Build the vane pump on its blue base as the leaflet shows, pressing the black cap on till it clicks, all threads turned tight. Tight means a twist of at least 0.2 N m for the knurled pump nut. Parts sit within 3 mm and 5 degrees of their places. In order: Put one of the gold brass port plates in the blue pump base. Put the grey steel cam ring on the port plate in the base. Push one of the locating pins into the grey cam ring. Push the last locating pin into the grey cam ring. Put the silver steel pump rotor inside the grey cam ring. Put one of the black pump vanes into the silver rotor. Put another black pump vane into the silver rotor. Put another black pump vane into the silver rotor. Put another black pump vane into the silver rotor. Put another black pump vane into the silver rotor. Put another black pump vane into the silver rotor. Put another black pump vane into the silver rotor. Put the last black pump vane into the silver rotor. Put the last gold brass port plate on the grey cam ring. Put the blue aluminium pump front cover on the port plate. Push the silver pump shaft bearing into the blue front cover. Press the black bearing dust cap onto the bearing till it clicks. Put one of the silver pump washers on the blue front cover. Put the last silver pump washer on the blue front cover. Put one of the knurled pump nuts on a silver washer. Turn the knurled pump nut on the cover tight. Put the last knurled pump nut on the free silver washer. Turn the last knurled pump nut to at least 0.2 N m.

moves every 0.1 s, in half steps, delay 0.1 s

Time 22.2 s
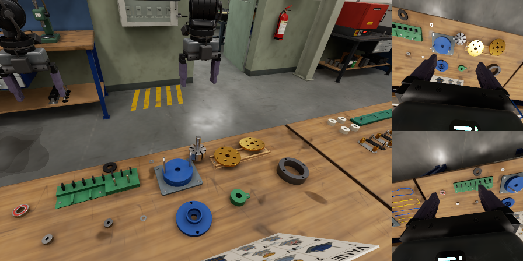C537 R389574381500600500593500536094e344476432 L505565398500600500593500536094e508539484

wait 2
L503496495497502497500
L505490487492504492500
L507484478489508486500
L510478473484512481500
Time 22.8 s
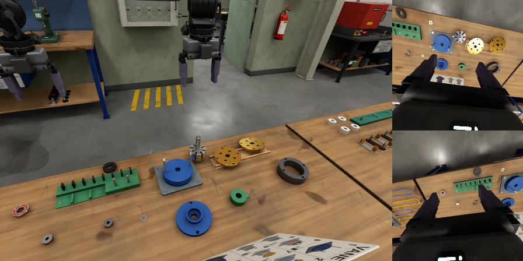C537 R389574381500600500593500536094e344476432 L505564397503600497594498535094e509539484

L509470467480514476500
L508466461478518472500
L505464458475522471500
L501462459472526467500
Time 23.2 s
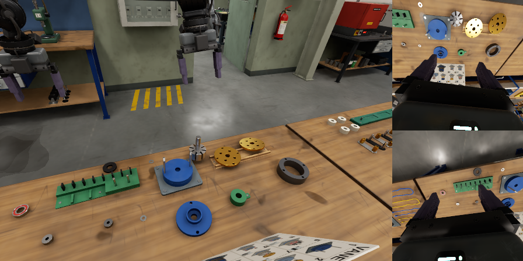C537 R389574381500600500593500536094e344476432 L507558390520596482596485525094e515537483

L493464460471530463500
L488470462473534461500
L480476465476542458500
L475480471481554453500
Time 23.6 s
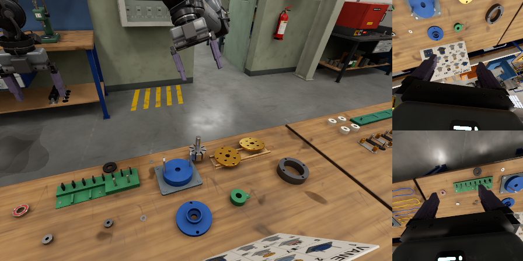C537 R389574381500600500593500536094e344476432 L506550381538582456592462509094e525534481

L470486476490564443500
L472502486498570435500
L482526500508572433500e566450494
L498552519518568435500e565448498
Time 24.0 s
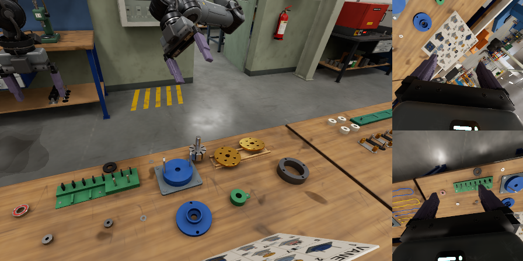C537 R388574381500600500593500536094e344476432 L500547375541559431563427476094e538525479

L520572535525562437500e562448503
L543586548534556439500e561450507
L569594561539548442500e556452512
L587594571542540448500e552452515
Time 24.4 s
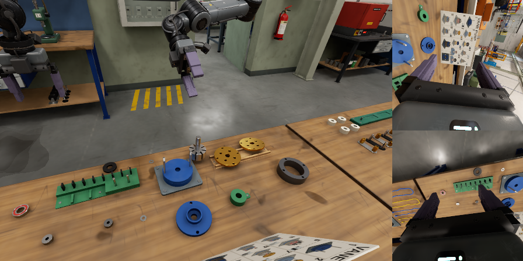C537 R389574381500600500593500536094e344476432 L506565384532555423495420440094e556511480

L604590582545532451500e549456516
L613578588546526457500e543456517
L616564589545520463500e537462521
L611550586540512469500e533468519
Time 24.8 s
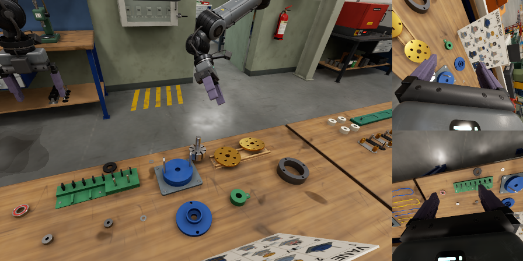C537 R388574381500600500593500536094e344477432 L526582400536566434458448426094e564503483

L599540579535508474500e526472515
L583528570530506479500e519476512
L568518557525504482500e515484511
L548510541518502488500e510490508
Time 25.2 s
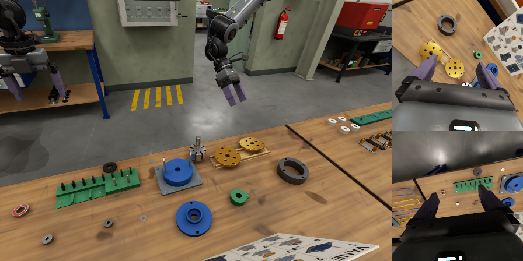C537 R389574381500600500593500536094e344477432 L548591418546573450444479420094e570496487

L526504523511500494500e504492501
L510502508
hold
hold
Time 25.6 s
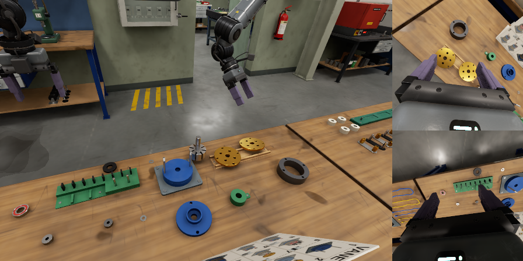C537 R389574381500600500593500536094e344476432 L556592424550575456442490419094e572494488

hold
R513502501498490498460 L498500500500500500460
R531504501496476499460 L498500500500500500460
R554506503493458497460 L500500500500500500460
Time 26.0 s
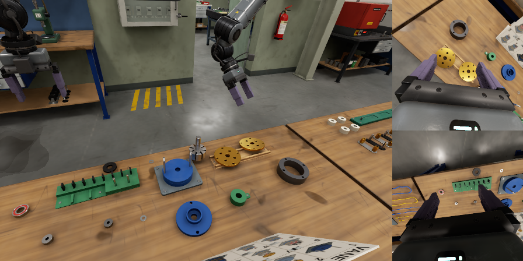C537 R390574381501600499591500541094e344477432 L555593424550575456443490419094e572494488

R576508502490442494500
R593510502486430493460 L500500500500500500460
R601510502484424493460e536496478 L500500500500500500460
R603510504485422495470e545492474 L500500500500500500467
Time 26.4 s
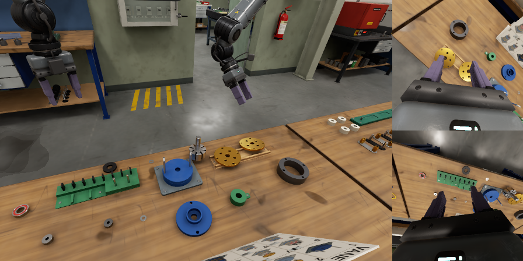C537 R411576382508599491557503582054e352477427 L555593424550575456443491419048e572494488

R603510504483422498500
R604512506479422498500
R604512506477422499500
R603510504476422501500
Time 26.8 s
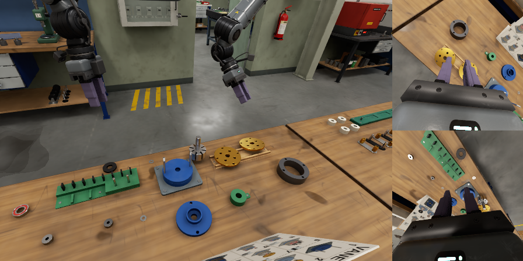C537 R431578383515598485508514599030e360477423 L555593424550575456443491419030e572494488

R605510504474422504500e565494478
R605510504473424506500e575496477
R603510502471426506500e576498481
R601512504471426506500e575498486
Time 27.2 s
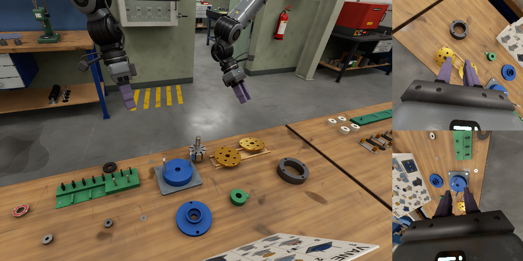C537 R457581384524594476446534577030e379476417 L555593424550575456443491419030e572494488

R603508504469426507500
R604510506467426509500
R604510506464428512500e575520496
R603510504462428514500
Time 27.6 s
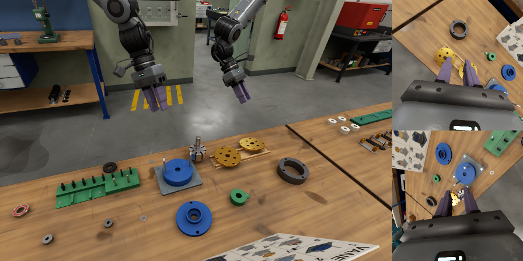C537 R478583385532590470415541533030e392477416 L555593424550575456443491419030e572494488

R601510504460430515500e575520504
R603508504458432515500e580518511
R603510504459432517500e579524515
R604510506457434520500e578526520
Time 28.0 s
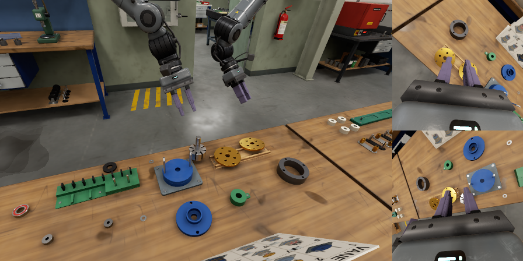C537 R501585386540584463409531472030e410481417 L555593424550575456443491419030e572494488

R601508504455436518500e575532525
R593508506459442517500e567534526
R580506503463450516500e557532526
R560506503472462512500e537526521
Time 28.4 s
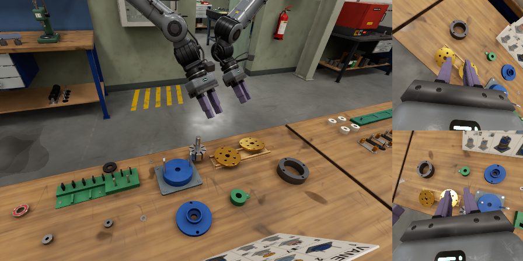C537 R522587387547577458431503428030e427488422 L555593424550575456443491419030e572494488

R537502502481476508500e528518514
R516500500491488504500
R504500499
hold
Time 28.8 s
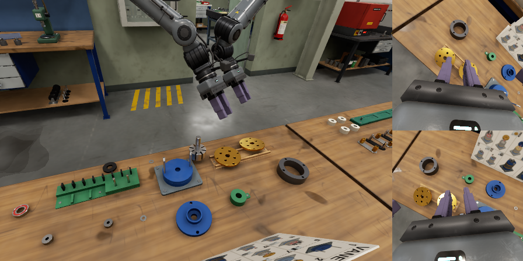C537 R530588387550575456443490418030e433492426 L555592424550575456443491419030e572494488

hold
B500501500
B499509500
B498523500
B497537500
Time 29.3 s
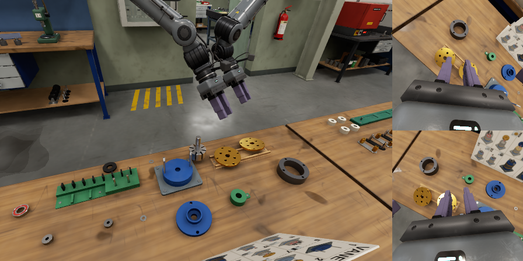C537 R530588387550575456443490418030e434492426 L556593425550575456443490419030e573494489

B497548500
B497553499
B496553499
B496546499
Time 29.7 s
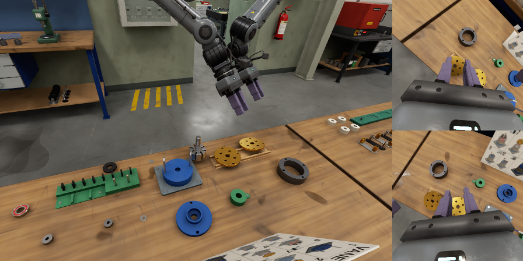C537 R548588396550575456443491418030e452492434 L574593433550575456443491419030e591494497

B497534500
B499519500
hold
hold
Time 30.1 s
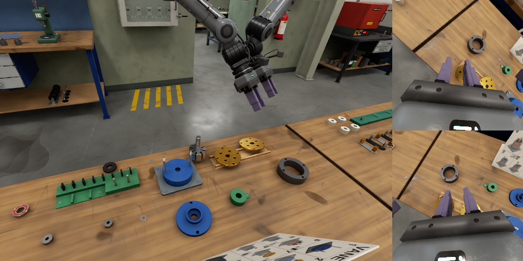C537 R563588403550575456443491419030e466492441 L589592440550575456442491419030e605494504

hold
hold
hold
hold
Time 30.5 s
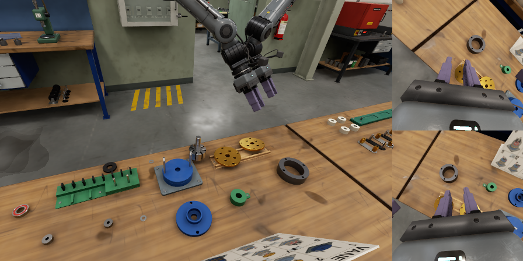C537 R562588402550575456443490419030e466492441 L588592439550575456442490419030e605494504

hold
R500506500 L500504500
R500514500e500514500 L500514500e500514500
R500526500e500526498 L500526500e500528500
R500536500e500536498 L500536500e500538500
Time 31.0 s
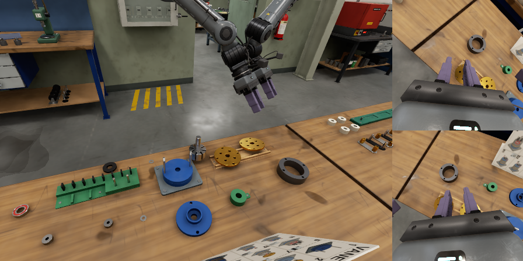C537 R562590402550575456443490419030e466493441 L588595439550575456442491419030e605496504

R500544500e500544500 L500544500e500544500
R500552500e500550502 L500552500e498550500
R500554502e500552502 L500554502e498550500
R500548500e500548502 L500550500e500546500
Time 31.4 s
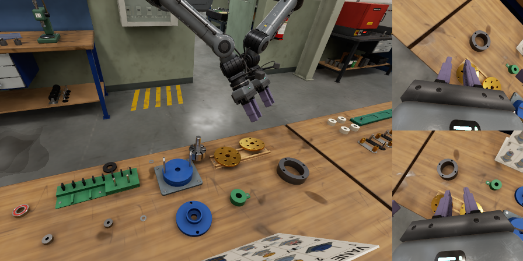C537 R562601403550575456443490419030e466503441 L588606440550575456442491419030e605505503

R500540498e500540500 L500540498e500540500
R500538500e500538500 L500538500e500538500
R500538502e500538500 L500536500e500538500
R500540502e500540500 L500538500e500538500
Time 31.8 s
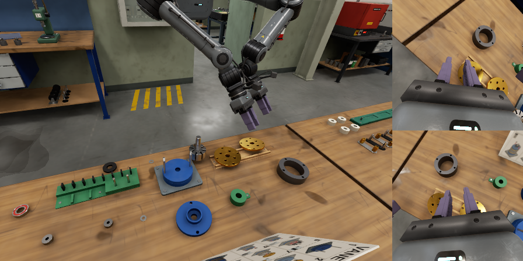C537 R562611402550575456443490419030e466513442 L588615440550575456442491419030e604515503

R500538498e500538500 L500538500e500538500
R500538498e500538500 L500540500e500538500
R500536500e500536500 L500538500e500536500
R500534502e500534500 L500534500e500534500
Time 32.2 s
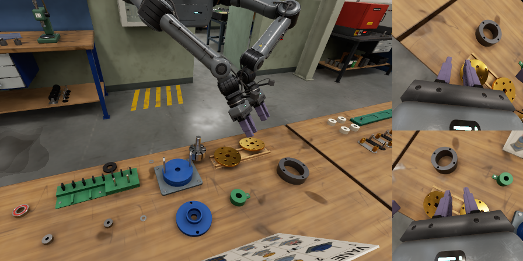C537 R562620402550575456443490419030e466523442 L588625440550575456442490419030e604525503

R500532500e500532500 L500532500e502534500
R500536500e500536500 L500536500e502536500
R500540500e500540500 L500538500e500538500
R500538500e500538500 L500536500e500538500
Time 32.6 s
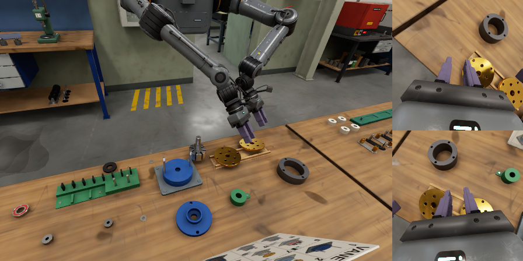C537 R562627402550575456443490419030e466529442 L588632439550575456442490419030e604531503

R500536500e500536498 L500536500e500538500
R500534500e498536498 L502536500e502538502
R500528500e497532497 L500530500e502534502
R500518500e498522498 L500518500e502524500
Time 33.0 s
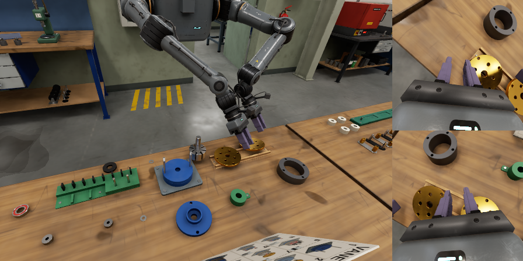C537 R562635403550575456443490419030e466538441 L588640440550575456442491419030e604540504

hold
hold
L500502500
hold
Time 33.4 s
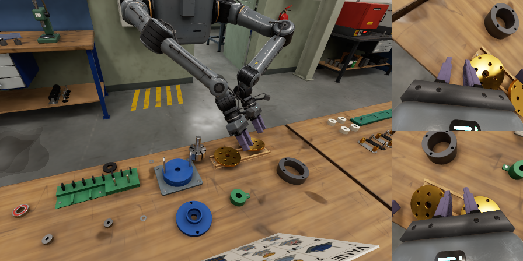C537 R562636402550575456443490419030e466540441 L588641439550575456442490419030e605543504

hold
R500504500498500502500 L498504498498500502500
R500508502 L497510497
R501516504498502502500 L498518498497500503500
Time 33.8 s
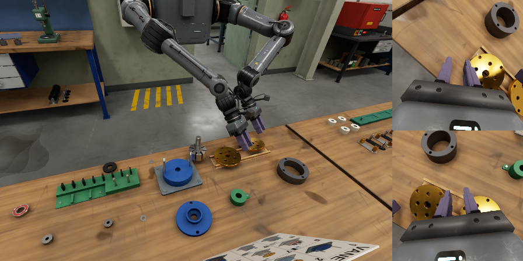C537 R562637403549575456443489419030e466540441 L588642439549575455443489419030e605543504

R500522502497502503500 L495526497497502505500
R500526502 L500530498
R500526502498500502500e502526508 L500528498
R498520498e497526505 L498522498
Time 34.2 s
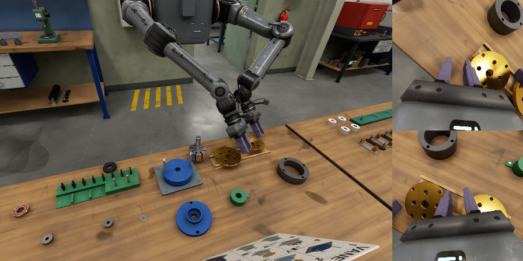C537 R562642403548575454442487419030e468544443 L588647439547575454442487419030e605545504

R498514498e497518503 L500516500
hold
L500506502
hold
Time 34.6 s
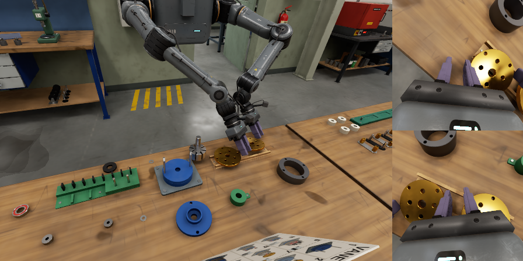C537 R562644403547575454442486419030e468548444 L587649439547575454442487419030e604546504

hold
R504502507 L497502497
R507502513502500500500 L492500492498500502500
R510504516503498497500 L489496488497500503500
R512502516503498497500 L489494486495500503500
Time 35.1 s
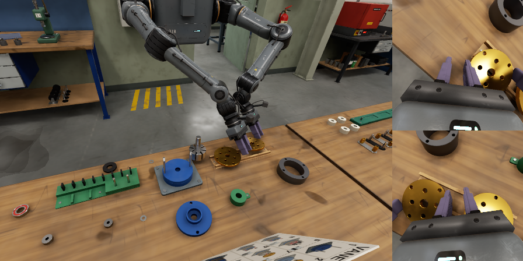C537 R563645404547575454442487419029e468548444 L587649438547575454442487419029e603547503

R515504521503496497500 L488492482495500503500
R519504529505496497500 L485490479493500504500
R521504530 L485490477
R521504532507494496500 L483488477
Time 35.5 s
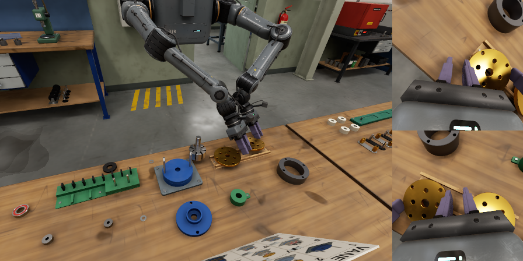C537 R563645405548575454442488419026e468548444 L586649437547575454443486419026e603547503

R521500532 L485484477
R521492532 L485476477
R523474530509494496500 L483458477493502506500
R524458527512494497500 L483442477495502507500
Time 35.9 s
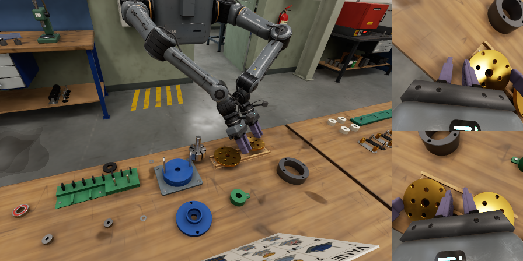C537 R563644406547576455443488419026e468548444 L586648438548576455443488418026e603547503

R524444525514496499500 L482426475498502509500e510458500
R524436525516496499500 L483416477500504508500
R524432525518494498500 L482410475502504508500
R522430526520494498500 L482410475504504509500
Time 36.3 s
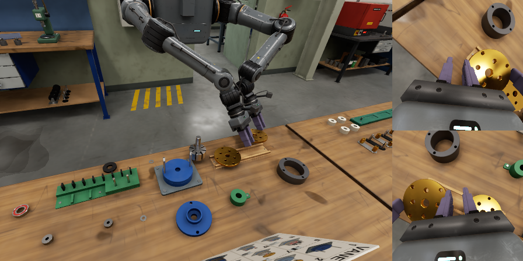C537 R564631405545579459443491418026e467540442 L586634438546579460443491418026e605540503

R524428523520494500500 L482410475504502509500e505444497
R524428525520494500500 L483410477502502510500e498424492
R524434527518496498500 L483416477502504510500e492414492
R522442528518496498500 L481426478502504510500e491420498
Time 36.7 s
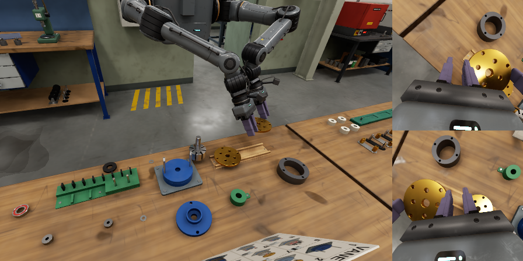C537 R564617404543584467443497418026e466530440 L586617437543584467444497417026e606528502

R524454527 L481442478498504509500e492440500
R524468525511494495500 L483458477495502507500e494460501
R523484530 L481474480e496480501
Le498490500
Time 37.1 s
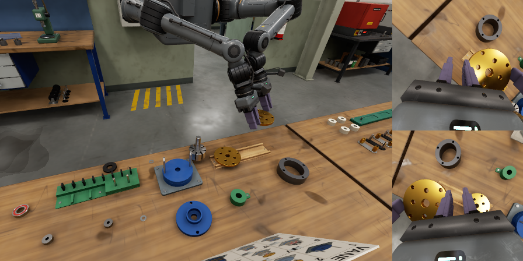C537 R564609404541587471443499418026e467525440 L586608437541587472444500417026e604515502

R523494530
hold
hold
B500499499
B500499492
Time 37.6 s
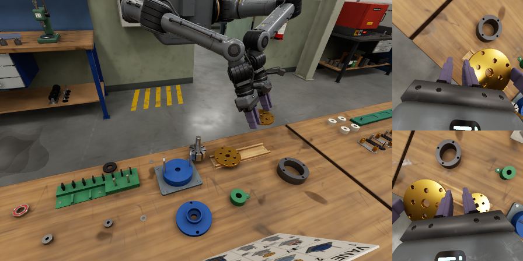C537 R564609404541587471443499418026e466525440 L586608437541587472444500417026e603514502

R522496528 B500500480
B500500465
B500500452
L479490478 B500500442
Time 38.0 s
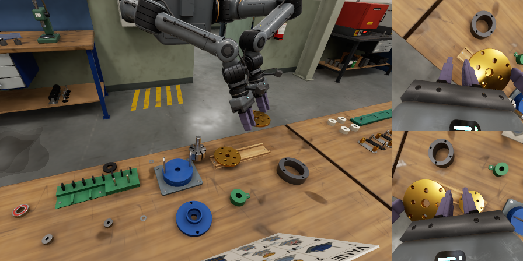C537 R555609400539587469439499421026e460525441 L579608431540587470439500421026e600514494

B500500435
B500500430
B500500429
B500500430
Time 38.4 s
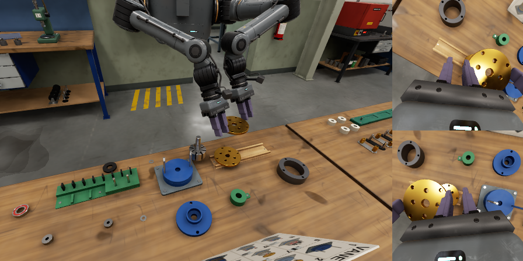C537 R520609387531587461422499437026e434525450 L551608412532587462423500436026e583514466

B500500435
B500500444
B500500455
B500500467
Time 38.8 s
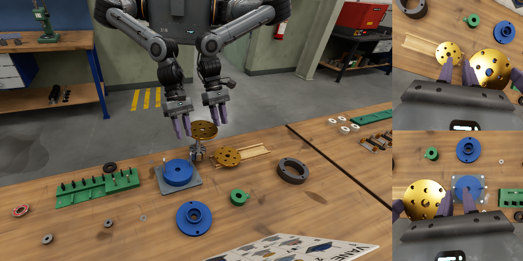C537 R489609382523587456412499453026e418525460 L524608402524587456412500452026e567514450

B500500481
hold
hold
B500500500
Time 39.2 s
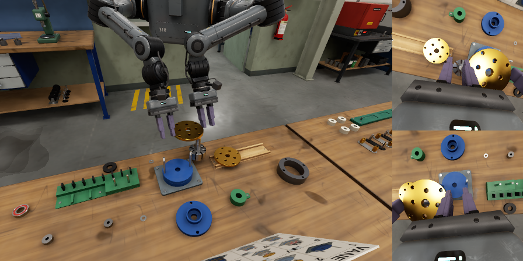C537 R480609382521587455410499457026e415525462 L516608400522587455410500456026e564514447

hold
hold
hold
hold
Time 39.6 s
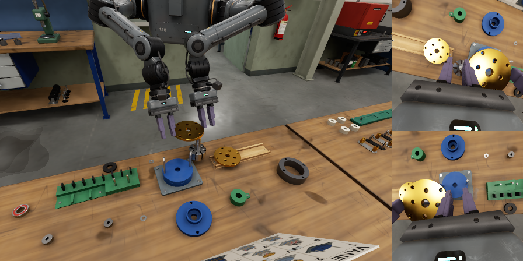C537 R481609382521587455410499457026e415525462 L517608400522587455410500456026e564514447

R531496512504500491500 L471490482494508510500
R526498509504506491500 L470492474494514510500
R522502505504512491500 L469496462496520509500
R516506500502518491500 L467498450496526509500
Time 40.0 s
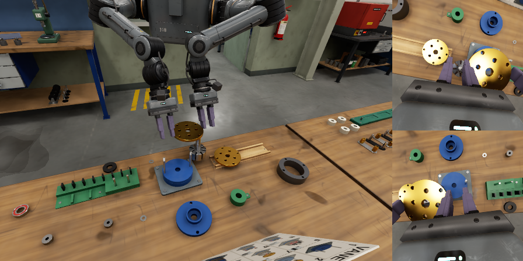C537 R480609382519587454408500461026e415525462 L516609398520587454408500460026e564514447

R514506497502524489500 L460500441494532510500
R513506495502528489500 L458502438496536511500
R515506495502528491500 L456502438496538511500
R517508492502528491500 L454502438496538511500
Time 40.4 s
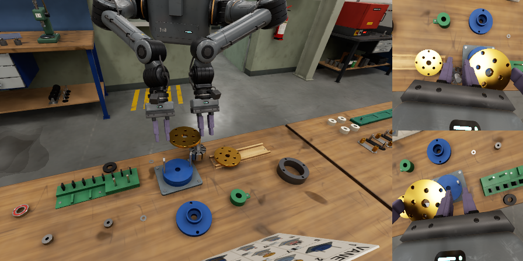C537 R475612379510587451402500480025e418528462 L514611388510587452402500479026e567516447

R517508492500528490500 L450502441496538511500
R516508490500528490500 L447504446498536511500e489506496
R521508491500524490500 L449504456498532511500
R527508492500516490500 L454504467498526511500
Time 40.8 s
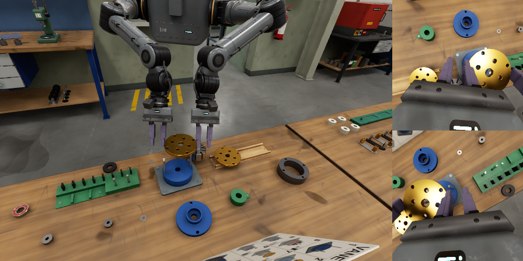C537 R471615377497587450400500505026e424532462 L511614375498587451400500504026e566519447

R530506497500508490500 L457504483498518511500
R533502499 L460502496
R533498499498498490500
L464490502
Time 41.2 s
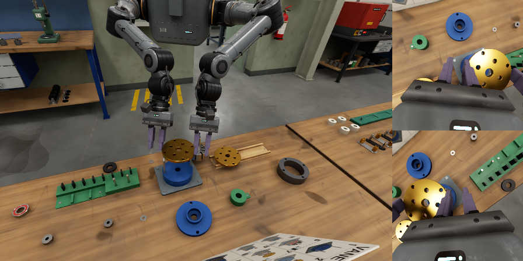C537 R470618376493587451401500515026e429534463 L509617370493587452401500514026e564521446

hold
hold
hold
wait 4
R534496497 L464494504
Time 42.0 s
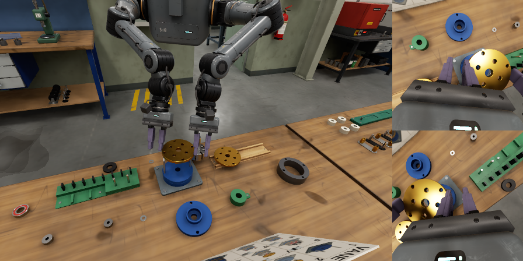C537 R470618376492587451401500515026e428535463 L509617370493587451401500514026e564521446

R532500497 L462498504500504508500
R532506497 L462502504
R530510497497494488500 L462504502
R534510499 L464508504
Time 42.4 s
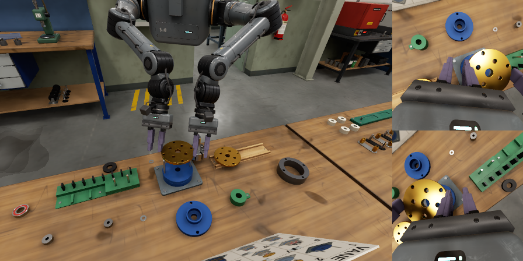C537 R469620376493587451401500515026e429536463 L509619370494587451401501514026e563522446

R532510497 L464510504
R534514497 L466512503
R536520498 L466520503
R534528499 L466526503
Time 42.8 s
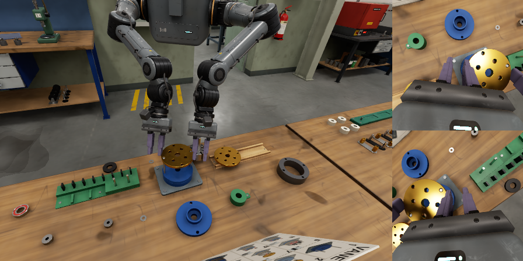C537 R469624376494587450401501514026e429538463 L508623369494587451401501514026e562524445

R534532499 L466532503
R536534498 L466534503
R534534499 L466534503
R534532499 L466530503
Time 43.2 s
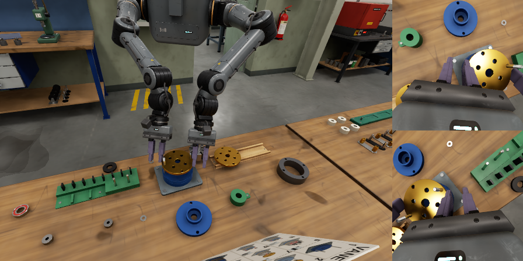C537 R469633376494587450401501514026e431544465 L508632369494587451401501514026e560529445

R534528499 L466526503
R536522498 L466520505
R534516499 L466514503
R534508499 L466506503
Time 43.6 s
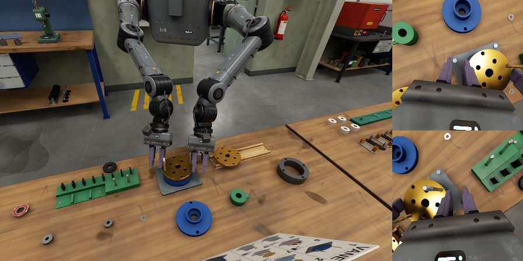C537 R469641376494587450401501514026e435550467 L508640369494587451401501514026e558535445

R534502499 L466500503
L466498505
R534504499
hold
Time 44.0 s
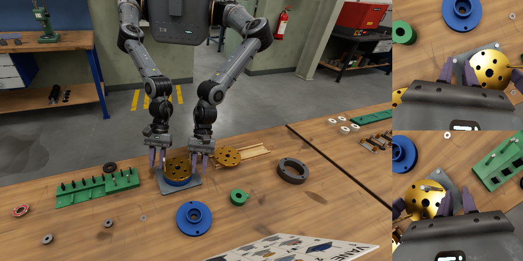C537 R469641376494586450401501514026e435550467 L508640369493587450401501514026e558536445

hold
R513504501 L486496501502504508518
R493502504 L508496498e526506507
R483498506501498494500 L523492495e535502509
R477494505 L536488494e535496509
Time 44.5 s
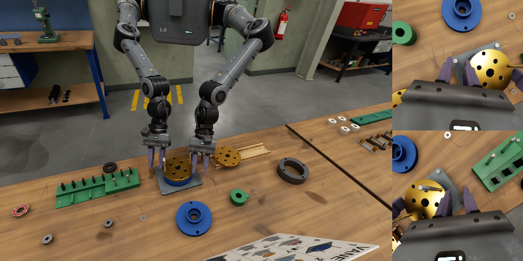C537 R468641376497586450401504513030e430549466 L509640369491587451401499516030e560536445

R482488502 L528488496
R488482503 L514486499502498502500
R481474514504500499500 L522482505505488505500
R467468528506500501500 L540480514508474510500
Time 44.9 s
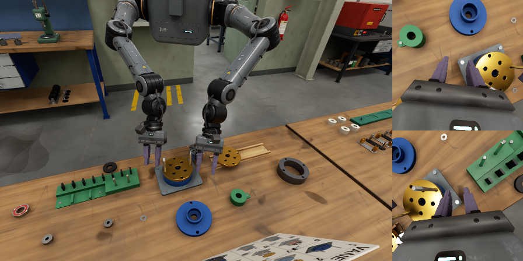C537 R464638377498587450401505513030e423546464 L515637368490587451401497515044e566535447

R444468545510500500500 L568488520514458517500
R425468561514500499500 L592496527521444522500
R413468570516500499500e392456513 L605502532524436523500
R410470575516500500500 L610504533524432523500e560504532
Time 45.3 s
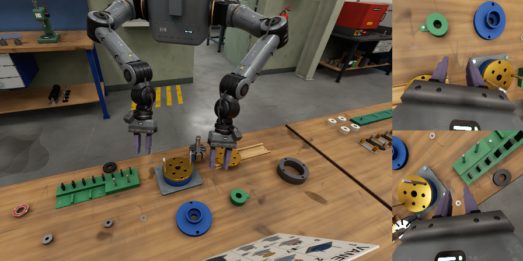C537 R451630388499590457401505513030e399536465 L532634373493591460404483478044e580534452

R408472577518500500500 L616506534523428522500e554504531
R408472577518500500500 L614506532523428520500e545504529
R406472578518500500500 L614508532522428518500e539504526
R406470578518500498500 L614504532521426514500
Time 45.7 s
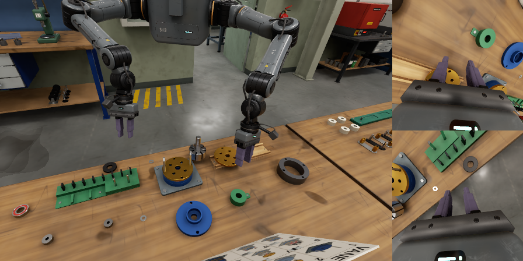C537 R433624403499595467401503513030e383530470 L554636380496596472429477434044e589535458

R408470575518500498500 L614504534523424511500
R408470577518500500500 L614504534522424507500
R408470577518500500500 L612506533519426504500
R408472577518500500500 L607506530519430502500
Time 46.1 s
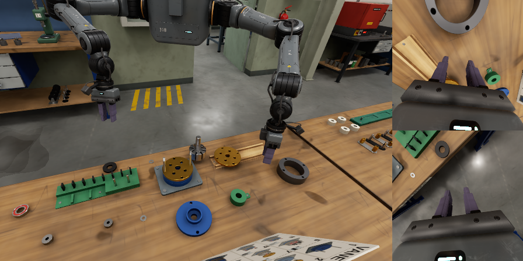C537 R413617420499598479401502514030e364524483 L579637388499599487480487403044e595537463

R406470576518500500500 L590508527517440502500
R408470575516500500500e451468566 L566510520513454501500
R415472570516502500500e457462565 L539512512506472501500
R425476561514502499500e471466553 L517510504502488500500
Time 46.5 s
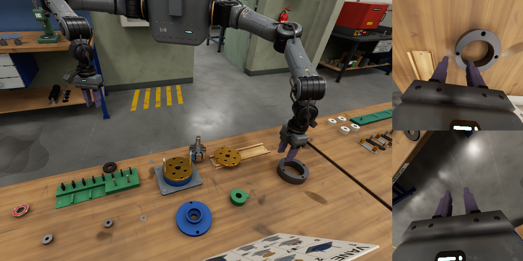C537 R393611437499600492401501514030e351519498 L599638394500600499526499403044e594540462

R444484545512500499500e478472542 L506506501502496498500
R465488528e491486523
R485494514504500501500 L502500500
hold
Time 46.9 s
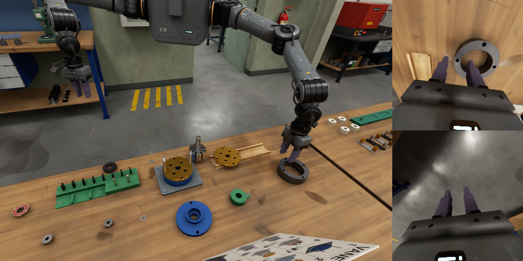C537 R380607447500600499401500514030e346514507 L602640394500600500532500405044e592541461

hold
hold
L500504498
L502510498500502502500
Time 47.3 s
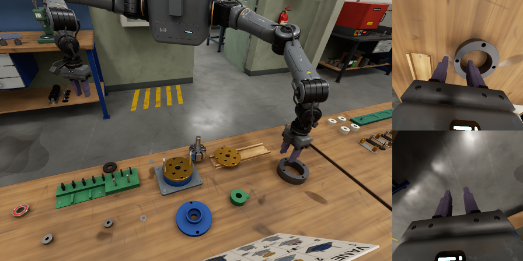C537 R380606448500600500401499514030e346514507 L602640394501600500531500405044e593541461

L502520498
L502526498
L500530498
L500530500
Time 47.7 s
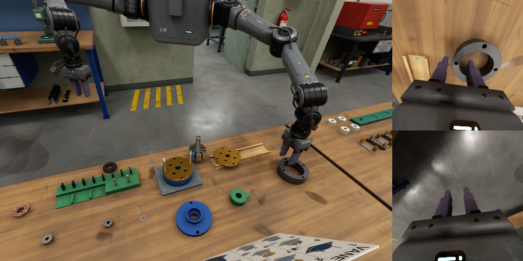C537 R380606447499600500401499514030e346514507 L602644394500600500531500405044e590544460

L500524500
L502514500
L500506498
L500502500
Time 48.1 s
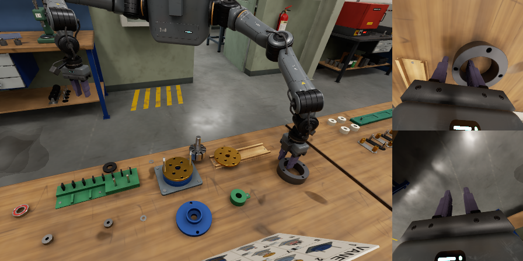C537 R380607448499600500401499514030e346514507 L602649394500600500531500405044e587547459

hold
hold
L500500500500500500460
L500500500500500500460
L500500500500500500460
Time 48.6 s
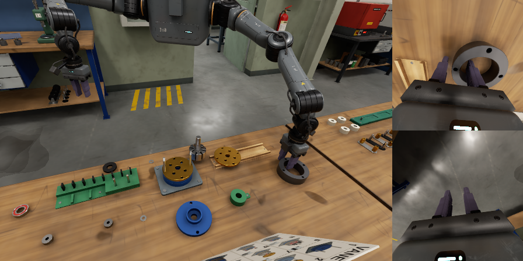C537 R380606448499600500401499514030e346514507 L602649394500600500531500405044e587547459

hold
L500500500500500500467
hold
hold
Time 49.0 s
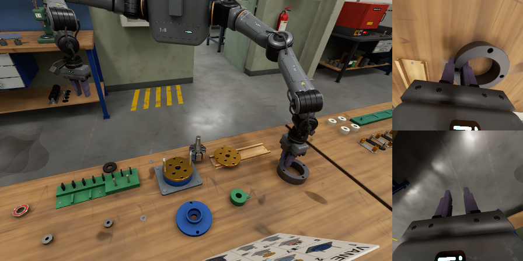C537 R380607448499600500401499514030e346514507 L602649394500600500530500405019e587547459

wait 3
L502496498
L502488498
L495476497500502500500
L484460493498506500500
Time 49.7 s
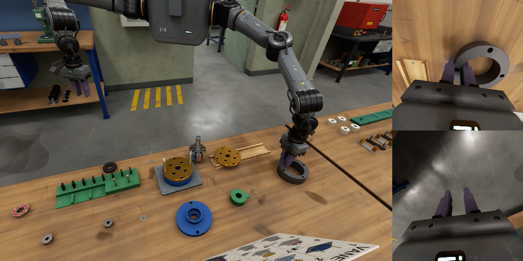C537 R379607448499600500401499514030e346514507 L602649395499600502530502405019e587547459

L466450483496516499500
L446438477494526499500
L425442477494532499500e517454504
L416450480494536499500
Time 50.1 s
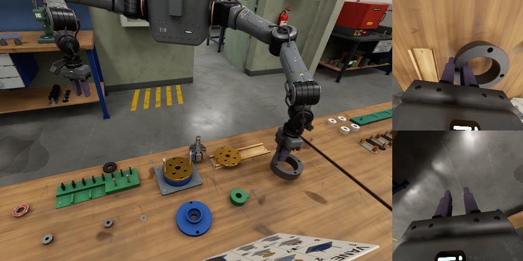C537 R380606448499600500401499514030e346514507 L592639393499600502516502401019e589542459

L410456481496540501500
L409456479496540501500
L411456478494538501500
L412456480494538501500
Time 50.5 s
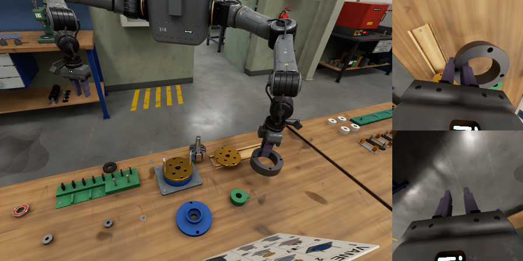C537 R379607448499600501401499514030e346514507 L572632390500600502485502401019e585535456

R502500498 L410456481494538501500
L409456479496538501500
L409456479497538503500e458470478
Re502500500 L410456481495538503500e457462481
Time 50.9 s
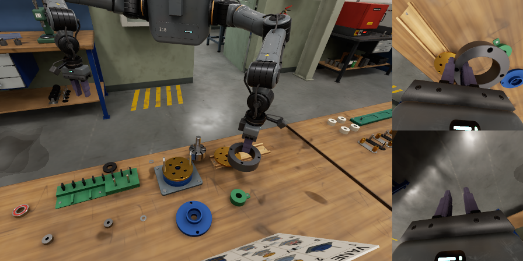C537 R380607448499600501401499514030e346513507 L551624387501600503457503410019e577531451

L410456481495540503500e455460483
L408458481493540504500
L407462479495538503500
L408468481495538503500
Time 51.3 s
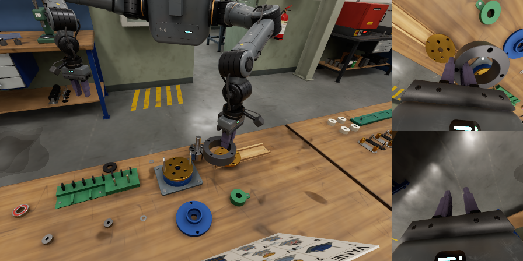C537 R380607448499600500401499514030e346514507 L529616384501600501428502430019e560524445

L405474480495540503500
L404480480495540505500
L410488483495536505500
L427494485497530505500
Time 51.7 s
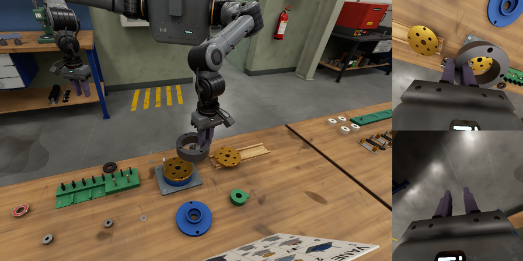C537 R380607448499600501401499514030e346514507 L510614381500600500412500452019e546523443

L450496486497520505500
L473496488497510505500
L488496492497506505500
hold
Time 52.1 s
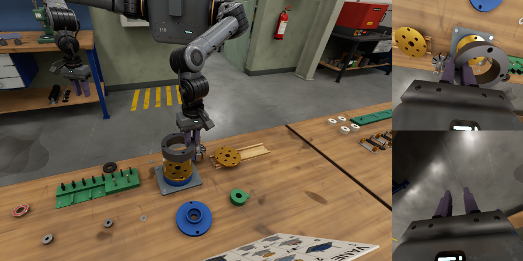C537 R380607448499600501401499514030e346514507 L501615380500600500407500465019e533525443

L499490494
hold
L499488494499500506500
hold
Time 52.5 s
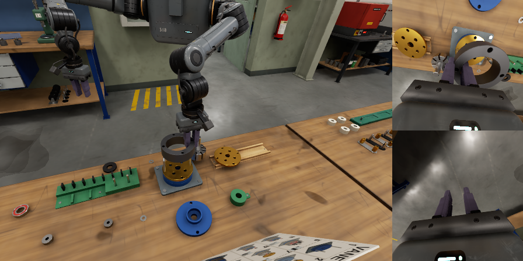C537 R380607448499600500401499514030e346514507 L500615380500600499406500465019e533525443

L499490494
hold
hold
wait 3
L498490492
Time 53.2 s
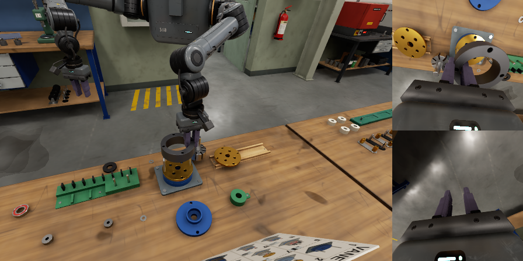C537 R380607448499600500401499514030e346514507 L500615380500600500406500465019e533525443

L497488488
hold
hold
hold
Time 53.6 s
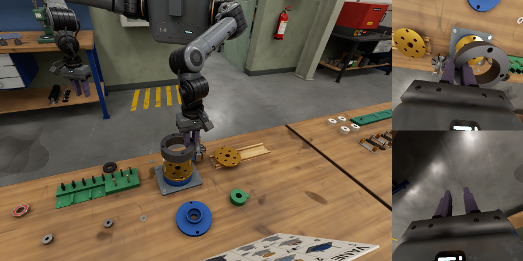C537 R380607448499600500401499514030e346514507 L500615379500600500406500465019e532526443

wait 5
L499492494499500504500
L498496492501502504500
L496502493
L497506495
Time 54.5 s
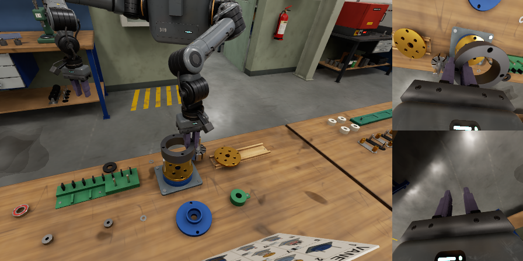C537 R380607448499600500401499514030e346514507 L500616379500600501406500466019e530527443

L499506494
L501506494
L498508492
L499512494
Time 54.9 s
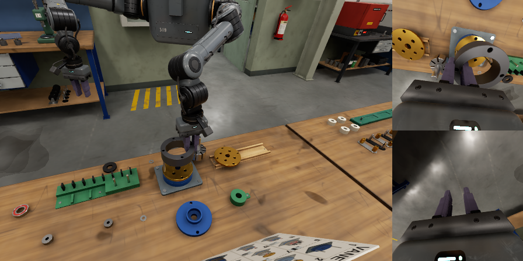C537 R380607448499600500401499514030e346514507 L500620379500600501406500466019e529529443

L499518494
L498522492
L498528492
L498528492
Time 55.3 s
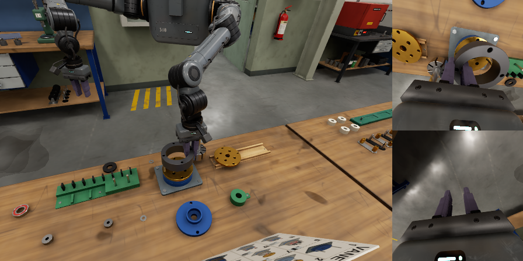C537 R380607448499600500401499514030e346514507 L500627379500600501406500466019e527533444

L498526492
L498522492
L498518492
L496510493
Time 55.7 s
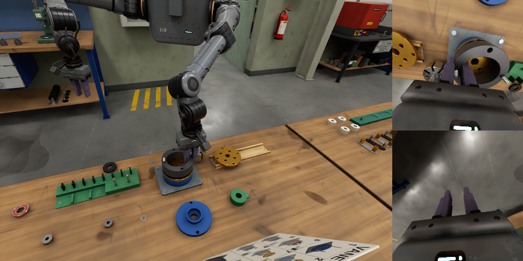C537 R380607448499600500401499514030e346514507 L500634379500600501406500466019e524539445

L498504492
L498498492
L498494492
hold
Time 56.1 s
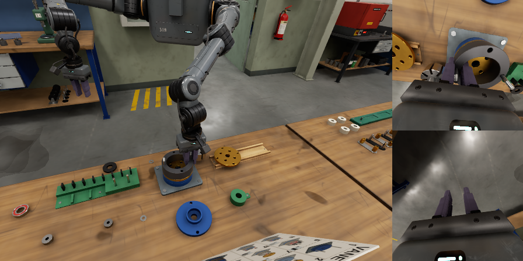C537 R380607448499600500401499514030e346514507 L500637379499600501406500466019e523542446

hold
L499490496497500505500
hold
hold
hold
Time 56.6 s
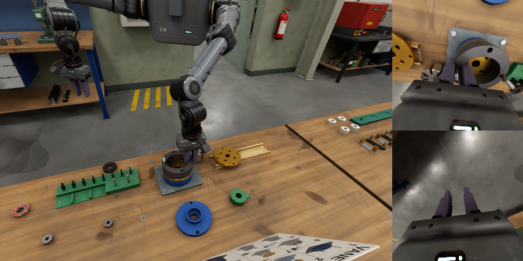C537 R380607448499600500401499514030e346514507 L500637379499600500406499466019e525541445

L500490498
hold
hold
hold
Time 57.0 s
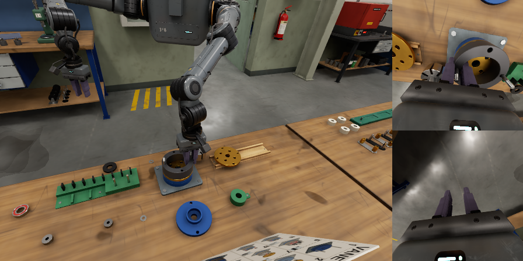C537 R380606448499600500401499514030e346514507 L500636379499600500406499466019e526540445

L500500498500500500517
hold
hold
hold
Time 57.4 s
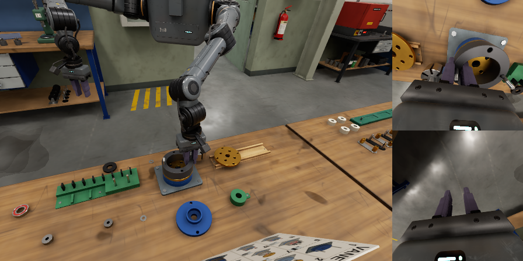C537 R380606448499600500401499514030e346513507 L500637379500600500406500466019e525541445

hold
hold
hold
L500498498504500499500
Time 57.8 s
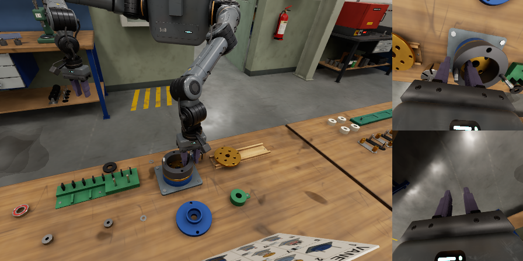C537 R380607448499600500401499514030e346514507 L500636379499600500406499466036e526541445

L499486494
L493470497
L500456498
L504446499
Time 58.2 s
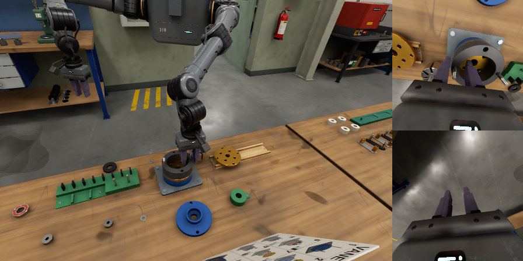C537 R379607448499600500401499514030e346514507 L500632378500600501406500466036e523538445

L505442503
L513436512
L528434525
L548440541
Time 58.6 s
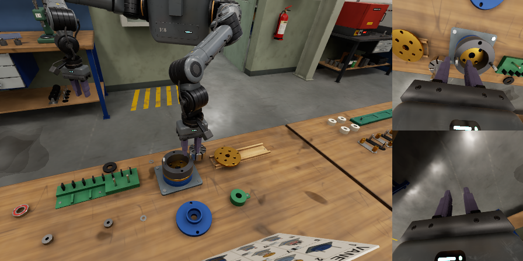C537 R379606448499600500401499514030e346514507 L501620379500600501406500466036e531530443

L563450556e623444508
L576466567e627446521
L584478576502500500500e622448533
L587484581
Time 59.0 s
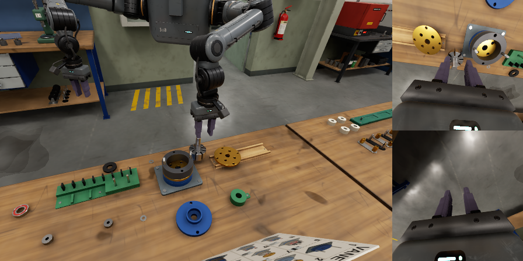C537 R380606447500600500401500514030e346514507 L514609390500600500406500466036e558517445

L587482579
L587484577
L584486574
L571496564
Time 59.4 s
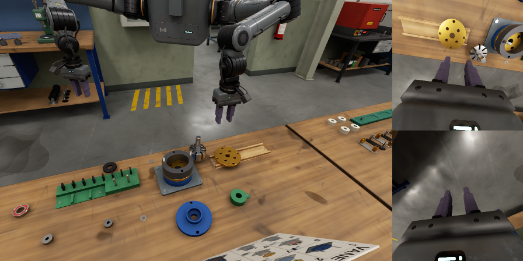C537 R380606447500600500401500514030e346514507 L534605408500600501406500466036e583512456

L556504551e559502544
L536510533e535498529
L518510517e515502513
L508508507
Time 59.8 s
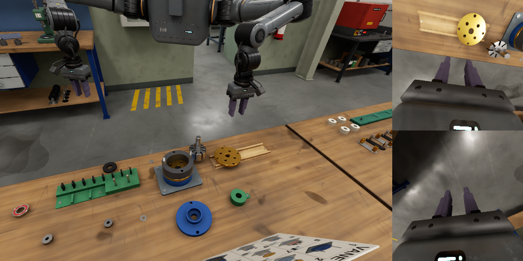C537 R380607448500600500401500514030e346514507 L547606419500600501406500466036e597513466

L502502502
L500500500
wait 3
L500500502
L501502504
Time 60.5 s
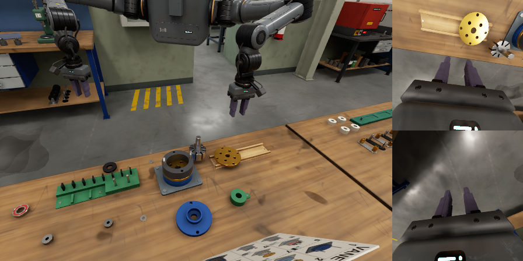C537 R380606447499600500401499514030e346514507 L547606420500600501406500466036e598513466

hold
L500500502
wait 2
B500500501
B500498507
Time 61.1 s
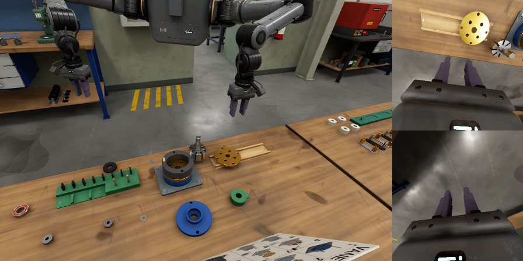C537 R380606447499600500401499514030e346514507 L547606420500600501406500466036e598513466

B501496518
B501493530
B502491540
B502489549
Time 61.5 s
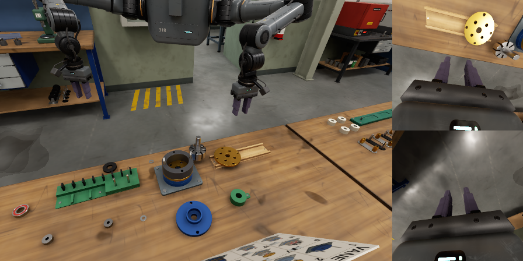C537 R383606442499600500400499509030e346514500 L552606424500600501408500461036e600513473

B502487558
B503486565
B503485570
B503484574
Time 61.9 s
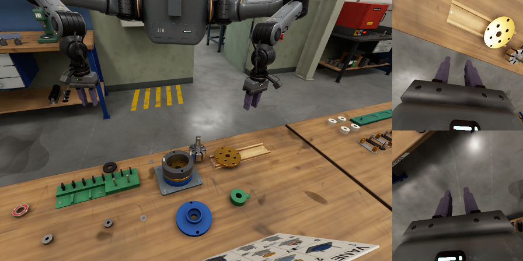C537 R397607427499600500400499492030e351514477 L567606438500600501416500446036e606513494

B503483576
B504483577
B504484575
B503484572
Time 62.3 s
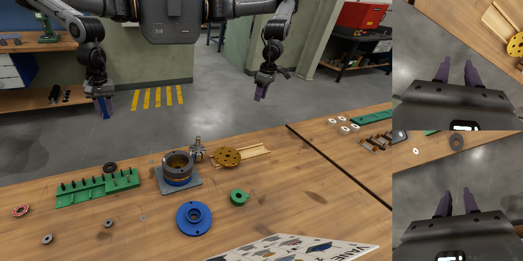C537 R420607410499600500405499469030e363514448 L582606460499600501431500428036e607513524

B503485567
B503486562
B502488554
B501490545
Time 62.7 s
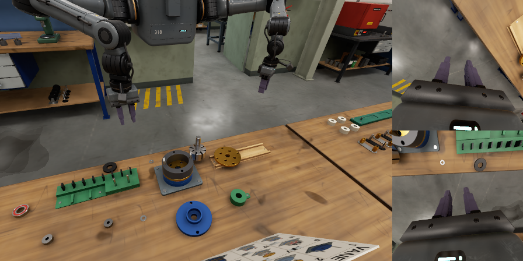C537 R444607399499600500414499450030e380514425 L592606482499600501447500415036e603513550

B501493535
B501495525
B501497513
hold
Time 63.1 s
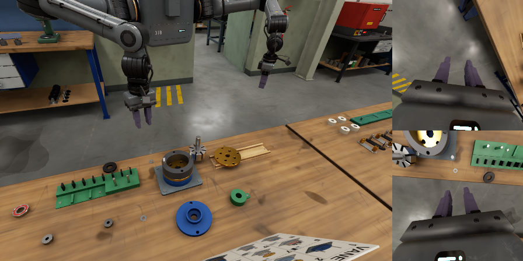C537 R457607396499600500420499440030e391514414 L595606495499600501457500410036e598513564

hold
hold
hold
hold
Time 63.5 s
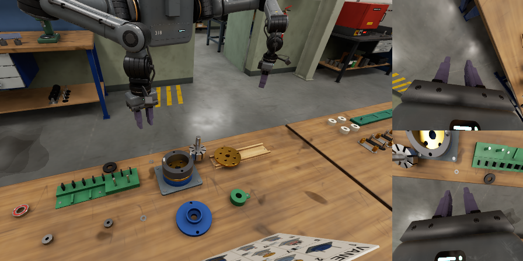C537 R458607396499600500420499440030e392514413 L595606496499600501458500409036e598513564

R495508489500504500490
R491518475500512500500
R485530458500520500500
R479540441500528500500
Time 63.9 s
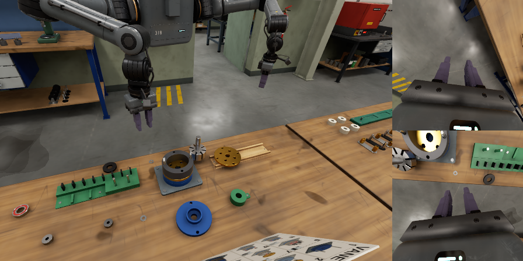C537 R457608393499600500418499443024e392515413 L595606496499600501458500409036e598513564

R472550428500534500500
R471556422498536500500
R471558422498536500500
R471556424500536500500
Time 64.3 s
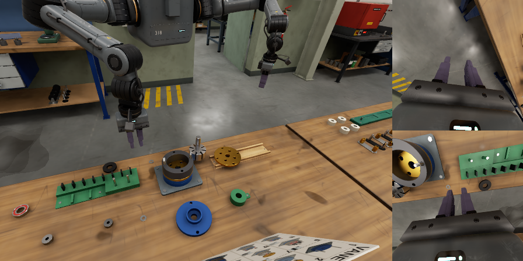C537 R451619378499600500406499465020e394520412 L595606496499600501458500409036e598513564

R476550436498530498500
R483542452498522498500
R490530472498514500500
R497518486
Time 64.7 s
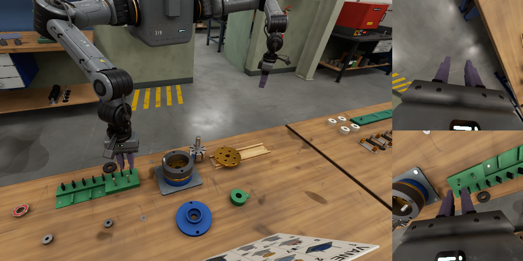C537 R446630364500600500401500487020e400527410 L595606496499600501458500409036e598513564

R499508496500502500500
hold
hold
hold
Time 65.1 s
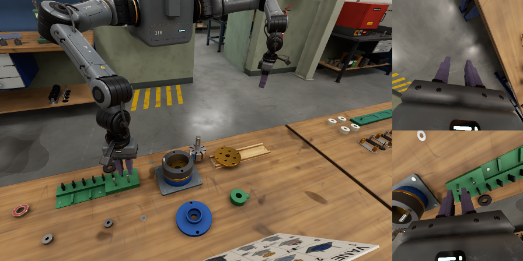C537 R446633362499600500401499490020e401529410 L595606496499600501458500409036e598513564

hold
R500506502
R498514502
R498522502
R500526500500500498500
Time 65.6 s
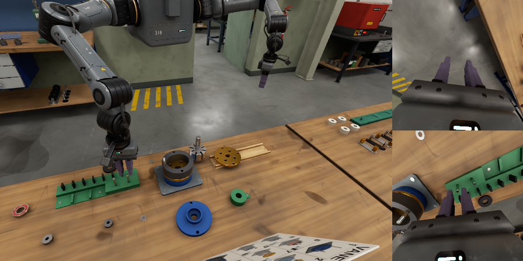C537 R445635363499600500401499490020e401529410 L595606496499600501458500409036e598513564

R500522500
R500516500
R500508500e505500497
Re503496497
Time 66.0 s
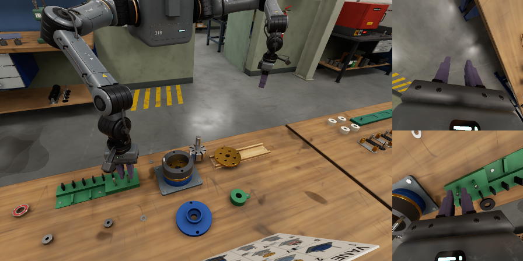C537 R446639363500600500401500490020e402532410 L595606496499600501458500409036e598513564

hold
hold
R500500500500500500480
hold
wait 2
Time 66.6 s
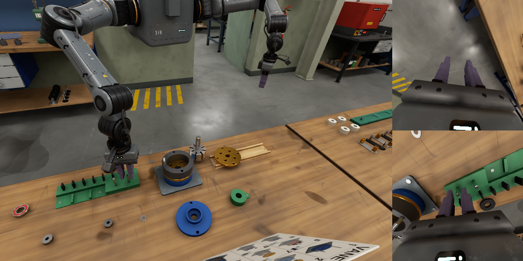C537 R446639363500600500401500490020e402531410 L595606496499600501458500409036e598513564

hold
hold
hold
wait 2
R500492500
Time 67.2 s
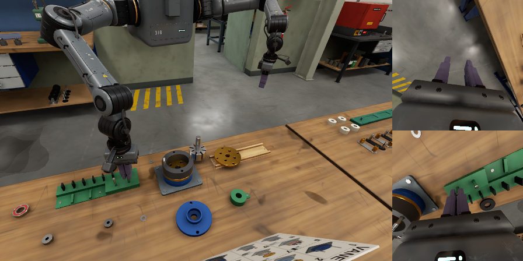C537 R446639363500600500401500490006e402531410 L595606496499600501458500409036e598513564

R500484500
R500470500
R502458500
R512450499500498500500
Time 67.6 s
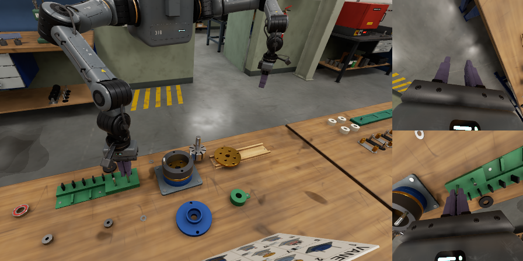C537 R446633363500600500401500490006e400528410 L595606496499600501458500409036e598513564

R527448500500496500500
R551450501500492500500
R578454501500488502500
R598458501500484502500
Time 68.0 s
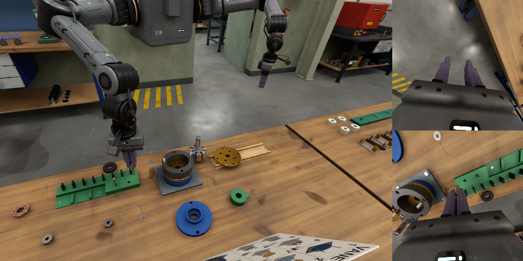C537 R456622363500600500401500484006e407523409 L595606496499600501458500409036e598513564

R611464500500482500500
R615470499500482500500e608488505
R613476500500484500500e611492512
R598486501500486500500e602500519
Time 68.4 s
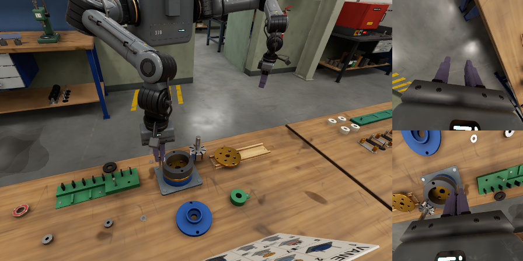C537 R478615363500600500404500472006e424521410 L595606496499600501458501409036e598513564

R578496501500488500500
R549502499500492500500
R524506499500496500500
R508506500
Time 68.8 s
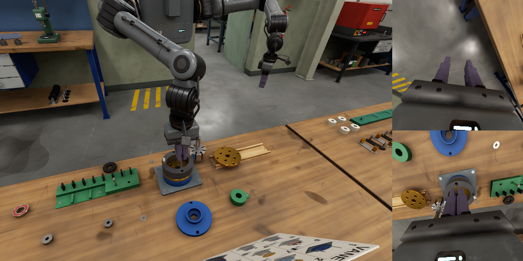C537 R494615363500600500406500465006e444523414 L595606496499600501458500409036e598513564

R500502500
hold
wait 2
R500502500
R500504500
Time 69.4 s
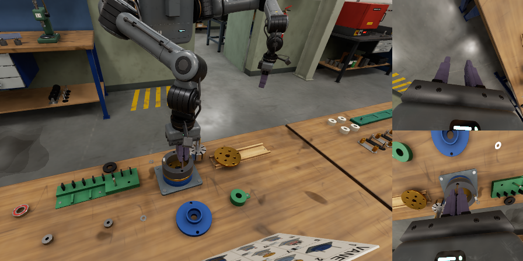C537 R494615363500600500406500465006e444523414 L595606496499600501458500409036e598513564

R498506500
R498508500
R500510500
R500510500
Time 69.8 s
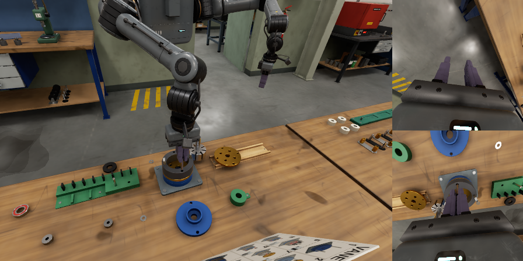C537 R493616363500600500406500465006e444524414 L595606496499600501458500409036e598513564

R500510500
R500510500
R500510500
R500510500
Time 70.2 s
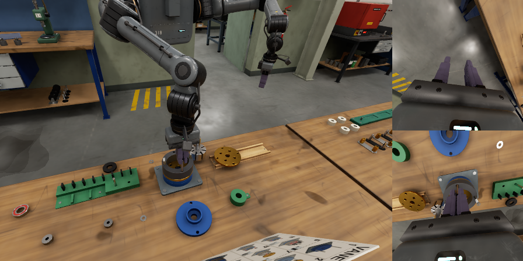C537 R493619363500600500406500465006e445526414 L595606496499600501458500409036e598513564

R498510500
R497512503
R497512503
R497512503500500500500
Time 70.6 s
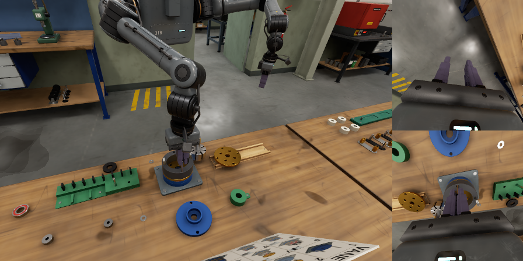C537 R494620363500600500406500465006e444526414 L595606496499600501458500409036e598513564

hold
hold
R498506502500500500513
R500502500
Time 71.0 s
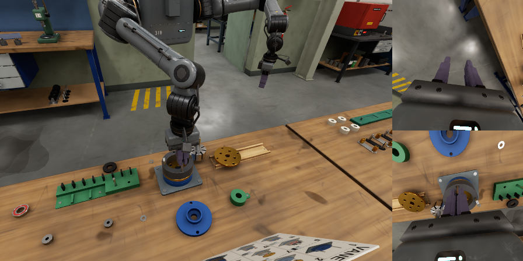C537 R493620363500600500406500465006e444526414 L595606496499600501458500409036e598513564

R500500500
hold
hold
hold
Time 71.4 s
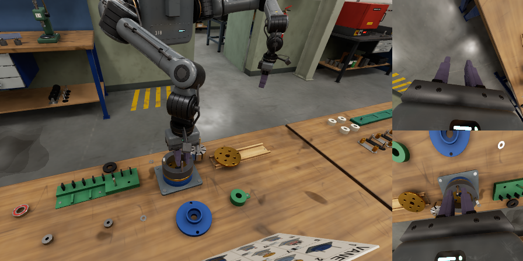C537 R493620363500600500406500465019e444526414 L595606496499600501458500409036e598513564

hold
R500498500
R500492500
R498486498
R491486496
R485490495
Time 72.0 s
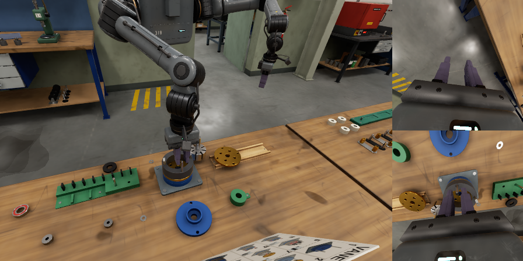C537 R493618363500600500406500465019e444525414 L595606496499600501458500409036e598513564

R485500497
R489510498
R494516501
R497516503
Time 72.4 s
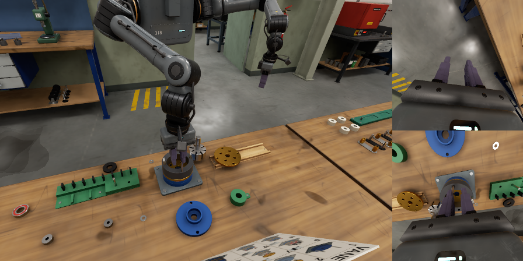C537 R490618362500600500406500465019e441525413 L595606496499600501458500409036e598513564

R497520505
R495526505
R495526505
R495524507
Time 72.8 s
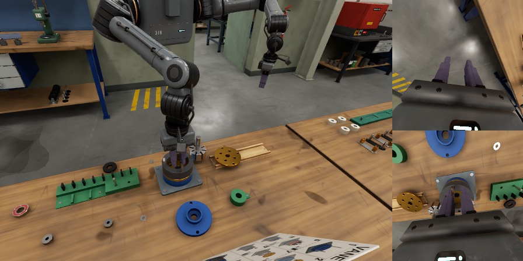C537 R490620362501600500406501465020e440526413 L595606496499600501458500409036e598513564

R497522507
hold
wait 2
R495520505
R495524505
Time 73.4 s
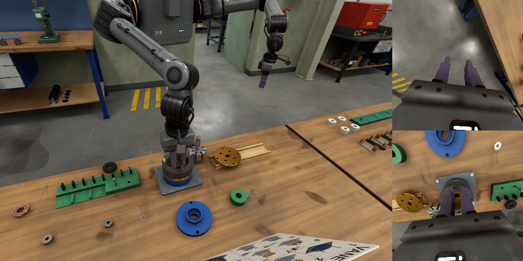C537 R490621362501600500406501465020e440526413 L595606496499600501458500409036e598513564

R495528507
R495534507
R495538505
R495536505
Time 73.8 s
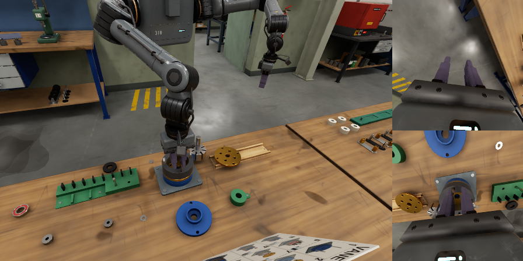C537 R490622362502600500406502465020e440527413 L595606496499600501458500409036e598513564

R495534503
R495534503
R495534503
R495532503
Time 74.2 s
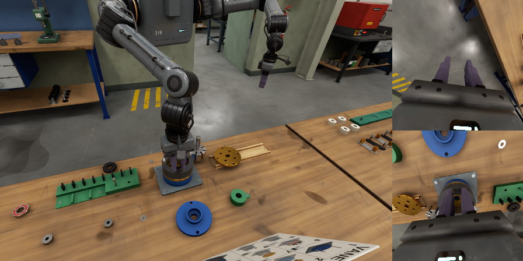C537 R490627362502600500407502465020e442530413 L595606496499600501458500409036e598513564

R495528503
R495524503
hold
R495520503
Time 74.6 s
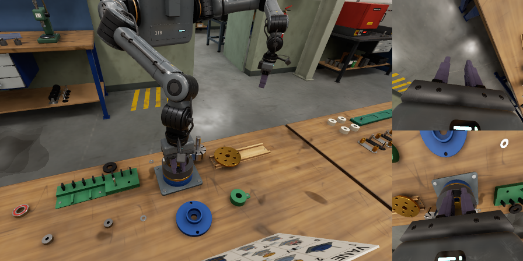C537 R490628362502600500407502464020e442531413 L595606496499600501458500409036e598513564

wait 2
R496508501
R498494498
R498486498
R495482497
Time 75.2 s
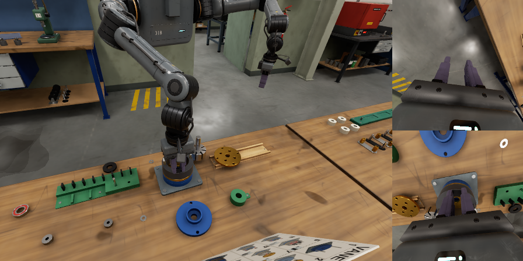C537 R490628362501600500406501465019e442530413 L595606496499600501458500409036e598513564

R477482497498502500500
R452488498500506500500
R421498495500512502500
R398508494500514502500
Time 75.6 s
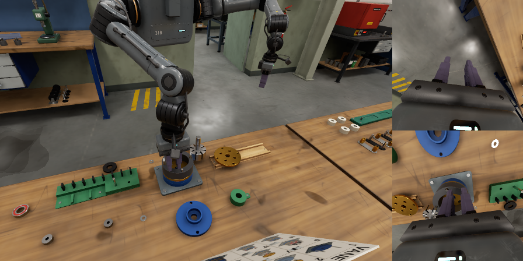C537 R485625362501600500406500467019e436528411 L595606496499600501458500409036e598513564

R384516495500516500500
R378520494500516500500
R377522492500516500500
R382522493502516500500e413502505
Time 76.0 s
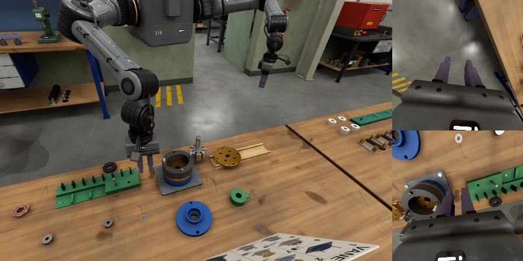C537 R457628360500600499402500479019e408527409 L595606496499600501458500409036e598513564

R401522495502514500500e434500508
R425520496500510500500
R454518498500506500500
R477514499
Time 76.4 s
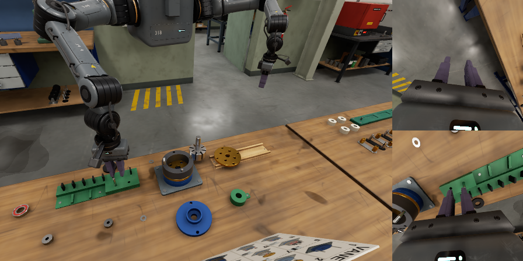C537 R438632359500600500401500488019e398528411 L595606496499600501458500409036e598513564

R494508499
hold
R500500500
hold
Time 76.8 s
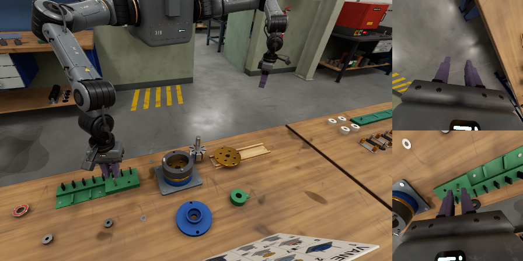C537 R435634359500600500401500489019e396529411 L595606496499600501458500409036e598513564

hold
R500506500
R500512498498502500500
R500518498
R500520500
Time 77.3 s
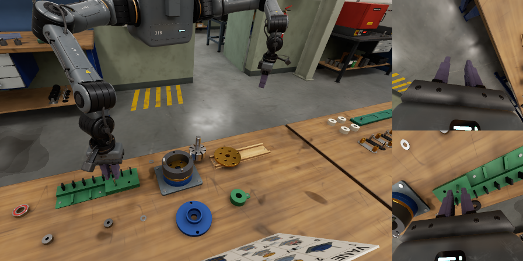C537 R435636359500600499400500490019e396529411 L595606496499600501458500409036e598513564

R500518500
R500514500
hold
hold
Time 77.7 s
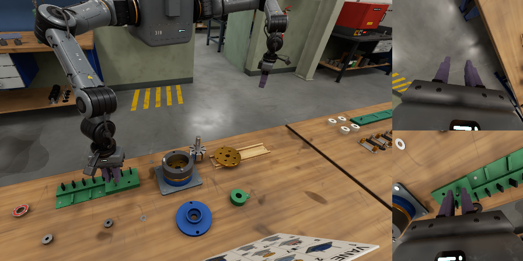C537 R435639359500600499400500490019e397531411 L595606496499600501458500409036e598513564

hold
R500500500500500500480
hold
hold
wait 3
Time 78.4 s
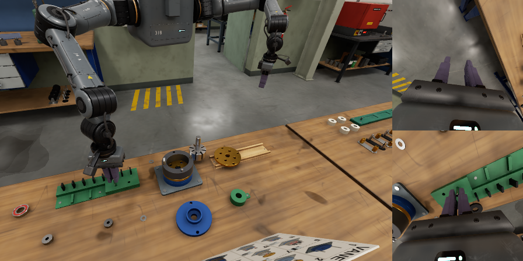C537 R435639359500600499400500490007e398531411 L595606496499600501458500409036e598513564

R500496500
R500490500
R500478500
R500464500
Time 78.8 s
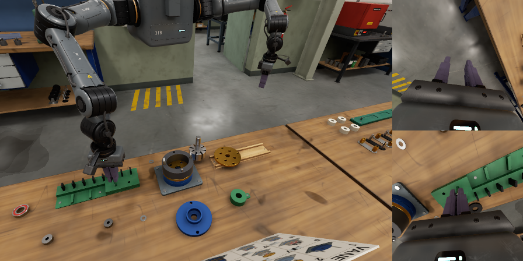C537 R435638359500600499400500490006e397531411 L595606496499600501458500409036e598513564

R502456502
R511452506500496500500
R528454516500490502500
R549460528500486502500
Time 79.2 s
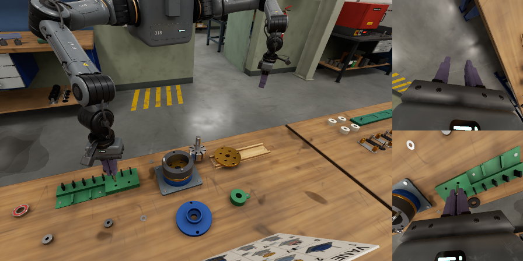C537 R437628360500600499401500488006e395525411 L595606496499600501458500409036e598513564

R572466539502480500500
R588472548502474500500
R596474553500470500500e548476494
R598474554500470500500
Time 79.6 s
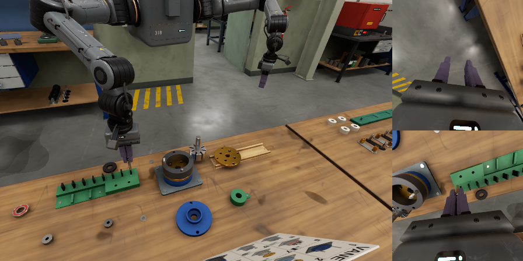C537 R451621367500600500403499474006e399522411 L595606496499600501458500409036e598513564

R596474555500472500500
R596478555500472500500
R589484550500472500500
R573492541502478500500
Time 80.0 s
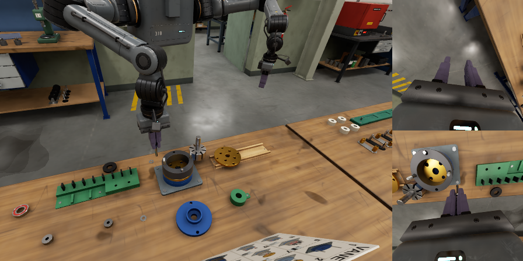C537 R472616380499600499412499453006e411518410 L595606496499600501458500409036e598513564

R551500528502486500500
R528504516500492500500
R512504508500496500500
hold
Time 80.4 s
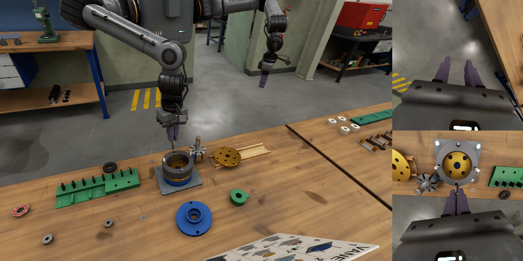C537 R484615387499600499418499442006e420518410 L595606496499600501458500409036e598514564

hold
R500500500
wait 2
R500502500
R500504500
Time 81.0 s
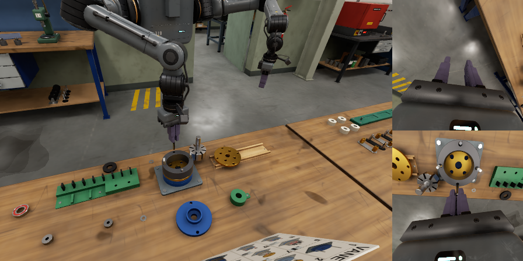C537 R485615387499600499419499442006e421518410 L595606496499600501458500409036e598514564

R500506500500500498500
R500508500
R500508500
R500510498
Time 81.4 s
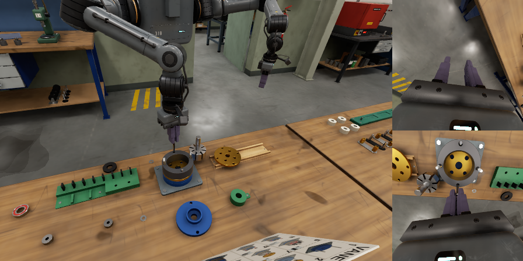C537 R485617387500600499419500442006e420519410 L595606496499600501458500409036e598514564

R500510498
R500510500
R500508500
R500508500
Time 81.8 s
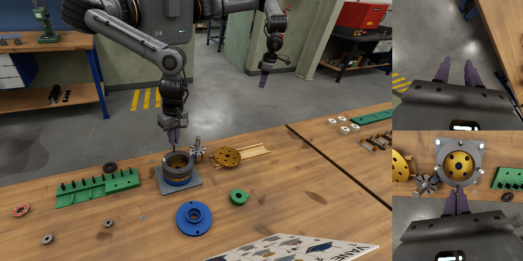C537 R485619387500600499419500442006e421520409 L595606496499600501458500409036e598514564

R498510500
R498512502
R497512503
R497512503
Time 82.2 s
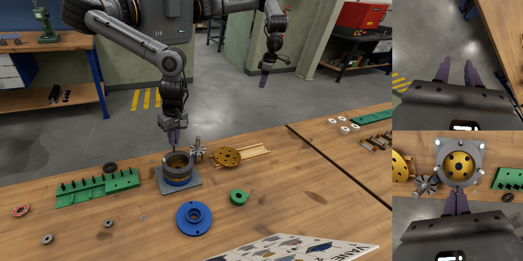C537 R485620387500600499419500442006e421521409 L595606496499600501458500409036e598513564

R497512503
hold
hold
R498506502500500500513
R500502502
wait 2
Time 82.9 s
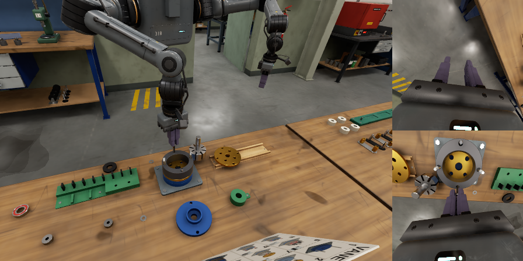C537 R485620387501600499419500442006e421521409 L595606496499600501458500409036e598514564

R500502500
R500500500
hold
R500498500
R500492498
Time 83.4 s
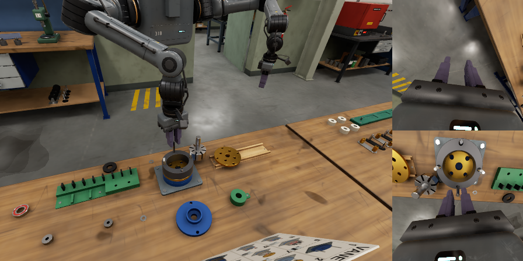C537 R485620387501600499419500442019e421521409 L595606496499600501458500409036e598514564

R498486498
R492484493
R486488491
R486498491
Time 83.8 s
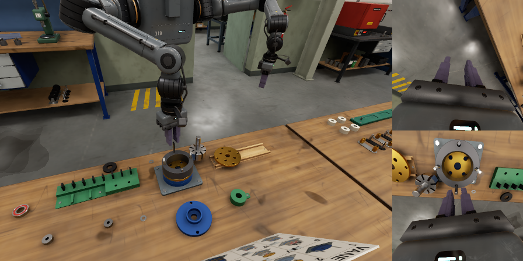C537 R483617386501600499419500442019e420520409 L595606496499600501458500409036e598514564

R490510494
R493514497
R496514501
R497520503e504504499
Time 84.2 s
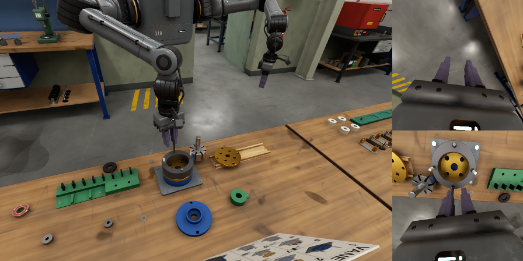C537 R482618384501600499419500442019e418520409 L595606496499600501458500409036e598513564

R495526505e510506500
R495526505
R493526506
hold
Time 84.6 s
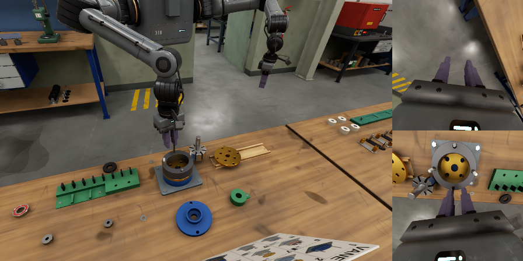C537 R482620384502600499419501442020e418520409 L595606496499600501458500409036e598513564

R495520505
hold
hold
R493522506
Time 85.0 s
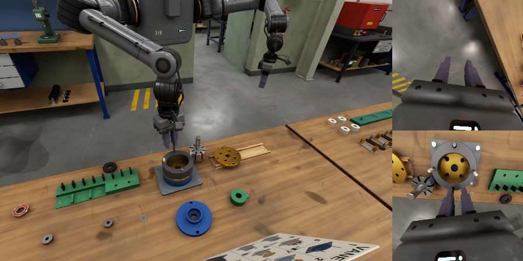C537 R482620384502600499419501442019e418520409 L595606496499600501458500409036e598513564

R493526506
R493532506
R493536506
R493538506499500504500
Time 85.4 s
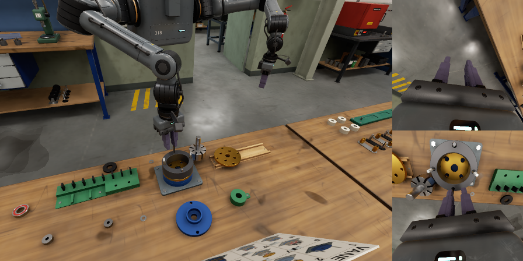C537 R482622384502600499419501442020e418521409 L595606496499600501458500409036e598513564

R495538505
R495536505
R495536503
R495536503
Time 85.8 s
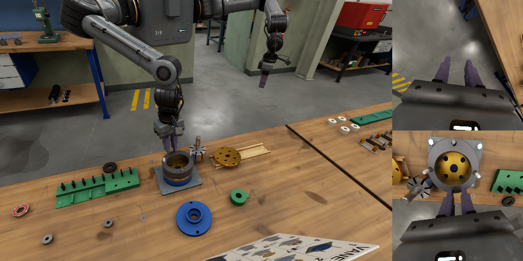C537 R482626385501600499419501442020e419523409 L595606496499600501458500409036e598513564

R495534503
R495530503
R495528503
hold
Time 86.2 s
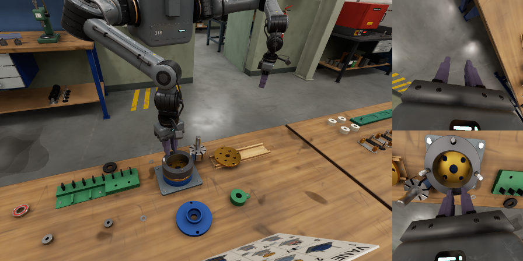C537 R482628385501600500419501442020e420525409 L595606496499600501458500409036e598513564

hold
R496508501498500502514
R500496500
R500488500
R504480499
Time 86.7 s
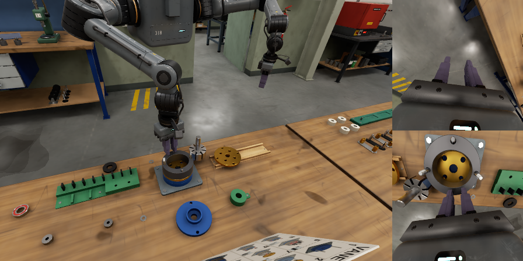C537 R482628385501600499419500441025e420525409 L595606496499600501458500409036e598513564

R513474505500498502500
R528470516500494502500
R550468530500490500500
R566472541500486500500
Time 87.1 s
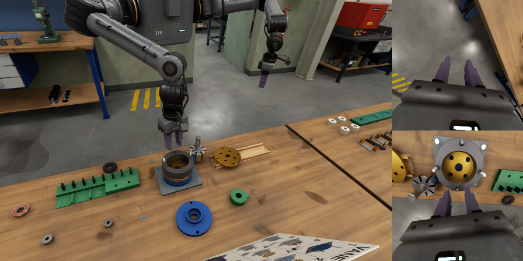C537 R488621388500600499421500438034e424521410 L595606496499600501458500409036e598513564

R576478547500484500500
R580484548500484500500e571490515
R566496541500486502500e565492516
R550504530502490500500
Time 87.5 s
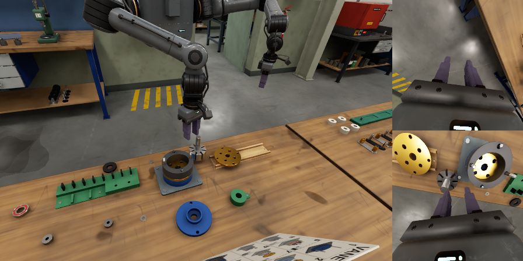C537 R503617397500600499429499430034e435519412 L595606496499600501458501409036e598513564

R529510518502494500500
R512510508
hold
hold
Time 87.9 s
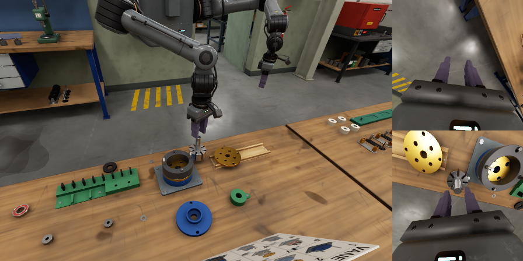C537 R508619401500600500431500427034e442520414 L595606496499600501458500409036e598513564

R500500500
hold
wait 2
R500504498
R500510498
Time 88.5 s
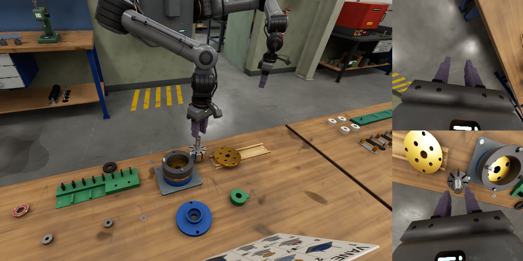C537 R508619401500600500431500427034e442520414 L595606496499600501458500409036e598513564

R500520500
R502526500
R502530500
R500528500
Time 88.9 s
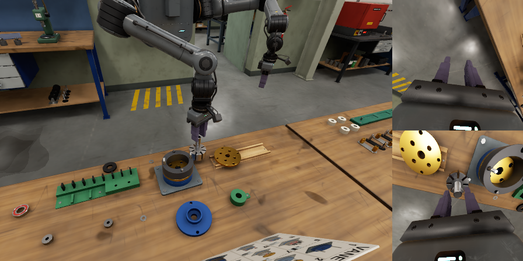C537 R508624401500600500431500427034e443522414 L595606496499600501458500409036e598513564

R500520500
R500512498
R500506498
R500502500
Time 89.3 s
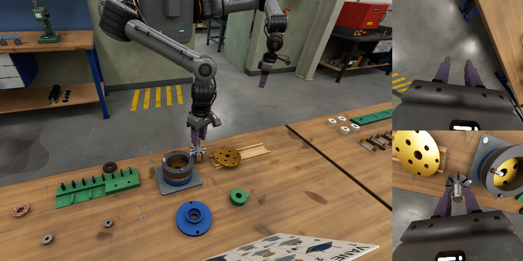C537 R508628400500600500431500427034e444525414 L595606496499600501458500409036e598513564

hold
hold
R500500500500500498466
hold
R500500500
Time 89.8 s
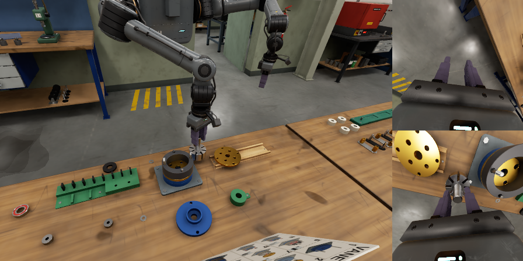C537 R508628400500600500431500427034e443525414 L595606496499600501458500409036e598513564

hold
hold
hold
hold
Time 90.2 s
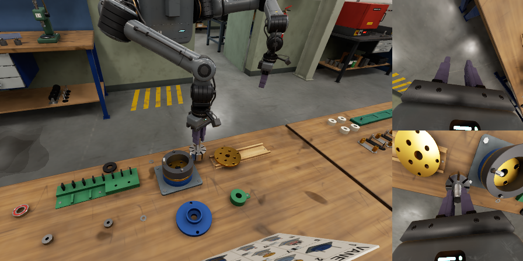C537 R508628401500600500431500427019e443525414 L595606496499600501458500409036e598513564

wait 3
R500496500
R500490500
R500474498
R498452492
R497432484498500500500
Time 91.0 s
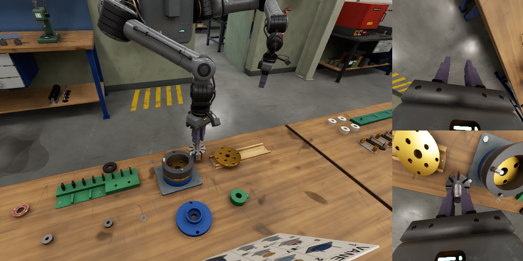C537 R508627401500600500431500427019e443525414 L595606496499600501458501409036e598513564

R487414478
R482408473500502500500
R479410468
R475418462500502500500e474452502
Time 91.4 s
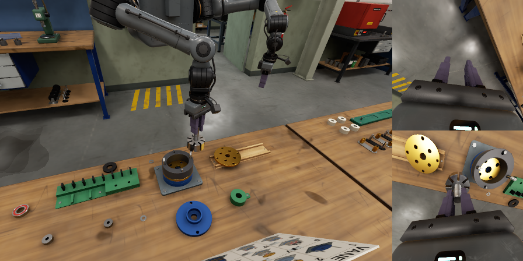C537 R505611397500600500431500428019e438516413 L595606496499600501458500409036e598513564

R470428455e475446506
R461446445500504500500e477456505
R453464437e478476501
R456484438498504500500e481492498
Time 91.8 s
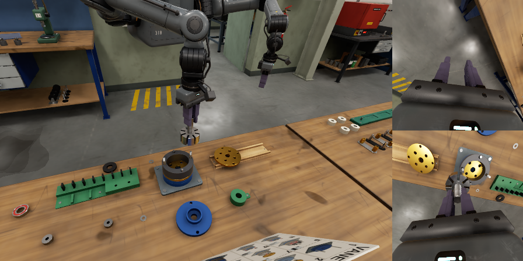C537 R498596388500600501429500429019e433506414 L595606496499600501458500409036e598513564

R462504447498504500500e487508495
R474518465e495514495
R486526481500502500500e499514496
R496522491e503510497
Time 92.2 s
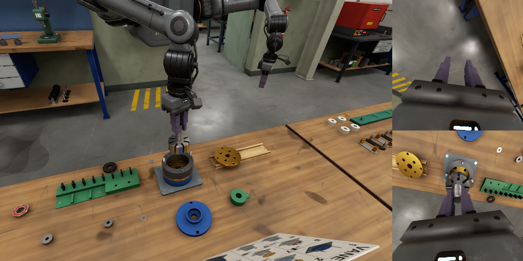C537 R490598376499600500428499431019e429507413 L595606496499600501458500409036e598513564

R499514496
R502504498
R502496498
hold
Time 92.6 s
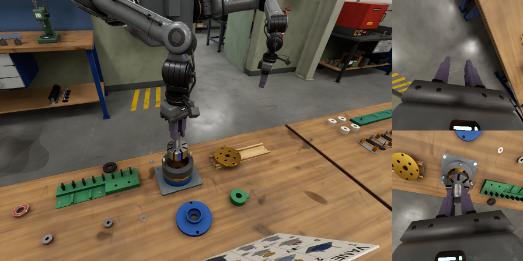C537 R489603375499600500427500431019e430509412 L595606496499600501458500409036e598513564

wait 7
R501492496
hold
hold
R500492498
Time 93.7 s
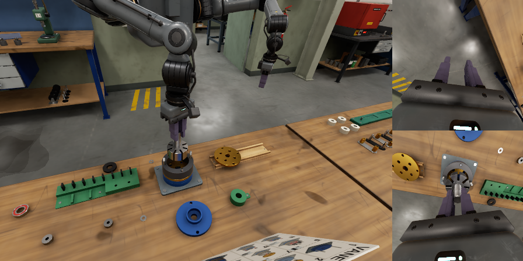C537 R489603375499600500427500431019e430509412 L595606496499600501458500409036e598513564

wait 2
R502496498
R502504498500500502500
R500516498
R500522498
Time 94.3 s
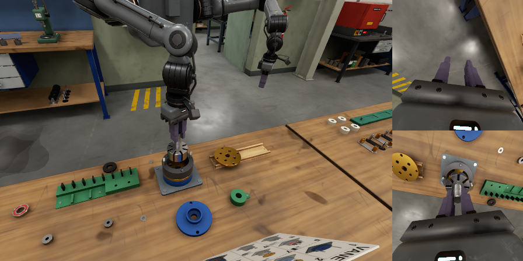C537 R489605375499600500427499431019e431511412 L595606496499600501458500409036e598513564

R500524498
R502520498
R502516500
R502512500
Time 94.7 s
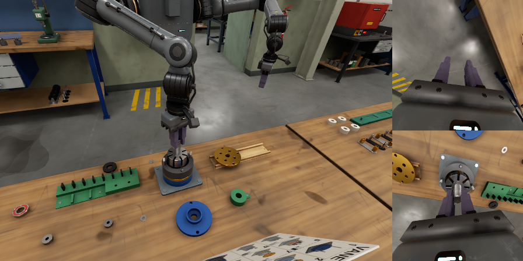C537 R489611375499600500427499431019e432514412 L595606496499600501458501409036e598513564

R500510498
R500510498
R500508498
R502508498502500500500
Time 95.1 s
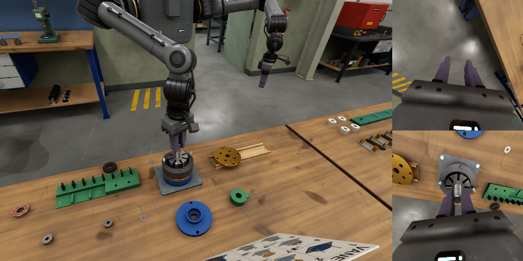C537 R489615375499600500427499431019e432517411 L595606496499600501458500409036e598513564

R502508498
R500510498
R498510498
R500508498
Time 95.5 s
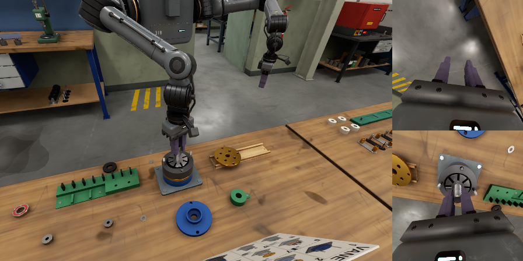C537 R489619375499600501427500431019e433518411 L595606496499600501458501409036e598513564

R500504498
R500500498
hold
hold
R500492498
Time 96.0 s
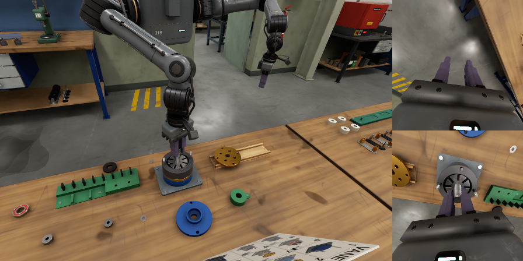C537 R489620375499600501427500431019e433520411 L595606496499600501458500409036e598513564

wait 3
R502500498500500500513
hold
hold
R500500500
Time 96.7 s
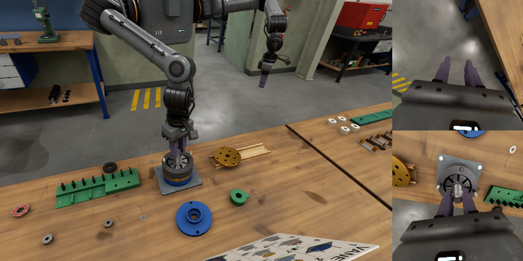C537 R489620374500600501427500431031e433520411 L595606496499600501458500409036e598513564

R498500502
R498494502
R498484500
R498468500
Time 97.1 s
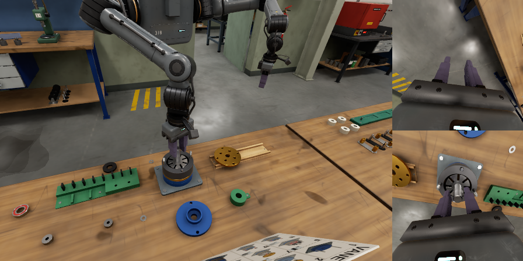C537 R489619375499600501427500431032e433520411 L595606496499600501458500409036e598513564

R492456500500502500500
R478448501500506502500
R459454501500510502500
R436474500498516500500
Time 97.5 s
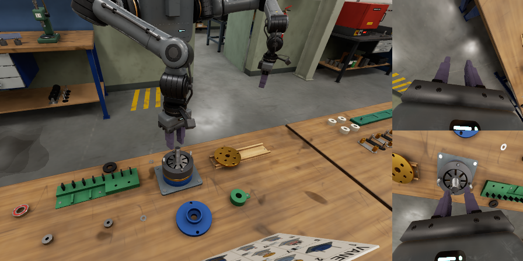C537 R486609375499600501425500434032e429514411 L595606496499600501458500409036e598513564

R420504499500520500500
R414534498500520500500
R414556498500522500500
R414568500500522498500
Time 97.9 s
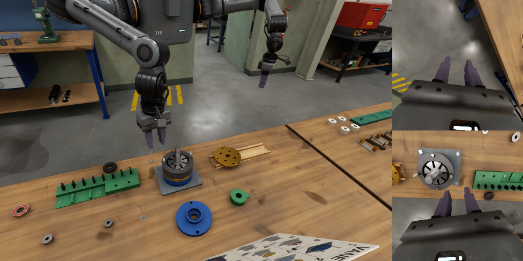C537 R468612374499600500416499445032e413514410 L595606496499600501458500409036e598513564

R416572500500520498500
R420572501500520500500
R432570498500518500500
R449564499498512500500
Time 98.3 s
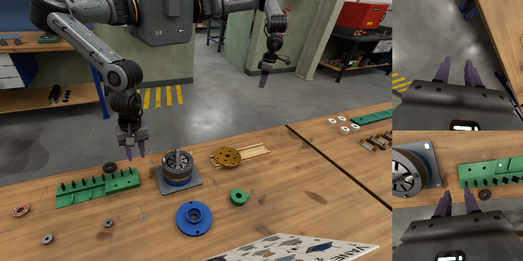C537 R450628374500600500409500459032e398522411 L595606496499600501458500409036e598513564

R467552499498508500500
R485534499
R496518499
R500508500
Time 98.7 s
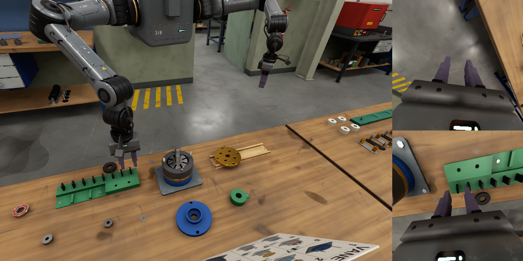C537 R444638374500600500407500464032e395528411 L595606496499600501458500409036e598513564

hold
hold
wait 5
R500500502
hold
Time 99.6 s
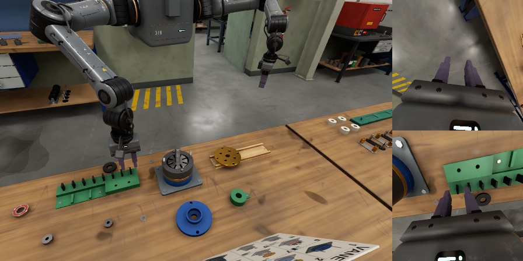C537 R444639374500600500407500464032e395528411 L595606496499600501458500409036e598513564

hold
R500500500500500500482
hold
hold
hold
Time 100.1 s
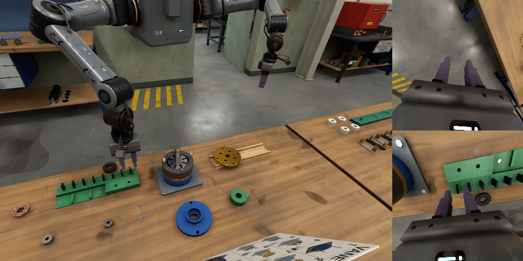C537 R444639374500600500407499464023e395528411 L595606496499600501458500409036e598513564

hold
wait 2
R500504500
R500510500
R500516502
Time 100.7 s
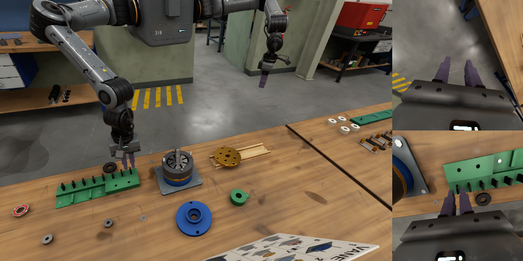C537 R444639374500600500407499464014e395529411 L595606496499600501458500409036e598513564

R500520502502500500500
R500518502
R500514500
hold
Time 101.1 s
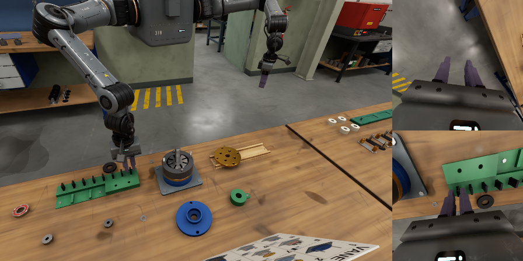C537 R444643375500600501407500464014e396531411 L595606496499600501458500409036e598513564

hold
R500500500
hold
hold
R500500500500500498486
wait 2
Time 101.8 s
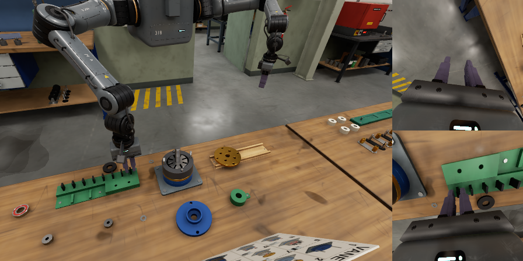C537 R444644375500600500407500464014e396531411 L595606496499600501458500409036e598513564

hold
hold
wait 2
R500494500
R500486500
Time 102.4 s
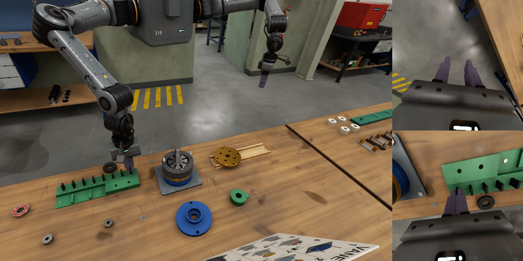C537 R444644375501600500407501464004e396531411 L595606496499600501458500409036e598513564

R500474498
R500464500
R504454501500498502500
R510450500500494502500
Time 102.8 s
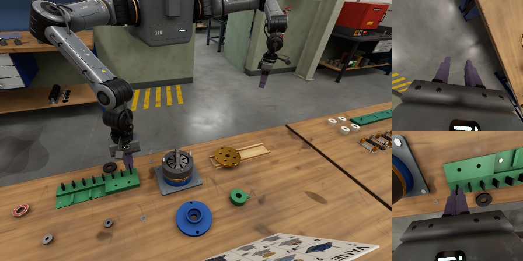C537 R444639375501600500407501464004e394529411 L595606496499600501458500409036e598513564

R529448500500480500500
R550448503500464500500
R573450505500450502500
R591454505500438502500
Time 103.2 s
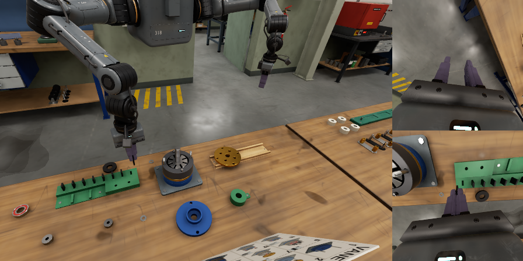C537 R452626375500600500416500446004e399522410 L595606496499600501458500409036e598513564

R599464505500432500500
R600474507500430500500
R585490506500440500500
R568506503500452500500
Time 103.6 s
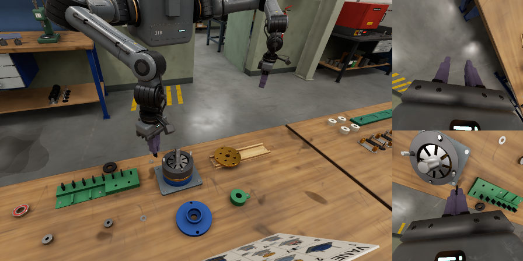C537 R471619376499600500449500414004e414518409 L595606496499600501458500409036e598513564

R542514503500470500500
R521514502500486500500
R506510499500494500500
hold
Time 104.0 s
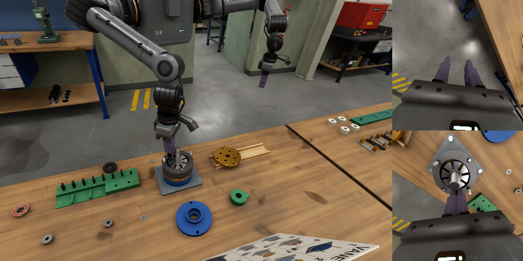C537 R482621377499600500472500404004e425519410 L595606496499600501458500409036e598513564

hold
hold
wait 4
R500502500
R500504502
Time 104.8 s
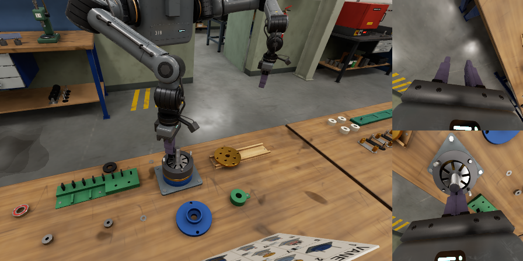C537 R482622377499600500472500404004e425519410 L595606496499600501458500409036e598513564

R498508502502502498500
R498508500
R500510500
R502510500
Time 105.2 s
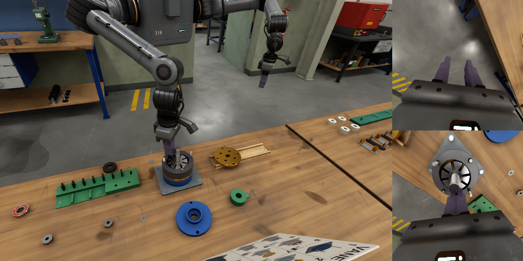C537 R482623377500600501472501404004e424520410 L595606496499600501458500409036e598513564

R500512500
R500512500
R500510500
R500510500
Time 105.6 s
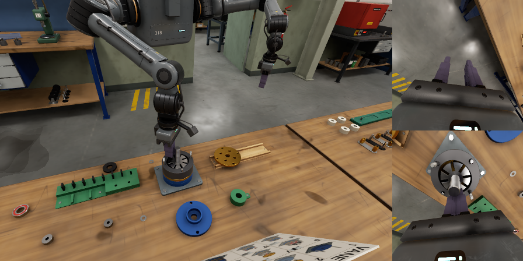C537 R482626377500600501472501404004e425522410 L595606496499600501458500409036e598513564

R500510500
R500510500
R500510500
R500512500
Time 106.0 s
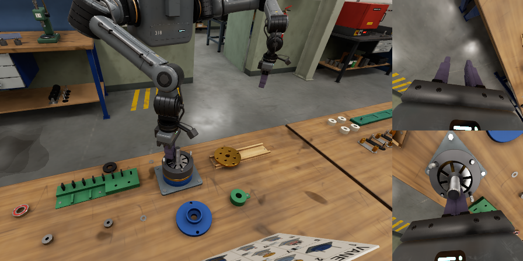C537 R482628377500600501472501404004e425523410 L595606496499600501458500409036e598513564

R500510500
R500508500
R500506500
Re496512499
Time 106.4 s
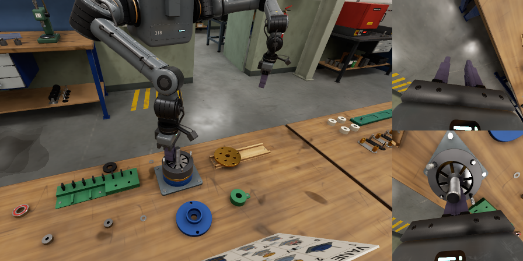C537 R482630377500600501472501404004e426524410 L595606496499600501458500409036e598513564

hold
hold
R500500500
hold
R500500500500500500510
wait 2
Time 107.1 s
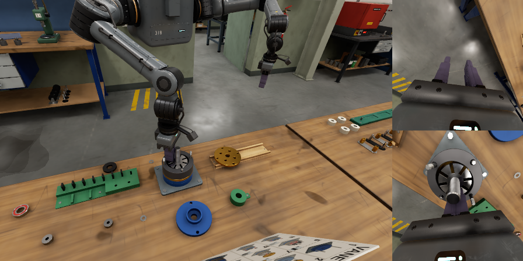C537 R482630377500600501472501404004e425526409 L595606496499600501458500409036e598513564

hold
hold
hold
R500498500
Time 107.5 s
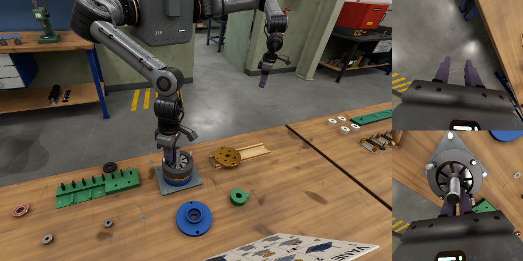C537 R482630377500600501472501404014e425526409 L595606496499600501458500409036e598513564

R500490500
R498476500
R494456499500504500500
R481442498500512500500
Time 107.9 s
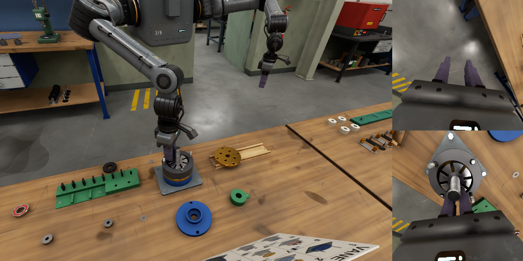C537 R482628377500600501472501404014e424524409 L595606496499600501458500409036e598513564

R460440494500522500500
R439456493500534502500
R420488491500546502500
R410520489500554500500
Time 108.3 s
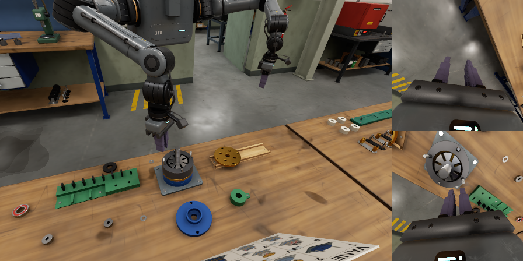C537 R473616376500600500456500410014e414518409 L595606496499600501458500409036e598513564

R401542489500558500500
R401556489500558500500
R406560490500554500500e435530512
R416562490500548500500e452526513
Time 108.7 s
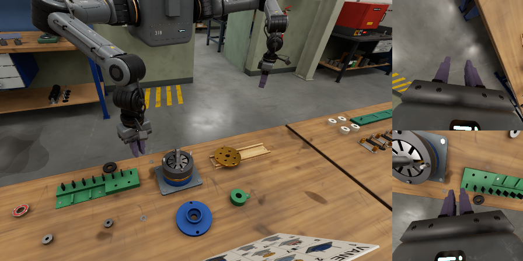C537 R452624373500600500422500437014e397524411 L595606496499600501458500409036e598513564

R435562492500538500500e469526507
R458560493498526500500
R479552496498512500500
R494540499500504500500
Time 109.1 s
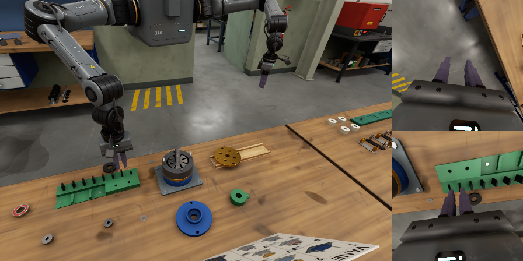C537 R438637372500600500407500463014e389530413 L595606496499600501458500409036e598513564

R500526500
R500514500
R500506500
hold
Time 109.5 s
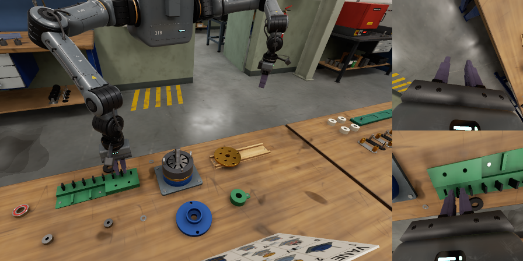C537 R437644371500600500407500464014e391533412 L595606496499600501458500409036e598513564

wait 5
R500500500500500500486
hold
hold
hold
hold
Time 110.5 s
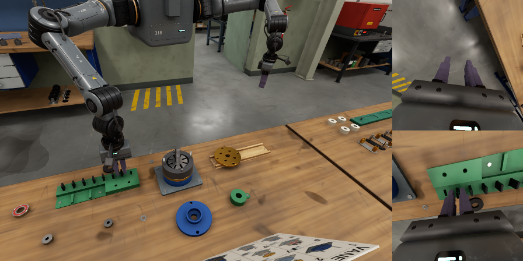C537 R437644371500600500407500464010e391533412 L595606496499600501458500409036e598513564

hold
R500496500
R500490500
R500480500
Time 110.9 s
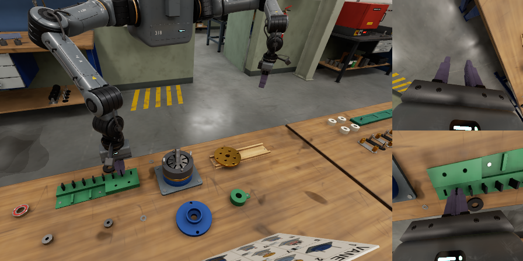C537 R437644372500600500407500464004e391533412 L595606496499600501458500409036e598513564

R500468500
R502456500
R502448500500496500500
R510442500500488500500
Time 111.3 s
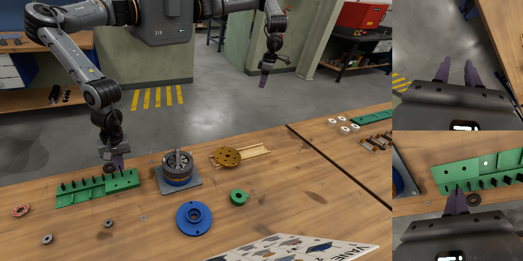C537 R437636372500600500407500464004e387529413 L595606496499600501458500409036e598513564

R527440500500474500500
R543440499500458500500
R559444499500440502500e543464489
R570448501500426502500e557460488
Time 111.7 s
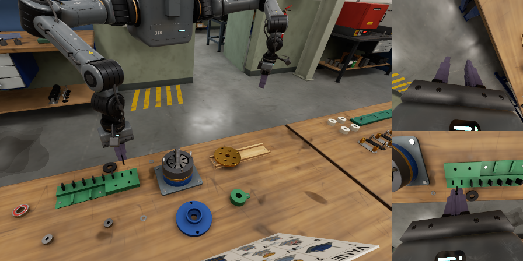C537 R442624372500600499415500447004e389525413 L595606496499600501458500409036e598513564

R576450500502422500500
R576452500502420500500
R576452500500420500500
R576458500500420500500
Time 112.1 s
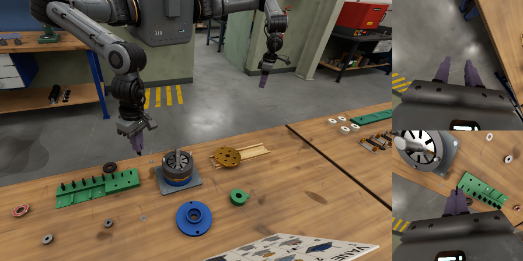C537 R460611372500600500467500406004e405515410 L595606496499600501458500409036e598513564

R576472500500420500500
R572494501500424500500
R564522500500434500500
R549546501500446500500
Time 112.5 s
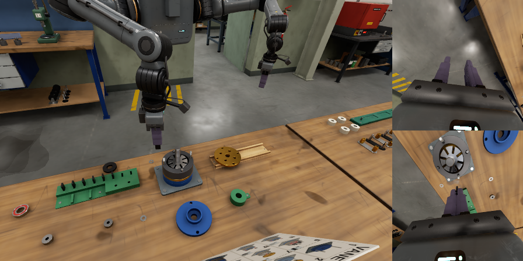C537 R477607372500600500525500403004e421513411 L595606496499600501458500409036e598513564

R531562501500464498500
R516560499500480498500e518540496
R506542499
R502522500
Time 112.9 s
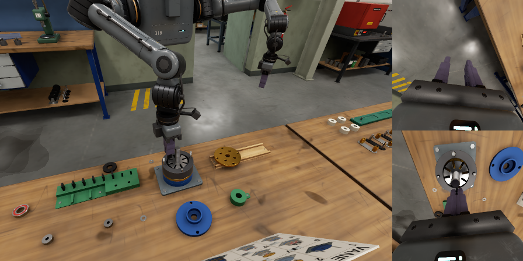C537 R483619372500600500547500412004e427518410 L595606496499600501458500409036e598513564

R502510500
R500504500500500500500
hold
hold
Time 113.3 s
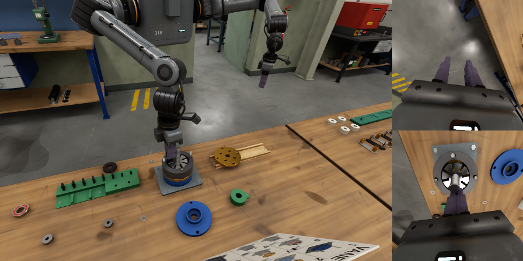C537 R483622372500600500547500412004e427521410 L595606496499600501458500409036e598513564

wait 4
R500500500500498500500
R500504500
R500508500
R500510500
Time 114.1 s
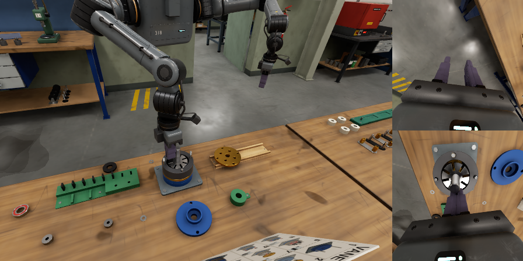C537 R483622372500600500548500412004e427521410 L595606496499600501458500409036e598513564

R500508500
R500508500
R500510500
R500512500
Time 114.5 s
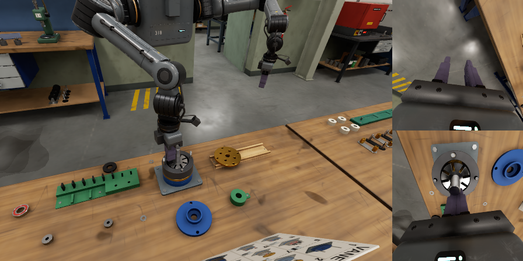C537 R483624372500600500548500412004e428522410 L595606496499600501458500409036e598513564

R500512500
R500510500
R500510500
R500510500
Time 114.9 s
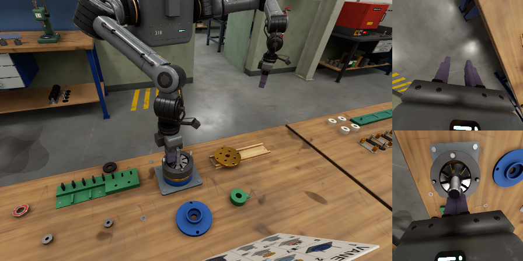C537 R483627372500600500548500412004e428523410 L595606496499600501458500409036e598513564

R500510500
R500510500
R500510500
R500508500
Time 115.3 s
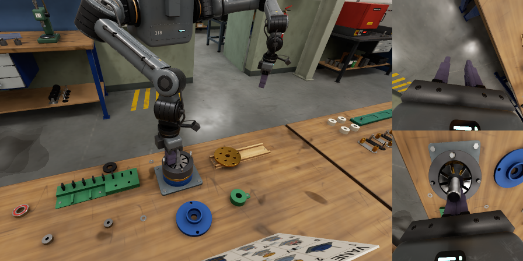C537 R483629372500600500548500412004e429525410 L595606496499600501458500409036e598513564

R500506500
R500504500
hold
hold
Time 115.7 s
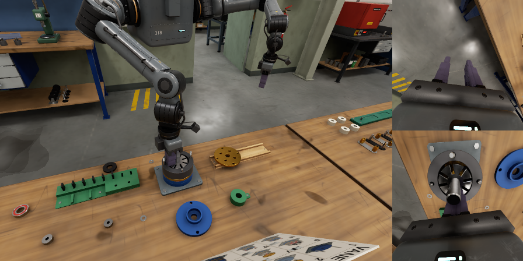C537 R483630372500600500548500412004e429526410 L595606496499600501458500409036e598513564

R500500500500500500510
hold
hold
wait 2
R500494500
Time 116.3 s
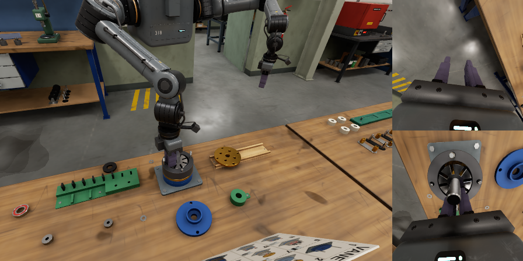C537 R483630372500600500548500412014e429526410 L595606496499600501458500409036e598513564

R500484500
R500464500
R496446501500502500500
R485430497500512500500
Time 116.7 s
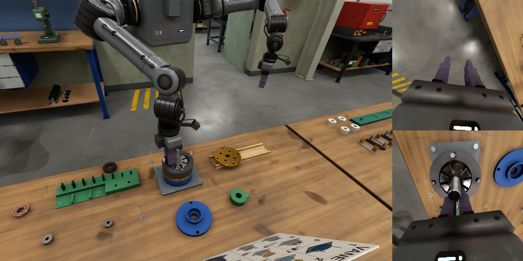C537 R483626372500600500548500412014e428523410 L595606496499600501458500409036e598513564

R473424498500526500500
R452442498500544502500
R434468498500558502500
R421502497502570500500
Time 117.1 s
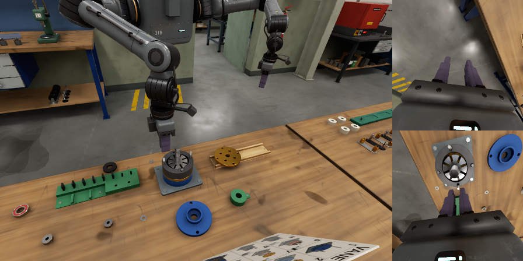C537 R475611371500600500524500403014e415516410 L595606496499600501458500409036e598513564

R415524496500578500500
R411540497500580500500
R411546495500582500500
R411548495500582500500
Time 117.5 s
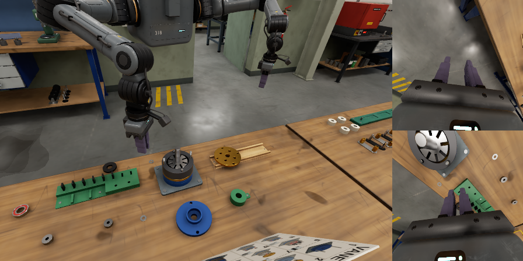C537 R458615370500600500473500404014e402520410 L595606496499600501458500409036e598513564

R413548496500580500500e437524514
R417550496500576500500e446522514
R423552496500570500500e454526514
R440556497500554500500
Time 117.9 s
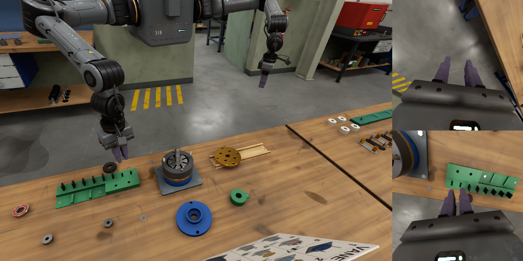C537 R439626369500600500422500437014e389526413 L595606496499600501458500409036e598513564

R458560497500536500500
R479556498500520500500
R494546499
R502532500
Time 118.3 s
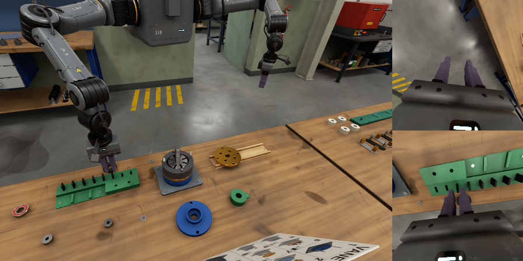C537 R429640369500600500407500464014e386533414 L595606496499600501458500409036e598513564

R502520500498500500500
R500510500
hold
hold
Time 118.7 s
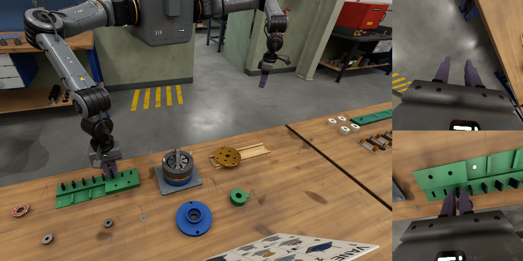C537 R429644369500600500407500464014e386535414 L595606496499600501458500409036e598513564

hold
hold
hold
hold
R500500500500500500486
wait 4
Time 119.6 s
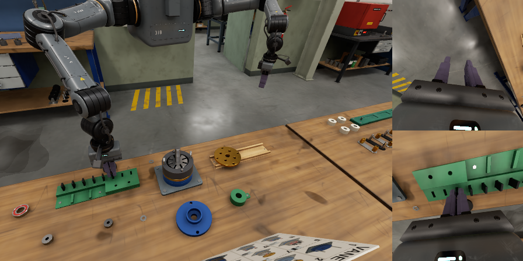C537 R429644369500600500407500464004e386535414 L595606496499600501458500409036e598513564

hold
R500496500
R500490500
R500480500
R500468500
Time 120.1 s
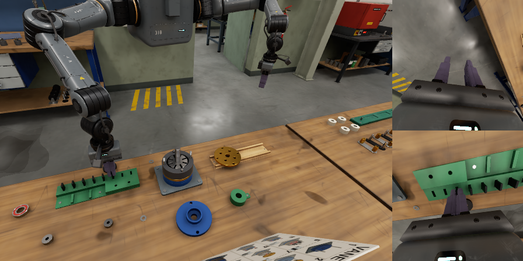C537 R429643369500600500407500464004e386534414 L595606496499600501458500409036e598513564

R502456500
R508446498502502500500
R518444500502506500500
R541442499500514500500
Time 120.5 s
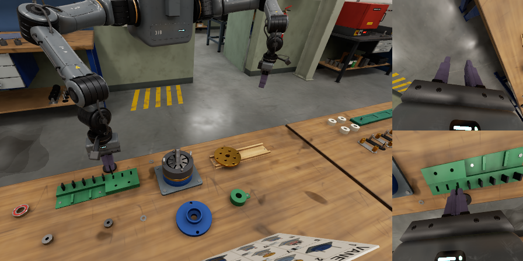C537 R430634369500600500406500465004e383531415 L595606496499600501458500409036e598513564

R566444500500522500500e536474486
R586446500500528502500
R600448497500530502500
R604452498500532500500e580470482
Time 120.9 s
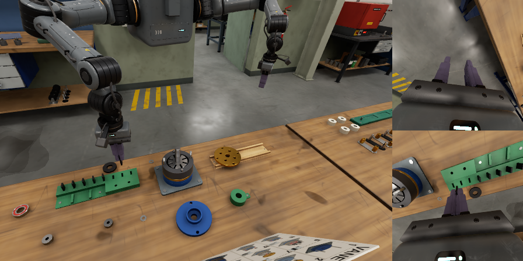C537 R443621369500600500402500480004e391526412 L595606496499600501458500409036e598513564

R604454500500534500500e587462487
R604458498500534500500e592470492
R602474498500532500500e593488496
R596502499500530500500e592508500
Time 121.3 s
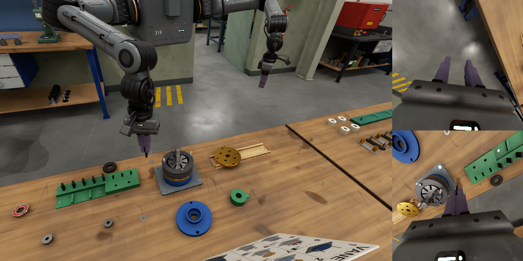C537 R466611368500600500400500505004e410519409 L595606496499600501458500409036e598513564

R582528500500528500500e585520504
R560548501500520500500e566534504
R539550500498512500500e546534504
R520540500498506500500
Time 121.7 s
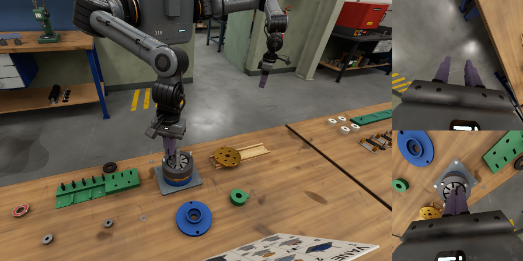C537 R484615368499600500403499525004e429523410 L595606496499600501458501409036e598513564

R508524498500502500500
R502508498
hold
hold
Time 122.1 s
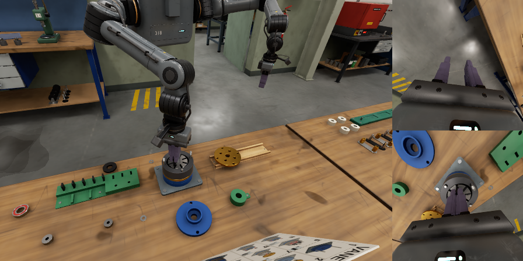C537 R487622368499600500404499528004e433527411 L595606496499600501458500409036e598513564

hold
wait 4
R500502500
R500504500
R500508500
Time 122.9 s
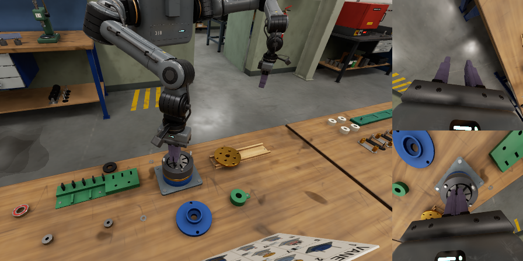C537 R487622368499600500404499528004e433527411 L595606496499600501458500409036e598513564

R500510500500498500500
R500510502
R500510502
R500510500
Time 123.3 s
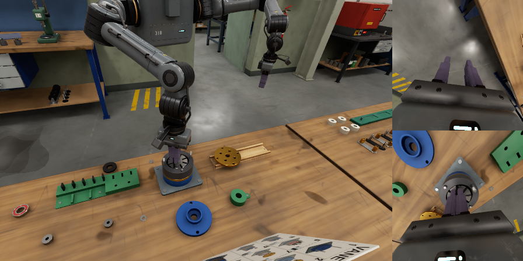C537 R487624368499600500404499527004e433528411 L595606496499600501458500409036e598513564

R500510500
R500510500
R500512498
R500512498
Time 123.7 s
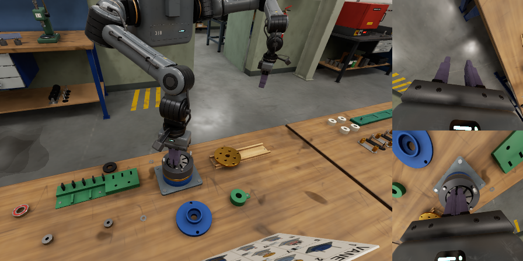C537 R487626369499600500404499527004e434530411 L595606496499600501458500409036e598513564

R500510500
R500510500
R500510500
R500510500
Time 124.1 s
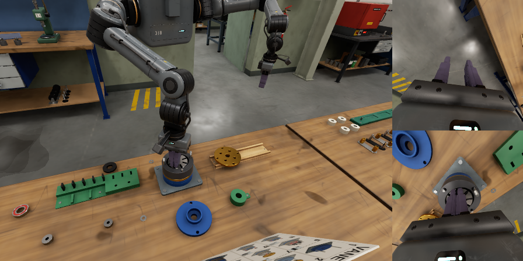C537 R487628368499600500404499527004e434531411 L595606496499600501458500409036e598513564

R500508500
R500506500
R500504500
hold
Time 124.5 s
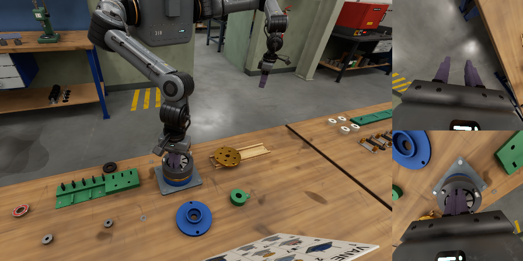C537 R487630368499600500404499527004e435532411 L595606496499600501458500409036e598513564

hold
R500500500500500500510
hold
hold
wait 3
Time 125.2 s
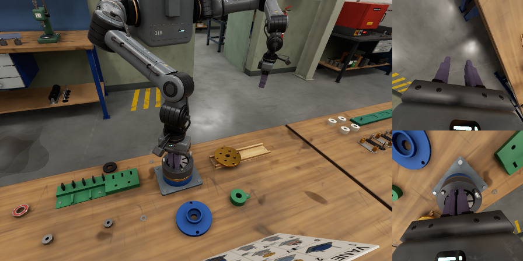C537 R487631368499600500404499527014e435533411 L595606496499600501458500409036e598513564

R500498500
R500492500
R500484500
R492468500500498500500
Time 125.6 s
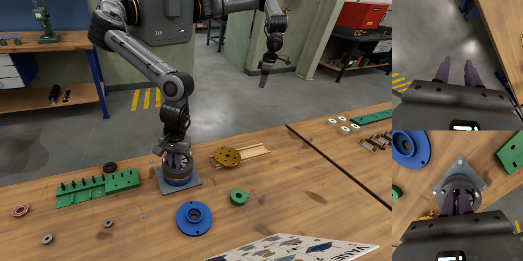C537 R487630368499600500404499527014e435532411 L595606496499600501458500409036e598513564

R482450500500496500500
R460444496500490500500
R438450497500482500500
R416472498500476500500
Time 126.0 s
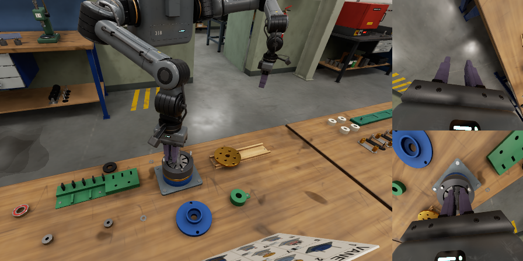C537 R481619368499600500402500521014e423524409 L595606496499600501458500409036e598513564

R399500498502472500500
R393522497502470500500e411494503
R391536497500468500500
R391542497500468500500
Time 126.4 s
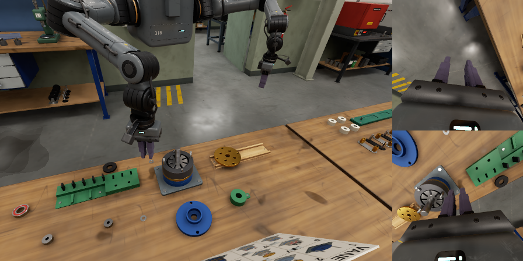C537 R462619367500600500400500503014e408522409 L595606496499600501458500409036e598513564

R391544497500470500500
R392544495500470500500
R397544496500472500500
R413548496500476500500
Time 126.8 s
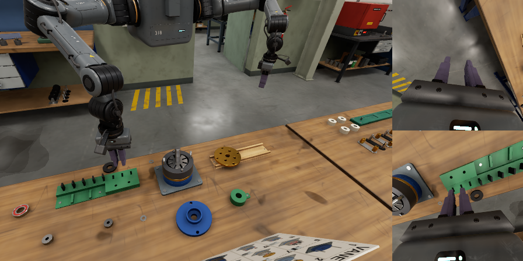C537 R437628366500600500402500479014e390525412 L595606496499600501458500409036e598513564

R434550498500482500500
R461548498500488500500
R484542500
R496532501500498500500
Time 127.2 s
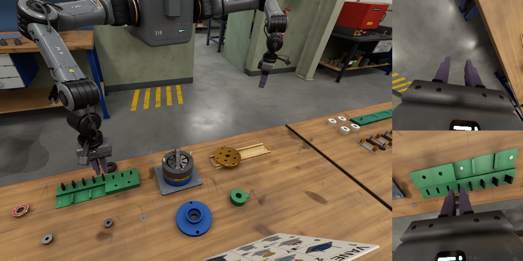C537 R422640366500600500407500464014e384530415 L595606496499600501458500409036e598513564

R500520500
R500510500
hold
hold
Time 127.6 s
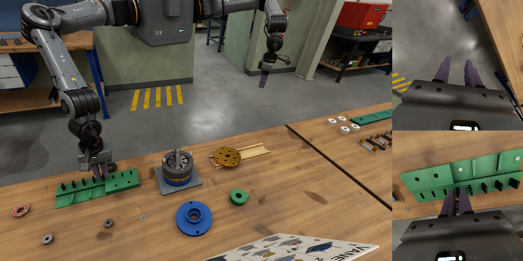C537 R422644366500600500407500464014e385532414 L595606496499600501458500409036e598513564

hold
hold
hold
hold
R500500500500500500486
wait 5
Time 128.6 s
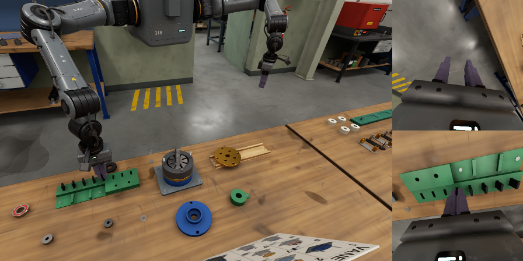C537 R422644366500600500407500464004e385532414 L595606496499600501458500409036e598513564

R500496500
R500490500
R500480498
R500466500
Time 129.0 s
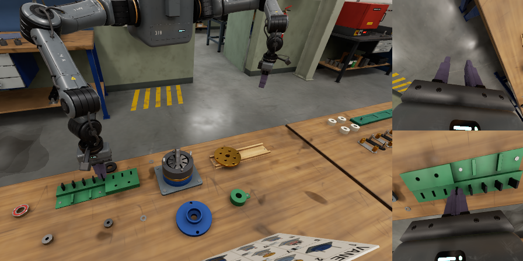C537 R422643366500600500407500464004e384531414 L595606496499600501458500409036e598513564

R500452500
R502440500
R512432499
R529428502500498500500
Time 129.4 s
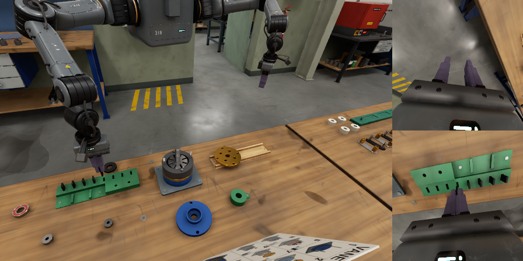C537 R422633366500600500407500464004e381527416 L595606496499600501458500409036e598513564

R552430503
R579436503500496500500
R597440503502494502500
R607444503502492502500
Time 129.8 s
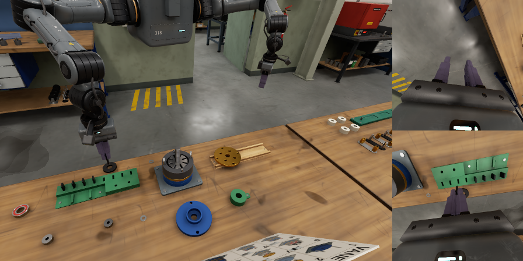C537 R433618366500600499407500462004e384522415 L595606496499600501458500409036e598513564

R610446505500492500500
R608448505500494500500e581470486
R608450505500494500500e590460492
R611456504500494500500e594466498
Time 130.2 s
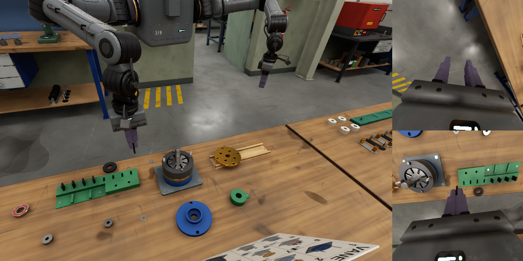C537 R457605368500600500410500457004e402516411 L595606496499600501458501409036e598513564

R610468505500492498500e598480501
R603492504500492500500
R591522503500494500500
R570556503
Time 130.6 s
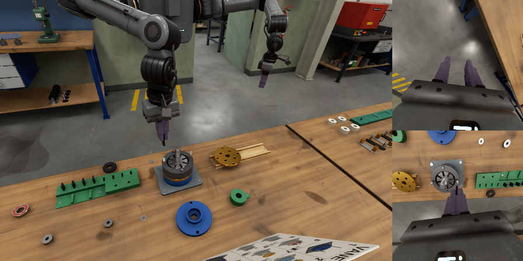C537 R481599368500600500412500452004e424511411 L595606496499600501458500409036e598513564

R546580502500498498500
R523586501
R508574500
R500550498498500500500
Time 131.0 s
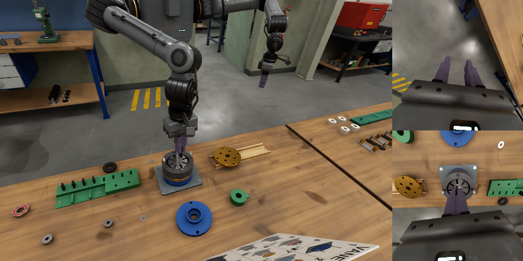C537 R492614369500600501413500451004e437521412 L595606496499600501458501409036e598513564

R498526498
R500510500
hold
hold
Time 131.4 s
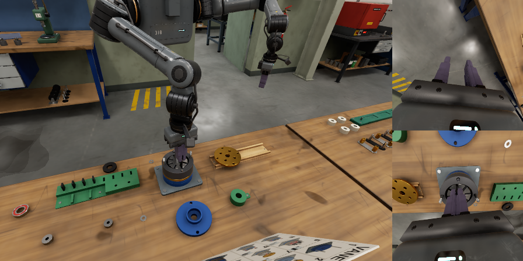C537 R492622369500600500413500451004e438525412 L595606496499600501458500409036e598513564

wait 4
R500500498
R500502498
R500504500
R500508500
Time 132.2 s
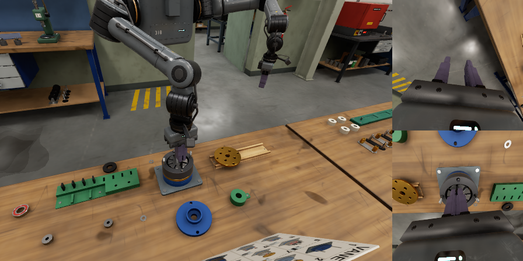C537 R492622369500600500413500451004e438525412 L595606496499600501458500409036e598513564

R500510500
R500510500
R500510500
R500512500
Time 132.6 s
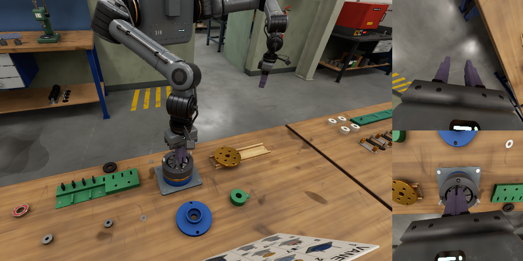C537 R492623369500600500413500451004e438526412 L595606496499600501458500409036e598513564

R500512500
R500510500
R500510500
R500510500
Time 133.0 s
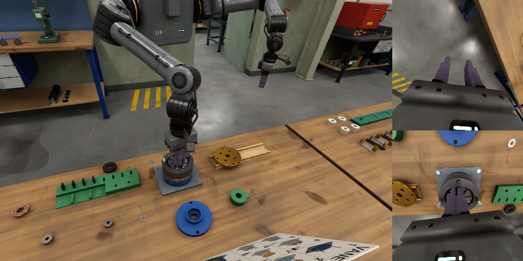C537 R492626369500600500413500451004e439528412 L595606496499600501458500409036e598513564

R500510500
R500510500
R500512500
R500510500
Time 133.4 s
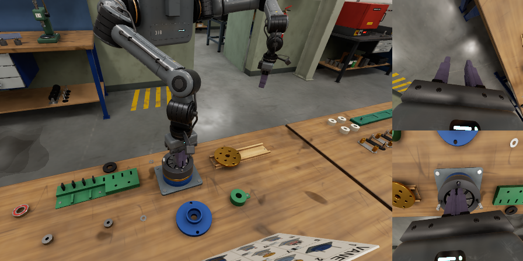C537 R492628369500600500413500451004e440529413 L595606496499600501458500409036e598513564

R500508500
R500506500
hold
hold
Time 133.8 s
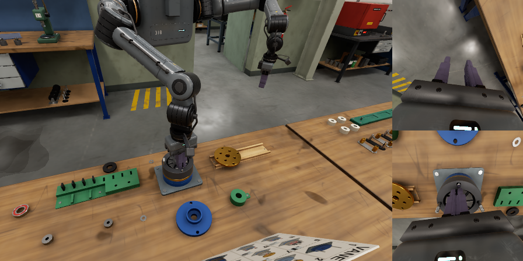C537 R492630369500600500413500451004e440531413 L595606496499600501458500409036e598513564

R500500500502500500510
hold
hold
hold
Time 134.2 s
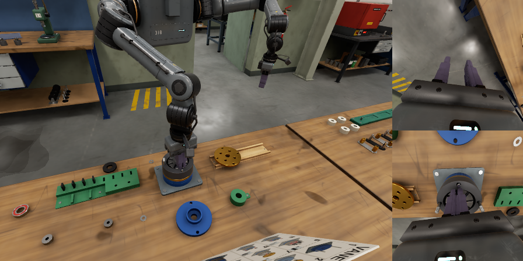C537 R492630369500600501413501451004e440531413 L595606496499600501458500409036e598513564

hold
hold
hold
R500494500
R500484500
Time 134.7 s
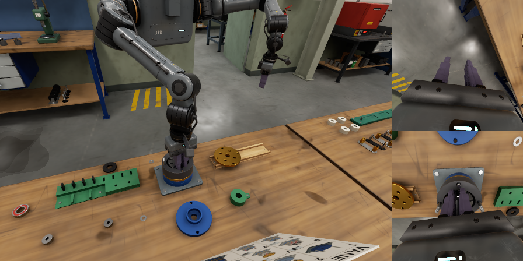C537 R492630369500600501413500451014e440531413 L595606496499600501458500409036e598513564

R500464498
R498440498
R496418499
R491402498500502500500
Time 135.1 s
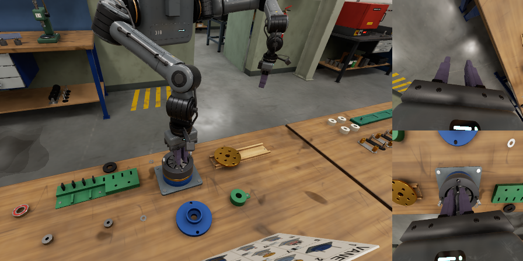C537 R492622369500600501413500451014e438526412 L595606496499600501458500409036e598513564

R477404499
R458418497500502502500e457442499
R434450496500504502500e438456497
R413486495500506500500e417480494
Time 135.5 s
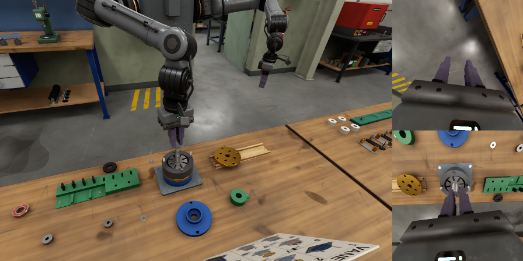C537 R487602369500600500413500452014e430514411 L595606496499600501458500409036e598513564

R398518494500506500500e408502493
R394538493500506500500e409514497
R394546493500506500500
R394548493
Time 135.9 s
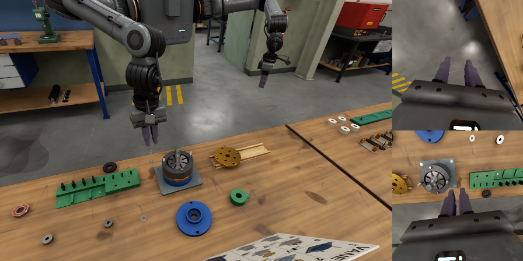C537 R463606367500600500410500456014e406514411 L595606496499600501458500409036e598513564

R394548493500504500500
R392550491500506500500
R392550491500506500500
R392548493500506500500
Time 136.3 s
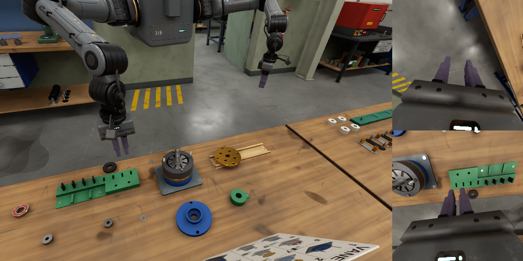C537 R439616365500600500409500460014e389519413 L595606496499600501458500409036e598513564

R402554493500506500500
R413562495500506500500e456540516
R436568496e471544508
R458570497500502500500e492540502
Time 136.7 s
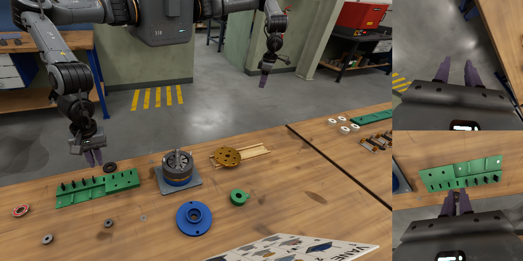C537 R420627364500600500407500463014e380525416 L595606496499600501458500409036e598513564

R481562498e507530494
R496552499e513522495
R500536498e513512495
R500522500
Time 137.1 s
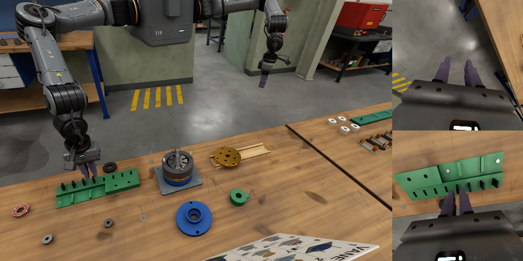C537 R414641363500600501407500464014e381532416 L595606496499600501458500409036e598513564

R500510500
hold
hold
hold
hold
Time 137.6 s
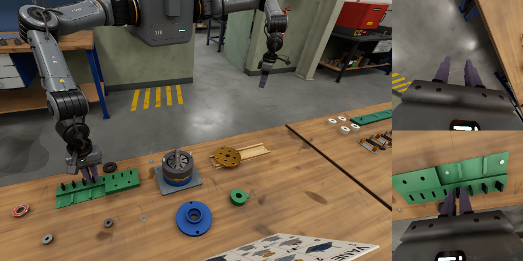C537 R414644363500600500407500464014e382533416 L595606496499600501458500409036e598513564

hold
hold
R500500500500500500486
hold
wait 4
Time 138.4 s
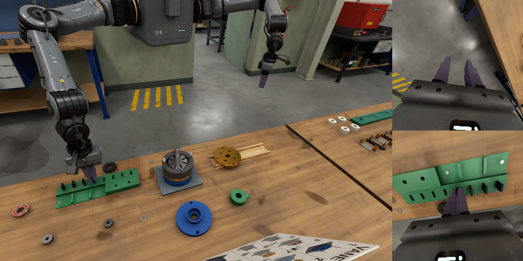C537 R414644363500600500407500464004e382533416 L595606496499600501458500409036e598513564

R500496500
R500490500
R500480500
R500468500
R500456500
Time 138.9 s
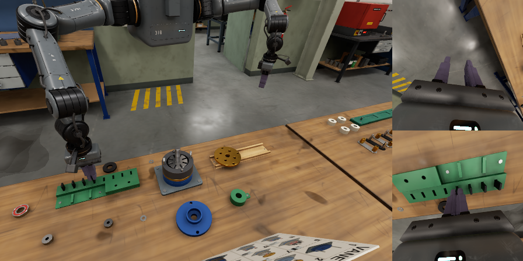C537 R414642363500600500407500464004e381532416 L595606496499600501458500409036e598513564

R502444500
R508436500500498500500
R523432503500492500500
R544432505500486502500
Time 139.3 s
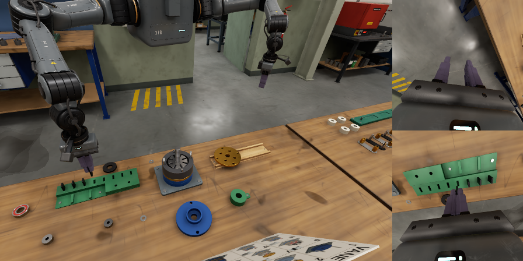C537 R415630363501600500407500463004e377528418 L595606496499600501458500409036e598513564

R569438507500478502500
R590442511502472500500
R599448511502468500500e555470480
R603452512500466500500e563468480
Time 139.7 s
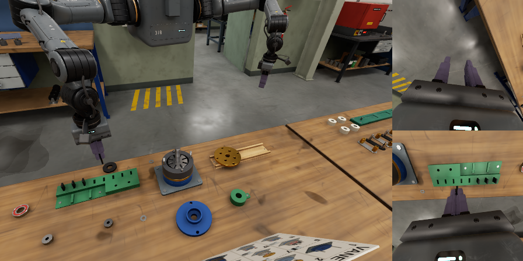C537 R429616365500600500414500449004e382522416 L595606496499600501458500409036e598513564

R603452512500466500500
R603452512500466500500
R605452512500466500500e582458490
R605450512500466500500e587454495
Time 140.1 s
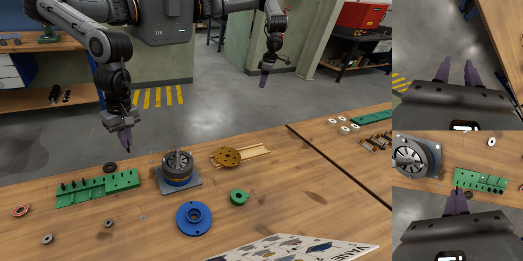C537 R452605368500600500430500429004e397516412 L595606496499600501458500409036e598513564

R603450512500466500500e588464499
R601456513502468500500
R601468513502468500500
R595490512500470500500
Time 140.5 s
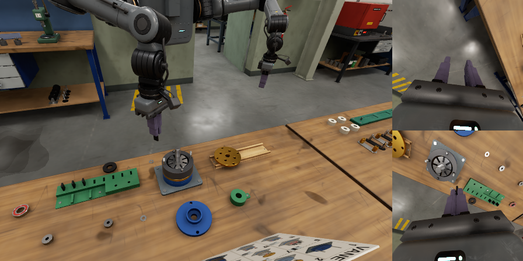C537 R478593371500600501453500411004e422507412 L595606496499600501458500409036e598513564

R578524510500474500500
R559558508500480500500
R538588504500488498500
R521598502498492498500
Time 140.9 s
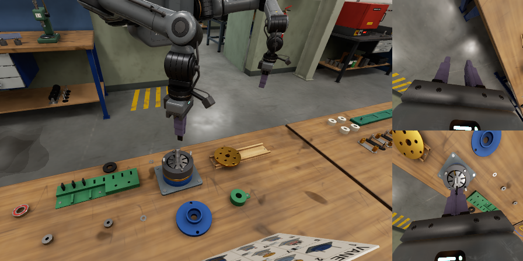C537 R493599373499600501469501405004e435510413 L595606496499600501458501409036e598513564

R508592500
R504574499
R500548500
R500524498500500500500
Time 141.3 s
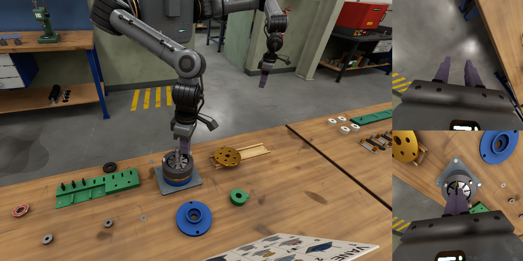C537 R496618373500600500473500404004e439522413 L595606496499600501458500409036e598513564

R500508498
hold
hold
hold
R500500500
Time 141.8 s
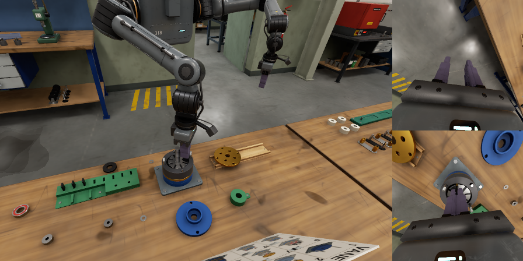C537 R496622373500600500473500404004e440524413 L595606496499600501458500409036e598513564

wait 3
R500502502
R500504502
R500508502
R500510500
R500510500
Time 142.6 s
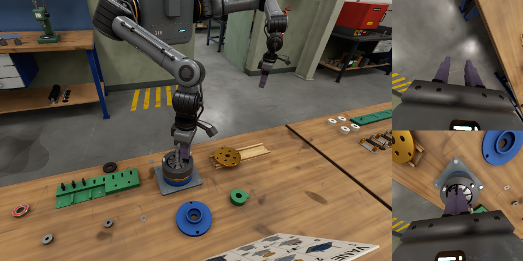C537 R496623373500600500473500404004e440524413 L595606496499600501458500409036e598513564

R500510500
R500510500
R500510500
R502510500
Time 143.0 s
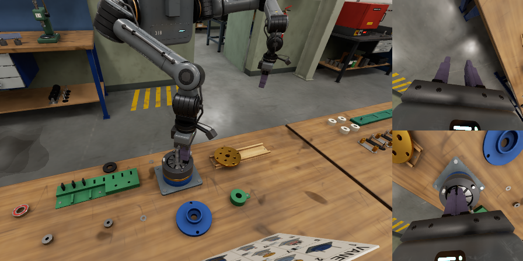C537 R496625373500600500473500404004e440526413 L595606496499600501458500409036e598513564

R502510500
R500510500
R498512500
R498512500
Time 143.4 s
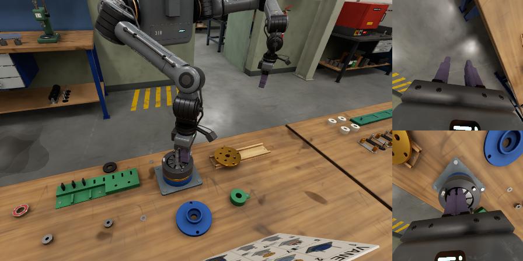C537 R496627373500600500473500404004e441527413 L595606496499600501458500409036e598513564

R500510500
R502508500
R500508500
R500506500
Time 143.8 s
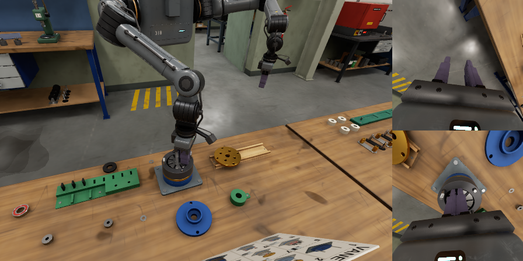C537 R496630373500600500473500404004e442529413 L595606496499600501458500409036e598513564

R500504500
hold
hold
R500500502500500500510
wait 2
R500500500
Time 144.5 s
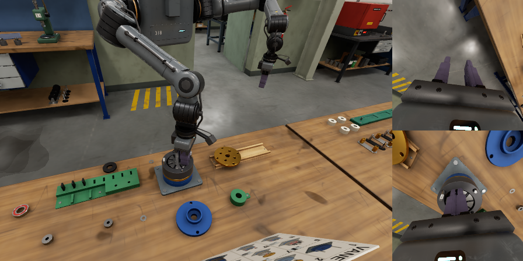C537 R496630373500600500473500404004e442529413 L595606496499600501458500409036e598513564

hold
hold
hold
R500494500
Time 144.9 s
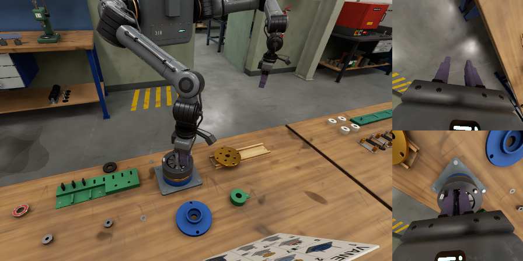C537 R496630373500600500473500404014e442529413 L595606496499600501458500409036e598513564

R500484500
R500464500
R498442500
R496418499502502500500
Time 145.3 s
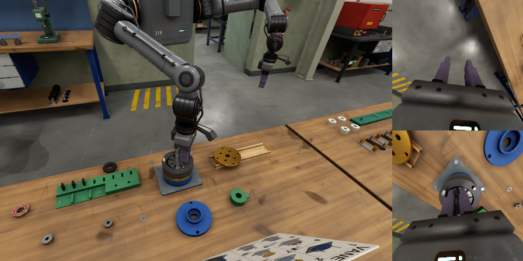C537 R496625373500600500473500404014e441527413 L595606496499600501458500409036e598513564

R491402498
R479402496500506500500
R460414496500512500500
R435444492500520500500
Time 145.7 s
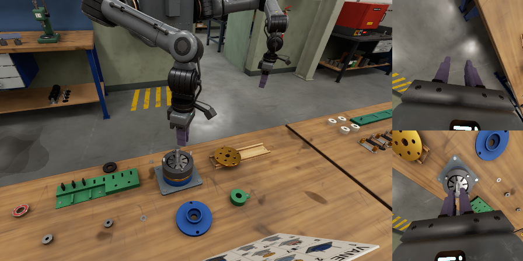C537 R492604373500600500469500405014e435515412 L595606496499600501458500409036e598513564

R413474488500526502500
R401504487500530502500
R394526484500532500500
R392540485500532500500
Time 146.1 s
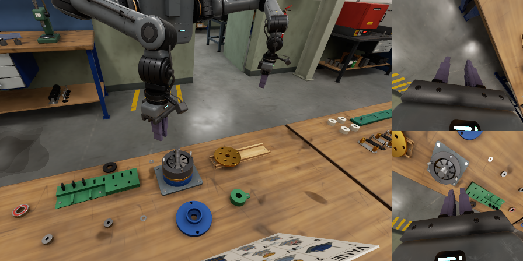C537 R473600370500600500450500413014e417511411 L595606496499600501458500409036e598513564

R392544485500532500500
R392546485500532500500
R392544485500532500500
R392544485500532500500e434520515
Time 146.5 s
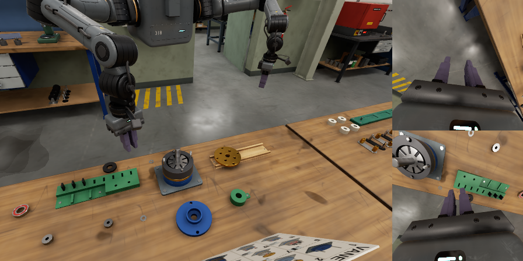C537 R446611366500600500428500430014e393519412 L595606496499600501458500409036e598513564

R392544485500532500500e440518517
R394544484500532500500
R393546487500532500500
R403550486500528500500
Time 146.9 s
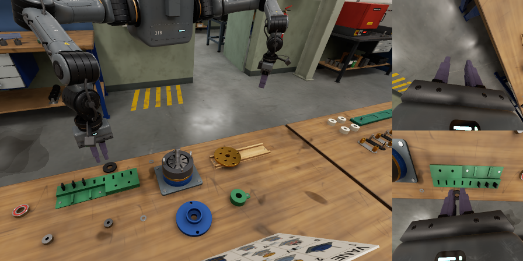C537 R425620363500600500415501448014e383522415 L595606496499600501458500409036e598513564

R413558486498526502500
R437564491498520500500
R462568494500512500500
R481564498
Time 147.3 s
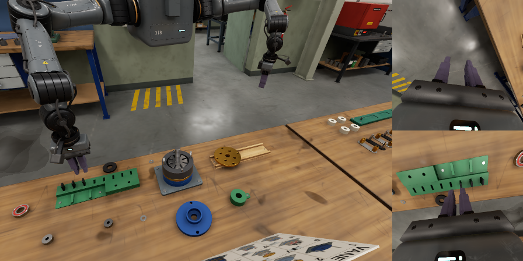C537 R408633361500600500407500463014e376528418 L595606496499600501458500409036e598513564

R496552499
R502534500
R502520500
hold
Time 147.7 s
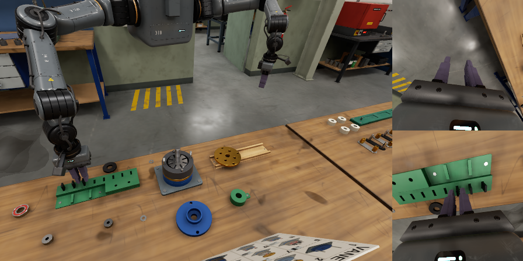C537 R407644360500600500407500464014e380533416 L595606496499600501458500409036e598513564

R500502500
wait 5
R500500500500500500486
hold
hold
hold
hold
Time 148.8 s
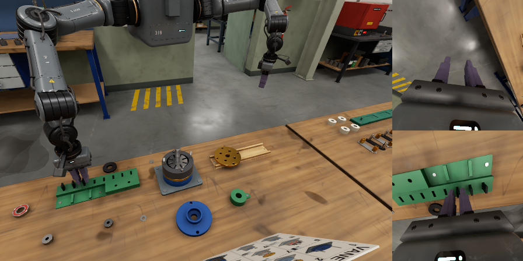C537 R407644360500600500407500464014e380533416 L595606496499600501458500409036e598513564

hold
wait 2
R500498500
R500490500
R500480500
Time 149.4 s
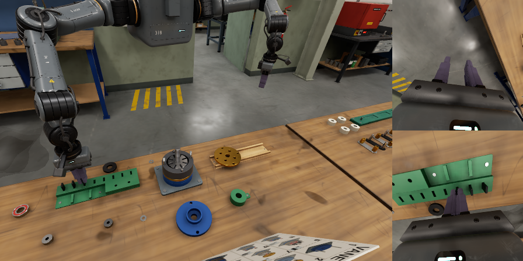C537 R407644360500600500407500464004e380533416 L595606496499600501458500409036e598513564

R500466500
R500452500
R502440500
R513432501500494500500
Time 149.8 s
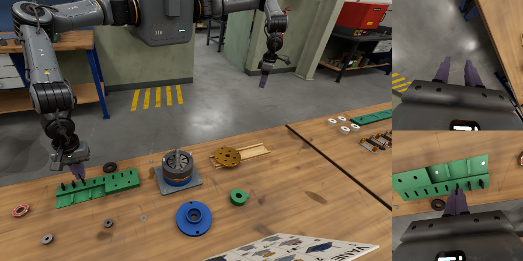C537 R407637361500600500407500464004e377530418 L595606496499600501458500409036e598513564

R530430506500482500500
R554432511500470500500
R579440515500458500500
R598446519500448502500e545470480
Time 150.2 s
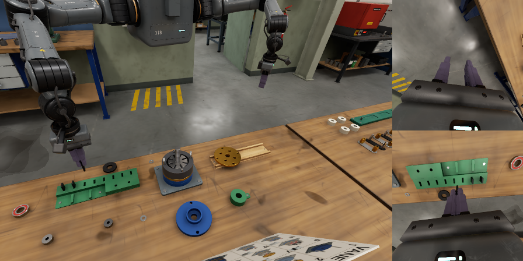C537 R413621362500600499412500452004e375525419 L595606496499600501458500409036e598513564

R607450522502442502500e555466478
R609452521502438500500e561470478
R607454522500438500500e560470483
R609452523500440500500
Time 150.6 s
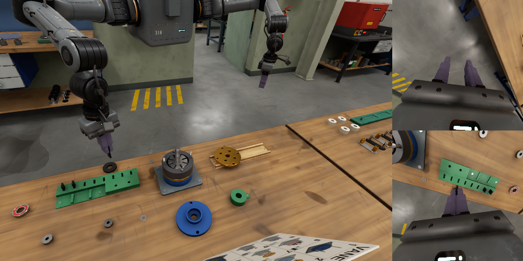C537 R439608367500600500446500416004e389517414 L595606496499600501458500409036e598513564

R609452521502440500500
R611452521500440500500e582462490
R609452521500440500500e587452497
R609456523500440500500e591456503
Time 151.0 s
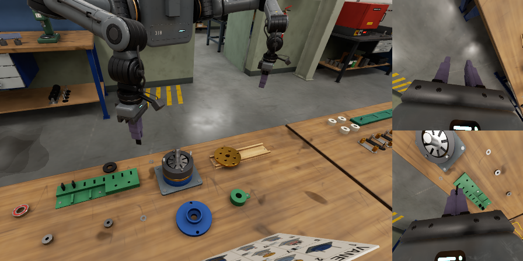C537 R461599371500600499484499401004e402511411 L595606496499600501458500409036e598513564

R609466521500440500500e592470507
R601486521500444500500e590482509
R586518518500452500500e579504507
R566554512500462498500
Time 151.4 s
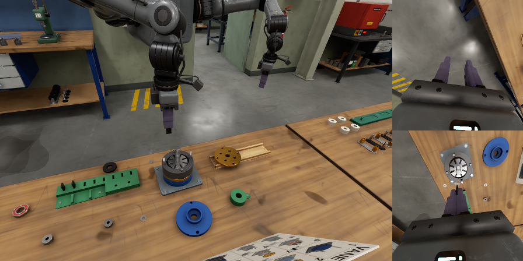C537 R484592376499600499529500404004e423504413 L595606496499600501458501409036e598513564

R541588507502478498500
R521602504500488500500
R509596502
R502576502
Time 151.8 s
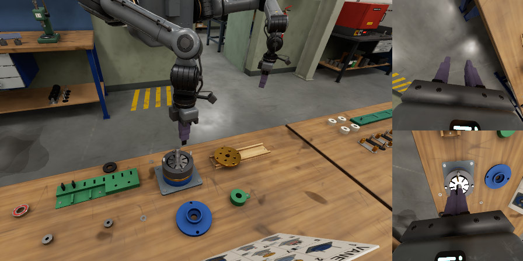C537 R495609378500600500548500412004e435513413 L595606496499600501458500409036e598513564

R500550498500500498500
R500526498
R500510498
hold
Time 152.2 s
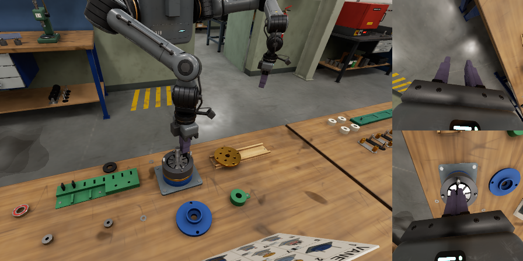C537 R495621378500600500548500412004e436520412 L595606496499600501458500409036e598513564

hold
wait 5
R500502502
R498504502
R498506500500498502500
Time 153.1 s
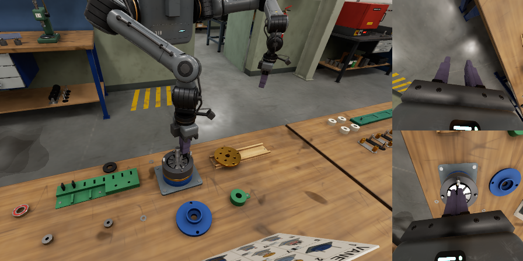C537 R495622378500600500548499412004e436520412 L595606496499600501458500409036e598513564

R500508500
R500510502
R500512500
R500510498
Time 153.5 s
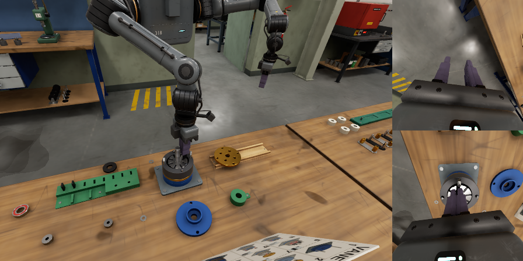C537 R495624379499600500549500413004e437521412 L595606496499600501458500409036e598513564

R500510500
R500510500
R500512500
R500512500
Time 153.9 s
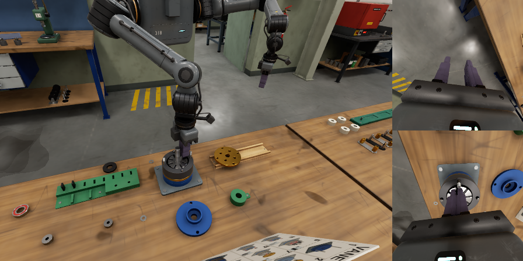C537 R495626378499600500549500413004e438522412 L595606496499600501458500409036e598513564

R500510500
R500510500
R500510500
R500510500
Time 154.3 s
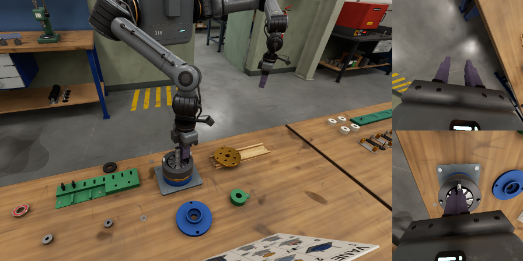C537 R495629378499600500549500413004e438524412 L595606496499600501458500409036e598513564

R498508500
R498506500
R500504500
R500502500
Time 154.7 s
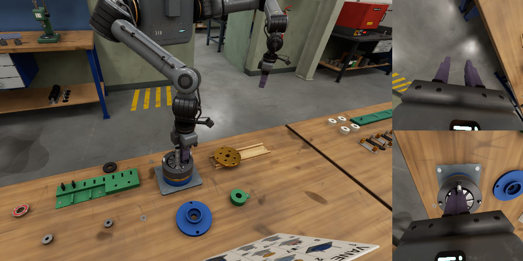C537 R495630378499600500549500413004e439525412 L595606496499600501458500409036e598513564

hold
hold
R500500500500500500510
hold
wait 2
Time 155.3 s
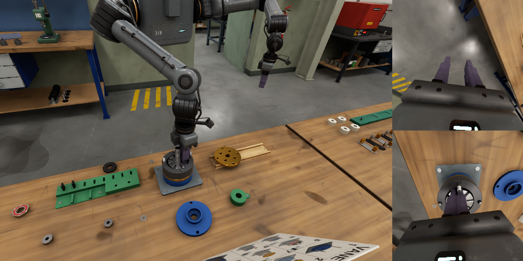C537 R495630378499600500549500413008e439525412 L595606496499600501458500409036e598513564

R500496500
R500490500
R500474500
R498450500
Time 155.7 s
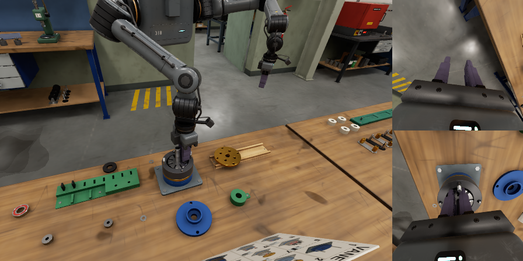C537 R495629378499600500549500413014e438524412 L595606496499600501458500409036e598513564

R498426498500502500500
R493406497500504500500
R483398498500508500500
R464408494500518500500
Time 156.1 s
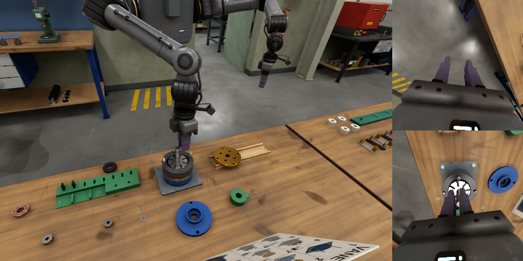C537 R494614378500600499547500412014e434516412 L595606496499600501458500409036e598513564

R440434487502530500500
R416470482502544500500
R399502479500552502500
R391524477500556500500
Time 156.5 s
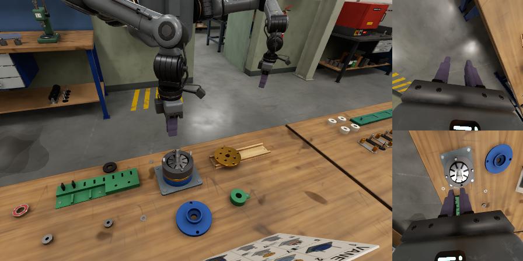C537 R481599375500600500527500404014e420508411 L595606496499600501458500409036e598513564

R388536475500558500500
R386540476500558500500
R388540475500558500500
R388542475500558500500
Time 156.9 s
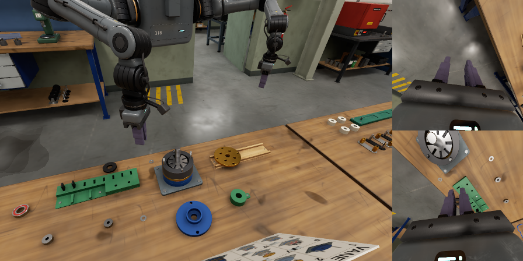C537 R457606370500600500483500402014e400514411 L595606496499600501458500409036e598513564

R388542475500558500500
R388540475500558500500
R388538475500556500500e443520521
R388540475500556500500e455518518
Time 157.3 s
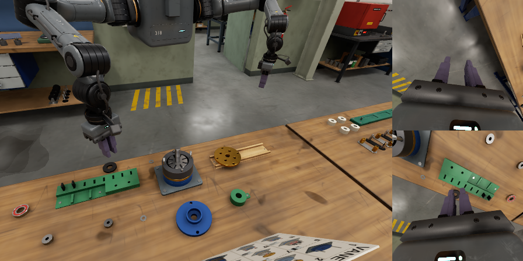C537 R432615365500600500441500419014e384521415 L595606496499600501458500409036e598513564

R392544476500556500500
R401552479498552500500
R417562483500542502500
R442568488500530500500
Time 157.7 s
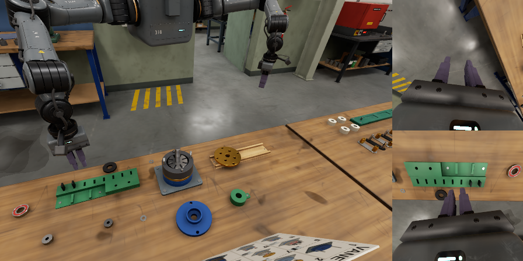C537 R408625359500600500413500450014e376526418 L595606496499600501458500409036e598513564

R469568490498518500500
R487558497
R498546500
R500530500
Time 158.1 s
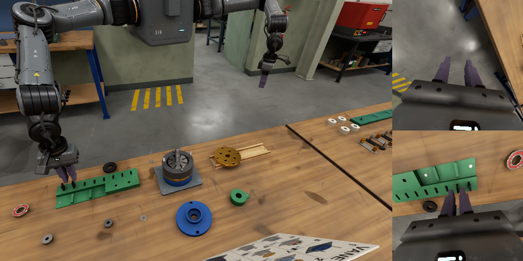C537 R399640357500600500407500464014e378532418 L595606496499600501458500409036e598513564

R500516500
hold
hold
R500500500
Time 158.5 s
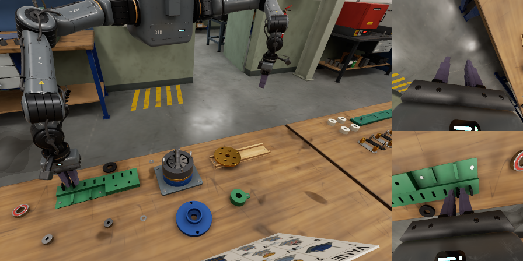C537 R399644357500600500407500464014e379534417 L595606496499600501458500409036e598513564

hold
hold
hold
hold
R500500500500500500486
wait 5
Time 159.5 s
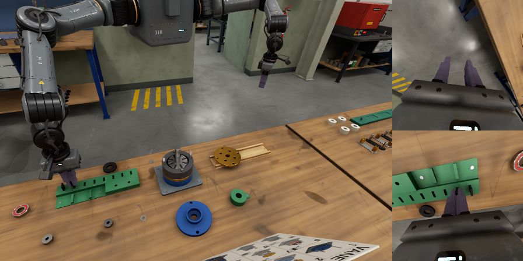C537 R399644357500600500407500464004e379534417 L595606496499600501458500409036e598513564

R500496500
R500490500
R500480500
R500466500
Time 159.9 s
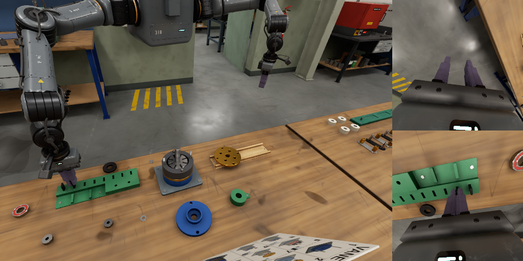C537 R399642358500600500407500464004e378533417 L595606496499600501458500409036e598513564

R502450500
R504438499
R513432503502504500500
R533430509502508500500
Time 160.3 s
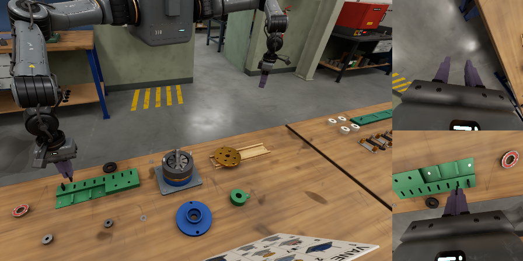C537 R400631357500600499406500465004e375529419 L595606496499600501458500409036e598513564

R557434516500512500500
R582444521500516500500
R602452525500520500500
R611456529502520502500
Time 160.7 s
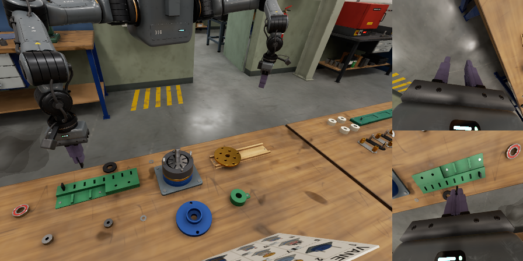C537 R418616362500600499403500477004e376524418 L595606496499600501458500409036e598513564

R611458529502522500500e551472479
R611458529500522500500e559460479
R611456531500522500500e565462480
R611458529500524500500e572460482
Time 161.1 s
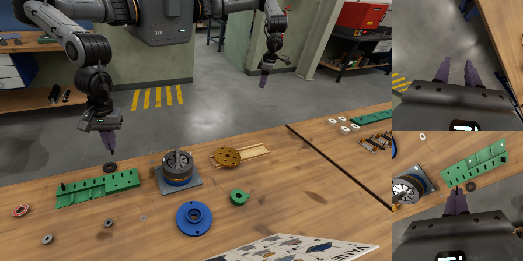C537 R439607368499600499400499491004e385519415 L595606496499600501458500409036e598513564

R611458529500524500500e579462485
R611458529502522500500e582454492
R613458529502522500500
R611462529500522500500e588468499
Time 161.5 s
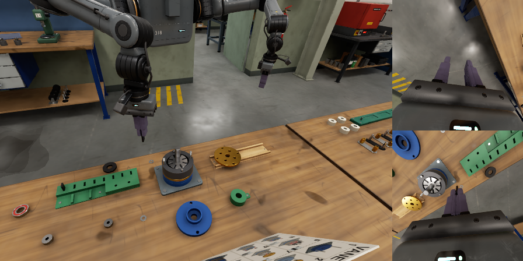C537 R464598375499600500400499509004e402510412 L595606496499600501458501409036e598513564

R603478529500520500500e585474504
R587506524500518498500e574496502
R570540520500514498500
R546576513500510500500
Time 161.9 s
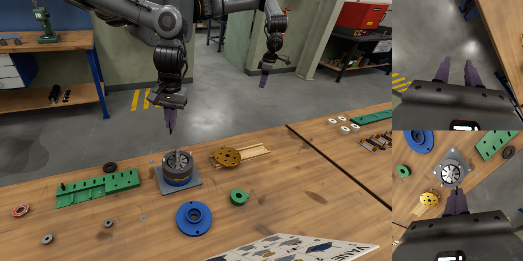C537 R485596380500600500403500523004e420505412 L595606496499600501458501409036e598513564

R526598507500506500500
R513598503
R506578501
R502550500
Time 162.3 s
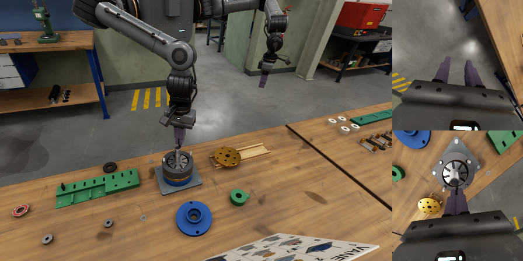C537 R491616382499600500404499527004e429516411 L595606496499600501458501409036e598513564

R500526500
R500510498
hold
hold
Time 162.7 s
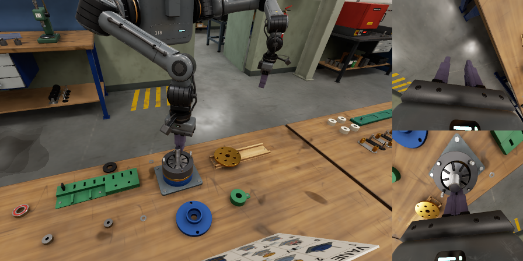C537 R491622382500600500404500527004e430521411 L595606496499600501458500409036e598513564

hold
hold
hold
R500500500500502500500
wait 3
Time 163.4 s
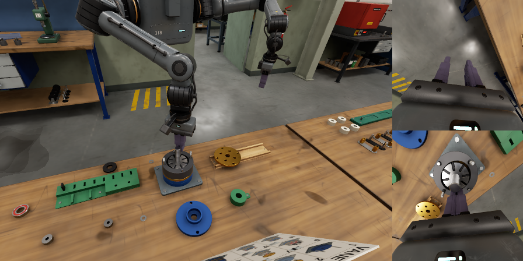C537 R491621382500600500404500528004e430521411 L595606496499600501458500409036e598513564

R498502502500498500500
R498504502
R500508502
R500508500
R500510500
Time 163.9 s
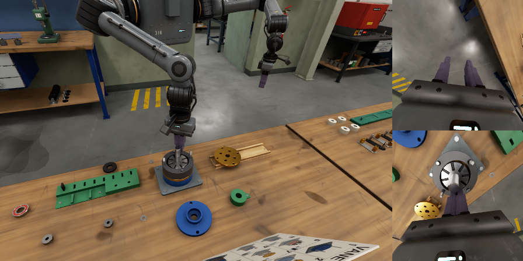C537 R491622382500600500404500527004e430521411 L595606496499600501458500409036e598513564

R500512500
R500512500
R500512500
R500510500
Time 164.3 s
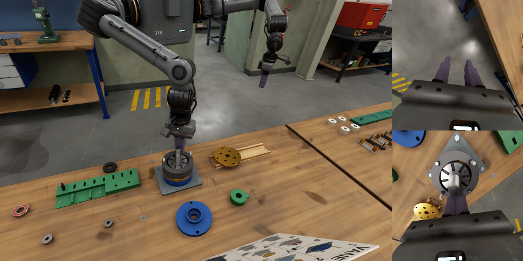C537 R491625382500600500404500527004e431523411 L595606496499600501458500409036e598513564

R500510500
R498510500
R498510500
R498512500
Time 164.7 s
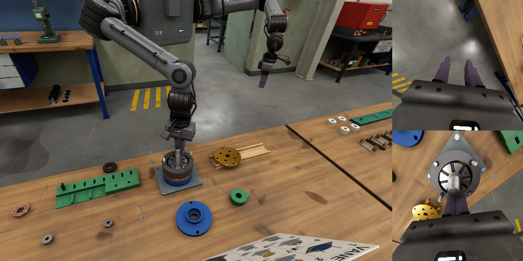C537 R491627382500600500404500527004e431524411 L595606496499600501458500409036e598513564

R500512500
R500510500
R500508500
R498506500
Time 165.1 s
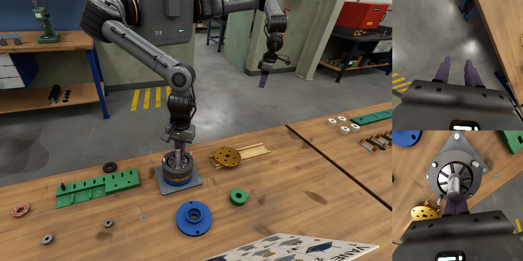C537 R491630382500600500404500527004e432526411 L595606496499600501458500409036e598513564

R498504500
hold
hold
R500500500500500502510
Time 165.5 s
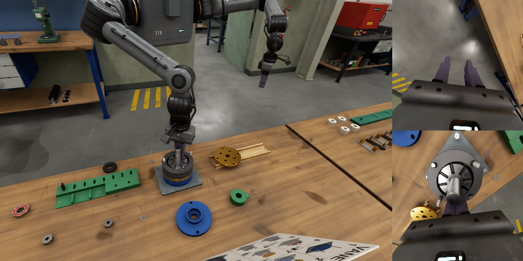C537 R491630382500600500404500527004e432526411 L595606496499600501458500409036e598513564

hold
hold
hold
hold
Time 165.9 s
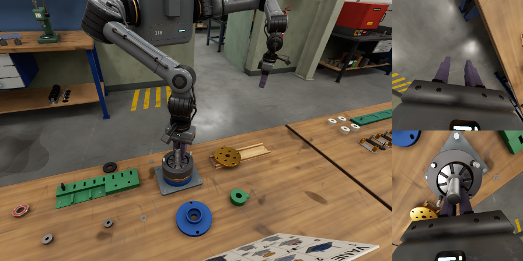C537 R491630382499600500404499527014e432526411 L595606496499600501458500409036e598513564

R500494500
R500486500
R500464500
R500442500
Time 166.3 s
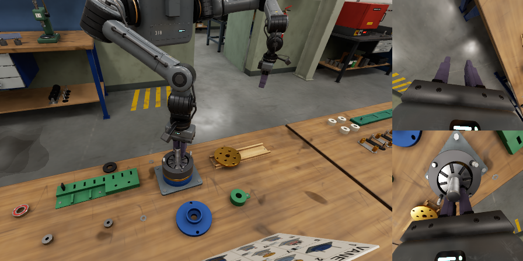C537 R491628382499600500404499527014e432525411 L595606496499600501458500409036e598513564

R496418499
R491402498500498500500
R480404494500496500500
R463418490500494500500
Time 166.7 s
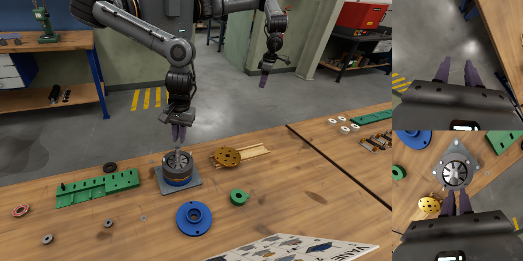C537 R490609382500600499403500526014e428516411 L595606496499600501458500409036e598513564

R439446483500488500500e443464502
R417478477502484500500e435476502
R404508474502482502500e425496502
R396526474500482500500
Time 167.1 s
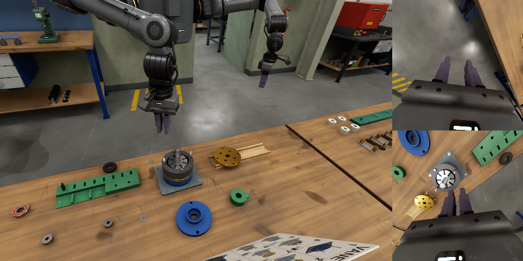C537 R475600377500600500401500516014e415508411 L595606496499600501458500409036e598513564

R394534472500480500500
R393534470500480500500
R395534470500480500500
R393536470500480500500
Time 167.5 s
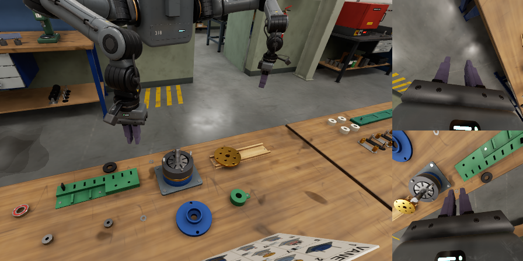C537 R451607371500600500400500501014e398512412 L595606496499600501458500409036e598513564

R393536470500482500500
R393536470500482500500
R395534470498480500500e450534515
R395534470498480500500e452534517
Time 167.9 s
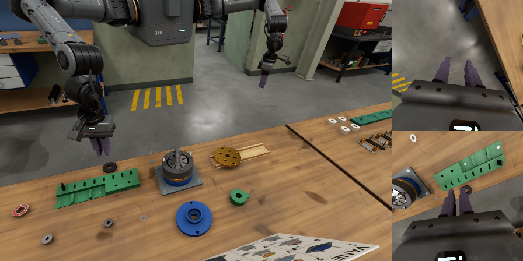C537 R427615364500600500401500487014e384516415 L595606496499600501458500409036e598513564

R394536472500480500500e459532517
R394538472500480500500e468528513
R402544474500482502500e481534506
R419552475500484500500
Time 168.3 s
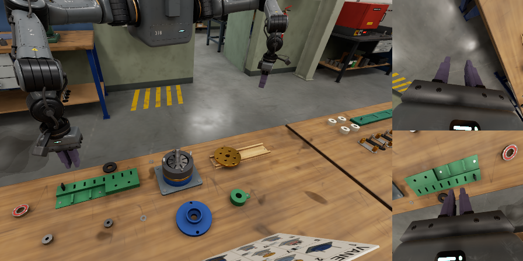C537 R401624357500600500405500470014e375526419 L595606496499600501458500409036e598513564

R439564483500488500500
R463566490498492500500
R485562495
R496550499e511532495
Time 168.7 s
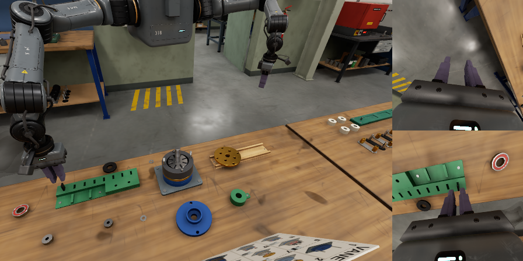C537 R392637355500600500407500464014e376531418 L595606496499600501458500409036e598513564

R500534498
R500520500
R502508500
R500504500
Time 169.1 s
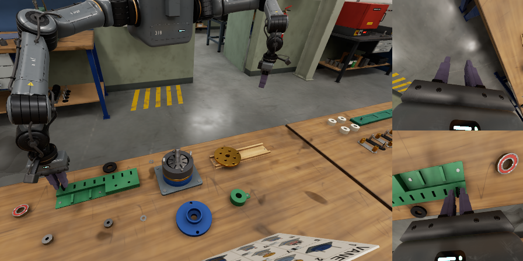C537 R392644354500600500407500464014e379536417 L595606496499600501458500409036e598513564

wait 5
R500500500500500500486
hold
hold
hold
hold
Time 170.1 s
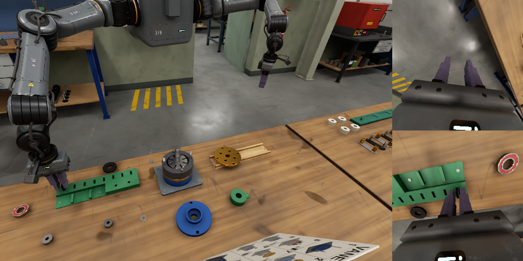C537 R392644354500600500407500464014e379536417 L595606496499600501458500409036e598513564

hold
hold
hold
R500496500
R500490500
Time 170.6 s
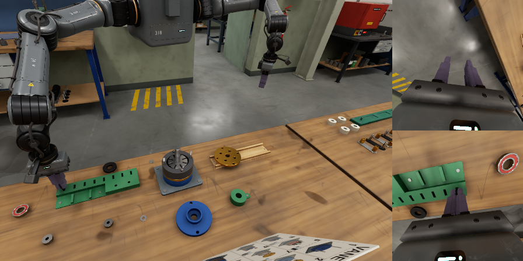C537 R392644354500600500407500464004e379536417 L595606496499600501458500409036e598513564

R500480500
R500468500
R502458502
R511452504
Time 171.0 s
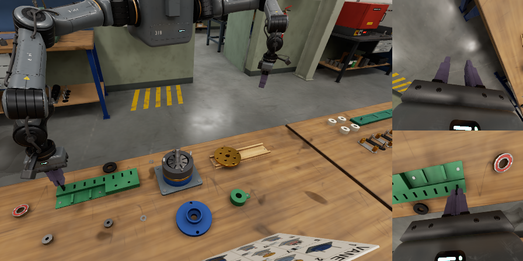C537 R392638354500600500407500464004e377534418 L595606496499600501458500409036e598513564

R528456506
R554464513500498500500
R578472522500496500500
R596480528500496500500
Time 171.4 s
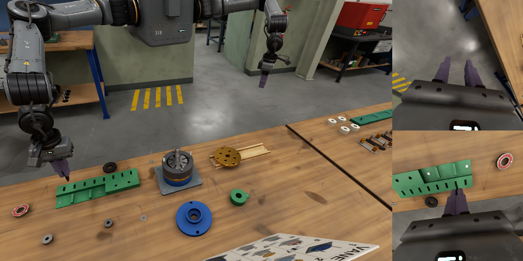C537 R401629357500600499407500463004e374530419 L595606496499600501458500409036e598513564

R607484530502496500500
R613484530502494500500e540488479
R611484531500494500500e545488482
R609484531500496500500e549492481
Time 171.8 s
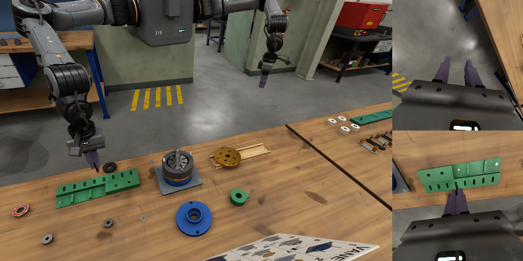C537 R427625364500600500409500459004e383527415 L595606496499600501458500409036e598513564

R609486531502496500500e556492477
R613486530500494500500
R611484531500494500500
R609484531
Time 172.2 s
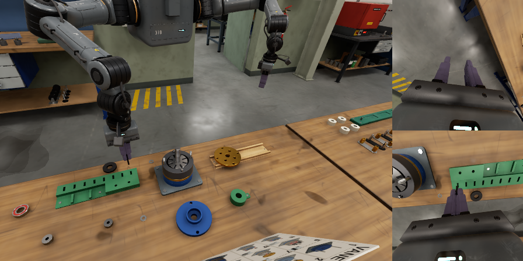C537 R449622370500600500410499456004e393526412 L595606496499600501458501409036e598513564

R609486531500496498500
R609490531500494500500e582490490
R603496529500494500500e587480495
R587500522500496500500e573488498
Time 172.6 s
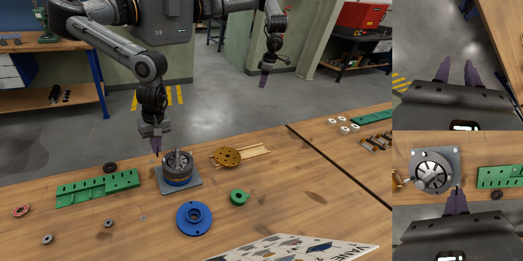C537 R476620378500600500412500452004e415524409 L595606496499600501458501409036e598513564

R563506517e553502501
R535512511500498500500e531508501
R515510505e515508501
Re504500499
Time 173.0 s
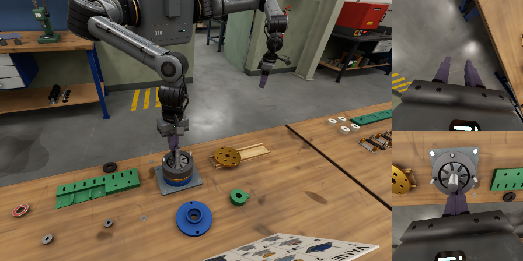C537 R485621381500600500413500451004e423525409 L595606496499600501458500409036e598513564

R502500500
hold
hold
hold
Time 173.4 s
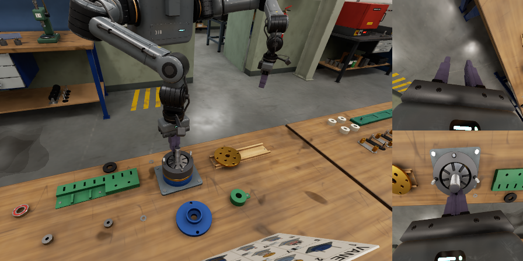C537 R486622381500600500413500451004e424525409 L595606496499600501458500409036e598513564

hold
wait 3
R500502500500502500500
R500506500
R500508500502502500500
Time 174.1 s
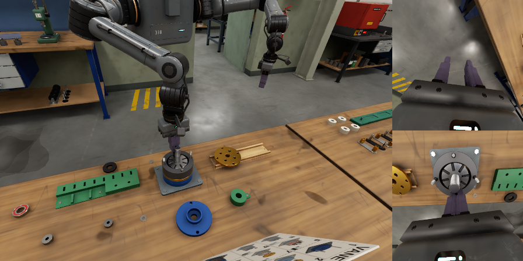C537 R485622381500600500412500452004e424525409 L595606496499600501458500409036e598513564

R500510500
R500510500
R500512500
R500512500
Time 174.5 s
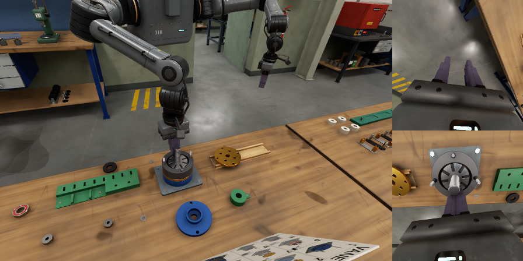C537 R486624381500600501412500452004e424526409 L595606496499600501458500409036e598513564

R500510500
R500510500
R500510500
R500510500
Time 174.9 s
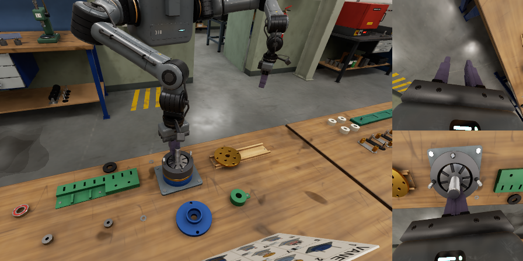C537 R486627381500600501412500452004e425527409 L595606496499600501458500409036e598513564

R500510500
R500512500
R500512500
R500510500
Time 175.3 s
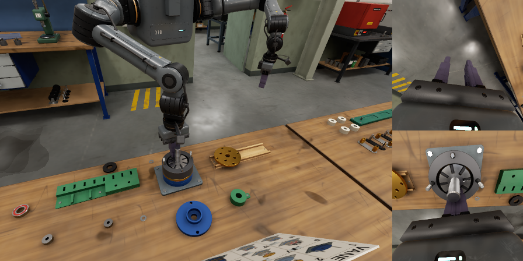C537 R486629381500600501412500452004e425529409 L595606496499600501458500409036e598513564

R500506500
R500504500
hold
hold
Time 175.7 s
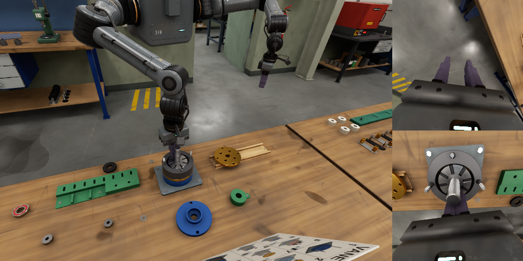C537 R486630381500600501412500452004e425530410 L595606496499600501458500409036e598513564

R502498500500506500500
R502498502500510500500
R502498502500510498500
R502498502500510498500
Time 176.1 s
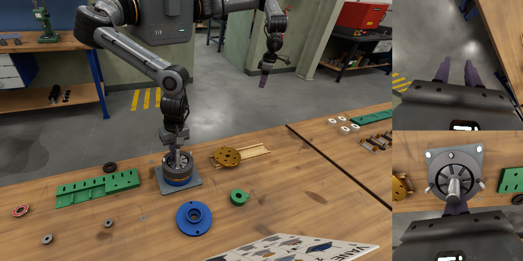C537 R486630381500600500410500457004e426530410 L595606496499600501458500409036e598513564

R502500502500512500500
R502500502500512500500
R502500500
hold
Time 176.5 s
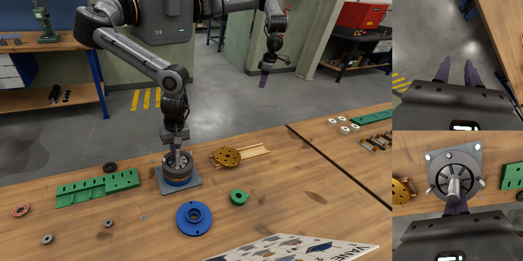C537 R486630381500600500407500463004e425530410 L595606496499600501458500409036e598513564

hold
R500500500500500500510 L500500500500500500494
hold
hold
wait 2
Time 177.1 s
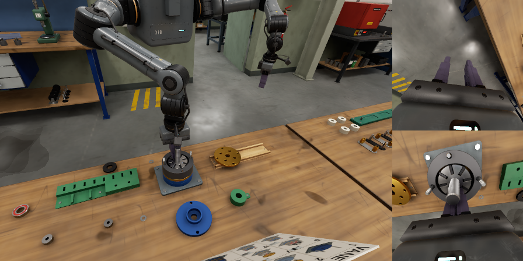C537 R486630381500600500407500463013e425531410 L595606496499600501458500409036e598513564

hold
R500496500 L496502493500500498500
R500488500 L487508480499498496500
R502470498 L475516460496498493500
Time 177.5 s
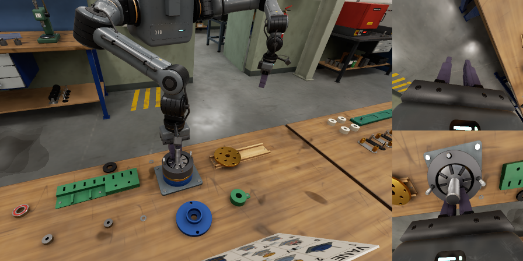C537 R486630382500600500407500463014e425530410 L595607495500600501458501409030e598513564

R502446498 L462526437495496489500
R504420499e487448499 L449534419495494485500
R506402499500496498500e493430504 L442538404492494481500
R518402498499488494500e493436506 L439540401492492481500
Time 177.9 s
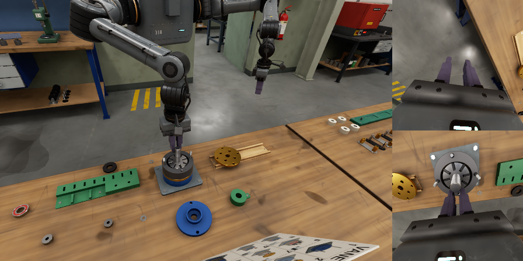C537 R487618381501600500407501463014e424524409 L587612483508600498461501408030e596514549

R538416496496480491500 L439540401492492481500
R562448495493468485500 L439538401494494481500
R585490494489456478500 L440538403494494481500e429526382
R597528493484448475500 L437540401491492479500e416528387
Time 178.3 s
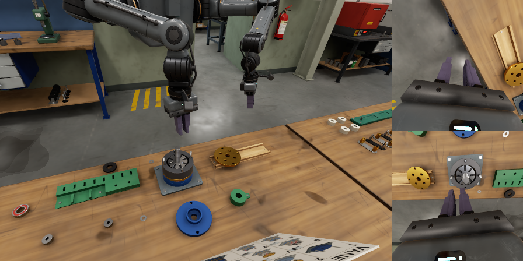C537 R495601381508600497414506449014e424513411 L573621460522597494466502406030e586520523

R599558493480448474500 L438540403491492479500
R599576493480450476500 L438540403492494481500
R594582492478452476500 L440540405492494481500
R589584493476454477500 L448536413494494483500
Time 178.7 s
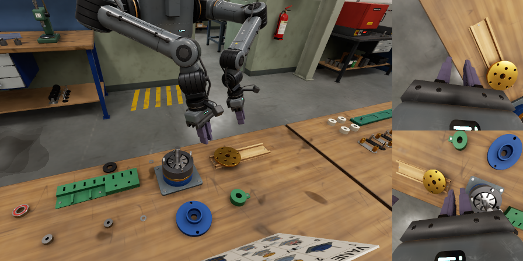C537 R517611379529595492442511419014e431521411 L559630438537592490472501404030e566528499

R578588493475460481500 L456534430495496485500
R565586496480468484500 L471530451495498489500
R545580498487478488500 L488520474
R524562499492488492500 L497510488498500498500
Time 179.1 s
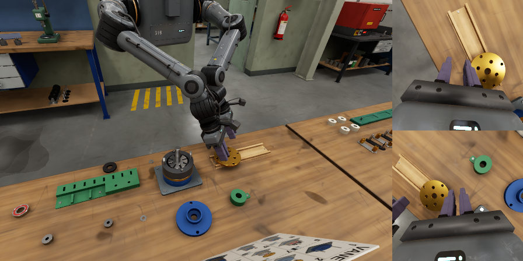C537 R535632378546588489472502404014e443537414 L549638422547587488476500403030e541540487

R510540500 L502504498500500498500
R500522498
R498510498 L500500500
hold
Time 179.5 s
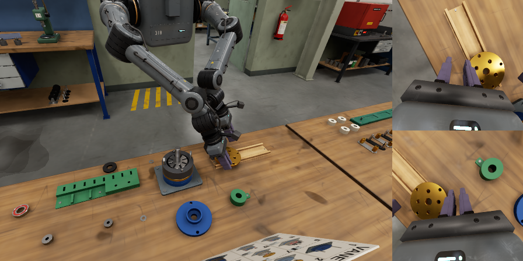C537 R537639377549587488476500403014e445541415 L549639421548587488476500403030e540541487

hold
hold
R500500500
hold
hold
R500500500500500500516
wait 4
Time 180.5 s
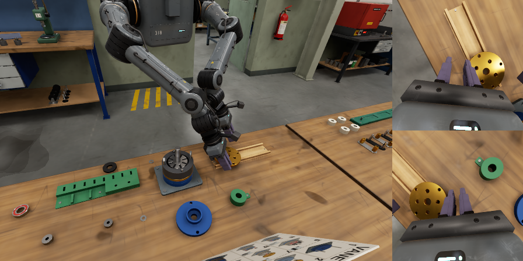C537 R537639377549587488475500403021e445542415 L549639421548587488476500403030e540541487

hold
R500502502 L500502500
R502506502 L500506498
R503512503 L498514498
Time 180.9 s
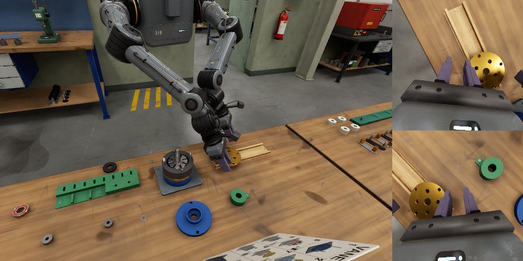C537 R537640377549587488475500403030e445542415 L549639421548587488476500403030e540541487

R503518503498500500500 L496522501
R501524504 L498526500
R500526502 L500526500
R500522500 L500522500e495524503
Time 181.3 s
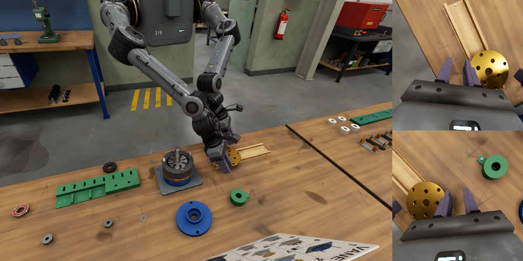C537 R538644378548587487475499403030e446545417 L548644421548587488476500403030e537545487

R500516500 L500516500
R502508500 L502510500
hold
R500500500
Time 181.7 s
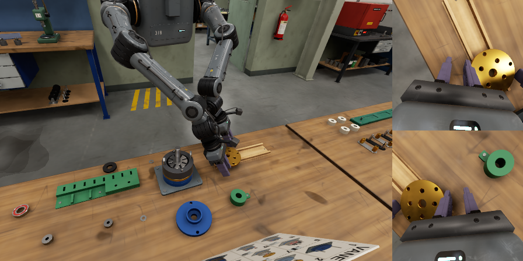C537 R538647378548587487475499403030e447547418 L548647421548587488476500403030e537548487

hold
hold
R501500506 L499500494498500500500
R503500512502498500500 L497498488
R505502515 L495498487498500500500e492512500
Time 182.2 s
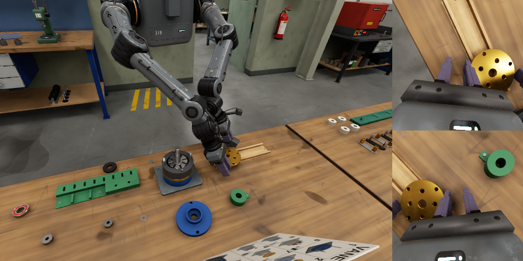C537 R538647379548587487475499403030e447547418 L548647420548587487476499403030e536548487

R505502515504498499500 L493498485496500501500e497512503
R509504523 L492498481494500501500
R511504530506496499500 L491496475492502502500
R511506532 L488496474
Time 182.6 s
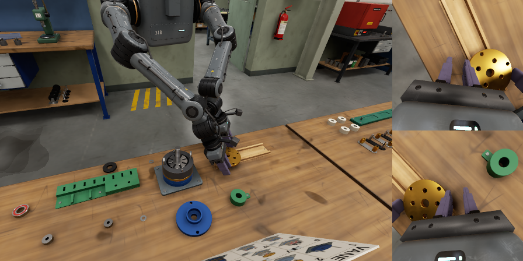C537 R538647380549586488475500403027e447547418 L548647419548587487476499403027e535550487

R514506534508494498500 L488494474492502502500
R514502536 L489490476
R514494536 L491484475
R514480536 L491470475
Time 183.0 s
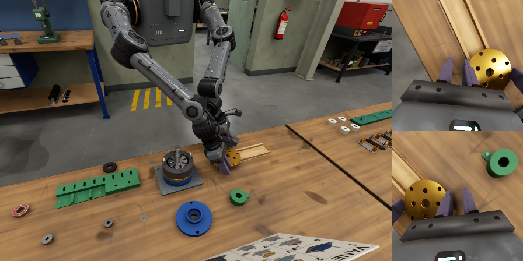C537 R538647380548587487475500403026e447546417 L548647419548587488476500403026e535550487

R516464533 L492456475
R517450531 L492442475
R515442532 L492434475
R515436532 L492430475e522444499
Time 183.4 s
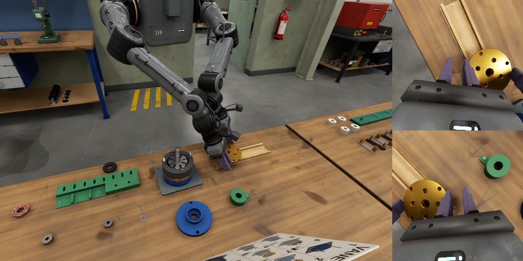C537 R538640380548587487475499403026e445542416 L547640419548587488476500403026e538545487

R515434532 L493428477
R515432532 L493426477
R515434532508492498500 L493428477
R515434532 L491428477e513444501
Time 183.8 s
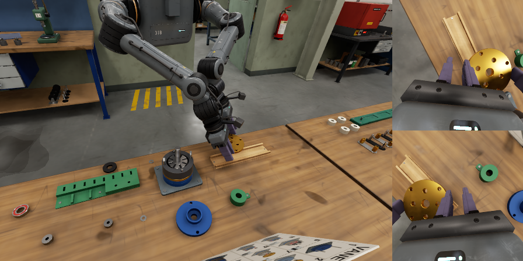C537 R538626380548587487475499403026e441533413 L548626419548587488476500403026e542535487

R515434532 L491428477
R515436530 L493430477e503438503
R513444530 L493440479e501438506
R513460530 L493454479e499454504
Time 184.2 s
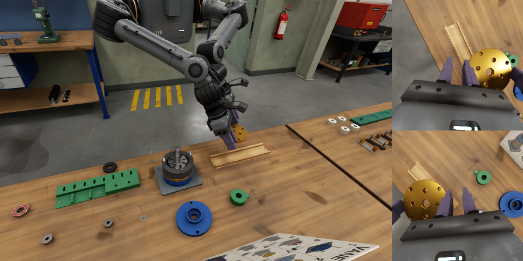C537 R538612380548587487476499403026e439525412 L547612419548587488476500403026e543524487

R515474530 L493468479e497468503
R513486530 L493480479e498484500
R513492530
hold
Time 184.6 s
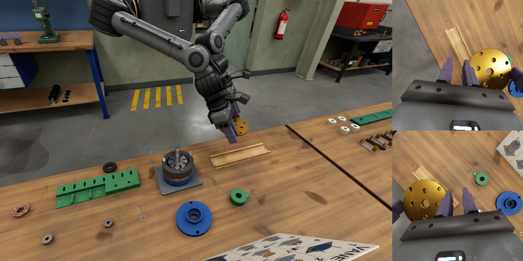C537 R538607380548587487476499403026e437522412 L547606419548587488476500403026e543517487

hold
B500500495
B500500482
B500500464
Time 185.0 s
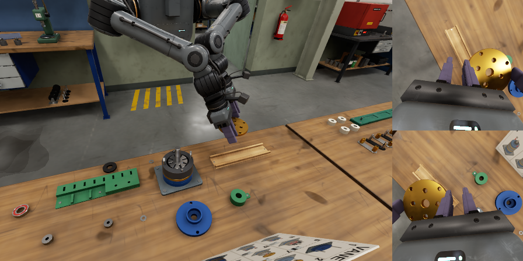C537 R535606379548587486474499404026e435522413 L545606417548587487474500403026e541517485

B500500449
B500500441
B500500441
B500500449
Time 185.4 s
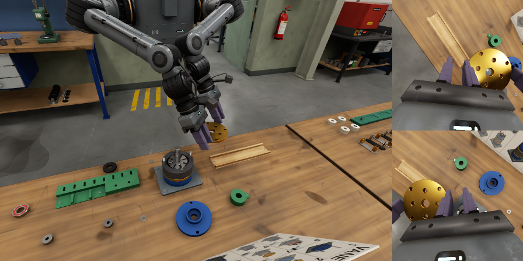C537 R510606369545587479460499408026e419522417 L526606405545587480460500408026e534517475

B499500462
B499500480
hold
hold
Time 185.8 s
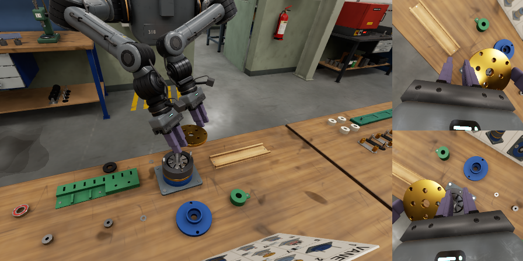C537 R493607365543587475451499413026e405522422 L512606400543587475451500413026e526517467

hold
hold
hold
L487492480
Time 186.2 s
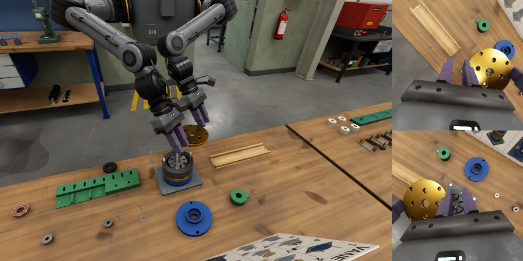C537 R494607365543587475451499413026e405522422 L513606400543587476451500413026e526517467

hold
R520496524507498496500 L487492478491506504500
R516496525507502496500 L489492476491510506500
R508496525507508494500 L490492472491516506500
R501496524507516494500 L488492466491524504500
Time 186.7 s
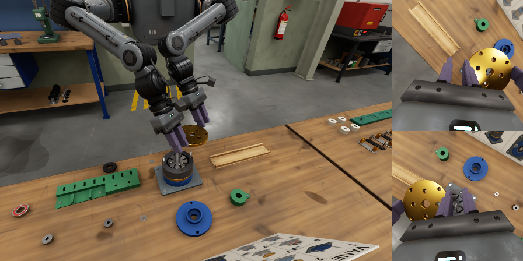C537 R493606365542587474449499414026e405521422 L513606400542587474449499414026e527517467

R497496525507522494500 L486494462491532506500
R496498528507526494500 L485494458491536506500
R496496528507530492500 L482494457491536506500
R496494528507530492500 L478492456491538506500
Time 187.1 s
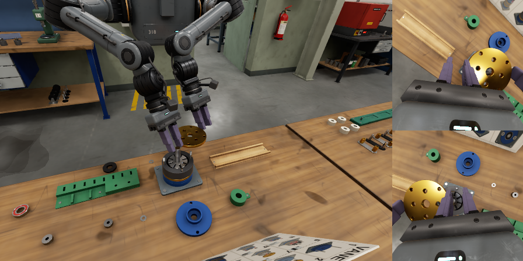C537 R487607366535587465430499429025e399522422 L514607395535587465430499428026e534515468

R498494527505530493500 L476492456493540508500
R502494528505530493500 L474492457493538508500
R504492528504530491500 L470494457492538508500
R506492525504530491500 L466494458492540508500
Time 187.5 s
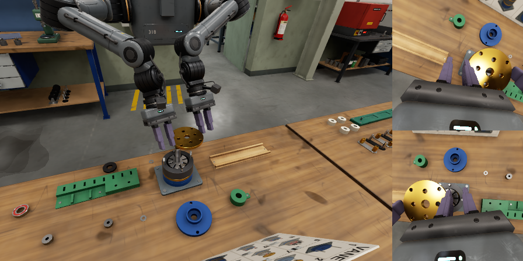C537 R480607368525586456413499450025e397522423 L514607388525587457414500449026e539513470

R508494525504530491500 L464494459494540510500
R508494527504532491500 L462494457494540510500
R509492525504532491500 L458494460494540510500
R511492524504532489500 L455494463496540509500e500498500
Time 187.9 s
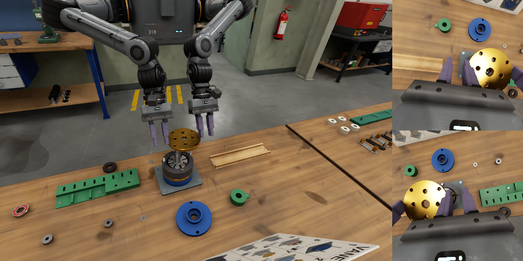C537 R476607370514586451404499472026e399523422 L514607382514587452404499471026e541514470

R513492522502532489500 L453494463496540509500
R513492522502532491500 L449496464496542509500
R516492519502532489500e533496499 L448500468496542509500
R516492519500530490500e533488501 L447498471498540509500
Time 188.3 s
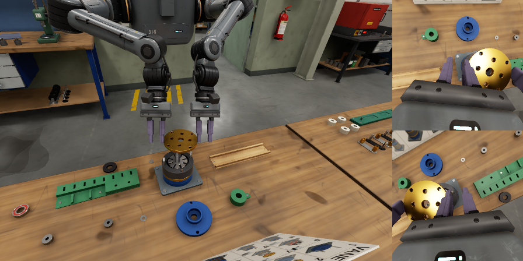C537 R471608374499586449400500502025e405523422 L511608374499587450400500501026e540515470

R518494515500526490500e533484503 L445500475498536511500e497528495
R521498510500522490500e531482503 L449506481498530511500e497532495
R526500507500514490500e525486503 L453508490500522510500
R528498504500506490500e515486503 L456506497500514510500
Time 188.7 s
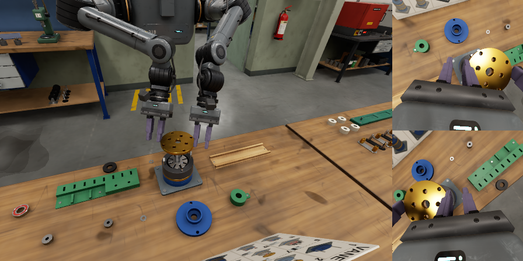C537 R469609377488586450403500523026e412520423 L508609369489587451402500521026e538520469

R529496500e509488502 L460504503500510510500
hold
L462498504
hold
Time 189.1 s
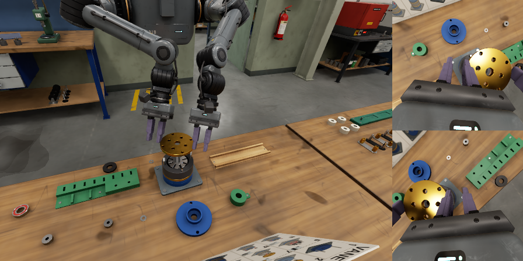C537 R469610377487586451403500525026e413519423 L508610368488587452403500524026e538521469

hold
R528490498
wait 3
R530492497497498488500 L462498502500506508500
R530494497497500488500 L462500502499508506500
R530498497497502488500 L462504502499510506500e502516500
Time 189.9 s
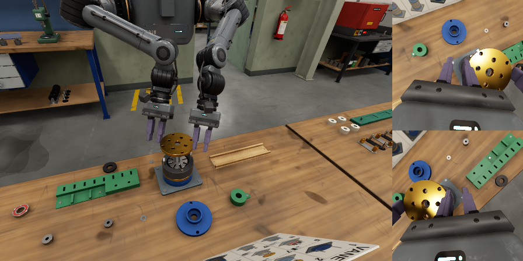C537 R469610378487586451403500526026e413519423 L508610368488587451403501525026e538521469

R532504497497500486500 L462510502502510508500
R532508497497498486500 L464514502
R530508496 L460518505
R530514496 L460524507
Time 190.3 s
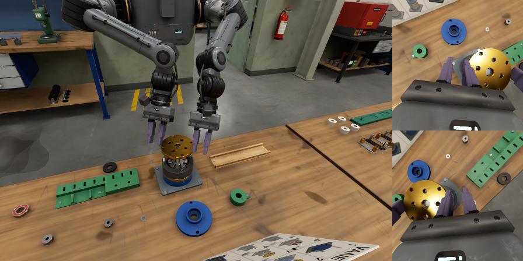C537 R469613378487586451404502528026e413521423 L508612367488587452404502527026e537524468

R530518497 L462528506
R528526496 L460536507
R528520496 L460530505500506508500
R529514494 L460526505
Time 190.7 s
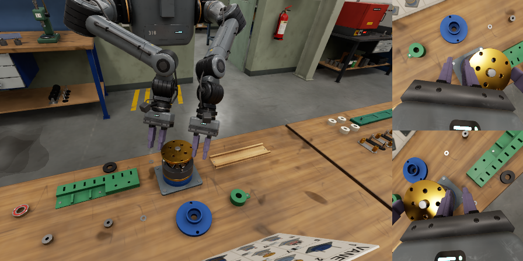C537 R469620378488586451404502528026e414525423 L508619367488587452404502527026e536528468

R530512496 L460522507
R528512496 L460522507e498528500
R530514496 L460528505
R529512494 L462524504
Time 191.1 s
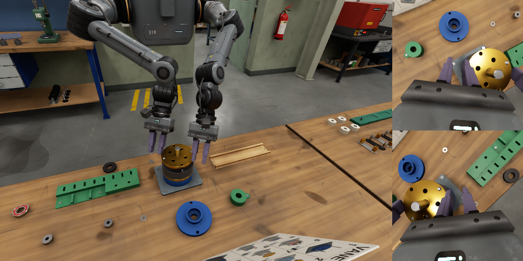C537 R469625378488586451404502528026e415528423 L508624367488587451404502527026e535533468

R530512496 L460522505
R530506496 L460518505
R530504496 L460514505
R530500496 L460510505
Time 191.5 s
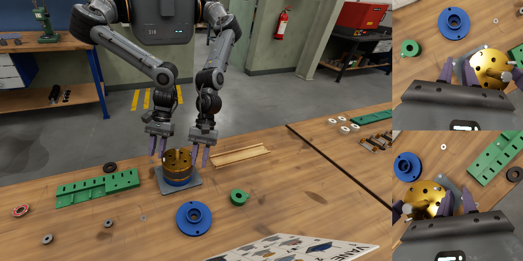C537 R469629378488586451404502528025e416531423 L508628367488587451404502527026e534537468

R530500496 L460508505
hold
hold
R509500502500498490540 L482506500
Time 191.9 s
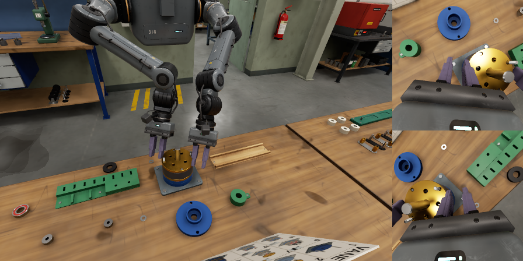C537 R469629378488586450404503528025e416531423 L508629367488586451404502528026e534537468

R487500507500498490540 L501504494
R462496514499498494538 L512502489
R442492517 L520496489
R459488511 L514488497500500502500
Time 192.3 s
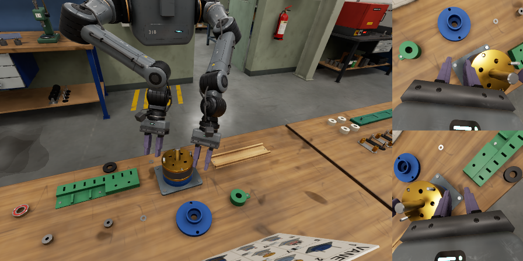C537 R463629380491586450404506527039e409530422 L510629366484586452405499530030e533539468

R488482503 L511482504
R502468500e496478499 L519476520504500499500
R502452500e496466501 L531472538506500499500
R502434500 L544474562509500496500
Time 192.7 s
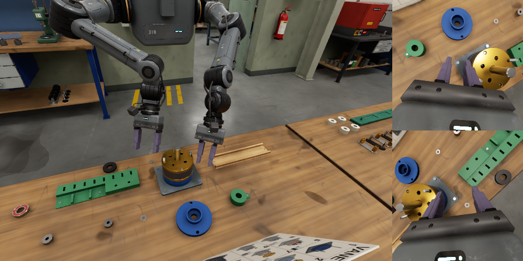C537 R460623381492586450404507527066e403527422 L513625369484587454405498530030e538535469

R500426500 L560478585513500495500
R500438502 L568482598516500497500
R500456502 L572484603516500497500
R500478500 L572484603517500494500
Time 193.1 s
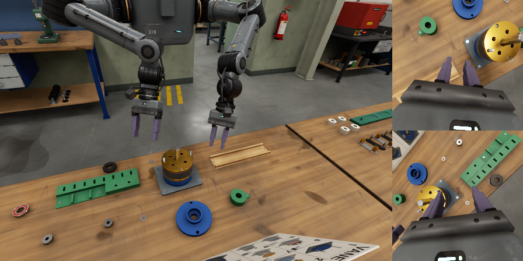C537 R460608381492586450404507527066e400517423 L528619390487592463404498529030e562521478

L574484605517500494500
R500502500 L574484605517500494500
L574484605517500494500
L574484603517502494500e561480564
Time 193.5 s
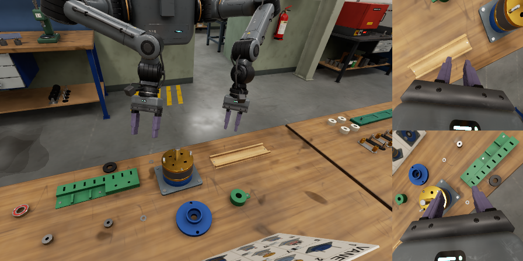C537 R460607381492586450404507527066e400517423 L544615413491596474404499529030e577512491

L574484605517500494500
L574484605518500496500
L574484605518500496500e551498573
L574484605517500494500
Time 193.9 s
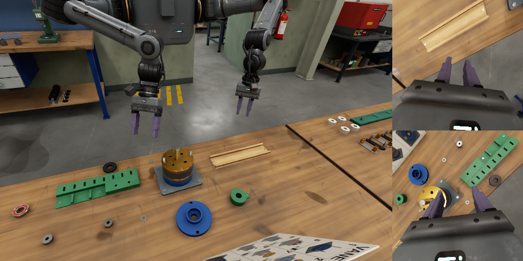C537 R460607381492586450404507527066e400517423 L558612433494599484404499529030e587509503

L574484605517500494500e541502577
L568484596515500495500e537508574
L561486583513500495500
L544490560512500497500
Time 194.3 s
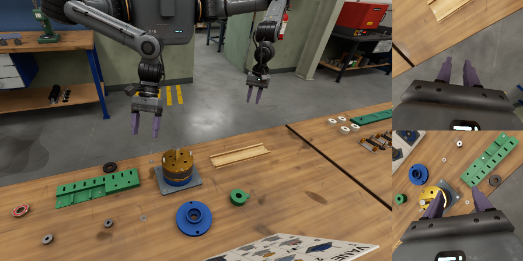C537 R460607381492586450404507527066e400517423 L573608455498600495404500529030e597510520

L527496539508500498500
L514498519
hold
L500500500502500500500
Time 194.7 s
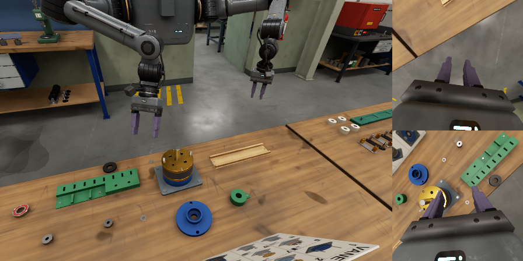C537 R460607381492586450404506527066e400517423 L579607462499600499404500529030e599511528

hold
B500500501
B500500511
B500500527
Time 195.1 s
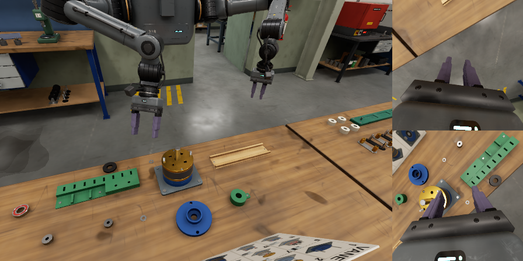C537 R461607381492586450404506527066e400517423 L579607462499600500404500529030e599510528

B501500544
B501500556
B501500560
B500500556
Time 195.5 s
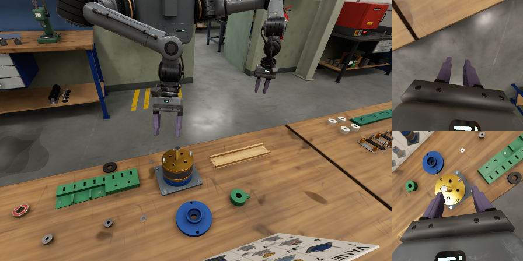C537 R483607382499586449401506513066e415517416 L589607480500600499401500515030e600510544

B500500546
B500500530
hold
hold
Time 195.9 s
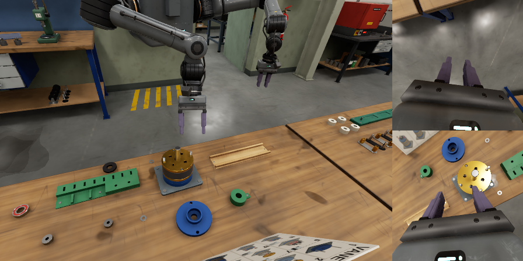C537 R502607387505586449400506500066e433517411 L595607497500600499400500503030e597510565

hold
hold
hold
R501498485500496500500
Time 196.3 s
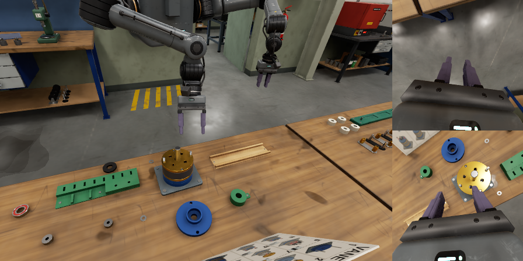C537 R501607386505586449400506501066e433517411 L595607496500600499400500503030e597510564

R503498467498492500500
R503504440496486501500
R506512417494480501500
R506528398494474501500
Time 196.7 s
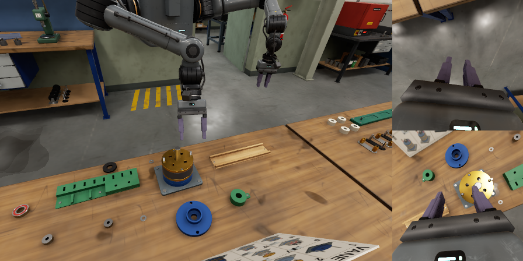C537 R502608377509585448400506493066e430518411 L595607496500600499400500503030e597510564

R507546390492472502500e489526496
R507562390490474502500e504534501
R509570394490474500500
R508574396490474500500
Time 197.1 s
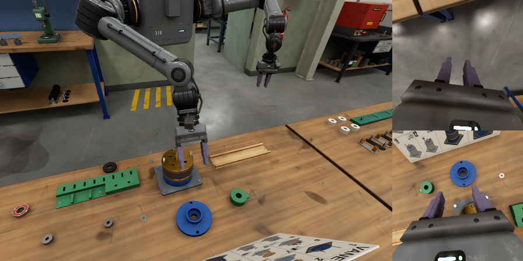C537 R504619353518582446404503473066e429524410 L594607496500600499400500503030e597511564

R507570402490476500500e530576508
R507566419492480500500
R503560438494484501500
R502542463496490501500
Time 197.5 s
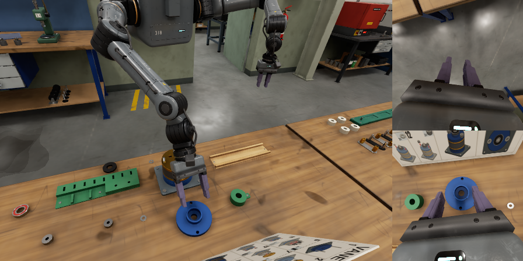C537 R506634333526579445409500458066e436539412 L594607496500600499400500503030e597511564

R503524485498494498500
R501512496
R500506498
hold
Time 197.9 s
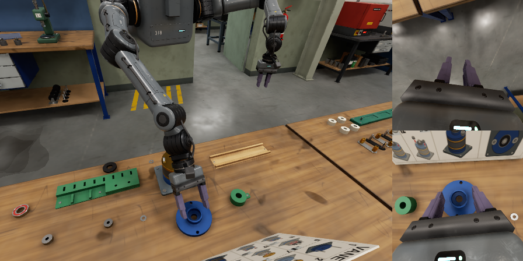C537 R506639330528579445411500454066e440546415 L594607496500600499400500503030e597511564

hold
hold
hold
R500504500
R500510502
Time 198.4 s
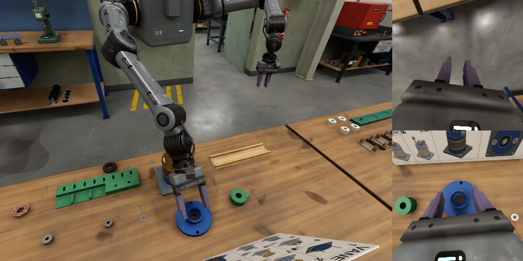C537 R506639330528579445411500454066e441546415 L594607496500600499400500503030e597511564

R502518502502502500500
R502524502
R500526502
R500524500
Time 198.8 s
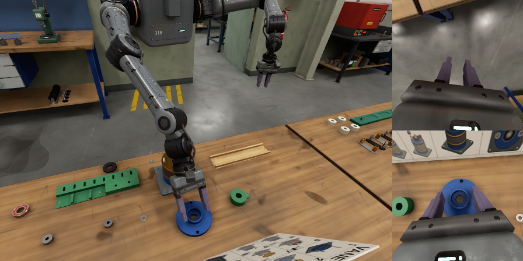C537 R506643330528579445411500455066e443549416 L595607496500600499400500503030e597511564

R500520500
R500512500
R500506500
hold
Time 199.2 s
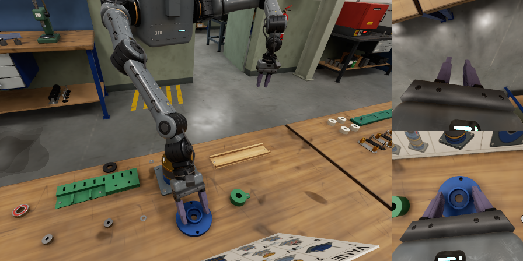C537 R506647330528579445411500455066e445554419 L595607496500600499400500503030e597511564

hold
R500500500500500500460
R500500500500500500460
R500500500500500500460
hold
R500500500500500500460
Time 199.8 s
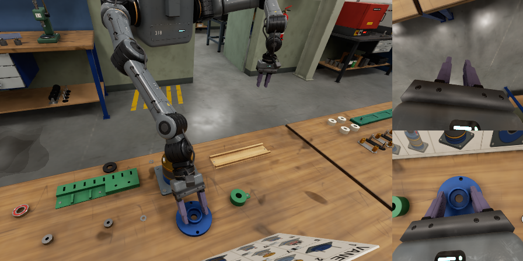C537 R506647330528579445411500455052e446554419 L595607496500600499400500503030e597511564

R500500500500500500490
R500500500500500500490
R500500500500500500490
R500498500
R500492500
R500482500500498500500
R499462504500492500500
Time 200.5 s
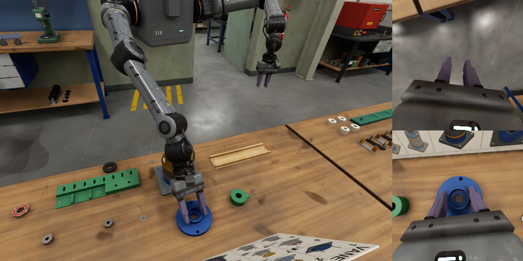C537 R506647330528579445411500455051e445553418 L595607496500600499400500503030e597511564

R496444511500484500500e439444466
R491424526500466500500e409430460
R489410543500450500500e394416466
R486404556500438500500
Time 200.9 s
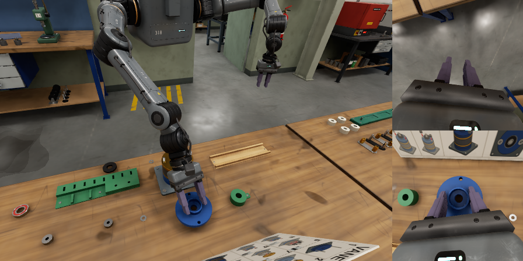C537 R505633335537579452421500438051e426537410 L595607496499600499400500503030e597510564

R484404565500428500500
R481406572502422500500e405444498
R478414577502420500500
R476430577500418498500e448466507
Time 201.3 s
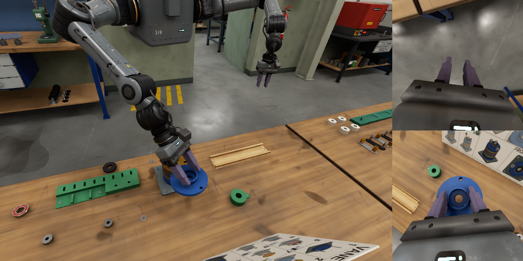C537 R501615348555580474458500409051e410526409 L594607496499600499400499503030e597510564

R476450577500416498500e475474506
R472472580500416500500e497484503
R472488576500420500500e515490501
R475502563502432500500e524496497
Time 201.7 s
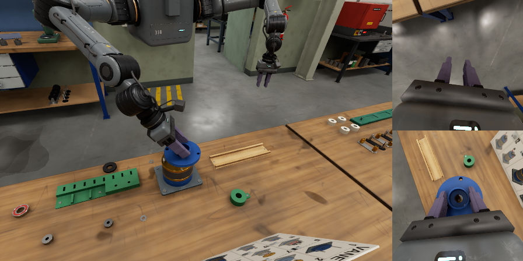C537 R496604365560579511519499402051e403519410 L594607496499600499400499503030e597510564

R480506547502448500500
R488510527500468500500
R494510511500484500500
R497506505
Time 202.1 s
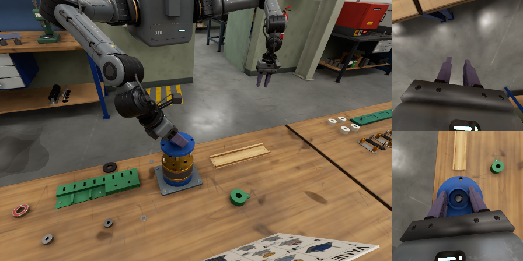C537 R491605376551579533555500417051e408518410 L595607496500600499400500503030e597510564

hold
hold
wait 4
R500500502
R502504502498498500500
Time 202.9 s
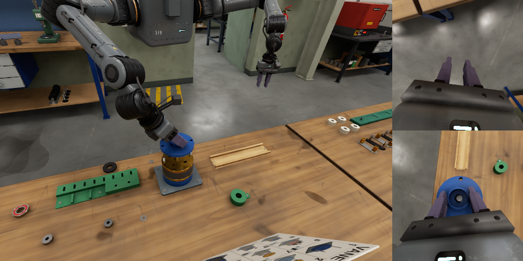C537 R491606376550579535557500418051e409519409 L594607496500600499400500503030e597510564

R504510501
R504514501
R502518500
R500522500
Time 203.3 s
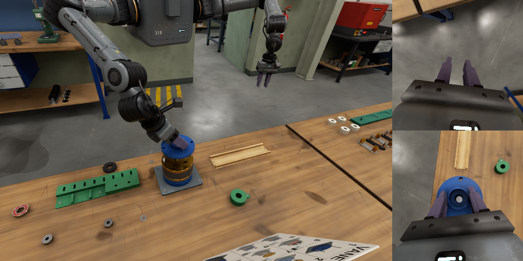C537 R492610377550580535558499419051e410520409 L594607496500600499400500503030e597510564

R500528500
R500532502
R500524500
R502522500
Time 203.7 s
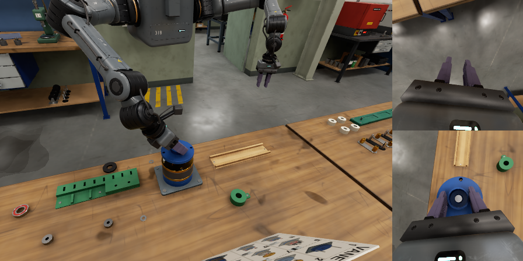C537 R491615377550580535558499419051e411523409 L594607496500600499400500503030e597510564

R502520500
R500518500
R500518500
R500518500
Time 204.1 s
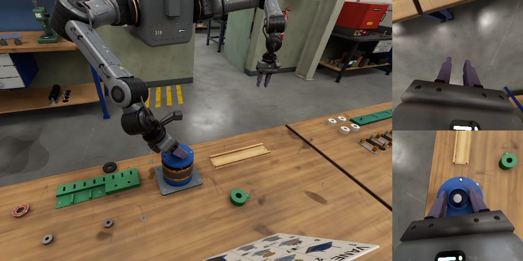C537 R491620377550580535558499419051e412526409 L594607496500600499400500503030e597510564

R500514500
R502508500
hold
R502502500
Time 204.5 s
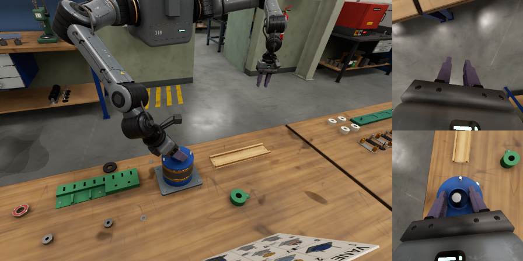C537 R491623377550579535558500419051e413528409 L594607496500600499400500503030e597510564

hold
hold
R500498500500500500500
hold
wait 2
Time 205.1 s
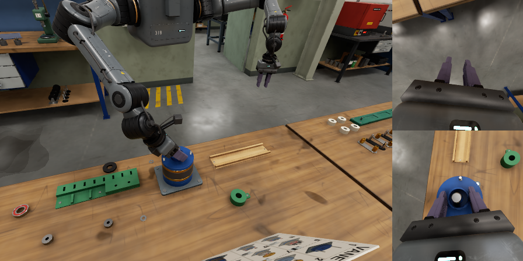C537 R491623377550579535558500419051e413528409 L594607496499600499400500503030e597511564

R502500500500500500510
hold
hold
hold
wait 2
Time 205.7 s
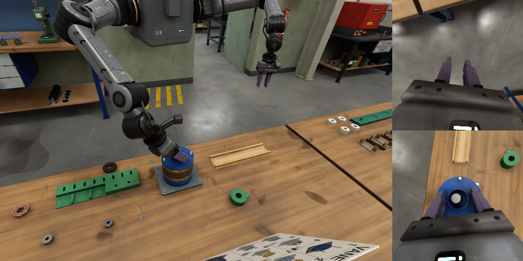C537 R492623377550579535558500419061e414528409 L595607496500600499400500503030e597510564

R498498500
R498492500
R496482499500502502500
R487468495501506504500
R469462488502514508500
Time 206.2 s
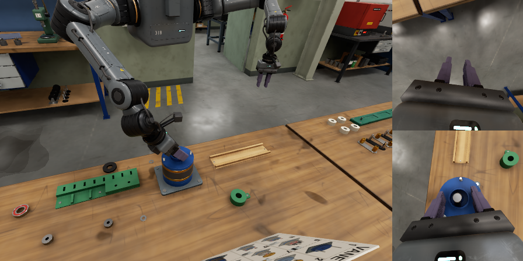C537 R491620377549580535557501418061e413527409 L595607496500600499400500503030e597510564

R440470478503526516500e452482506
R415486469507538523500
R398506463508548527500e443504510
R389522461508552529500e444512508
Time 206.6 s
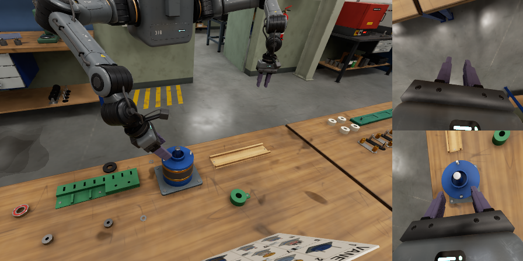C537 R476615371545585526536510407061e403522410 L594607496499600499400499503030e597510564

R381528461508556529500
R380528459506556525500
R382528456505556523500
R382530458503558522500
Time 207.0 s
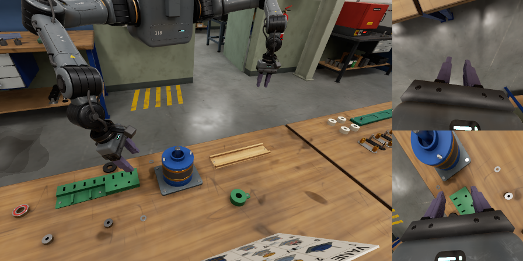C537 R450621362536592514491518402061e390525412 L594607496499600499400500503030e597511564

R384528458500560520500
R382528458500560518500
R382528458498560517500
R382526458495560515500
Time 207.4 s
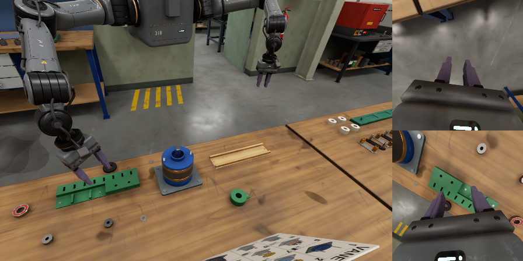C537 R420628351523597499441513421061e380529416 L595607496499600499400500503030e597511564

R382526458494560511500
R382526456492562508500
R382526456490562508500
R382526458489560506500
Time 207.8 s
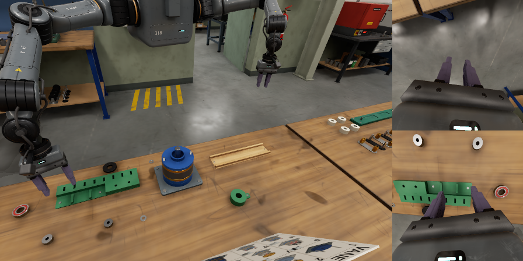C537 R397633343514598486413505451061e375532419 L594607496499600499400500503030e597511564

R387528459489558505500e498518502
R396530463489554505500
R420532470488542503500
R445532481492528502500
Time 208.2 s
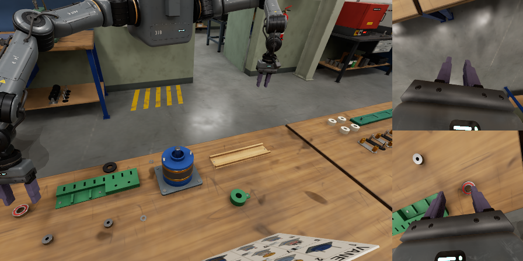C537 R373639334502597475400500492061e375536419 L594607496500600499400500503030e597510564

R473524490496514501500
R492516493
R500508498498502500500
hold
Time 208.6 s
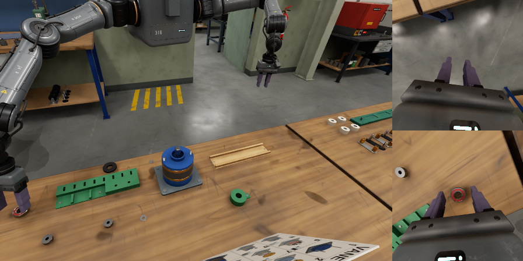C537 R368644332499596472400500502061e377542419 L595607496500600499400500503030e597510564

hold
hold
hold
hold
R502506500500498500495
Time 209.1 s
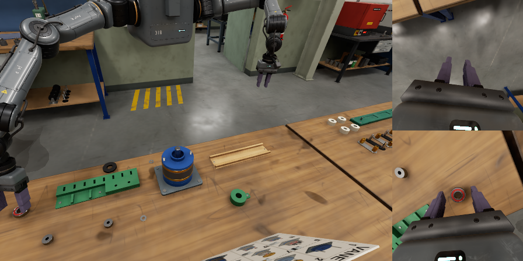C537 R368644332499596472400499502061e377542419 L595607496500600499400500503030e597510564

R504512499
R504520499
R502526500502500498500
R502524500
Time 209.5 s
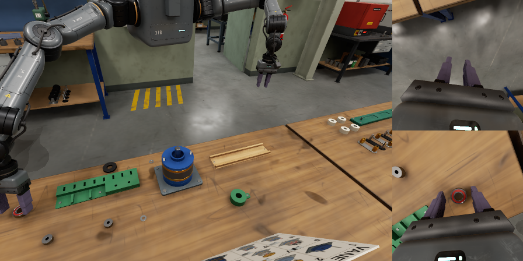C537 R368647332499596472400500501061e379544418 L595607496500600499400500503030e597510564

R500516500
R500508500
hold
hold
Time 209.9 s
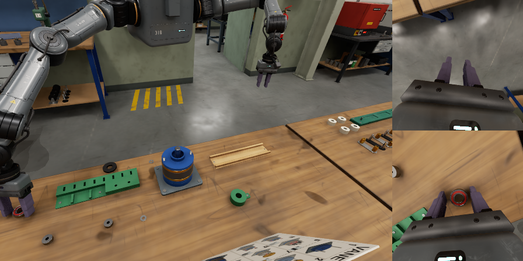C537 R368651332500596473400501501056e382547418 L595607496500600499400500503030e597510564

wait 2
R500500500500500500460
R500500500500500500460
R500500500500500500460
R500500500500500500460
R500500500500500500460
hold
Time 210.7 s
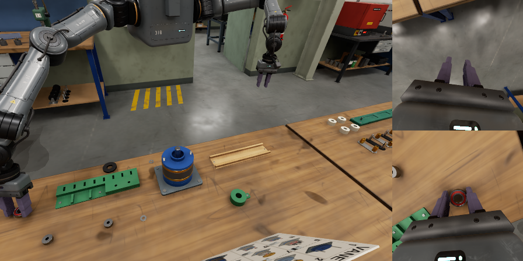C537 R368651332500596473400501501041e382547418 L595607496500600499400500503030e597510564

R500496500
R500488500
R507478503500498500500
R522468507500494500500
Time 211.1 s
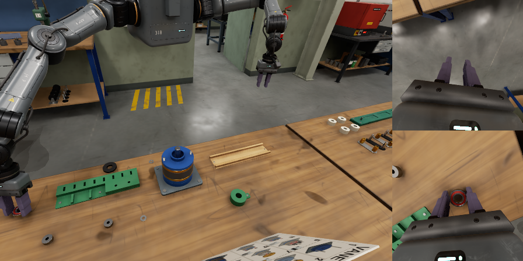C537 R369649332500596473400500501041e381546418 L595607496500600499400500503030e597510564

R546462514500488500500
R573460523500480500500
R593462531502474500500
R606464536502470500500
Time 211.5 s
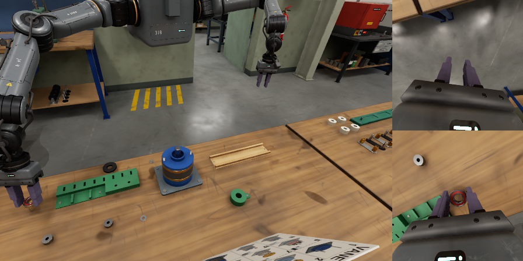C537 R381640336503596472401500489041e373538420 L594607496499600499400499503030e597510564

R612466537500470500500
R612466537500470500500
R611466537502470500500e505478497
R612464537502470498500
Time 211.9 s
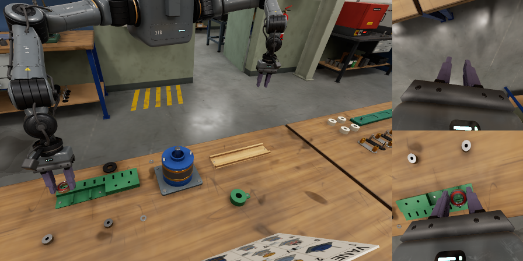C537 R405633345509596474406500467041e369533422 L595607496499600499400500503030e597510564

R612464537502470498500
R611466537500470500500
R613466539500468500500
R613466539500470500500
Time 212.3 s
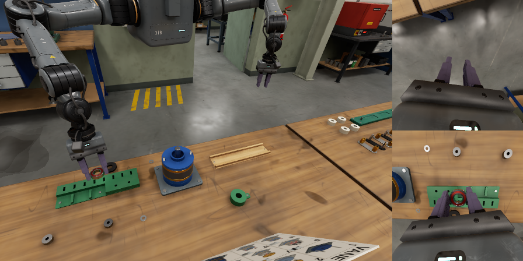C537 R430625353515596477416500445041e373529420 L594607496500600499400500503030e597510564

R611466537502470500500e546480478
R611466537502470500500
R611464537500470500500
R611464539500470500500
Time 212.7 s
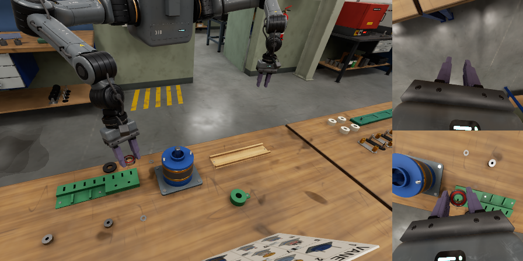C537 R455617362520596481431500428041e383525415 L594607496500600499400500503030e597510564

R611466539500470500500
R611470539502470500500
R602478535502472498500e573484486
R584488529500476498500
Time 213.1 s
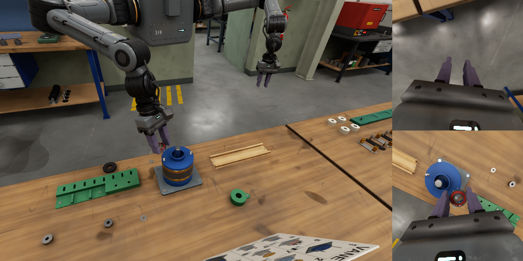C537 R480610371524596487450501414041e397523411 L595607496500600500400500503030e597510564

R558498520500484500500
R534504513500490500500
R515504505
hold
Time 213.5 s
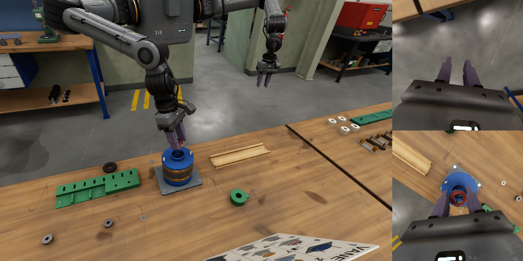C537 R491610375525596490460501408041e408521409 L595607496500600499400500503030e597510564

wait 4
R500500500
hold
R502502498
R501506496
R502508498500500502500
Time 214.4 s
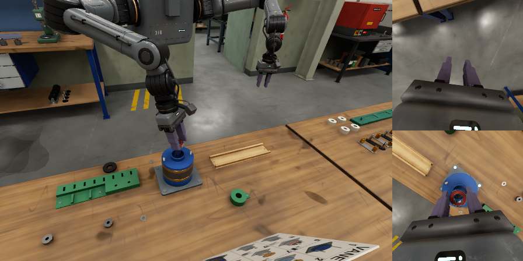C537 R491610374526596489460501409041e408522409 L594607496500600499400500503030e597510564

R502508500
R500510500
R498510500
R498508500
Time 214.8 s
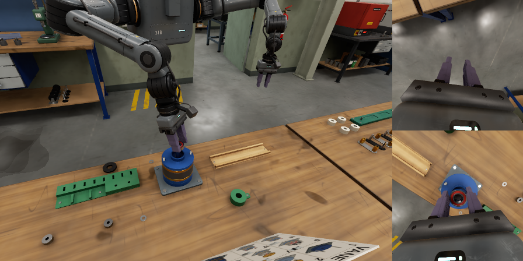C537 R491613374525596490460501409041e410523409 L595607496500600499400500503030e597510564

R500504500
R502502500
hold
hold
R502502500500500500511
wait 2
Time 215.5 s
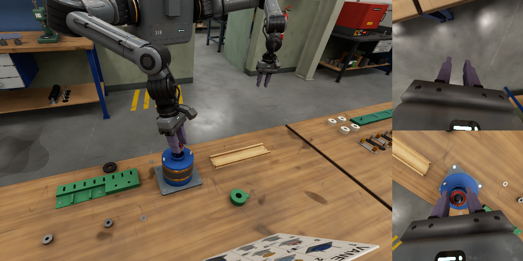C537 R491614374525596490460501409041e410523409 L594607496499600499400500503030e597510564

hold
hold
hold
R498498498
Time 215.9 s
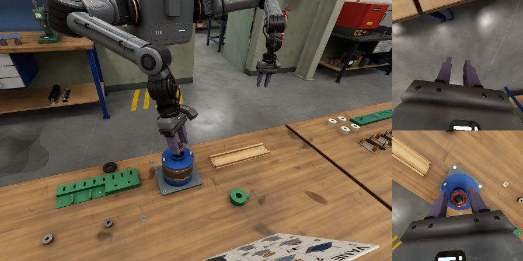C537 R492614374525596490460501409052e410523409 L595607496500600499400500503030e597510564

R498492500500500502500
R496486501502500508500
R495484503508500519500
R491486506515500530500
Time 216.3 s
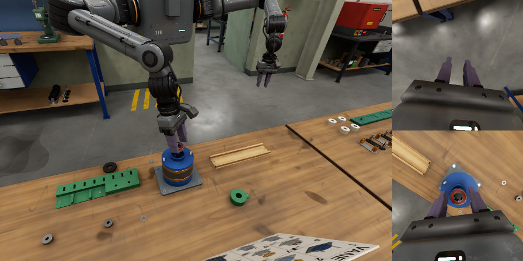C537 R491612374520598491459500409052e411522409 L594607496499600499400500503030e597510564

R491488506513500530500
R493490506509500525500
hold
hold
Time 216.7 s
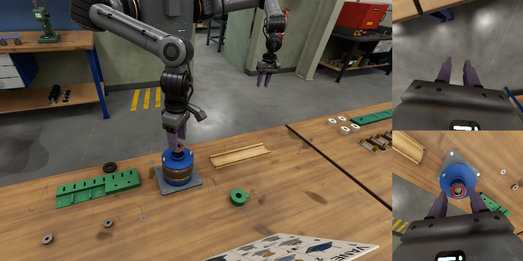C537 R489609375501600500460500409052e426519410 L595607496500600499400500503030e597510564

R500500500500500502500
R500500500
hold
hold
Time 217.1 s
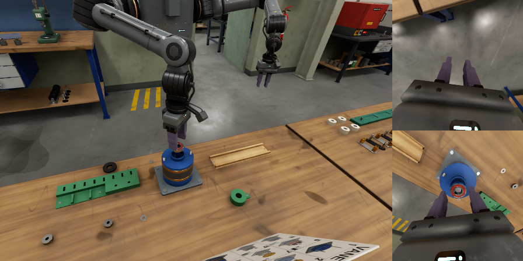C537 R489609375500600500460500409052e428518410 L595607496500600499400500503030e597510564

hold
hold
hold
hold
R500500500500500500476
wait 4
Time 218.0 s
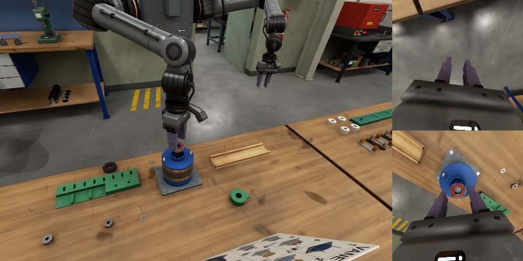C537 R489609375500600500460500409052e428518410 L595607496500600499400500503030e597510564

hold
hold
hold
R500502500
R500506500
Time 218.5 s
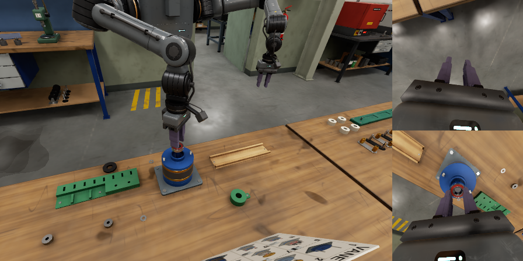C537 R489609375500600500460500409028e428518410 L595607496500600499400500503030e597510564

R500512500
R498518500
R498520500
R500520500
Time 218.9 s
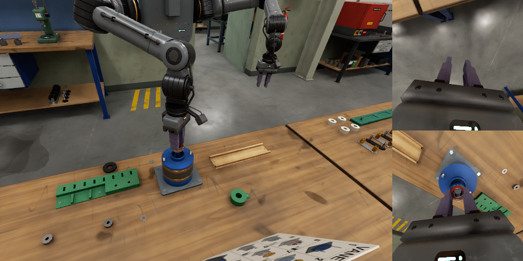C537 R489612375500600500460500409028e428520410 L595607496500600499400500503030e597510564

R500522500
R498528500
R498534500
R498538500
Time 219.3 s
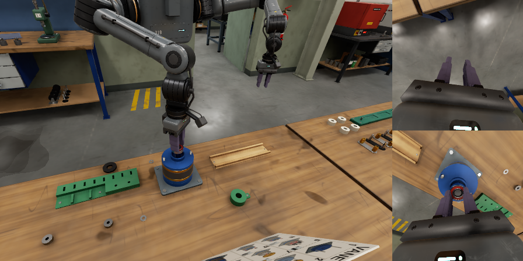C537 R489614375500600500460500409028e429521410 L594607496500600499400500503030e597510564

R498542500
R498542500
R498540500
R497540503
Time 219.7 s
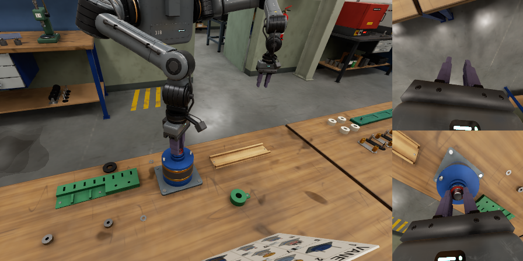C537 R489618375500600500460500409028e429523410 L594607496500600499400500503030e597510564

R497538503
R497536505
R497530505
hold
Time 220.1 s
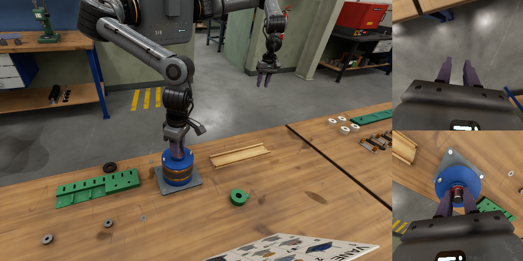C537 R489622375500600500459500409028e430525410 L595607495500600499400500503030e597510564

hold
R497514503500500498494
R498504500499500494500
R503496497492500481500
R507490496487500468500
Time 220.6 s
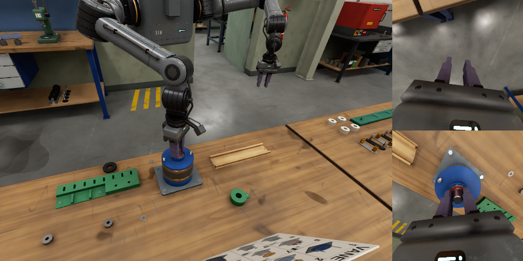C537 R489622375504600499460500409022e424525409 L595607496500600499400500503030e597511564

R509488496482500457500
R511490495480500453500
R509492496483500459500
R508494498487500470500e437510510
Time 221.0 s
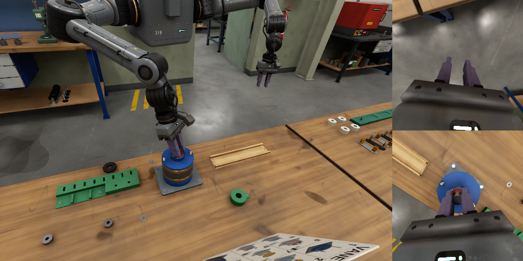C537 R491619374534593485459500409022e401529410 L594607496499600499400499503030e597510564

R504500499492500483500
R502506500
R498512500
R498514502
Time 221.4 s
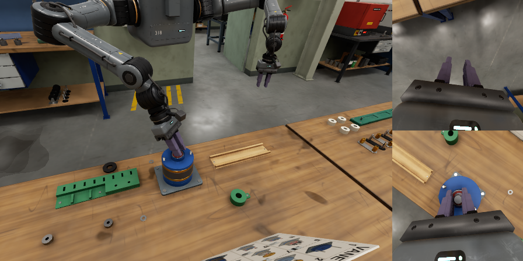C537 R492620374543588481459500409022e397529411 L594607496499600499400499503030e597510564

R498518502
R497524503
R497526505
R497530505
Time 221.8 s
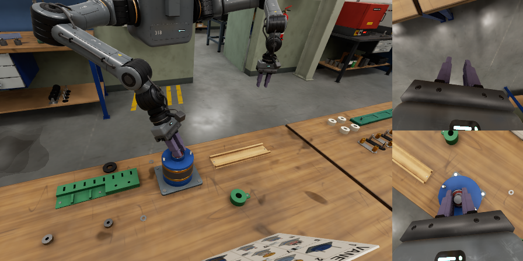C537 R492620374544588481459500409021e396530411 L594607495499600499400500503030e597510564

hold
hold
R498508502501500504540
R498488500501500504540
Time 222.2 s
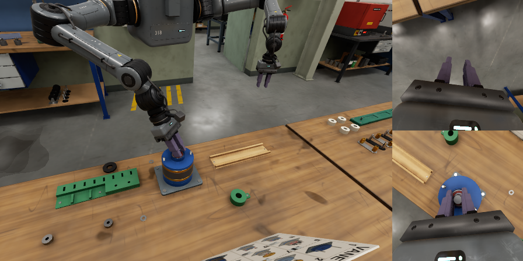C537 R492620374544588481459500409021e396530411 L594607495500600499400500503030e597511564

R500478500500500502540
R498474498500502500540
R480480500500512502528
R458482503503524505500
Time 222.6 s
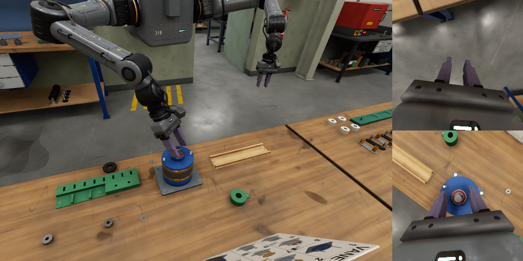C537 R491616374542588480458500409059e396528411 L595607496500600499400500503030e597511564

R430494507504540507500
R410510508502554508500
R398530510499562506500
R392544511497564507500e458512515
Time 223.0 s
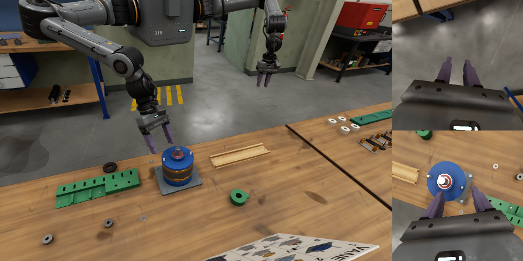C537 R474616375529591469430499429065e387528413 L594607496499600499400499503030e597510564

R392550511495564503500e460512515
R393552509490564500500
R393552509487562499500
R394550511483560498500
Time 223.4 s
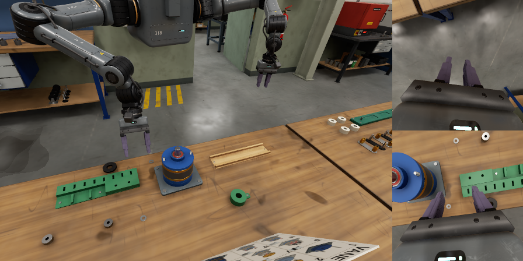C537 R450627378509589455405495471065e378531417 L594607496499600499400499503030e597511564

R394550511481560496500
R398550512480558494500
R416546510485548495500
R436540506489538496500
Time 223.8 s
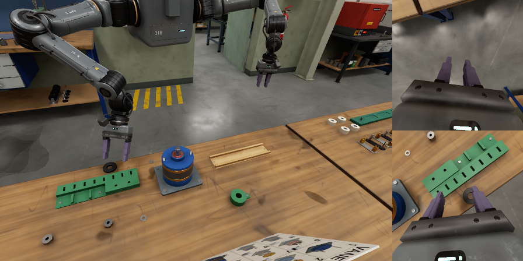C537 R427638380489582443401498515065e372536421 L594607496499600499400499503030e597511564

R462528502491522498500
R482518502496510499500
R492508502
R500502500
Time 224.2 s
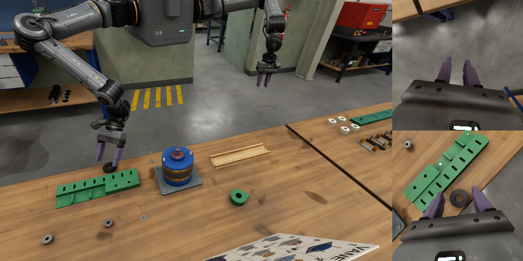C537 R420644381482579441405501530065e371539421 L594607496500600499400500503030e597511564

hold
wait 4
R502500500
hold
hold
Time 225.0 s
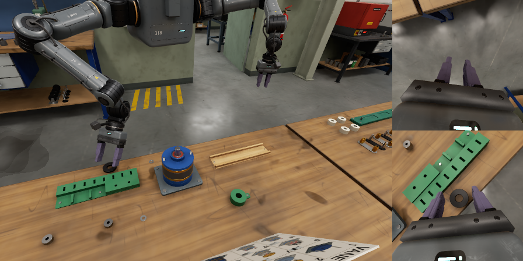C537 R420644381482579441405501530065e372540421 L594607496500600499400500503030e597511564

hold
R500506500e511496495
R500512500500502502500e516500490
R502518500
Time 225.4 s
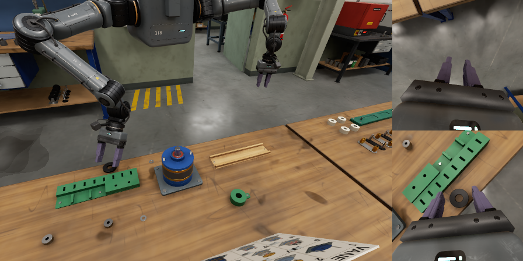C537 R420645381482579441405500530065e372539421 L594607496499600499400500503030e597511564

R500524500
R500522500
R500514500
R500508500
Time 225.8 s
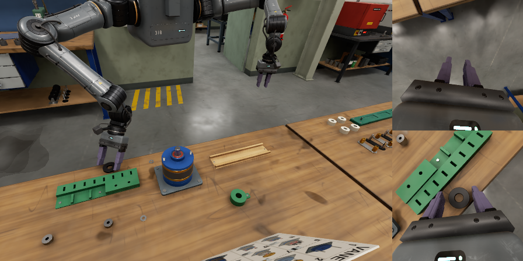C537 R420649381481579442405500531065e375541420 L594607496500600499400500503030e597510564

hold
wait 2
R500498500500500500460
R500498500500500500460
R500500500500500500460
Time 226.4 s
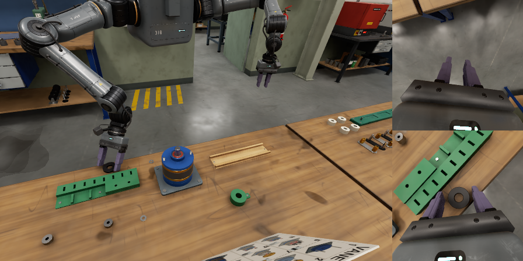C537 R420650381481579442405500531065e376541420 L595607496500600499400500503030e597510564

hold
R500500500500500500460
R500500500500500500460
R500500500500500500490
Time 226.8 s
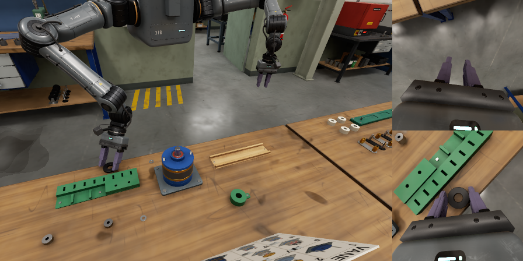C537 R420650381481579442405500531050e376541420 L595607496500600499400500503030e597510564

R500500500500500500490
R500496500500500500490
R500488500
R506476499
R518460496500498500500
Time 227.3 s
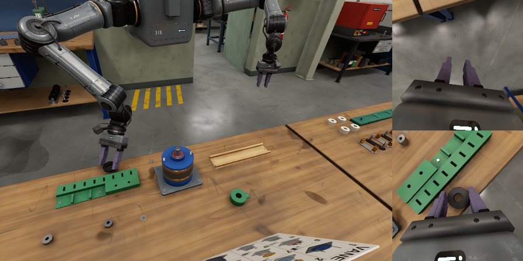C537 R421647381481579442405500530050e375540420 L594607496499600499400500503030e597510564

R540446495500492500500
R564438492500488500500
R586434489500486500500
R599432486500484500500e563482472
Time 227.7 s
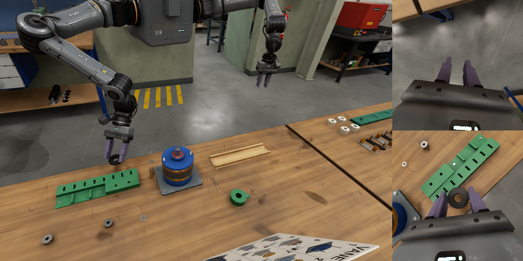C537 R431635380485579440403500524050e377538418 L594607496499600499400500503030e597510564

R603434486500484502500e571480468
R603432486500482502500e570478474
R606432489500482500500e575462477
R606434489500482500500e584438480
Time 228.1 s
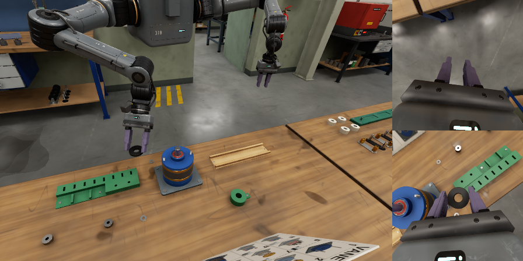C537 R454620377493579439401499511050e391534412 L595607496500600499400500503030e597511564

R608442487500482500500e583442486
R607454485500482500500e574468492
R598472491500482500500e565484496
R586490491500484498500e553494499
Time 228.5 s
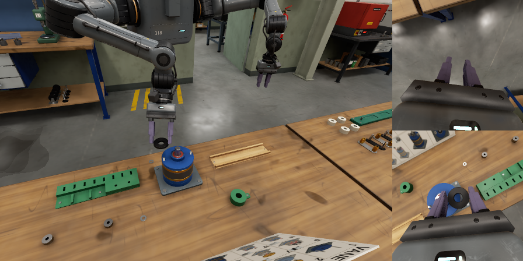C537 R480608374502579439400499495050e412523409 L595607496500600499400500503030e597510564

R562504493500488498500e538506498
R534510497
R512508499
R502504500500498500500
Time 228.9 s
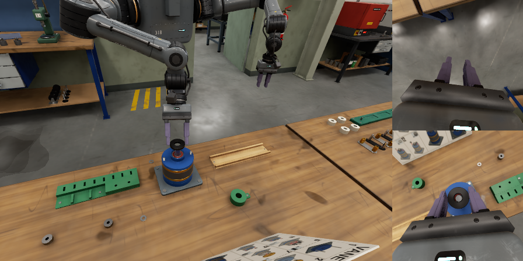C537 R489609373506579439401500490050e418524409 L595607496500600499400500503030e597510564

hold
hold
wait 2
R500502500502500502500
R500504498509500502500
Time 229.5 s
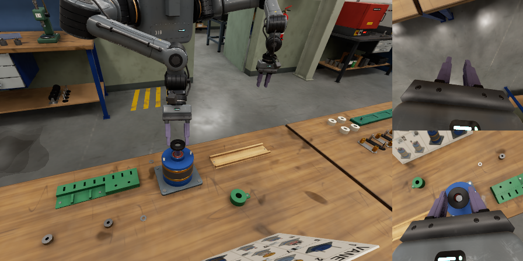C537 R489610373506579439401500489050e418524409 L595607496500600499400500503030e597510564

R500506498517500502500
R499508496523502501500
R499508496525500501500
R500510498523500501500
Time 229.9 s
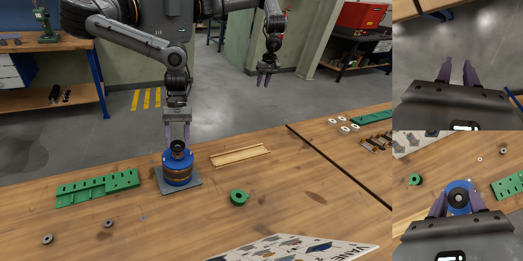C537 R489611372505586448401499490050e418524409 L594607496500600499400500503030e597510564

R500510500515500501500
R502508502506500501500
R500506502
R499504504
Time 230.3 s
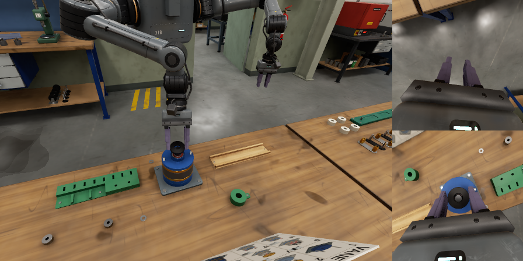C537 R489613372504591459401500489050e418525409 L595607496500600499400500503030e597510564

R499502504496500499500
R499504504487500499500
R499506504479500498500
R498508502475500499500
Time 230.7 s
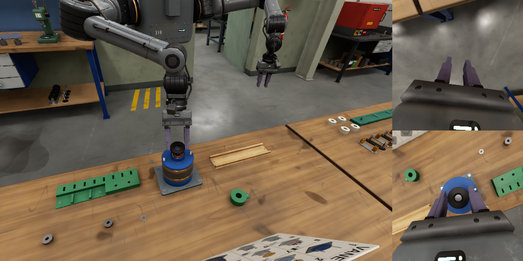C537 R489614373505589455401500490050e418525409 L594607496500600499400500503030e597510564

R498508502475500499500
R500508500481500498500
R500508500
R500510498496500501500
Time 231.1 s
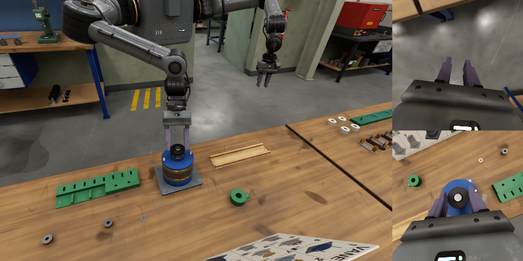C537 R489615373506580440401500489050e419527409 L595607496500600499400500503030e597510564

R500510498498500500500
R500510500
R500510498
R500508500
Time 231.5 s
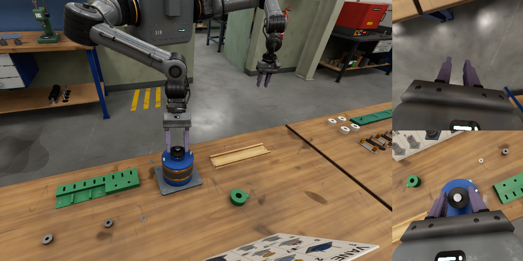C537 R489618373506579439401499489050e419529409 L594607496500600499400500503030e597510564

R500506500
hold
hold
R500502500500500500512
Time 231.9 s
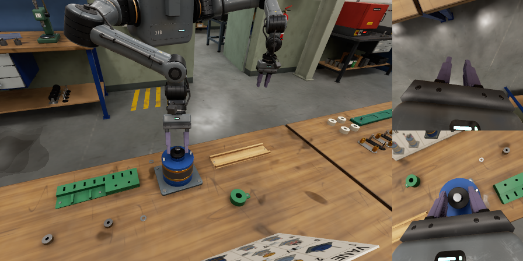C537 R489619373506579439401500490050e419529409 L595607496500600499400500503030e597510564

hold
hold
hold
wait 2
R500498500502500500500
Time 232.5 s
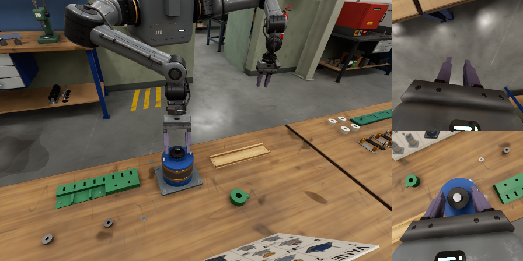C537 R489619373506579439401500490062e419529409 L595607496500600499400500503030e597510564

R500492500508500500500
R500490500521500502500
R498494502540500506500
R497500507555500506500
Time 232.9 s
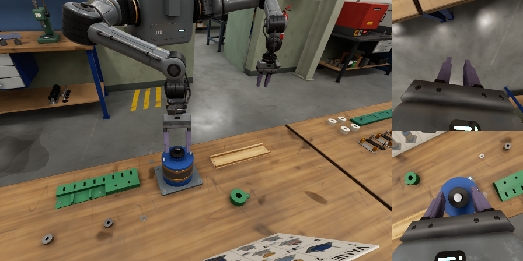C537 R489618373505586448401500489062e418528409 L594607496500600499400500503030e597510564

R500500508563500507500e523488501
R498500509561500505500e539490502
R502496508548500504500e548490506
R502498508531500503500e542490505
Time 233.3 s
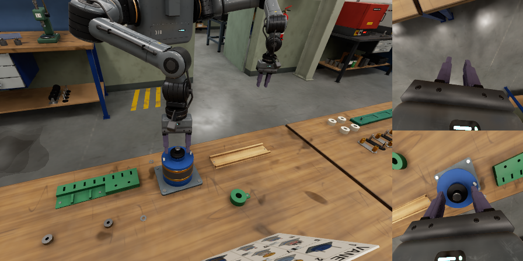C537 R489618374501600494401500489062e426526409 L595607496500600499400500503030e597510564

R501498504515500501500
hold
hold
hold
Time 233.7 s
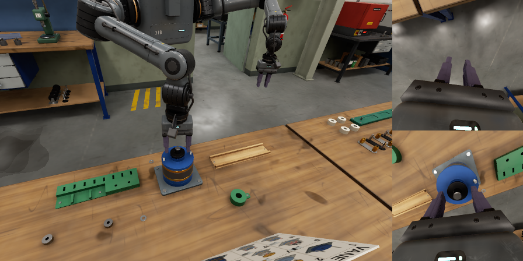C537 R489617375500600500401500489062e429525410 L594607496500600499400500503030e597510564

R500500500500500500469
hold
hold
hold
hold
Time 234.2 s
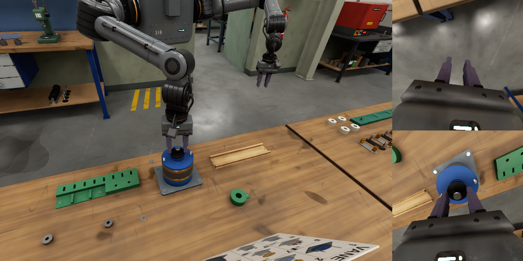C537 R489617375500600500401500489031e429525410 L595607496500600499400500503030e597510564

hold
R500502502
R500506502
R500510500e504494501
R498514500e502494500
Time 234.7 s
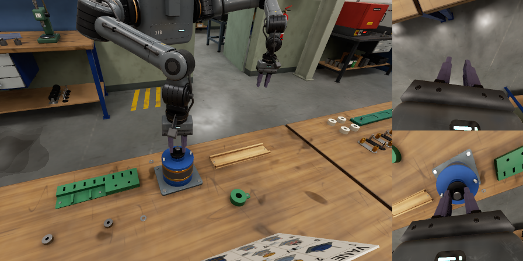C537 R489618375500600500401500489031e429525410 L595607496500600499400500503030e597510564

R498514502e500502500
R497516503e500502500
R497522505e500508498
R497524505
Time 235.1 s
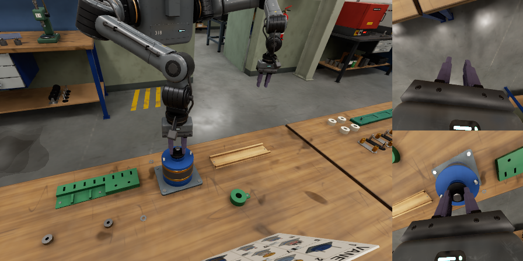C537 R489619375500600500401500489031e429524410 L594607495500600499400500503030e597510564

R495526505
hold
hold
R497508503
R498494500
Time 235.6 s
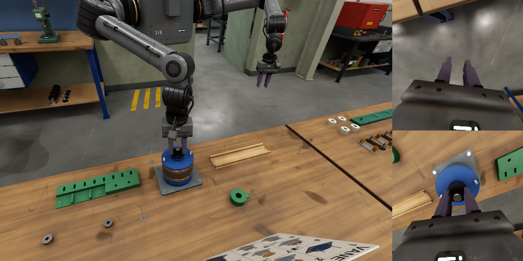C537 R489619375500600500401500489031e429524410 L595607495500600499400500503030e597510564

R500484498
R502474498
R498460500500502500500
R493446504500504500500e484460501
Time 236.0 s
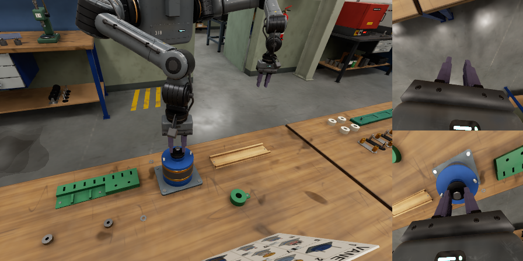C537 R489616375500600500401500489031e429523410 L594607496500600499400500503030e597510564

R476438513500512500500e467450501
R458444525500520500500e445448502
R441474538500528500500e429466501
R430510546500534502500
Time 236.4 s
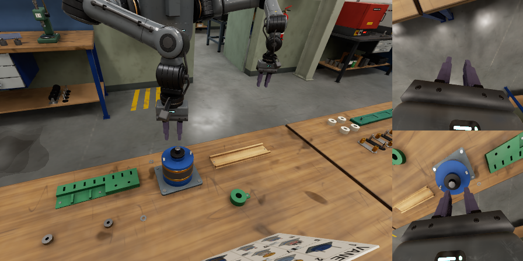C537 R484604378500600500400500498031e421513410 L595607496500600499400500503030e597510564

R432546546500532502500
R441572540502530500500
R452590533502524500500
R461598527500520500500
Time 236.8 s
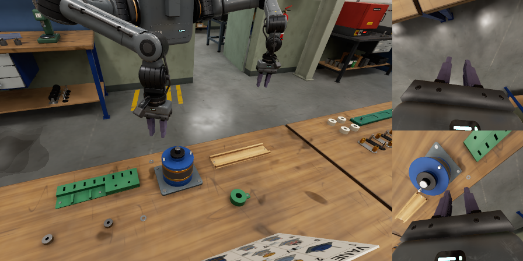C537 R469612388500600500403500523031e405516410 L594607496499600499400499503030e597511564

R468602521500516500500
R473602516500514500500
R480590511500510500500
R488574509500506500500
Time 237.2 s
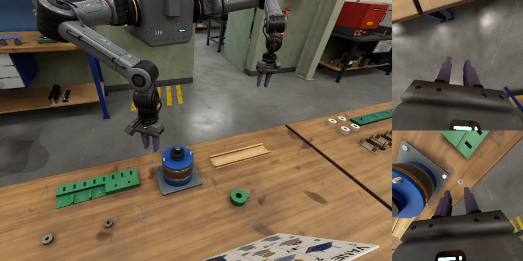C537 R461637393499600500407499536031e401530410 L594607496500600499400500503030e597511564

R495548503
R498526500
R500510498
R500504500
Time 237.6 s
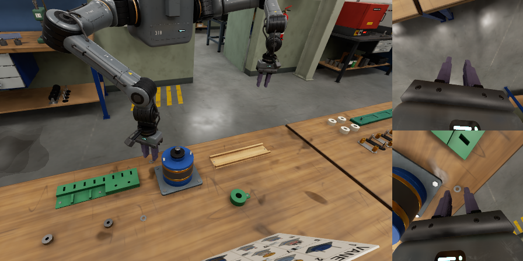C537 R460646394500600500408499538031e402534410 L595607496500600499400500503030e597510564

hold
hold
hold
R500504500
R500510500500500498500
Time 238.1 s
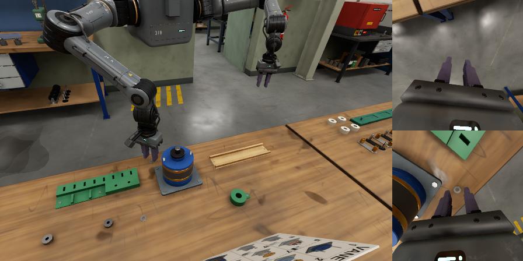C537 R460647394500600500408500538031e403535410 L594607496500600499400500503030e597511564

R502518500
R500522498
R500520498
R500514500
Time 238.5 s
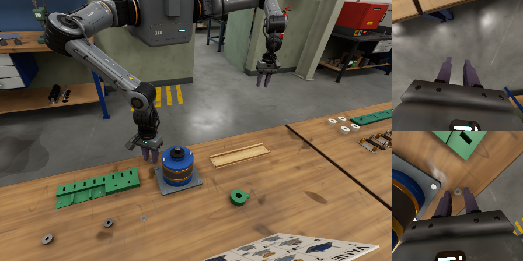C537 R460651393500600500408500538031e403537410 L595607496500600499400500503030e597511564

R500508500
hold
R500502500
hold
R500502500498500500469
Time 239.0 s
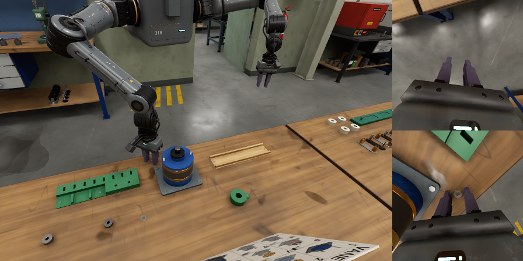C537 R460652393500600500407500538031e404537410 L594607496500600499400500503030e597511564

hold
hold
hold
hold
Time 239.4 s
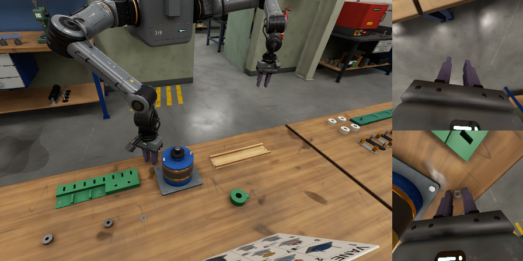C537 R460652393500600499407500538019e404537410 L594607496499600499400500503030e597511564

hold
hold
R500494500
R500484500
R503464495500504500500e492476500
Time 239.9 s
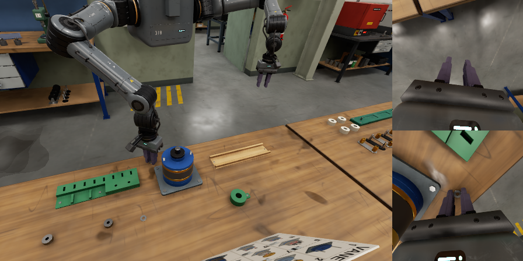C537 R460652393500600499407500538018e404537410 L595607496500600499400500503030e597511564

R506446490502510500500e492466500
R514424481502520500500
R521410473500528500500
R527406463500536500500
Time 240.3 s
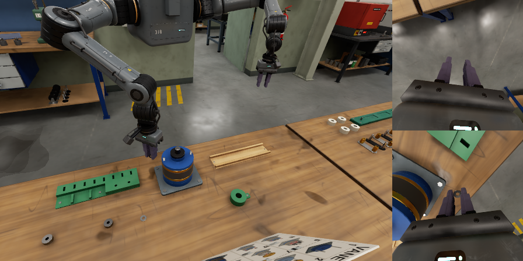C537 R462640391501600500411501546018e402531410 L594607496499600499400500503030e597510564

R533410456500544500500
R541428446500554502500
R546450439502562502500
R545476443500558500500
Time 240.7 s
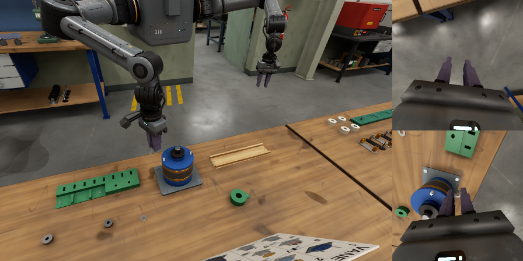C537 R469621381500600500431500573018e407525409 L594607496499600499400500503030e597510564

R537498453500548500500
R522510471500530500500
R509512486498514500500
R503508495
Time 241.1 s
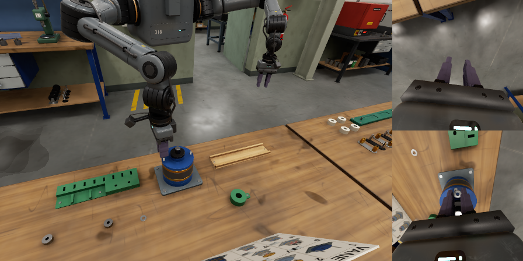C537 R477619371500600500462500593018e419527409 L595607496500600499400500503030e597510564

hold
hold
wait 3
R500502500
R500504498
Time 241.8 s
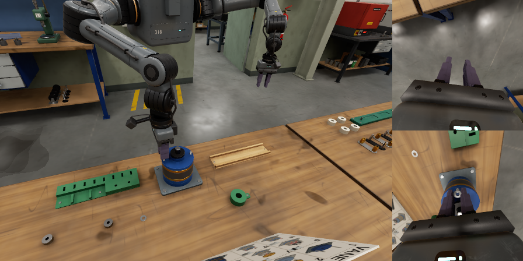C537 R477620371500600500463500593018e419527409 L594607496500600499400500503030e597510564

R500508500502500500500
R500510500e504500499
R500512500e504500499
R500510500e503502497
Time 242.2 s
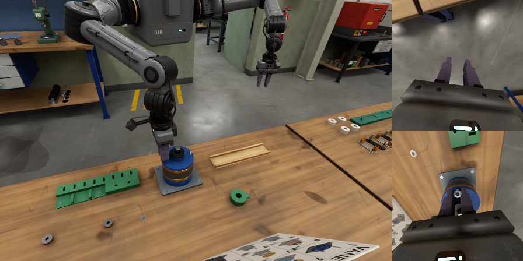C537 R477621370500600501463500593018e420527409 L595607496500600499400500503030e597510564

R502510500
R500510500
R500512500
R500510500
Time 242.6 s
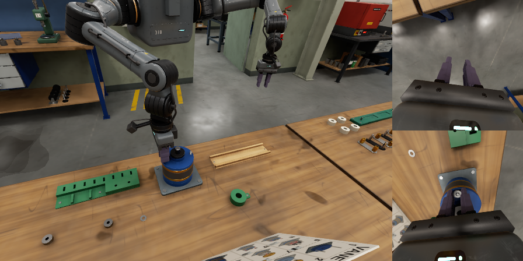C537 R477624371500600501463500593019e421528409 L594607496500600499400500503030e597510564

R500506500
hold
hold
R500500500500500500513
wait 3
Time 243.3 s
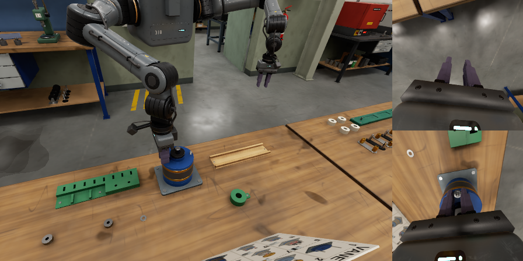C537 R477625371500600501463500593019e421529409 L595607496500600499400500503030e597510564

hold
hold
R500498500
R500492500
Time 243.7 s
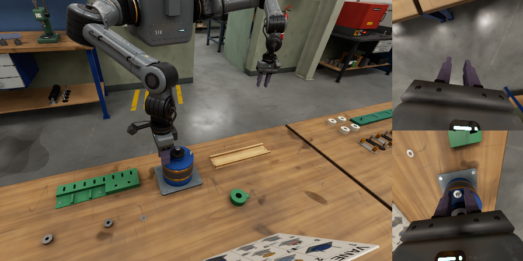C537 R477625371500600501463500593032e421529409 L595607496500600499400500503030e597510564

R500480500
R500458498
R500440498e490454500
R500434500e490450502
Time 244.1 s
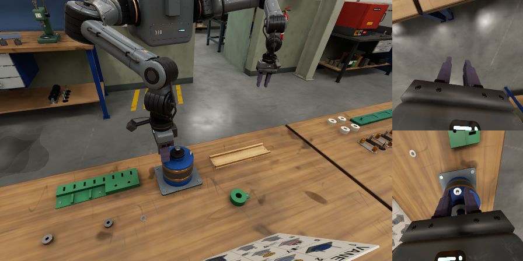C537 R477620371500600501463500593032e420526409 L595607496500600499400500503030e597510564

R500444500500500500500e497464503
R500466502e500478502
R500488500e500484502
R500498500e504492501
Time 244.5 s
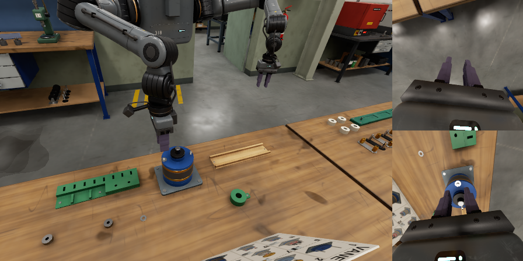C537 R477608370501600500463500593032e419518409 L594607496500600499400500503030e597510564

Re500500500
hold
hold
B500500501
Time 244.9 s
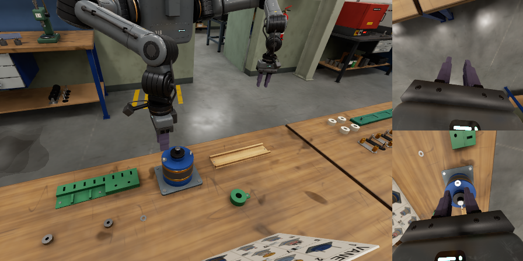C537 R477608370501600500463500593032e419517409 L595607496500600499400500503030e597510564

B499498510
B498494527
B496491545
B495489556
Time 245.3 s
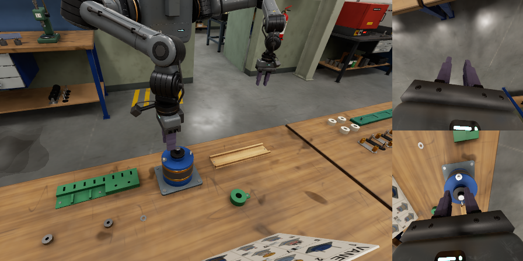C537 R485608371501600500458500591032e422517408 L595607503500600499400500498030e595510569

B495488559
B496489555
B497491544
B498495528
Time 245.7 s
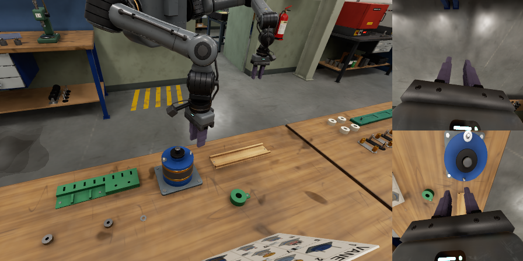C537 R508608377500600501443500582032e440517402 L594607526500600499402499481030e583510591

hold
hold
hold
hold
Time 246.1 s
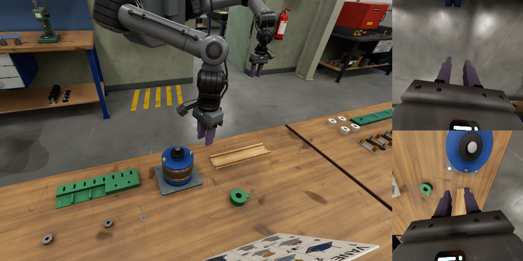C537 R512608378500600500441500580032e446517401 L593607530500600499403500478030e578510597

hold
hold
hold
R490504490498494500500
R476512477496484501500
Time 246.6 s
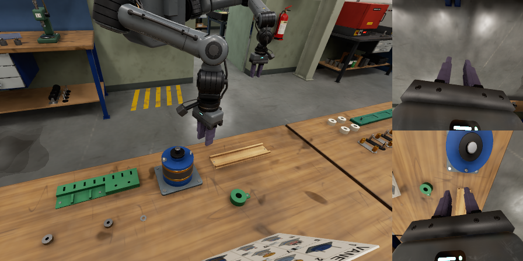C537 R512608378501600500440500580032e445517401 L593607530500600499403500478030e579510596

R458520456494474499500
R442528439490464500500
R431536427488454501500
R426542422486450501500
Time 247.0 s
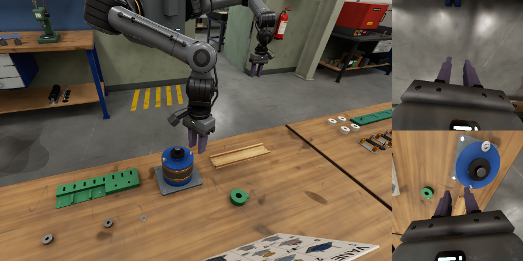C537 R504612369501600495426504567032e439518399 L593607530500600499403500478030e579510597

R425548418486450503500
R426552422487452505500e459528493
R428558424485452505500e458540493
R428560426485454505500e462540496
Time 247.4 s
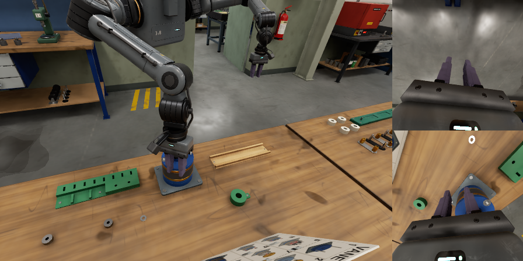C537 R485624350502599485405507530032e427525397 L593607529500600499403500478030e579510597

R429562428487456507500e473544498
R433560429487456507500e482538500
R444554441487462507500e490532500
R457546454491472504500e492536502
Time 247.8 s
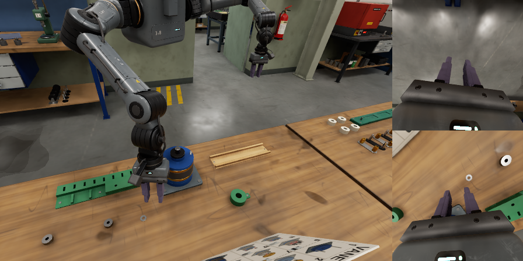C537 R472636335503597477400503500032e424532397 L593607530500600499403500478030e579510597

R476534473495484503500
R489520488496492501500
R499508496
hold
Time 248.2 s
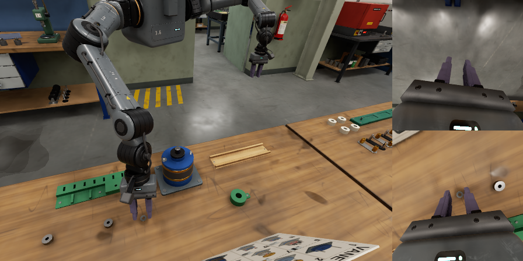C537 R466644329504596473401501485032e423537397 L593607530500600499403500478030e579510596

hold
R502500500
hold
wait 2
R500504500
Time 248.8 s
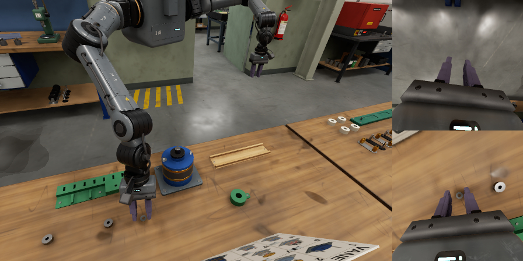C537 R465645328505596473401501485032e423538397 L593607530500600499403500478030e579510596

R500508500500500502500
R500514500
R500520500
R498524500
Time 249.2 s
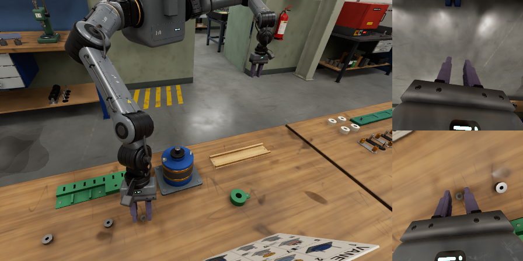C537 R465647328504596473401500485032e424539397 L593607530500600499403500478030e579510596

R500522500
R500516500
R500510500
R500504500
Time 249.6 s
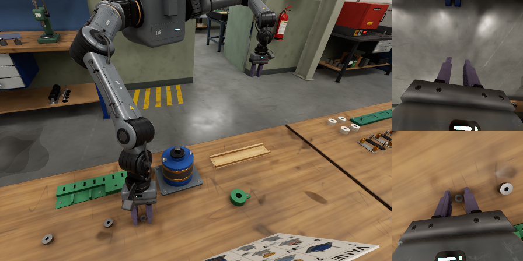C537 R465651328504596473401500485032e426542398 L593607530500600499403500478030e579510596

hold
hold
R500504500500500500468
hold
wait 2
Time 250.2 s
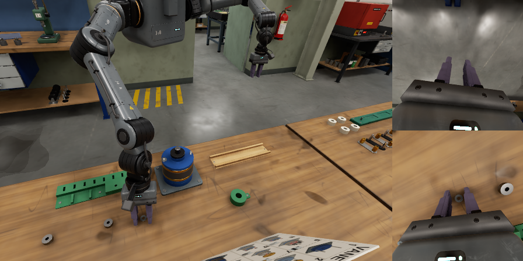C537 R465651328504596473401500485030e426542398 L593607529500600499403500478030e579510596

hold
hold
R502498500
R500492502
R505476505498494500500
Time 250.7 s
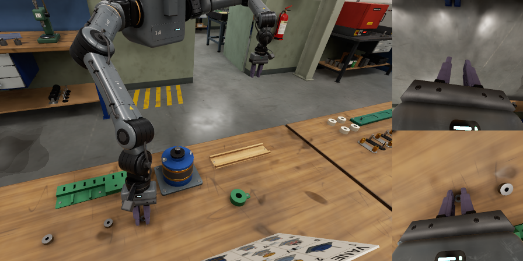C537 R465651328504596473401500485019e426542398 L593607530500600499403500478030e579510596

R511456514498484500500
R522440528500470500500
R537430549502452500500
R551424565502436502500e449458501
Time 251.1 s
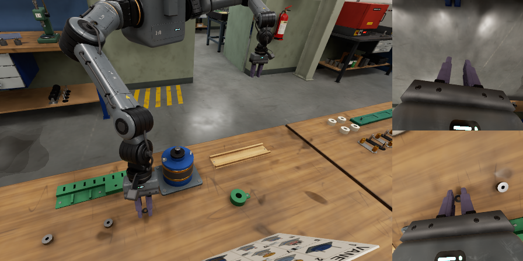C537 R468642332507596473404500473019e420535397 L593607529500600499403499478030e579510596

R557422573500426502500e455458502
R560420579502420500500e466460503
R561420583502418500500e482460504
R561426583502418500500
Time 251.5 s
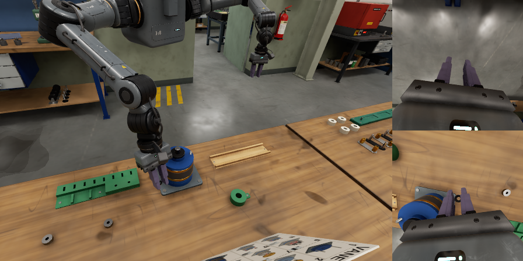C537 R482623350521596482438499422019e409523397 L593607530500600499403499478030e579510596

R562434585502418502500
R562454585502418502500
R562484585502418500500
R554514576502426500500
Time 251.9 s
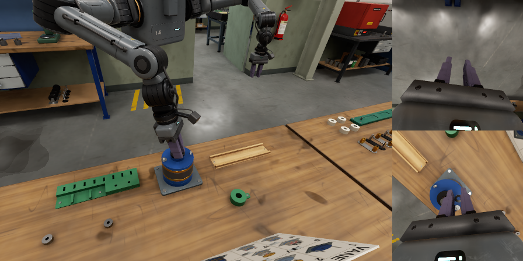C537 R493611366527596496488499401019e411518397 L593607530500600499403500478030e579510596

R540536561502442500500e544516496
R527540541500460500500
R515532523500478500500
R506518509500490500500
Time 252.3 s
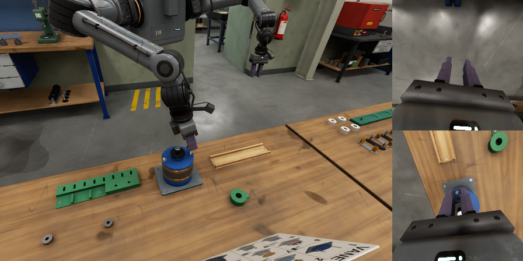C537 R503616380525596509533500406019e420520397 L593607530500600499403500478030e579510596

hold
hold
hold
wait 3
R500502500
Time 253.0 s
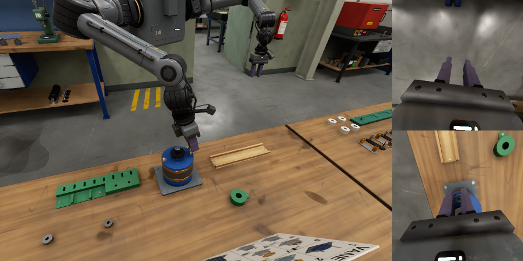C537 R503619381525596510537500407019e422521397 L593607530500600499403500478030e579510596

R502506498
R502508498500500498500
R500510500
R500510500
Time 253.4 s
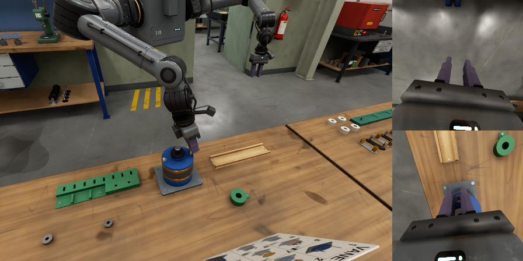C537 R504620380526596510537500407019e422521397 L593607530500600499403500478030e579510596

R500510500
R500510500
R500512500
R500500500
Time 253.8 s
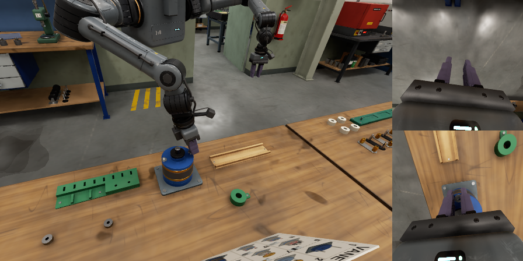C537 R504622381526596510537500407019e422522397 L593607530500600499403500478030e579510596

hold
hold
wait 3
R500498500
R500494500
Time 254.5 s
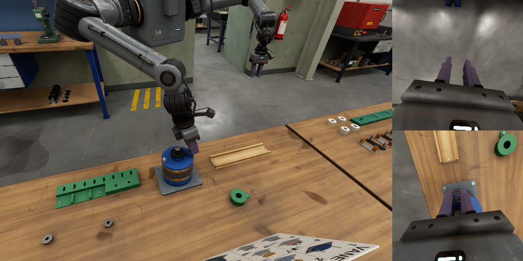C537 R504622381526596510537500407019e422522397 L593607530500600499403500478030e579510596

R500490500
R500490500
R500490500
hold
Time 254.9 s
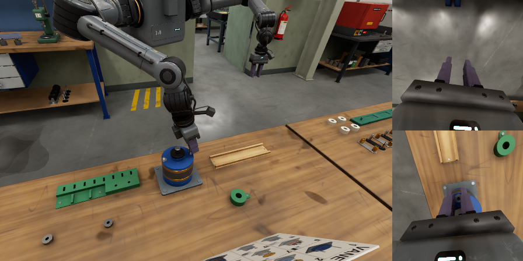C537 R503620381526596510537500407019e422522397 L593607530500600499403500478030e579510596

R500496498
hold
R500500500
hold
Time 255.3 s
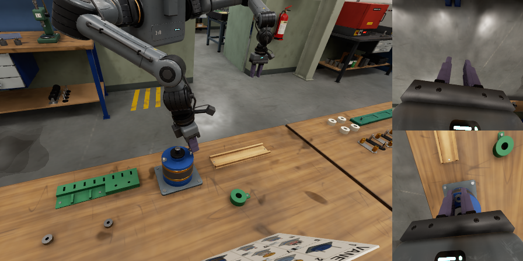C537 R503619380526596510537500407019e421521397 L593607530500600499403500478030e579510596

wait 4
R502502500
R502504502
R502506502
R500508502500500502500
R500510500
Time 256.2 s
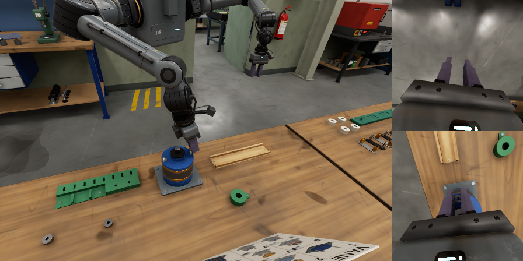C537 R504620381525596510537500407019e422522397 L593607530500600499403500478030e579510596

R500510500
R500510500
R500510500
R500498500
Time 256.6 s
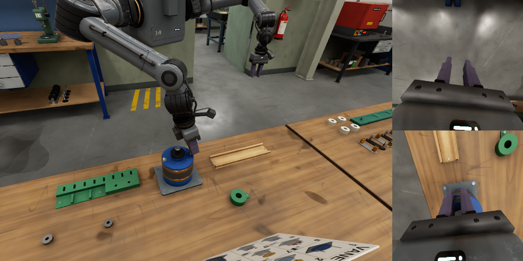C537 R504622381525596510537500407019e423522397 L593607530500600499403500478030e579510596

hold
hold
hold
hold
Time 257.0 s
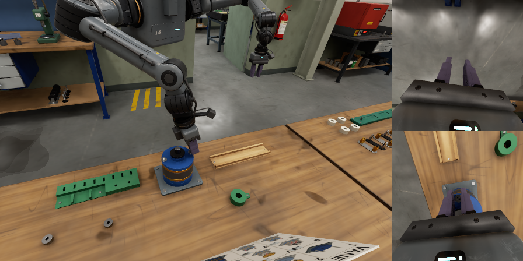C537 R504622381525596510537500407019e423522397 L593607530500600499403500478030e579510596

hold
R500498500
R500494502
R502490502
R502488500
R500490500
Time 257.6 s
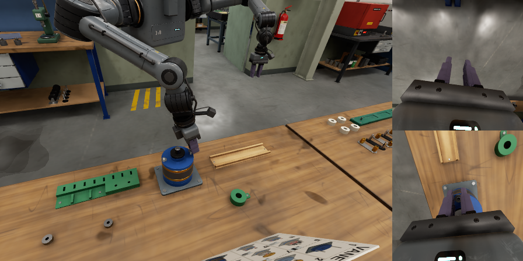C537 R504620381525596510537500407019e422522397 L593607530500600499403500478030e579510596

R500492500
hold
hold
hold
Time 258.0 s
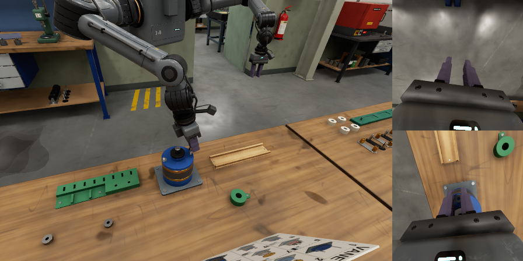C537 R504619381525596510537500407019e422521397 L593607530500600499403500478030e579510596

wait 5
R498502500
R498504498
R498508498500500498500
R500510500
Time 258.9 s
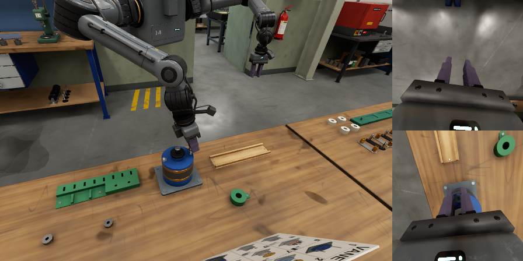C537 R504620381525596510537500407019e422521397 L593607530500600499403500478030e579510596

R500510500
R500508500
R500510500
R500512500
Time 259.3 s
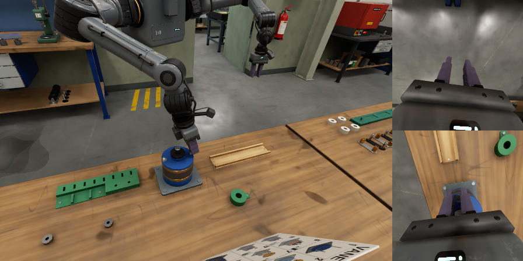C537 R504622381526596510537500407019e422523397 L593607530500600499403500478030e579510596

R500510500
R500508500
R500506500
hold
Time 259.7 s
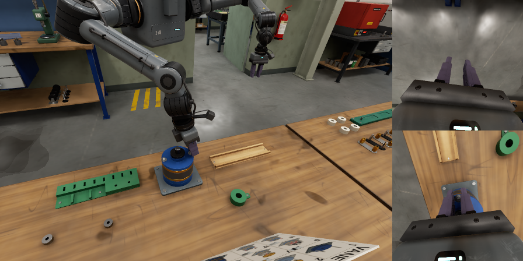C537 R504624381526596510537500407019e422524397 L593607530500600499403500478030e579510596

hold
R500500500500500500520
hold
hold
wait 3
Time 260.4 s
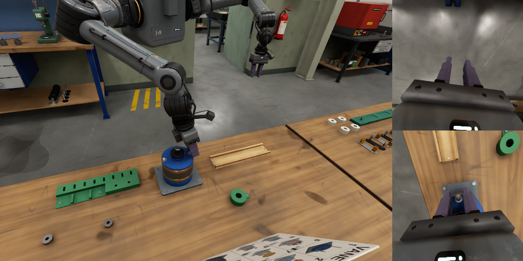C537 R504624381526596510537500407035e422524397 L593607530500600499403500478030e579510596

hold
R500492500
R500482498500502500500
R492466490502510502500
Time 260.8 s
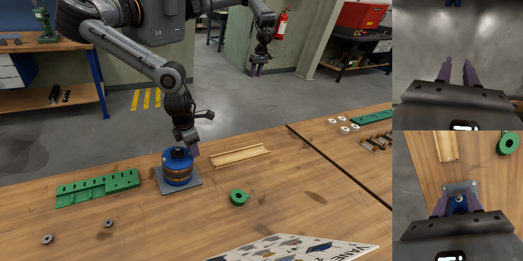C537 R504623381526596510537500407039e422523397 L593607530500600499403500478030e579510596

R478454482503522505500
R460450466504540509500
R447454452505558513500
R434470441503570516500
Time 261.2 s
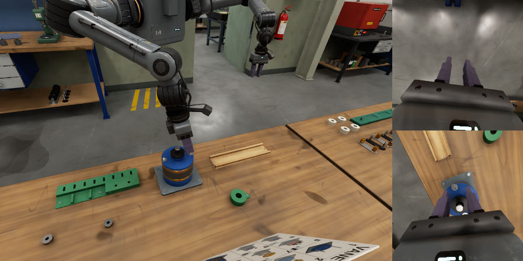C537 R497613375523597507514504401039e418520397 L593607530500600499403500478030e579510596

R426492434503578516500
R424516435501582514500e478506501
R424534433499582513500e482512500
R424546433498582509500e488516501
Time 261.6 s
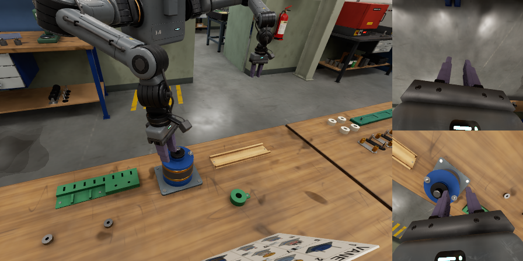C537 R479614359512599496448503415039e411521397 L593607530500600499403500478030e579510596

R422550433495584507500e490524500
R421550431493584506500e496528501
R424552433491582506500
R426552432488582503500
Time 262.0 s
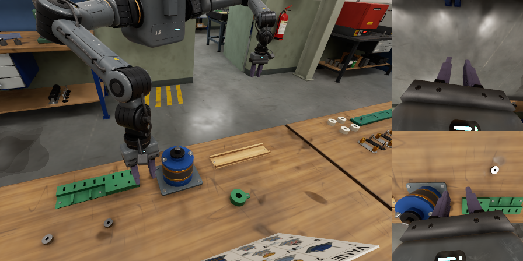C537 R462625344502599487407497463039e410527397 L593607530500600499403500478030e579510596

R424552433486582501500
R422552435485580499500
R429550438483578498500
R442548449485564499500
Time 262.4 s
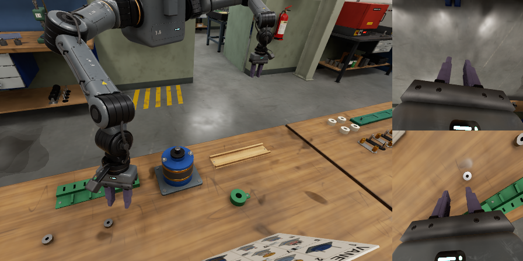C537 R447636331493598480402496517039e412533397 L593607530500600499403500478030e579510596

R459542462489546498500
R476532477493528497500
R490520490496512499500
R497508497
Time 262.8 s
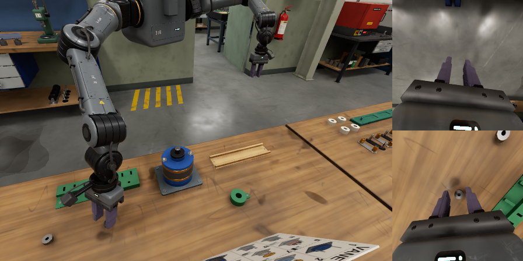C537 R438644324487596477412500547039e417541398 L593607530500600499403500478030e579510596

hold
hold
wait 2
R500506500
R500514500500502500500
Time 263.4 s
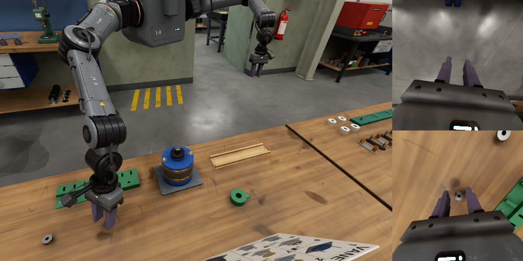C537 R438645323487596476412500547039e418542398 L593607530500600499403500478030e579510596

R500520502
R500522502
R500520502
R500516500
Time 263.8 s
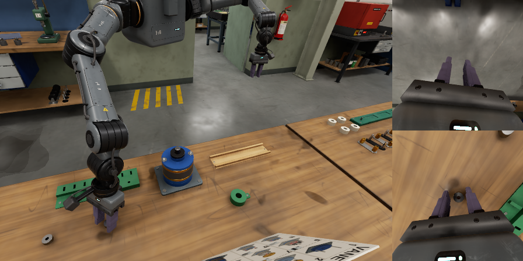C537 R438649324487596476412500548039e420544398 L593607530500600499403500478030e579510596

hold
hold
hold
R500500500500500500461
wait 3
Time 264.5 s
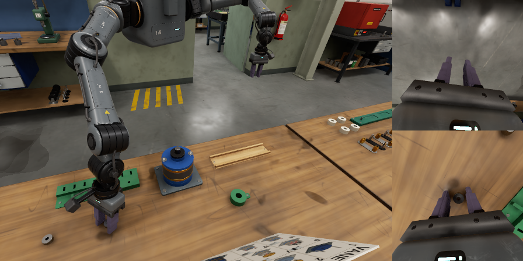C537 R438651324487596476412500548039e421546399 L593607530500600499403500478030e579510596

hold
hold
hold
hold
R500496500
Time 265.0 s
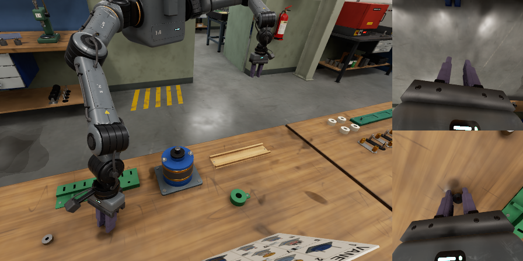C537 R438651324487596476412500548024e421546399 L593607530500600499403500478030e579510596

R500488500
R503476503498502500500
R511462514500508500500
R528450533500516500500
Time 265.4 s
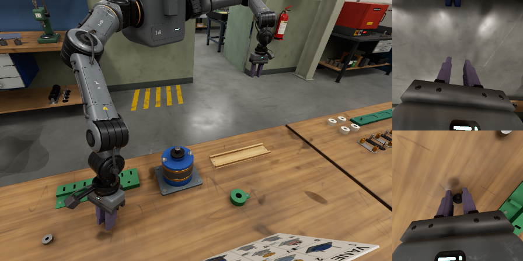C537 R439645325486596476413500550024e417542398 L593607530500600499403499478030e579510596

R545442554500524500500e480458494
R556442570502530500500
R565444580502534500500
R570444587502538502500
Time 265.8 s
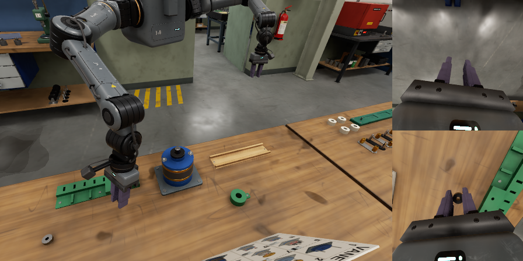C537 R449634337483596479424501565024e414536397 L593607530500600499403499478030e579510596

R573444589502538502500e534474497
R573448589502538500500e544458496 Le500502500
R570450587502540500500e555448500 Le500502500
R565460580502536502500e556450502
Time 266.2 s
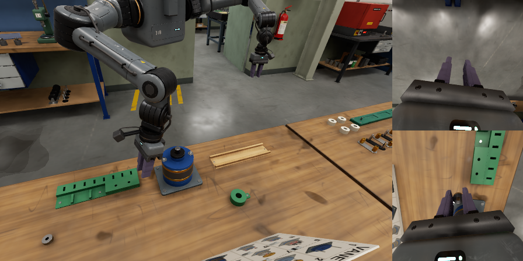C537 R465622356478596485445501584024e419529396 L593607530500600499403500478030e579510596

R553476566502530502500e552462505
R537492547502522500500e540472506
R520502526500512500500e528484504
R508504510e517494502
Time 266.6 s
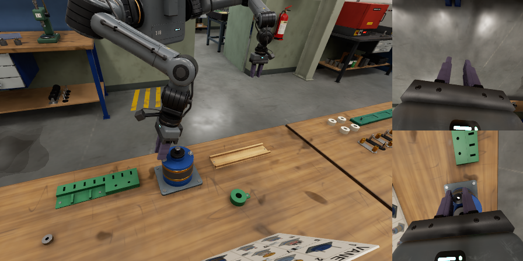C537 R475618369475596490464500593024e431520398 L593607530500600499403500478030e579510596

hold
hold
R500500500
hold
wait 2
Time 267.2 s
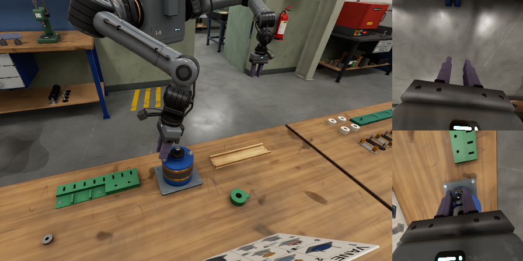C537 R476618370475596490464500593024e432519398 L593607530500600499403500478030e579510596

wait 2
R498502500
R498506500
R498510500
R498512500
R498512500
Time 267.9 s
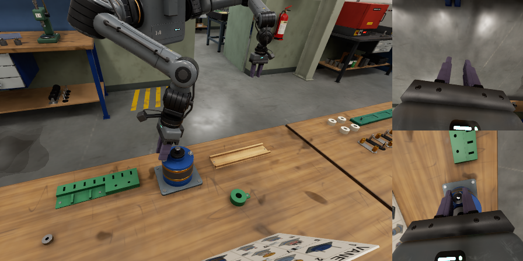C537 R475620370475596490464500593024e432520398 L593607530500600499403500478030e579510596

R500512500
R500510500
R500508500
hold
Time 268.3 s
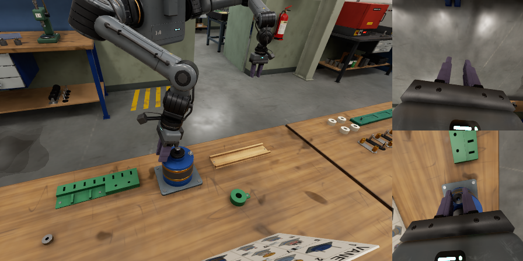C537 R475622370475596490464500593024e432521398 L593607529500600499403500478030e579510596

R500510500
hold
hold
R500500502
hold
hold
hold
R500500502500500500510
R500500502500500500507
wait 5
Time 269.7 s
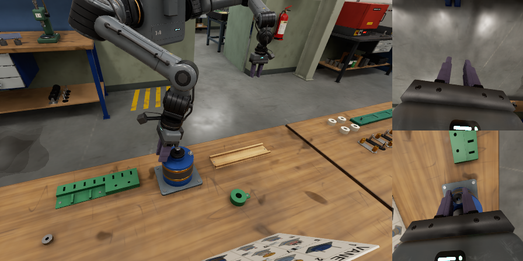C537 R475622370475596490464500593024e432521397 L593607529500600499403500478030e579510596

hold
hold
R500500498
R502502500502500498500
R502508502504500491500
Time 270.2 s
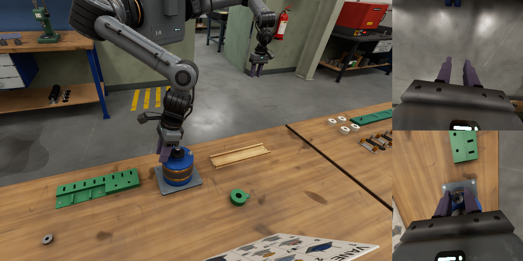C537 R475622370475596490464500593031e432521398 L593607530500600499403500478030e579510597

R504510501506500482500
R507508503511500475500
R509504502512500471500
R509504502509500476500
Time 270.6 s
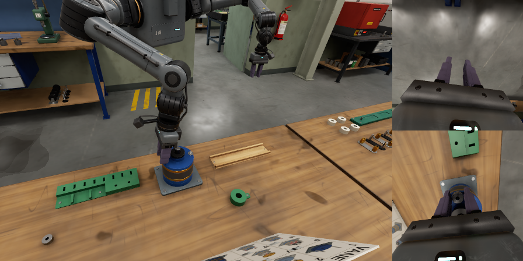C537 R476624370487599495464500593031e424522397 L593607530500600499403499478030e579510597

R503502497506500482500
R492500483
R495500479
R521500491
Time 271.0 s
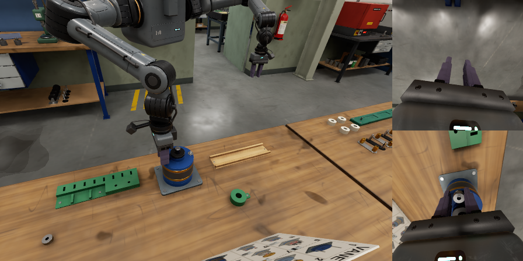C537 R477624369500600501463499593033e416524397 L593607530500600499403500478030e579510597

R536498506
R526496525
R496496528
R461500509
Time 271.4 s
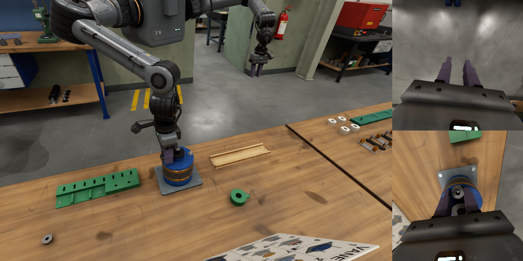C537 R481624372500600501463499593031e418524397 L594607530500600499403500478030e579510596

R455502489e470496503
R474504475e500492500
R507504474
R539498491
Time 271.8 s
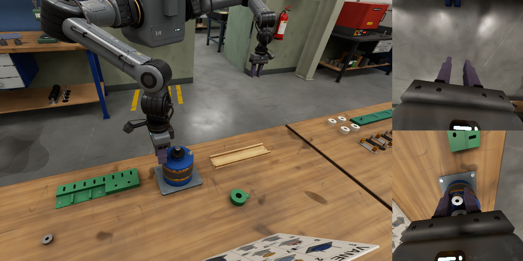C537 R475624369500600500464500593032e416523397 L593607530500600499403499478030e579510596

R545498511
R526496525
R493496526
R461500509
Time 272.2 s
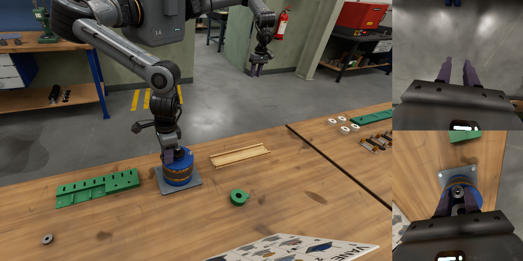C537 R481624372500600500463500593031e419523397 L594607530500600499403500478030e579510597

R455502489
R474504475
R507504474
R539500491
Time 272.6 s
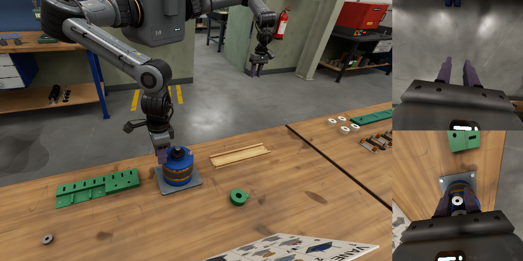C537 R475624369500600500464500593032e415524397 L593607530500600499403499478030e579510596

R545496511
R526494525
R493496526
R461502509
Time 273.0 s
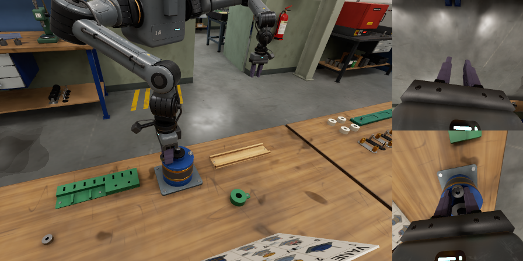C537 R481624372500600500463500593031e418524397 L594607530500600499403500478030e579510597

R455502489e470494503
R474502475
R507502474
R537500492
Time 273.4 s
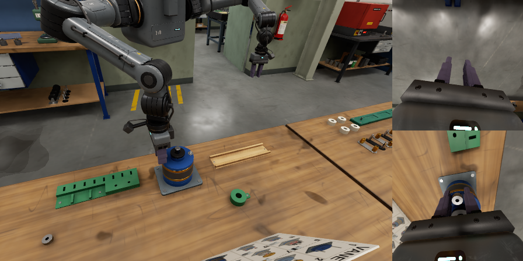C537 R474624369500600500464500593031e414523397 L593607530500600499403499478030e579510596

R545498511
R526498525
R493498526
R461500509
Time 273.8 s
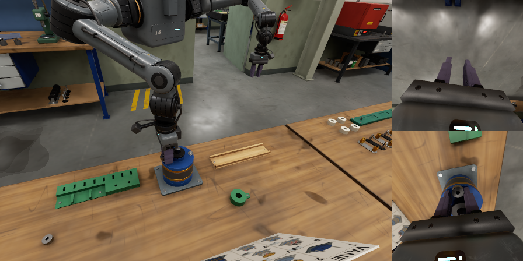C537 R481624372500600500463499593031e419524397 L594607530500600499403500478030e579510596

R455502489
R474502475
R507502474
R539500491
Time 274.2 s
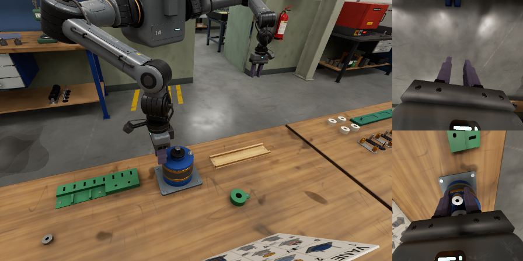C537 R474624370500600500464500593031e413524397 L593607530500600499403499478030e579510596

R545498511e537494500
R526498525
R493496526
R459500509
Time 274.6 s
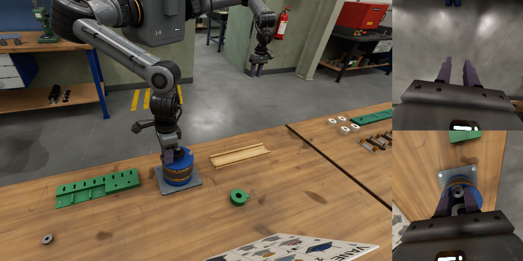C537 R481624372500600500463500593031e419523397 L594607530500600499403500478030e579510597

R455502489
R474504477
R507504474
R539500491
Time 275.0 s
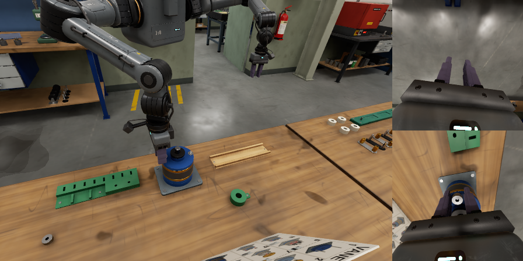C537 R474624370500600500464500593031e413524397 L593607530500600499403499478030e579510596

R545498511
R526496525
R493496526
R461500509
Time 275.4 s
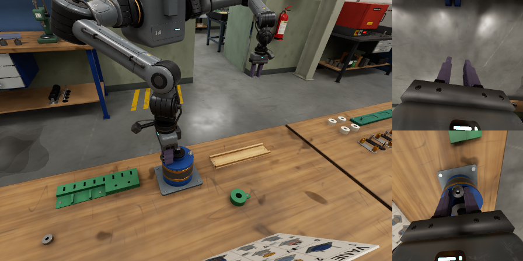C537 R481624372500600500463500593031e418524397 L594607530500600499403500478030e579510597

R452502496
R464504502
hold
hold
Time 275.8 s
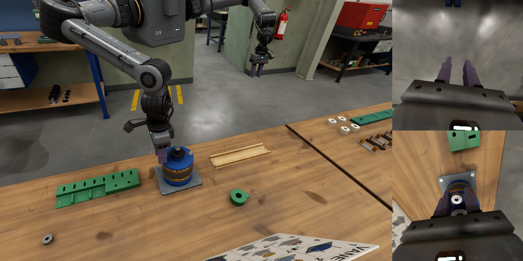C537 R475624371501600499464501593033e412524397 L594607529500600499403500478030e579510596

R500504492
R509504476e532494497
R532500485e542490497
R546496506e538494498
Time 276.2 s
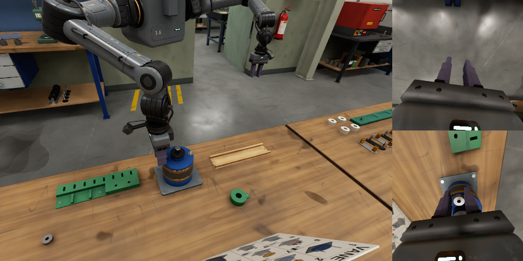C537 R475624369500600500464500593032e415524397 L593607530500600499403500478030e579510596

R533496521
R504496528
R468498515
R454500494
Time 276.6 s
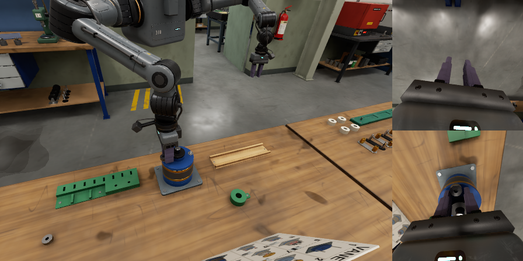C537 R480624373500600500464500593033e418523397 L594607529500600499403500478030e579510596

R467502479
R496504472
R532502485
R548498506
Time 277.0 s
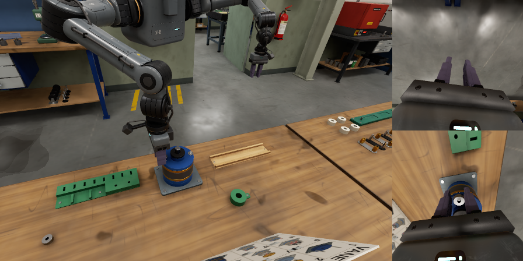C537 R475624369500600501464499593033e415524397 L593607530500600499403499478030e579510596

R535496521
R504496528
R468500515
R454502494
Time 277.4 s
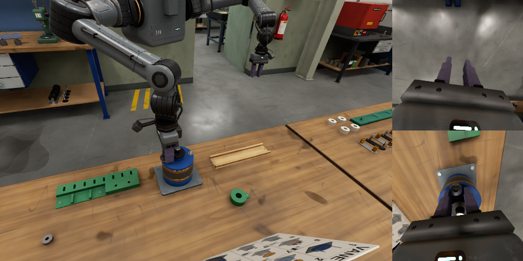C537 R480624373500600500464500593032e417524397 L594607529500600499403500478030e579510596

R467502479
R496502472
R532502485
R546500506e541496499
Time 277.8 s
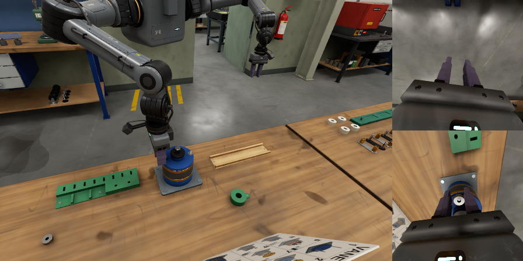C537 R475624369500600501464499593033e415524397 L593607530500600499403499478030e579510596

R533498521e516494500
R504496528
R468498515
R454500494
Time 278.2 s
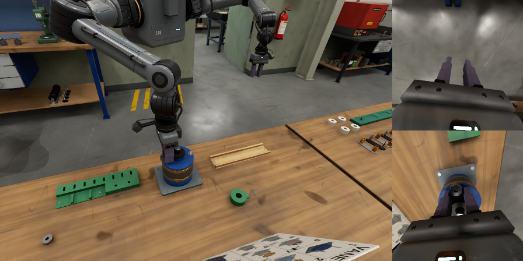C537 R480624373500600500464500593033e417524397 L594607529500600499403500478030e579510597

R467504481
R496504472
R529500483
R546498506
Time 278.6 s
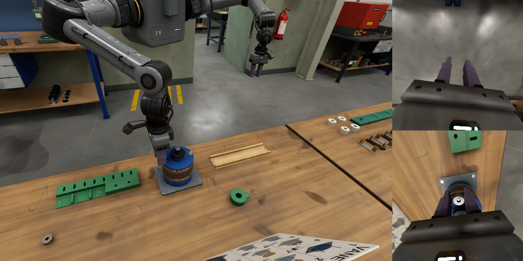C537 R475624369499600501464499593033e417524397 L593607530500600499403499478030e579510596

R538496522
R506496529
R468500515
R454502494
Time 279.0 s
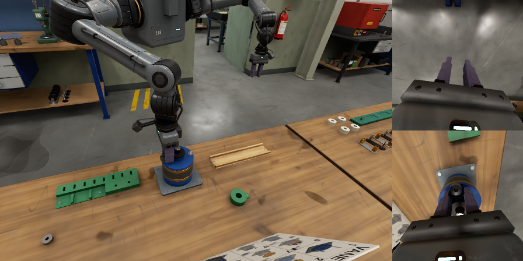C537 R480624373500600500464500593033e417524397 L594607529500600499403500478030e579510597

R467504479
R492504471e516496499
R530500485e538496498
R548498506e543496499
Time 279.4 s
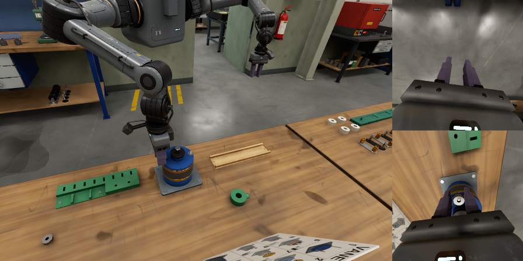C537 R475624369500600501464499593032e415524397 L593607530500600499403499478030e579511597

R535496521
R509494531
R471500517
R454502496500498500500
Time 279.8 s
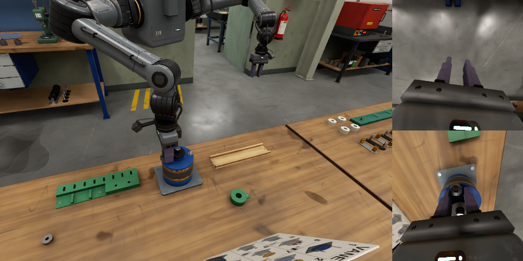C537 R480624373501600499463501593033e416524397 L594607529500600499403500478030e579511597

R470504492503482503500
R503504495503464503500
R514504499500456502500
R508502500500458500500
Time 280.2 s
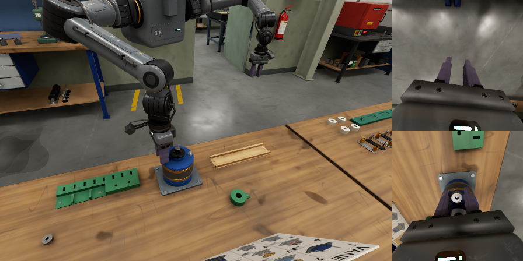C537 R476624371500600500451500587031e415524397 L593607529500600499403499478030e579511597

R500500498500474500500
hold
hold
hold
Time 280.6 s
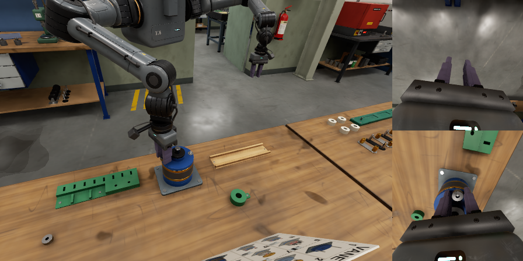C537 R477624371500600500434500575031e416523397 L593607529500600499403500478030e579511597

R500500500500500500469
hold
hold
hold
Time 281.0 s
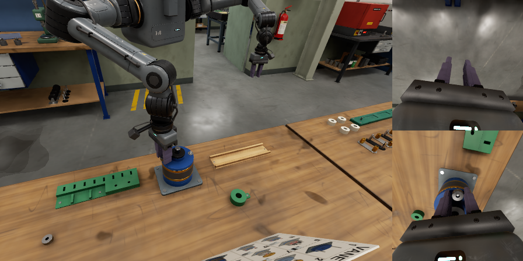C537 R477624371500600500434500575031e416523397 L593607530500600499403500478030e579511597

hold
hold
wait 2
R500500500500508500500
R500500500500520500500
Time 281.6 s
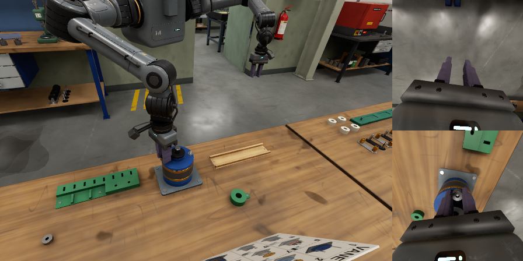C537 R477624371500600500435500576025e416523397 L593607530500600499403500478030e579511597

R500500500500530500500
R500500500500500500500
hold
hold
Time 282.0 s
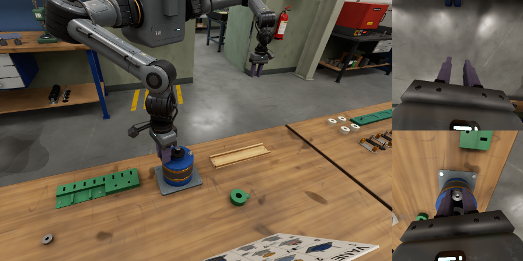C537 R477624371500600500440500580025e416524397 L593607530500600499403500478030e579511597

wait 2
R500500500500502500500
R500500500500514500500
R500500500500528500500
R500500500500536500500
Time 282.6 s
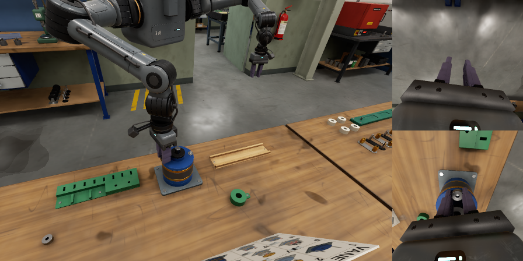C537 R478624371500600500445500583025e416524397 L593607530500600499403500478030e579511597

R500500500500538500500
R500500500500538500500
R500500500500538500500
R500500500500538500500
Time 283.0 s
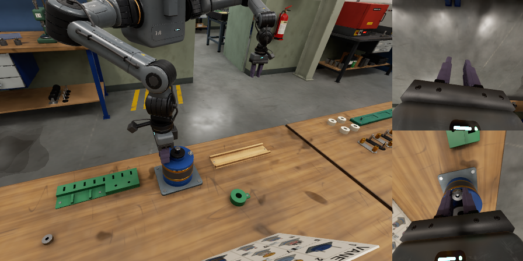C537 R478624371500600500470500595025e415525397 L593607530500600499403500478030e579511597

R500500500500536500500
R500500500500536500500e500498500
R500500500500538500500
R500500500500536500500
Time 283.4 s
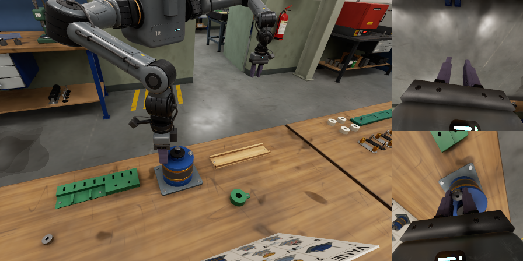C537 R477624371500600500497500600025e415526397 L593607530500600499403500478030e579511597

R500500500500534500500
R500500500500522500500
hold
hold
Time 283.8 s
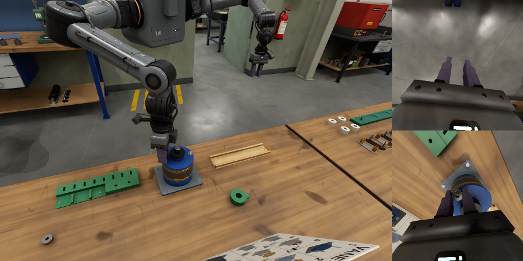C537 R477624371500600500516500599025e415527397 L593607530500600499403500478030e579511597

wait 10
R500500502500500500514
hold
hold
hold
hold
R500500500
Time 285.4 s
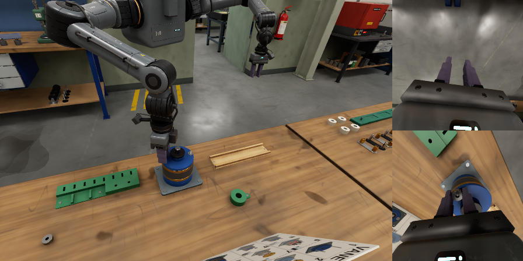C537 R477624371500600500516500599031e415527397 L593607529500600499403500478030e579511597

R500498498
R500492498
R498484498
R488476492498496502500
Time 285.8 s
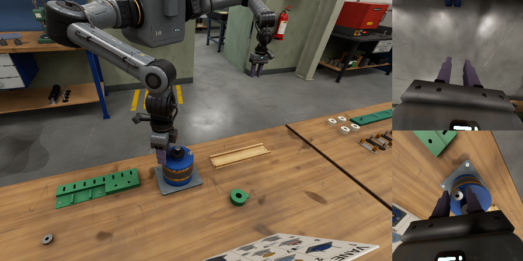C537 R478623371500600500516500599039e415526397 L593607530500600499403500478030e579511597

R475470481497490503500
R453476463495480505500
R432488449492472510500
R419504438490466512500e472494504
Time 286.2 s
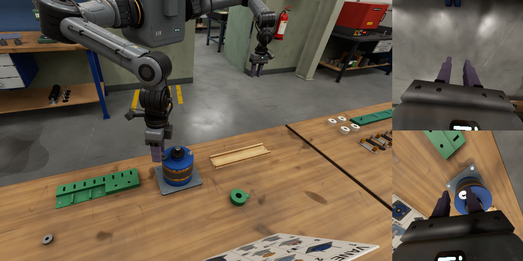C537 R472618366498600497508503600039e411524397 L593607530500600499403500478030e579511597

R411520431490464512500e470498504
R408530428488462513500e470506504
R409534430489462515500e477508505
R411534429489462515500e476516503
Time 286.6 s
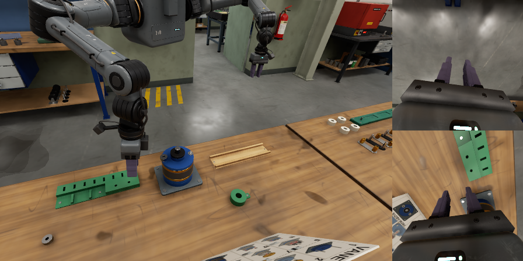C537 R453621351490599488480510597039e404524398 L593607530500600499403499478030e579510596

R411532429491462514500e475524506
R409532430491462516500e479526505 Le500504500
R409532430492462518500e486528503
R407532430492464520500e493520504
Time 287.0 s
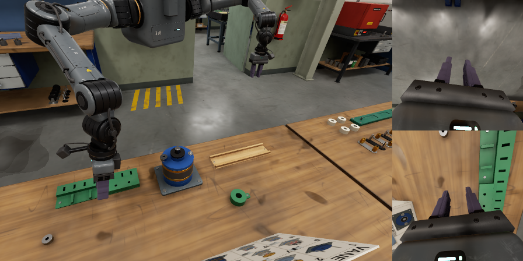C537 R433629336484596478452512587039e400529399 L593607530500600499403499478030e579511597

R409534430492464520500e502522500
R413534431494464520500e508526500
R418532434494466520500e512534499
R433532445496472517500e515540503
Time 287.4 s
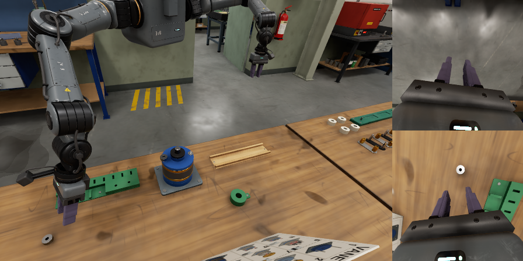C537 R410637318476591467426505567039e401536399 L593607530500600499403500478030e579511597

R450532460497478513500e519536502
R474528477497488507500e519524502
R492520490498494502500
R497510497498498500500
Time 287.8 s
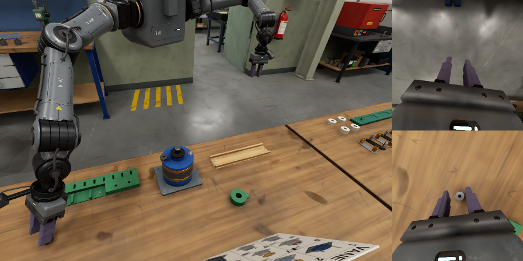C537 R400643311474589462418500557039e404542399 L593607530500600499403500478030e579511597

hold
hold
hold
hold
hold
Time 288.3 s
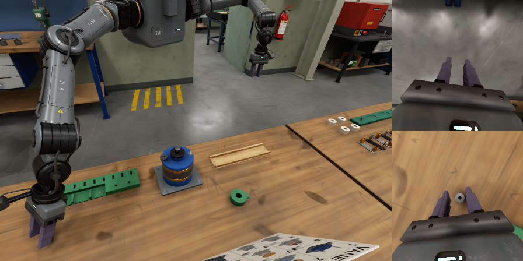C537 R400644310474588461417500556039e404542399 L593607530500600499403500478030e579511597

R500506502
R501512504
R501520504
R499524504500502500500
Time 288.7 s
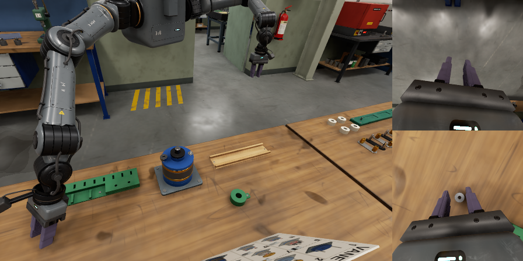C537 R400646311474588461417500556039e405543399 L593607530500600499403500478030e579511597

R500520502
R500514500
R500508500
hold
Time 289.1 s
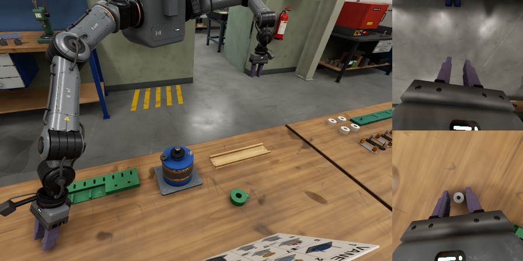C537 R400650311473588461418500557039e407546400 L593607530500600499403500478030e579511597

hold
hold
hold
R500500500500500500461
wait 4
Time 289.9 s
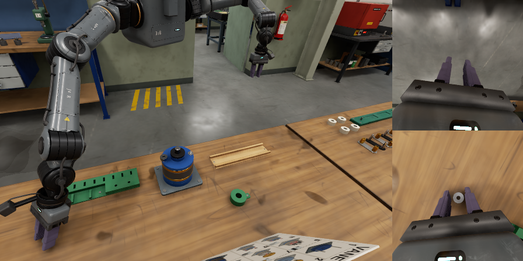C537 R400650311473588461418500557027e407547400 L593607530500600499403500478030e579511597

hold
R500496500
R500488500
R504476501500496500500
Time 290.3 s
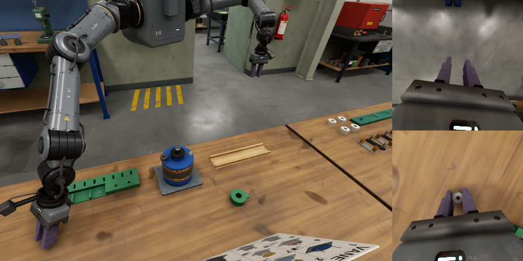C537 R400649311473588461418500557025e407546400 L593607530500600499403500478030e579511597

R514462507500490500500
R533452519502476500500
R556448533502460500500
R578452546500446500500
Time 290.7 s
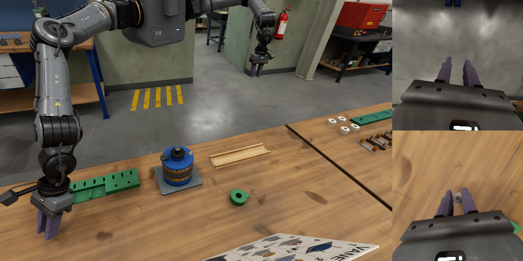C537 R405640314479588458411500545025e398538400 L593607529500600499403499478030e579511597

R594456555500436500500
R604458561502430498500
R606458563502430498500
R604458563500430500500
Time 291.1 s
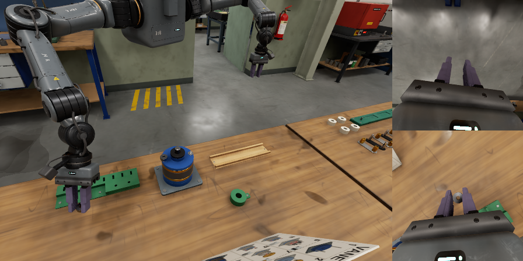C537 R426630327501588453400500498025e382532406 L593607530500600499403499478030e579511597

R604456565500428500500
R602458566502428500500
R602458566502428498500
R603458568502428498500
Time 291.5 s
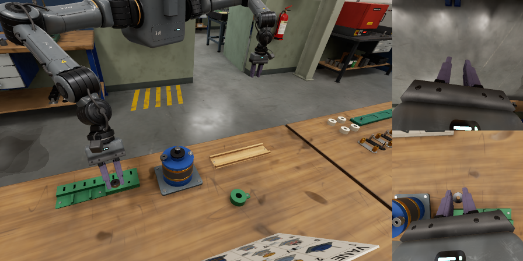C537 R449620341525588460416500446025e376530409 L593607530500600499403500478030e579511597

R603458570502428500500
R603458570502430500500
R601458570500430500500e540482477 Le500502500
R597462571500428500500e550474475
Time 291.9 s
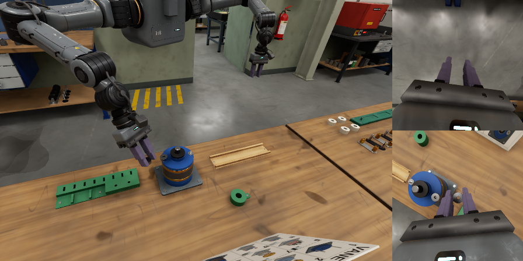C537 R474610359543588482463500407025e381528406 L593607530500600499403500478030e579511597

R597466571500428500500e563478472
R593488570502430500500e576484471
R588510567502434500500
R571532554500446500500
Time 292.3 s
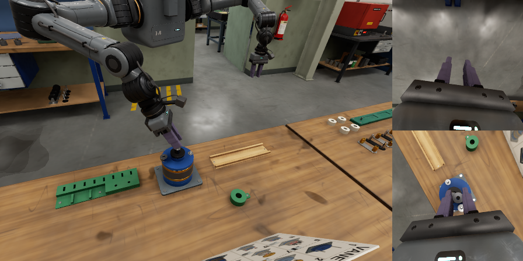C537 R492606373547588505509500400025e392524401 L593607529500600499403500478030e579511597

R552550540500460500500
R530550526500476498500
R515534511500490498500
R505518503500496500500
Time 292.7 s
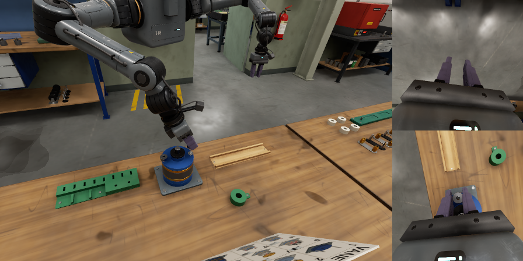C537 R503616381544588517535500406025e407525397 L594607530500600499403500478030e579511597

hold
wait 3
R500500498
hold
hold
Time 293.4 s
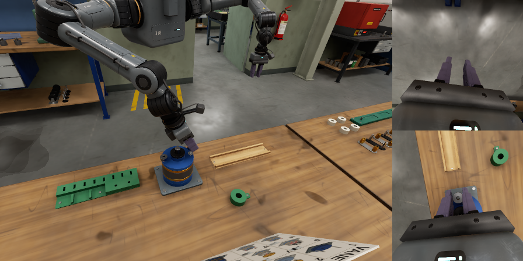C537 R503617381544588517536500407025e409526397 L593607530500600499403500478030e579511597

hold
R500502500
hold
R500506498
R502510498
R502512498
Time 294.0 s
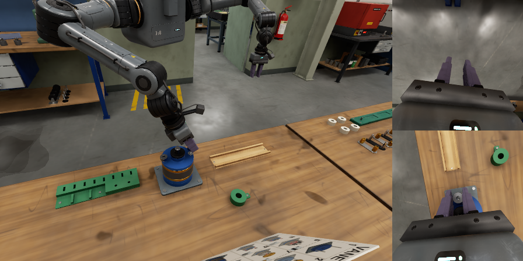C537 R503618380544588517536500407025e409527397 L593607530500600499403500478030e579511597

R500512500
R498512500
R500512500
R500510500
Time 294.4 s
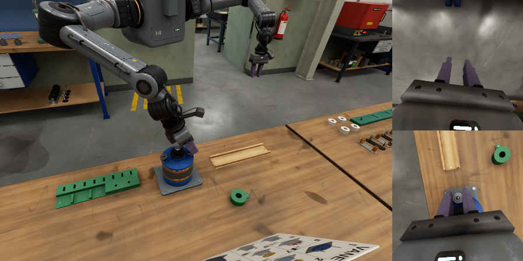C537 R503621380544588517536500407025e410528397 L593607530500600499403500478030e579511597

hold
R500510500
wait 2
R500500500
hold
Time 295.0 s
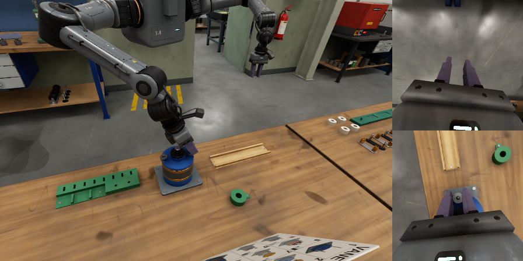C537 R503621380544588517536500407025e410528397 L593607529500600499403500478030e579511597

hold
hold
R500500500500500500510
R500500500500500500507
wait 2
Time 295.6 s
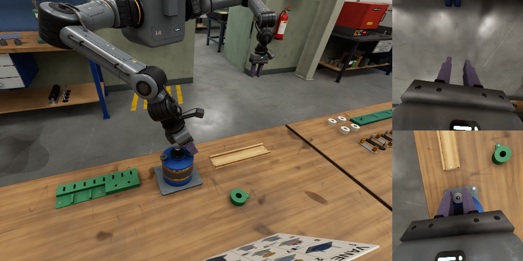C537 R503621380544588517536500407025e410528397 L593607530500600499403500478030e579511597

hold
hold
R500502500498500502500
R500508498496500509500
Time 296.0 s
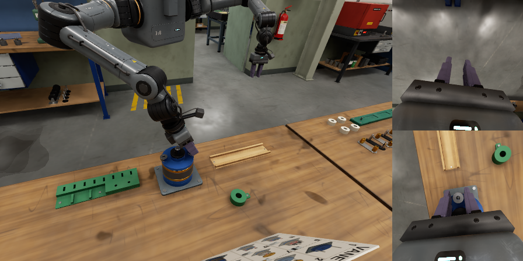C537 R503621380543588517536500407032e410528397 L593607530500600499403500478030e579511597

R500512498492500520500
R498510498488500531500
R495506497486500538500
R493504497484500540500
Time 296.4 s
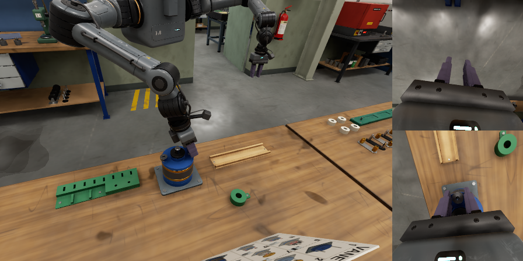C537 R502623380527596511536500407032e418526397 L593607530500600499403500478030e579511597

R493502497486500538500
R493502497488500529500
R499500504492500520500
R508500519
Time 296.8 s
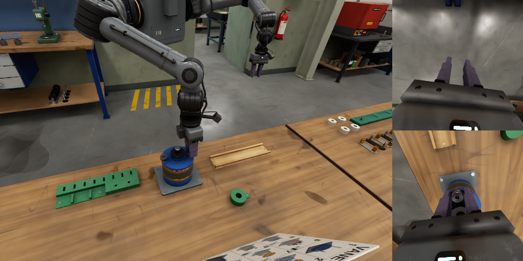C537 R501624380503600501536500407032e434522398 L594607530500600499403500478030e579511597

R505500521498500502500
R477502507
R463502492
R476502475
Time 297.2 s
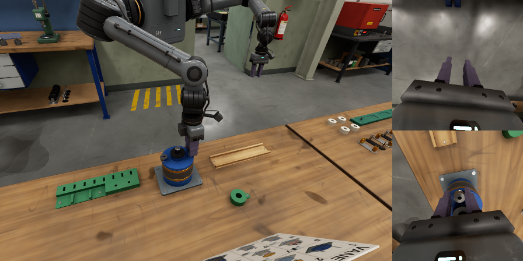C537 R499623380501600499536499407032e434522398 L594607529500600499403500478030e579511597

R507502474
R539500491
R545498511
R526498523
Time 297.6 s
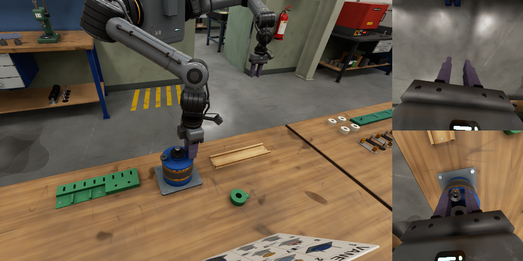C537 R501624379499600501536501407033e438522399 L593607530500600499403499478030e579511597

R493498524
R461500509
R454502487
R476502475e494494499
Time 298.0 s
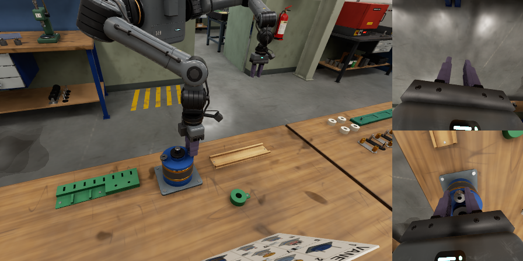C537 R499623380501600499536499407032e434522398 L594607529500600499403500478030e579511597

R509502474
R541498491
R545498511
R526498523
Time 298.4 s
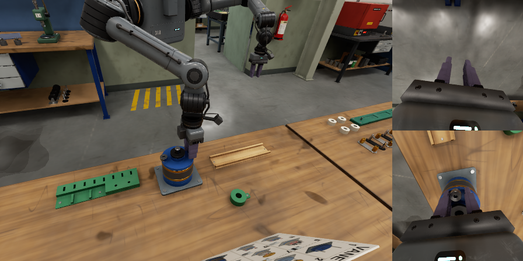C537 R501624379499600501536501407033e438522399 L593607530500600499403499478030e579511597

R493496524
R461500509
R456502487
R476504475
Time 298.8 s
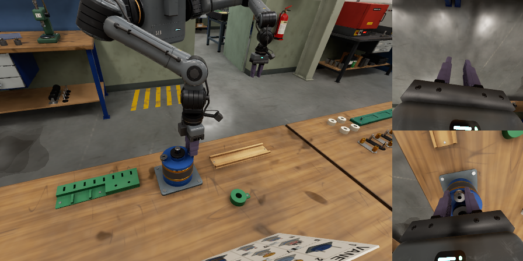C537 R500623380501600499536499407033e436522398 L594607529500600499403500478030e579511597

R509504474
R539500491
R545498511
R526498523
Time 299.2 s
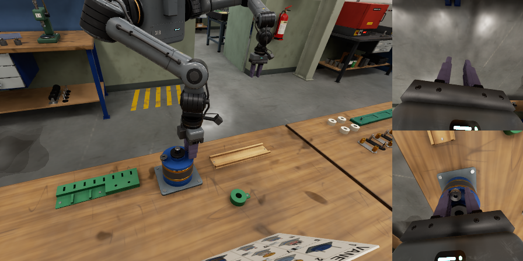C537 R501624379499600501536501407033e438522399 L593607530500600499403499478030e579511597

R493496524
R461500509
R454502487
R476504475
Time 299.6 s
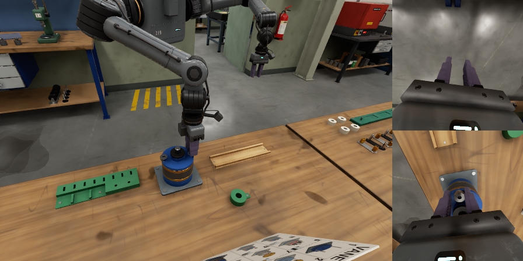C537 R500623380501600499536499407033e436522398 L594607529500600499403500478030e579511597

R509504474
R539500491
R545498511
R526496523
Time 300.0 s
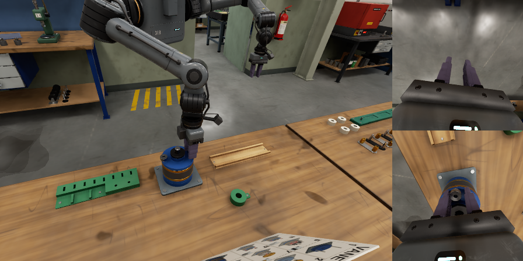C537 R503624379499600501536501407032e440523399 L593607530500600499403500478030e579511597

R493496524
R461500509e464490494
R457502489
R476502475
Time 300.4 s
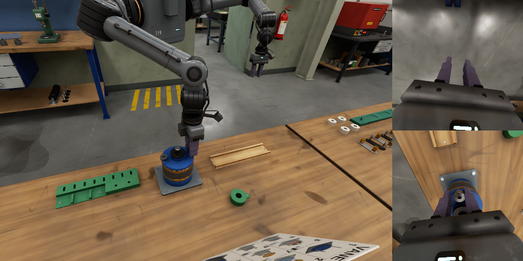C537 R500623380501600499536499407033e436522398 L594607529500600499403500478030e579511597

R509502474
R539500491
R548498502
R536498498
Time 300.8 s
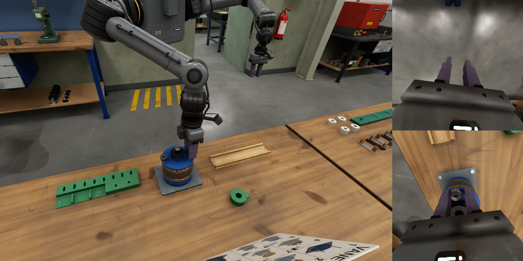C537 R502624379499600501536502407034e440522399 L593607530500600500403500478030e579511597

R519496492
hold
hold
R502496508
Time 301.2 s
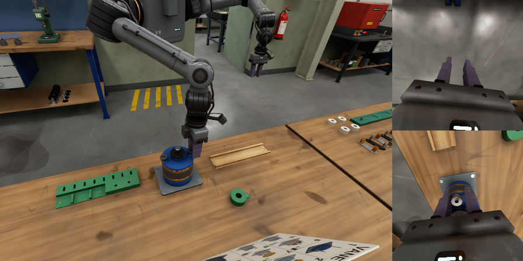C537 R504624380499600501536502407034e442522399 L593607530500600499403499478030e579511597

R491496523
R468498513
R453502492
R467504479
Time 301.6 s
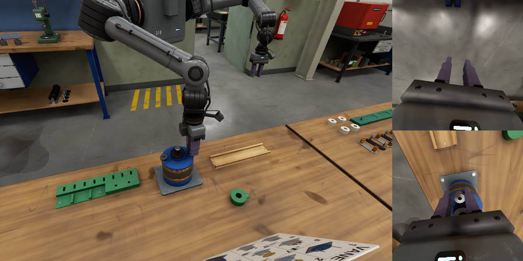C537 R499623380501600499536499407033e434522398 L594607529500600499403500478030e579511597

R498504472
R533500484
R548498504
R533496519
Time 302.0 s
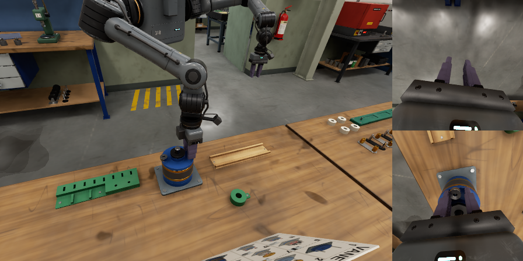C537 R501624379499600501537502407034e437522398 L593607530500600499403499478030e579511597

R504496528
R468498513
R453502492
R469504478
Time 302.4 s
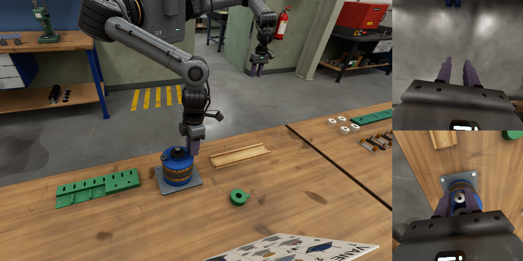C537 R501623381501600499536499407033e437522398 L594607529500600499403500478030e579511597

R498504472
R532500485
R546498506
R535496519
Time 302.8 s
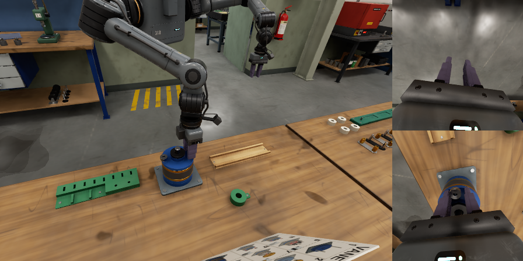C537 R501624379499600501537502407033e437523398 L593607530500600499403499478030e579511597

R504496528
R468500515
R453502492e459492493
R467502479e483494498
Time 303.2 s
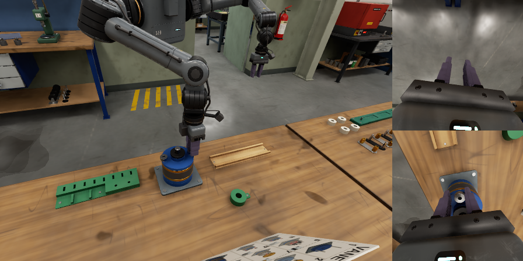C537 R501623381501600499536499407033e436523398 L594607529500600499403500478030e579511597

R498502472e515500503
R533500484e536502506
R548498504
R533498519
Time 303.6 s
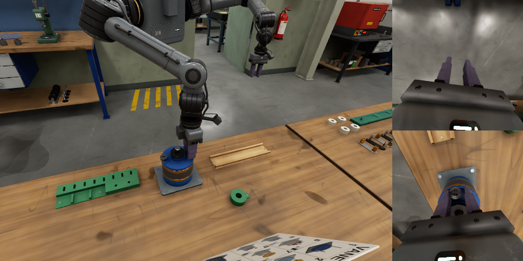C537 R502624379499600501536502407033e440522399 L593607530500600499403499478030e579511597

R504496528
R470498515
R453502492
R467504479
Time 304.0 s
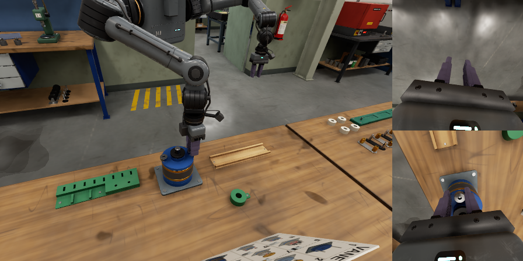C537 R499623380501600499536499407033e434522398 L594607529500600499403500478030e579511597

R498504472
R532500485
R546498506
R535496519
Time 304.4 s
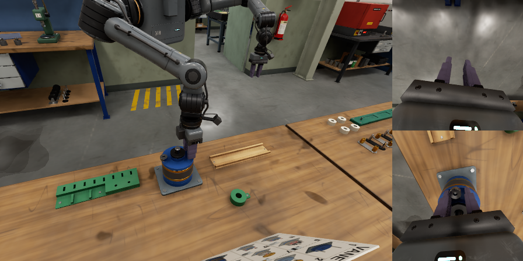C537 R501624379499600501537502407033e437522398 L593607530500600499403499478030e579511597

R506496527
R468500515
R453502492
R467504479
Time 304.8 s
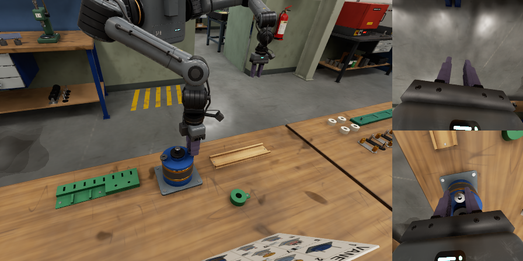C537 R501623381501600499537499407033e436522398 L594607529500600499403500478030e579511597

R493504469
R529500483
R546498506
R535496519
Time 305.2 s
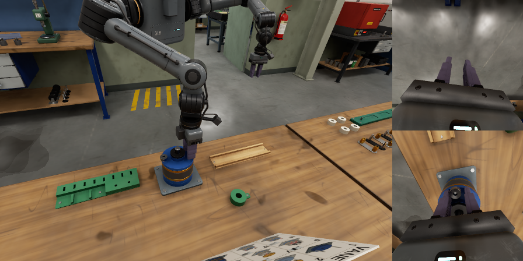C537 R501624379499600501537502407033e437523398 L593607530500600499403499478030e579511597

R506496527
R470498515
R454500494
R464504477
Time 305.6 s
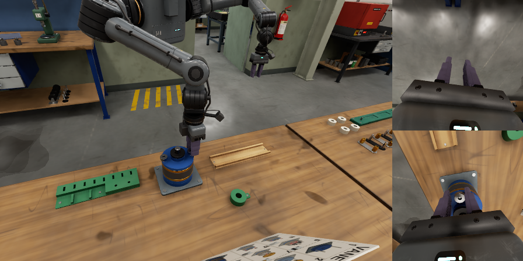C537 R501623381501600499537499407033e436523398 L594607529500600499403500477030e579511597

R493504469
R532500485
R549498501498498498500e543494509
R526496505498482498500
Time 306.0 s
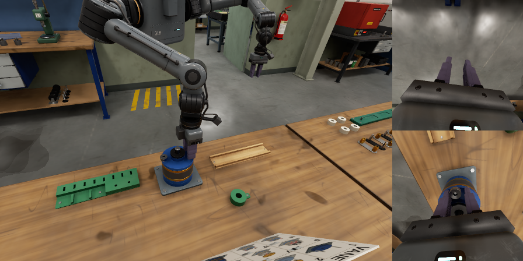C537 R500624379499600501537501407033e437523398 L593607530500600500403499478030e579511597

R497494503497464497500
R488496501500456498500
R492498500500456500500
R500500502500474500500
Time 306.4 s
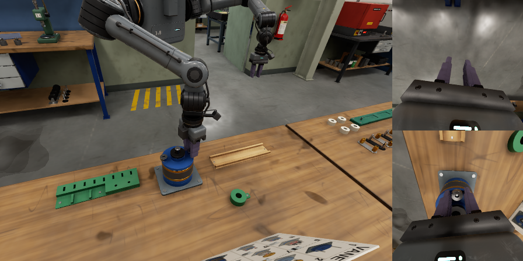C537 R501624379500600500563500422032e438520399 L593607529500600499403499478030e579511597

R502500502500492500500
hold
hold
hold
R500500500500500500468
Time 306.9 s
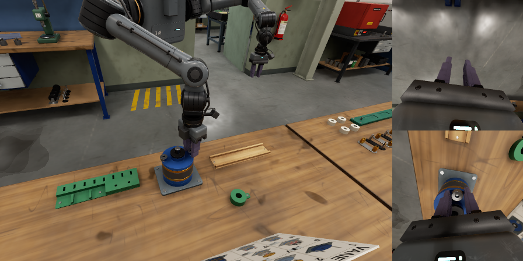C537 R501624380500600500566500425032e438520399 L593607530500600499403500478030e579511597

hold
hold
hold
hold
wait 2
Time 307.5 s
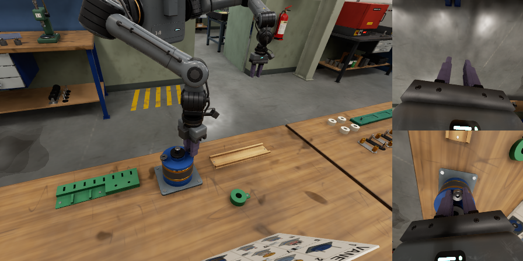C537 R501624380500600500566501425024e438520399 L593607530500600499403500478030e579511597

hold
R502500498500502498500
R502500498500514498500
R502500498500526500500
R500500500500496500500
hold
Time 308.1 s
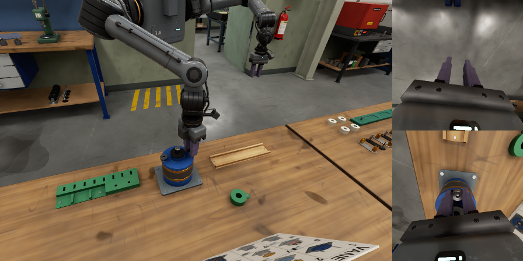C537 R501624380500600501559500419025e437521399 L593607530500600499403500478030e579511597

hold
hold
hold
R500500498500514500500
R500500498500530500500
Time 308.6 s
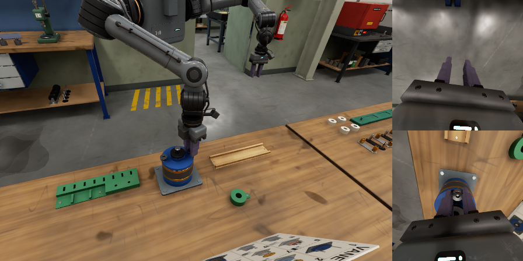C537 R501624380500600500564500423025e437521399 L593607530500600499403500478030e579511597

R500500500500540500500
R502500500500540500500
R500500500500540500500
R500500500500540500500
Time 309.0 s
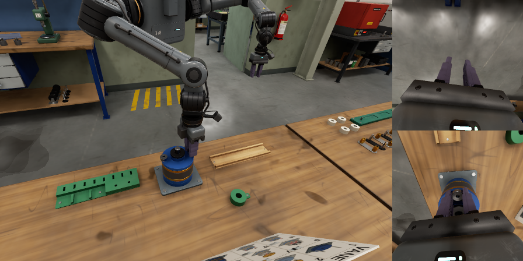C537 R501624380500600500543500410025e437522398 L593607530500600499403500478030e579511597

R500500500500538500500
R500500500500538500500
R500500500500538500500
R500500500500538500500
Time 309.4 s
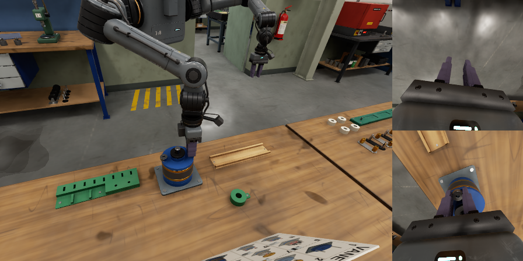C537 R501624380501600500512500401025e436524398 L593607530500600499403500478030e579511597

R500500500500540502500
R500500500500536502500
R502500500500522500500
hold
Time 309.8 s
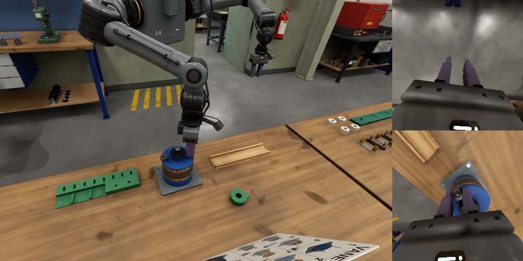C537 R501624380500600500487500401025e436525398 L593607530500600499403500478030e579511597

hold
R500500500500502500510
R500500500500502500507
hold
hold
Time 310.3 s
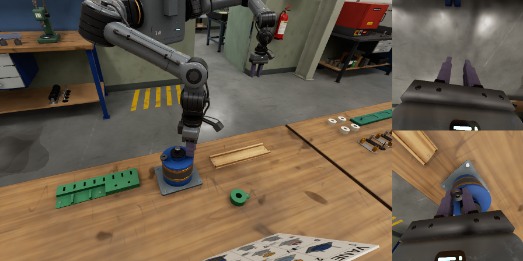C537 R501624380500600500484500401028e436525398 L593607530500600499403500478030e579511597

R500498500
R500492500
R500484500
R500468500
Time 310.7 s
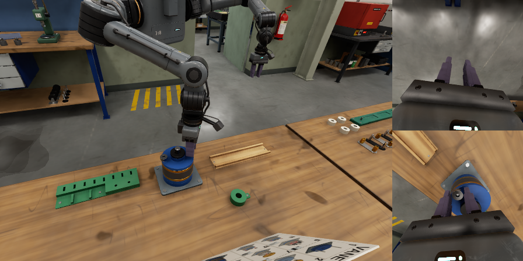C537 R501623380500600500483500401032e436525398 L593607530500600499403500478030e579511597

R497450505
R489436515e475458499
R477432527e467448501
R463440547e451456501
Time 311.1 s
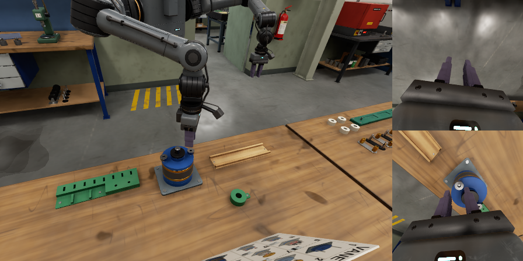C537 R498609383500600500483500401032e430516398 L593607529500600499403500478030e579511597

R452458560e443462502
R454482559e451476502
R462504549e461496500
R476516532
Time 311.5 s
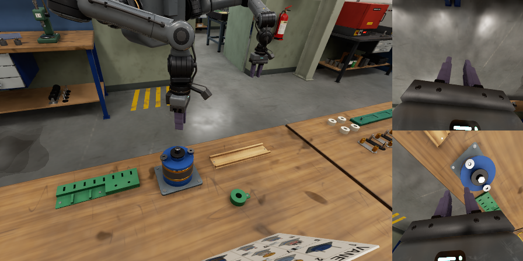C537 R489603394500600500483500401032e421511398 L593607530500600499403499478030e579511597

R489518517
hold
hold
R500500500
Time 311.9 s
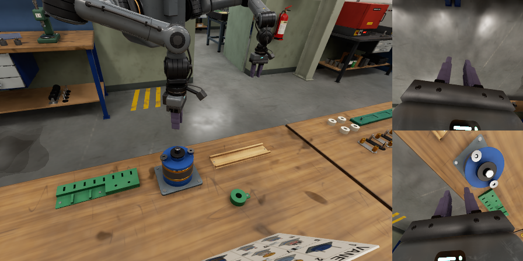C537 R487606397500600500483500401032e418513398 L593607530500600499403500478030e579511597

hold
hold
hold
hold
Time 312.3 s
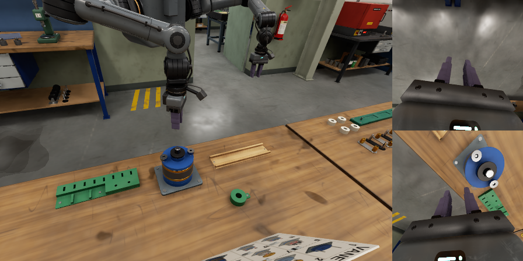C537 R487606397500600500483500401032e418513398 L593607530500600499403500478030e579511597

hold
hold
hold
hold
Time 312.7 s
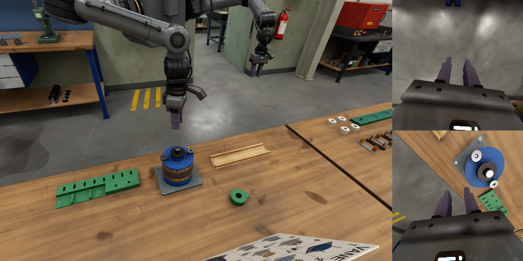C537 R487606397500600500483500401032e418513398 L593607530500600499403500478030e579511597

done
